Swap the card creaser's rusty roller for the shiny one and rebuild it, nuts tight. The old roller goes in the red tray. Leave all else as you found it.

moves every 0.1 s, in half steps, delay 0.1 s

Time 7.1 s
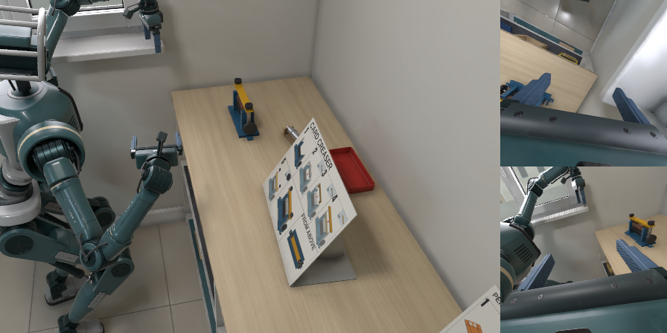C540 R435719545483512598598502517110e400771479 L413717681499600500455499589110e339676685

hold
R500494500 L500494500
R500482500e500482500 L500482500e500482500
R500466500e500464500 L500464500e500464500
R500452500e502454499 L500452500e500456500
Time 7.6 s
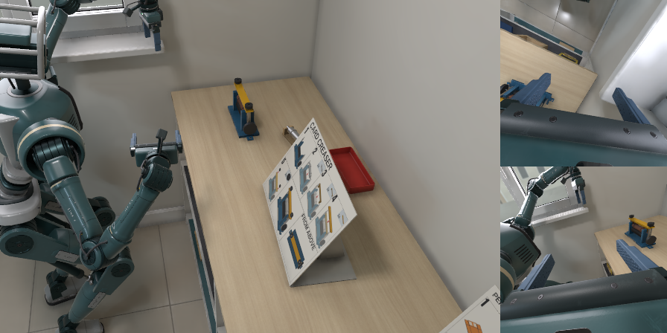C540 R435717545482512598598502517110e400769478 L413715681499600500455499589110e339674685

R500450500e504452499 L500450500e501456498
R500454500e502456499 L500456500e501458498
R500458500e500460500 L500460500e500460500
R500464500e496464501 L500466500e499460502
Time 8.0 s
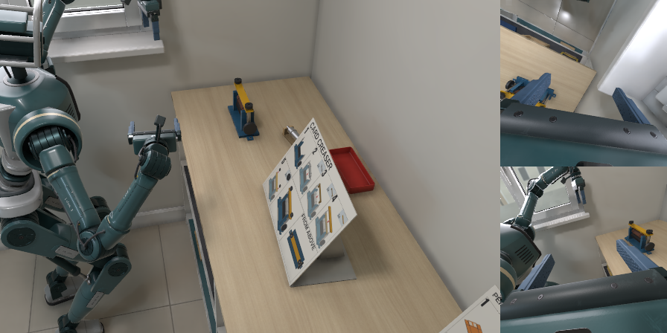C540 R435706545482512598598502517110e401759478 L413703681499600500455499589110e340665684

R500478500e493474504 L500478500e499466504
hold
hold
hold
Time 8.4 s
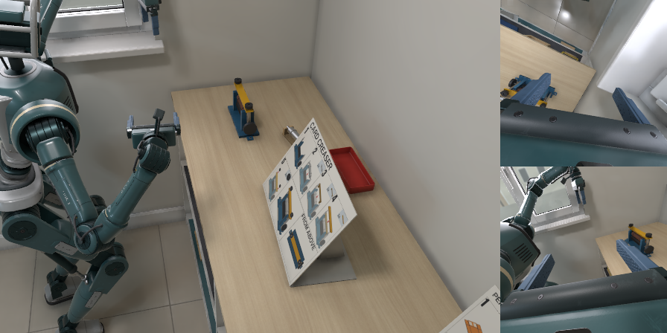C540 R435702545483512598598502517110e400754479 L413700681499600500455499589110e339658685

hold
hold
B501499498
B503498493
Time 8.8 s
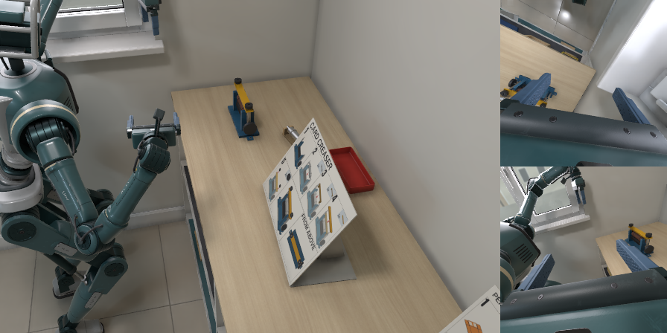C540 R435702545482512598598502517110e400754479 L413699681499600500455499589110e339658685

B507495484
B511492474
B514489465
B517486457
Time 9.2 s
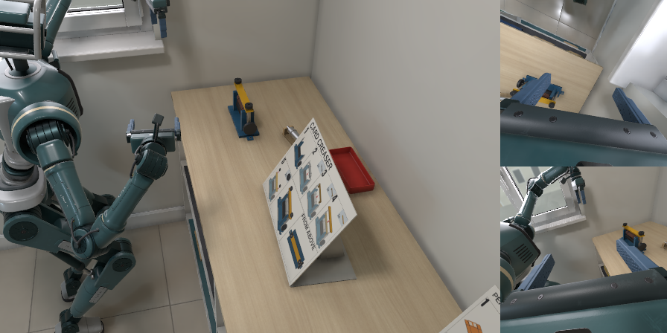C540 R438702538488512599599502511110e399754475 L423699675499600500460500592110e348658684

B520484449
B523481442
B526479437
B528477432
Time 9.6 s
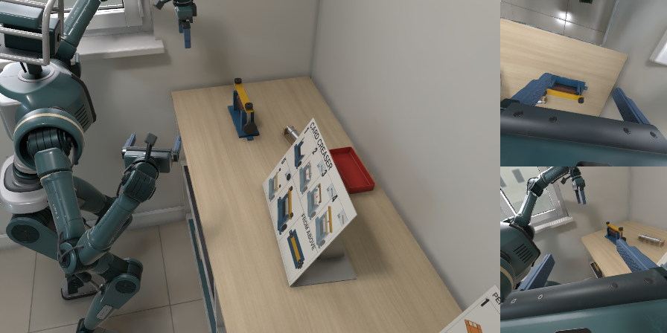C540 R442702517505512599600502495110e393754462 L450699655499600500476500597110e375658676

B529476427
B530475423
B531474421
B531473420
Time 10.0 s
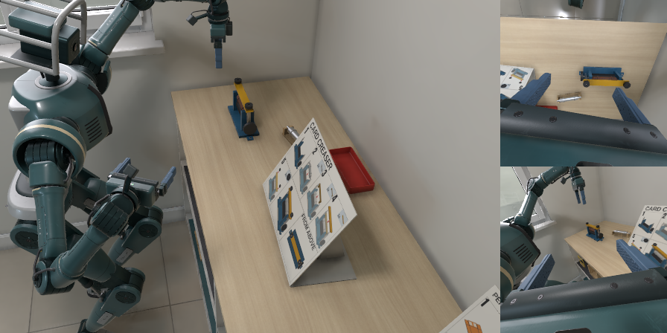C540 R442702488527512596596502473110e383754446 L481699621499600501498499600110e412658659

B531473420
B531474421
B531475423
B530476426
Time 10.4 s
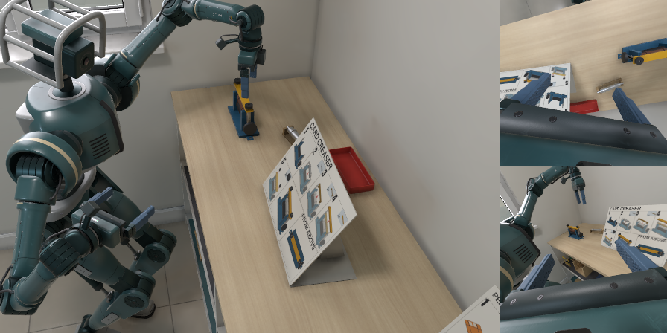C540 R434702458549512586587502450110e367754431 L505699577499600501523499597110e447658630

B528477430
B526478435
B523480441
B521483447
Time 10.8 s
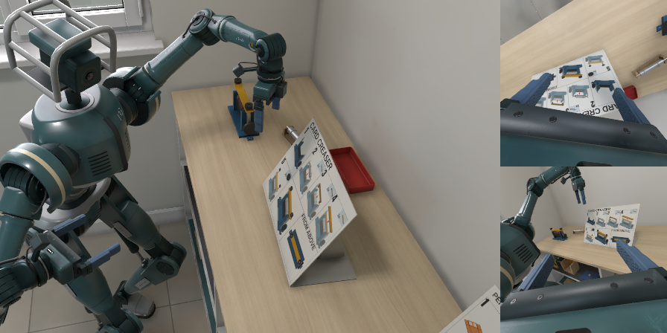C540 R422702433566512574574502433110e350754421 L516699535500600501543499590110e471658599

B518486455
B515489463
B511491472
B508494481
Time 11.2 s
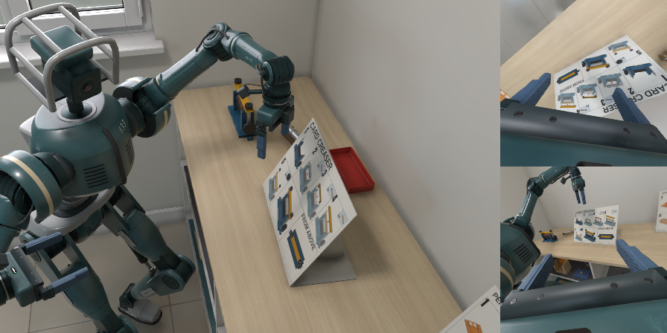C540 R412702420575512565565502424110e338754417 L518699509500600501554499584110e483658576

B504497490
hold
hold
hold
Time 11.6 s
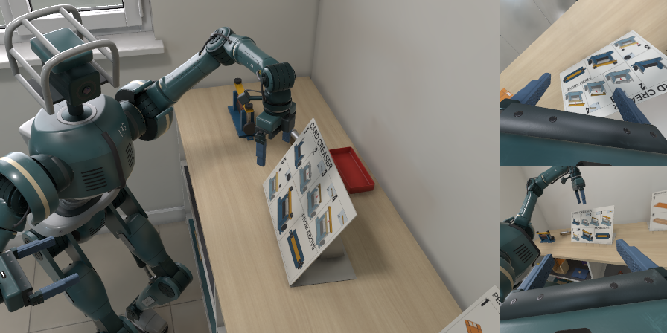C540 R410702418577512563563502422110e335754416 L518699503500600501556499583110e486658569

hold
hold
hold
L501508502489500507460
L503516503478500512460
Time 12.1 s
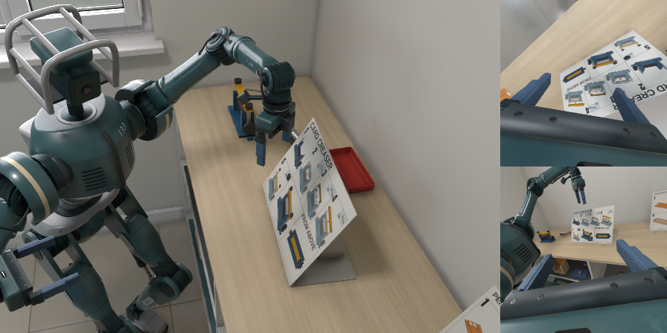C540 R410702418577512563563502422110e335754416 L518699503499600500556501583109e486658570

L504522507466500520460
L502522508455498525460
L501522512449494526460
L499520519447490527466e508564597
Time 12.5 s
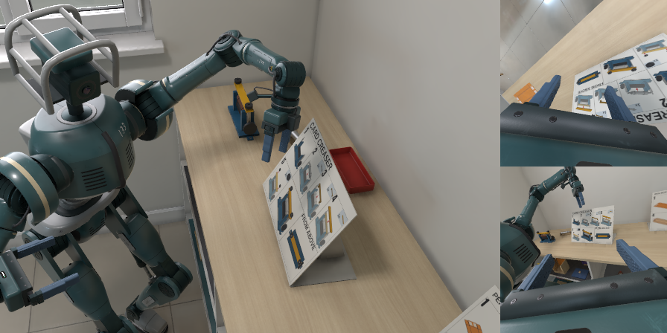C540 R410702418577512563563502422110e335754416 L519704505484595472552532579073e490666582

L495518526445486528500e497570602
L493514533445480528500
L491516542448476529500
L488518553448472529500
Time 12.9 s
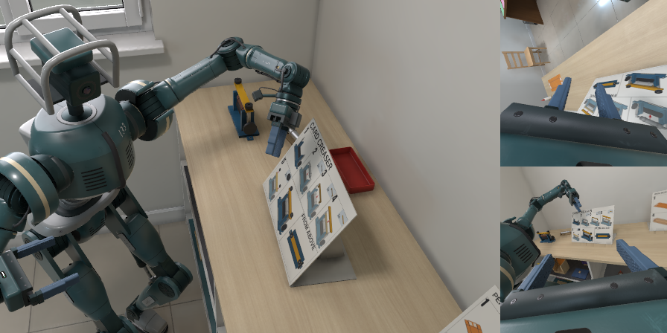C540 R410702418577512563563502422110e335754416 L518708510473574438536567565044e490682604

L485522564450468528500
L483524575451466526500
L484526585453464519500
L488526592460462513500
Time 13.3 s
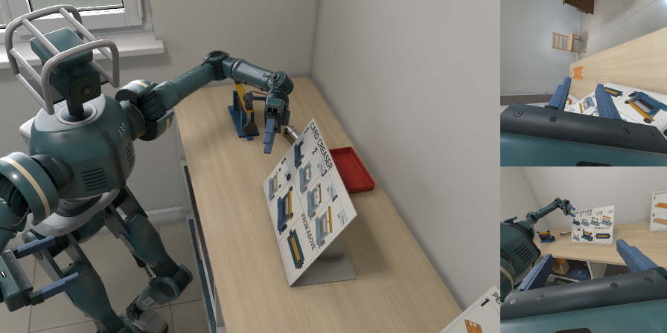C540 R410702418577512563563502422110e335754416 L514713526482535408503594535044e476706628

L494526597469460507500e373610550
L497524601478460502500
L500522604489464497500
L501520608502468493500
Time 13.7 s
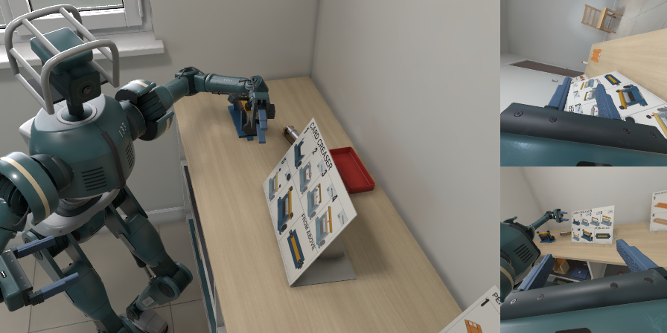C540 R410702418577512563563502422110e335754416 L512717544508514401493599514044e449729640

L499516608516470491500
L497510609529474492500
L495506609542478495500e446478509
L493502610551480496500e461464511
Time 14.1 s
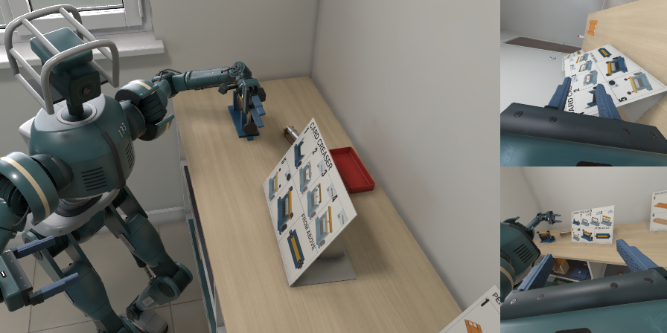C540 R410702418577512563563502422110e335754416 L512720568531523408496597522044e428734642

L491502608558482500500e470454512
L489502605561484504500
L491506602562488508500
L490512600561492512500
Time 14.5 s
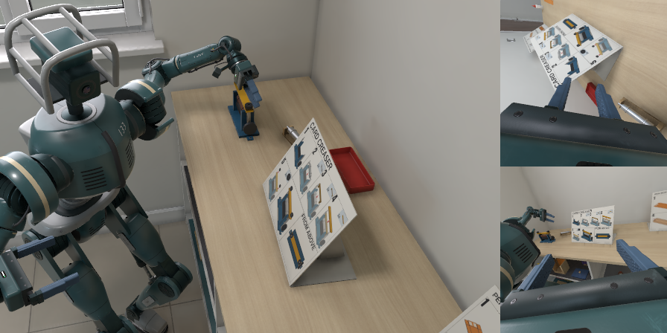C540 R410702418577512563563502422110e335753417 L510721592543557430491580559044e421725644

L490522598561498518500
L490532598560504523500
L489546596557510528500
L486558593553516533500e532458502
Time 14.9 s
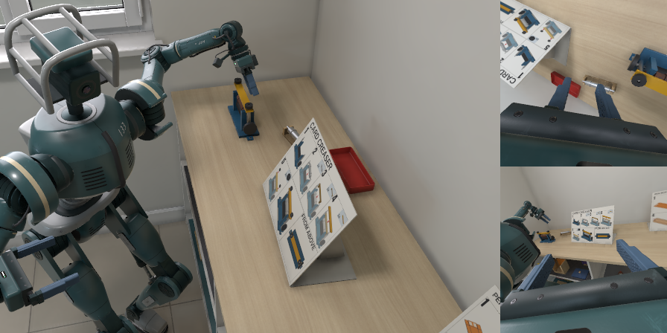C540 R410702418577512563563502422110e335754417 L507727617533589468482539590044e421712646

L484560583546518537500
L482556571537520537500
L483544552527516530500
L488528532517510518500
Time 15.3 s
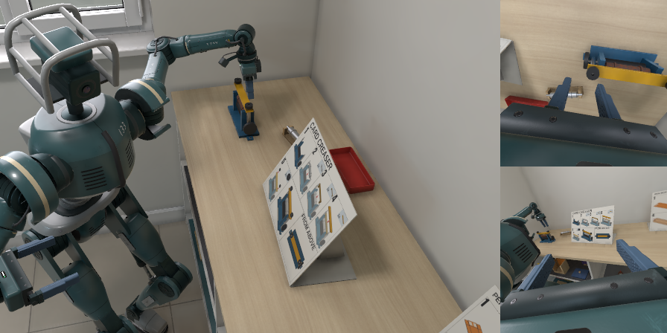C540 R410702418577512563563502422110e335753417 L503739634506600495489506599044e427704646

L494512516508506508500
L499504504503502503500
hold
L500500500
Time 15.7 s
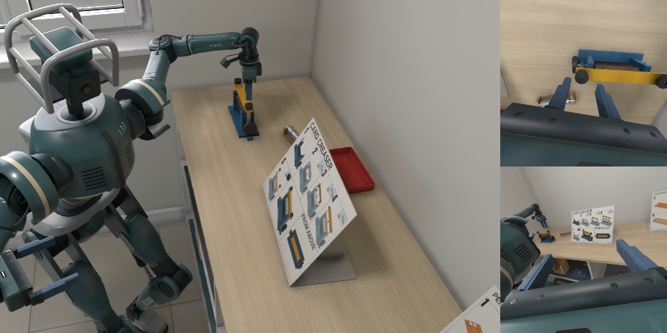C540 R410702418577512563563502422110e335753417 L502741637500600500492500600044e429702646

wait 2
L503514497
L505530495
L503542495
L501546498
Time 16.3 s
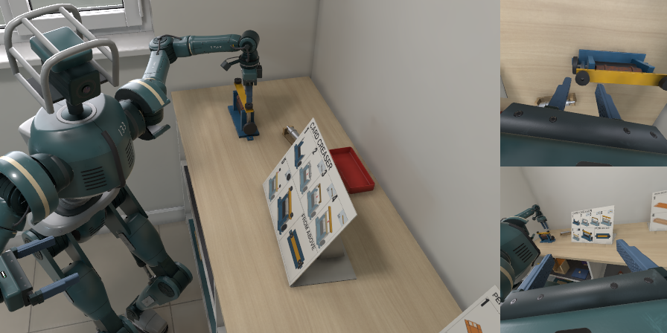C540 R410702418577512563563502422110e335753417 L503744636500600500492500600044e429702646

L500538500e498512501
L500526500
L500512500
hold
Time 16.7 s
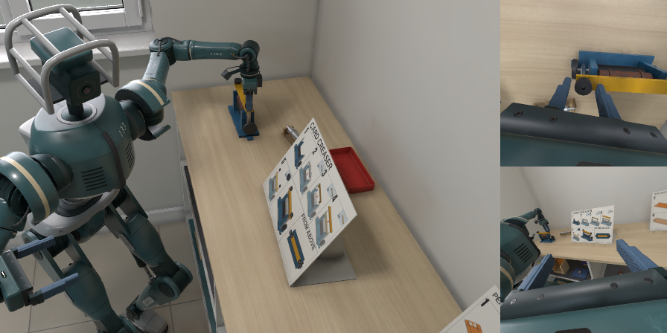C540 R410702418577512563563502422110e335754416 L503753636500600500492500600044e428704646

L500500500
L500500500500500500477
hold
hold
hold
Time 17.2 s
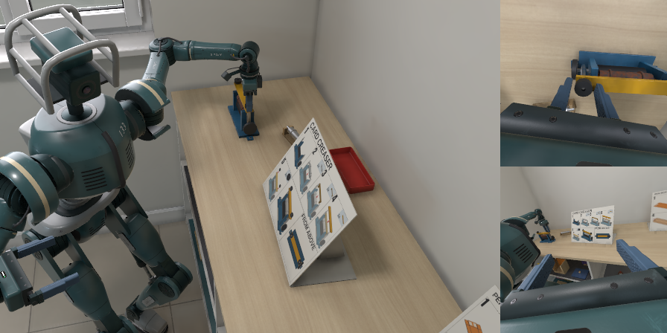C540 R410702418577512563563502422110e335754416 L503753636500600500492500600039e428704646

hold
hold
hold
L500500500500500500490
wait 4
L500500500500450500500
L500500500498402501500e502496499
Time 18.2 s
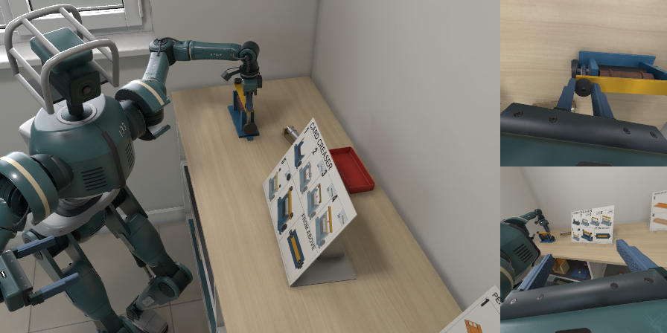C540 R410702418577512563563502422110e335754416 L503753636500600500488500599028e428704646

L500500500498384501500
L500500500498384501500e502496499
L500500500498384501500
L500500500498382501500e502496499
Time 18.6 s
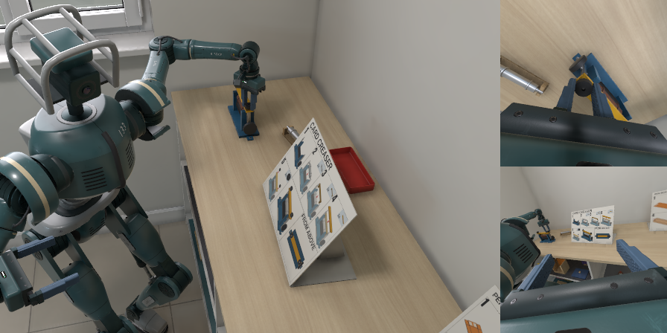C540 R410702418577512563563502422110e335754416 L503753636500600500423500564028e428702646

L500500500500382500500
L500500500500384500500e502496499
L500500500500384500500
L500500500500382500500e502496499
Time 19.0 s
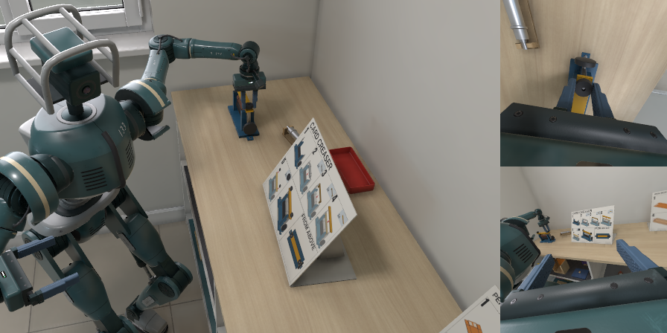C540 R410702418577512563563502422110e335754416 L503753636500600500405500470028e428701645

L500500500498382501500
L500500500498384501500
L500500500498384501500e498490499
L500500500498382501500
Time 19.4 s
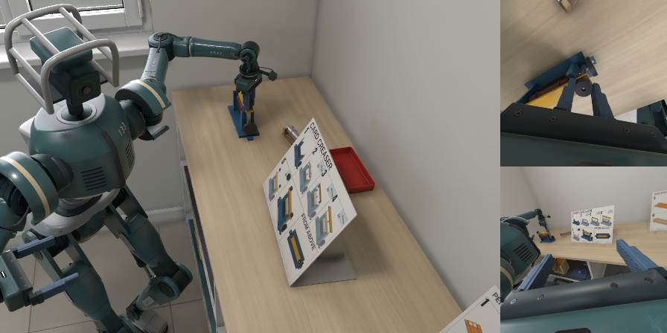C540 R410702418577512563563502422110e335754417 L503753636500600500463500407028e428699645

L500498500498382501500e502498499
L500498500498384501500
L500498500498384501500
L500498500498382501500e498488499
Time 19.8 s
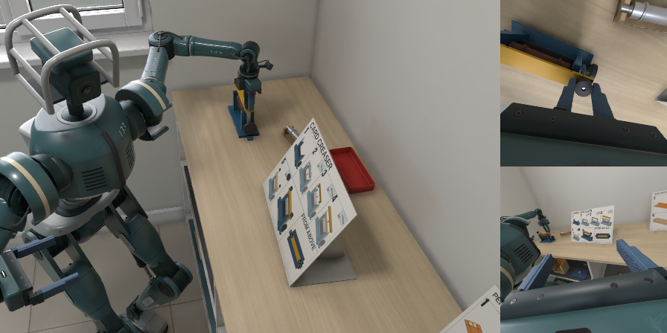C540 R410702418577512563563502422110e335754416 L503753636500600501549501413028e428698645

L500498500498382501500
L500498500498384499500e499492498
L500498500500384500500
L500498500500384500500e499490498
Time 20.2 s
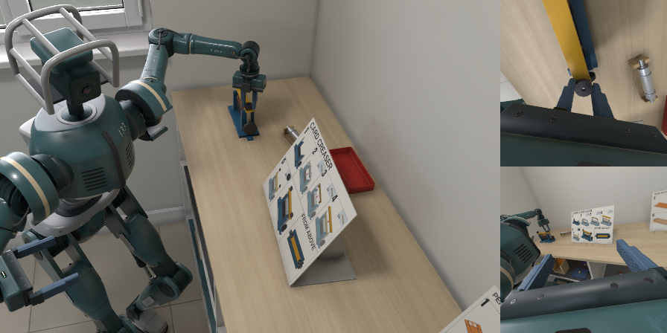C540 R410702418577512563563502422110e335754416 L503753636500600500598500482028e428695645

L500498500500382500500
L500498500500382500500e499490498
L500498500500384500500
L502498499498400501510
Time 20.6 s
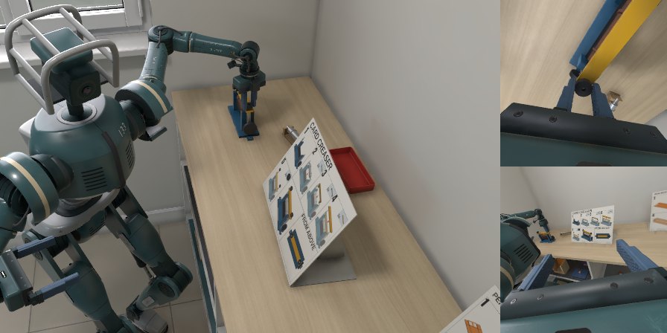C540 R410702418577512563563502422110e335754416 L503753636500600500582500557028e428692644

L502498499500480500500e500500500
L500498500500568500500
L500502500500610500500
L498502501500618500500e501518504
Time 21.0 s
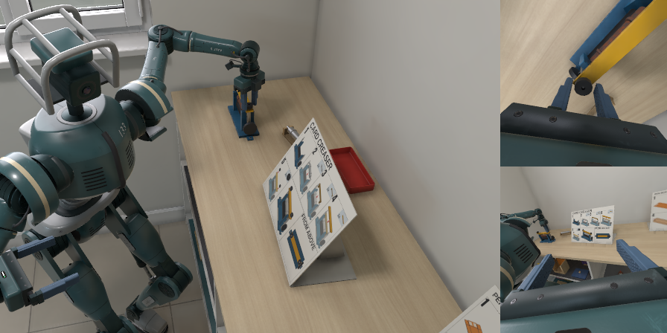C540 R410702418577512563563502422110e335754416 L503753636500600500579500561038e428692644

L498500501500618500500
L500500500500616500500
L500500500502616499500e499512502
L500500500502618499500
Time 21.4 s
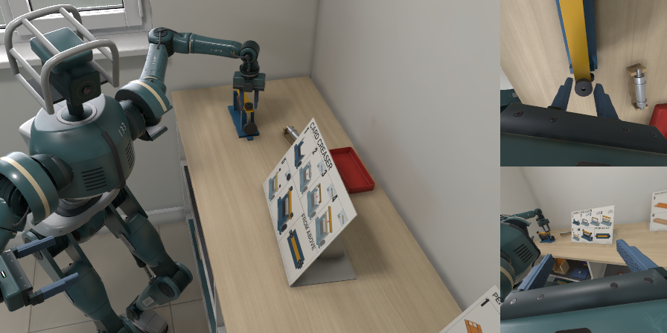C540 R410702418577512563563502422110e335754416 L503753636500600500597500477038e428694644

L500500500500618500500e499514502
L500500500500616500500
L502500499499616498500e501512502
L500500500499616498500
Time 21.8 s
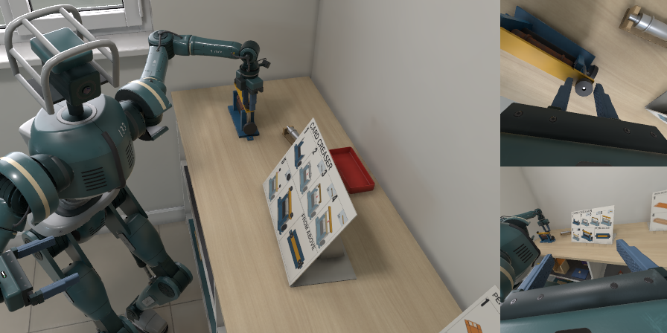C540 R410702418577512563563502422110e335754416 L503753636500600500544500410038e428697645

L500502500502616499500e502512501
L500500500502616499500
L499500498500618500500
L500500500500618500500e502510501
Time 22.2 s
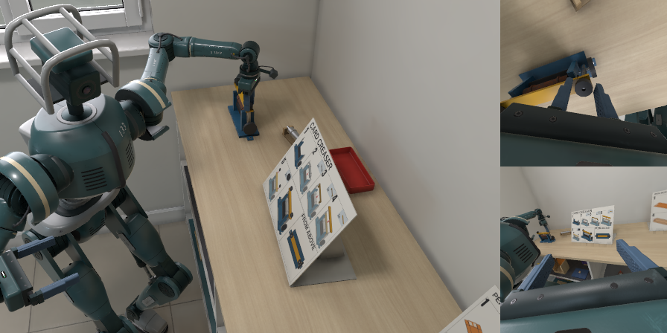C540 R410702418577512563563502422110e335754416 L503753636500600500458500409038e428699645

L500500500500616500500
L500500500500616500500e498508501
L498500501502616499500
L500500500502616499500e496508501
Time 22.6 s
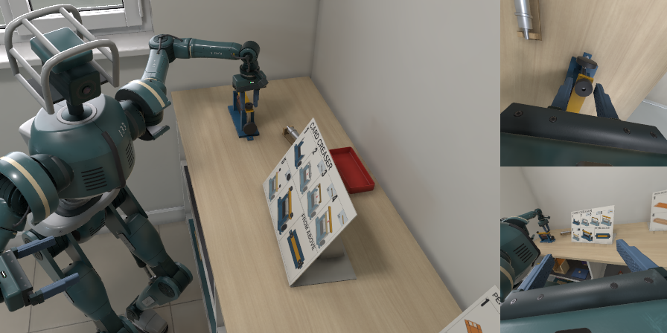C540 R410702418577512563563502422110e335754416 L503753636500600500403500475038e428701645

L500500500500618500500
L500500500500618500500e502512501
L500500500500616500500
L500500500500616500500
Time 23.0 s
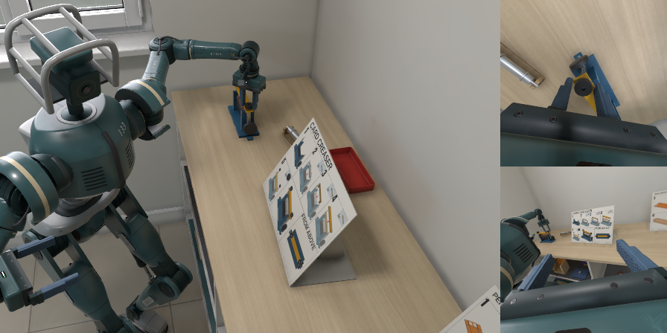C540 R410701418577512563563502422110e335753417 L503753636500600500420500560038e428703646

L500500500500616500500e500506500
L500500500500608500500
L500500500500568500500
L500500500500524500500
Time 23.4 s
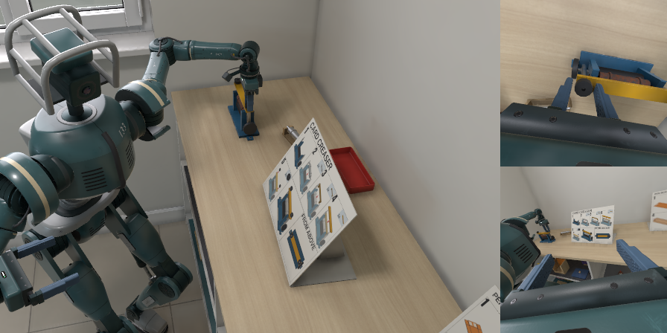C540 R410702418577512563563502422110e335754416 L503753636500600500488500599038e428704646

hold
hold
L500500500500450500483e498504501
L500500500500402500500
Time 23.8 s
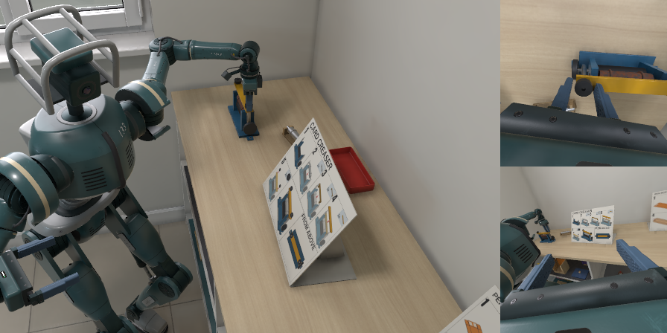C540 R410702418577512563563502422110e335754416 L503753636500600500488500599038e428703646

L500500500500384500500
L500498500500384500500e502496499
L500498500500384500500
L500498500500382500500e502496499
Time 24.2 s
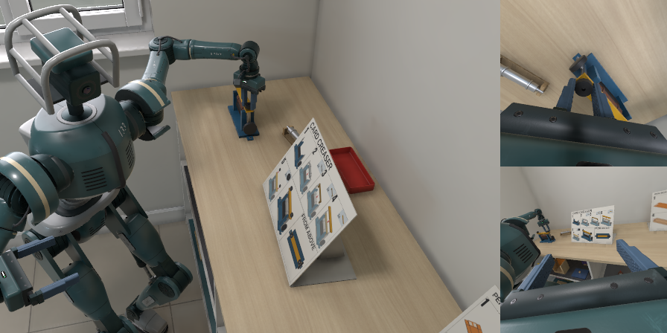C540 R410702418577512563563502422110e335754416 L503753636500600500416500555029e428703646

L500498500498382501490
L500498500498384501500e502494499
L500498500498384501500
L500498500498382501500e504494499
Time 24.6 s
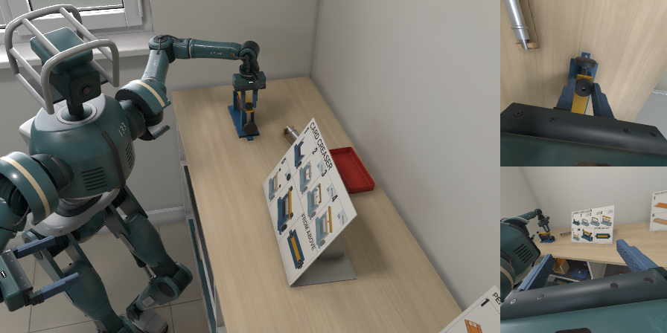C540 R410702418577512563563502422110e335754416 L503753636500600500405500470029e428701645

L500498500499382502500
L500498500499384502500e502494499
L500498500498384501500
L500498500498382501500e499490498
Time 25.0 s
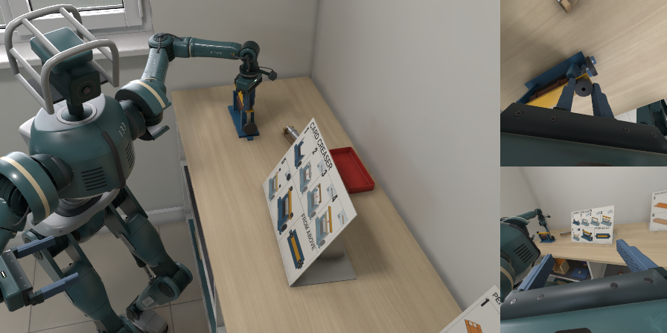C540 R410702418577512563563502422110e335754416 L503753636500600500463500407029e428700645

L500498500498382501500
L500498500498384501500e502496499
L500498500498384501500
L500498500498382501500
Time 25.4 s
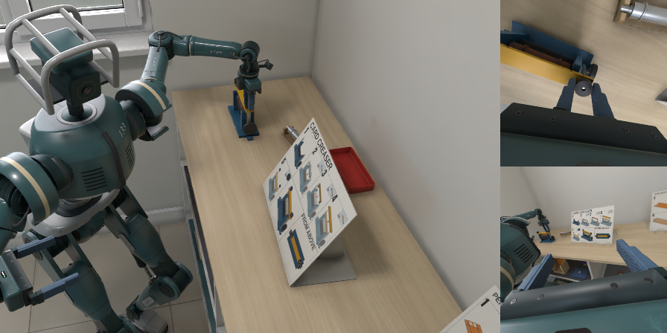C540 R410701418577512563563502422110e335754416 L503753636500600501548501413029e428697645

L500498500498382499500e498492499
L500498500498384499500
L500498500498384499500e499492498
L500498500498382499500
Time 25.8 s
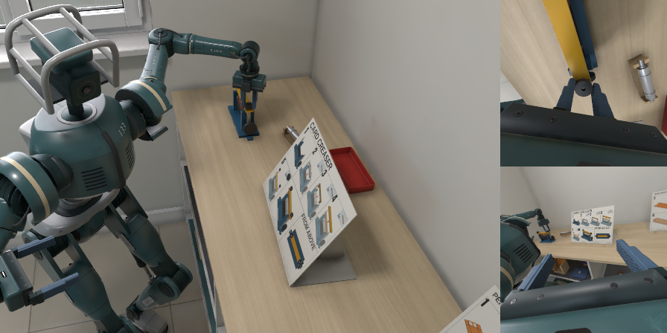C540 R410702418577512563563502422110e335754416 L503753636500600500598500482029e428695645

L500498500498382499500e499490498
L500498500500384500500
L502498499500384500500e499488498
L502498499500400500510
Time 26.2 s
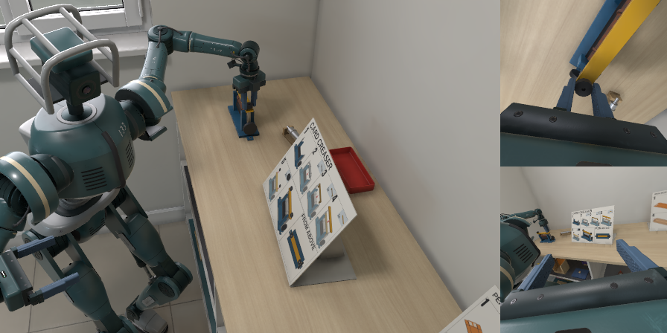C540 R410702418577512563563502422110e335754416 L503753636500600500576500565029e428692644

L500498500500482500509
L500500500500568500500e499512502
L500500500500608500500
L500500500500618500500
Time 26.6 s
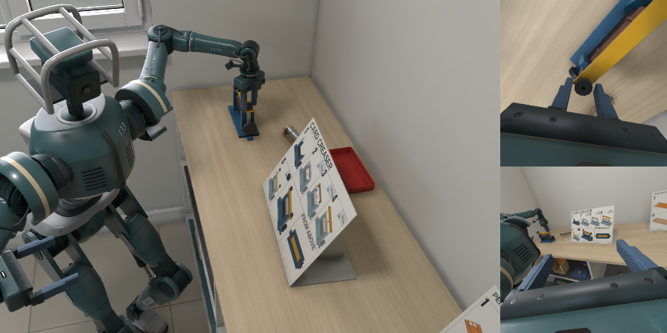C540 R410702418577512563563502422110e335754417 L503752636500600500579500561038e428692644

L500500500500618500500e497514503
L498502501502616499500
L500500500502616499500e497514503
L500500500500618500500
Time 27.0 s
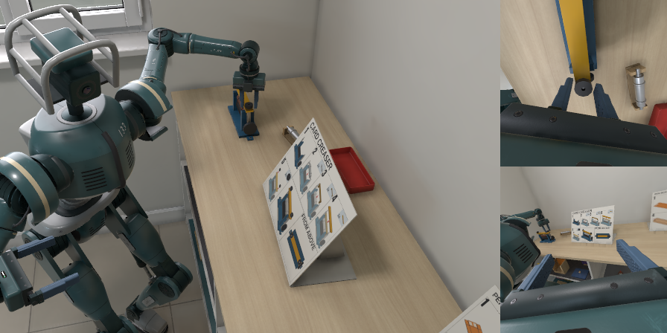C540 R410702418577512563563502422110e335754416 L503753636500600500597500477038e428694644

L500500500500618500500e499514502
L500500500500616500500
L500500500500616500500
L500500500502616499500e501512502
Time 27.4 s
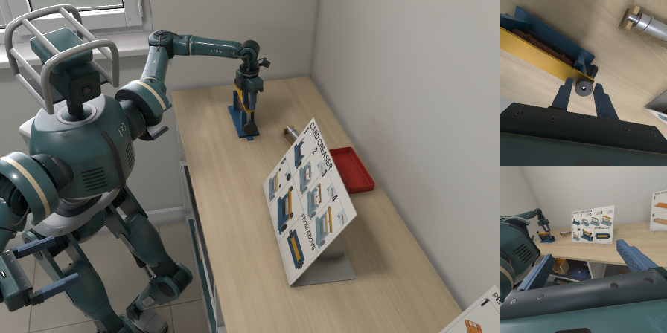C540 R410702418577512563563502422110e335754416 L503752636500600500544500410038e428697645

L500500500501616498500
L500500500500618500500
L500500500500618500500e502512501
L500500500500616500500
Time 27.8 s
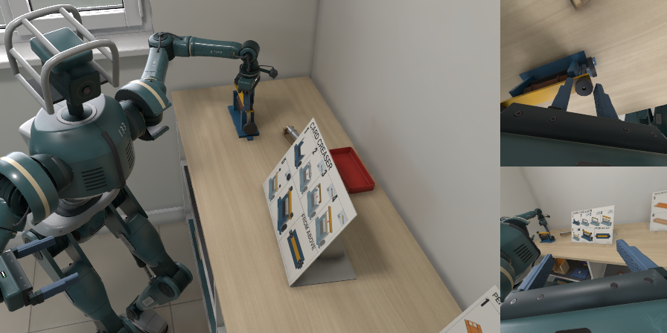C540 R410702418577512563563502422110e335754416 L503752636499600500457500409038e428699645

L500500500500616500500
L500500500500616500500e498506501
L500500500499616498500
L500500500501616498500e502514501
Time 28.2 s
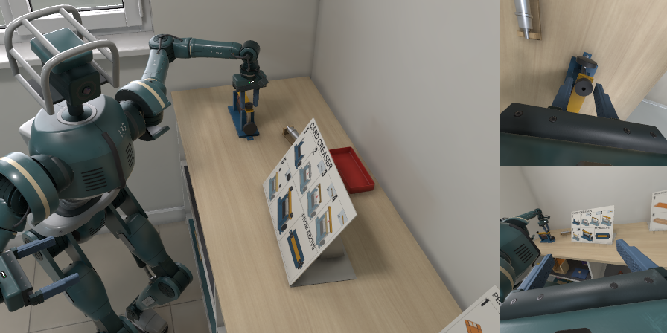C540 R410702418577512563563502422110e335754416 L503753636500600500403500475038e428701645

L500500500502618499500
L500502500500618500500
L500500500500616500500e500506500
L500498500502616499500
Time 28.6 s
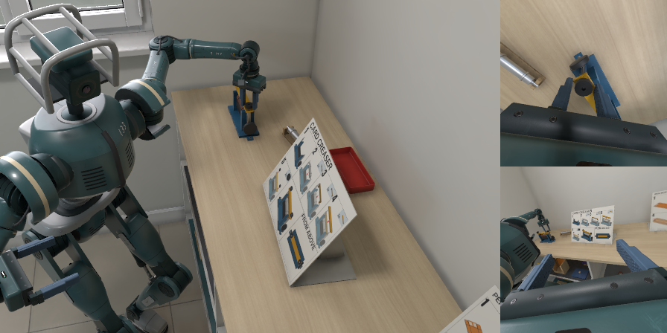C540 R410702418577512563563502422110e335753417 L503753636500600500420500560038e428702646

L500500500502616499500e500506500
L500500500500608500500
L500500500500568500500
L500500500500524500500
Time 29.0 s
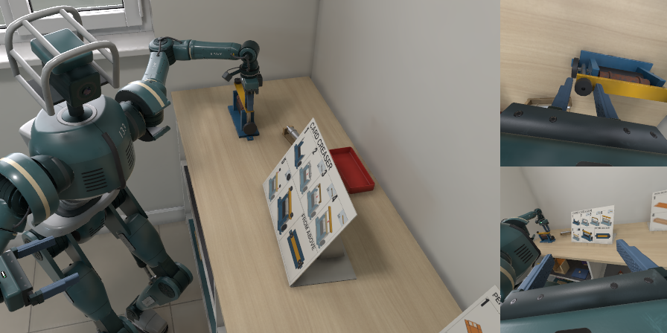C540 R410702418577512563563502422110e335754416 L503752636500600500488500599038e428703646

hold
hold
L500500500500450500483e504506501
L500500500501402502500
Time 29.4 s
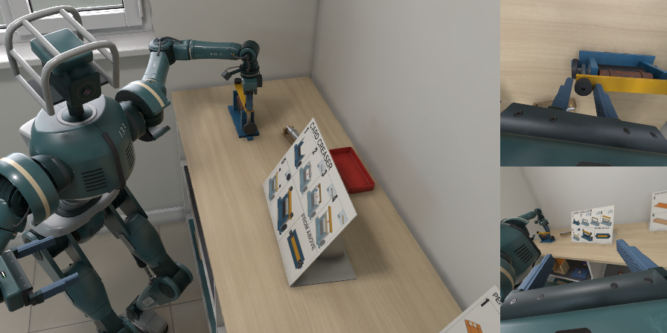C540 R410702418577512563563502422110e335754416 L503752636500600500487500599037e428703646

L500500500500386500500
L500502500500384500500e502498499
L500502500498382501500
L500502500498382501500
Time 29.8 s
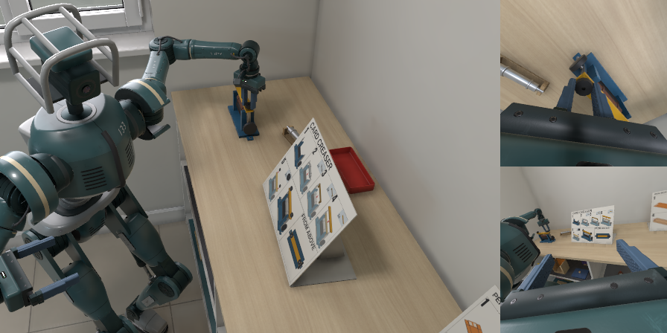C540 R410702418577512563563502422110e335753417 L503752636500600500423500564028e428703646

L500502500498382501490e498492499
L500500500498384501500
L500500500500384500500e500500500
L500500500500382500500
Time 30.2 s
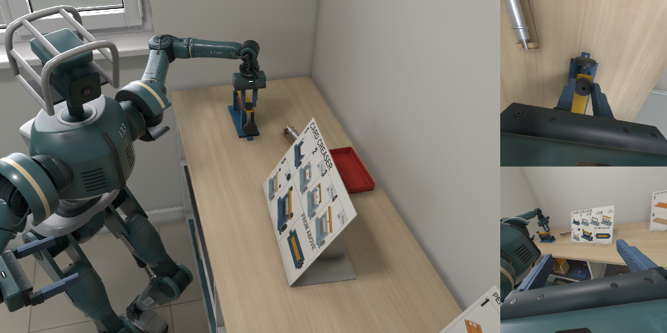C540 R410702418577512563563502422110e335754416 L503752636500600500405500470028e428701645

L500500500498382501500
L500500500498384501500e498492499
L500500500499384502500
L500500500499382502500e502494499
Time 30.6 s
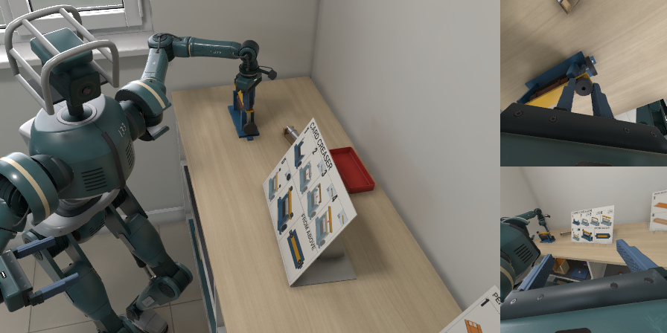C540 R410702418577512563563502422110e335754416 L503752636501600500453500412028e428699645

L500500500498382501500
L500500500498384501500e502494499
L500500500498384501500
L500500500498384501500
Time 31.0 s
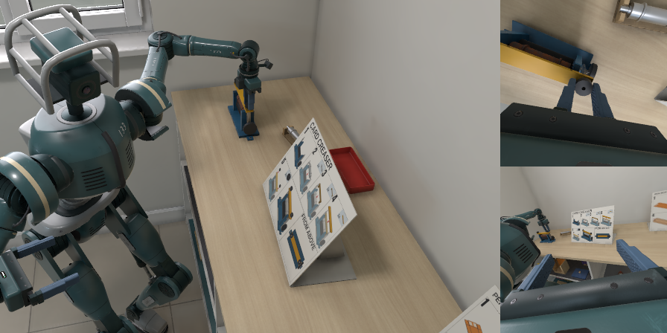C540 R410702418577512563563502422110e335754416 L503752636500600500549500413028e428698645

L500500500498382501500e499490498
L500500500498382501500
L500500500498384501500e499490498
L500500500500384500500
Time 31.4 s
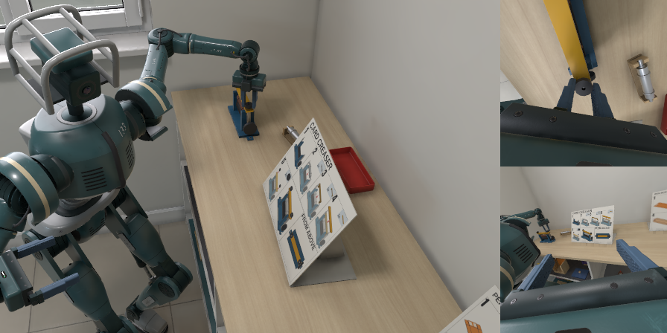C540 R410702418577512563563502422110e335754416 L503752636500600500598500482028e428695645

L501500502500382500500e499490498
L501500502498382501500
L500500500500384500500e499490498
L500500500500400500510
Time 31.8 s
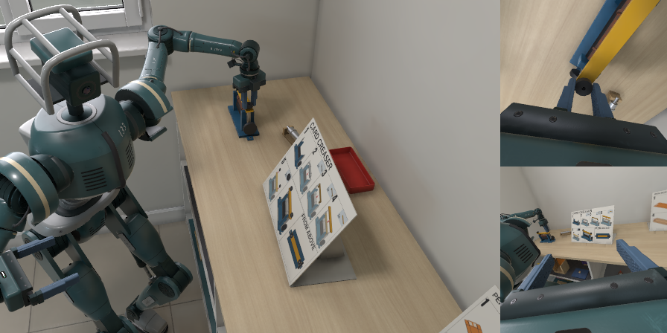C540 R410702418577512563563502422110e335754416 L503752636500600500576500565028e428692644

L500500500500482500500
L500500500500568500500e499510502
L500500500500608500500
L500500500500616500500e497514503
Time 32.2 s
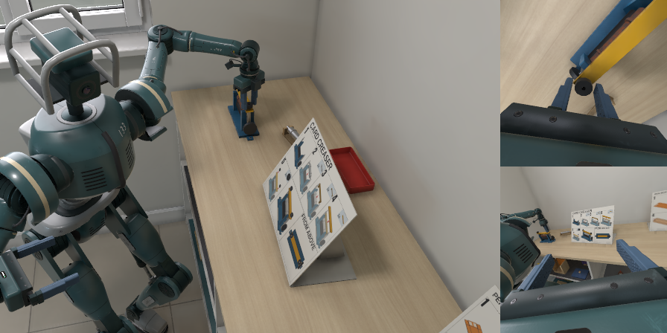C540 R410702418577512563563502422110e335754416 L503752636500600500579500561038e428692644

L500500500502618499500
L500502500502618499500e497514503
L500502500500618500500
L500500500500616500500e499512502
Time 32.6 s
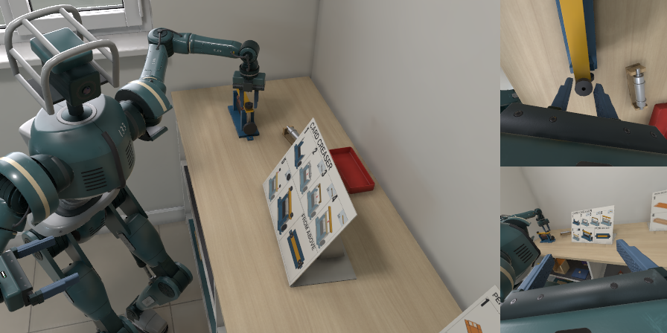C540 R410702418577512563563502422110e335754416 L503752636500600500597500477038e428695644

L500500500500616500500
L500500500500618500500e499514502
L502500499499616498500
L502500499499616498500
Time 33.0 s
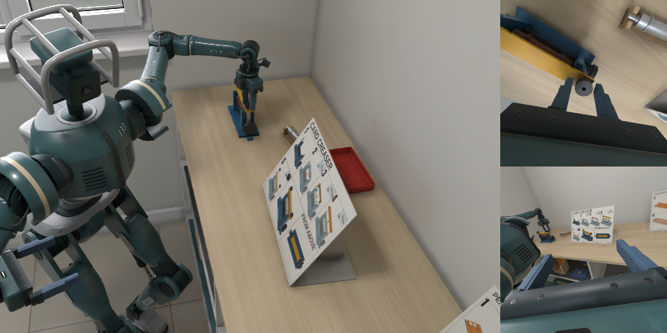C540 R410702418577512563563502422110e335754416 L503752636500600500543500410038e428697645

L500500500502616499500e501514502
L498500501502616499500
L500502500500618500500
L500500500500618500500e498506501
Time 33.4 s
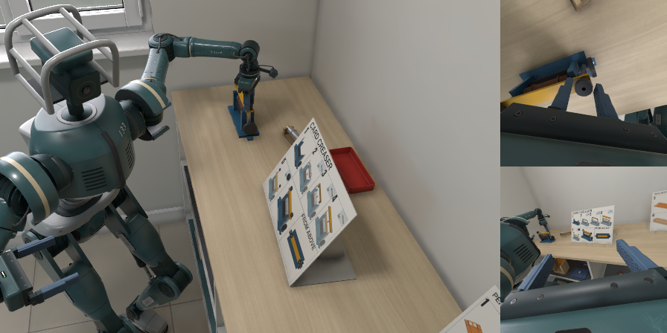C540 R410702418577512563563502422110e335754416 L503752636500600500458500409038e428700645

L500500500500616500500
L500500500500616500500e501514502
L500500500500616500500
L500500500499616498500
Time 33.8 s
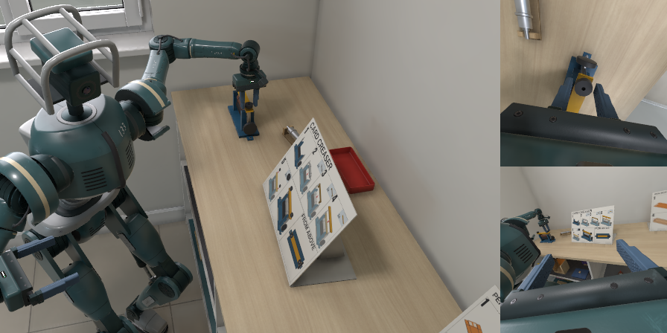C540 R410701418577512563563502422110e335754416 L503752636500600500403500475038e428701645

L500502500502618499500e498506501
L500500500502618499500
L500500500500616500500e498506501
L500500500500616500500
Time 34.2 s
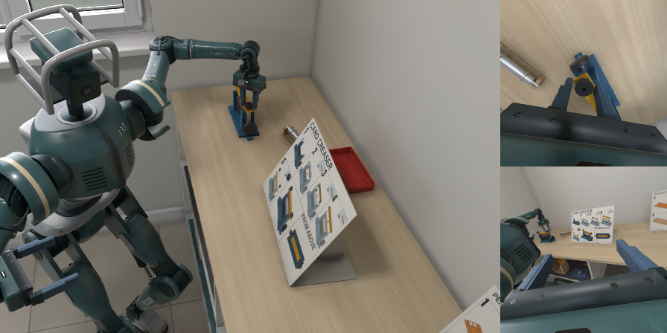C540 R410702418577512563563502422110e335754416 L503752636500600500414500551038e428702646

L500500500500616500500e498508501
L500500500500608500500
L500500500500568500500
L500500500500524500500
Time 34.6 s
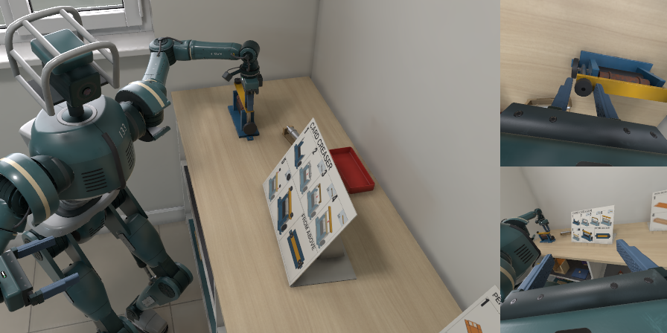C540 R410702418577512563563502422110e335754416 L503752636500600500488500599038e428704646

hold
hold
L500500500500450500483e498502501
L500500500500402500500
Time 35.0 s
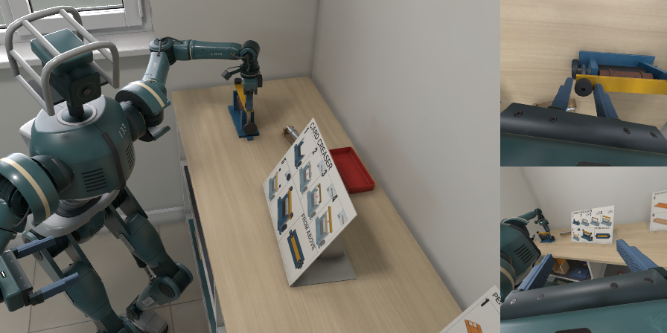C540 R410702418577512563563502422110e335754416 L503752636500600500488500599038e428703646

L500500500500384500500e500496500
L500500500500384500500
L500500500500384500500e500498500
L500500500501382502491
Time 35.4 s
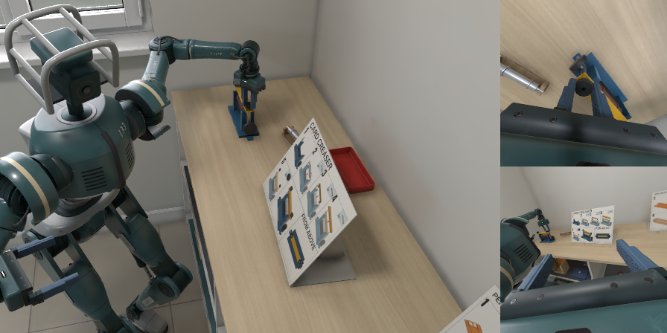C540 R410702418577512563563502422110e335754416 L503752636500600500416500555028e428702646

L500500500498382501500e502496499
L500500500498384501500
L500500500498384501500e502496499
L500500500500382500500
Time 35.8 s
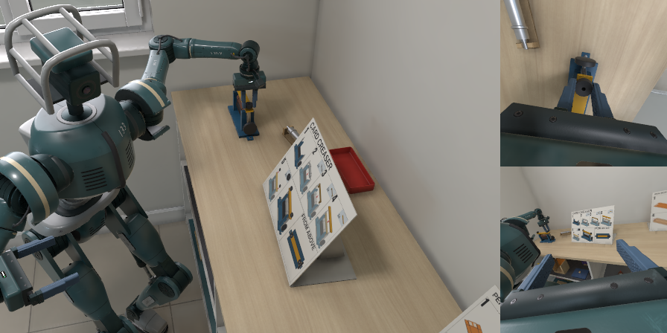C540 R410702418577512563563502422110e335754416 L503752636500600500405500470027e428701645

L500500500500382500500
L500500500498384501500e502496499
L500500500498384501500
L500498500500384500500
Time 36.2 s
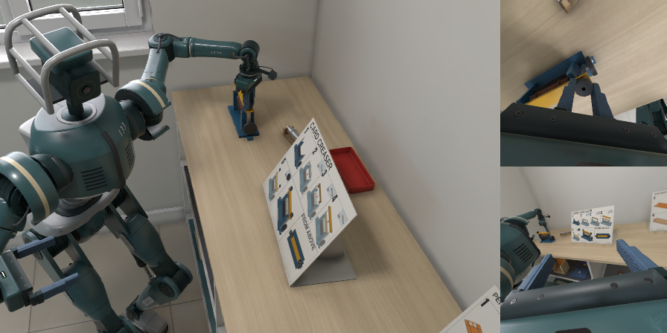C540 R410702418577512563563502422110e335754416 L503752636500600500463500407027e428700645

L500498500498382501500e499490498
L500498500498382501500
L500498500498384501500e504494499
L500498500498384501500
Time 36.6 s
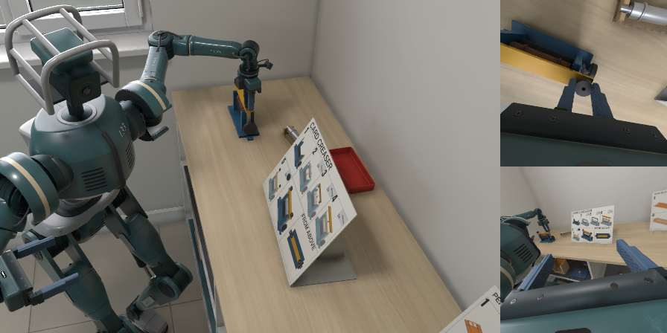C540 R410702418577512563563502422110e335754416 L503752636500600500549500413027e428697645

L500498500498382501500e499490498
L500498500498382501500
L500498500500384500500e498490499
L501498502500384500500
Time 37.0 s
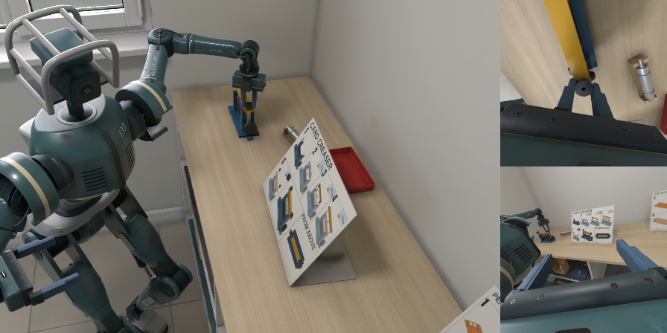C540 R410702418577512563563502422110e335754416 L503752636500600500598500482027e428695645

L501498502498382501500e501488498
L501498502500382500500
L500498500498384501500e501490498
L500498500498400501511
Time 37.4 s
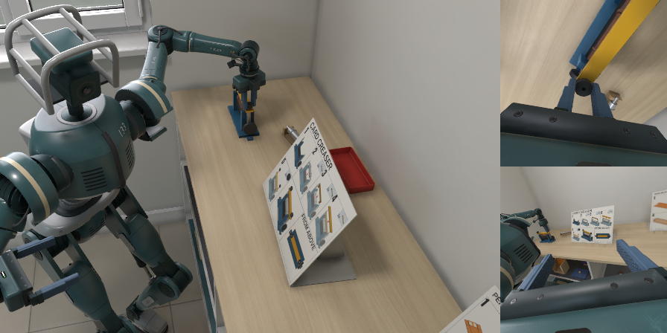C540 R410702418577512563563502422110e335754416 L503752636500600500576500565027e428692644

L500498500500482500500
L500498500500570500500e499510502
L500500500500610500500
L500502500500616500500e501518504
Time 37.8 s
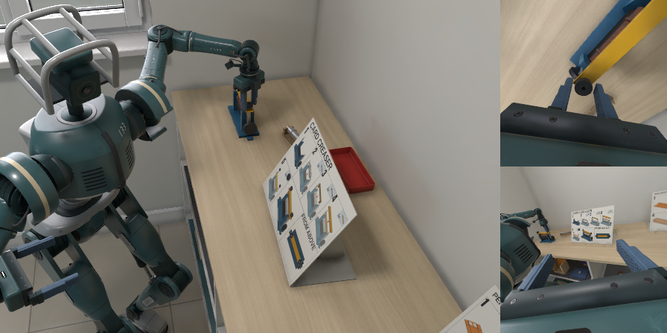C540 R410702418577512563563502422110e335754416 L503752636501600500580499560038e428692644

L500502500500618500500
L500500500500618500500e499514502
L500500500502618499500
L500500500502618499500e499512502
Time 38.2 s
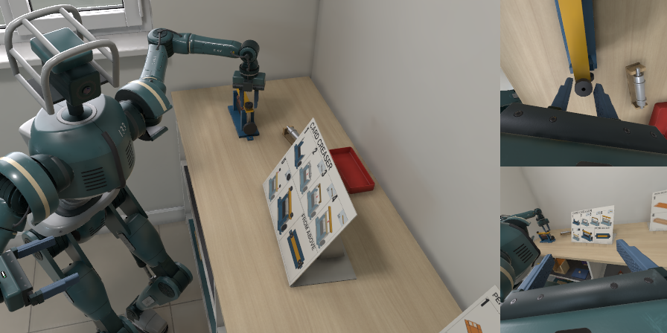C540 R410702418577512563563502422110e335754416 L503752636500600500597500476038e428695645

L500500500500618500500
L500500500500618500500e499514502
L499500498500618500500
L499500498502618499500e502512501
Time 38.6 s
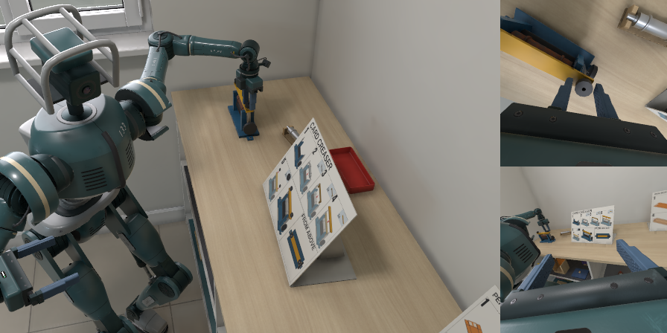C540 R410702418577512563563502422110e335754416 L503752636500600499542499409038e428698645

L500500500502618499500
L500500500500618500500
L500500500500618500500e502512501
L500500500500618500500
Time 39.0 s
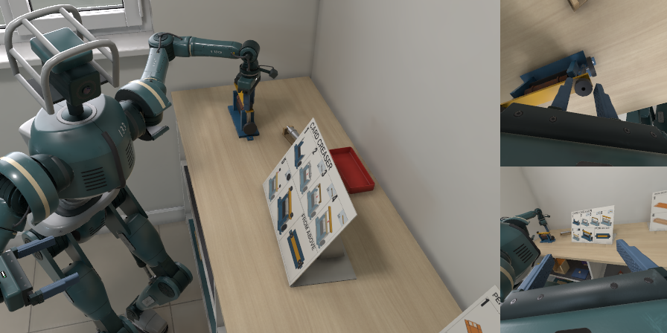C540 R410702418577512563563502422110e335754416 L503752636500600500465500406038e428699645

L500500500500616500500
L501500502499616498500e498506501
L500500500499618498500
L500500500502618499500e502512501
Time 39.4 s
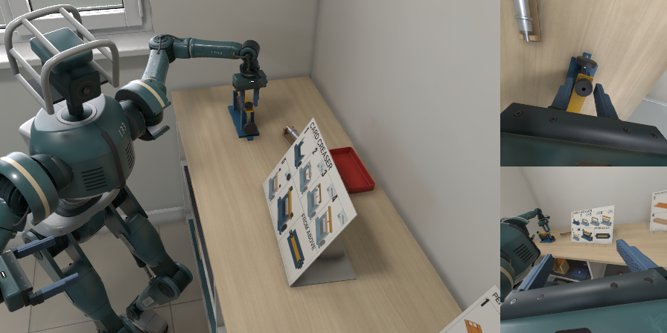C540 R410702418577512563563502422110e335754416 L503752636500600500402500479038e428701645

L500500500502618499500
L500502500500602500483
L498500501500518500500e502502499
L500498500500430500500
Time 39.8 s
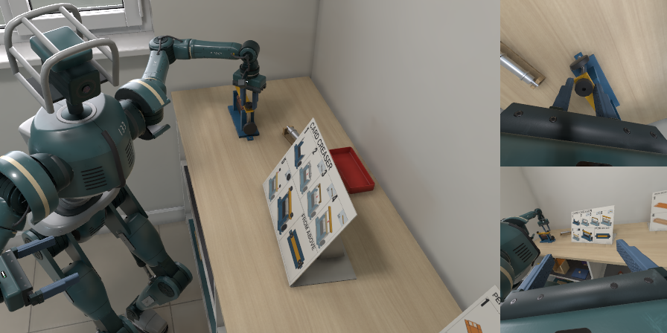C540 R410702418577512563563502422110e335753417 L503752636500600500414500551031e428702646

L500498500500390500500e502498499
L500498500498382501500
L500498500498382501492
L500498500500382500500e502496499
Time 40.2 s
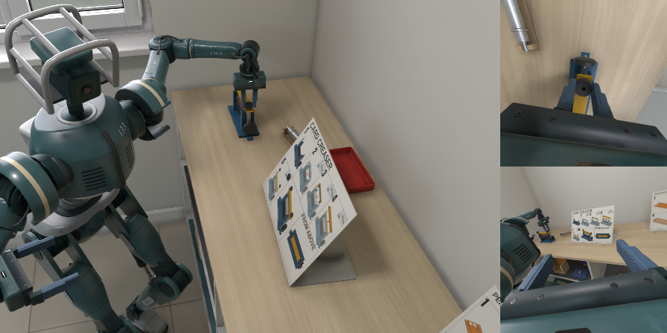C540 R410702418577512563563502422110e335754416 L503752636500600500404500473028e428702645

L500498500500382500500
L500498500498382501500
L500498500498382501500e498490499
L500498500498382501500
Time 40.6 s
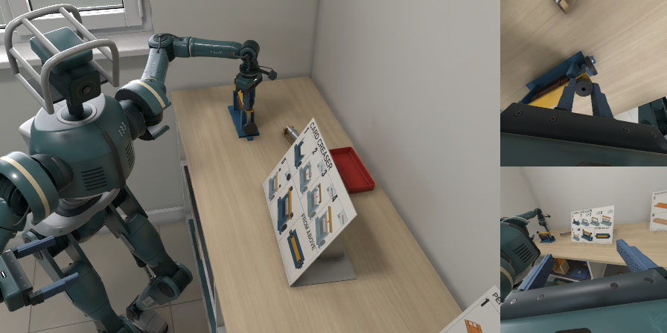C540 R410702418577512563563502422110e335754416 L503752636500600500461500408027e428700645

L500498500498382501500e504494499
L500498500498382501500
L500498500498382501500e502496499
L500498500498382501500
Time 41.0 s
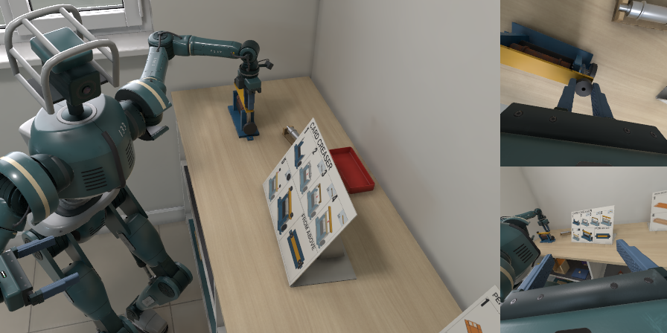C540 R410702418577512563563502422110e335754416 L503752636500600500537500407027e428698645

L500498500498382501500
L500498500500382500500e499490498
L500498500500382500500
L500498500498382501500
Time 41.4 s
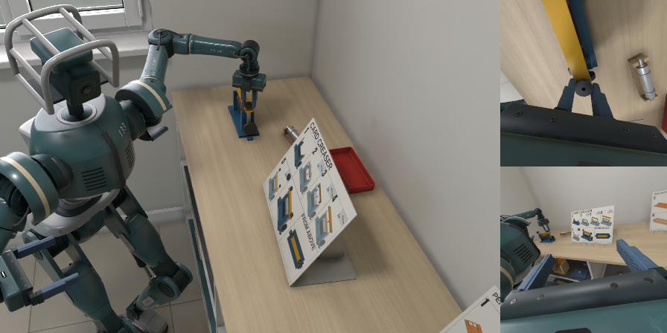C540 R410702418577512563563502422110e335754416 L503752636500600500598500481027e428696645

L500496500500382500500e499488498
L500498500500382500500
L500498500498382501500e499488498
L500496500498390501500
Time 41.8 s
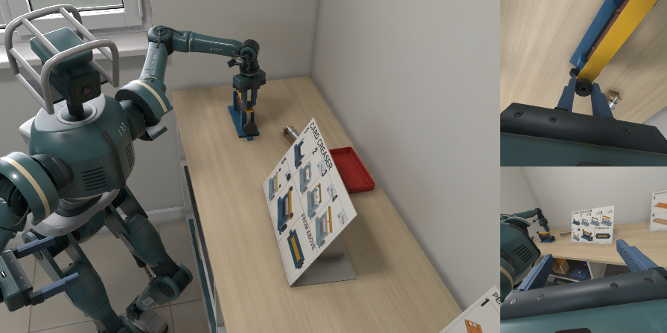C540 R410702418577512563563502422110e335754416 L503752636500600500576500565027e428693644

L500496500500432500500
L500500500500476500500
hold
L500500500
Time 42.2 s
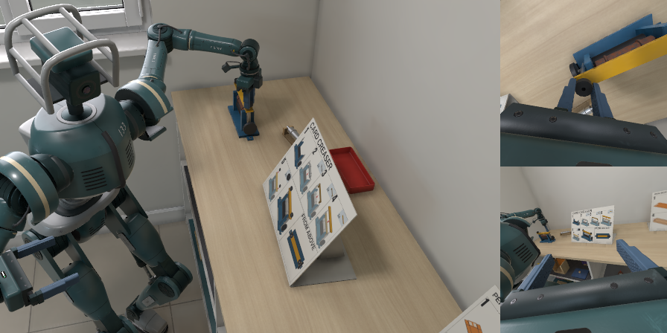C540 R410702418577512563563502422110e335754417 L503751636500600500543500590027e428690644

L500496500
L500480500
L499466498500504500500e500502500
L497470488500520500500
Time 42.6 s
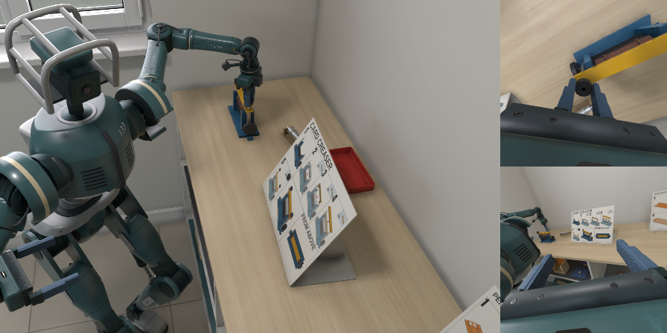C540 R410702418577512563563502422110e335754417 L503748636500600500543500590027e428690644

L496486476500542500500
L494506462502568499500
L491524453502588499500e501518504
L491536451500598500500
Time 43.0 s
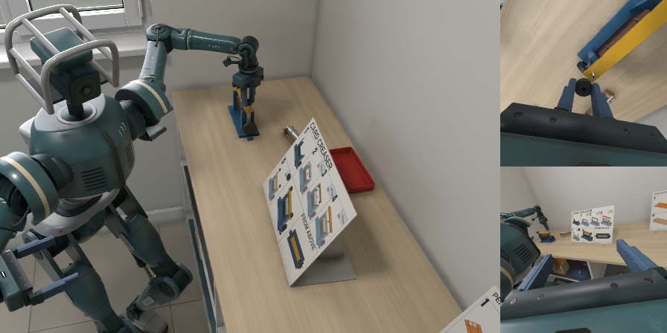C540 R410702418577512563563502422110e335754416 L502747630501600501575499566027e427691644

L491542451500602500500
L491544453500604500500e509514502
L492546455500604500500e511520503
L493548458500604500500e513516503
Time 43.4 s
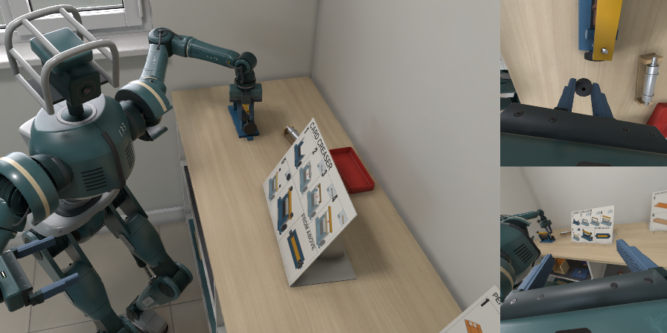C540 R410702418577512563563502422110e335754416 L499756619500600500600500494027e428694644

L493548458500604500500e513512503
L491550461500602500500
L494552462500602500500
L494554464502604499500e523506500
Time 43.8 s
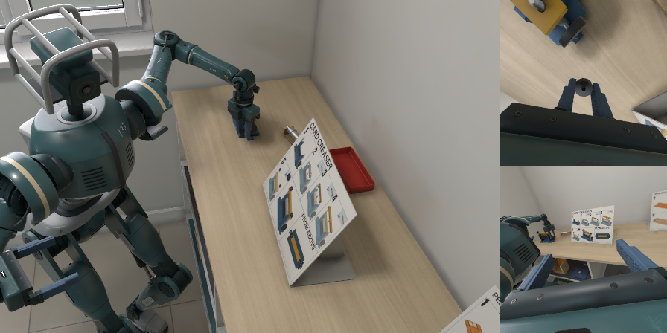C540 R410702418577512563563502422110e335754416 L498767610500600500567500425027e432697645

L493554469499600498500e524510497
L496550478499584498500e520506499
L498546486500562500500e522504498
L498536492500534500500
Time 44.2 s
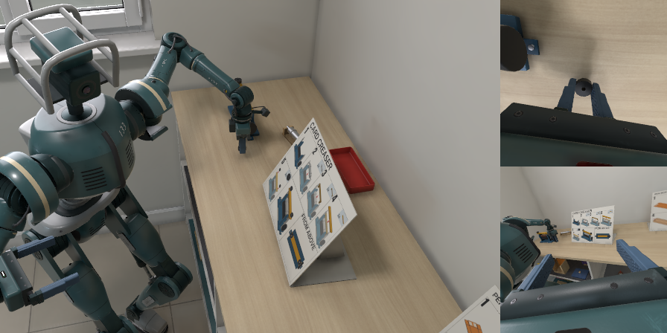C540 R410701418577512563563502422110e335753416 L497779604500600500504500400027e437699644

L499526498
hold
L500504500
hold
hold
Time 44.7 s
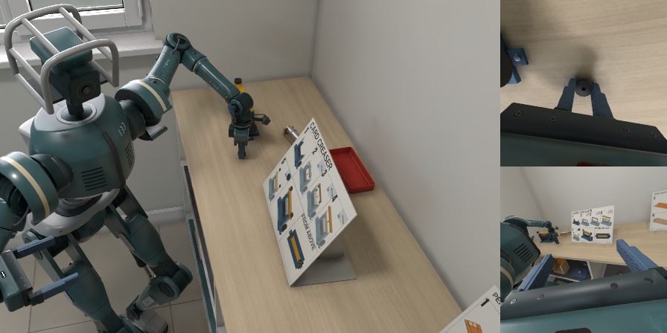C540 R410702418577512563563502422110e335754416 L496783604500600500495500400027e440699644

L500500500
hold
hold
hold
L500500500500500500511
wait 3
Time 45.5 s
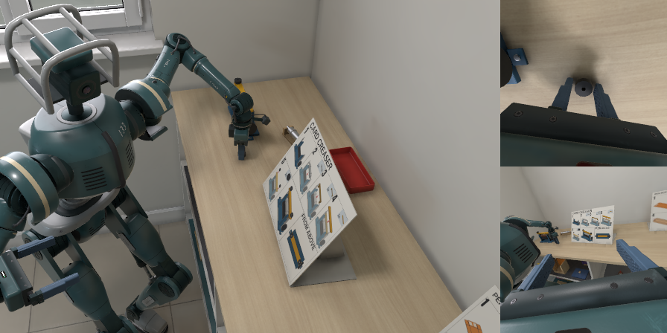C540 R410702418577512563563502422110e335754416 L496783603500600500495500400038e440699644

L500492500
L501468502
L500442506500508500506
L498424515500528500500
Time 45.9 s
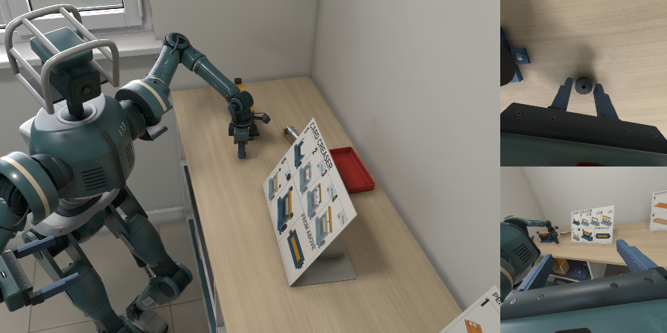C540 R410702418577512563563502422110e335754416 L497780604500600500495500400038e439698644

L496416530500548500500e459496503
L495418551500568500500e451500503
L494424570500580500500e452498501
L494432583500584500500e456500500
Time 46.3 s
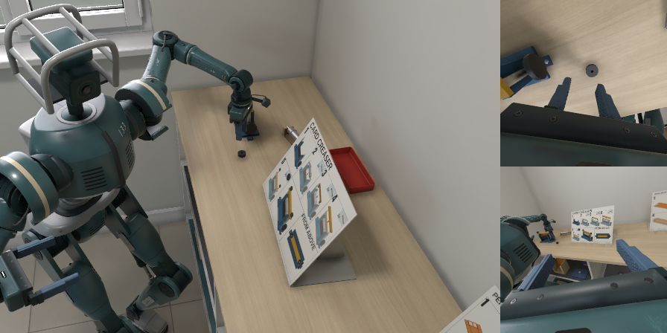C540 R410702418577512563563502422110e335754416 L496763610500600500461500408044e429697645

L494440591500584500500e465504499
L495448595502586499500
L494454597502586499500
L494460599502586499500
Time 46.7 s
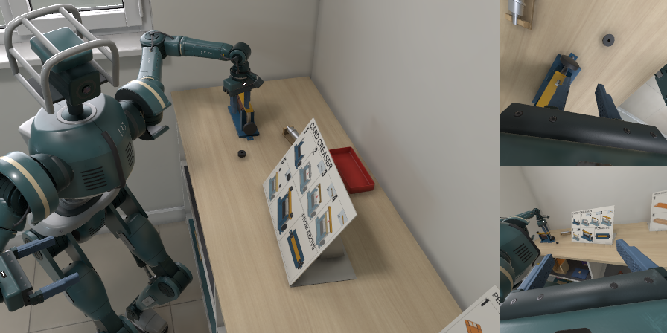C540 R410702418577512563563502422110e335753417 L495749630500600499414500449044e421697645

L495464601502586499500e498506501
L493470604502586499500e502510501
L493478604502586499500
L494486605502584501500
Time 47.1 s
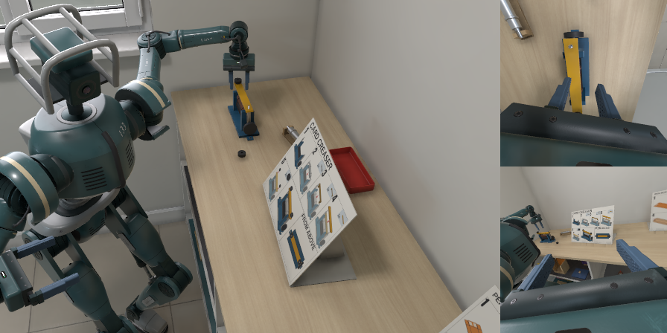C540 R410702418577512563563502422110e335754416 L494741652500600499401500511044e419698645

L495496603502582501500
L496512590502574499500
L497524571504560499500
L498532544504538499500
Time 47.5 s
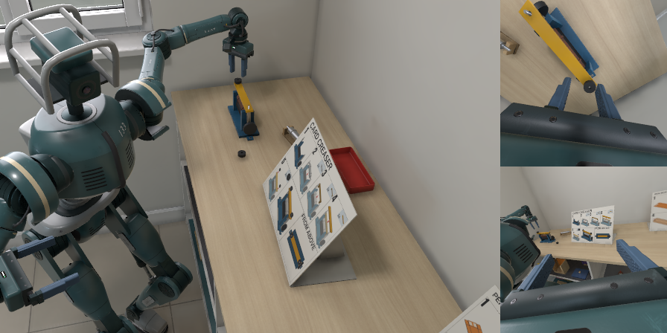C540 R410702418577512563563502422110e335754416 L492740674500600499424500565044e424698645

L501530520502518499500
L502518506
L501506502
hold
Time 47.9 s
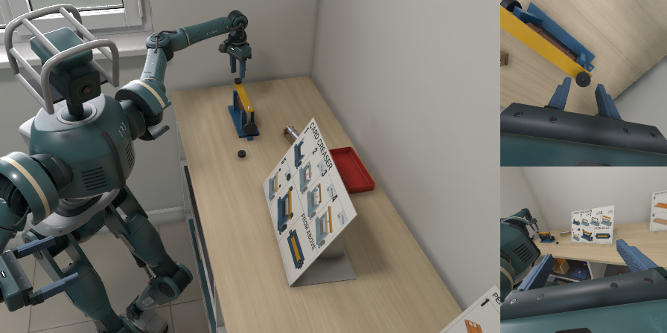C540 R410702418577512563563502422110e335754416 L492745680500600500438500578044e426700645

hold
hold
L502516499500502500500e498514501
L502534499
L502538499
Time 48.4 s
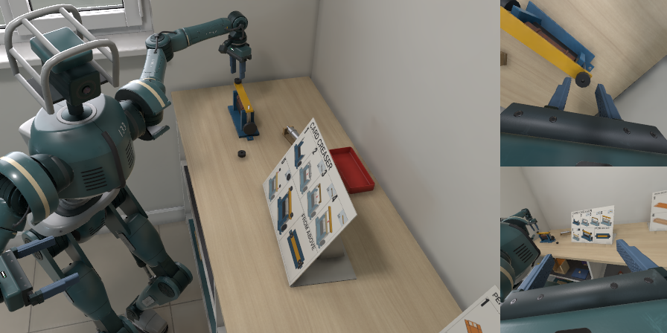C540 R410702418577512563563502422110e335754416 L492746680500600500438500578044e426701645

L500530500
L499516498
hold
L500500500
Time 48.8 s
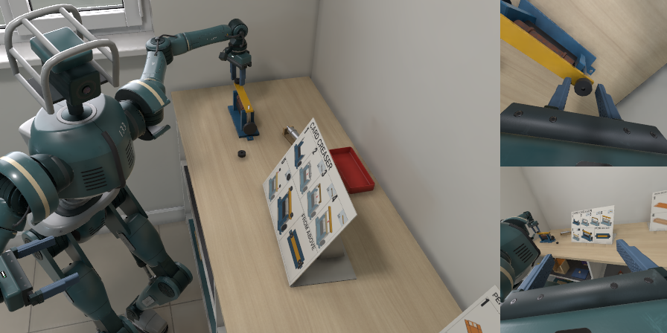C540 R410702418577512563563502422110e335754416 L492753680500600500438500579044e425703646

L500500500500500500477
hold
hold
hold
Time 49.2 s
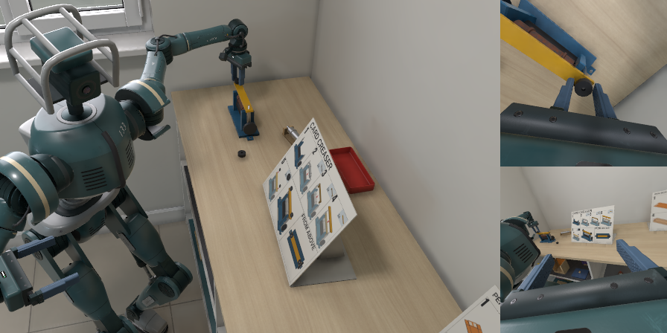C540 R410702418577512563563502422110e335754416 L492753680500600500438500578030e425703646

hold
hold
L500500500500500500492
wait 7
L500500500500450500500
L500500500500402500500e502500501
L500500500498384501500
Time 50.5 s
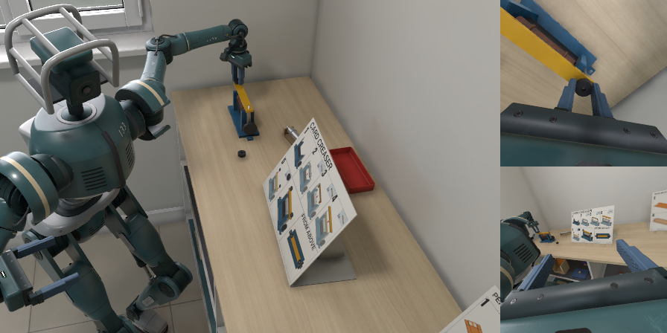C540 R410702418577512563563502422110e335754416 L492753680500600500427500569027e425703646

L500500500498384501500
L500500500498382501500e500500500
L500500500498382501500
L500500500498384501500
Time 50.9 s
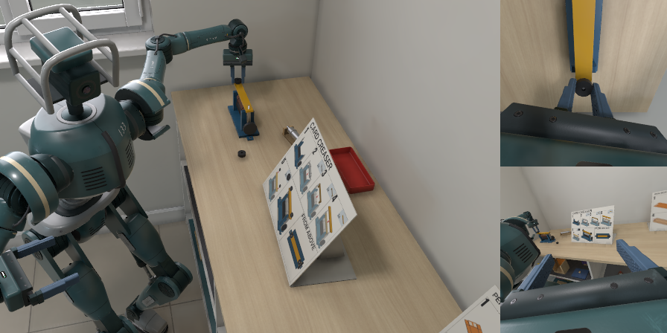C540 R410702418577512563563502422110e335753417 L492753680500600500401500487027e425702646

L500500500498384501500e504498501
L500500500498382501500
L500500500498382501500
L500500500496384501500e499498498
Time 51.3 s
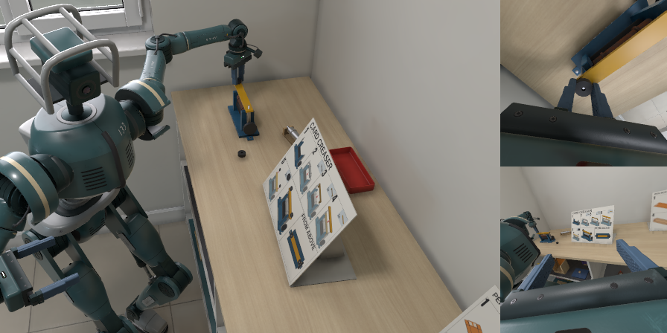C540 R410702418577512563563502422110e335754416 L492753680500600501447501415027e425702645

L500500500496384501500
L500500500498382501500e504500501
L500500500498382499500
L500500500498384499500
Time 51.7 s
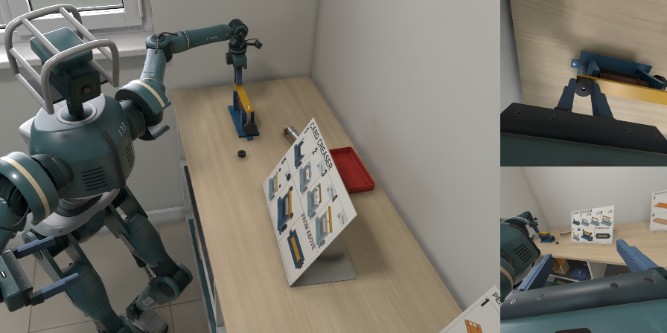C540 R410702418577512563563502422110e335754416 L492753680500600501532501405027e425701645

L500500500498384499500e502496501
L500498500498382499500
L500498500498382499500e500496500
L500498500498384499500
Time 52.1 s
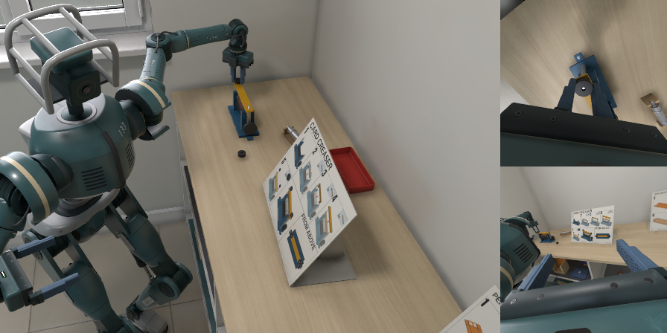C540 R410702418577512563563502422110e335753416 L492753680500600500594500465027e425699645

L500498500498384501500e502494499
L500498500500384500500
L500498500500382500500e498494499
L500498500498382501500
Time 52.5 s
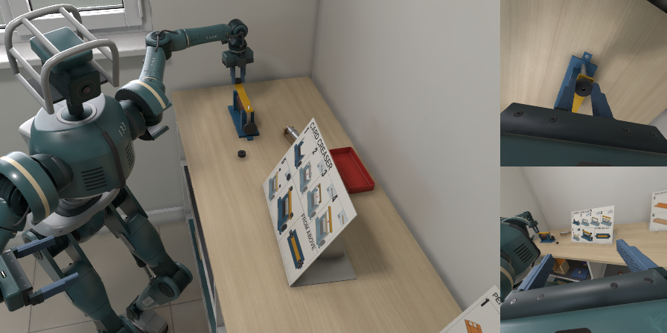C540 R410702418577512563563502422110e335753416 L492753680500600500587500550027e425697645

L500498500498384501500
L500498500498384501500e504492499
L500498500498398501511
L500498500498480501500
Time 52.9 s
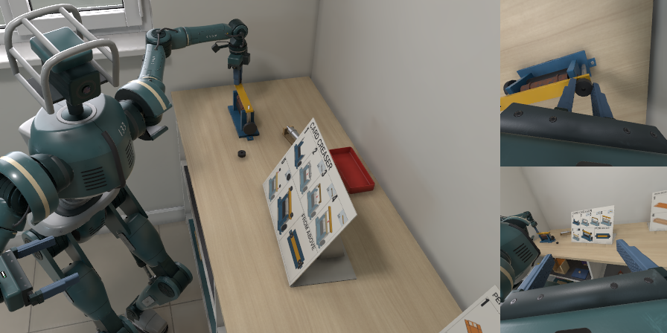C540 R410702418577512563563502422110e335754417 L492753680500600501516499599027e425696645

L500500500500570500500
L502502499499610498500e499514502
L500500500500616500500
L500500500500618500500e501512502
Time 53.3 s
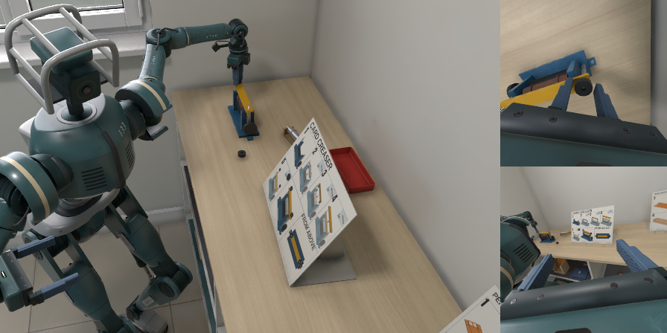C540 R410702418577512563563502422110e335754416 L492753680500600500542500591038e425696645

L500500500502618499500
L500500500502616499500e501508502
L500500500500616500500
L500500500500618500500e502508501
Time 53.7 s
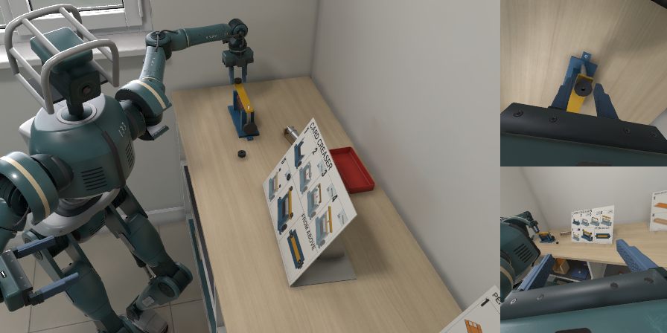C540 R410702418577512563563502422110e335754416 L492752680500600500597500525038e425698645

L500500500502618499500
L499500498502616499500e496512501
L500500500500616500500
L500502500500616500500
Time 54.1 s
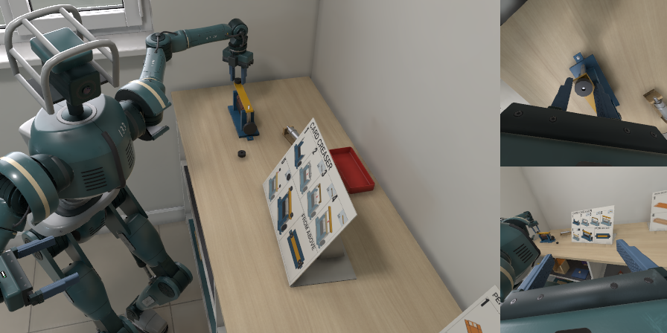C540 R410702418577512563563502422110e335754416 L492752680500600500580500440038e425700645

L500502500500616500500
L498500501499618498500e498508501
L500500500501618498500
L500500500502616499500
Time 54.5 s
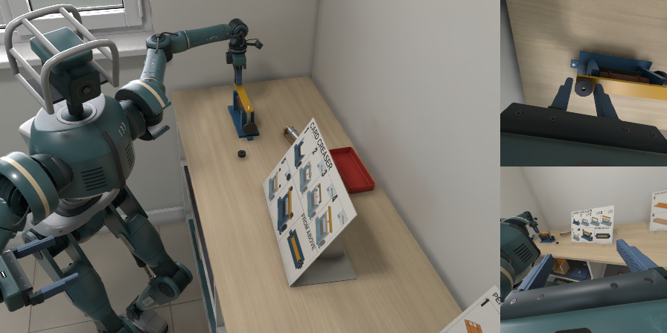C540 R410702418577512563563502422110e335754416 L492753680500600500516500401038e425701645

L500500500502616499500e502504501
L500500500500616500500
L500500500500616500500e500508500
L500500500500616500500
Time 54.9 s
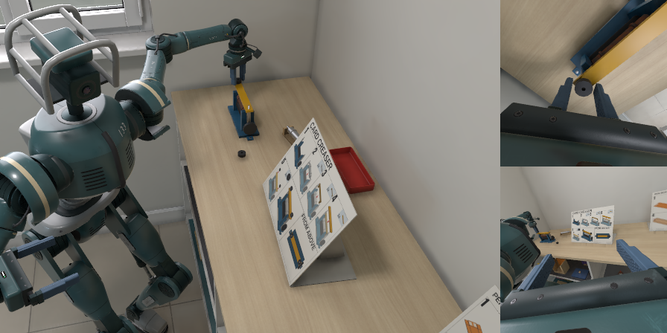C540 R410702418577512563563502422110e335754416 L492753680500600500426500433038e425702645

L500500500500618500500
L500500500502618499500e498506501
L500500500502616499500
L500500500500616500500
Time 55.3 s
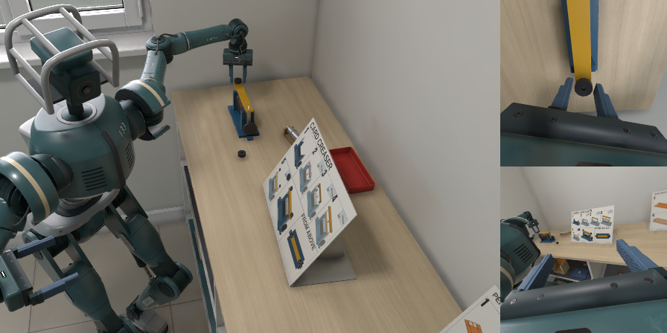C540 R410702418577512563563502422110e335753416 L492753680500600500401500516038e425703646

L500500500500608500500e498504499
L500500500500568500500
L500500500500524500500
hold
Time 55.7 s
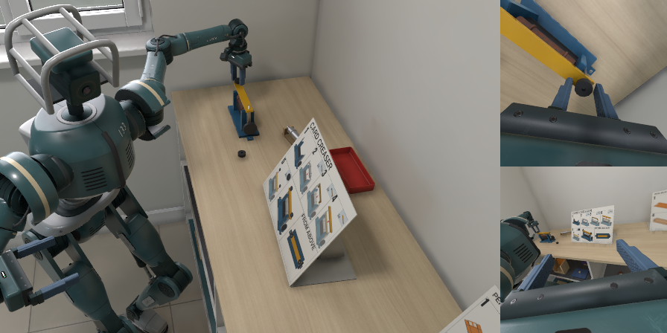C540 R410702418577512563563502422110e335754416 L492753680500600500437500577038e425703646

L500500500
L500500500500492500483
L500500500500450500500
L500500500500406500500e502500501
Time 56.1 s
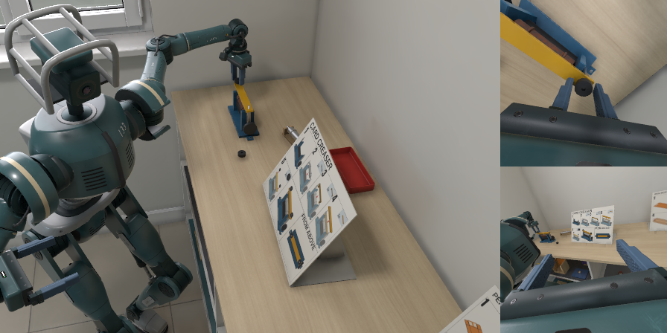C540 R410702418577512563563502422110e335754416 L492753680500600500436500577032e425703646

L500500500498388501500
L500500500498384501500
L500500500500382500492e502498501
L500500500498382501500
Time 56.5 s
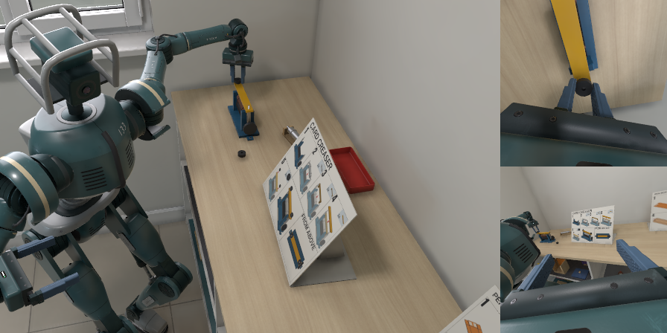C540 R410702418577512563563502422110e335754416 L492753680500600500400500510027e425702646

L500498500498384501500
L500498500498384501500e500500500
L500498500499382502500
L500498500498382501500
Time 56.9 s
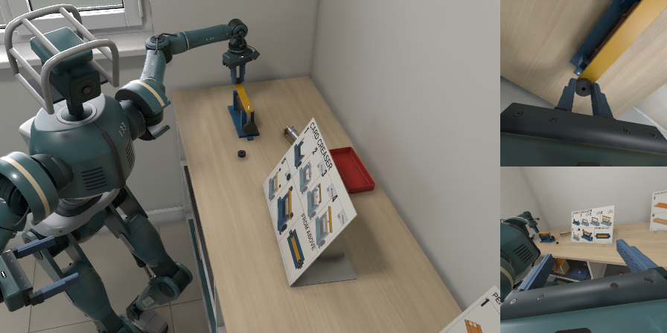C540 R410702418577512563563502422110e335754416 L492753680500600500422500437027e425702646

L500498500498384501500e504496501
L500498500498384501500
L500498500498382501500
L500498500498382501500e502498499
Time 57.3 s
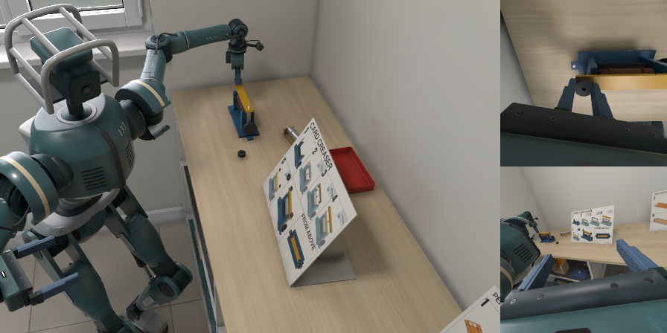C540 R410702418577512563563502422110e335753417 L492753680500600501510501401027e425701645

L500498500498384499500
L500498500498384499500
L500498500498382499500e500496500
L500498500498382499500
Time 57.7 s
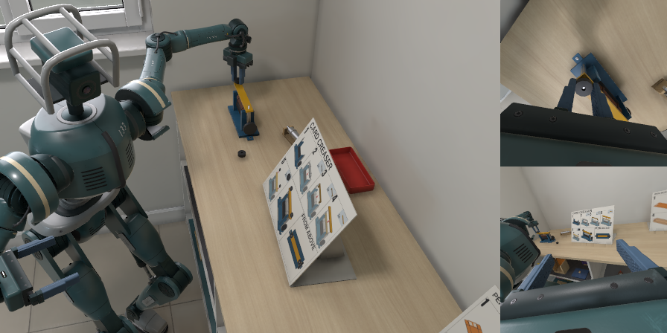C540 R410702418577512563563502422110e335754416 L492753680500600500583500445027e425699645

L500498500498384501500
L501498502500384500500e502494499
L501498502500382500500
L500498500500382500500e500496500
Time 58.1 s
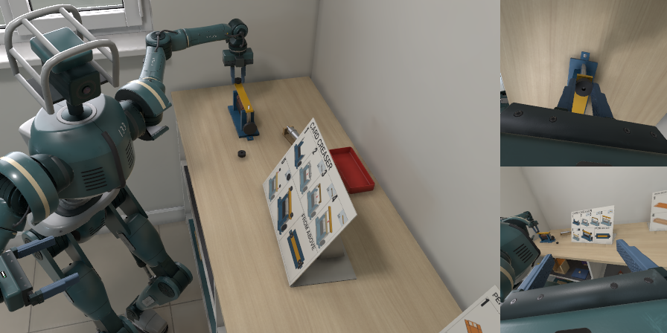C540 R410702418577512563563502422110e335754416 L492753680500600500595500530027e425698645

L500498500498384501500
L500498500498384501500
L500498500498382501500e501490498
L500498500498398501511
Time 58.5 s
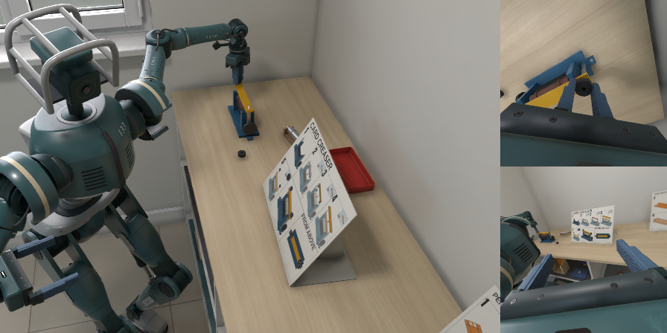C540 R410702418577512563563502422110e335754416 L492753680500600501537499593027e425696645

L500498500498482501500
L500500500500570500500e501508502
L500500500500610500500
L500500500500616500500e496514501
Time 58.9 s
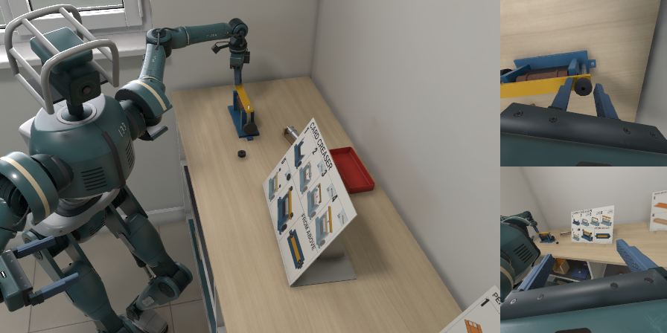C540 R410702418577512563563502422110e335754416 L492752680500600501521499598038e425696645

L500500500500616500500
L500502500500618500500
L499500498500618500500e498510501
L499500498502618499500
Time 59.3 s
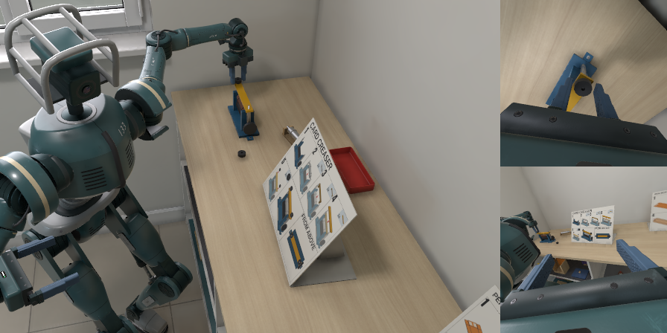C540 R410702418577512563563502422110e335754417 L492752680500600500589500545038e425698645

L500500500502616499500
L501500502500616500500e500508500
L500500500500616500500
L500500500499616498500
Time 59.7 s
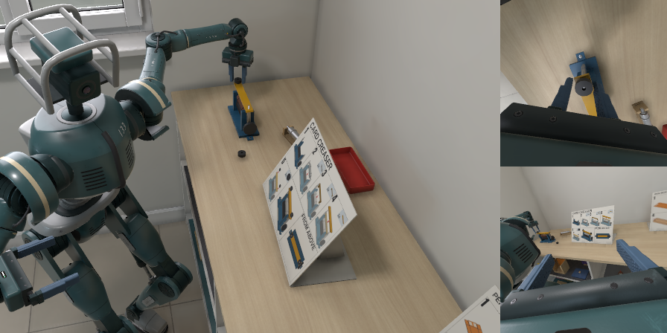C540 R410702418577512563563502422110e335754416 L492752680500600500591500460038e425699645

L500500500502618499500e498508501
L500500500502618499500
L500500500500616500500
L500500500500616500500e500506500
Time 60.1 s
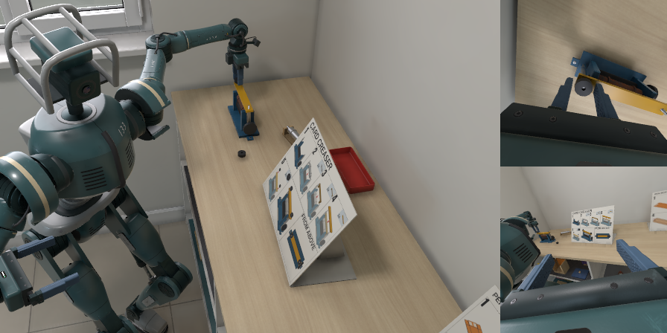C540 R410702418577512563563502422110e335754417 L492752680500600500526500403038e425701645

L500500500500616500500
L500500500499616498500
L500500500499618498500e502508501
L500500500502618499500
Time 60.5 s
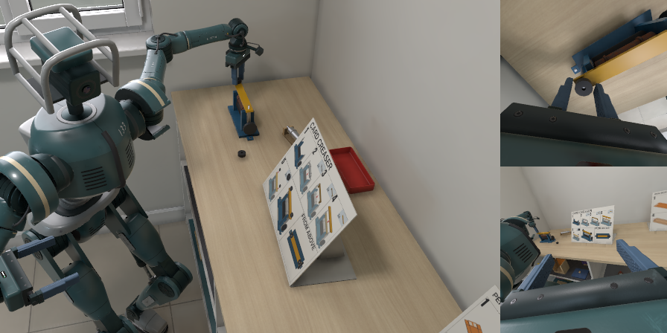C540 R410702418577512563563502422110e335753417 L492752680500600500442500418038e425701645

L500500500502616499500
L500500500500616500500e498504499
L500500500500616500500
L500500500500616500500
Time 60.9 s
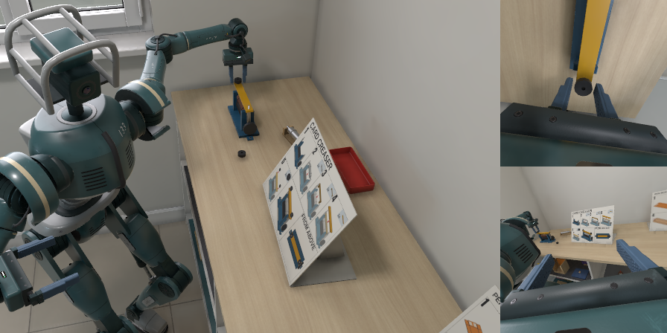C540 R410702418577512563563502422110e335754416 L492752680500600500400500493038e425702646

L500500500502618499500e498508501
L500500500502610499500
L500500500500568500500
hold
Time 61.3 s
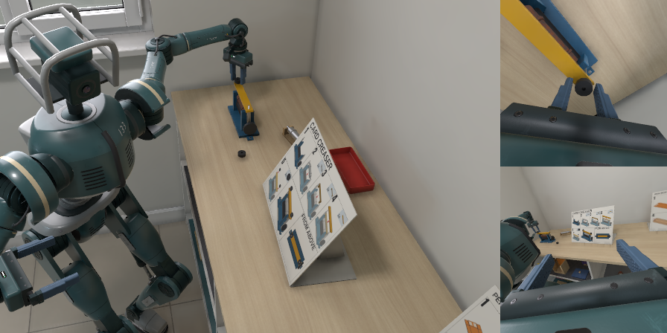C540 R410702418577512563563502422110e335753417 L492752680500600500430500572038e425703646

L500500500
L500500500500500500500
hold
L500500500500492500483
L500500500500450500500
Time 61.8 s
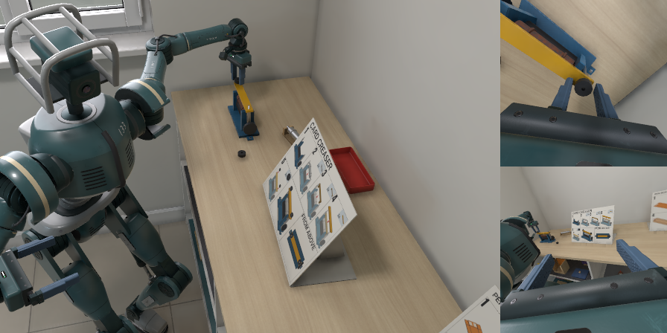C540 R410702418577512563563502422110e335753417 L492752680500600500438500579038e425703646

L500500500500406500500e500500500
L500500500500388500500
L500500500498384501500
L500500500498382501500e500502500
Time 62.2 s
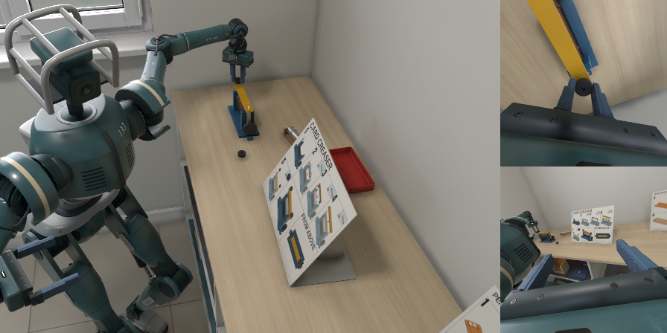C540 R410702418577512563563502422110e335754416 L492752680500600500405500531028e425703646

L500500500500382500490
L500500500500384500500
L500500500498384501500e504496501
L500500500498384501500
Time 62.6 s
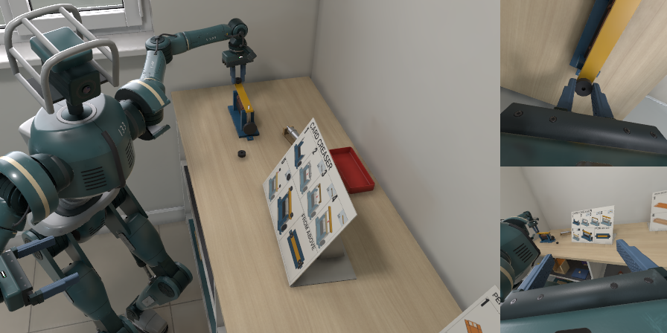C540 R410702418577512563563502422110e335753417 L492752680500600500416500446028e425702646

L500500500499382502500e499498498
L500500500499382502500
L500500500498384501500
L500500500498384501500e502496499
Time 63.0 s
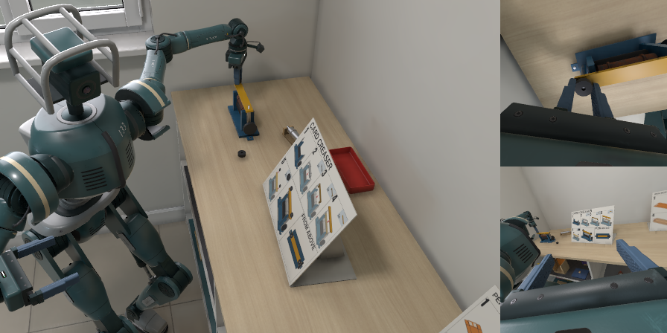C540 R410702418577512563563502422110e335754416 L492752680500600500488500401028e425701645

L500500500498382501500
L500500500498382501500e500502500
L500500500500384500500
L500500500500384500500
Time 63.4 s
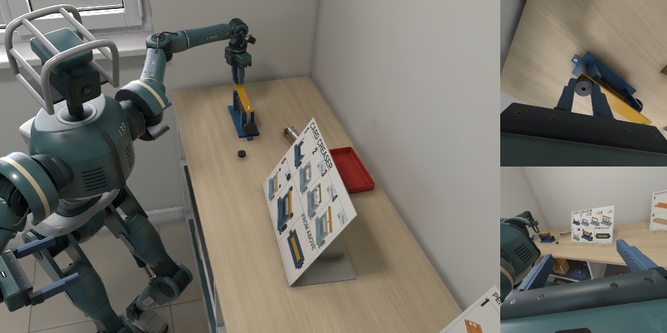C540 R410702418577512563563502422110e335754416 L492752680500600500570500428028e425700645

L500500500500382500500e498494499
L500500500500382500500
L500500500498384501500
L500498500498384501500e502496499
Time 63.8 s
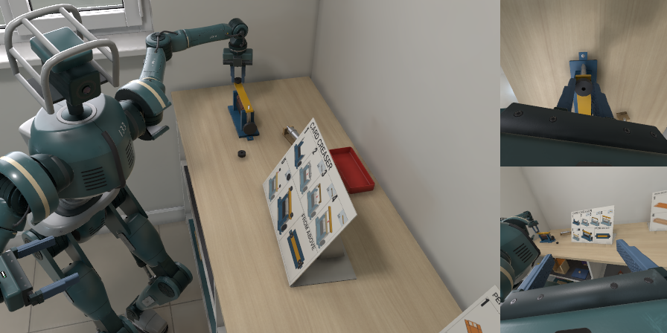C540 R410702418577512563563502422110e335754416 L492752680500600500600500509028e425699645

L500498500500382500500
L500498500500382500500
L500498500498384501500e502494499
L500498500498384501500
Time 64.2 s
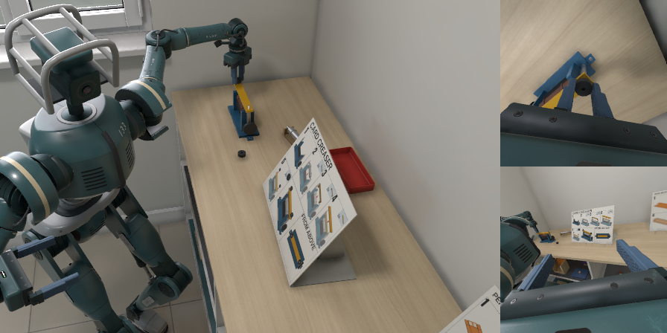C540 R410702418577512563563502422110e335754416 L492752680500600500556500583028e425696645

L500498500498400501510
L500498500500480500500
L500500500500568500500e501510502
L500502500500610500500
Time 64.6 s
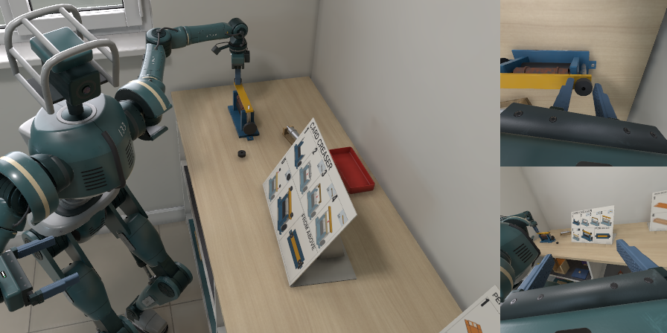C540 R410702418577512563563502422110e335754416 L492752680500600500503500600038e425695645

L500502500500618500500
L500500500500618500500e501512502
L500500500500616500500
L500500500500616500500
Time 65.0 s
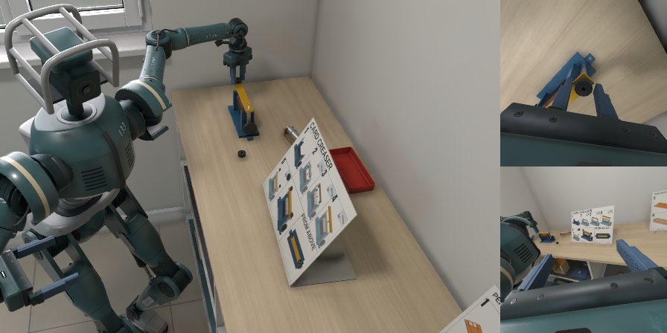C540 R410702418577512563563502422110e335754416 L492752680500600500570500572038e425698645

L500500500502616499500e498508501
L500500500501616498500
L500500500500618500500
L500500500500618500500e502508501
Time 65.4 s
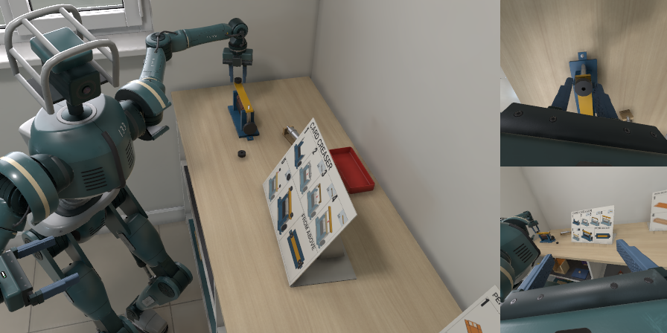C540 R410702418577512563563502422110e335754416 L492752680500600500598500481038e425699645

L502500499502616499500
L500500500501616498500
L498500501500616500500e496508499
L500502500500616500500
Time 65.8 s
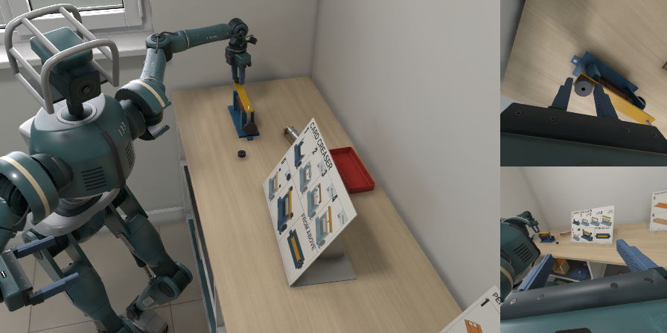C540 R410702418577512563563502422110e335754417 L492752680500600500547500412038e425700645

L502502499500618500500
L500500500502618499500e502506501
L500500500502616499500
L500500500500616500500
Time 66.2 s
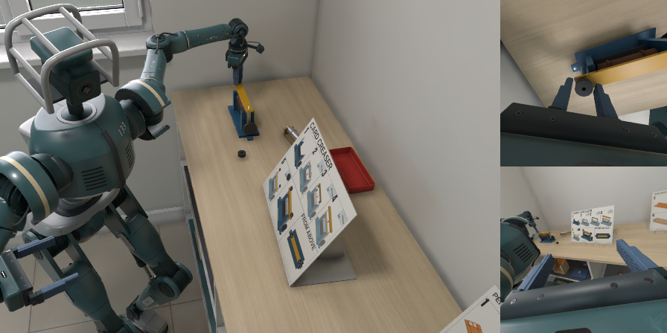C540 R410702418577512563563502422110e335754417 L492752680500600500461500408038e425701645

L500500500500616500500e502506501
L500500500500616500500
L500500500500618500500
L500500500500618500500e500508500
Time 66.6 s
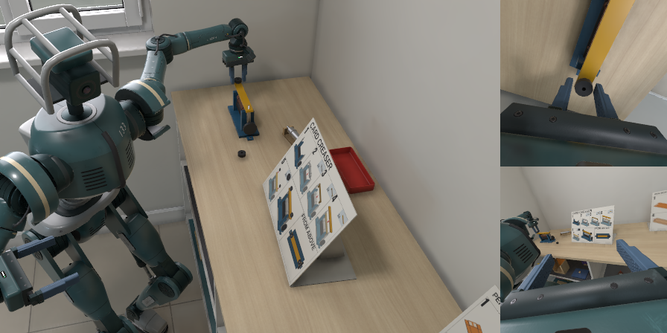C540 R410702418577512563563502422110e335754416 L492752680500600500404500471038e425702646

L500500500499616498500
L500500500499616498500
L498500501502608499500
L500500500502568499500
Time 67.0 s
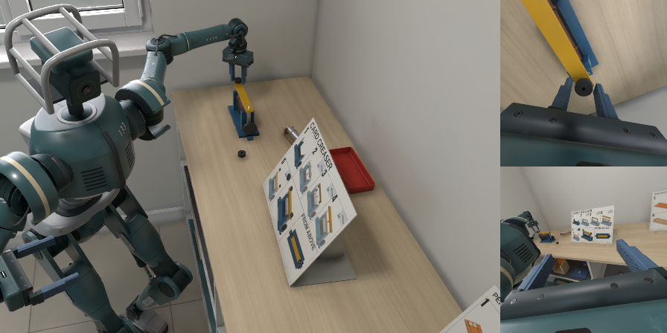C540 R410702418577512563563502422110e335754416 L492752680500600500417500556038e425703646

L500500500500524500500
hold
hold
L500500500500450500483e502504501
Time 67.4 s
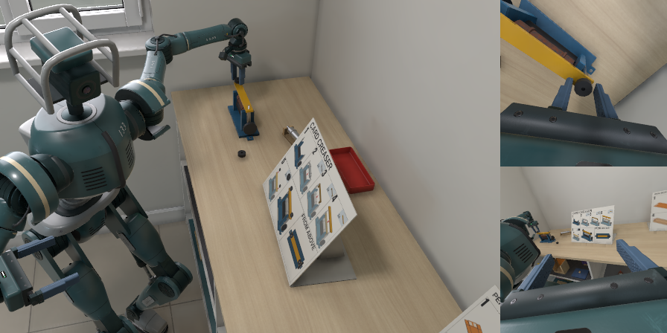C540 R410702418577512563563502422110e335754416 L492752680500600500438500579038e425702646

L500500500501402502500
L500500500499384502500e502502499
L500500500498384501500
L500500500500384500500
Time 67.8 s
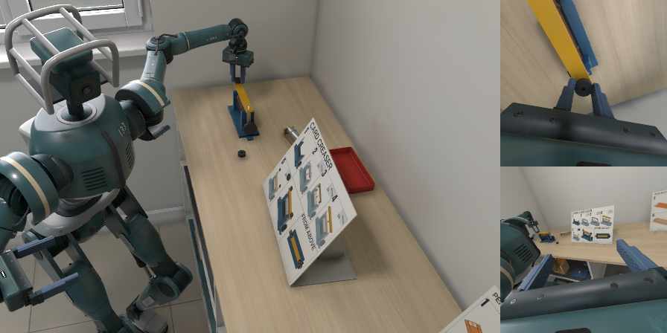C540 R410702418577512563563502422110e335754416 L492752680500600500405500531029e425703646

L500500500500382500500e502498501
L500500500498382501490
L500500500498384501500
L500500500498384501500e500498500
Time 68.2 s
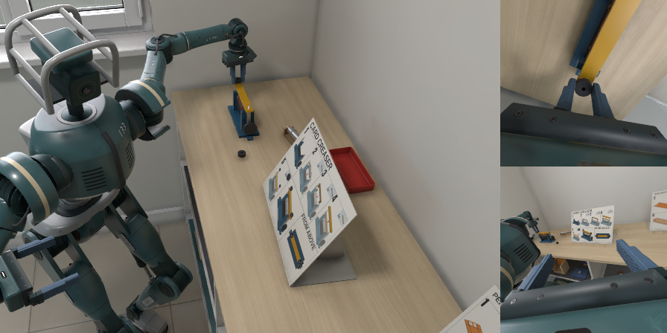C540 R410702418577512563563502422110e335754416 L492752680500600500410500456029e425702646

L500500500498382501500
L500500500498382501500e500498500
L500500500498384501500
L500500500498384501500e504498501
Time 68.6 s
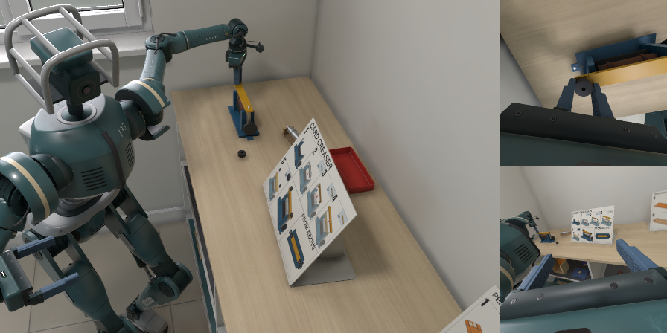C540 R410702418577512563563502422110e335754416 L492752680500600501488501401028e425701645

L500500500496382501500
L500500500496382501500
L500500500498384501500e498498499
L500500500500384500500
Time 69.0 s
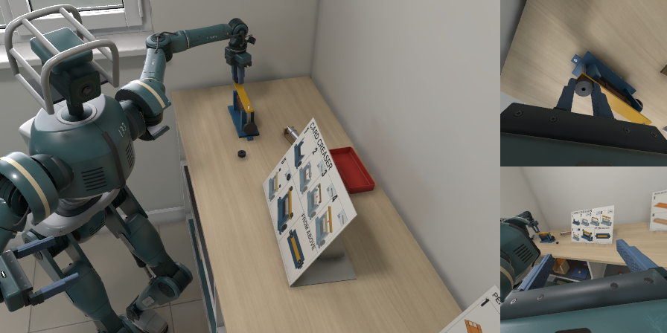C540 R410702418577512563563502422110e335754416 L492752680500600500570500428028e425700645

L500500500500382500500
L500500500500382500500e498496499
L500498500498384501500
L500498500498384501500
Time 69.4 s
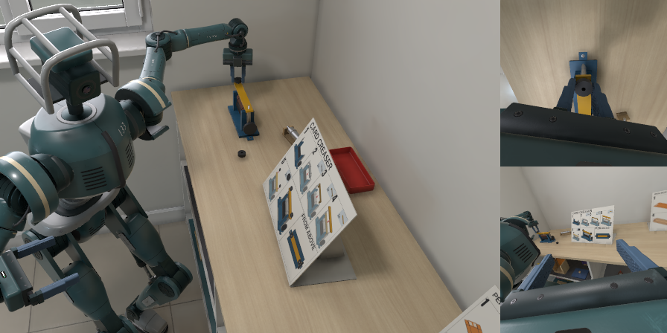C540 R410702418577512563563502422110e335754417 L492752680500600500600500509028e425699645

L500498500500382500500e502492499
L500498500500382500500
L500498500498384501500e502494499
L500498500498384501500
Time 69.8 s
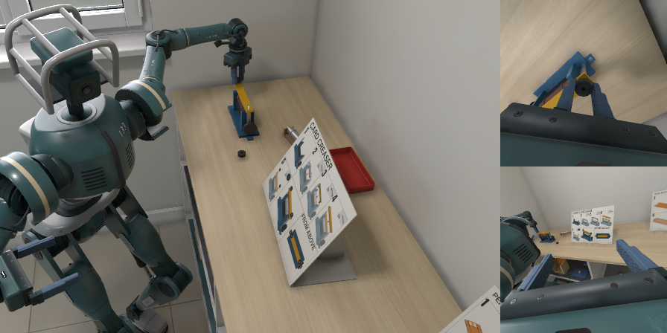C540 R410702418577512563563502422110e335754416 L492752680500600500556500583028e425697645

L500498500498400501510
L500498500500482500500e500500500
L500498500500570500500
L500500500500610500500e499516502
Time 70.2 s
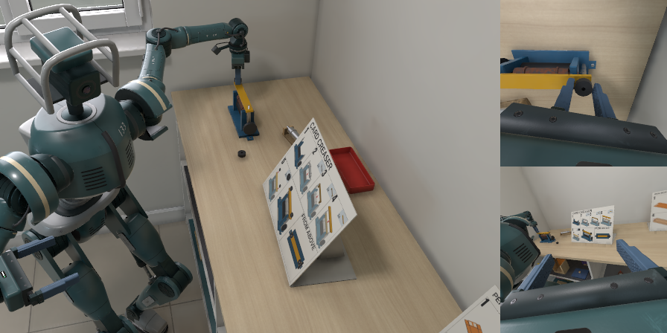C540 R410702418577512563563502422110e335754416 L492752680500600501503499600037e425695645

L500502500500616500500
L500502500500618500500
L500500500500618500500
L500500500500618500500e498512501
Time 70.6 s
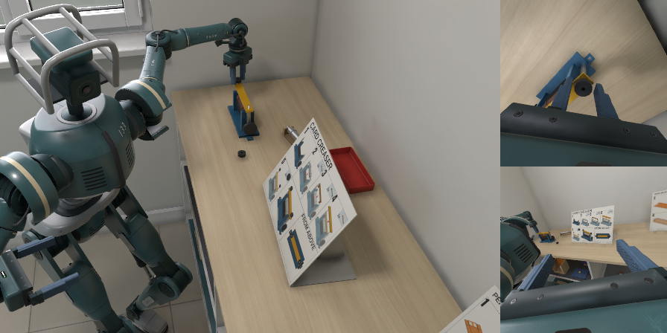C540 R410702418577512563563502422110e335754416 L492752680500600500578500563038e425698645

L500500500500618500500
L500500500502618499500
L501500498502618499500e498508501
L500500500500618500500
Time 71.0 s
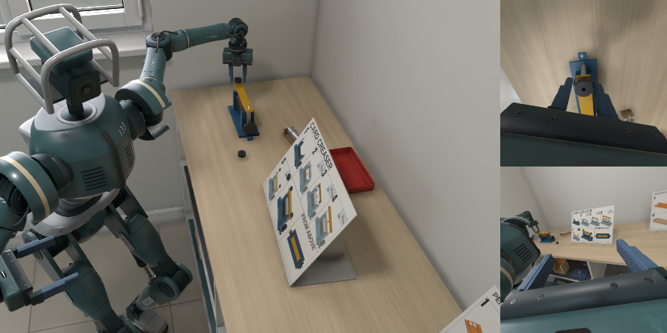C540 R410702418577512563563502422110e335754417 L492752680500600500598500479038e425699645

L500500500500618500500
L500500500501618498500e496508501
L500500500501618498500
L500500500500618500500
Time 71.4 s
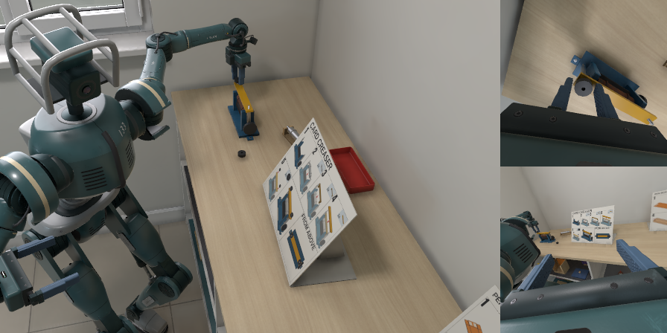C540 R410702418577512563563502422110e335753417 L492752680500600500545500410038e425701645

L500500500500618500500e504504501
L500500500500616500500
L500500500502616499500e498510501
L500500500502618499500
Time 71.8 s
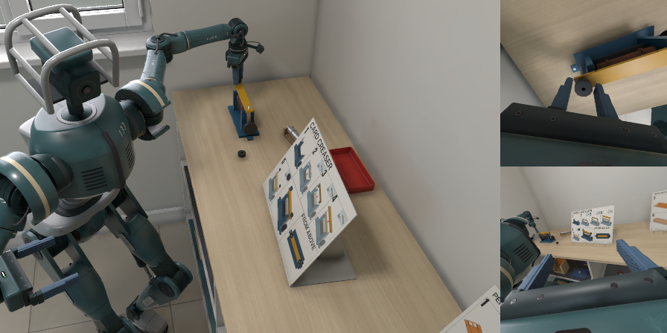C540 R410702418577512563563502422110e335754416 L492752680500600499469500405038e425701645

L500500500500618500500
L498500501500618500500e500504500
L500500500500602500483
L500500500500518500500
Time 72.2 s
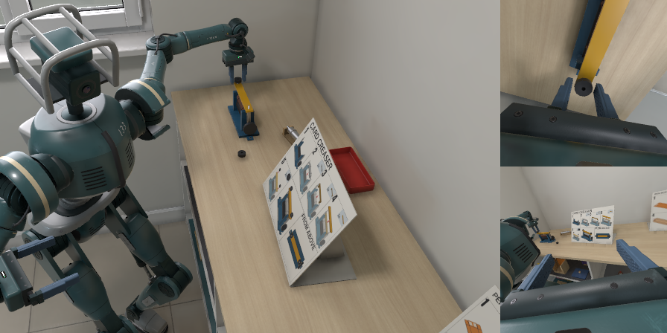C540 R410702418577512563563502422110e335754417 L492752680500600500403500475038e425702646

L500500500500430500500
L500500500500390500500e502500501
L500500500498382501500
L500500500498382501500
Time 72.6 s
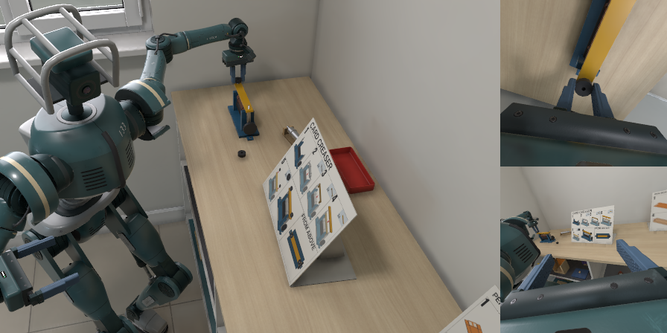C540 R410702418577512563563502422110e335754416 L492752680500600500409500459029e425702646

L500500500500382500490e502498501
L500500500498382501500
L500500500498382501500
L500500500498382501500e500496500
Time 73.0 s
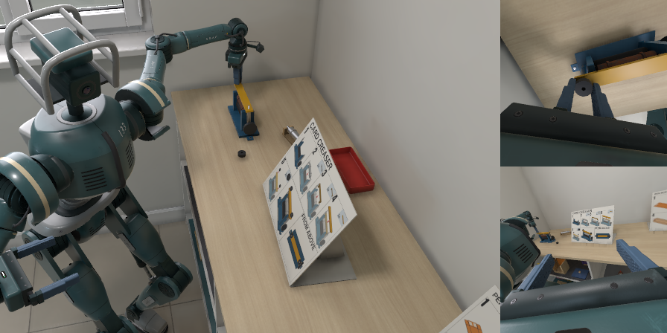C540 R410702418577512563563502422110e335754416 L492752680500600500474500403029e425701645

L500500500498382501500
L500500500498382501500e504498501
L500500500498382501500
L500500500498382501500e504498501
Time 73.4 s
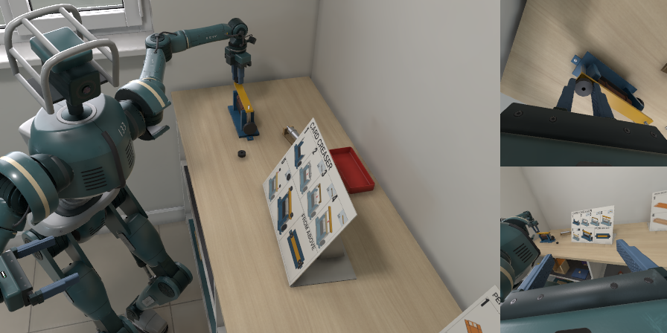C540 R410702418577512563563502422110e335754416 L492752680500600501568500427028e425700645

L500500500498382501500
L500500500498382501500
L500500500498382501500e502494499
L500498500500382500500
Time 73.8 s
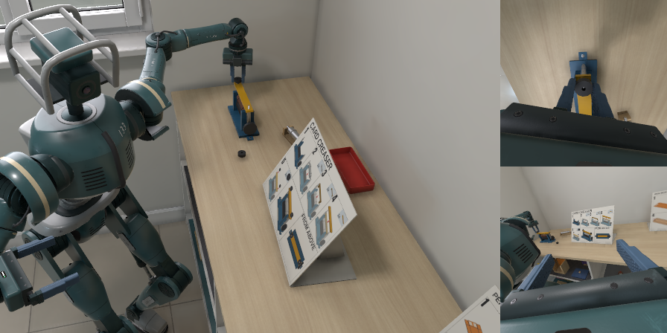C540 R410702418577512563563502422110e335754416 L492752680500600500600500507028e425698645

L500498500500382500500e500496500
L500498500498382501500
L500498500498382501500
L500496500500382500500e502490499
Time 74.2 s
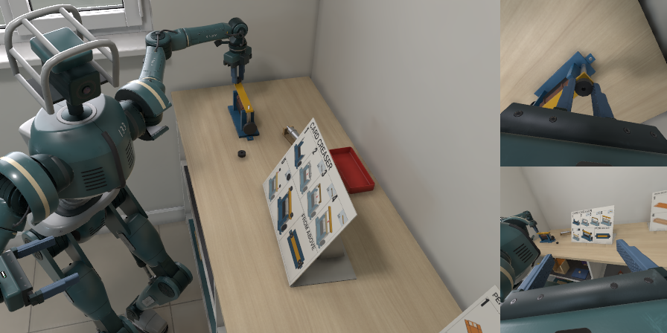C540 R410702418577512563563502422110e335754416 L492751680500600500557500582028e425697645

L500496500500392500500
L500498500500432500500
hold
hold
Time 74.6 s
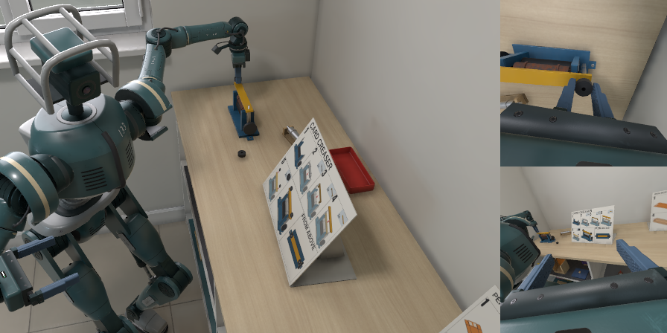C540 R410702418577512563563502422110e335754416 L492751680500600500487500599028e425695645

hold
L500480500
L501460498500502500500
L506456484500516500500
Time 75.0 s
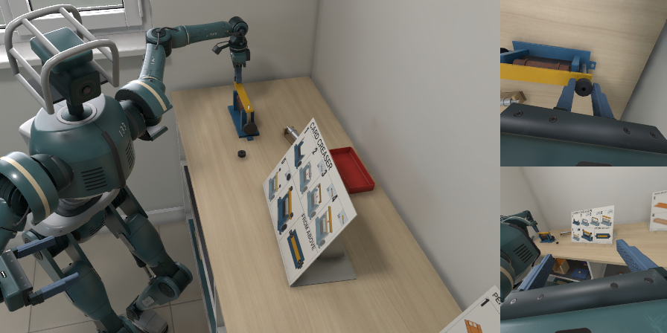C540 R410702418577512563563502422110e335754416 L492749680500600500486500599028e426694644

L514462469500536500500e502496499
L529474446500564500500e506500500
L537488425500588500500e511504501
L541502414500600500500e515508502
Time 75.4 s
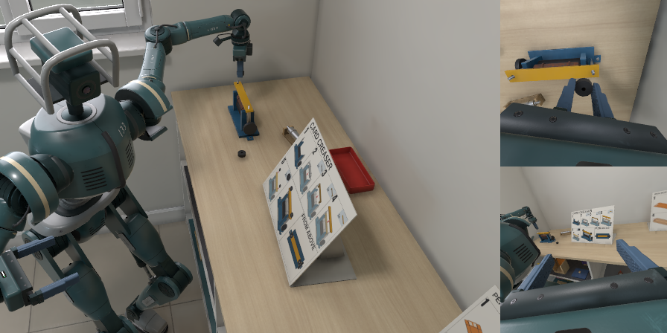C540 R410702418577512563563502422110e335754416 L494742675500600501505499600028e426692644

L544510411500602500500e521512502
L544518411500604500500e528516503
L542524414500604500500
L542530414498604501500
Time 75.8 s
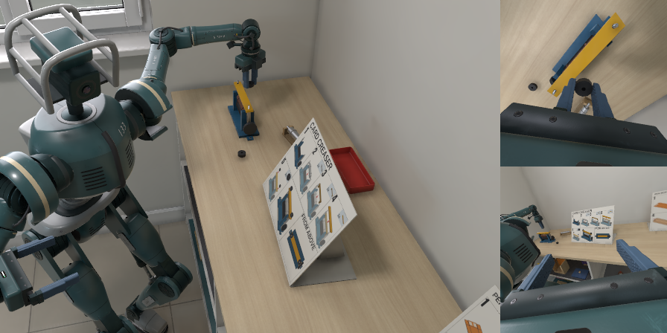C540 R410702418577512563563502422110e335753416 L505743654500600501579500561028e430695645

L541532414498604501500
L541536416500604500500e543518497
L540540418499604498500e550524494
L540544420499604498500
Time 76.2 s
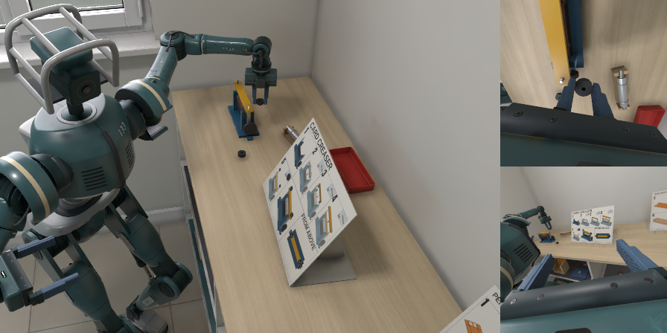C540 R410702418577512563563502422110e335754417 L514750635499600500599501486028e439698644

L539548423500602500500
L537552425502602499500
L536558428499604498500
L532566435499604498500
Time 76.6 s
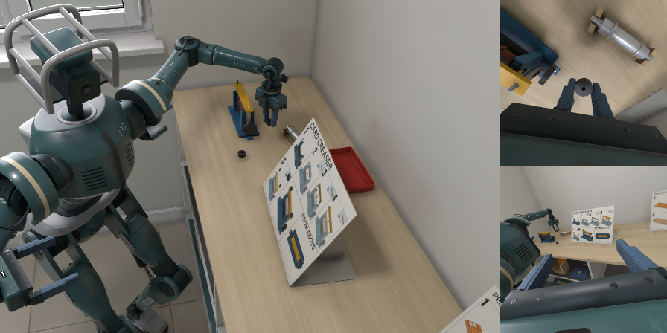C540 R410702418577512563563502422110e335754416 L522761618499600501560501420028e451701641

L526574445500600500500
L518570462500576500500
L511560478499550498500
L504542493499524498500
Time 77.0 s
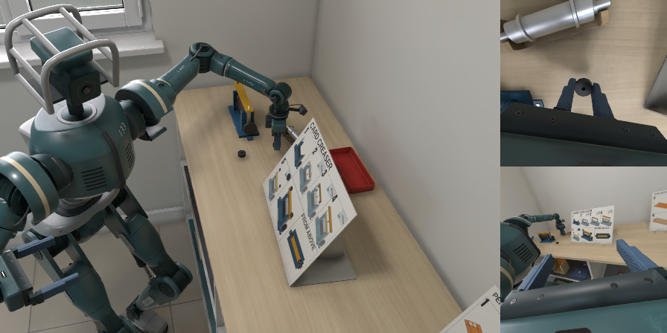C540 R410702418577512563563502422110e335754416 L528776606499600500493500400028e462704637

L501526498
L500514500500500500500
hold
hold
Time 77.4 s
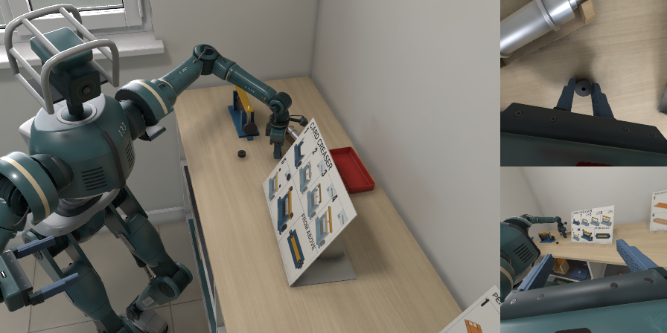C540 R410702418577512563563502422110e335754416 L529783604500600500482500402028e464705636

hold
L500502500
L500504500
L500506500
L500500500
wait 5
L500500500500500500510
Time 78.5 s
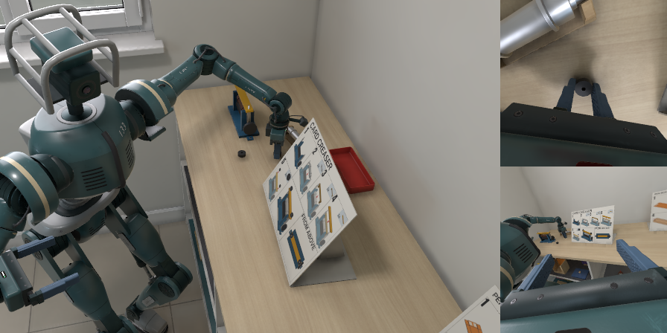C540 R410702418577512563563502422110e335754416 L529783604500600500482500402028e464705636

hold
hold
hold
L500492500
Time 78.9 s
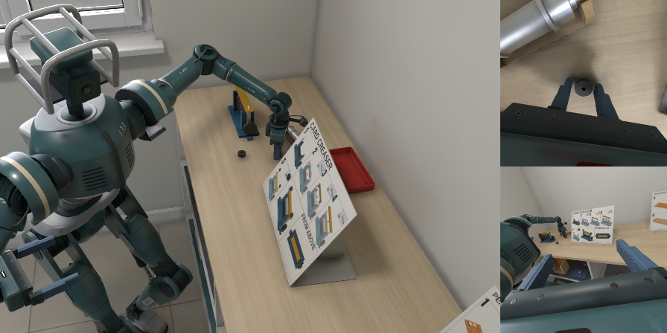C540 R410702418577512563563502422110e335754416 L529783604500600500482500402038e464705636

L501470502
L497446505502492499507
L489434513509474502500
L481430528517452502500
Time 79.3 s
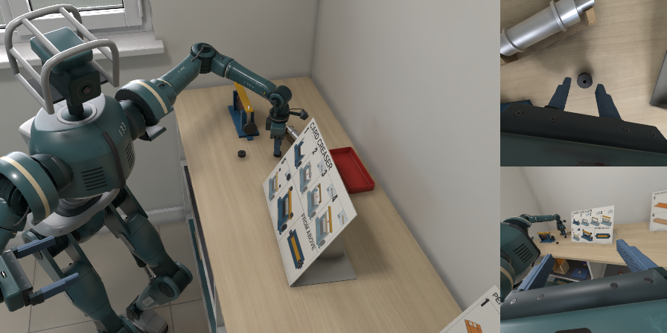C540 R410702418577512563563502422110e335754416 L528777605500600501485501401044e463704637

L471430545523430500500
L462434556527420499500
L457442564529418494500e468492513
L456448566530422490500
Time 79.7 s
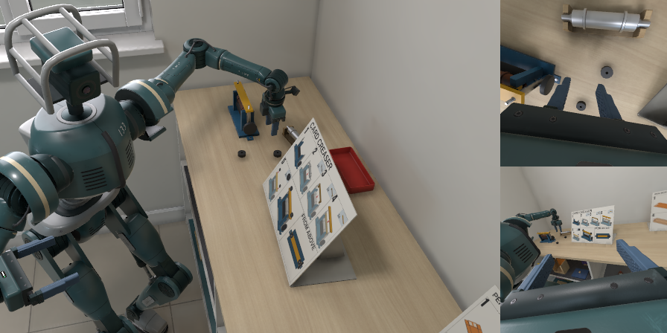C540 R410702418577512563563502422110e335754416 L521760616496598519539519410045e457701639

L456454566530426488500
L456460566529428484500
L458466566530432481500e464458504
L458470566530434479500e463446500
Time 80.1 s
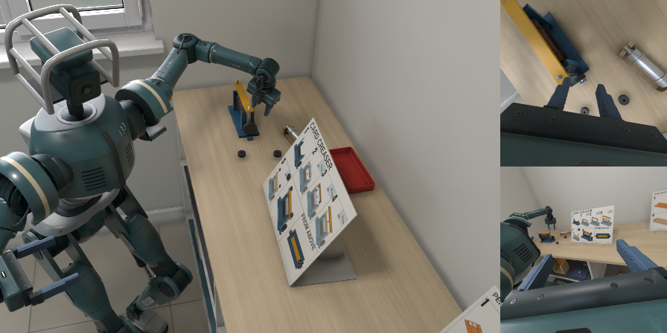C540 R410702418577512563563502422110e335754416 L512750630492593537583527450045e449698642

L460474565529436476500e462452498
L460480567530440473500e462454496
L461490569531442471500e465460495
L466502565527450472500
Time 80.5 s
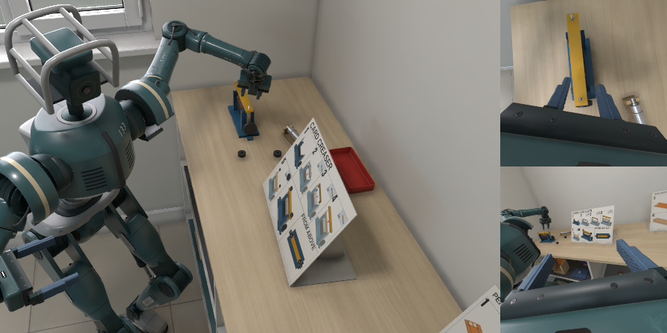C540 R410702418577512563563502422110e335754416 L503745645487584552599515500045e441687641

L476514550519464480500
L488516532511480489500
L495508514
hold
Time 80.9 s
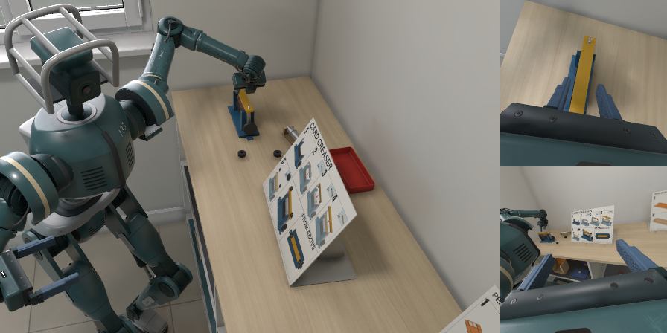C540 R410702418577512563563502422110e335754416 L498747655486579560597500524045e436683641

L499500498500500500500
hold
hold
L497516511
L494532522
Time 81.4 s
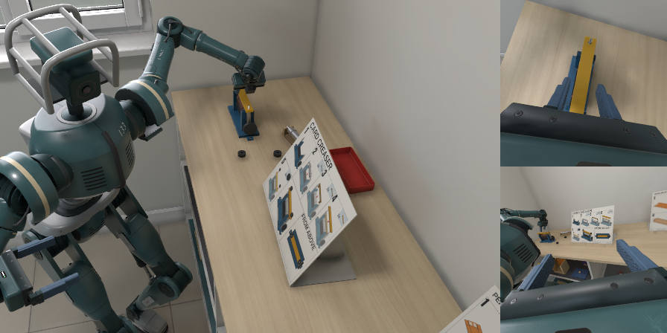C540 R410702418577512563563502422110e335754416 L498748655486579560597500524045e436683641

L494534524
L495526520
L497514511
hold
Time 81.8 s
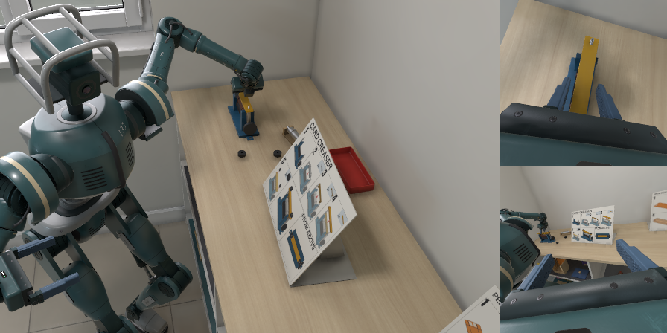C540 R410702418577512563563502422110e335754416 L497754660485579560597500524045e436684641

hold
L500500500500500500460
L500500500500500500460
L500500500500500500460
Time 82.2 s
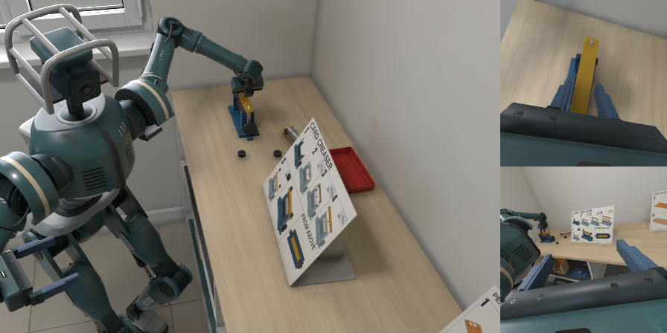C540 R410702418577512563563502422110e335754416 L497754660485579560597500524036e436684641

hold
hold
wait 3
L500480500
L502460499
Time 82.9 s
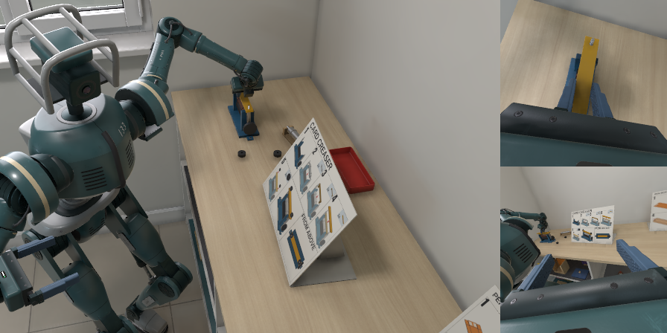C540 R410702418577512563563502422110e335754416 L497754660485579560597500524027e436684641

L505456503
L513462511501502502500
L534480524501506502500
L552502538500508500500
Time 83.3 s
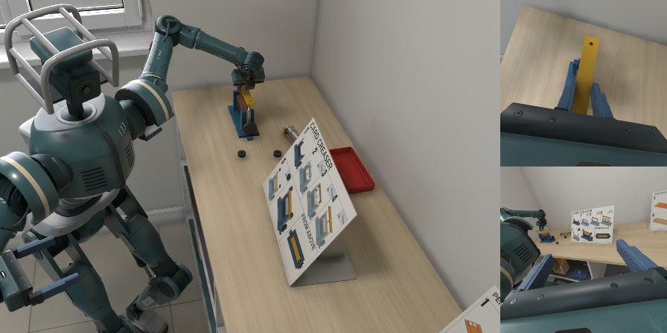C540 R410702418577512563563502422110e335754416 L498746661485579560597500523027e435682641

L567524548499510498500e546530502
L575538552499512498500
L576550551502514499500
L574556550502514499500
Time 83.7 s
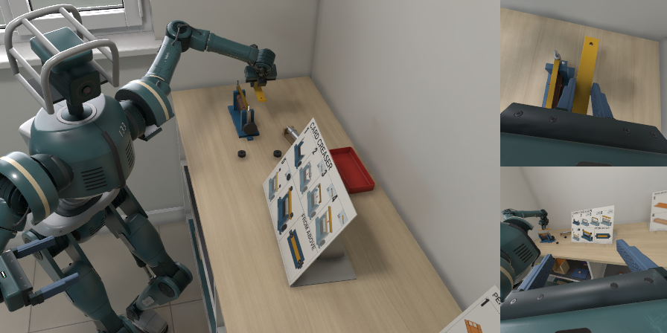C540 R410702418577512563563502422110e335754416 L510749669489579560598501517027e445687641

L572562549502514499500
L567566548501514498500
L564572545501514498500
L556574538502512499500
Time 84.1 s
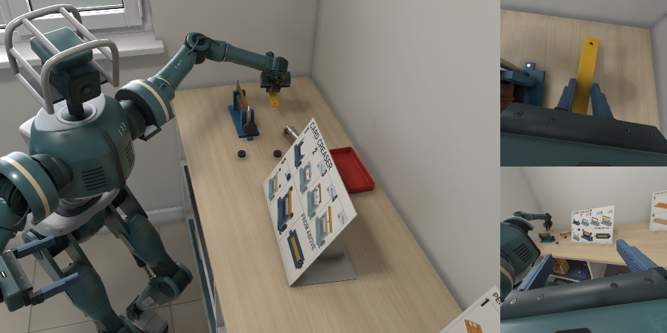C540 R410702418577512563563502422110e335754416 L527764681495579561600501507027e459697638

L541570528502510499500
L528560517502508499500
L512544507
L504528501
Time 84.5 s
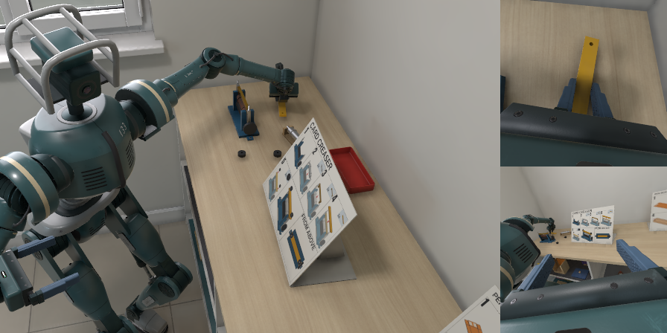C540 R410702418577512563563502422110e335754416 L537779688500579562600501499027e470707632

L500514500
hold
hold
hold
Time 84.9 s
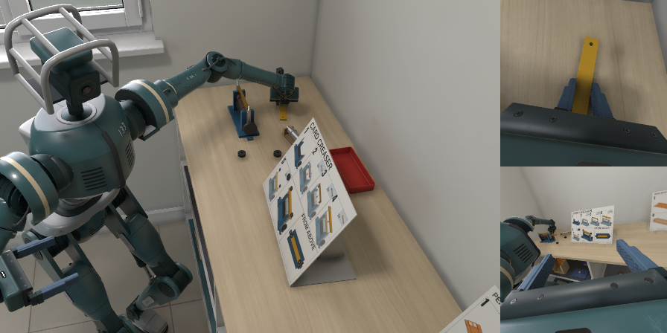C540 R410702418577512563563502422110e335754416 L537783688501579562600500499027e472709631

L500502500500500500513
hold
hold
hold
L500490492500500500490
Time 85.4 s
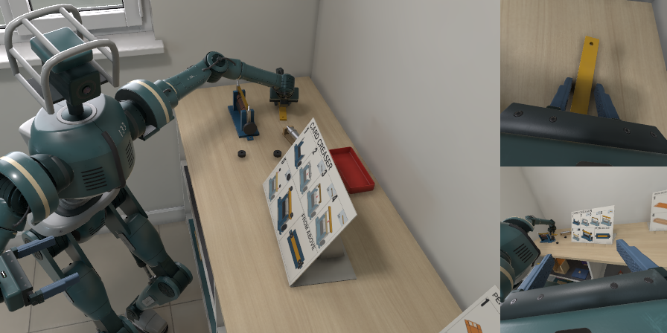C540 R410702418577512563563502422110e335754416 L537783688501579562600500499040e472709631

L499474480
L488456464498496501500
L474444449498492501500
L461438442500490500500
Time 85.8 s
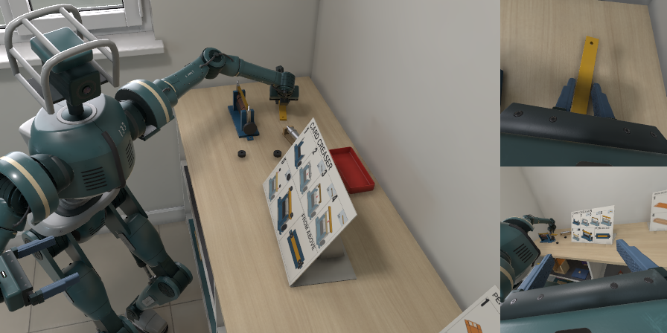C540 R410702418577512563563502422110e335754416 L536778684500579561600500500030e468705634

L454438440500488500500e450464522
L448440440498488501500
L442444441498488501500
L438446442501488502500
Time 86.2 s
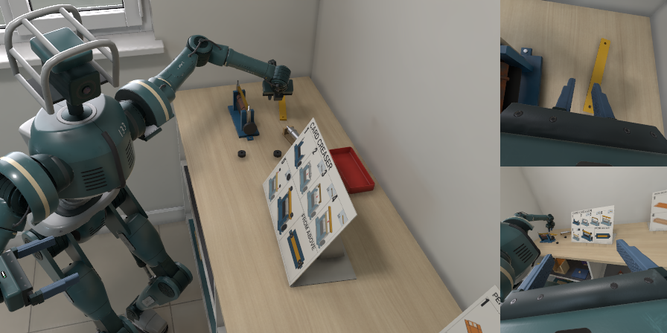C540 R410702418577512563563502422110e335754416 L527764671496579561600500508030e458697638

L436448443501486502500
L433452444498486501500
L429458447498488501500e450476508
L432468457501490502500e454482506
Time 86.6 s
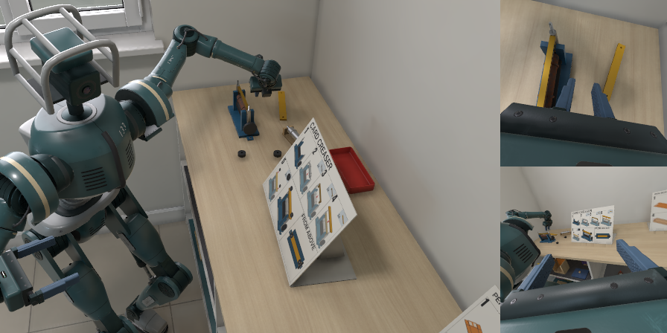C540 R410702418577512563563502422110e335754416 L513752658490579561599500517030e447689640

L443484472501490502500e464486504
L458500489e474494503
L472514504499496502500e482498503
L486516508e492496500
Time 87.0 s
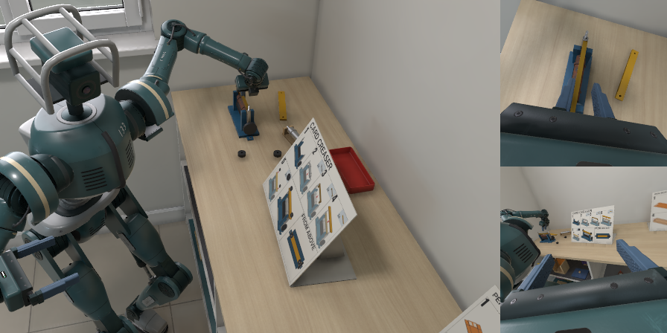C540 R410702418577512563563502422110e335754416 L500748652486579560597500522030e439686642

hold
hold
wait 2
L500500500
hold
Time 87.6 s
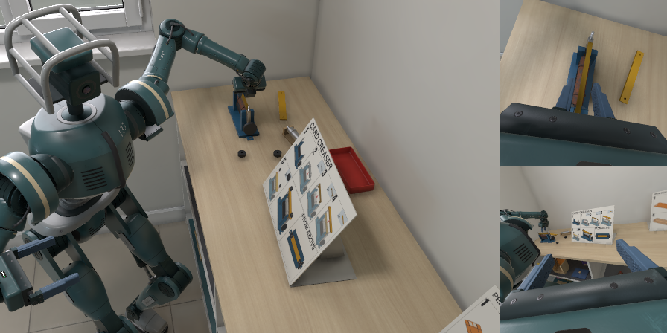C540 R410702418577512563563502422110e335754416 L499750653485579560597501523030e438686642

hold
L498518515499498498500
L493536529
L492538531
L494532524
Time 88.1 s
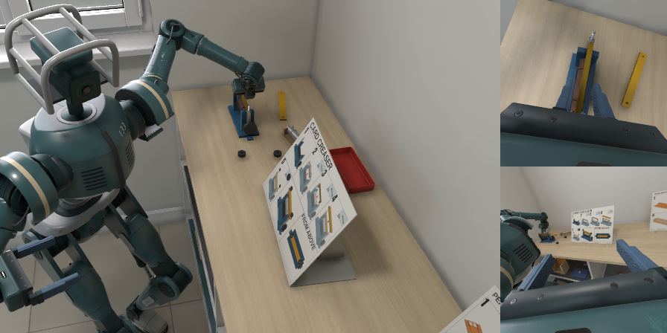C540 R410702418577512563563502422110e335754416 L498755657485579559597500524030e437686642

L497518513
hold
hold
L500500500500500500470
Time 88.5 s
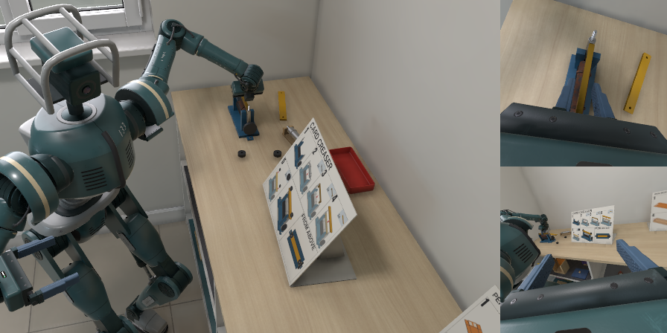C540 R410702418577512563563502422110e335754416 L497758659485579559597500524030e437686642

hold
hold
hold
hold
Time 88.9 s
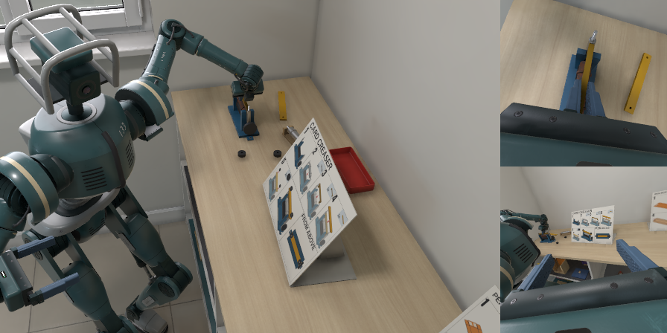C540 R410702418577512563563502422110e335754416 L497758659485579559597500524010e437686642

hold
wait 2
L500478500
L500458500
L500446500
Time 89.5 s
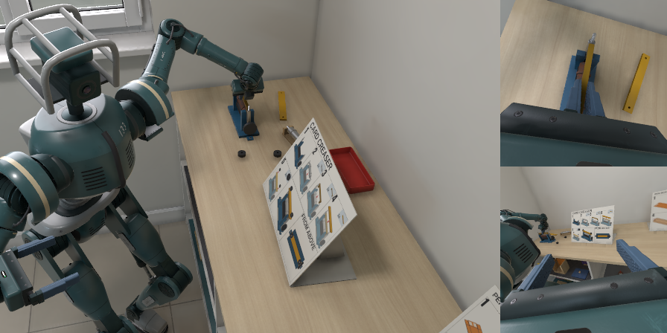C540 R410702418577512563563502422110e335754416 L497755659485579559597500524010e437685642

L501442498e485494500
L511446493500504500500
L522454488500508500500
L539474475500512500500
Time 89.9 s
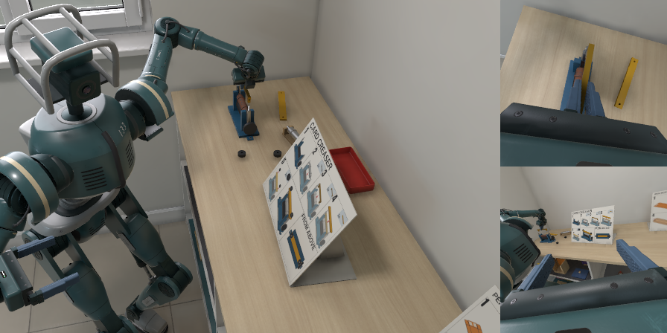C540 R410702418577512563563502422110e335754416 L499744658487579560598500522010e434684641

L553494460500516500500
L563518443500520500500
L564538432498524501500
L552552425500524500500
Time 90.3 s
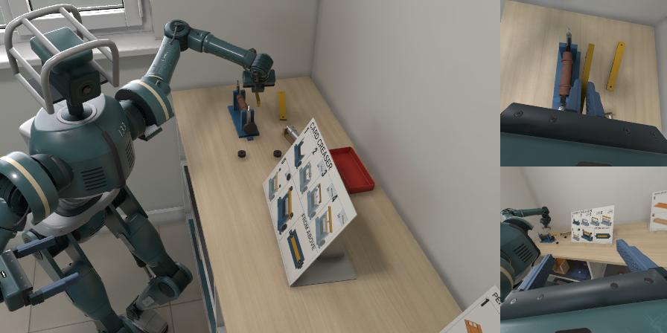C540 R410702418577512563563502422110e335754416 L511745648494580560600500509010e442686641

L534560420499524498500e548532493
L519566420499526498500e540530493
L507568421500524500500e537526492
L496572424502524499500
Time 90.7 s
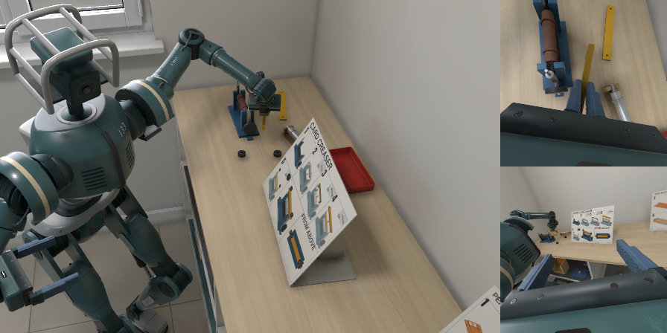C540 R410702418577512563563502422110e335754416 L517758631506580560600500490010e453692639

L492574432502524499500
L492570448500518500500
L493560467500512500500
L495544483500508500500
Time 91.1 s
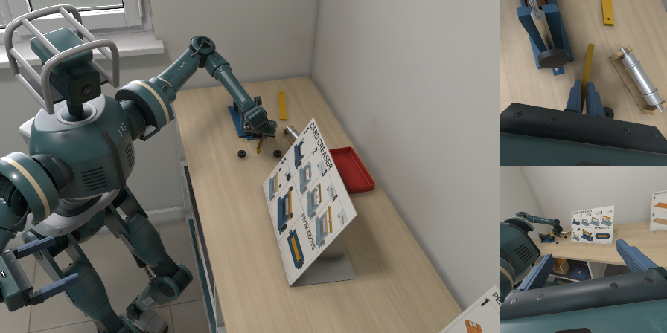C540 R410702418577512563563502422110e335754416 L516774618515579559597500475010e462698637

L498528494
L500514500
hold
hold
L500500500
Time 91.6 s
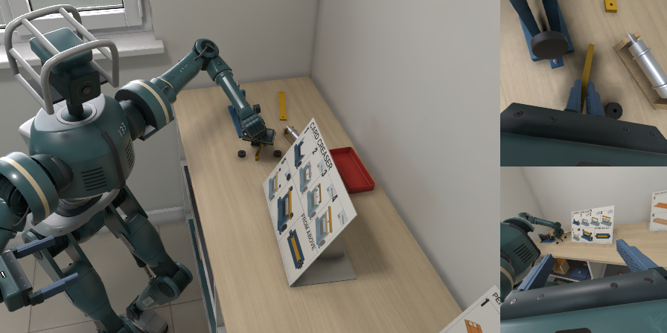C540 R410702418577512563563502422110e335754416 L515779617517579559596500473010e464700636

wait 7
L500500500500500500514
hold
hold
hold
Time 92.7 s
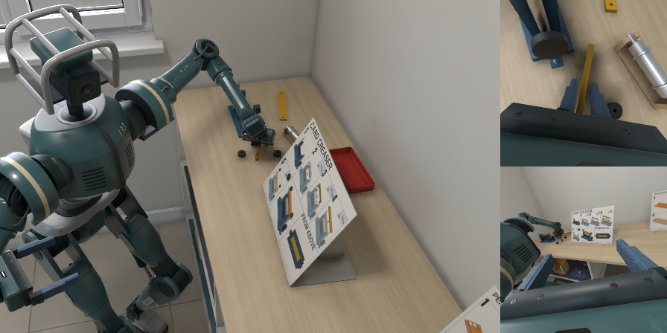C540 R410702418577512563563502422110e335754416 L515779617517579559596500473024e464700636

hold
L498490492
L493474481500498500522
L487454475496494501500
L482438474492486500500
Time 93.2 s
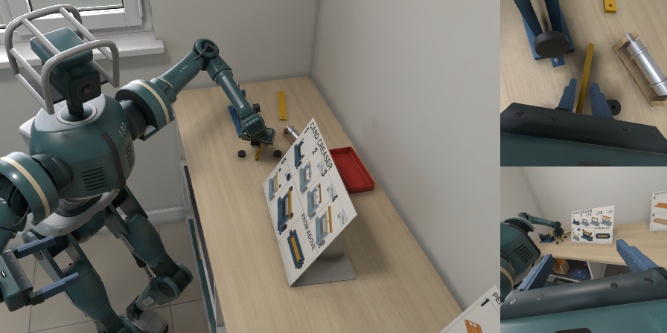C540 R410702418577512563563502422110e335754416 L515777615517579559596500473030e464700636

L478434487491482498500
L475436509492484500500
L475442536490482501500
L474448557490480501500
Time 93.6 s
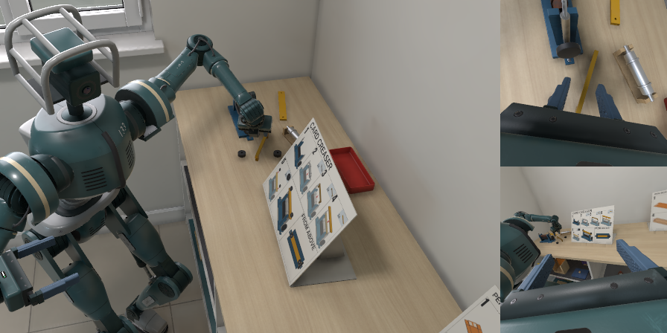C540 R410702418577512563563502422110e335754416 L510763612511582556599498484046e459696638

L475456573490478501500
L473466584490476501500e427470512
L475476590490476501500e430482511
L478486591490476501500
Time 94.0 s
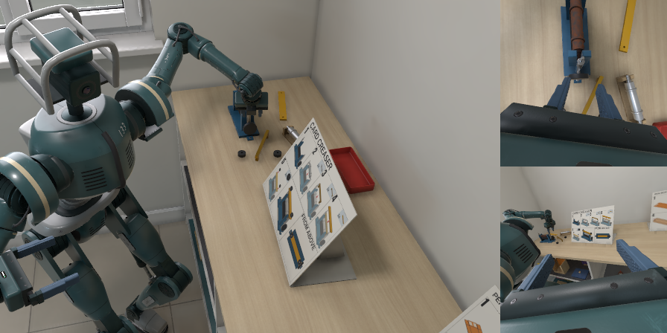C540 R410702418577512563563502422110e335754416 L505754625503586551600498498046e443687641

L479500591492478500500
L481512588492478502500
L484518571494482502500
L491522548496488501500
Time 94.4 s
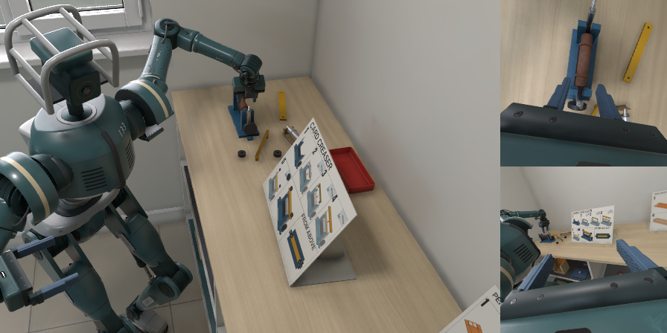C540 R410702418577512563563502422110e335754416 L500752647492590543598500519046e433685642

L494518524
hold
L500502500
L500500500
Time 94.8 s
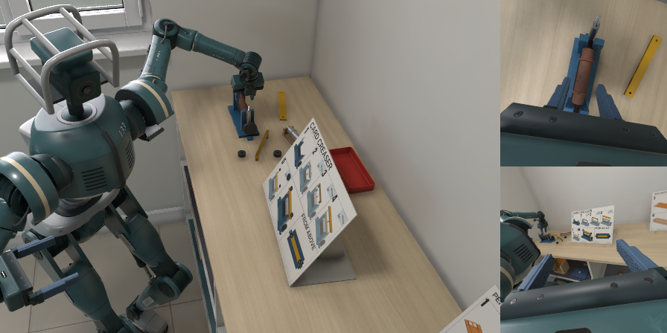C540 R410702418577512563563502422110e335754416 L498756654490591541597500524046e432686642

hold
L500500500
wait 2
L498524509
L495546518
L496550522e501514504
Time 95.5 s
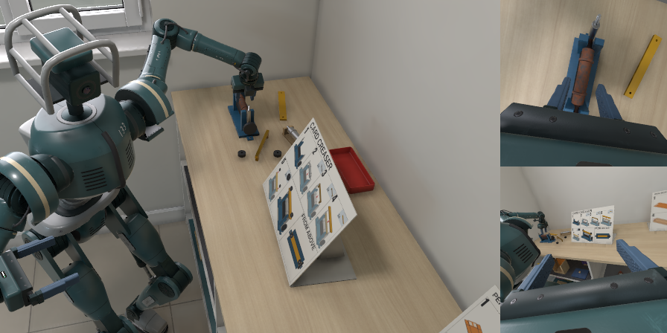C540 R410702418577512563563502422110e335754416 L498758655490591541597500524046e432686642

L495540518
L497522511
hold
hold
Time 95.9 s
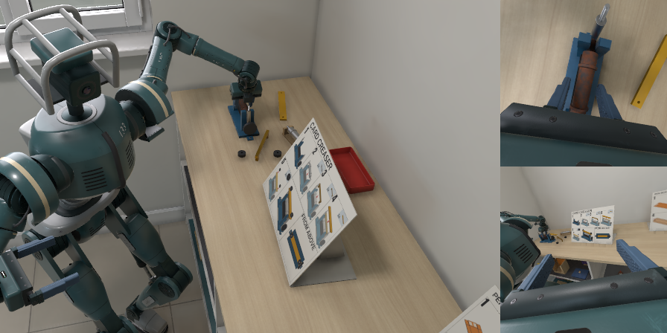C540 R410702418577512563563502422110e335754416 L497766659490591541597500524046e433688643

L499500498500500500460
L500500500500500500460
L500500500500500500460
L500500500499500498465
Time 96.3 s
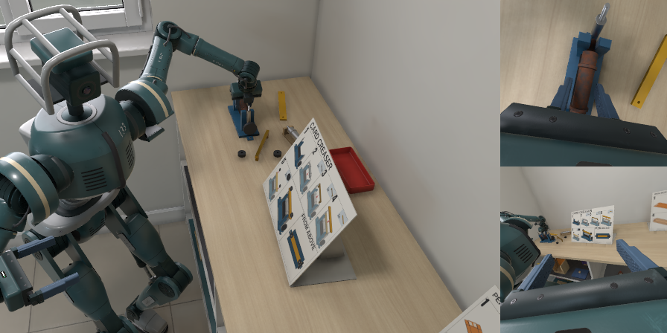C540 R410702418577512563563502422110e335754416 L497766659490591541597500524035e433688643

hold
L500500500500500500500
hold
hold
L500480500
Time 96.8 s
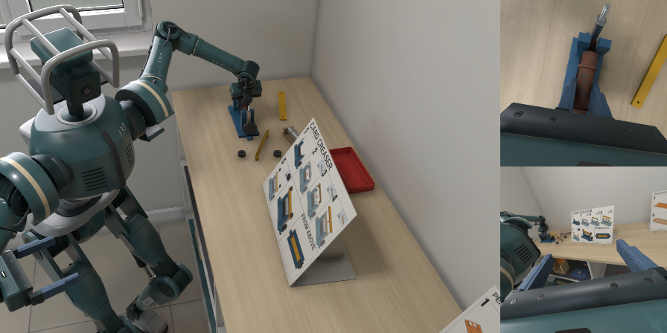C540 R410702418577512563563502422110e335754416 L497766659490591541597500524025e433688643

L500462500
L500448500
L499446498
L499442498
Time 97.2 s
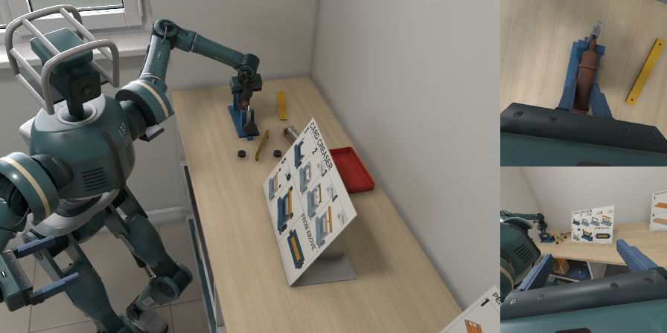C540 R410702418577512563563502422110e335754416 L497759659490591541597500524025e431686642

L503442497500502500500e491494498
L520448484495516504500e504502501
L539456468489534507500
L563468449484558511500
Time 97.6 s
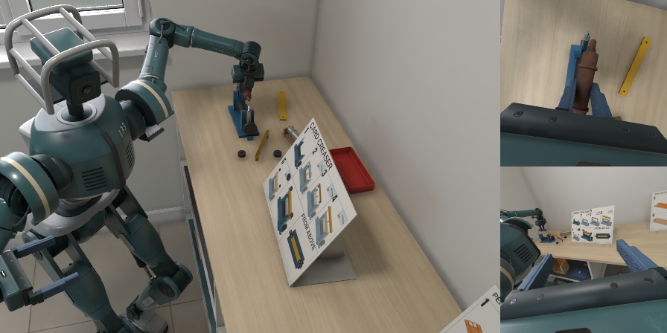C540 R410701418577512563563502422110e335754416 L500747656492592539599502515025e430685642

L580478436479576514500
L588488428478584512500e564530499
L590496427482586509500e565536496
L590500427485588504500e566536492
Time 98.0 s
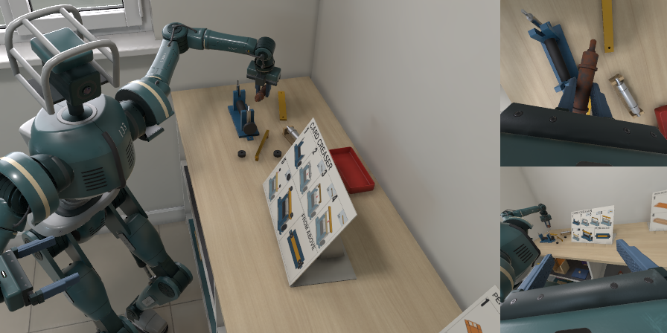C540 R410702418577512563563502422110e335754416 L518744642501597526590510458025e441689642

L590502427486590502500
L590506427487590497500
L590510427488588495500
L588512428493588491500
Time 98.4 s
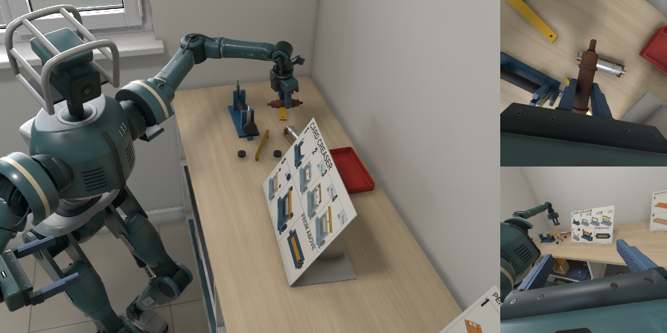C540 R410702418577512563563502422110e335754416 L538746626512599510544503410025e456696639

L588512428496590487500
L588514428498590484500
L588516428499588482500
L589520430502586477500
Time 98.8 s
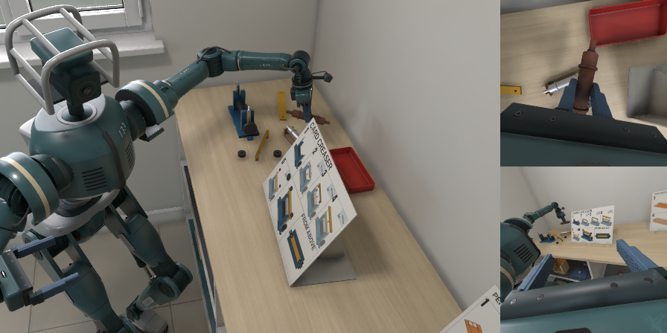C540 R410702418577512563563502422110e335754416 L557750610522597494477499403025e470705632

L587524430503586472500
L585526431506586469500
L585530431507584465500e549530443
L580538436508580462500e546524442
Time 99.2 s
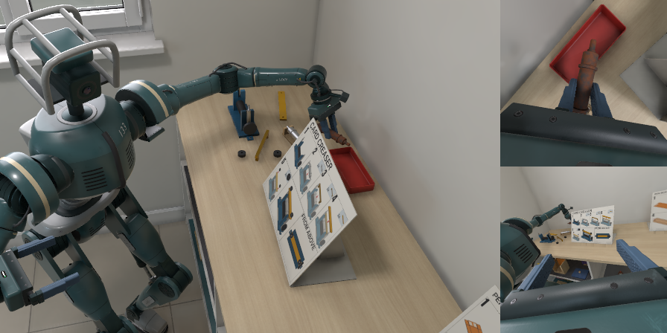C540 R410702418577512563563502422110e335754416 L576756595532592478423511437025e483715621

L572544445510572462500
L550544461507548473500
L525536479505524486500
L511518493502508493500
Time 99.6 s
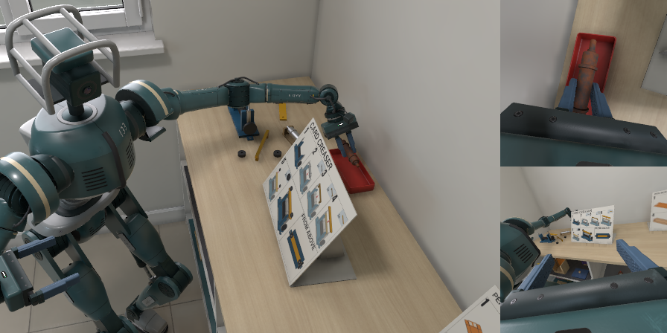C540 R410702418577512563563502422110e335754416 L589767584538586466408532477025e492720608

hold
hold
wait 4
L498494501
hold
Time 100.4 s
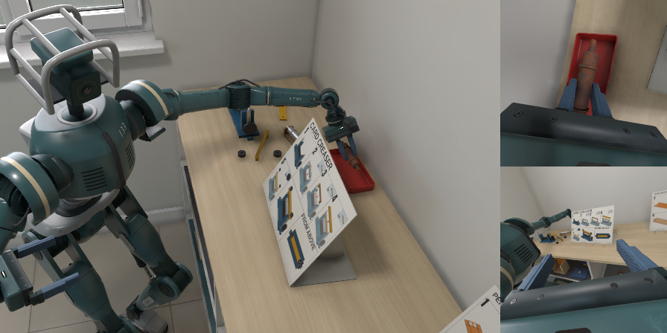C540 R410702418577512563563502422110e335754416 L590769584539585466408534479025e493722606

L500494500
hold
hold
L505516496
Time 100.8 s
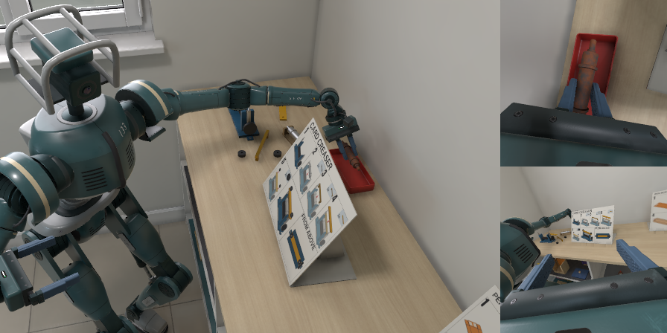C540 R410702418577512563563502422110e335754416 L590768584539585466408534479025e493721606

L510536491499498498500
L508546492
L504542499
L500532500
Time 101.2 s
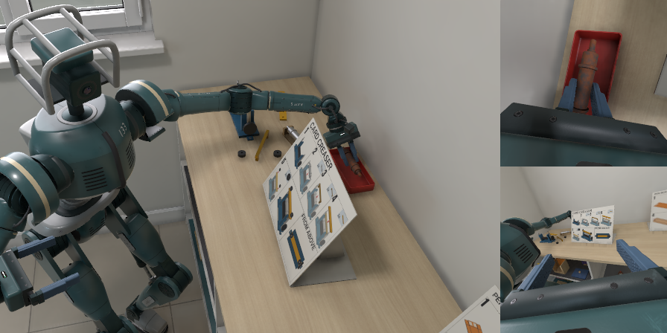C540 R410702418577512563563502422110e335754416 L592775582540585466409534478025e494724603

L500522500
L498510501
L498500501
hold
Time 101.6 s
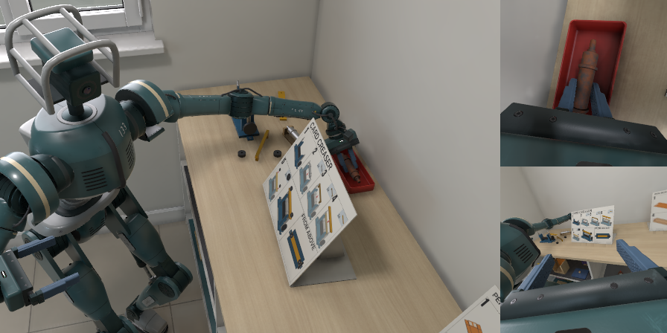C540 R410702418577512563563502422110e335754416 L592781582540585466409534478025e495726601

hold
L500500500500500500510
L500500500500500500508
hold
hold
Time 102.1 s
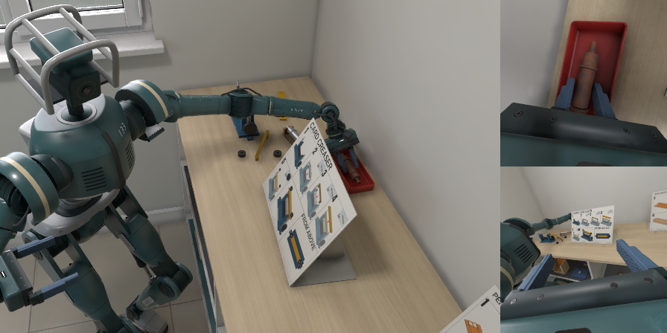C540 R410702418577512563563502422110e335754416 L592781582540585466409535478033e495726601

L495494504
L487474512
L477454521500500500513
L470444525
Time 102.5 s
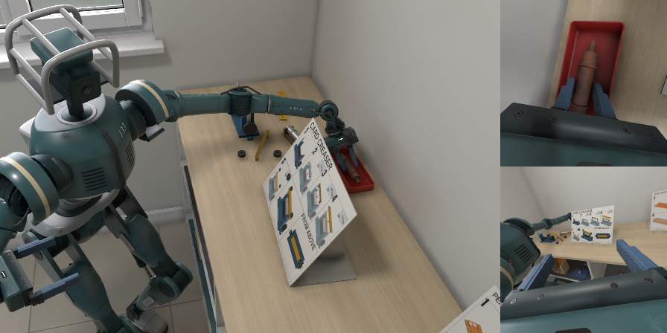C540 R410702418577512563563502422110e335754416 L591778583540585466409534478033e493725605

L460444534499496502500
L446448546497492505500
L437456557498492507500
L432462560498492507500
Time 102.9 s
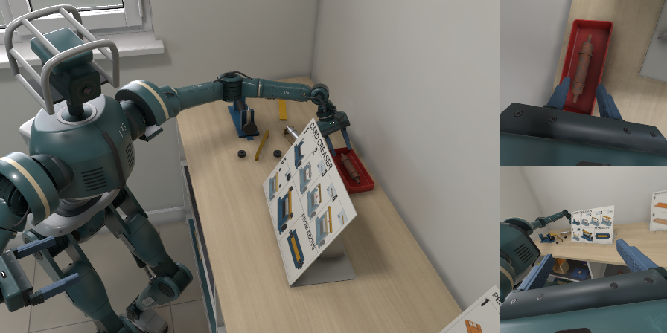C540 R410702418577512563563502422110e335754416 L581766591540585467409533475046e485719619

L428470563498490507500
L427476566498490507500
L427482566496492507500
L427486568495492505500
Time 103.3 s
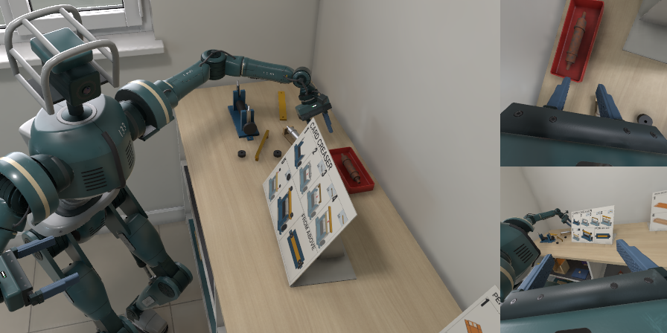C540 R410702418577512563563502422110e335754416 L566760605538587469410528468046e470705632

L427492568497490505500
L427500566498490507500
L437510557498492507500
L453520546499494504500
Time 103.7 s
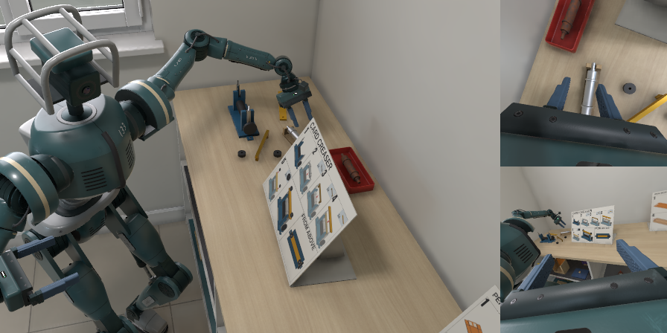C540 R410702418577512563563502422110e335754416 L550758620537588470411524460046e456691638

L471526529499496504500
L489528511
L501524502
hold
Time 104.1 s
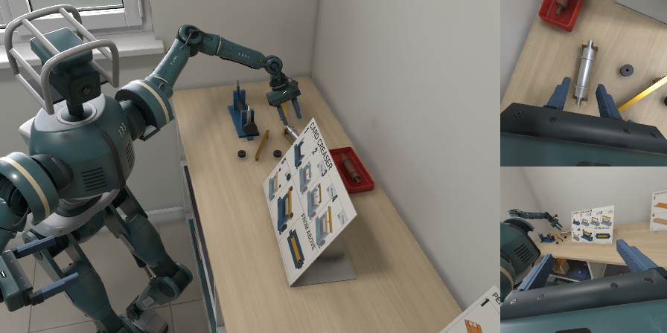C540 R410702418577512563563502422110e335754416 L543763626536588470412521457046e452690639

hold
hold
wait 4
L499502498
hold
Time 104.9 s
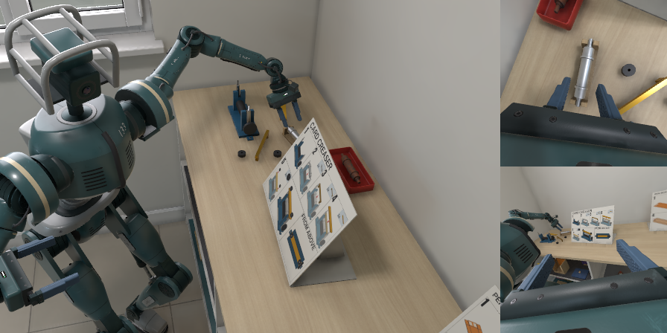C540 R410702418577512563563502422110e335754416 L543764626535589470412521457046e452690639

L500502500
hold
hold
L506518492500498500500
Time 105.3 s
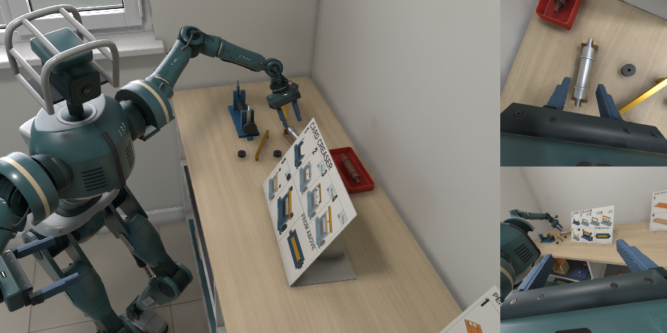C540 R410702418577512563563502422110e335754416 L543765626535589470412521457046e453690639

L515538486
L520552482500498500500
L522554482
L519544484
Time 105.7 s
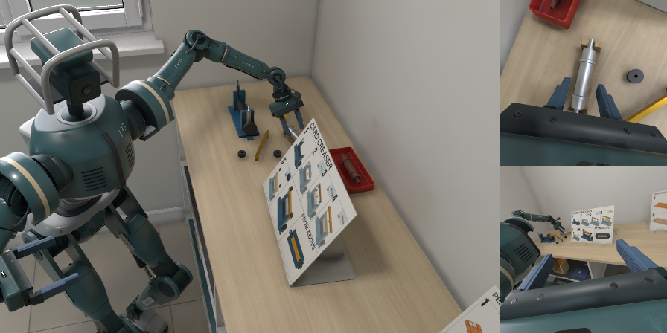C540 R410702418577512563563502422110e335754416 L546772624536589470412521456046e457693638

L514530490
L505516496
hold
L500500500
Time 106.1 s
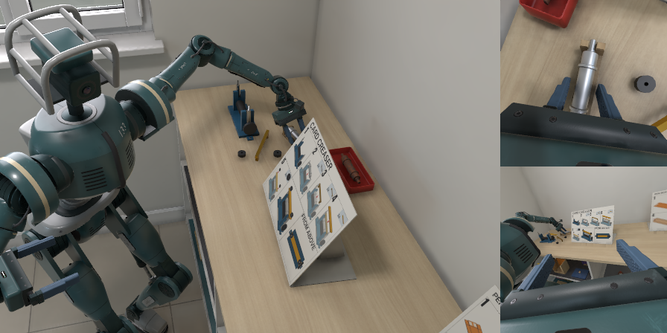C540 R410702418577512563563502422110e335754416 L548779621536589471413521456046e461697637

L500500500500500500460
L500500500500500500460
L500500500500500500460
L500500500500500500467
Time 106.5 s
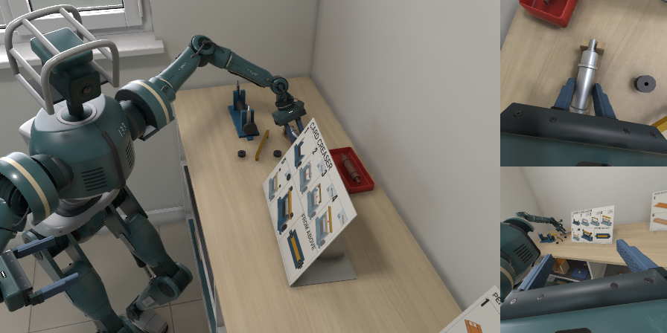C540 R410702418577512563563502422110e335754416 L548779621536589471413521456028e461697637

hold
hold
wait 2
L500480500
L498460501
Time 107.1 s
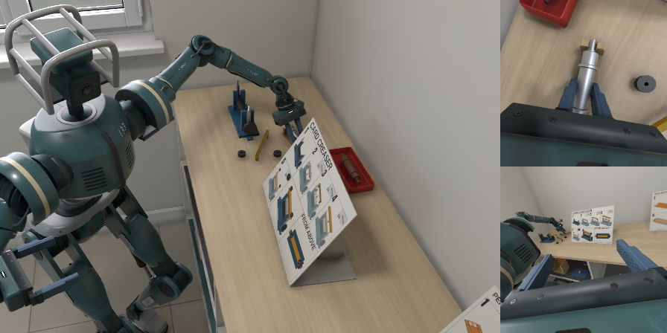C540 R410702418577512563563502422110e335754416 L548779621536589471413521456025e461697637

L490442509500496500500e474482509
L474432518499490504500e461470511
L453430534497472511500
L434436545495454520500
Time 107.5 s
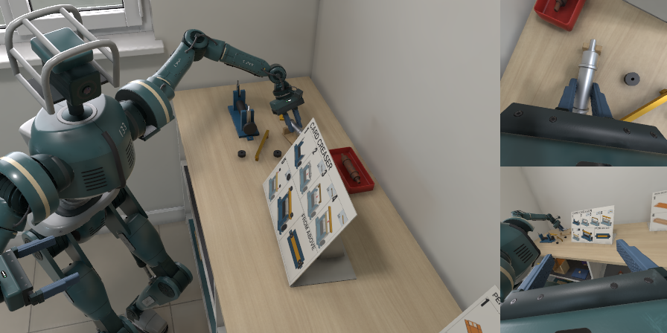C540 R410702418577512563563502422110e335754416 L545767624535590473415518451025e456693638

L423448552493434527500
L424458554493418529500
L431466550495410528500
L436472545499406525500
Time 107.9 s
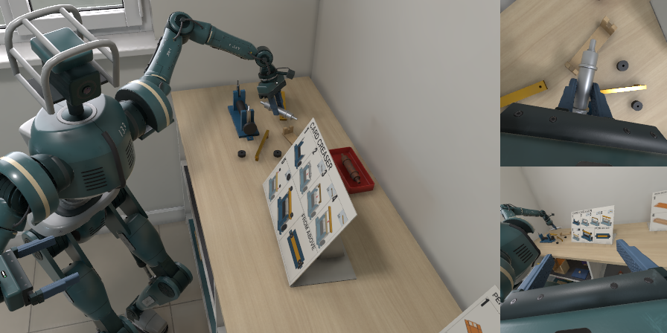C540 R410702418577512563563502422110e335754416 L528757636528595486451502413025e445677637

L441480541500402521500
L443482541503398518500
L447486540506396515500
L450488539510396508500
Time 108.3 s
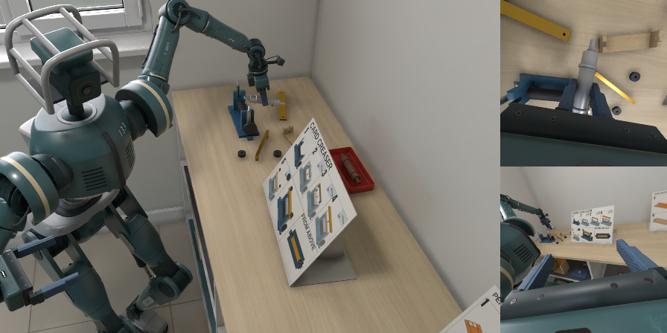C540 R410702418577512563563502422110e335754416 L515753645516599505524501403025e444661627

L454492536513398503500
L455494533516398500500
L459498530519400495500
L462502527520404490500
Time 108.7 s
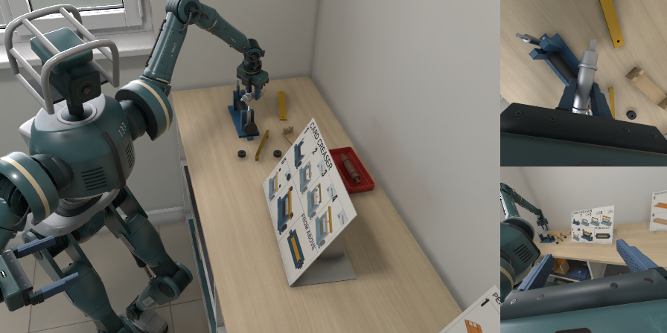C540 R410702418577512563563502422110e335754416 L505752653503597524586510449025e453650612

L465508524523410485500
L470512521523418485500
L480516516518440489500
L488518510512464492500
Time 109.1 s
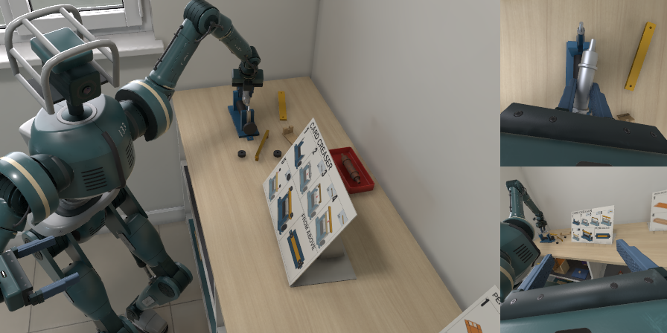C540 R410702418577512563563502422110e335754416 L498755658492592538599503513025e468649597

L492512502505484496500
L498502499
hold
hold
L500496500502500499500
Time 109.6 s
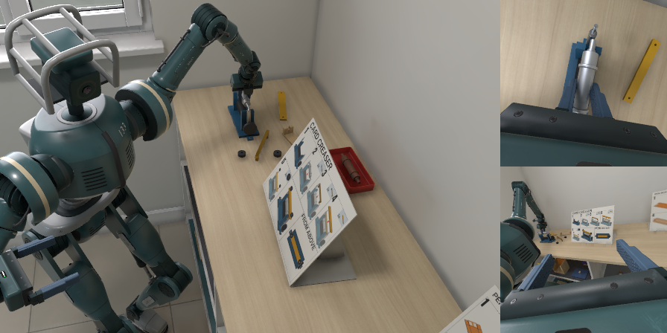C540 R410702418577512563563502422110e335754416 L497757659490591541597500524025e473652594

hold
hold
hold
L498500499
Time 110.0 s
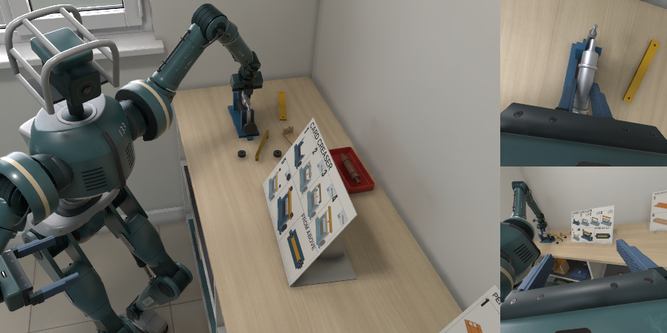C540 R410702418577512563563502422110e335754416 L497757659490591541597500524025e473652594

L498506499
L496508499501498502500
L498506499
L500506500
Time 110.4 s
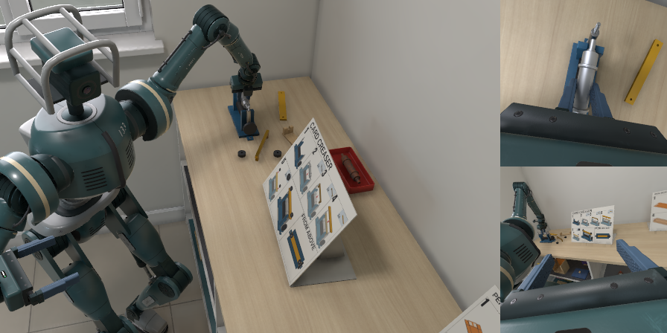C540 R410702418577512563563502422110e335754416 L496759659489590541597501525025e474653594

L500506500
L499508498
L499508498
L499508498
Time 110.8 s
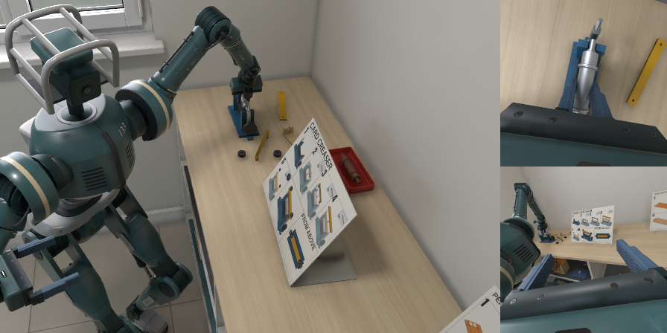C540 R410702418577512563563502422110e335754416 L496761659489590541597501525025e476654594

L500506500
L500506500
L500506500
L499506498
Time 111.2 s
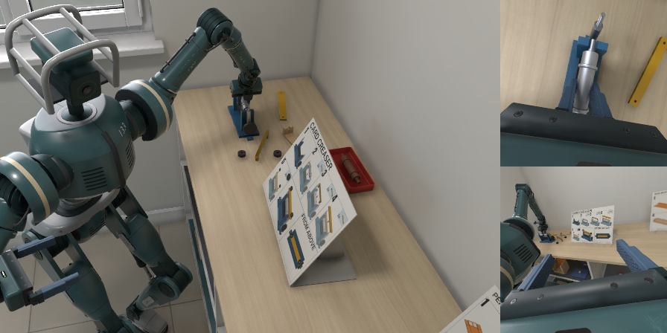C540 R410702418577512563563502422110e335754416 L496764659489590541597501525025e477656595

L499506498
L499508498
L500508500
L500508500
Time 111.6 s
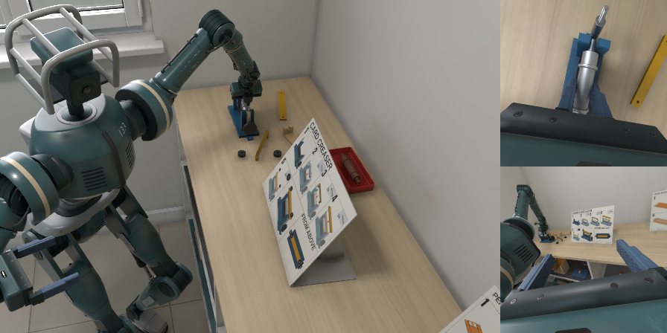C540 R410702418577512563563502422110e335754416 L496766659489590541597501525025e478657595

L499506498
L499504498
hold
hold
L500498500500500500500
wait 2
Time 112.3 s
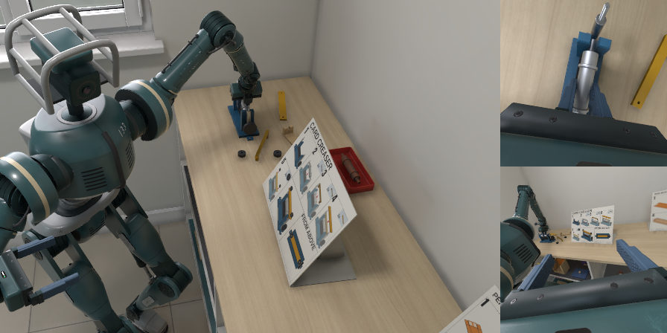C540 R410702418577512563563502422110e335754416 L496767659489590542597501524025e479658595

hold
L500500500500500500513
hold
hold
hold
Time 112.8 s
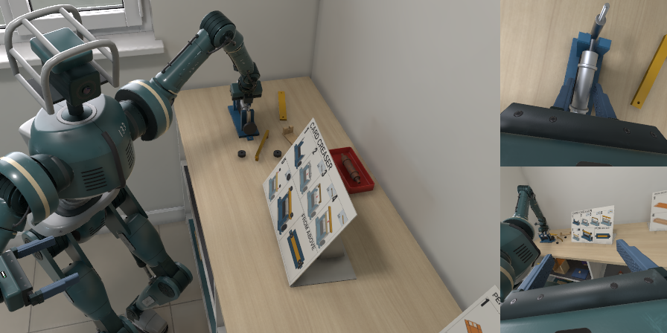C540 R410702418577512563563502422110e335754416 L496767659489590542597500524038e479658595

L501494496
L503478487
L504462478
L505456472498502501500e463464494
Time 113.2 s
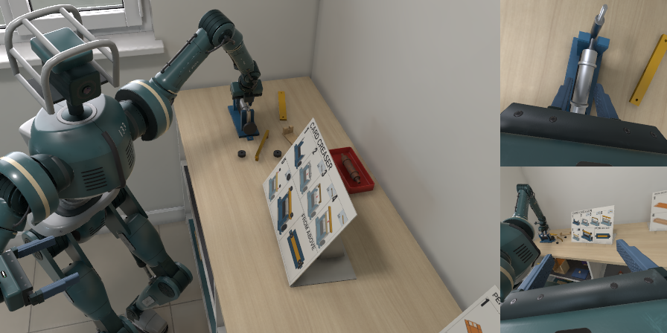C540 R410702418577512563563502422110e335754416 L497763657489590542597500524038e478657594

L505460467498504501500e432458531
L509470458502510499500e417464554
L513480451508516498500e426478549
L520488436510520497500e451488532
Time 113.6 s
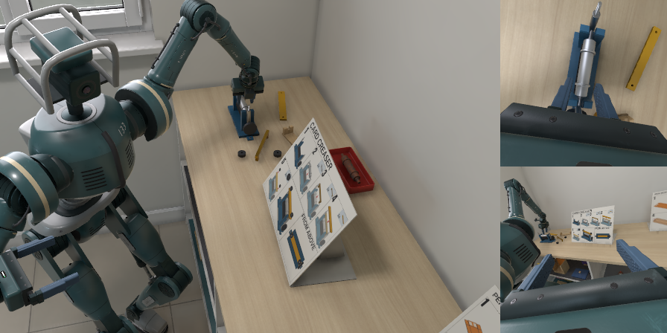C540 R410702418577512563563502422110e335754416 L499756648492590543598500519038e465648598

L526498420510524499500e477494513
L527508410512528499500e499502504
L526518408512528499500e513514511
L527526410512528499500e525528524
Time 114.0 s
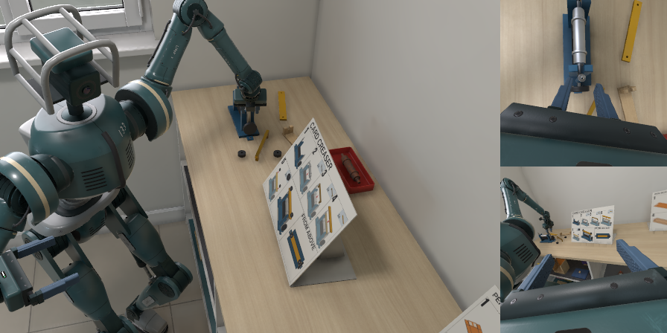C540 R410702418577512563563502422110e335754416 L504756630502586551600498499038e459647602

L529534411513526501500e541548536
L531540423513524501500e550564540
L527544439510522499500e555570533
L520542461508518500500e548556516
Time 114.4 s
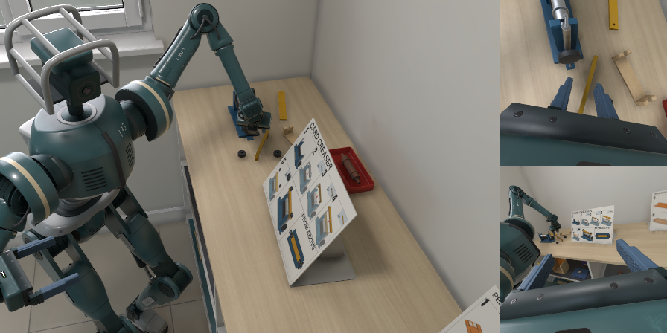C540 R410702418577512563563502422110e335754416 L510764613513581558598499480038e467657609

L515536487504510501500
L511526501502504499500
hold
L500502500500502500500
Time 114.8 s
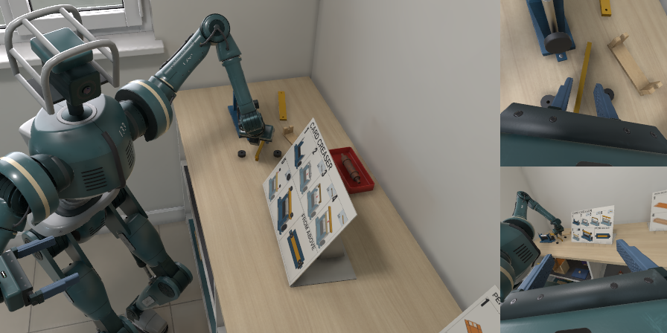C540 R410702418577512563563502422110e335754416 L513770610517579559596500473038e475666611

hold
hold
hold
L502520516
L506538529500498500500
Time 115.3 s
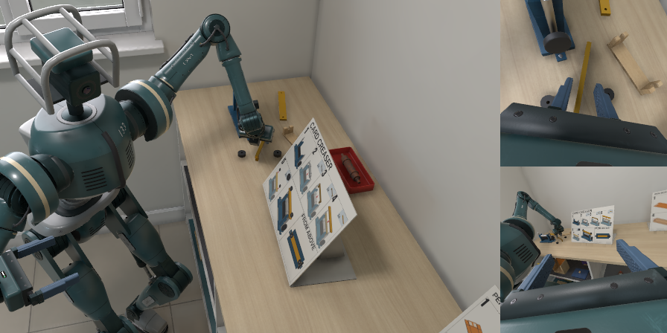C540 R410702418577512563563502422110e335754416 L513770610517579559596500472038e475666611

L507542533
L507534527
L504520513
hold
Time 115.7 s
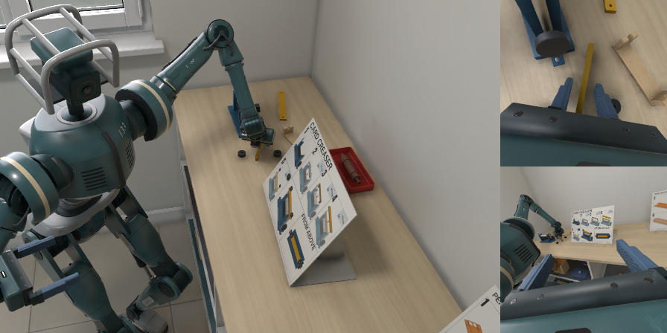C540 R410702418577512563563502422110e335754416 L515779616516579559596500473038e478672614

L500500500
L500498500500500500462
hold
hold
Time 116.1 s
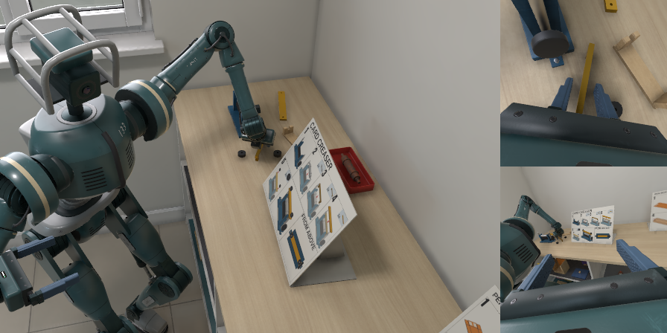C540 R410702418577512563563502422110e335754416 L515779616516579559596500473034e478673614

hold
hold
hold
hold
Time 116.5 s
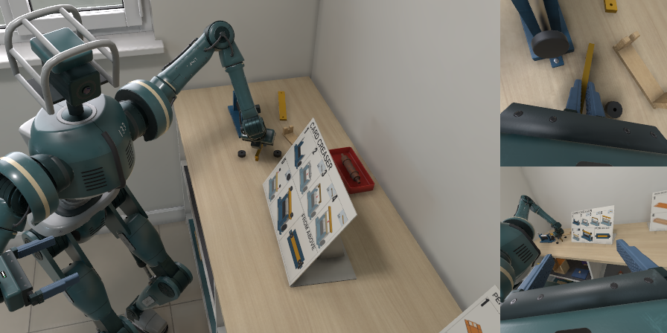C540 R410702418577512563563502422110e335754416 L515779616516579559596500473010e478673614

hold
L501480504
L501456510500496500500e478458487
L506434528498488501500e465444487
L508424550498480501500
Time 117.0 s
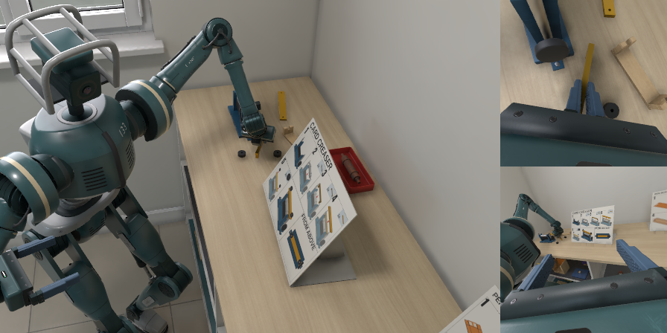C540 R410702418577512563563502422110e335754416 L515775617516579559597500474010e476668613

L508424568498476499500
L505428578500474500500
L495432580500474500500
L483436581500474500500
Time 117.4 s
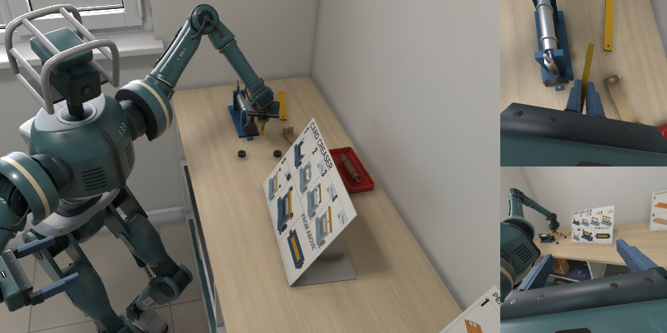C540 R410702418577512563563502422110e335754416 L517759631505580560600500491010e465659613

L464440580502476499500e446488523
L450446576502476501500e442492529
L436458570502474501500e440496529
L430472561502476501500e446496521
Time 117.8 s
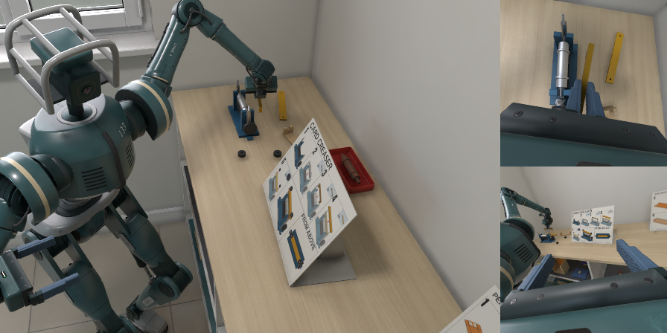C540 R410702418577512563563502422110e335754416 L510746649494580560599500510010e454655618

L441494543504482501500
L459510526502488501500
L480526512
L493532504
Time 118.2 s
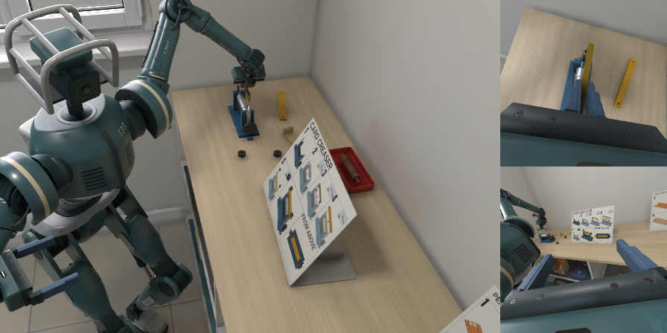C540 R410702418577512563563502422110e335754416 L497744658485579559597500524010e446655621

L498522501502500499500
hold
hold
hold
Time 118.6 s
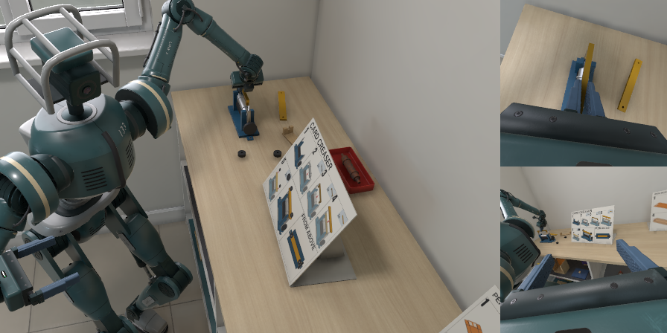C540 R410702418577512563563502422110e335754416 L496749659485579560597500525010e447656621

hold
L501502498
L501506498
L502508499501500502500
L502510499
L504510499
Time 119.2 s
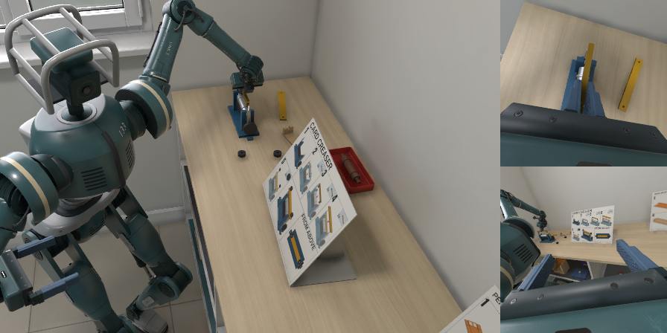C540 R410702418577512563563502422110e335754416 L496750659484579560597500525010e448657622

L502508499
L500508500
L500510500
L500510500
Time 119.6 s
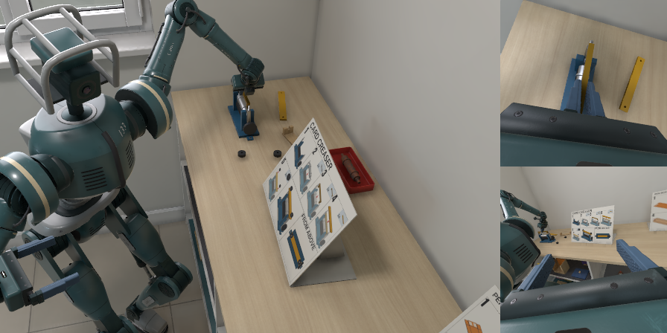C540 R410702418577512563563502422110e335754416 L497752659484579560597501525010e450658622

L499510498
L499510498
L500510500
L500510500
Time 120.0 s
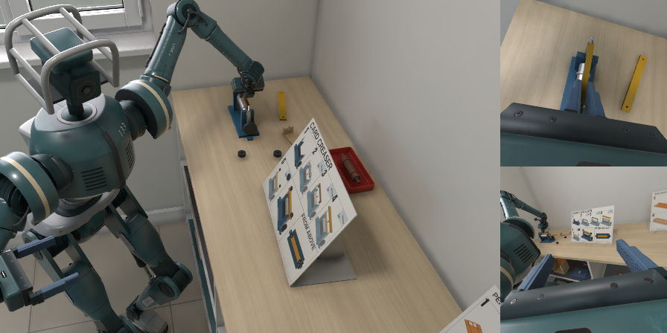C540 R410702418577512563563502422110e335754416 L497755659484579560597501525010e451659623

L500510500
L500510500
L500510500
L502510499
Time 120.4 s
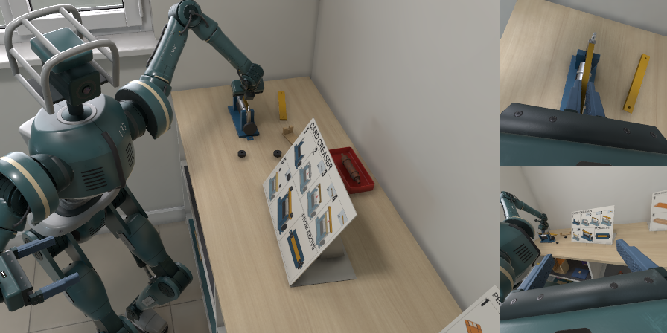C540 R410702418577512563563502422110e335754416 L497757659484579560597501525010e452660623

L500510500
L500508500
hold
hold
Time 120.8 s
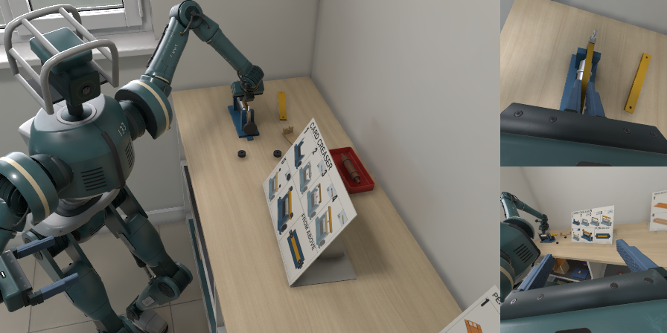C540 R410702417577512563563502422110e335754416 L497758659484578560597500525010e453661623

L500500500
hold
hold
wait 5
L500500500500500500514
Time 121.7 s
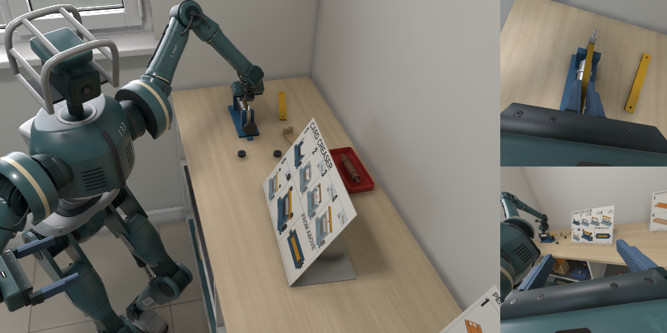C540 R410702418577512563563502422110e335754416 L497758659484578560597501525010e453661623

hold
hold
hold
L501496498
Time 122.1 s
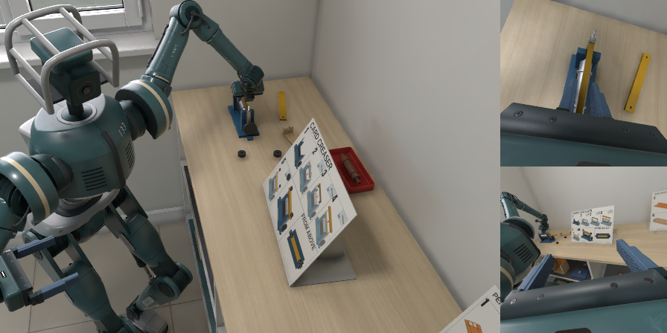C540 R410702418577512563563502422110e335754416 L497758659484578560597501524024e453661623

L505486486
L508476475500500500522
L511470474500502500500
L520472482
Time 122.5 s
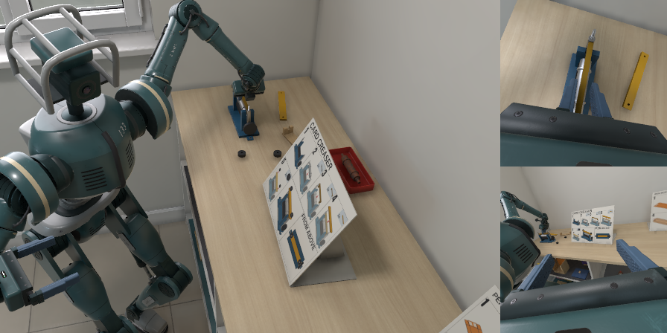C540 R410702418577512563563502422110e335754416 L498755656484578560597501525027e452659622

L538484496500506500500
L557498511500510500500
L572510528500512500500
L582522540498512501500
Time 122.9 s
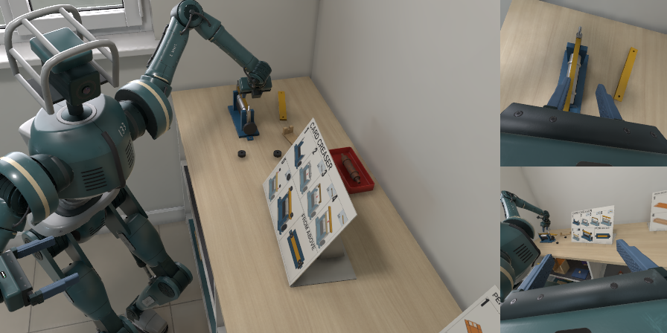C540 R410702418577512563563502422110e335754416 L506752655487578561598501520046e455660622

L584530547498514499500
L578536551499516498500
L573542554501516498500
L569546556501516498500
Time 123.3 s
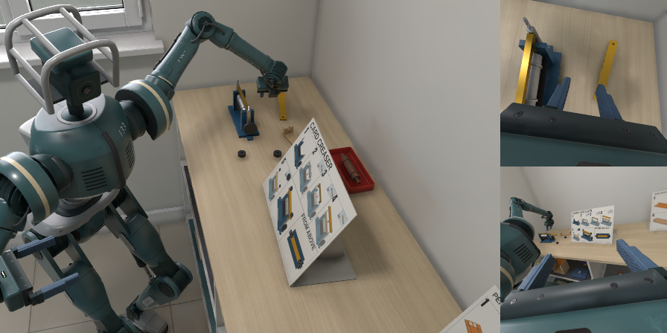C540 R410702418577512563563502422110e335754416 L523758665493579561599501510046e464673626

L559550554501514498500
L545550552502512499500
L526544541502508499500
L510532528
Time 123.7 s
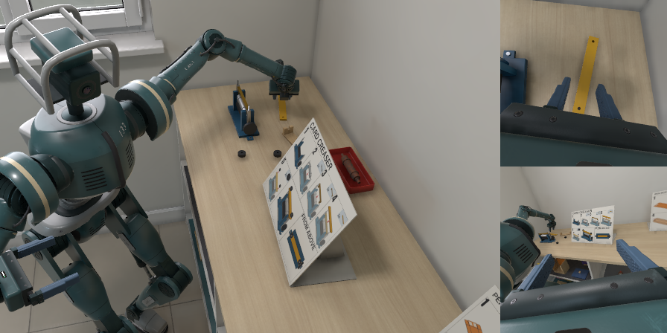C540 R410702418577512563563502422110e335754416 L536768676499579561600501501046e471690629

L502516514
hold
hold
hold
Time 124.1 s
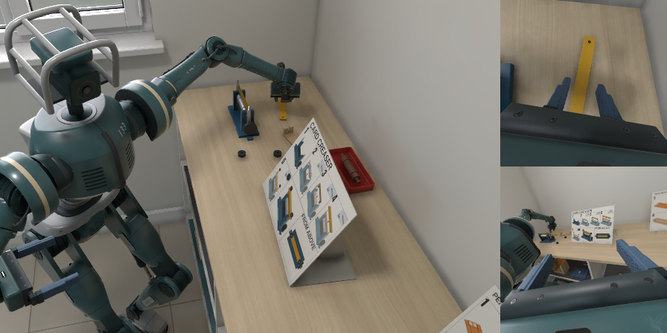C540 R410702418577512563563502422110e335754416 L537773680500579562600500499046e472695629

hold
L499512511
L500524521
L500536529
L500538531
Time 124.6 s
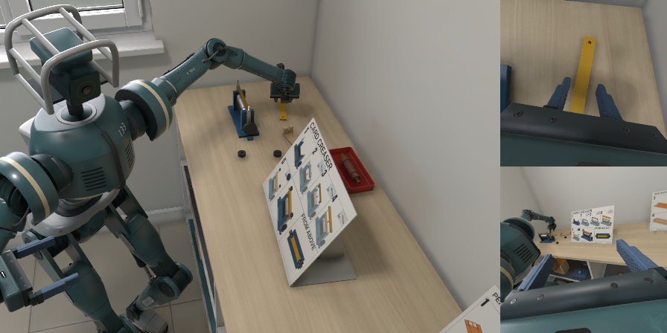C540 R410702418577512563563502422110e335754416 L537775682500579562600500499046e473697630

L501532525
L500522516
L500512508
hold
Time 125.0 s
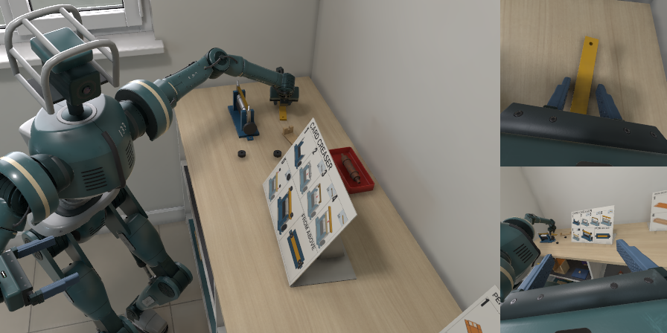C540 R410702418577512563563502422110e335754416 L537782688500579562600500499046e473706630

hold
L500498500500500500460
L500500500500500500460
L500500500500500500460
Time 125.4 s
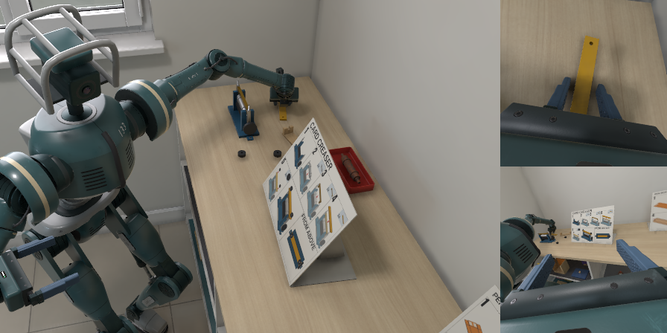C540 R410702418577512563563502422110e335754416 L537783688501579562600500499042e473706630

L500500500500500500467
hold
hold
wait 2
L498476499
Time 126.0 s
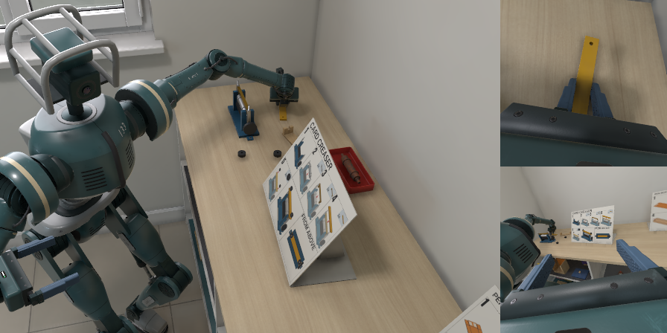C540 R410702418577512563563502422110e335754416 L537783688501579562600500499027e473706630

L493450496500498500500
L479424483500494500500
L460416469498490501500
L445414459498486501500
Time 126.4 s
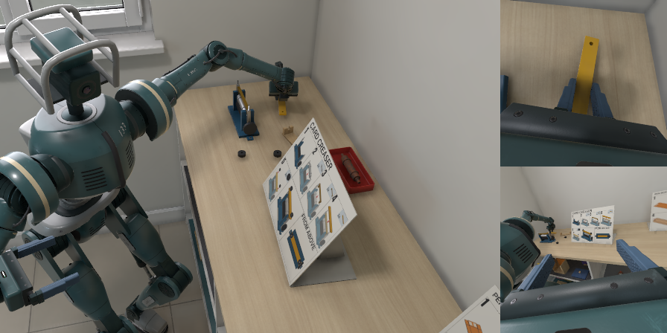C540 R410702418577512563563502422110e335754416 L535773686500579562600500501027e472695630

L437420453498486501500
L432426450500486500500e452408482
L428432449500486500500
L425438446499486502500
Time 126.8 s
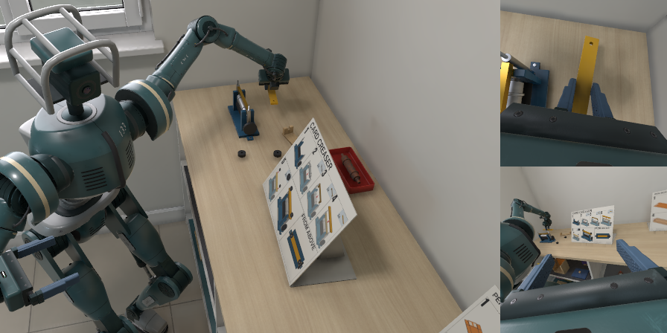C540 R410702418577512563563502422110e335754416 L522756677494579561599499511027e464672626

L424446444499486502500
L433464446500486500500
L442484456500490500500
L463504471501494502500
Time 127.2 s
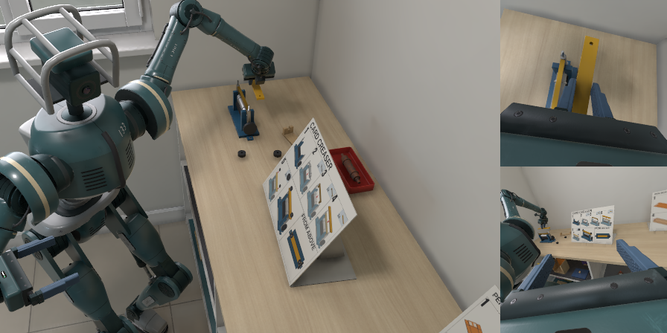C540 R410702418577512563563502422110e335754416 L506744665488579560598499521027e453657620

L481518484501496502500
L494516493
hold
hold
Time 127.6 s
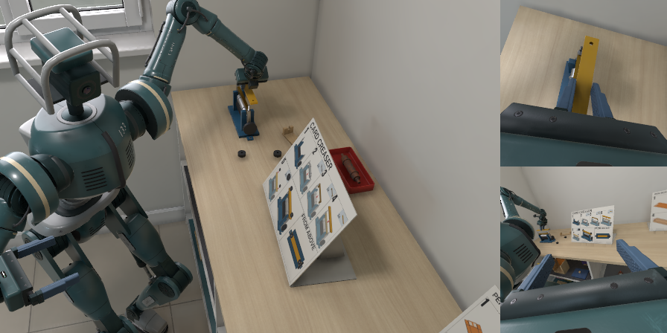C540 R410702418577512563563502422110e335754416 L500746661485579560597500524027e452655618

hold
hold
L498500499
L493502498
L491504498
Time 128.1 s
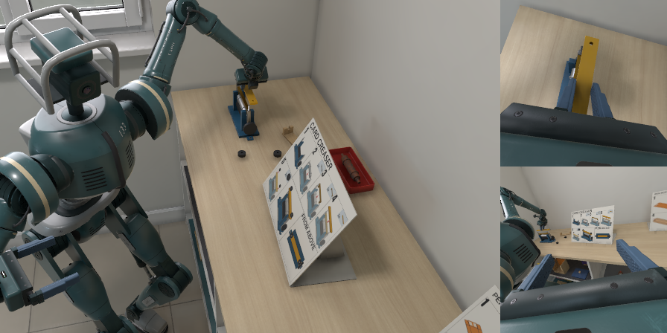C540 R410702418577512563563502422110e335754416 L500747661485579560597500524027e451655618

L491504498
L491504498
L491504496
L491504496
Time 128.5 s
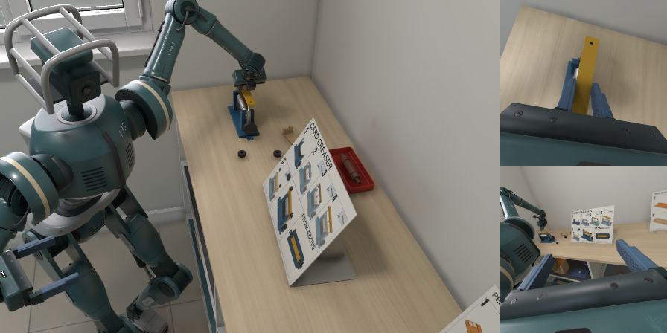C540 R410702418577512563563502422110e335754416 L498748660485579560597500524027e451654618

L493506498
L496506499
L498508499
L498510499
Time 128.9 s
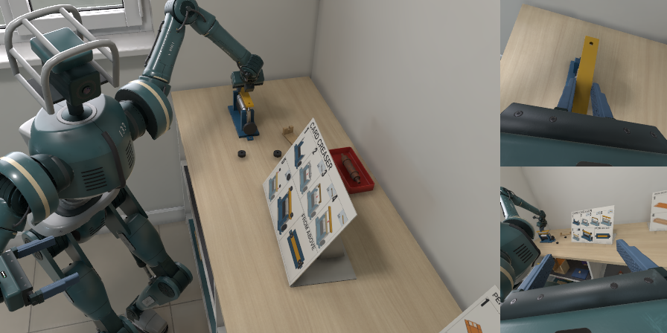C540 R410702418577512563563502422110e335754416 L497749660485579560597500524027e451654618

L500510500
L500510500
L500510500500498500500
L500510500
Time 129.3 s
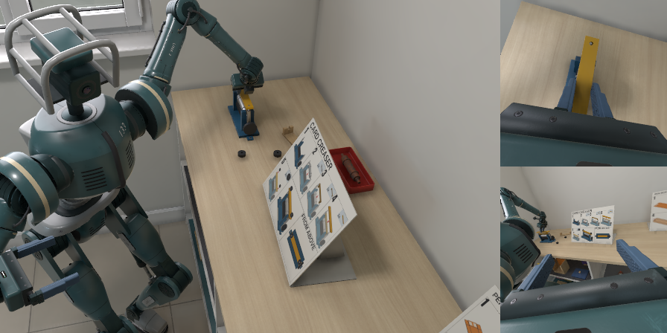C540 R410702418577512563563502422110e335754416 L497751660485579560597500524027e452655618

L500510500
L500510500
L500510500
L500508500
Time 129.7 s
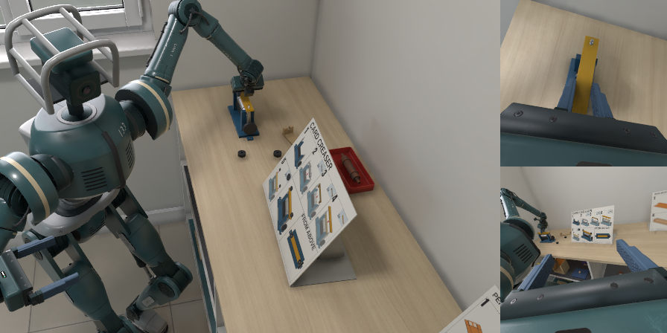C540 R410702418577512563563502422110e335754416 L497754660485579560597500524027e453656619

L500508500
L500508500
hold
L500500500
hold
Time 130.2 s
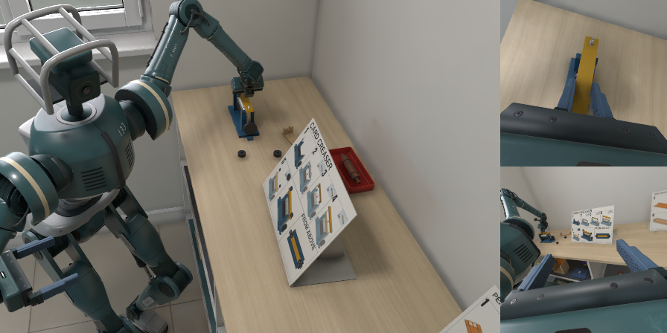C540 R410702417577512563563502422110e335754416 L497755660485578560597500524027e454657619

hold
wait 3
L500502500500500500513
hold
hold
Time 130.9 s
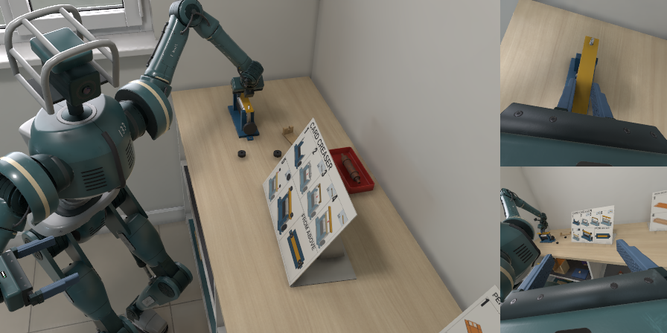C540 R410702418577512563563502422110e335754416 L497755660485578560597500524030e454657619

hold
L501498498
L505484486
L507470473499504502504
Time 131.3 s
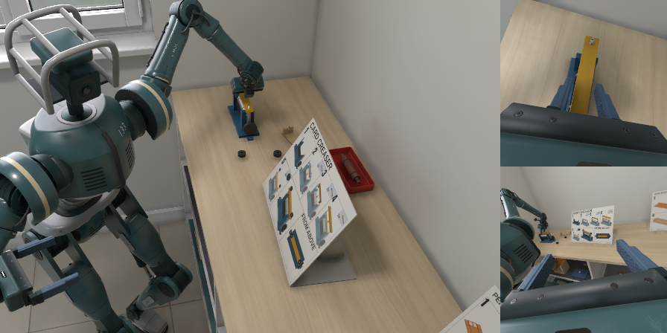C540 R410702418577512563563502422110e335754416 L497755660485578560597500524040e454657619

L517466456489520511500
L526472443477538523500
L532482437473550528500
L537492432471556529500
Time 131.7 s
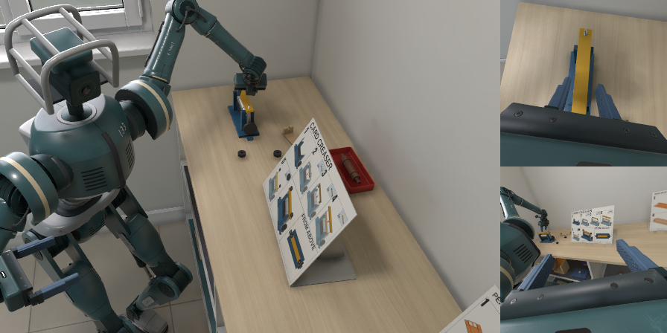C540 R410702418577512563563502422110e335754416 L500748651486582555599510509044e450654618

L540502429470558527500
L543510430470560525500
L545516430471562523500
L545520430472564518500
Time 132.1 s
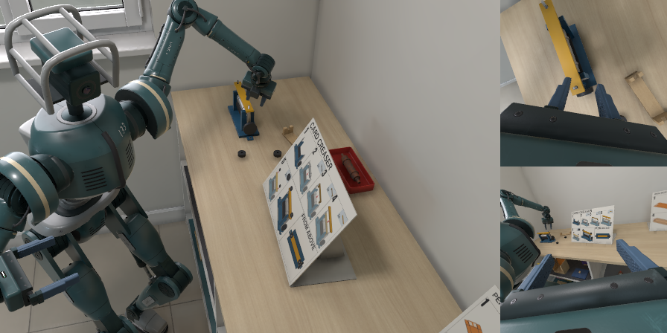C540 R410702418577512563563502422110e335754416 L509748635489591541589527463044e451658622

L545526430471568516500
L545534430471570514500
L545542430472574512500
L543550432471578508500
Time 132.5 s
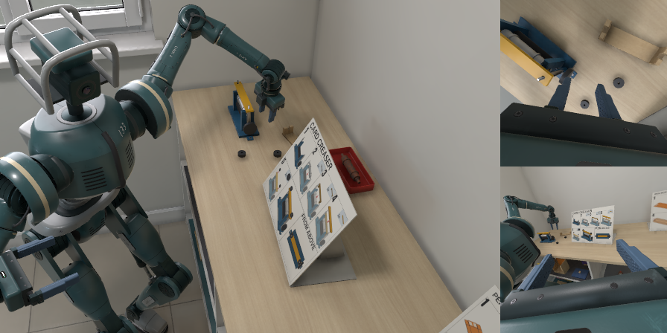C540 R410702418577512563563502422110e335754416 L519754620494597524554524419044e457668627

L540562441472580504500
L534570451473576499500
L520564467481558499500
L510548485489536497500
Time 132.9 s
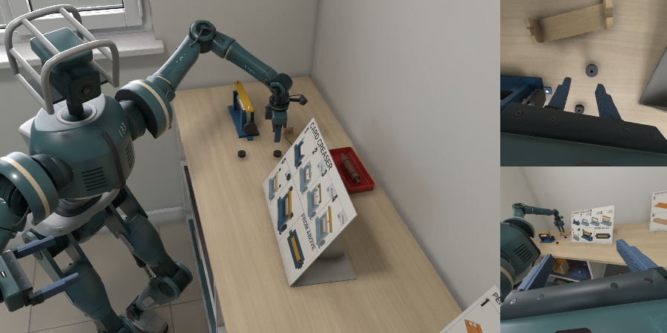C540 R410702418577512563563502422110e335754416 L527767607498600505498505400044e464683631

L503526495495516497500
hold
L500502500
hold
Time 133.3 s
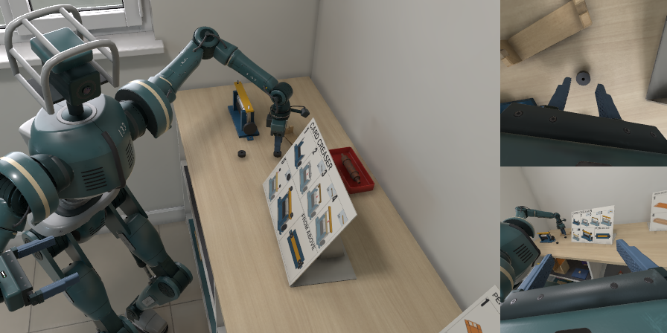C540 R410702418577512563563502422110e335754416 L529774604500600500482500402044e466687632

L500500500
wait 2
L498522501500514500500
L498542501500526500500
L500548500500518500500
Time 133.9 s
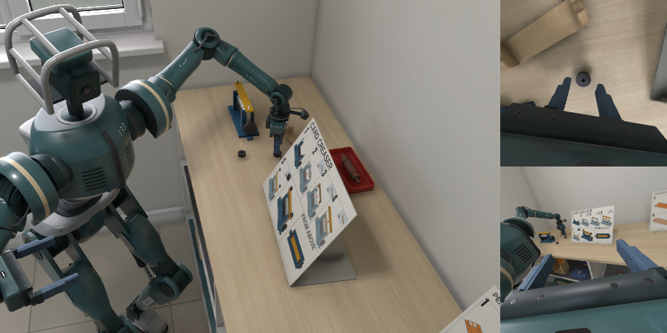C540 R410702418577512563563502422110e335754416 L528777604500600500475500403044e466688632

L501538502500506500500
L500522500
hold
hold
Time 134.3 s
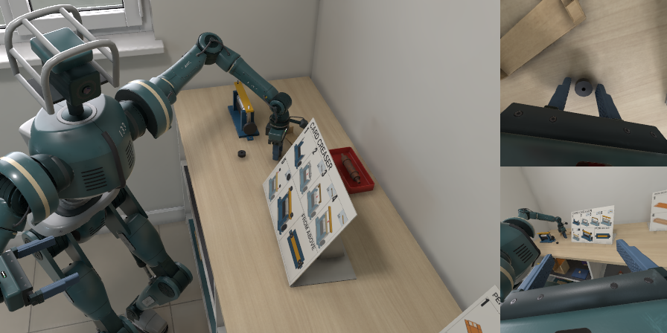C540 R410702418577512563563502422110e335754416 L528784605500600500470500405044e468692632

L500500500500500500460
L500500500500500500460
L500500500500500500460
hold
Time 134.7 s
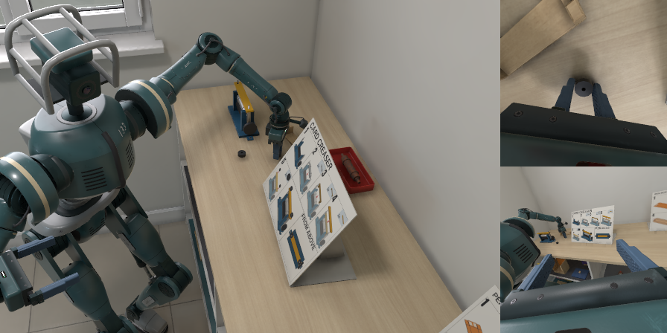C540 R410702418577512563563502422110e335754416 L528784605500600500470500405029e468692632

hold
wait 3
L499474502500496500500
L497448505500484500500
L491432519500450500500
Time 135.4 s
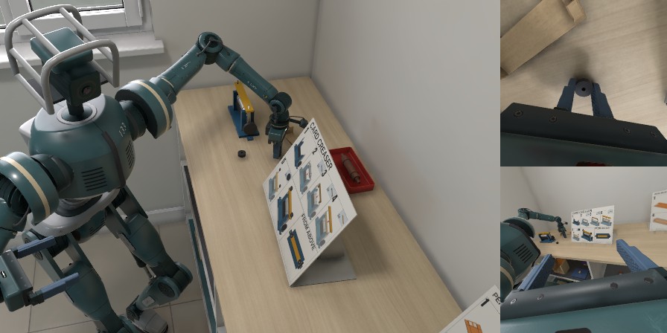C540 R410702418577512563563502422110e335754416 L528782605500600500471500404028e468691632

L484428533498414501500
L478432548498396501500
L474440555498392501500e455442496
L471446562498390501500
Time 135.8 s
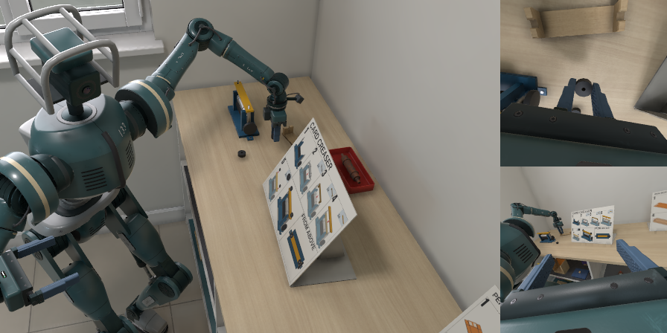C540 R410702418577512563563502422110e335754416 L526768610500600500517500401028e460678631

L470450564501392502500
L469454567501392502500
L467460569500392500500
L468462573498392501500
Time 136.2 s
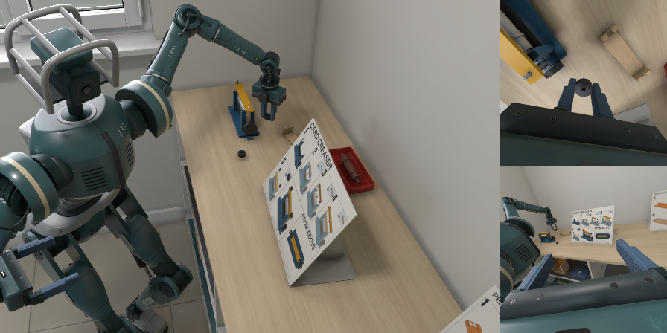C540 R410702418577512563563502422110e335754416 L519755625500600500589500455028e451666628

L468464573498392501500
L466468574501392502500
L466472574501392502500e489478484
L467474576500392500500
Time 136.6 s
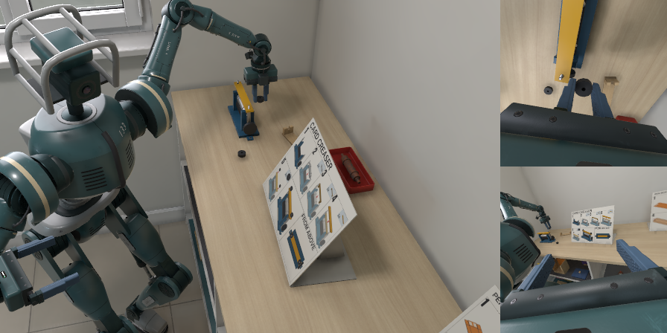C540 R410702418577512563563502422110e335754416 L511747642500600500593500536028e446658624

L465478576498392501500
L465480576498392501500
L465484576500392500500
L464490579501394502500
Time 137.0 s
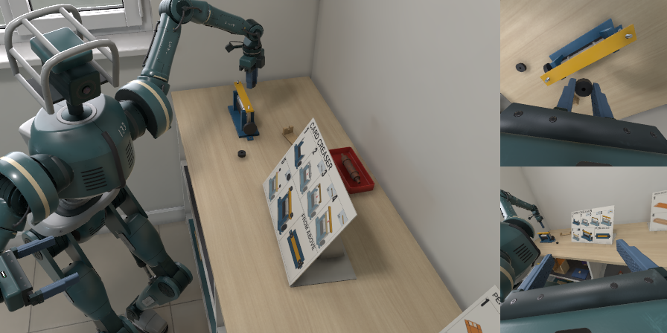C540 R410702418577512563563502422110e335754416 L504742658500600499537500593028e446655621

L466496578501394502500e521516507
L468508573500398500500e520522513
L472520564500408500500e537524506
L481528545500438500500e543522498
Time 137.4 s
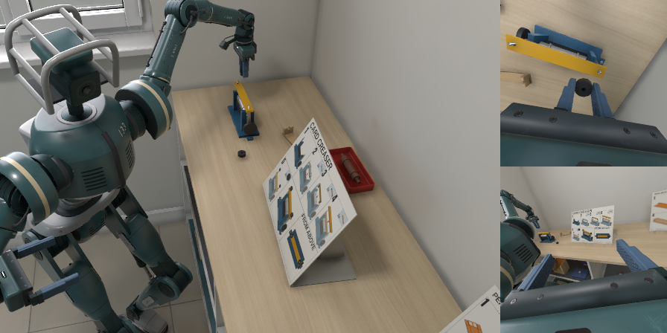C540 R410702418577512563563502422110e335754416 L496741675500600500458500591028e451658622

L490530524500470500500e532518497
L494518510502488499500e516508498
L499506502
hold
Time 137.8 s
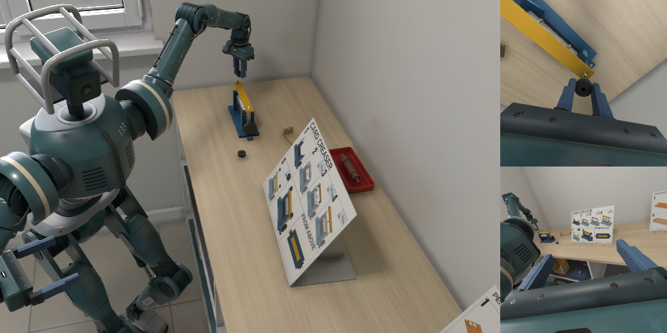C540 R410702418577512563563502422110e335754416 L493747682500600500432500573028e458662622

hold
hold
L498502499
L497504497e505500496
L495506495498500501500e509500493
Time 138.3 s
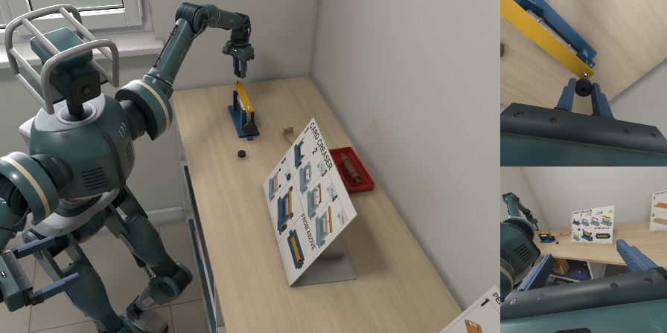C540 R410702418577512563563502422110e335754416 L493747681500600501432500573028e458662622

L495506495e509498493
L495506495e509496493
L496506495e508498492
L496508495500502500500e509500493
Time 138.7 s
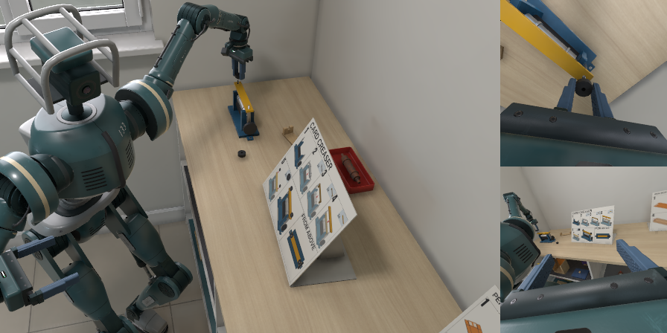C540 R410702418577512563563502422110e335754416 L492748681500600500432500573028e459662621

L497508497e509502495
L498508499e508502498
L498510501
L500510500
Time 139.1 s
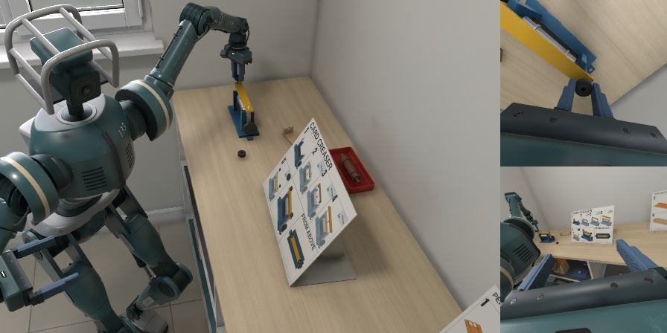C540 R410702418577512563563502422110e335754416 L491750680500600500433500574028e461662619

L500510500
L500510500
L500510500
L500508500
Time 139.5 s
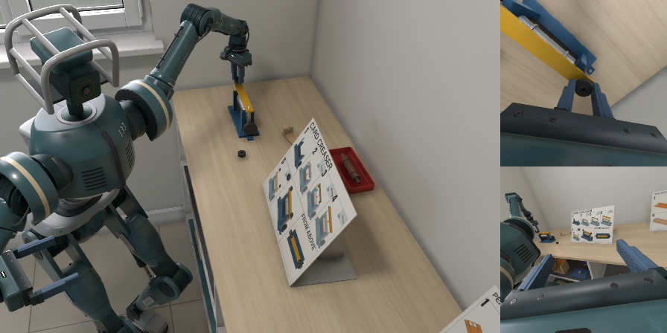C540 R410702418577512563563502422110e335754416 L491752680500600500433500574028e462663620

hold
hold
L500502500
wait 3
L500504500500548500500
L500506500500596500500
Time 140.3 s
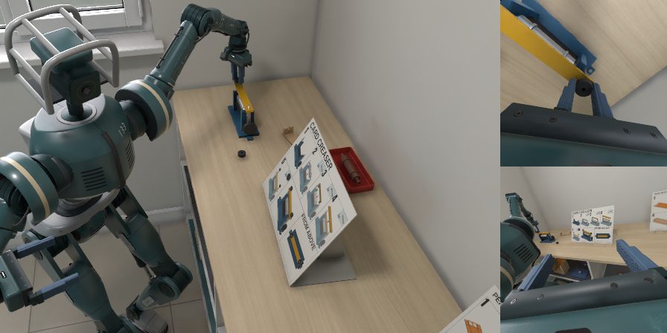C540 R410702418577512563563502422110e335754416 L491752680500600500433500574028e462663620

L500506500500614500500
L500506500500616500500
L500506500502616499500
L500506500502618499500
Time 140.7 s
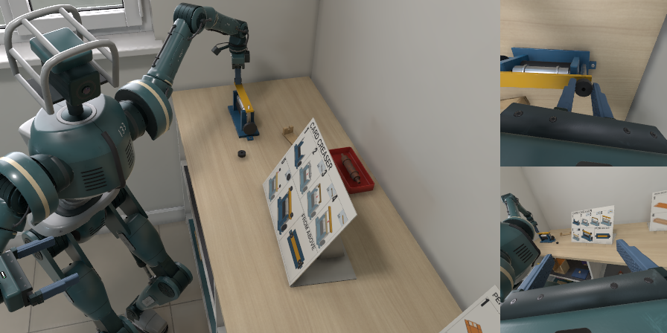C540 R410702418577512563563502422110e335754416 L491752680500600500504500600028e455663624

L500506500500618500500
L500506500501616502500e461514525
L498506501502616501500
L498506501502618499500
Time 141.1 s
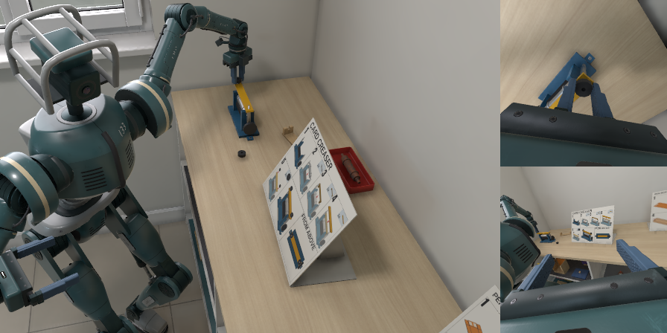C540 R410702418577512563563502422110e335754416 L491752680500600500580500561027e447665629

L498506499502618499500
L498506499502616499500
L498506499502616499500
L498506499500618500500
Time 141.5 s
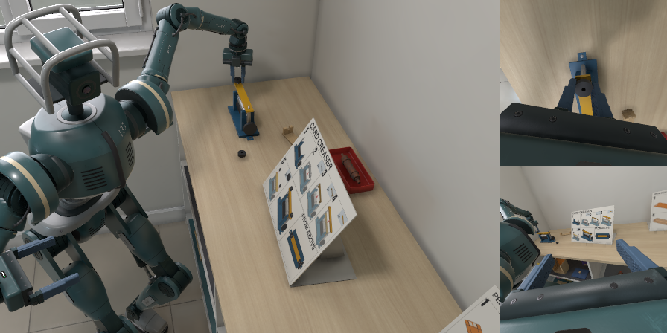C540 R410702418577512563563502422110e335754417 L492753680500600500597500478027e441668633

L496506499500618500500
L496506499500616500500
L496506499500616500500
L496508499500618500500
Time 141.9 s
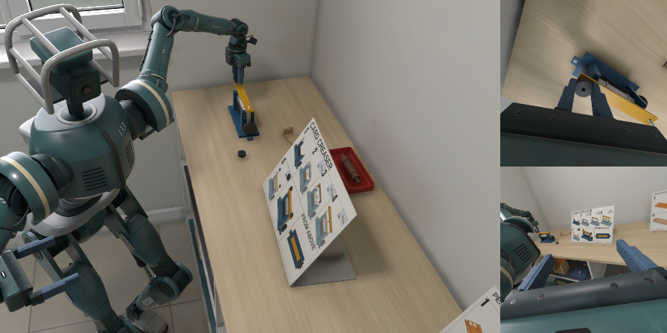C540 R410702418577512563563502422110e335754417 L492752680500600500545500411027e435673636

L496508499500618500500e475530515
L494508500502616499500e477530515
L494508502502616499500e483528513
L494508502502616501500e484526511
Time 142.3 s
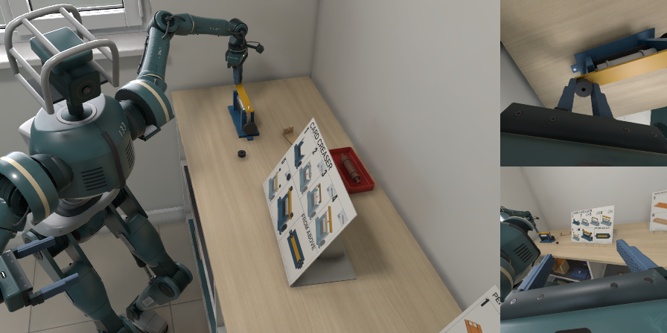C540 R410702418577512563563502422110e335754416 L492752680501600500460500408027e431678640

L494508502502616501500
L494508502502618501500
L494508502502618501500
L494508502502600501511
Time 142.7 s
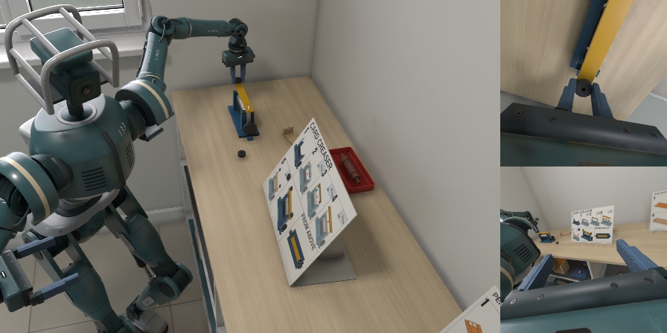C540 R410702417577512563563502422110e335754416 L492752680501600499404500472027e428684642

L494508502502520499500
L498504501502434499500
L500498500500392500500
L500500500500384500500
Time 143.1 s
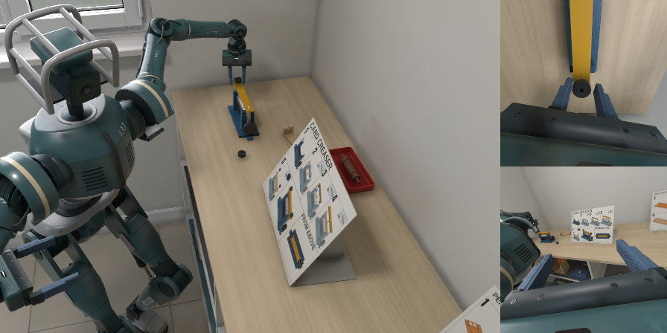C540 R410702418577512563563502422110e335754416 L491754680500600500401500488038e428684642

L501500502500384500500e509482493
L501498502498386501500
L501500502498386501500
L500500500500384500500
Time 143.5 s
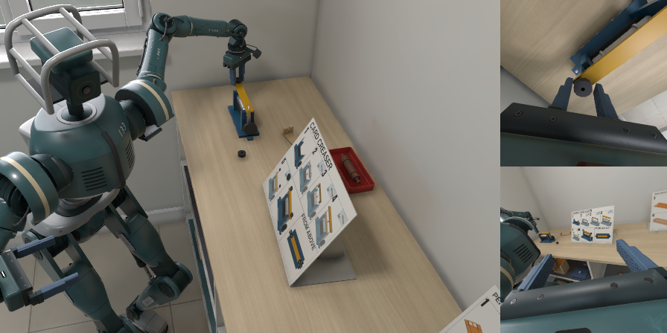C540 R410702418577512563563502422110e335754416 L491753680500600500437500422038e430680640

L502500499500384500500
L500500500500386500500
L500500500500386500500
L500500500500384500500e517480487
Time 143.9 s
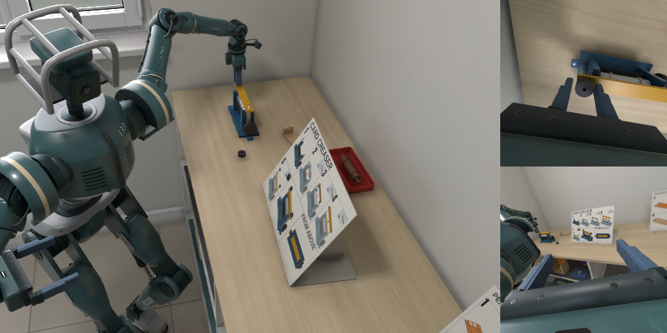C540 R410702418577512563563502422110e335754416 L491754680500600500530500405038e434674637

L500500500500384500500
L502500499498386499500
L502500499498386499500
L500500500500386500500
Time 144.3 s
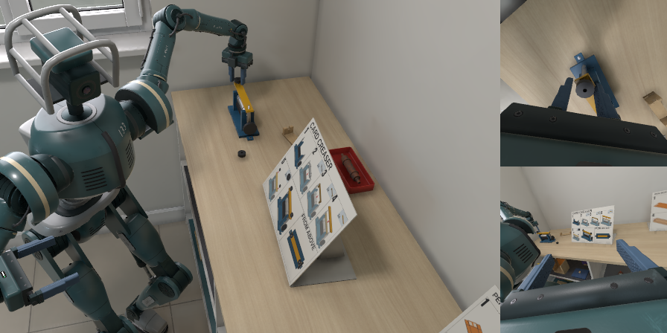C540 R410702418577512563563502422110e335754416 L491754680500600500592500462038e439670634

L500500500501386502500
L500498500498384501500
L500500500498384499500
L500500500500386500500e528490482
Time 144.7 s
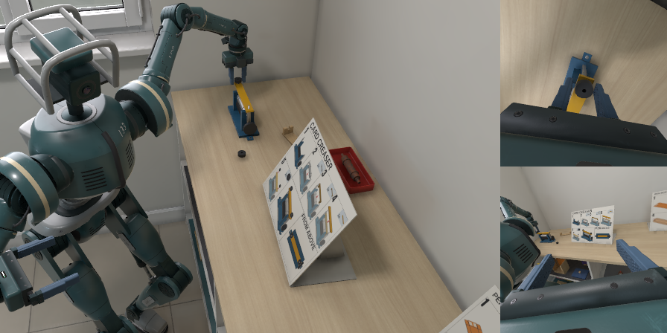C540 R410702418577512563563502422110e335754416 L491753680500600500588500547038e446665630

L502500499498386501500
L502500499498386501500
L500500500500386500500
L499500498500386500500
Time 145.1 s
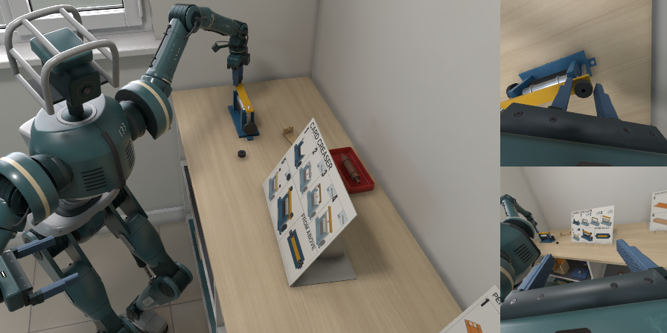C540 R410702418577512563563502422110e335754416 L491753680500600500521500598038e453664625

L500500500498386501500
L500500500498392499500
L502500499499434498500
L500500500500478500500
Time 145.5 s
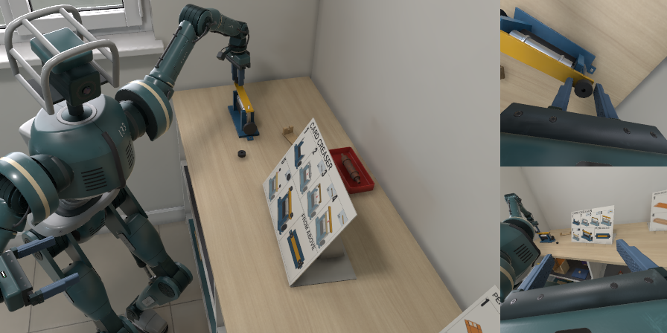C540 R410702418577512563563502422110e335754416 L491753680500600500440500580038e461663621

L500500500
hold
L500500500500508500483
L500500500500548500500
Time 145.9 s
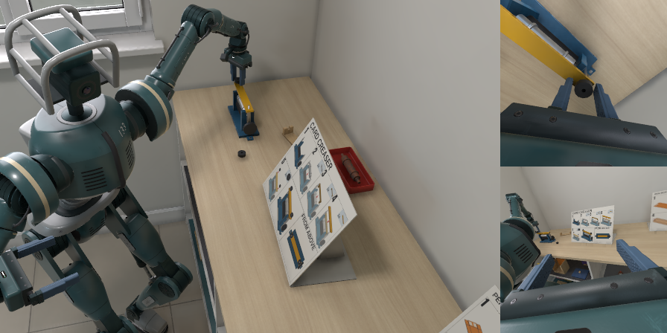C540 R410702418577512563563502422110e335754416 L491753680500600500432500574038e462663620

L500500500500592500500e464496520
L500500500502612499500
L500500500502616499500
L500500500502616499492
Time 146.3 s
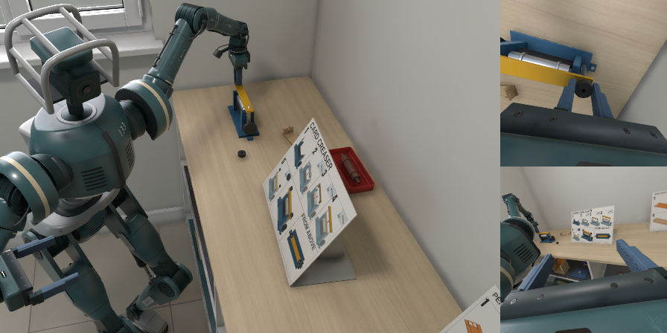C540 R410702418577512563563502422110e335754417 L491753680500600500483500599027e456663624

L500500500500614500500
L498500501500614500500
L498500501502616499500
L498500501502616499500
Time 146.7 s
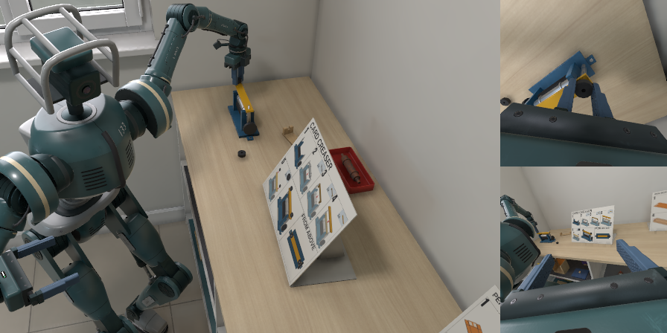C540 R410702418577512563563502422110e335754417 L491754680500600500565500576027e449664628

L498500501502614499500e462516521
L498500501502614499500
L498500501502614499500
L498500501502614499500
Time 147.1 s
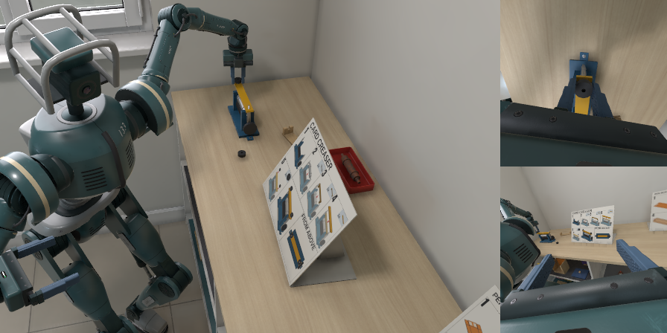C540 R410702418577512563563502422110e335754416 L492754680500600500600500498027e442668633

L496500501500616500500
L496502501500616500500
L496502501502614499500
L496502501502614499500
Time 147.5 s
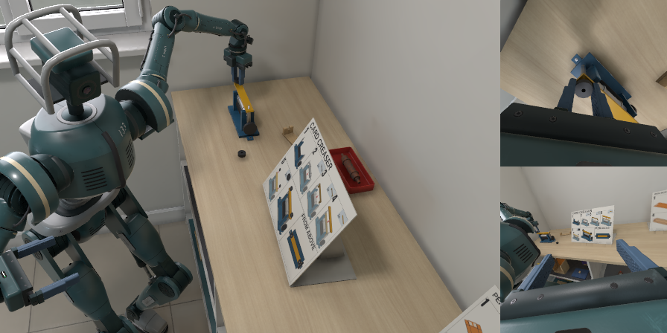C540 R410702418577512563563502422110e335754416 L492754680500600500563500422027e436672636

L496502501502614499500
L496502501502614499500
L496502501502616499500e479528514
L496502501502616499500
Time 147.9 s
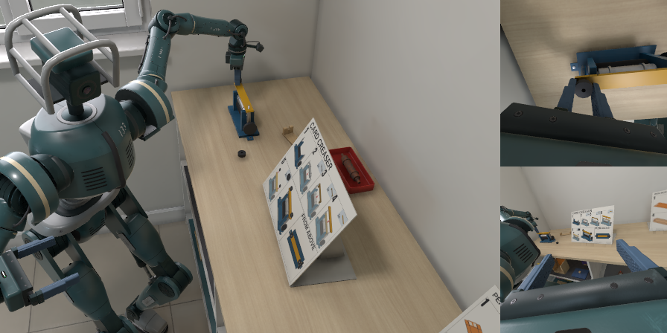C540 R410702418577512563563502422110e335754416 L492754680500600500481500402027e432677639

L494502502502614499500
L494502502502614499500
L494502502502616499500
L494502502502616499500
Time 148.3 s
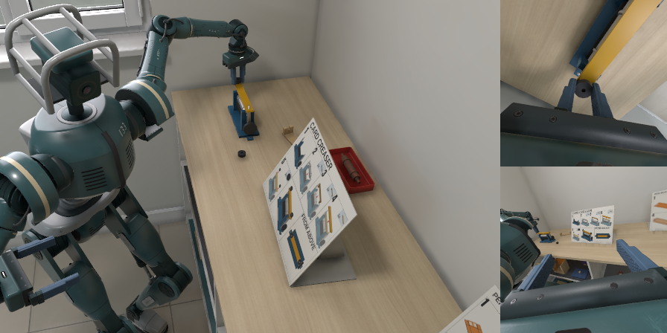C540 R410702418577512563563502422110e335754416 L492754680500600499412500452027e429683641

L494502502502598499511
L496502501502518499500
L498502499500432500500e501492498
L501500498498392501500
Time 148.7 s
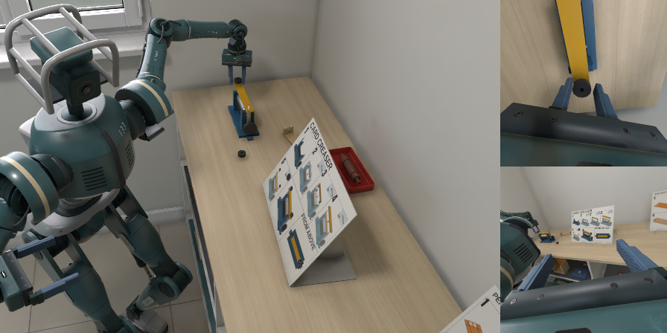C540 R410702418577512563563502422110e335754416 L491754680500600500400500506038e428685642

L502500499500384500500
L500500500500384500500
L500498500499384498500
L500498500499384498500
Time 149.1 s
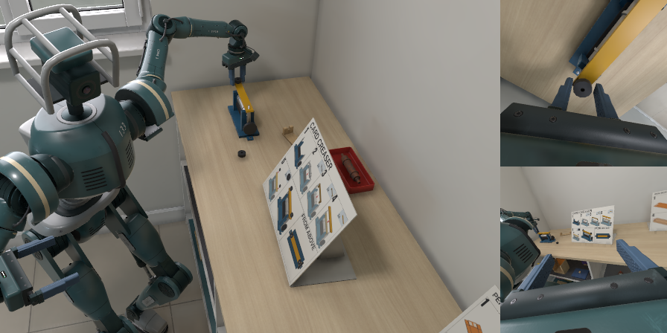C540 R410702418577512563563502422110e335754416 L491754680500600500429500430038e430681641

L500500500498386501500
L502500499498386501500e514484492
L502500499500386500500
L500500500500384500500
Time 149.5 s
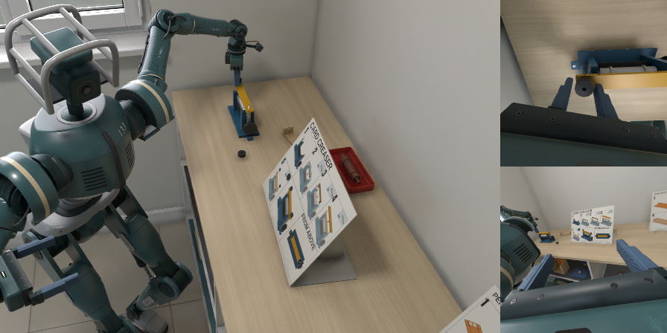C540 R410702418577512563563502422110e335754416 L491754680500600500497500400038e433676638

L500500500500384500500
L500500500498386501500
L500500500498386501500
L502500499500386500500
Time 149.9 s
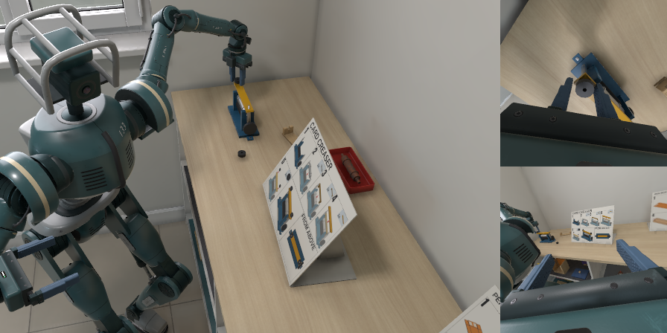C540 R410702418577512563563502422110e335754416 L491754680500600500582500443038e437671635

L500500500500386500500
L500500500500384500500
L500500500500384500500
L502500499498386501500e527490484
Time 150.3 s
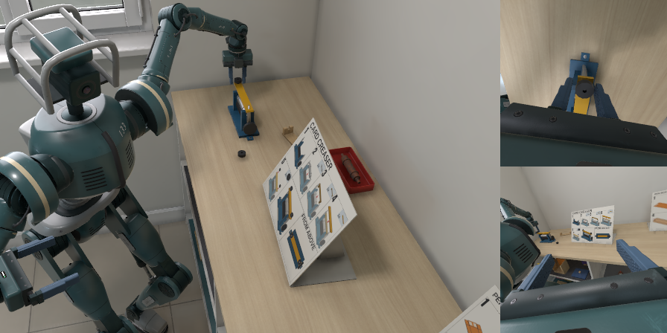C540 R410702418577512563563502422110e335754416 L491754680500600500596500526038e444666631

L502500499498386499500
L500500500499386498500
L500500500500386500500
L500498500498386501500
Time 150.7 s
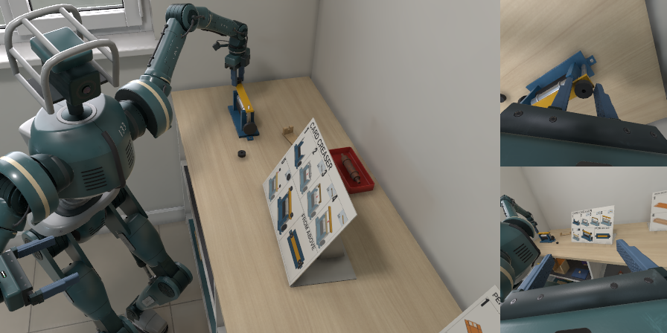C540 R410702418577512563563502422110e335754416 L491754680500600500542500591038e450664627

L500500500498384501500
L500500500498384501500
L502500499498394501500
L500500500500436500500
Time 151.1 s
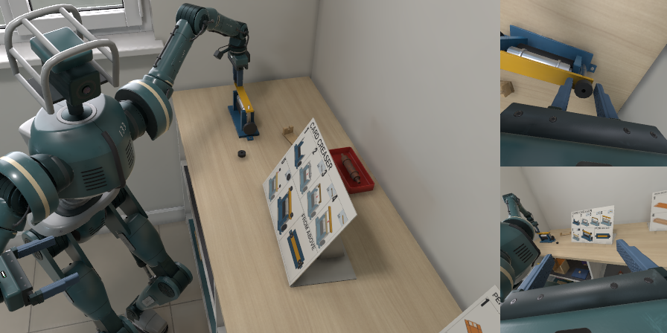C540 R410702418577512563563502422110e335754416 L491754680500600500456500590038e459663622

L500500500500478500500
L500500500
hold
hold
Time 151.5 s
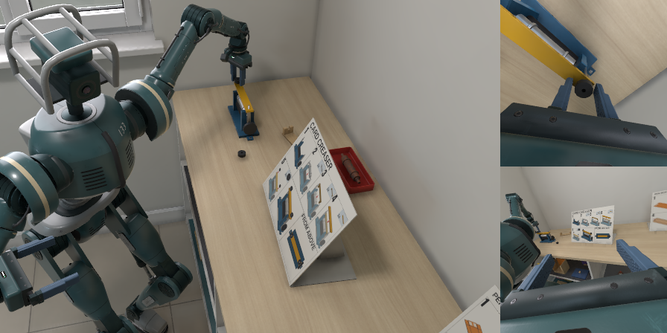C540 R410702418577512563563502422110e335754416 L491754680500600500432500574038e462663620

hold
L500500500502548499483e477498513
L500500500502596499500
L498500501500614500500
L500500500500616500500
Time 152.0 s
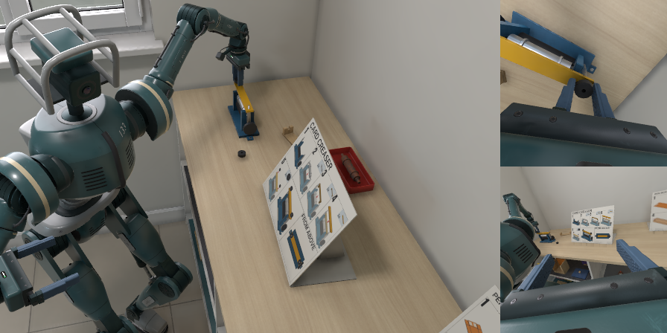C540 R410702418577512563563502422110e335754416 L491754680500600500462500593029e458663623

L500500500502616499500
L498500501502614499500
L498500501500614500490
L498500501500616500500
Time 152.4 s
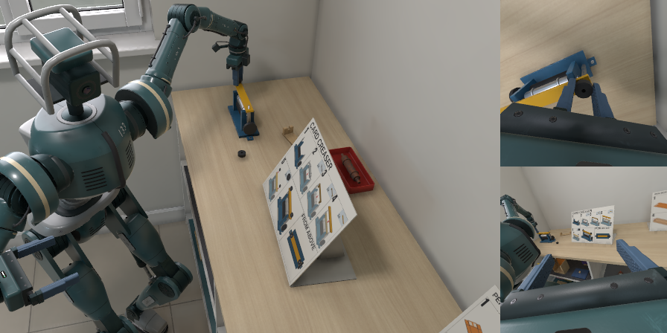C540 R410702418577512563563502422110e335754416 L491754680500600500547500588029e450664627

L498500501502616499500
L498500501502614499500e463516523
L498500501502614499500
L498500501502614499500
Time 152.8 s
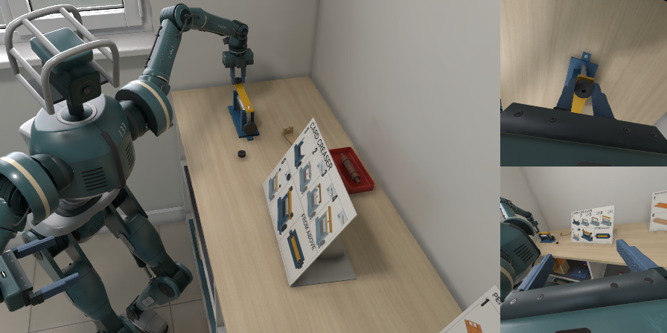C540 R410702418577512563563502422110e335754416 L492754680500600500598501520029e443668632

L498500501502614499500
L496500501500614500500
L496500501500616500500
L496500501500616500500
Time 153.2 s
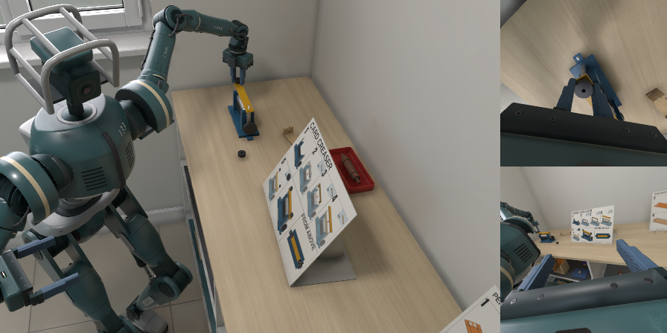C540 R410702418577512563563502422110e335754416 L492754680500600500578500438029e437672636

L496500501500614500500
L496500501502614499500
L496500501502614499500
L496500501502616499500
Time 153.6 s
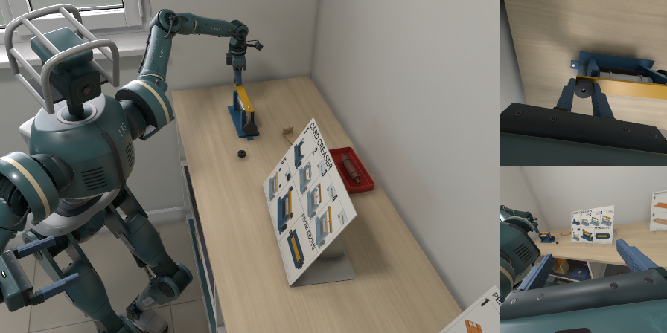C540 R410702418577512563563502422110e335754416 L492754680500600500502500400029e433676639

L496502501502616499500e480528512
L496502501502614499500
L494502502502614499500
L494502502502616499500
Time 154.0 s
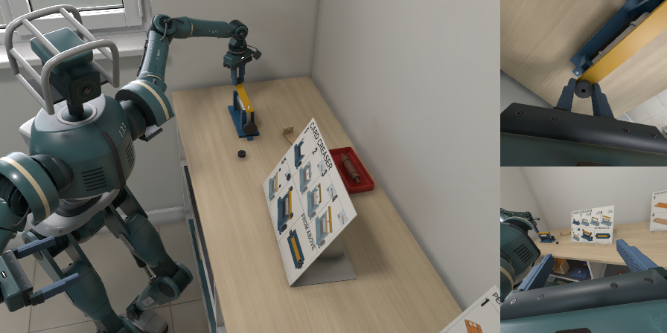C540 R410702418577512563563502422110e335754416 L492754680500600500425500434029e429682641

L494502502502616499500
L496502501502598499510
L496502501500518500500
L496500501500432500500
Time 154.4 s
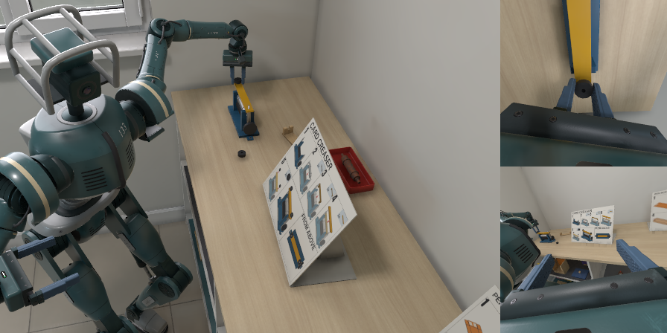C540 R410702418577512563563502422110e335754416 L492754680500600500401500511031e428686642

L500498500500392500500e505484495
L501500498500384500500
L502500499499384498500
L500500500498384499500
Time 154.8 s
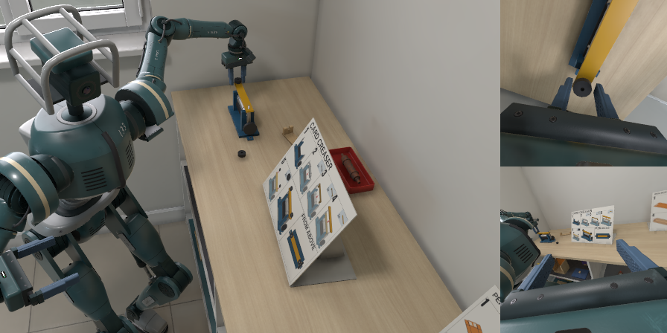C540 R410702418577512563563502422110e335754416 L491754680500600500415500447039e429683641

L500500500498384501500
L500500500498386501500
L502500499500386500500
L500498500500384500500e514480490
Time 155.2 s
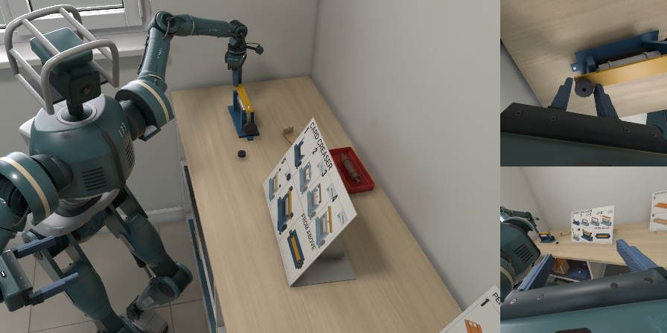C540 R410702418577512563563502422110e335754416 L491754680500600500486500401039e432678639

L499498498500384500500
L500500500500386500500
L500500500498386501500
L502500499498384501500
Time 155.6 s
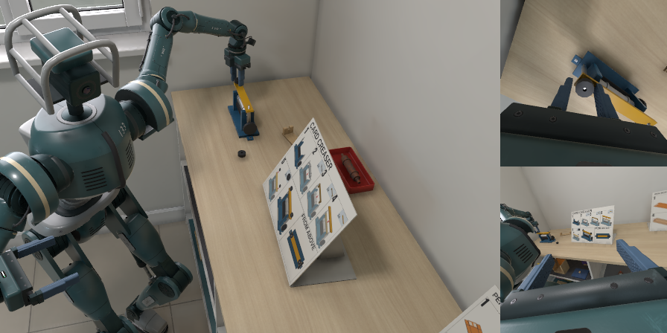C540 R410702418577512563563502422110e335754416 L491754680500600500567500426039e436673636

L502500499500384500500
L500500500500386500500
L500498500500386500500e523484485
L500498500498386501500
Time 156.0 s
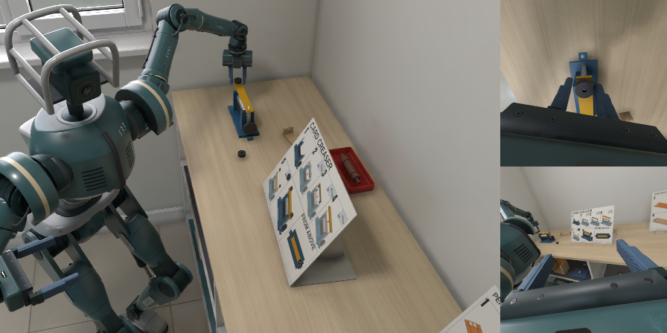C540 R410702418577512563563502422110e335754416 L491754680500600500600500505039e442668632

L502500499498386499500
L502500499500386500500
L500500500500386500500
L500500500498384501500
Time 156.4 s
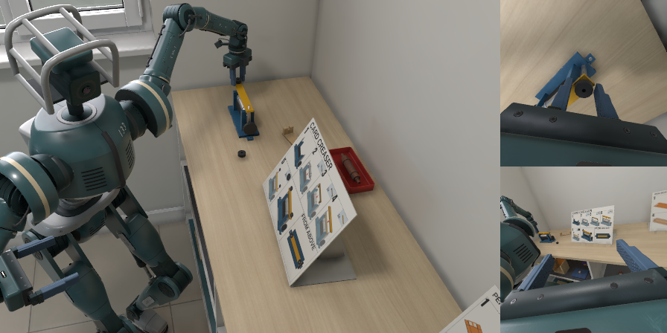C540 R410702418577512563563502422110e335754416 L491754680500600500561500580039e448665628

L500500500498384501500
L500500500500386500500
L500500500500386500500e530496481
L500500500498394499500
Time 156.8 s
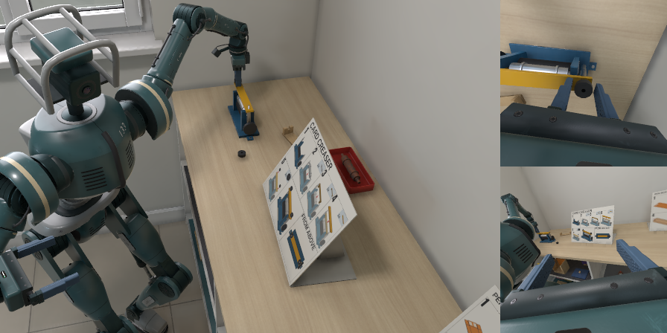C540 R410702418577512563563502422110e335754416 L491754680500600500477500597039e456663623

L500500500498434499500
L500500500500478500500
hold
hold
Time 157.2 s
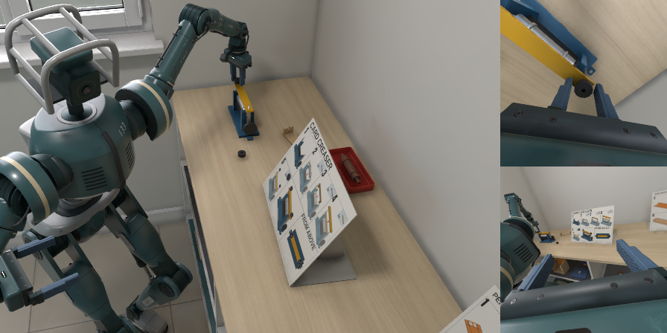C540 R410702418577512563563502422110e335754416 L491754680500600500432500574039e460663621

L500500500500548500482
L500500500500596500500
L500500500500614500500
L500500500502616501500
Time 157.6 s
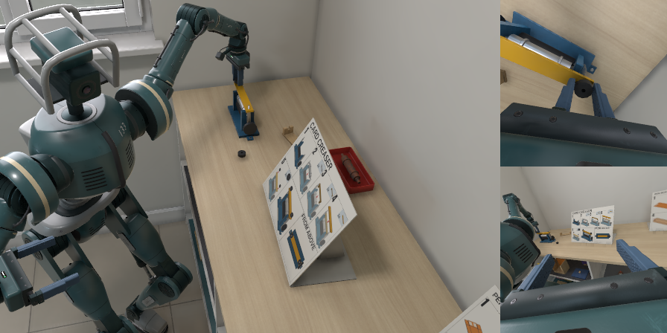C540 R410702418577512563563502422110e335754416 L491754680500600500462500593029e457663623

L500500500502616499500
L500500500502614499500
L498500501502614499500e461510523
L498500501502616499500
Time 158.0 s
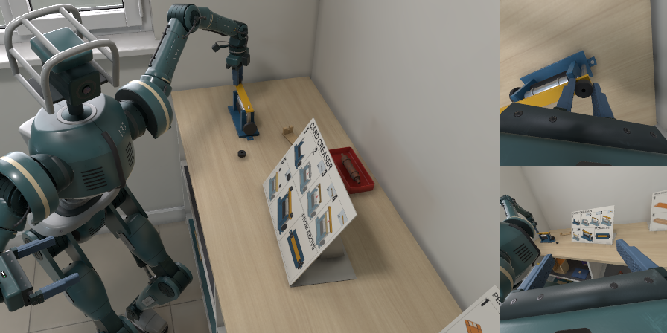C540 R410702418577512563563502422110e335754416 L491754680500600500547500588029e450664627

L498500501502616499500
L498500501502614499500
L498500501501614498500
L498500499501614498500
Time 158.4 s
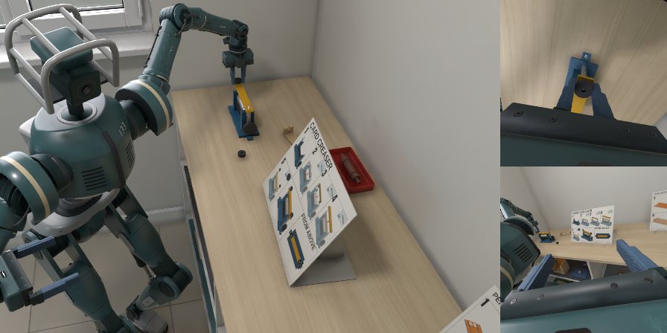C540 R410702418577512563563502422110e335754417 L492754680499600500598501520029e443668632

L498500499502614499500
L496500499502616499500e468526519
L496500499500616500500
L496500499500614500500
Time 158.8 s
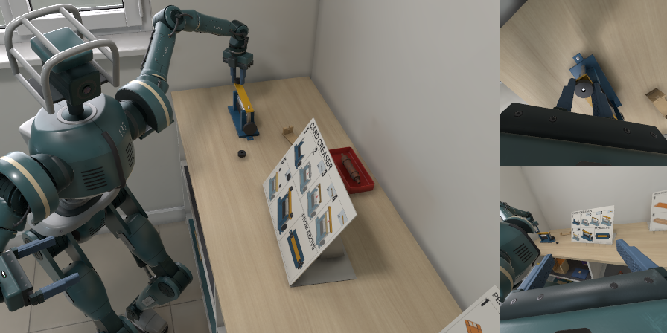C540 R410702418577512563563502422110e335754416 L492754680500600500578500438029e436672636

L496500499500614500500
L496502499500616500500
L496502499500616500490
L494502502501614502500
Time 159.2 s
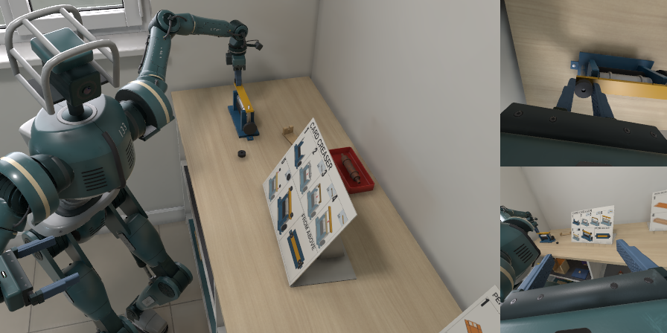C540 R410702418577512563563502422110e335754416 L492754680500600500513500401029e432677639

L494502502502614501500
L494502502502616499500
L494502502502616499500
L494502502502614501500
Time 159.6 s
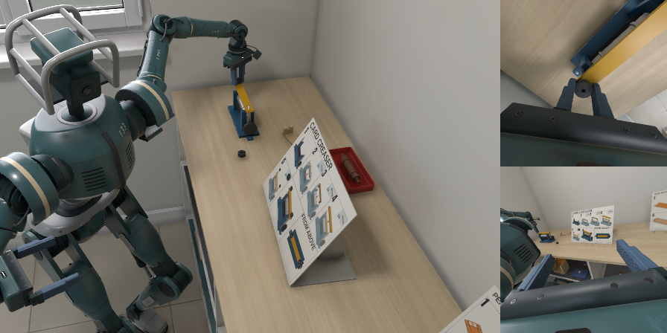C540 R410702418577512563563502422110e335754416 L492754680500600500425500434028e429682641

L494502502502614501500
L494502502502600499510e488520508
L494502502500518500500
L498500501500432500500
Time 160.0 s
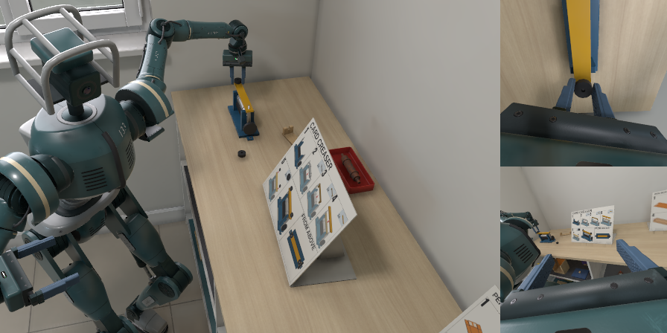C540 R410702418577512563563502422110e335754416 L491754680500600500401500511035e427686643

L501500498500392500500
L501500498500384500500
L500500500498384501500
L500500500498384501500e511484493
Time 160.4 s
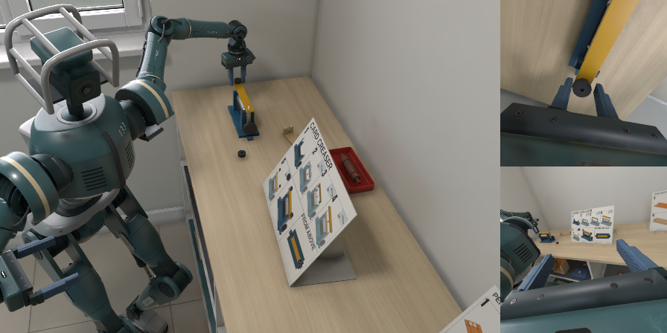C540 R410702418577512563563502422110e335754416 L491754680500600500415500447038e429682641

L502500499500384500500
L500500500500386500500
L500498500500386500500
L500498500498384501500
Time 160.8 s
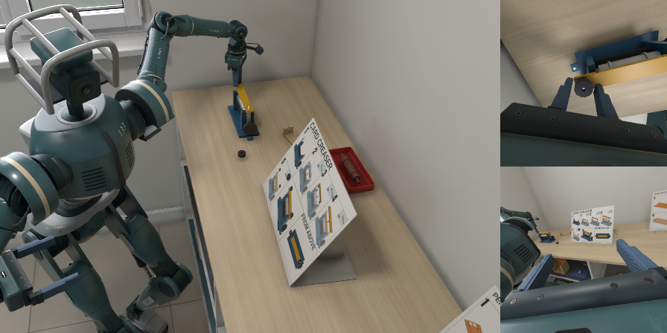C540 R410702418577512563563502422110e335754416 L491754680500600500486500401038e431678639

L502500499498384501500
L502500501500386500500e516482489
L500500500500386500500
L500500500500386500500
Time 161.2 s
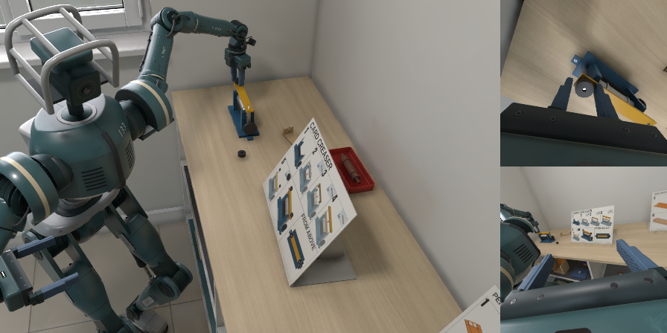C540 R410702418577512563563502422110e335754416 L491754680500600500559500419038e436673637

L500500500500384500500
L502500499500384500500
L500500500498386501500
L500500500498386499500
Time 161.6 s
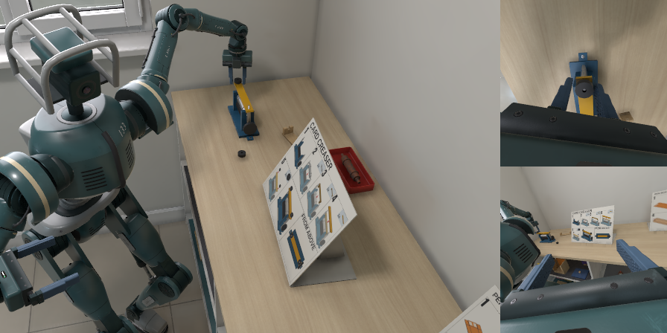C540 R410702418577512563563502422110e335754416 L491754680500600500600500505038e441668633

L500500500500386500500
L500498500500386500500
L502500499500386500500e528490482
L500500500498384501500
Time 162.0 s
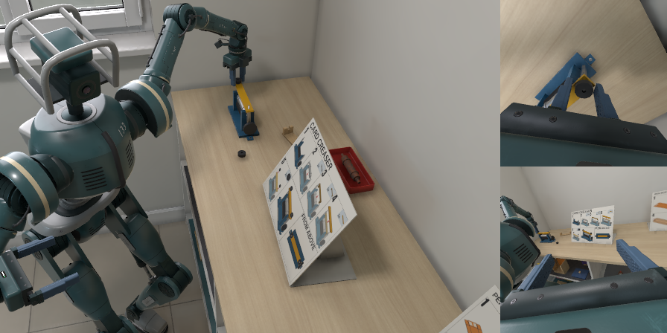C540 R410702418577512563563502422110e335754416 L491754680500600500561500580038e448665628

L500500500498384499500
L502500499499386498500
L499500498498386501500
L500500500498394501500
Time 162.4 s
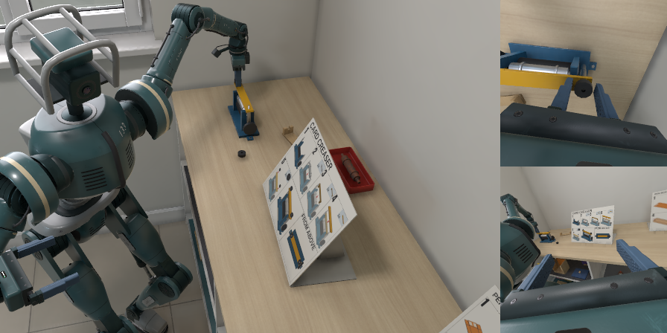C540 R410702418577512563563502422110e335754416 L491754680500600500488500599038e455663624

L500500500500434500500
L500500500500478500500
L500500500
hold
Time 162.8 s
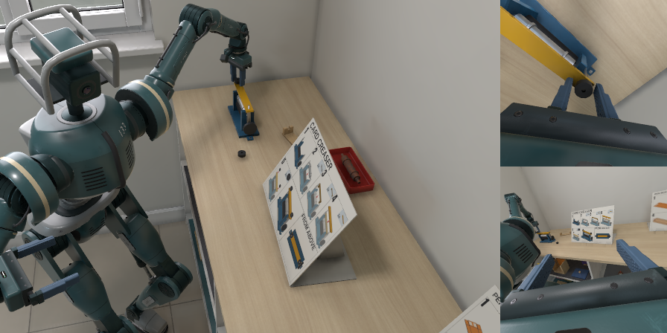C540 R410702418577512563563502422110e335754416 L491754680500600500432500574038e460663621

L500500500500508500483
L500500500500546500500
L500500500500588500500
L500500500500606500500e461502523
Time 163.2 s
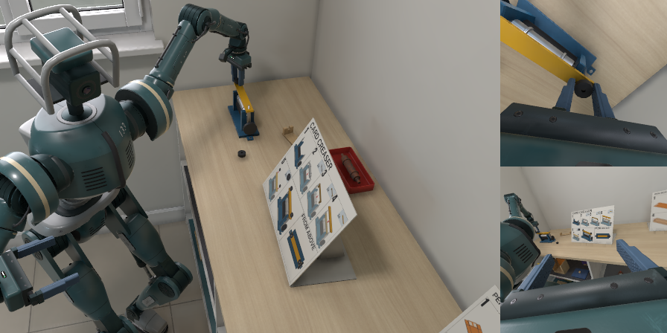C540 R410702418577512563563502422110e335754416 L491754680500600500444500583029e459663622

L500500500500610500500
L500500500500610500492
L500500500502610499500
L500500500502610499500
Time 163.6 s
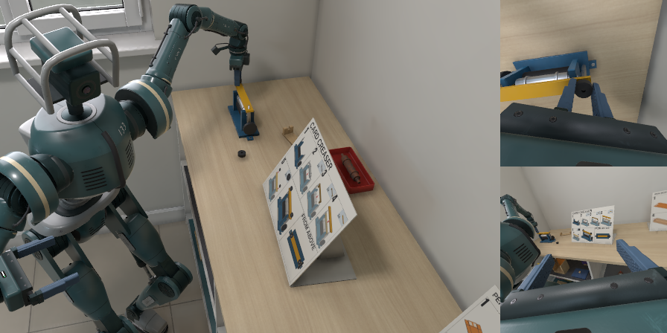C540 R410702418577512563563502422110e335754416 L491754680500600500523500597027e451664627

L498500501502610499500
L498500501502610499500
L498500501502610499500e464516520
L498500501501610498500
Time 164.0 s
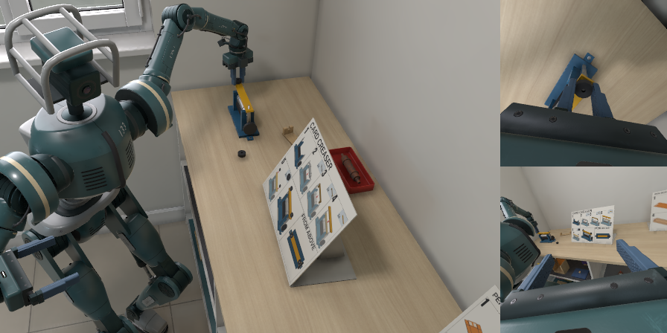C540 R410702418577512563563502422110e335754416 L492754680499600499588501548027e445667631

L498500499501608498500
L498500499501594498500
L498500499501582498500
L496500499501578498500
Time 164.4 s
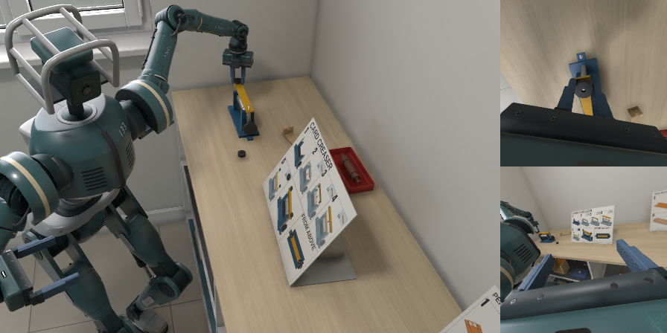C540 R410702418577512563563502422110e335754416 L492754680499600500596501472027e439670635

L496500499502576499500
L496500499500574500500
L496500499500574500500
L496500499500576500500
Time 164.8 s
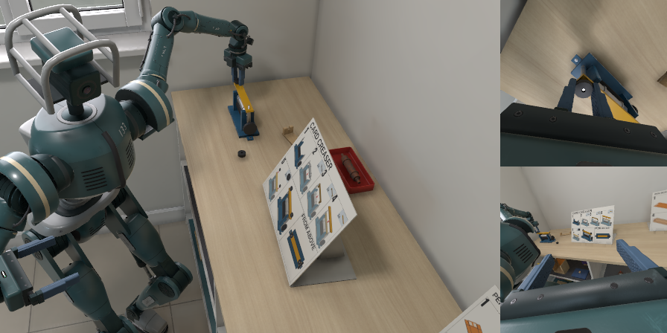C540 R410702418577512563563502422110e335754416 L492754680500600500570500428027e435673637

L496502499500576500500
L496502499500576500500
L496502501500576500500
L494502502500574500500e484520509
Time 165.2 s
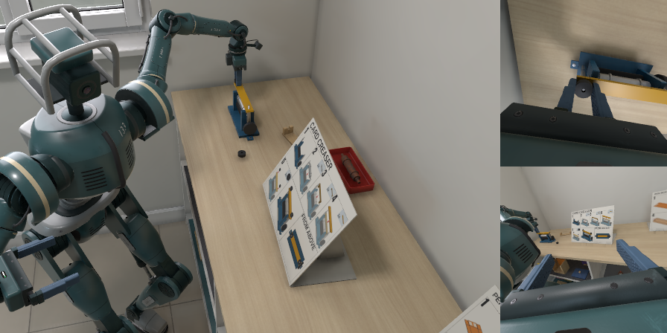C540 R410702418577512563563502422110e335754416 L492754680500600500512500401027e433677639

L494502502502574499500
L494502502502576499500
L494502502502576499500
L494502502502576501500
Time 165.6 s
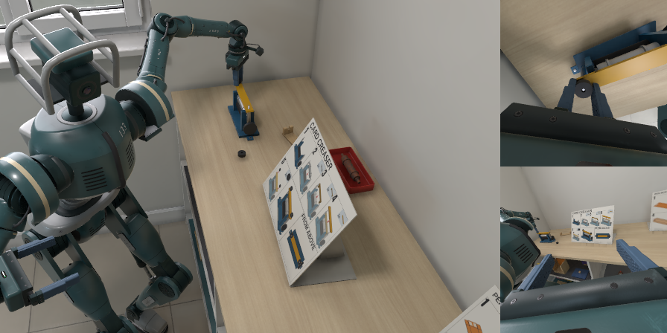C540 R410702418577512563563502422110e335754416 L492754680501600500457500410027e430680640

L494502502501574502500
L500500500500494500500
hold
hold
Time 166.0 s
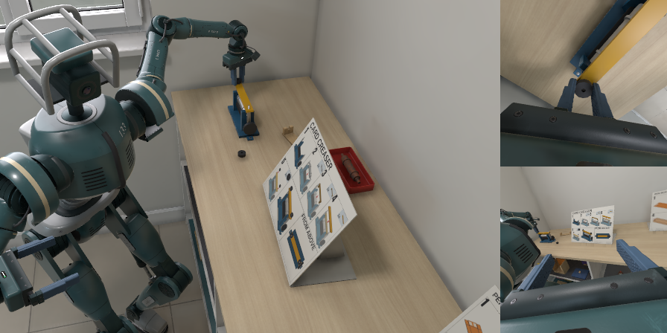C540 R410702418577512563563502422110e335754416 L492754680501600500430500429027e429682641

hold
hold
L500500500500496500511
hold
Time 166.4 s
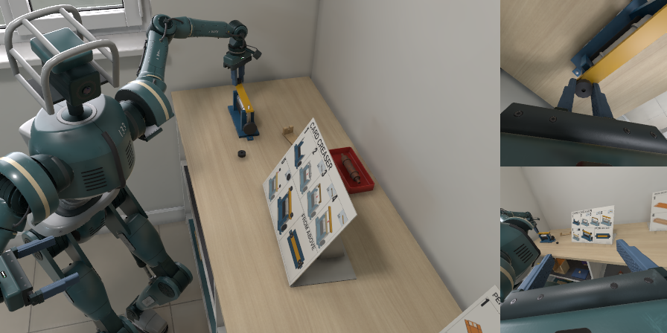C540 R410702418577512563563502422110e335754416 L492754680501600500435500424027e429681641

hold
hold
L500498500
L500482500
L499462498500500500506
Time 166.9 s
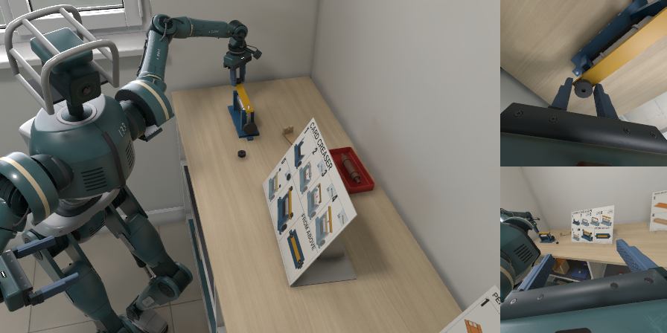C540 R410702418577512563563502422110e335754416 L492754680501600500436500423038e430681641

L504454491500498500500
L511454478500494500500
L521462457500488500500
L531470433500484500500
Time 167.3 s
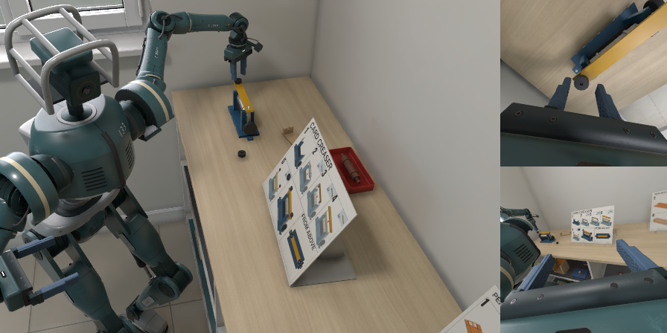C540 R410702418577512563563502422110e335754416 L493746678501600500437501423044e429677639

L537482417498480501500
L537492407498478501500
L530502405500480500500e505480488
L523508402500480500500
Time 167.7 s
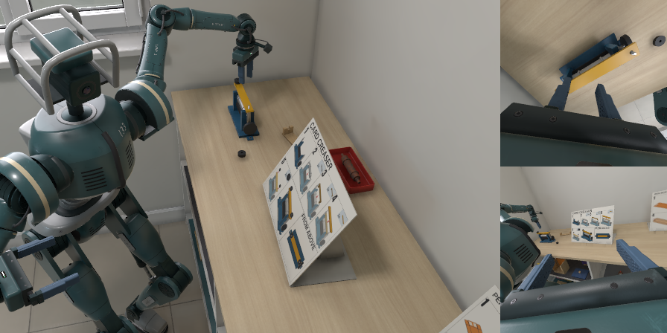C540 R410702418577512563563502422110e335754416 L499741663500600500448500415044e431670635

L516514402498478501500
L508520402498478501500
L501528404499478498500
L495532406499478498500
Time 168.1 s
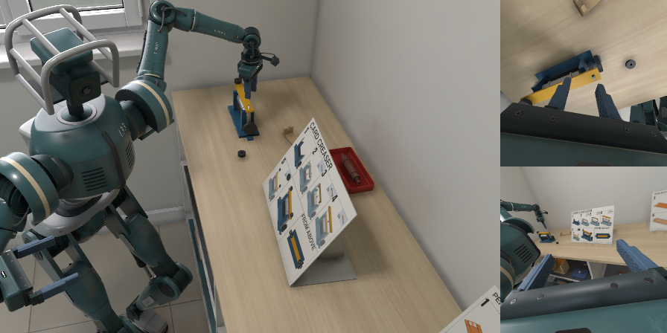C540 R410702418577512563563502422110e335754416 L504743641500600500462500408044e432666632

L487536408498478501500
L482542412498478501500
L479550417498478501500
L477558423498480501500
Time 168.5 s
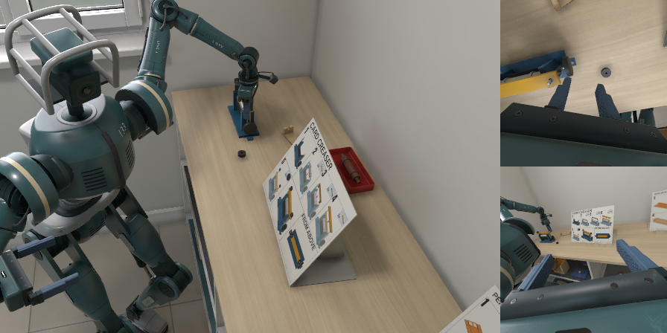C540 R410702418577512563563502422110e335754416 L501752618500600501480501402044e435661629

L479568439500480500500
L486572456500482500500
L493564473498490501500
L497550488
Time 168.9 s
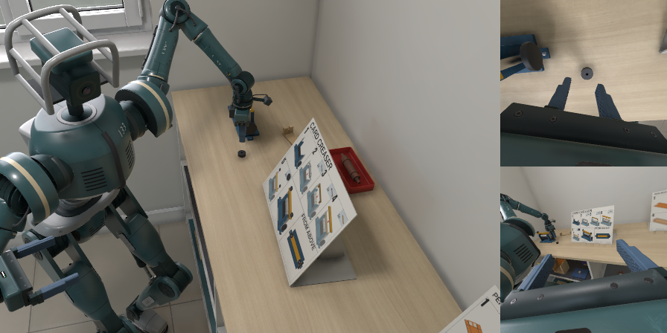C540 R410702418577512563563502422110e335754416 L497766605500600501495501400044e445661626

L498528499
hold
L501500502
hold
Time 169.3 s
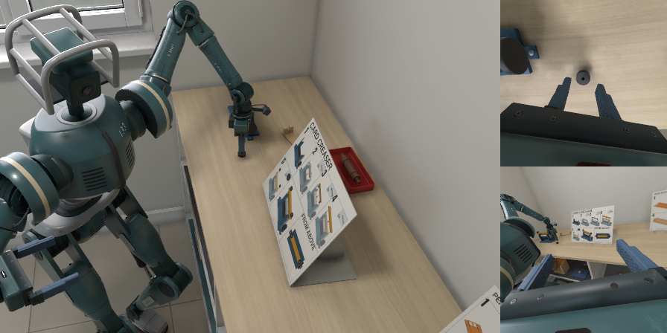C540 R410702418577512563563502422110e335754416 L496773603500600500496500400044e450663626

hold
hold
L500522500500490500500
L500544500500482500500
L500550500500486500500
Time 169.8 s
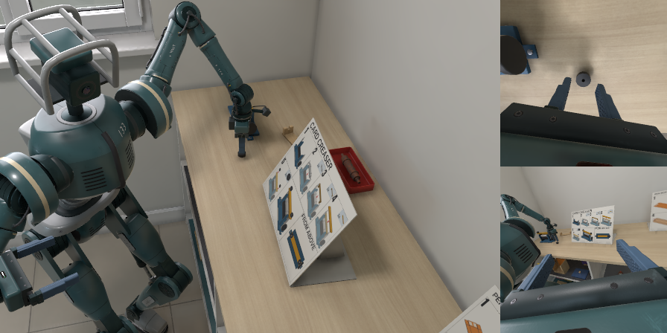C540 R410702418577512563563502422110e335754416 L496776604500600500501500400044e452664626

L500540500
L498522501
L500506500
hold
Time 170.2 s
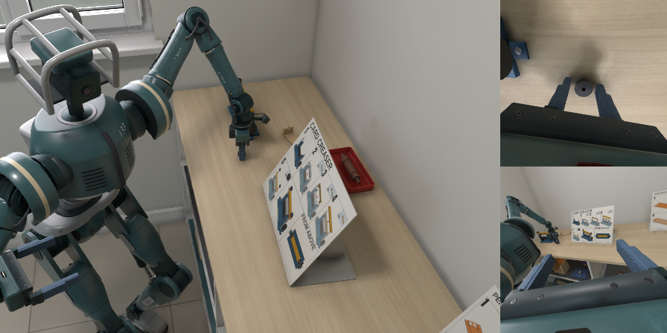C540 R410702418577512563563502422110e335754416 L496783604500600500505500400044e458668626

L500500500500500500460
L500500500500500500460
L500500500500500500460
hold
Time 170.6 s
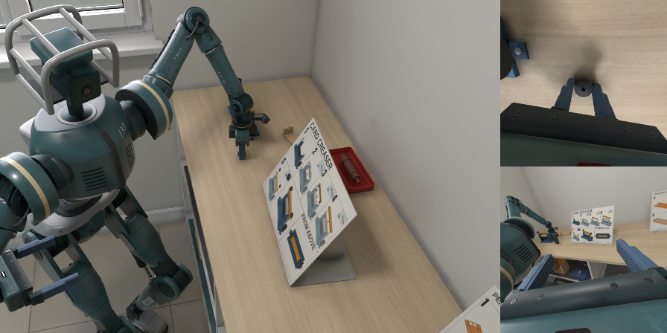C540 R410702418577512563563502422110e335754416 L496783604500600500505500400029e458668626

hold
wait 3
L500478500500490500500
L501456502500474500500
L502446508500440500500
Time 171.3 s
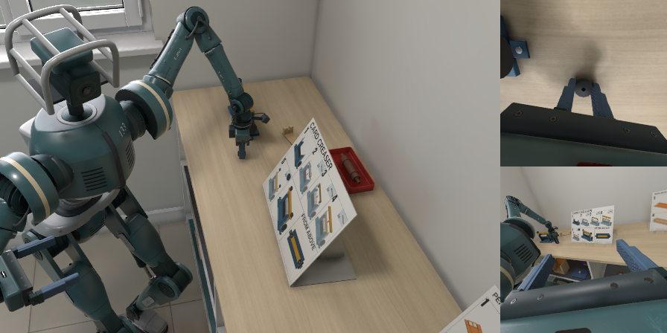C540 R410702418577512563563502422110e335754416 L496782604500600500508500400028e457666626

L504446513500408500500e469462484
L504448522500396500500
L505450526498394501500
L506452528498394501500
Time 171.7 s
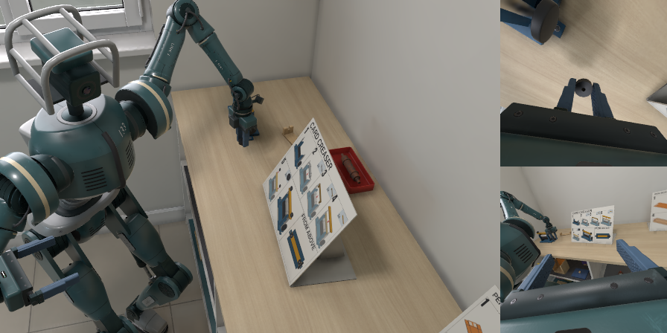C540 R410702418577512563563502422110e335754416 L497770607500600500563500423028e450658622

L509452531500394500500e473478487
L510454535500394500500e461502517
L508458537498394501500e456520535
L509460539498394501500e461522532
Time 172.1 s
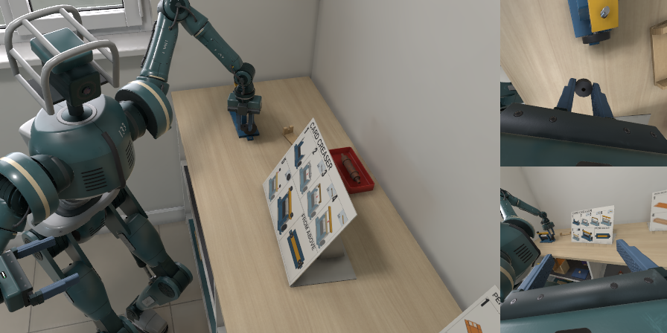C540 R410702417577512563563502422110e335754416 L499760612500600501599500483028e443654620

L509462539500392500500e473512516
L509464541500392500500e490492494
L512466542498394501500e506476476
L512468544498394501500e514472469
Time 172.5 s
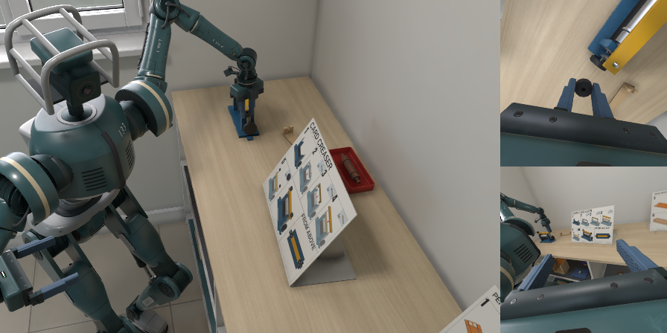C540 R410702418577512563563502422110e335754416 L501751622500600500573500568028e437656624

L513472546500394500500e523472463
L513480546500400500500e530476465
L512492542500410500500e545478459
L509506533500434500500e552482455
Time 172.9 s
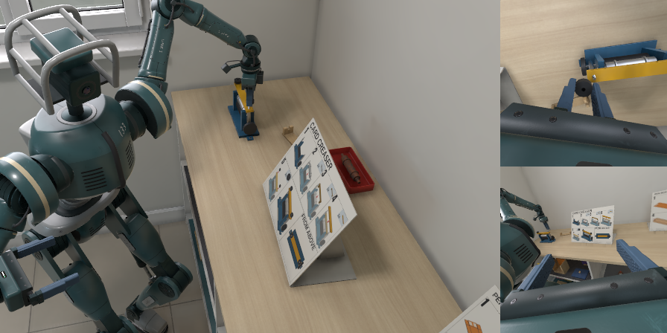C540 R410702418577512563563502422110e335754416 L503745632500600500503500600028e442650616

L505516519500462500500e546492464
L502514508500484500500e526498482
Le509498493
L500502500500500500500
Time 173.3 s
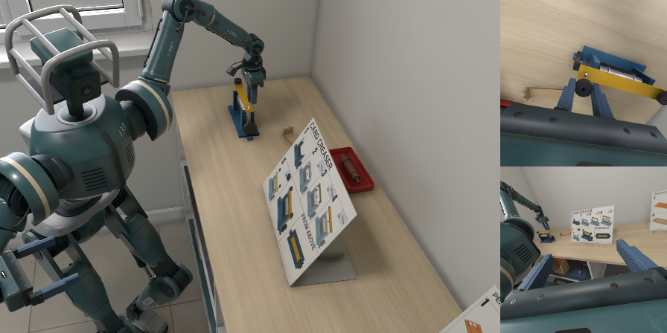C540 R410702418577512563563502422110e335754416 L505747637500600500469500595028e451647609

hold
L500500500500500500500
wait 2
L498502499
L495504497
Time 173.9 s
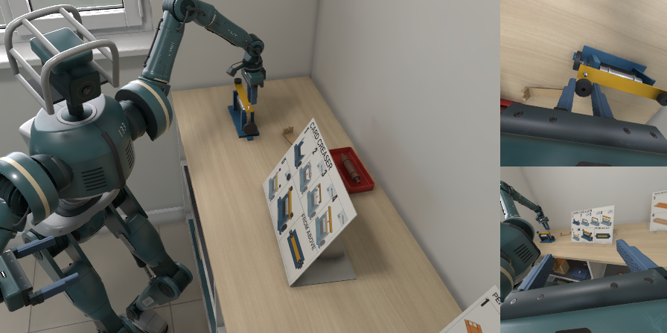C540 R410702418577512563563502422110e335754416 L505747637500600500468500595028e451647609

L493506498
L494506500
L493506498
L491506498
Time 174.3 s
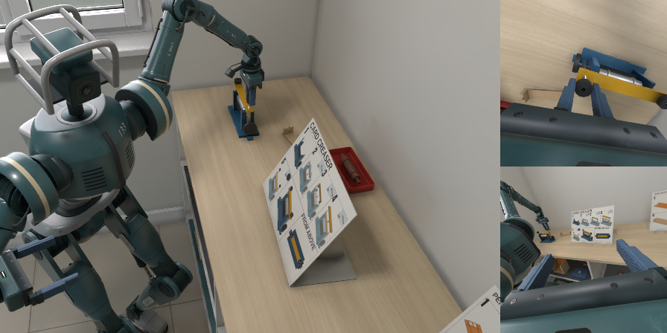C540 R410702418577512563563502422110e335754416 L503748637500600500468500595028e451647609

L493506498
L496508499
L498510501
L500510500
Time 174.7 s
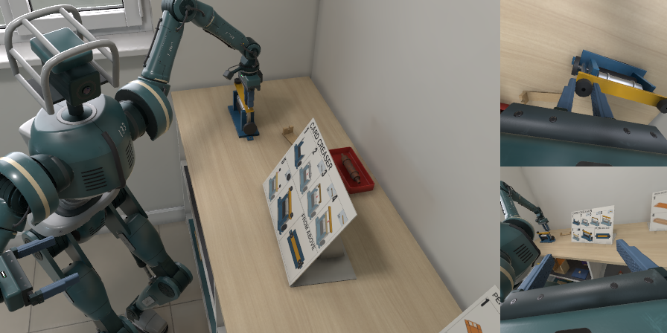C540 R410702418577512563563502422110e335754416 L502750636500600500468500595028e450647609

L499510498
L499510498
L500510500
L500510500
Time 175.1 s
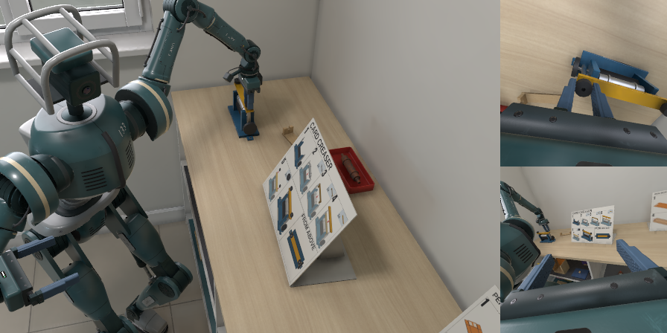C540 R410702418577512563563502422110e335754416 L502752636500600500469500595028e451648609

L500508500e509502495
hold
L500500500e495500504
hold
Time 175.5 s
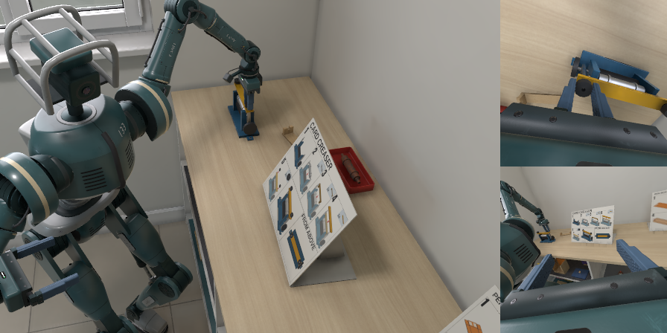C540 R410702417577512563563502422110e335754416 L502753636500600500469500595027e452648609

hold
hold
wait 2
L500500500500548500500
L500500500500598500500
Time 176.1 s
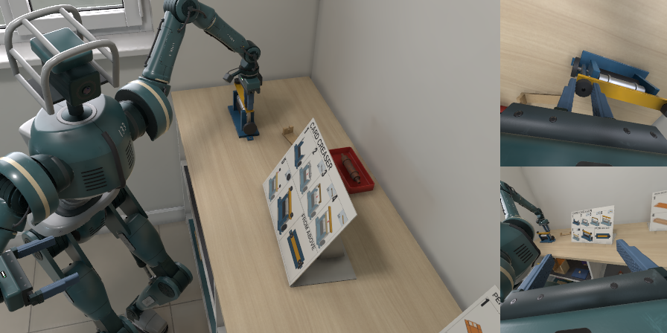C540 R410702418577512563563502422110e335754416 L502753636500600500469500595027e452648610

L500500500500614500500
L500500500500616500500e461526548
L500500500500616500500
L499500498501616498500
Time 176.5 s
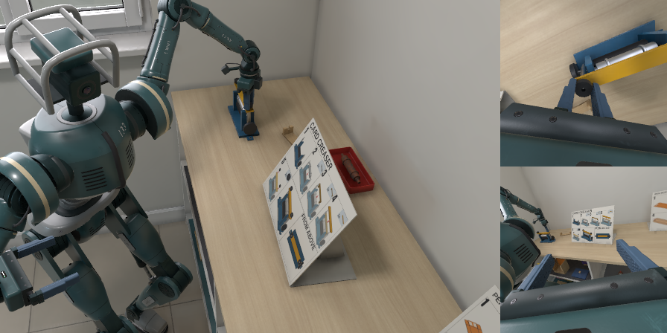C540 R410702418577512563563502422110e335754416 L502753636499600500547500588027e445652618

L499500498501616498500
L499502498502616499500e471536537
L498502499502616499500
L498502499500616500500
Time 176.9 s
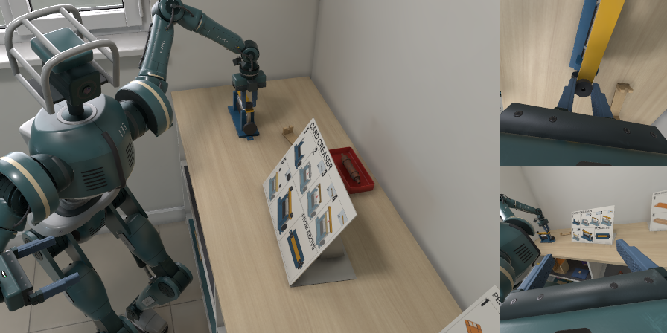C540 R410702418577512563563502422110e335754416 L502753636500600500598500520027e438659627

L498502499500616500500
L498502499499616498500
L496502499499616498500
L496502499501616498500
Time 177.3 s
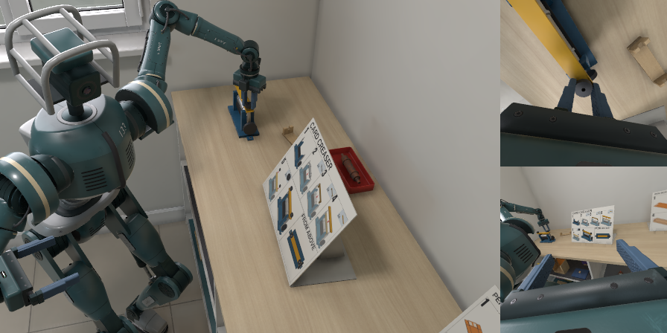C540 R410702418577512563563502422110e335754416 L503753636499600500578500437027e434667633

L496502499500616500500
L496502499500616500500e485536521
L494502500500616500500
L494502502500616500500
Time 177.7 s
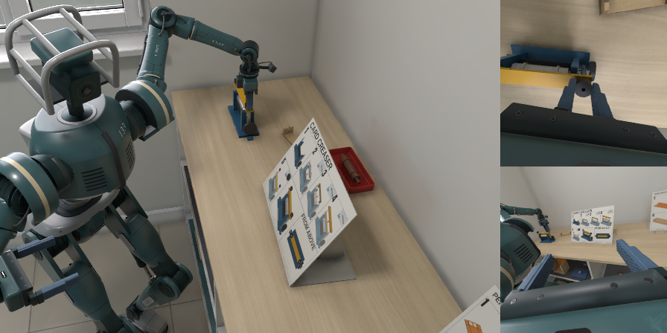C540 R410702418577512563563502422110e335754416 L503753636500600500500500400027e431674637

L494502502502616499500
L494502502502616501500
L494502502502616501500
L494502502502618499500e492526510
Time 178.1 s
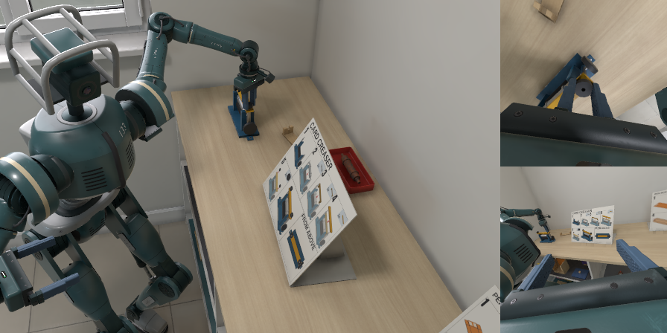C540 R410702418577512563563502422110e335754416 L503753636501600499423500436027e429680640

L495502504502618499500
L495502504502616499500
L497502503504616499500
L497502503504600499511e493518506
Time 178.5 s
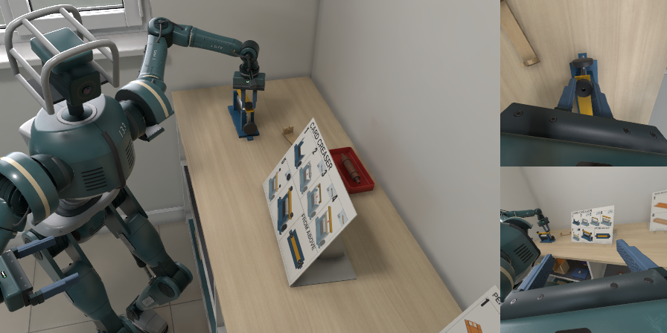C540 R410702418577512563563502422110e335754416 L503753636500600499402500520027e428685642

L497502503502518499500
L498502501500432500500
L500500500500392500500
L500500500499386498500e500482494
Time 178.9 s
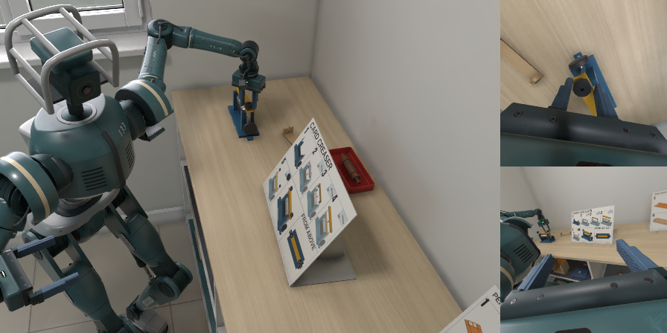C540 R410702418577512563563502422110e335754416 L502753636499600500407500536038e428686642

L500500500500386500500
L500500500498386501500
L500500500500384500500
L500500500500384500500e504478491
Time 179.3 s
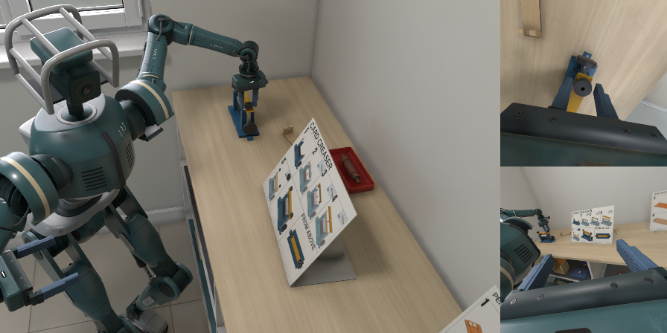C540 R410702418577512563563502422110e335754416 L502753636500600500412500452038e429681641

L500500500500386500500
L500500500500386500500
L500500500499386498500
L500500500498386499500e505476488
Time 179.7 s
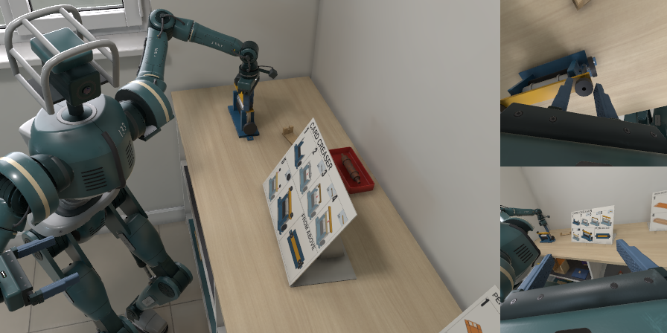C540 R410702418577512563563502422110e335754416 L502753636500600500480500402038e430675638

L500498500498386501500
L500500500500386500500
L502500499500386500500
L500500500498386501500e513472480
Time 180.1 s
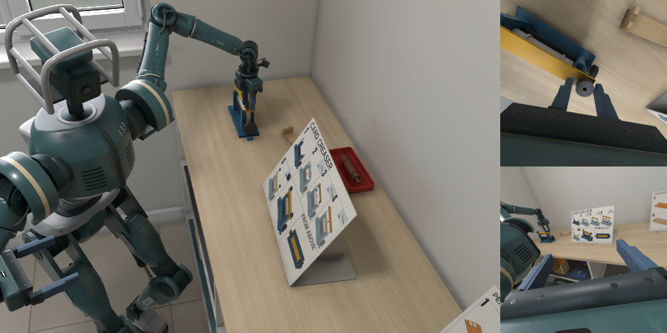C540 R410702418577512563563502422110e335754416 L502753636500600500562500422038e432669634

L500500500498386501500
L500500500500386500500
L500498500500386500500
L499500498498386501500e521470471
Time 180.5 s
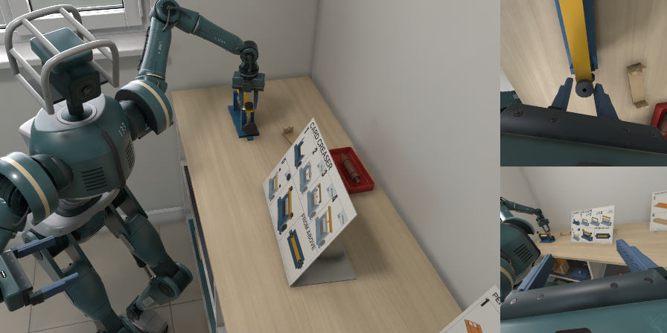C540 R410702418577512563563502422110e335754416 L502753636500600500599500486038e436662629

L500500500498386501500
L500500500500386500500
L500500500500386500500e529472463
L502500499498386501500
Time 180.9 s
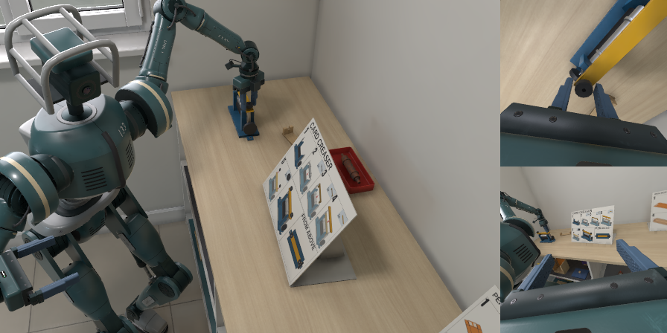C540 R410702418577512563563502422110e335754416 L502753636500600500567500574038e442654621

L501500502498386501500
L500500500500394500500
L499500498500434500500
hold
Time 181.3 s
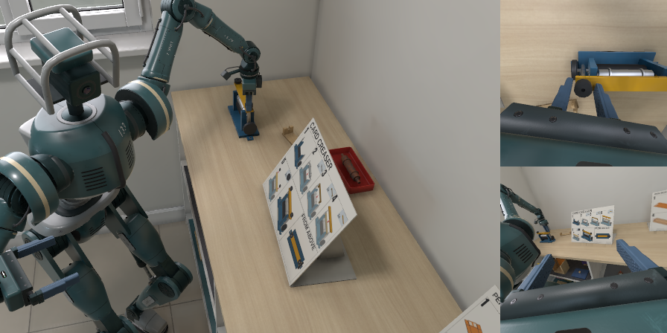C540 R410702418577512563563502422110e335754416 L502753636500600500488500599038e450649612

L500500500
L500500500500500500500
hold
hold
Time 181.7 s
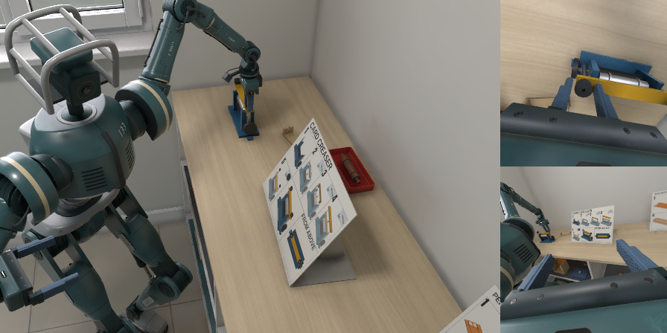C540 R410702418577512563563502422110e335754416 L502753636500600500478500598038e451649611

L500500500500550500483e476512527
L500500500500600500500
L500500500499616498500
L500500500500616500500
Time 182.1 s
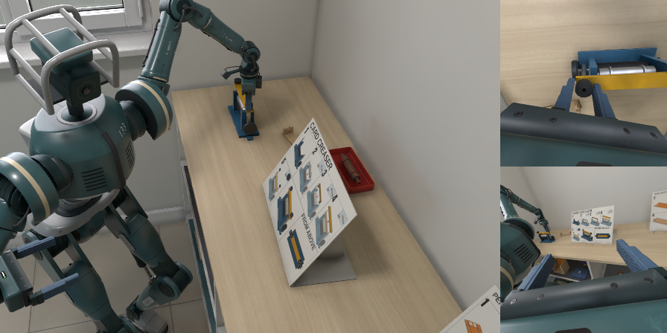C540 R410702418577512563563502422110e335754416 L502753636500600500515500599029e447651616

L500500500502616499500
L499500498502616499500e468534540
L499500498500616500490
L499500498500616500500
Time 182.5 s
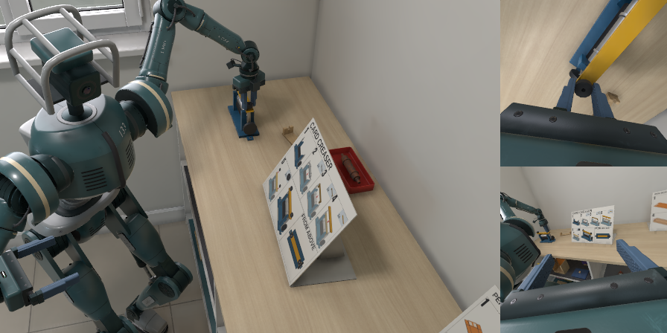C540 R410702418577512563563502422110e335754416 L502753636500600500580500560029e440658625

L498500499500616500500
L498500499500616500500
L498500499500616500500
L496500499500616500500
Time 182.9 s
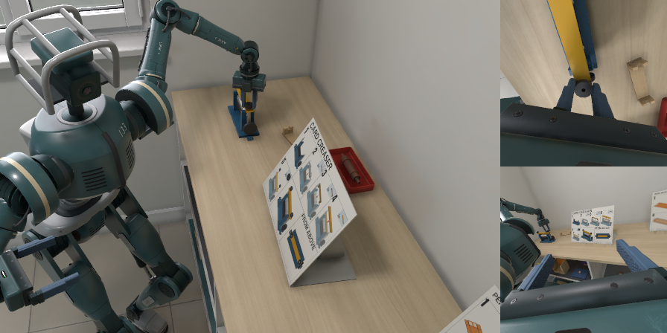C540 R410702418577512563563502422110e335754416 L502753636500600500594500466029e435665631

L496500499500616500500e482534524
L496502499502616499500
L496502499502616499500
L494502500500616500500
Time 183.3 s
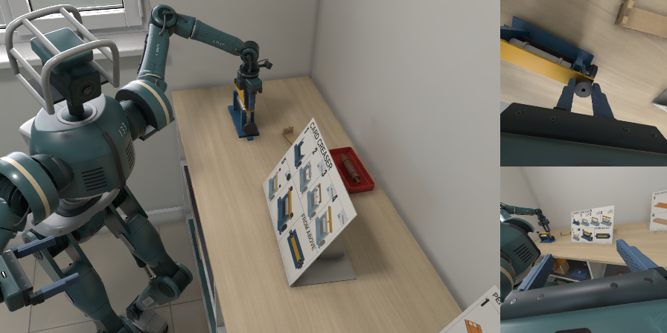C540 R410702418577512563563502422110e335754416 L503753636500600500533500406029e432672636

L494502500501616502500
L494502502502616501500e492532515
L494502502502616501500
L494502502502616501500
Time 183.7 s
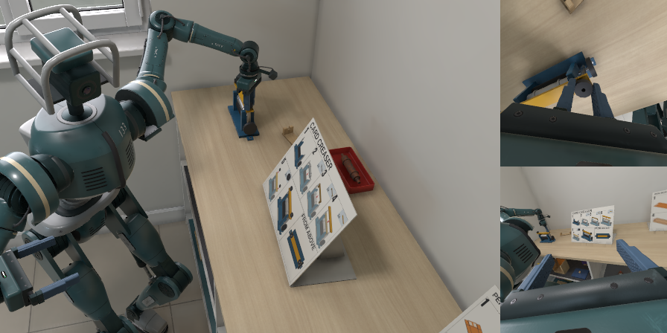C540 R410702418577512563563502422110e335754416 L503753636500600500448500414029e430679640

L494502502502618499500
L495502504502618499500
L495502504502616499500e492524508
L495502504502616499500
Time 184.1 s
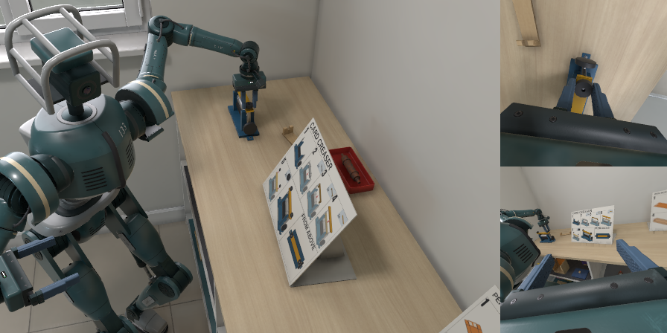C540 R410702418577512563563502422110e335754416 L503753636500600500401500487029e429683641

L497502503502616499500
L497502503502600499510
L497502503500518500500
L497502503500432500500e499494498
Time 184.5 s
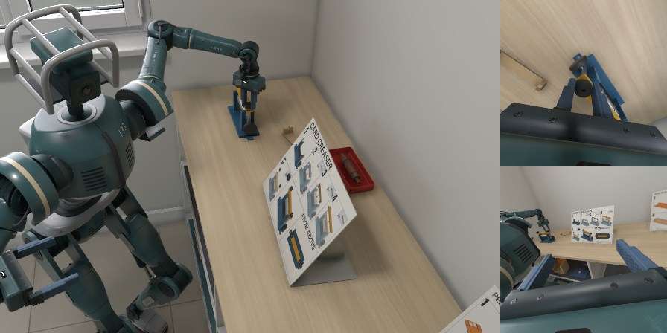C540 R410702418577512563563502422110e335754416 L502753636500600500419500558029e428687643

L500500500500392500500
L500500500500384500500
L500498500500384500500
L500498500499384498500e502482493
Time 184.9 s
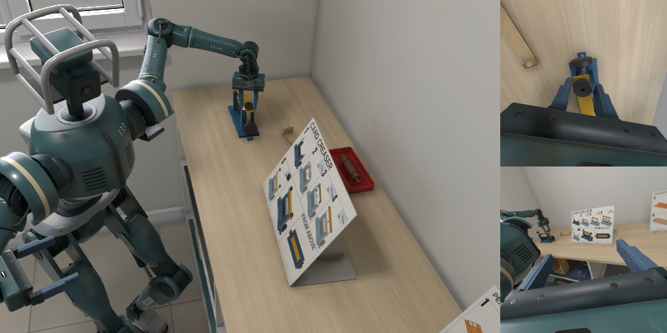C540 R410702418577512563563502422110e335754416 L502753636500600500400500503039e428684642

L500500500498384501500
L500500500498384501500
L500500500500384500500
L499500498500386500500
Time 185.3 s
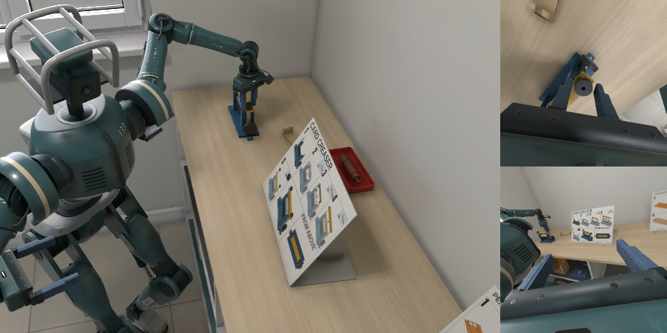C540 R410702418577512563563502422110e335754416 L502753636500600500434500425039e429679640

L500500500500386500500e506478490
L500500500500384500500
L500500500499384498500
L500498500500386500500
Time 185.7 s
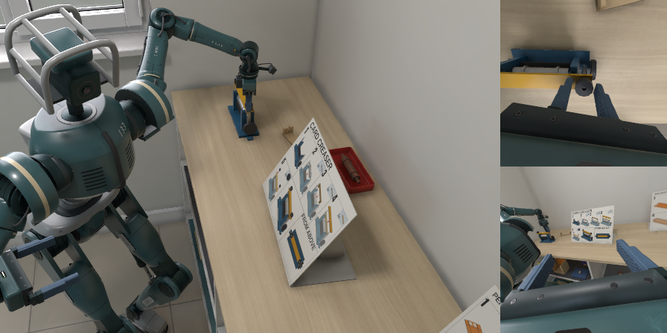C540 R410702418577512563563502422110e335754416 L502753636500600500515500401039e431674637

L500498500498386501500
L500500500498384501500e512474482
L500500500500384500500
L502500499500386500500
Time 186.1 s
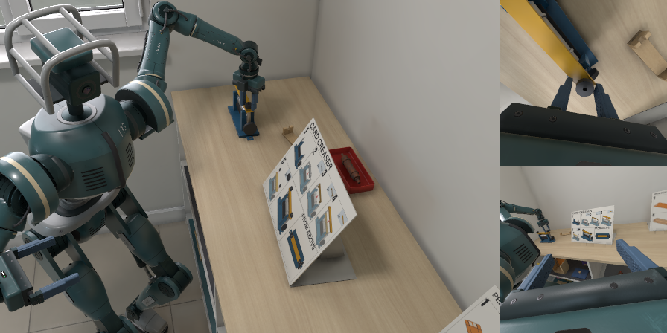C540 R410702418577512563563502422110e335754416 L502753636499600500586500448039e434667633

L500500500500386500500
L500500500500384500500
L500498500498384501500e521470471
L500498500498386499500
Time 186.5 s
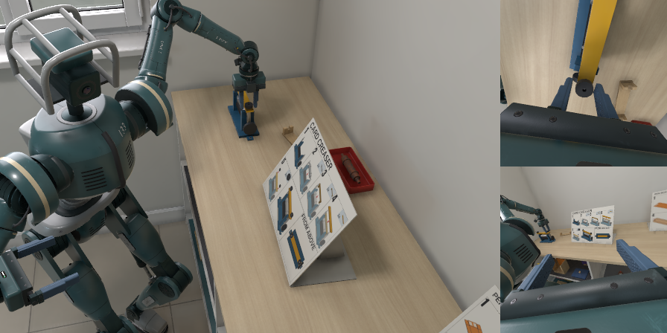C540 R410702418577512563563502422110e335754416 L502753636500600500598500522039e438659627

L500500500499386498500
L500500500500386500500
L502500499498386501500e531478462
L502500499498392501500
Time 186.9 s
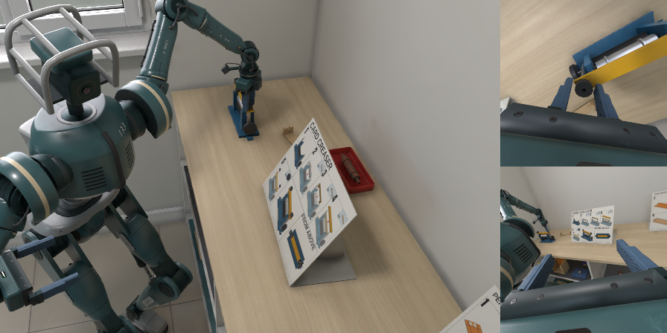C540 R410702418577512563563502422110e335754416 L502753636500600500545500589039e444652618

L500500500498434501500
L500498500500478500500
hold
hold
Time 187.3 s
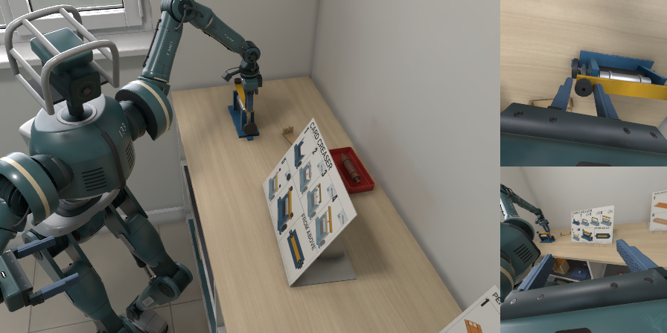C540 R410702418577512563563502422110e335754416 L502753636500600500484500599039e449650613

L500502500500550500482
L500502500500598500500e466522543
L500500500500616500500
L500500500502616499500
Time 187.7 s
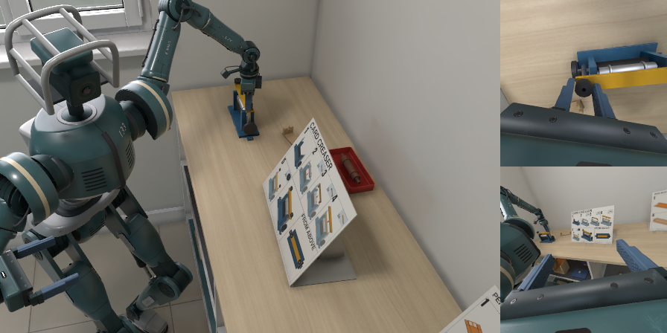C540 R410702418577512563563502422110e335754416 L502753636500600500520500598030e445652618

L500500500502616499500
L499500498500616500500e469536540
L498500499500616500500
L498500499500616500500
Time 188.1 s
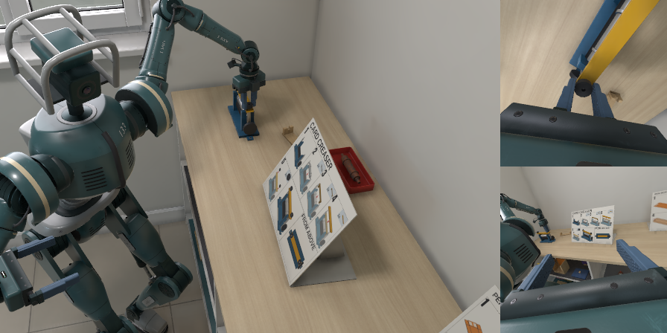C540 R410702418577512563563502422110e335754416 L502753636500600500589500546029e439659626

L498500499500616500500
L498500499502618499500
L498500499502618499500
L496500499500616500500e480536526
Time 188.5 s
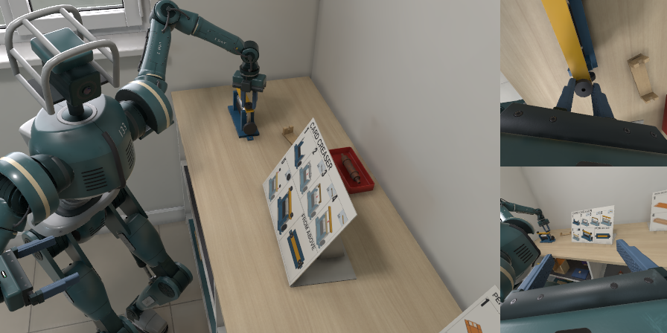C540 R410702418577512563563502422110e335754416 L502753636500600500592500460029e434666632

L496500499500616500500
L496502499500616500500
L496502499500616500500
L494502500501616502500
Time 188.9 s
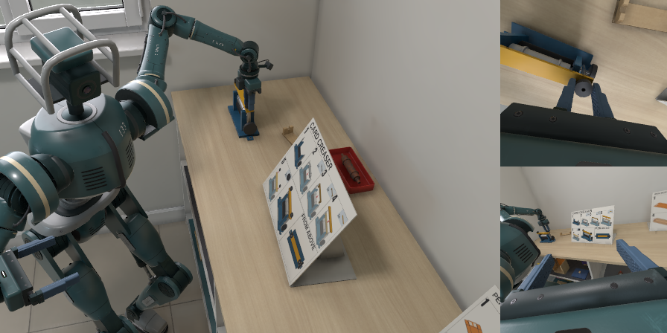C540 R410702418577512563563502422110e335754416 L503753636500600500527500404029e431673637

L494502502501616502500e489530513
L494502502502616501500
L494502502502616501500
L494502502502616501500
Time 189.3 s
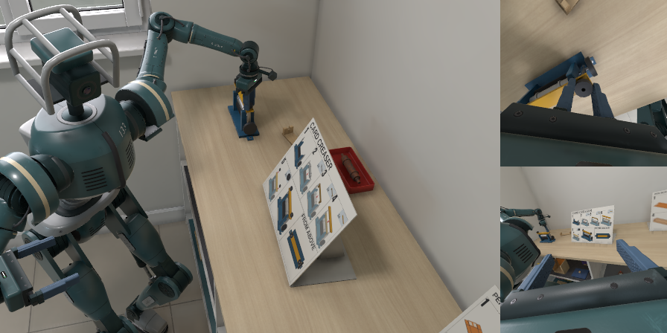C540 R410702418577512563563502422110e335754416 L503753636500600500443500418029e429679640

L494502502502616499500e492526510
L494502502502618499490
L494502502502618499500
L497502503502616499500
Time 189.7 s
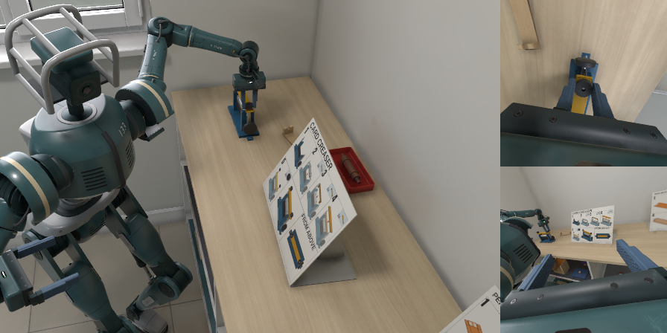C540 R410702418577512563563502422110e335754416 L503753636501600500400501493028e428684642

L497502503502616499500e495520505
L497502503502600499510
L496502501502518499500
L498502501500432500500
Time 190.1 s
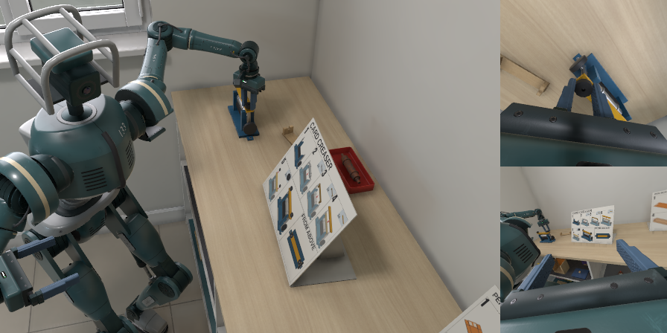C540 R410702418577512563563502422110e335754416 L502753636500600500428500569031e428688643

L500500500498392501500e501486496
L500498500500384500500
L500498500500384500500
L500500500498384501500e503482495
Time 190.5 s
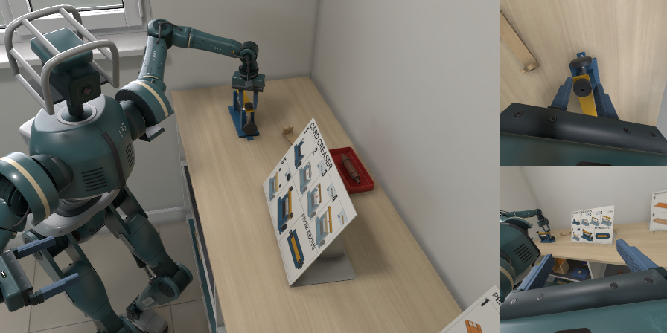C540 R410702418577512563563502422110e335754416 L502753636500600500402500520038e428685642

L501500502498384501500
L500502500500384500500
L500500500500384500500
L499500498500384500500e504480491
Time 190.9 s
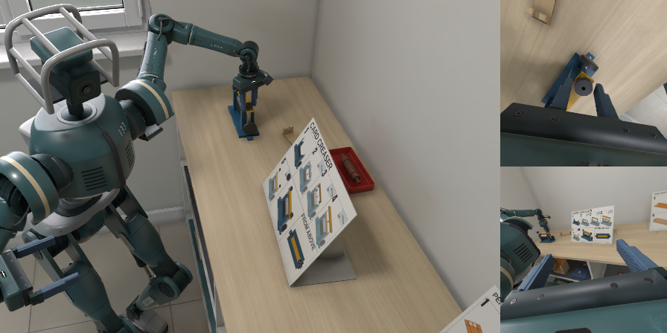C540 R410702418577512563563502422110e335754416 L502753636500600500422500437038e429680640

L500500500500384500500
L500500500498384501500
L500498500500384500500
L500500500500386500500
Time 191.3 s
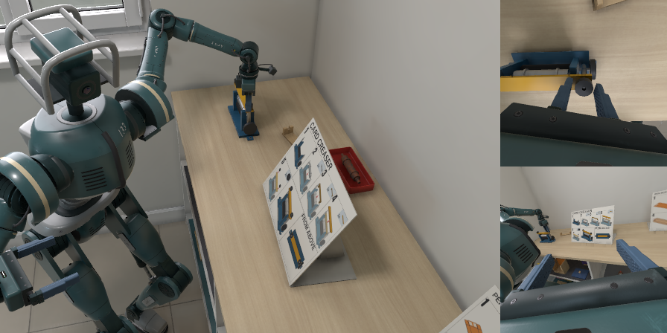C540 R410702418577512563563502422110e335754416 L502753636499600500510500400038e431675638

L500500500499386498500e508474485
L500500500499384498500
L500500500498384501500
L502500499498384501500
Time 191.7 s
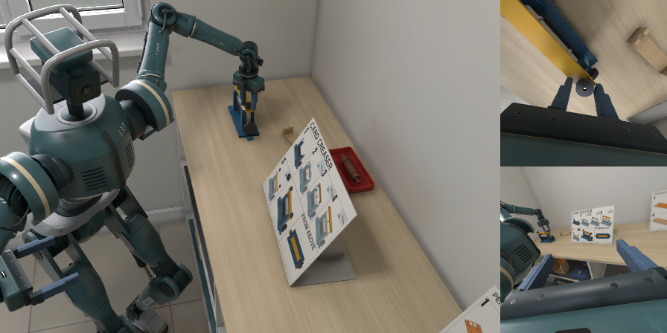C540 R410702418577512563563502422110e335754416 L502753636500600500583500444038e433668634

L502498499500384500500
L500498500500386500500e518470474
L500500500498386501500
L500500500498384501500
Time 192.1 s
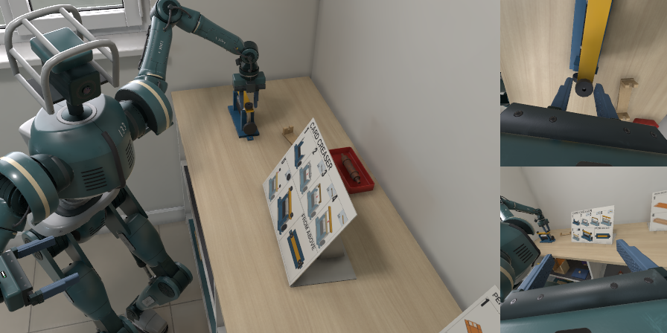C540 R410702418577512563563502422110e335754416 L502753636500600500596500528038e437661628

L500500500498384501500
L499500498500386500500
L500500500500386500500e527474463
L500500500498394499500
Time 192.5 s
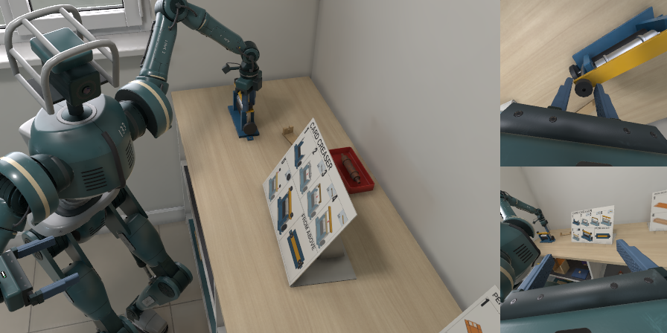C540 R410702418577512563563502422110e335754416 L502753636500600500540500592038e444654620

L501500502499434498500
L500500500500476500500
hold
hold
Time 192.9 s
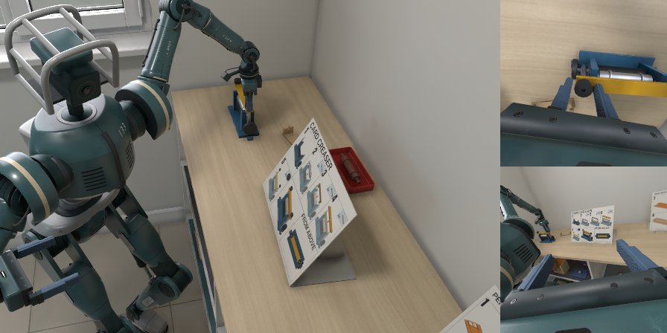C540 R410702418577512563563502422110e335754416 L502753636500600500489500599038e447651615

L500500500500550500483
L500500500500600500500
L500500500502616499500e467530544
L500500500502616499500
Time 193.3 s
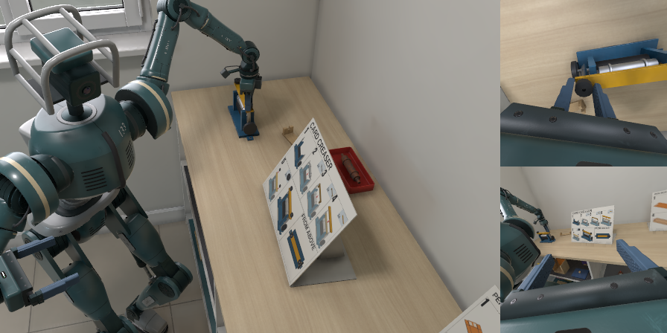C540 R410702418577512563563502422110e335754416 L502753636500600499525501597029e444653619

L500502500502616499500
L498502499502616499500
L498502499502616499492e476536534
L498502499500616500500
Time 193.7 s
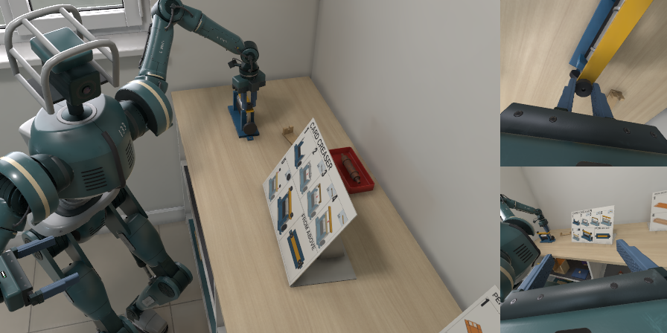C540 R410702418577512563563502422110e335754416 L502753636500600500591500542027e438660627

L498502499500618500500
L498502499502618499500
L496502499502616499500
L496502499502616501500e485534521
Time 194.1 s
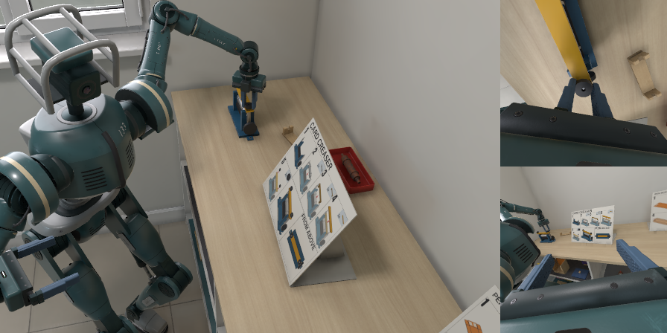C540 R410702418577512563563502422110e335754416 L503753636500600500590500455027e434667633

L496502499502616501500
L496502499502616501500
L496502499502616501500
L494502500502616501500
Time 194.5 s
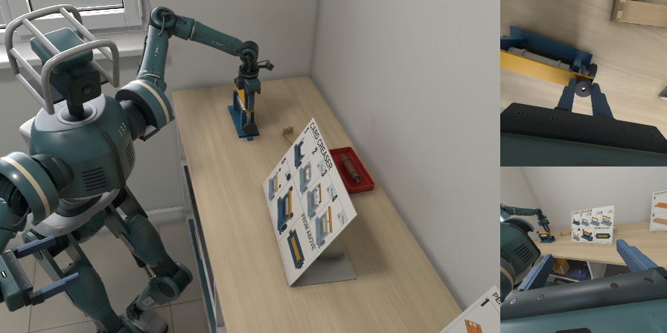C540 R410702418577512563563502422110e335754416 L503753636500600500533500406027e431674638

L494502502502616501500e491528513
L494502502502616499500
L494502502502616499500
L494502502502618499500
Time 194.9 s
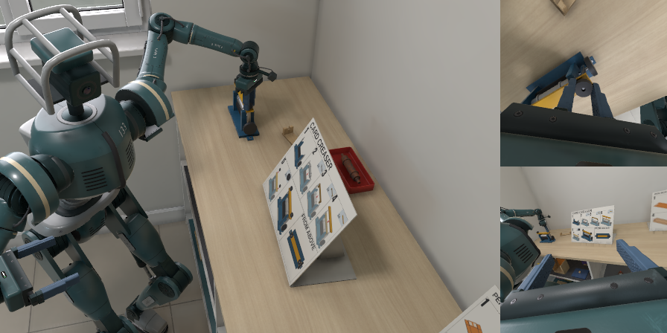C540 R410702418577512563563502422110e335754416 L503753636500600499439500421027e429680640

L494502502502618499500e494522508
L494502502502616499500
L496502501502616499500
L497504503502616499500e491520507
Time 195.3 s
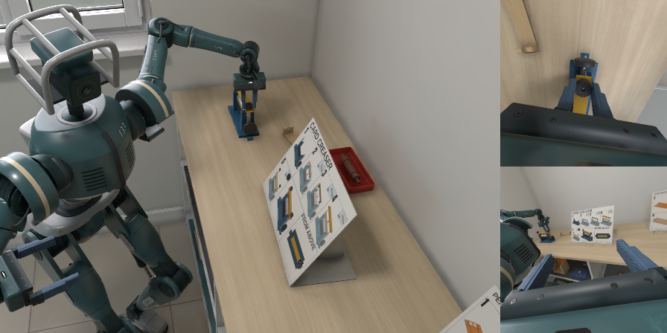C540 R410702418577512563563502422110e335754416 L503753636500600499401500487027e429685642

L497504503502616499500
L497504503502600499511
L496504501500518500500
L498502501500432500500e498494499
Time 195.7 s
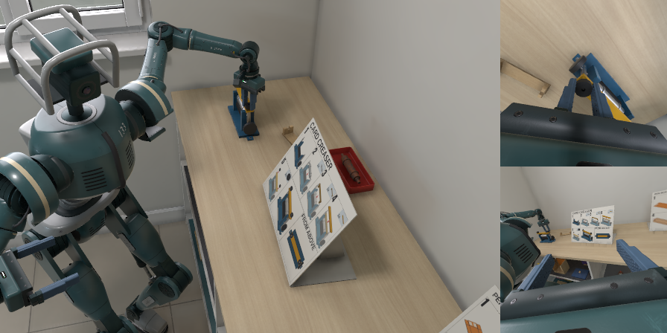C540 R410702418577512563563502422110e335754416 L502753636500600500431500572030e428689643

L500500500500392500500
L500500500500384500500
L500500500500384500500
L500498500500384500500e500480494
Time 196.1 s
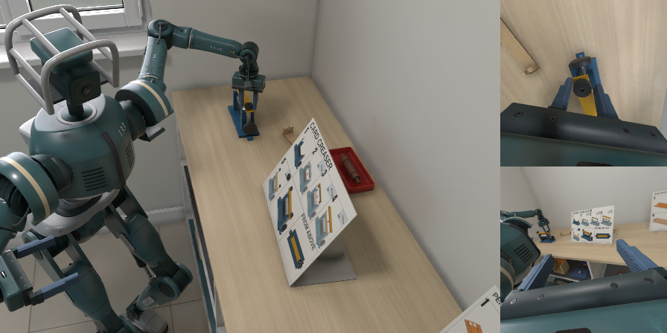C540 R410702418577512563563502422110e335754416 L502754636500600500403500525038e428686642

L500498500500384500500
L500500500500384500500
L500500500499384498500e502482493
L500500500498384499500
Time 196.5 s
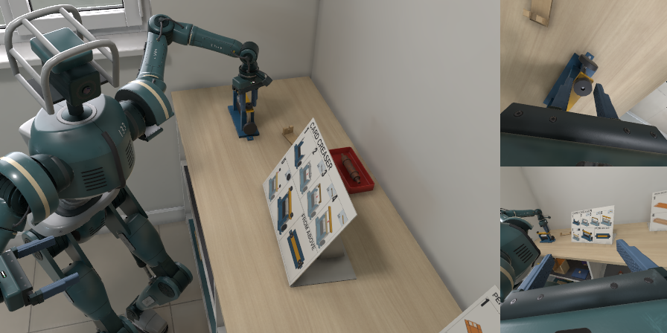C540 R410702418577512563563502422110e335754416 L502754636500600500426500433038e429681640

L500500500498384501500
L500500500500384500500
L500500500500386500500
L500500500498386501500e507476488
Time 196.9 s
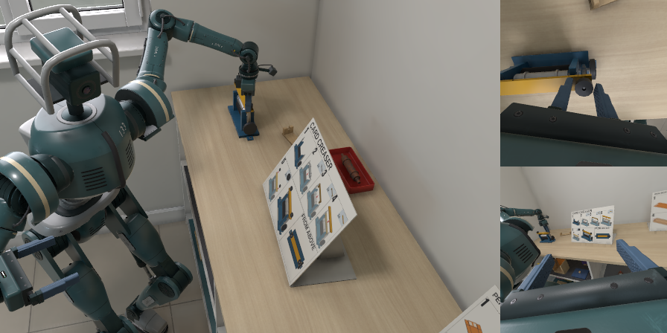C540 R410702418577512563563502422110e335754416 L502754636500600500505500400038e430675638

L502500499500384500500
L500500500500384500500
L500498500500384500500
L500498500498384501500e513472480
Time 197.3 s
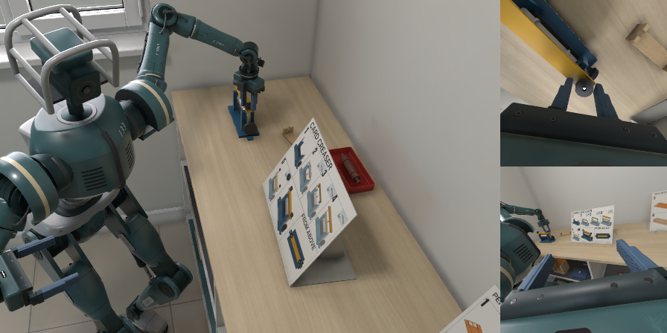C540 R410702418577512563563502422110e335754416 L502754636500600500580500440038e433669635

L500500500498384501500
L500500500500384500500
L500500500500386500500e520468474
L499500498500386500500
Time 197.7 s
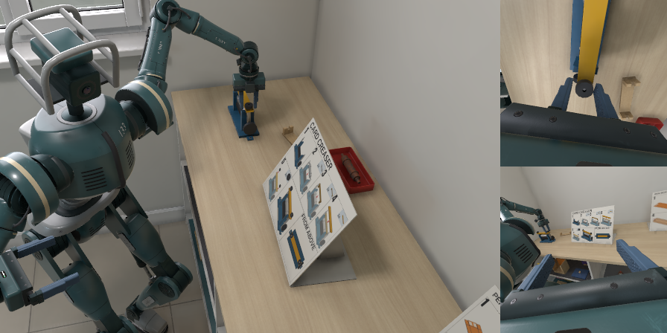C540 R410702418577512563563502422110e335754416 L502754636500600500597500524038e437662629

L500500500498384501500
L502500499498384499500
L500500500500386500500e527474463
L500500500500394500500
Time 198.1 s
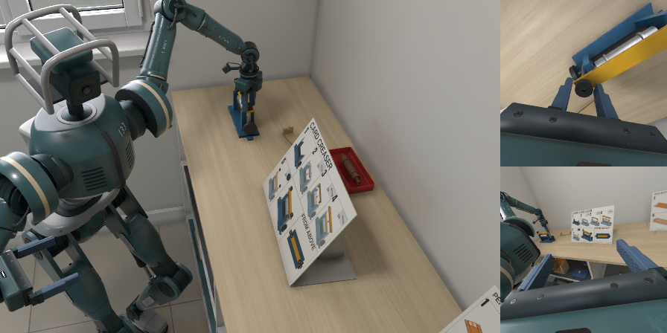C540 R410702418577512563563502422110e335754416 L502754636500600500544500590038e442655622

L500500500498434501500
L500500500500476500500
L500500500
hold
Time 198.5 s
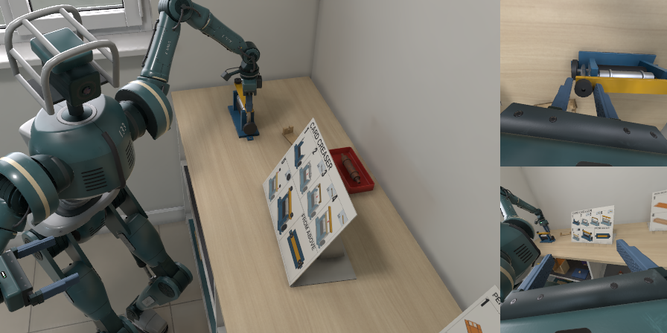C540 R410702418577512563563502422110e335754416 L502754636500600500493500600038e446652617

L500500500500510500483
L500500500500548500500
L500500500500588500500
L500500500500606500500e468530542
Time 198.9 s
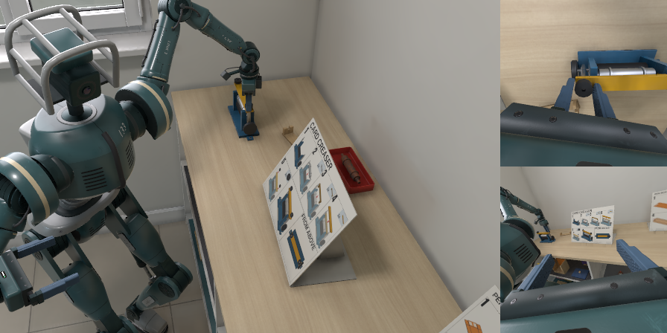C540 R410702418577512563563502422110e335754416 L502754636500600500509500600029e445652618

L500500500500610500500
L500500500500610500500
L498500499500610500492
L498500499500610500500e476534532
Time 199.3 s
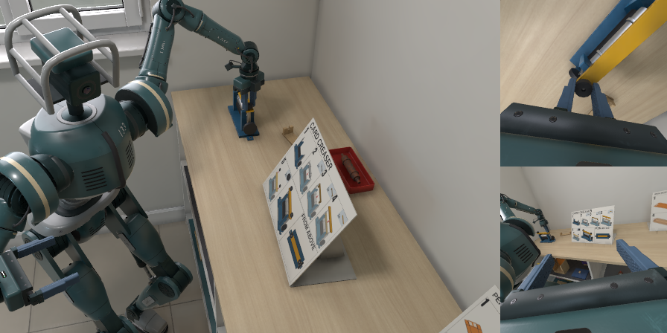C540 R410702418577512563563502422110e335754416 L502754636500600500579500561028e439659626

L498502499500610500500
L498502499502610499500
L498502499502610499500
L496502499500610500500e484534523
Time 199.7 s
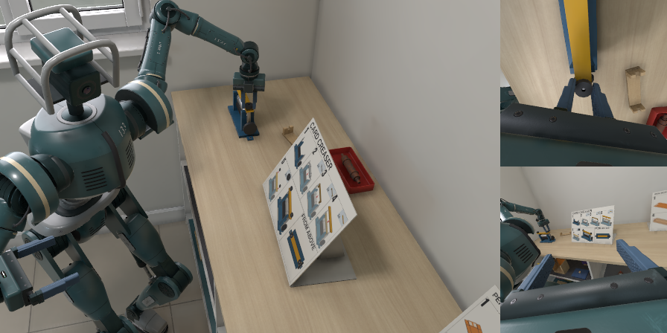C540 R410702418577512563563502422110e335754416 L502754636500600500598500482028e435666632

L496502499501608502500
L496502499501596502500
L496502499501584502500
L496502501500578500500
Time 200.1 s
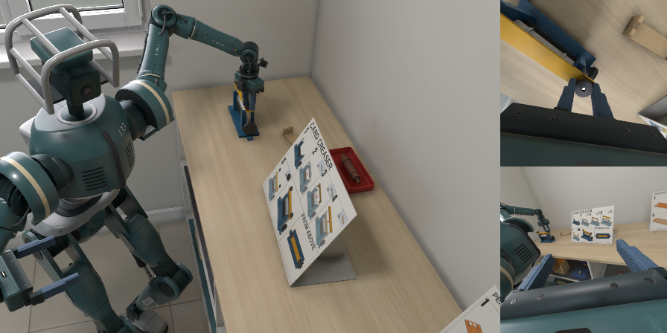C540 R410702418577512563563502422110e335754416 L502754636500600500556500417027e432672636

L496502501500576500500
L496502501500578500500e492524510
L496502501500578500500
L496502501502576499500
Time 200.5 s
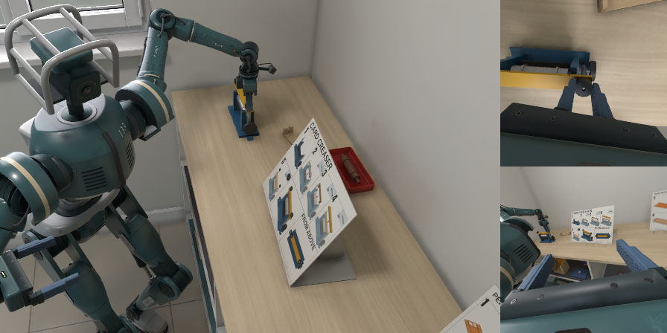C540 R410702418577512563563502422110e335754416 L502754636500600500500500400027e430676639

L496502501502576499500
L496502501502578499500
L496502501502578499500
L496502501502578499500e494518508
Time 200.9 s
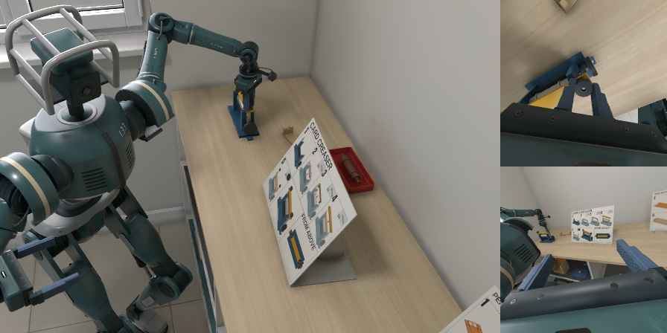C540 R410702418577512563563502422110e335754416 L502754636500600500451500413027e429680640

L496502501502578499500
L496502501502578499500
L496502501502576499500
L500500500500494500500
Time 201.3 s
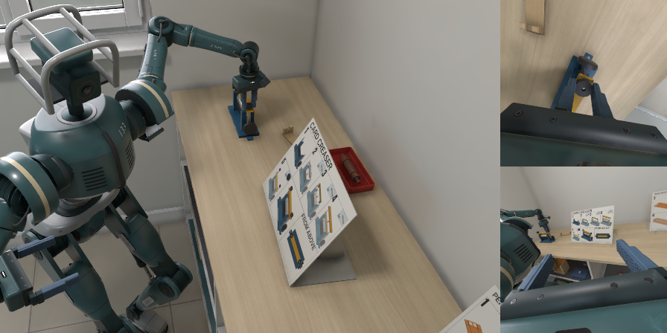C540 R410702418577512563563502422110e335754416 L503754636500600500408500460027e429684642

hold
hold
hold
hold
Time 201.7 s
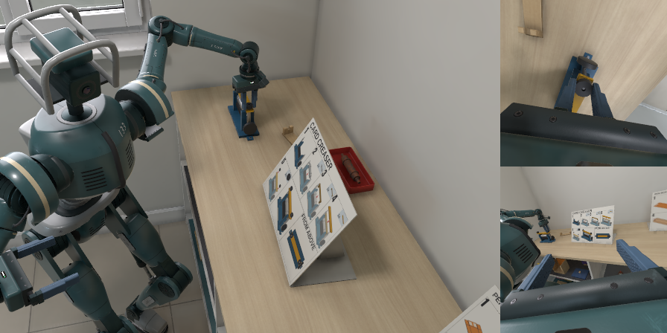C540 R410702418577512563563502422110e335754416 L503754636500600500409500459027e429683641

L500500500500496500511
hold
hold
hold
L500498500500500500532
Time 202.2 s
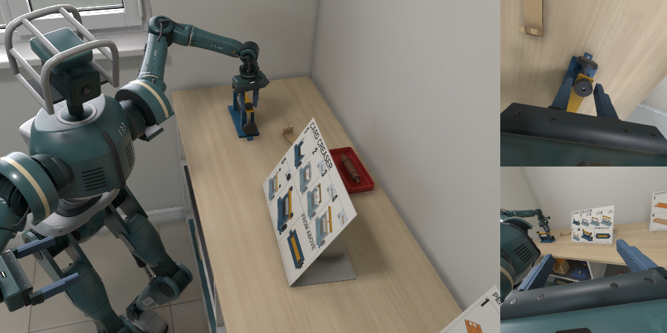C540 R410702418577512563563502422110e335754416 L503754636500600500409500458038e429683641

L498482501499498498500
L497460497497494497500
L487442483488478487500e454498498
L476432467479458475500
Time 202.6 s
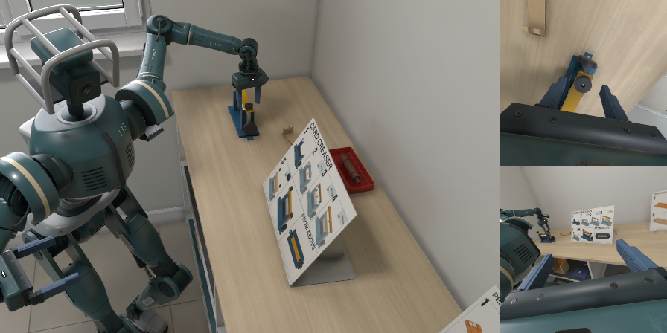C540 R410702418577512563563502422110e335754416 L502749636501600499410501456065e427682641

L463432456471446471500e395522494
L456440448465444472500e392570501
L459454451466454476500e419618508
L464468460473466485500e457640510
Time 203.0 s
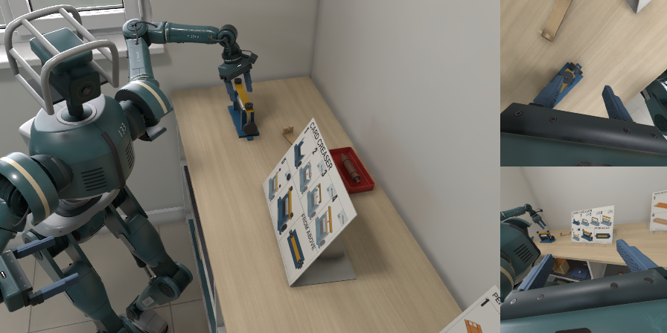C540 R410702418577512563563502422110e335754416 L495735627525596484433505426070e406688640

L479484477483480492500e491604507
L493494491e503544503
hold
hold
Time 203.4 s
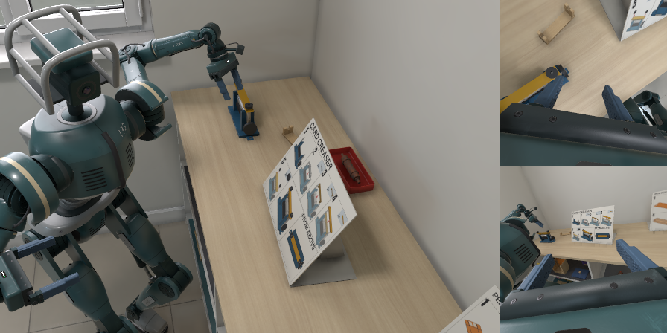C540 R410702418577512563563502422110e335754416 L490730621536590477447500415070e401709641

hold
hold
hold
hold
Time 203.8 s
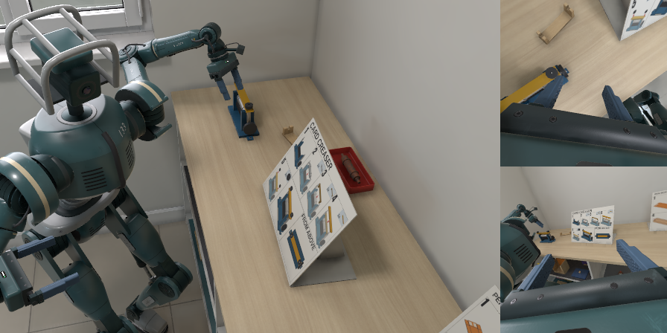C540 R410702418577512563563502422110e335754416 L490730621536591477447500415070e401709642

hold
hold
hold
hold
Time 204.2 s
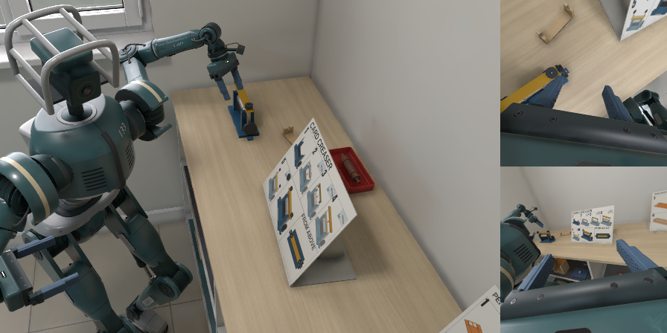C540 R410702418577512563563502422110e335754416 L490730621536591477447500415070e401709642

done
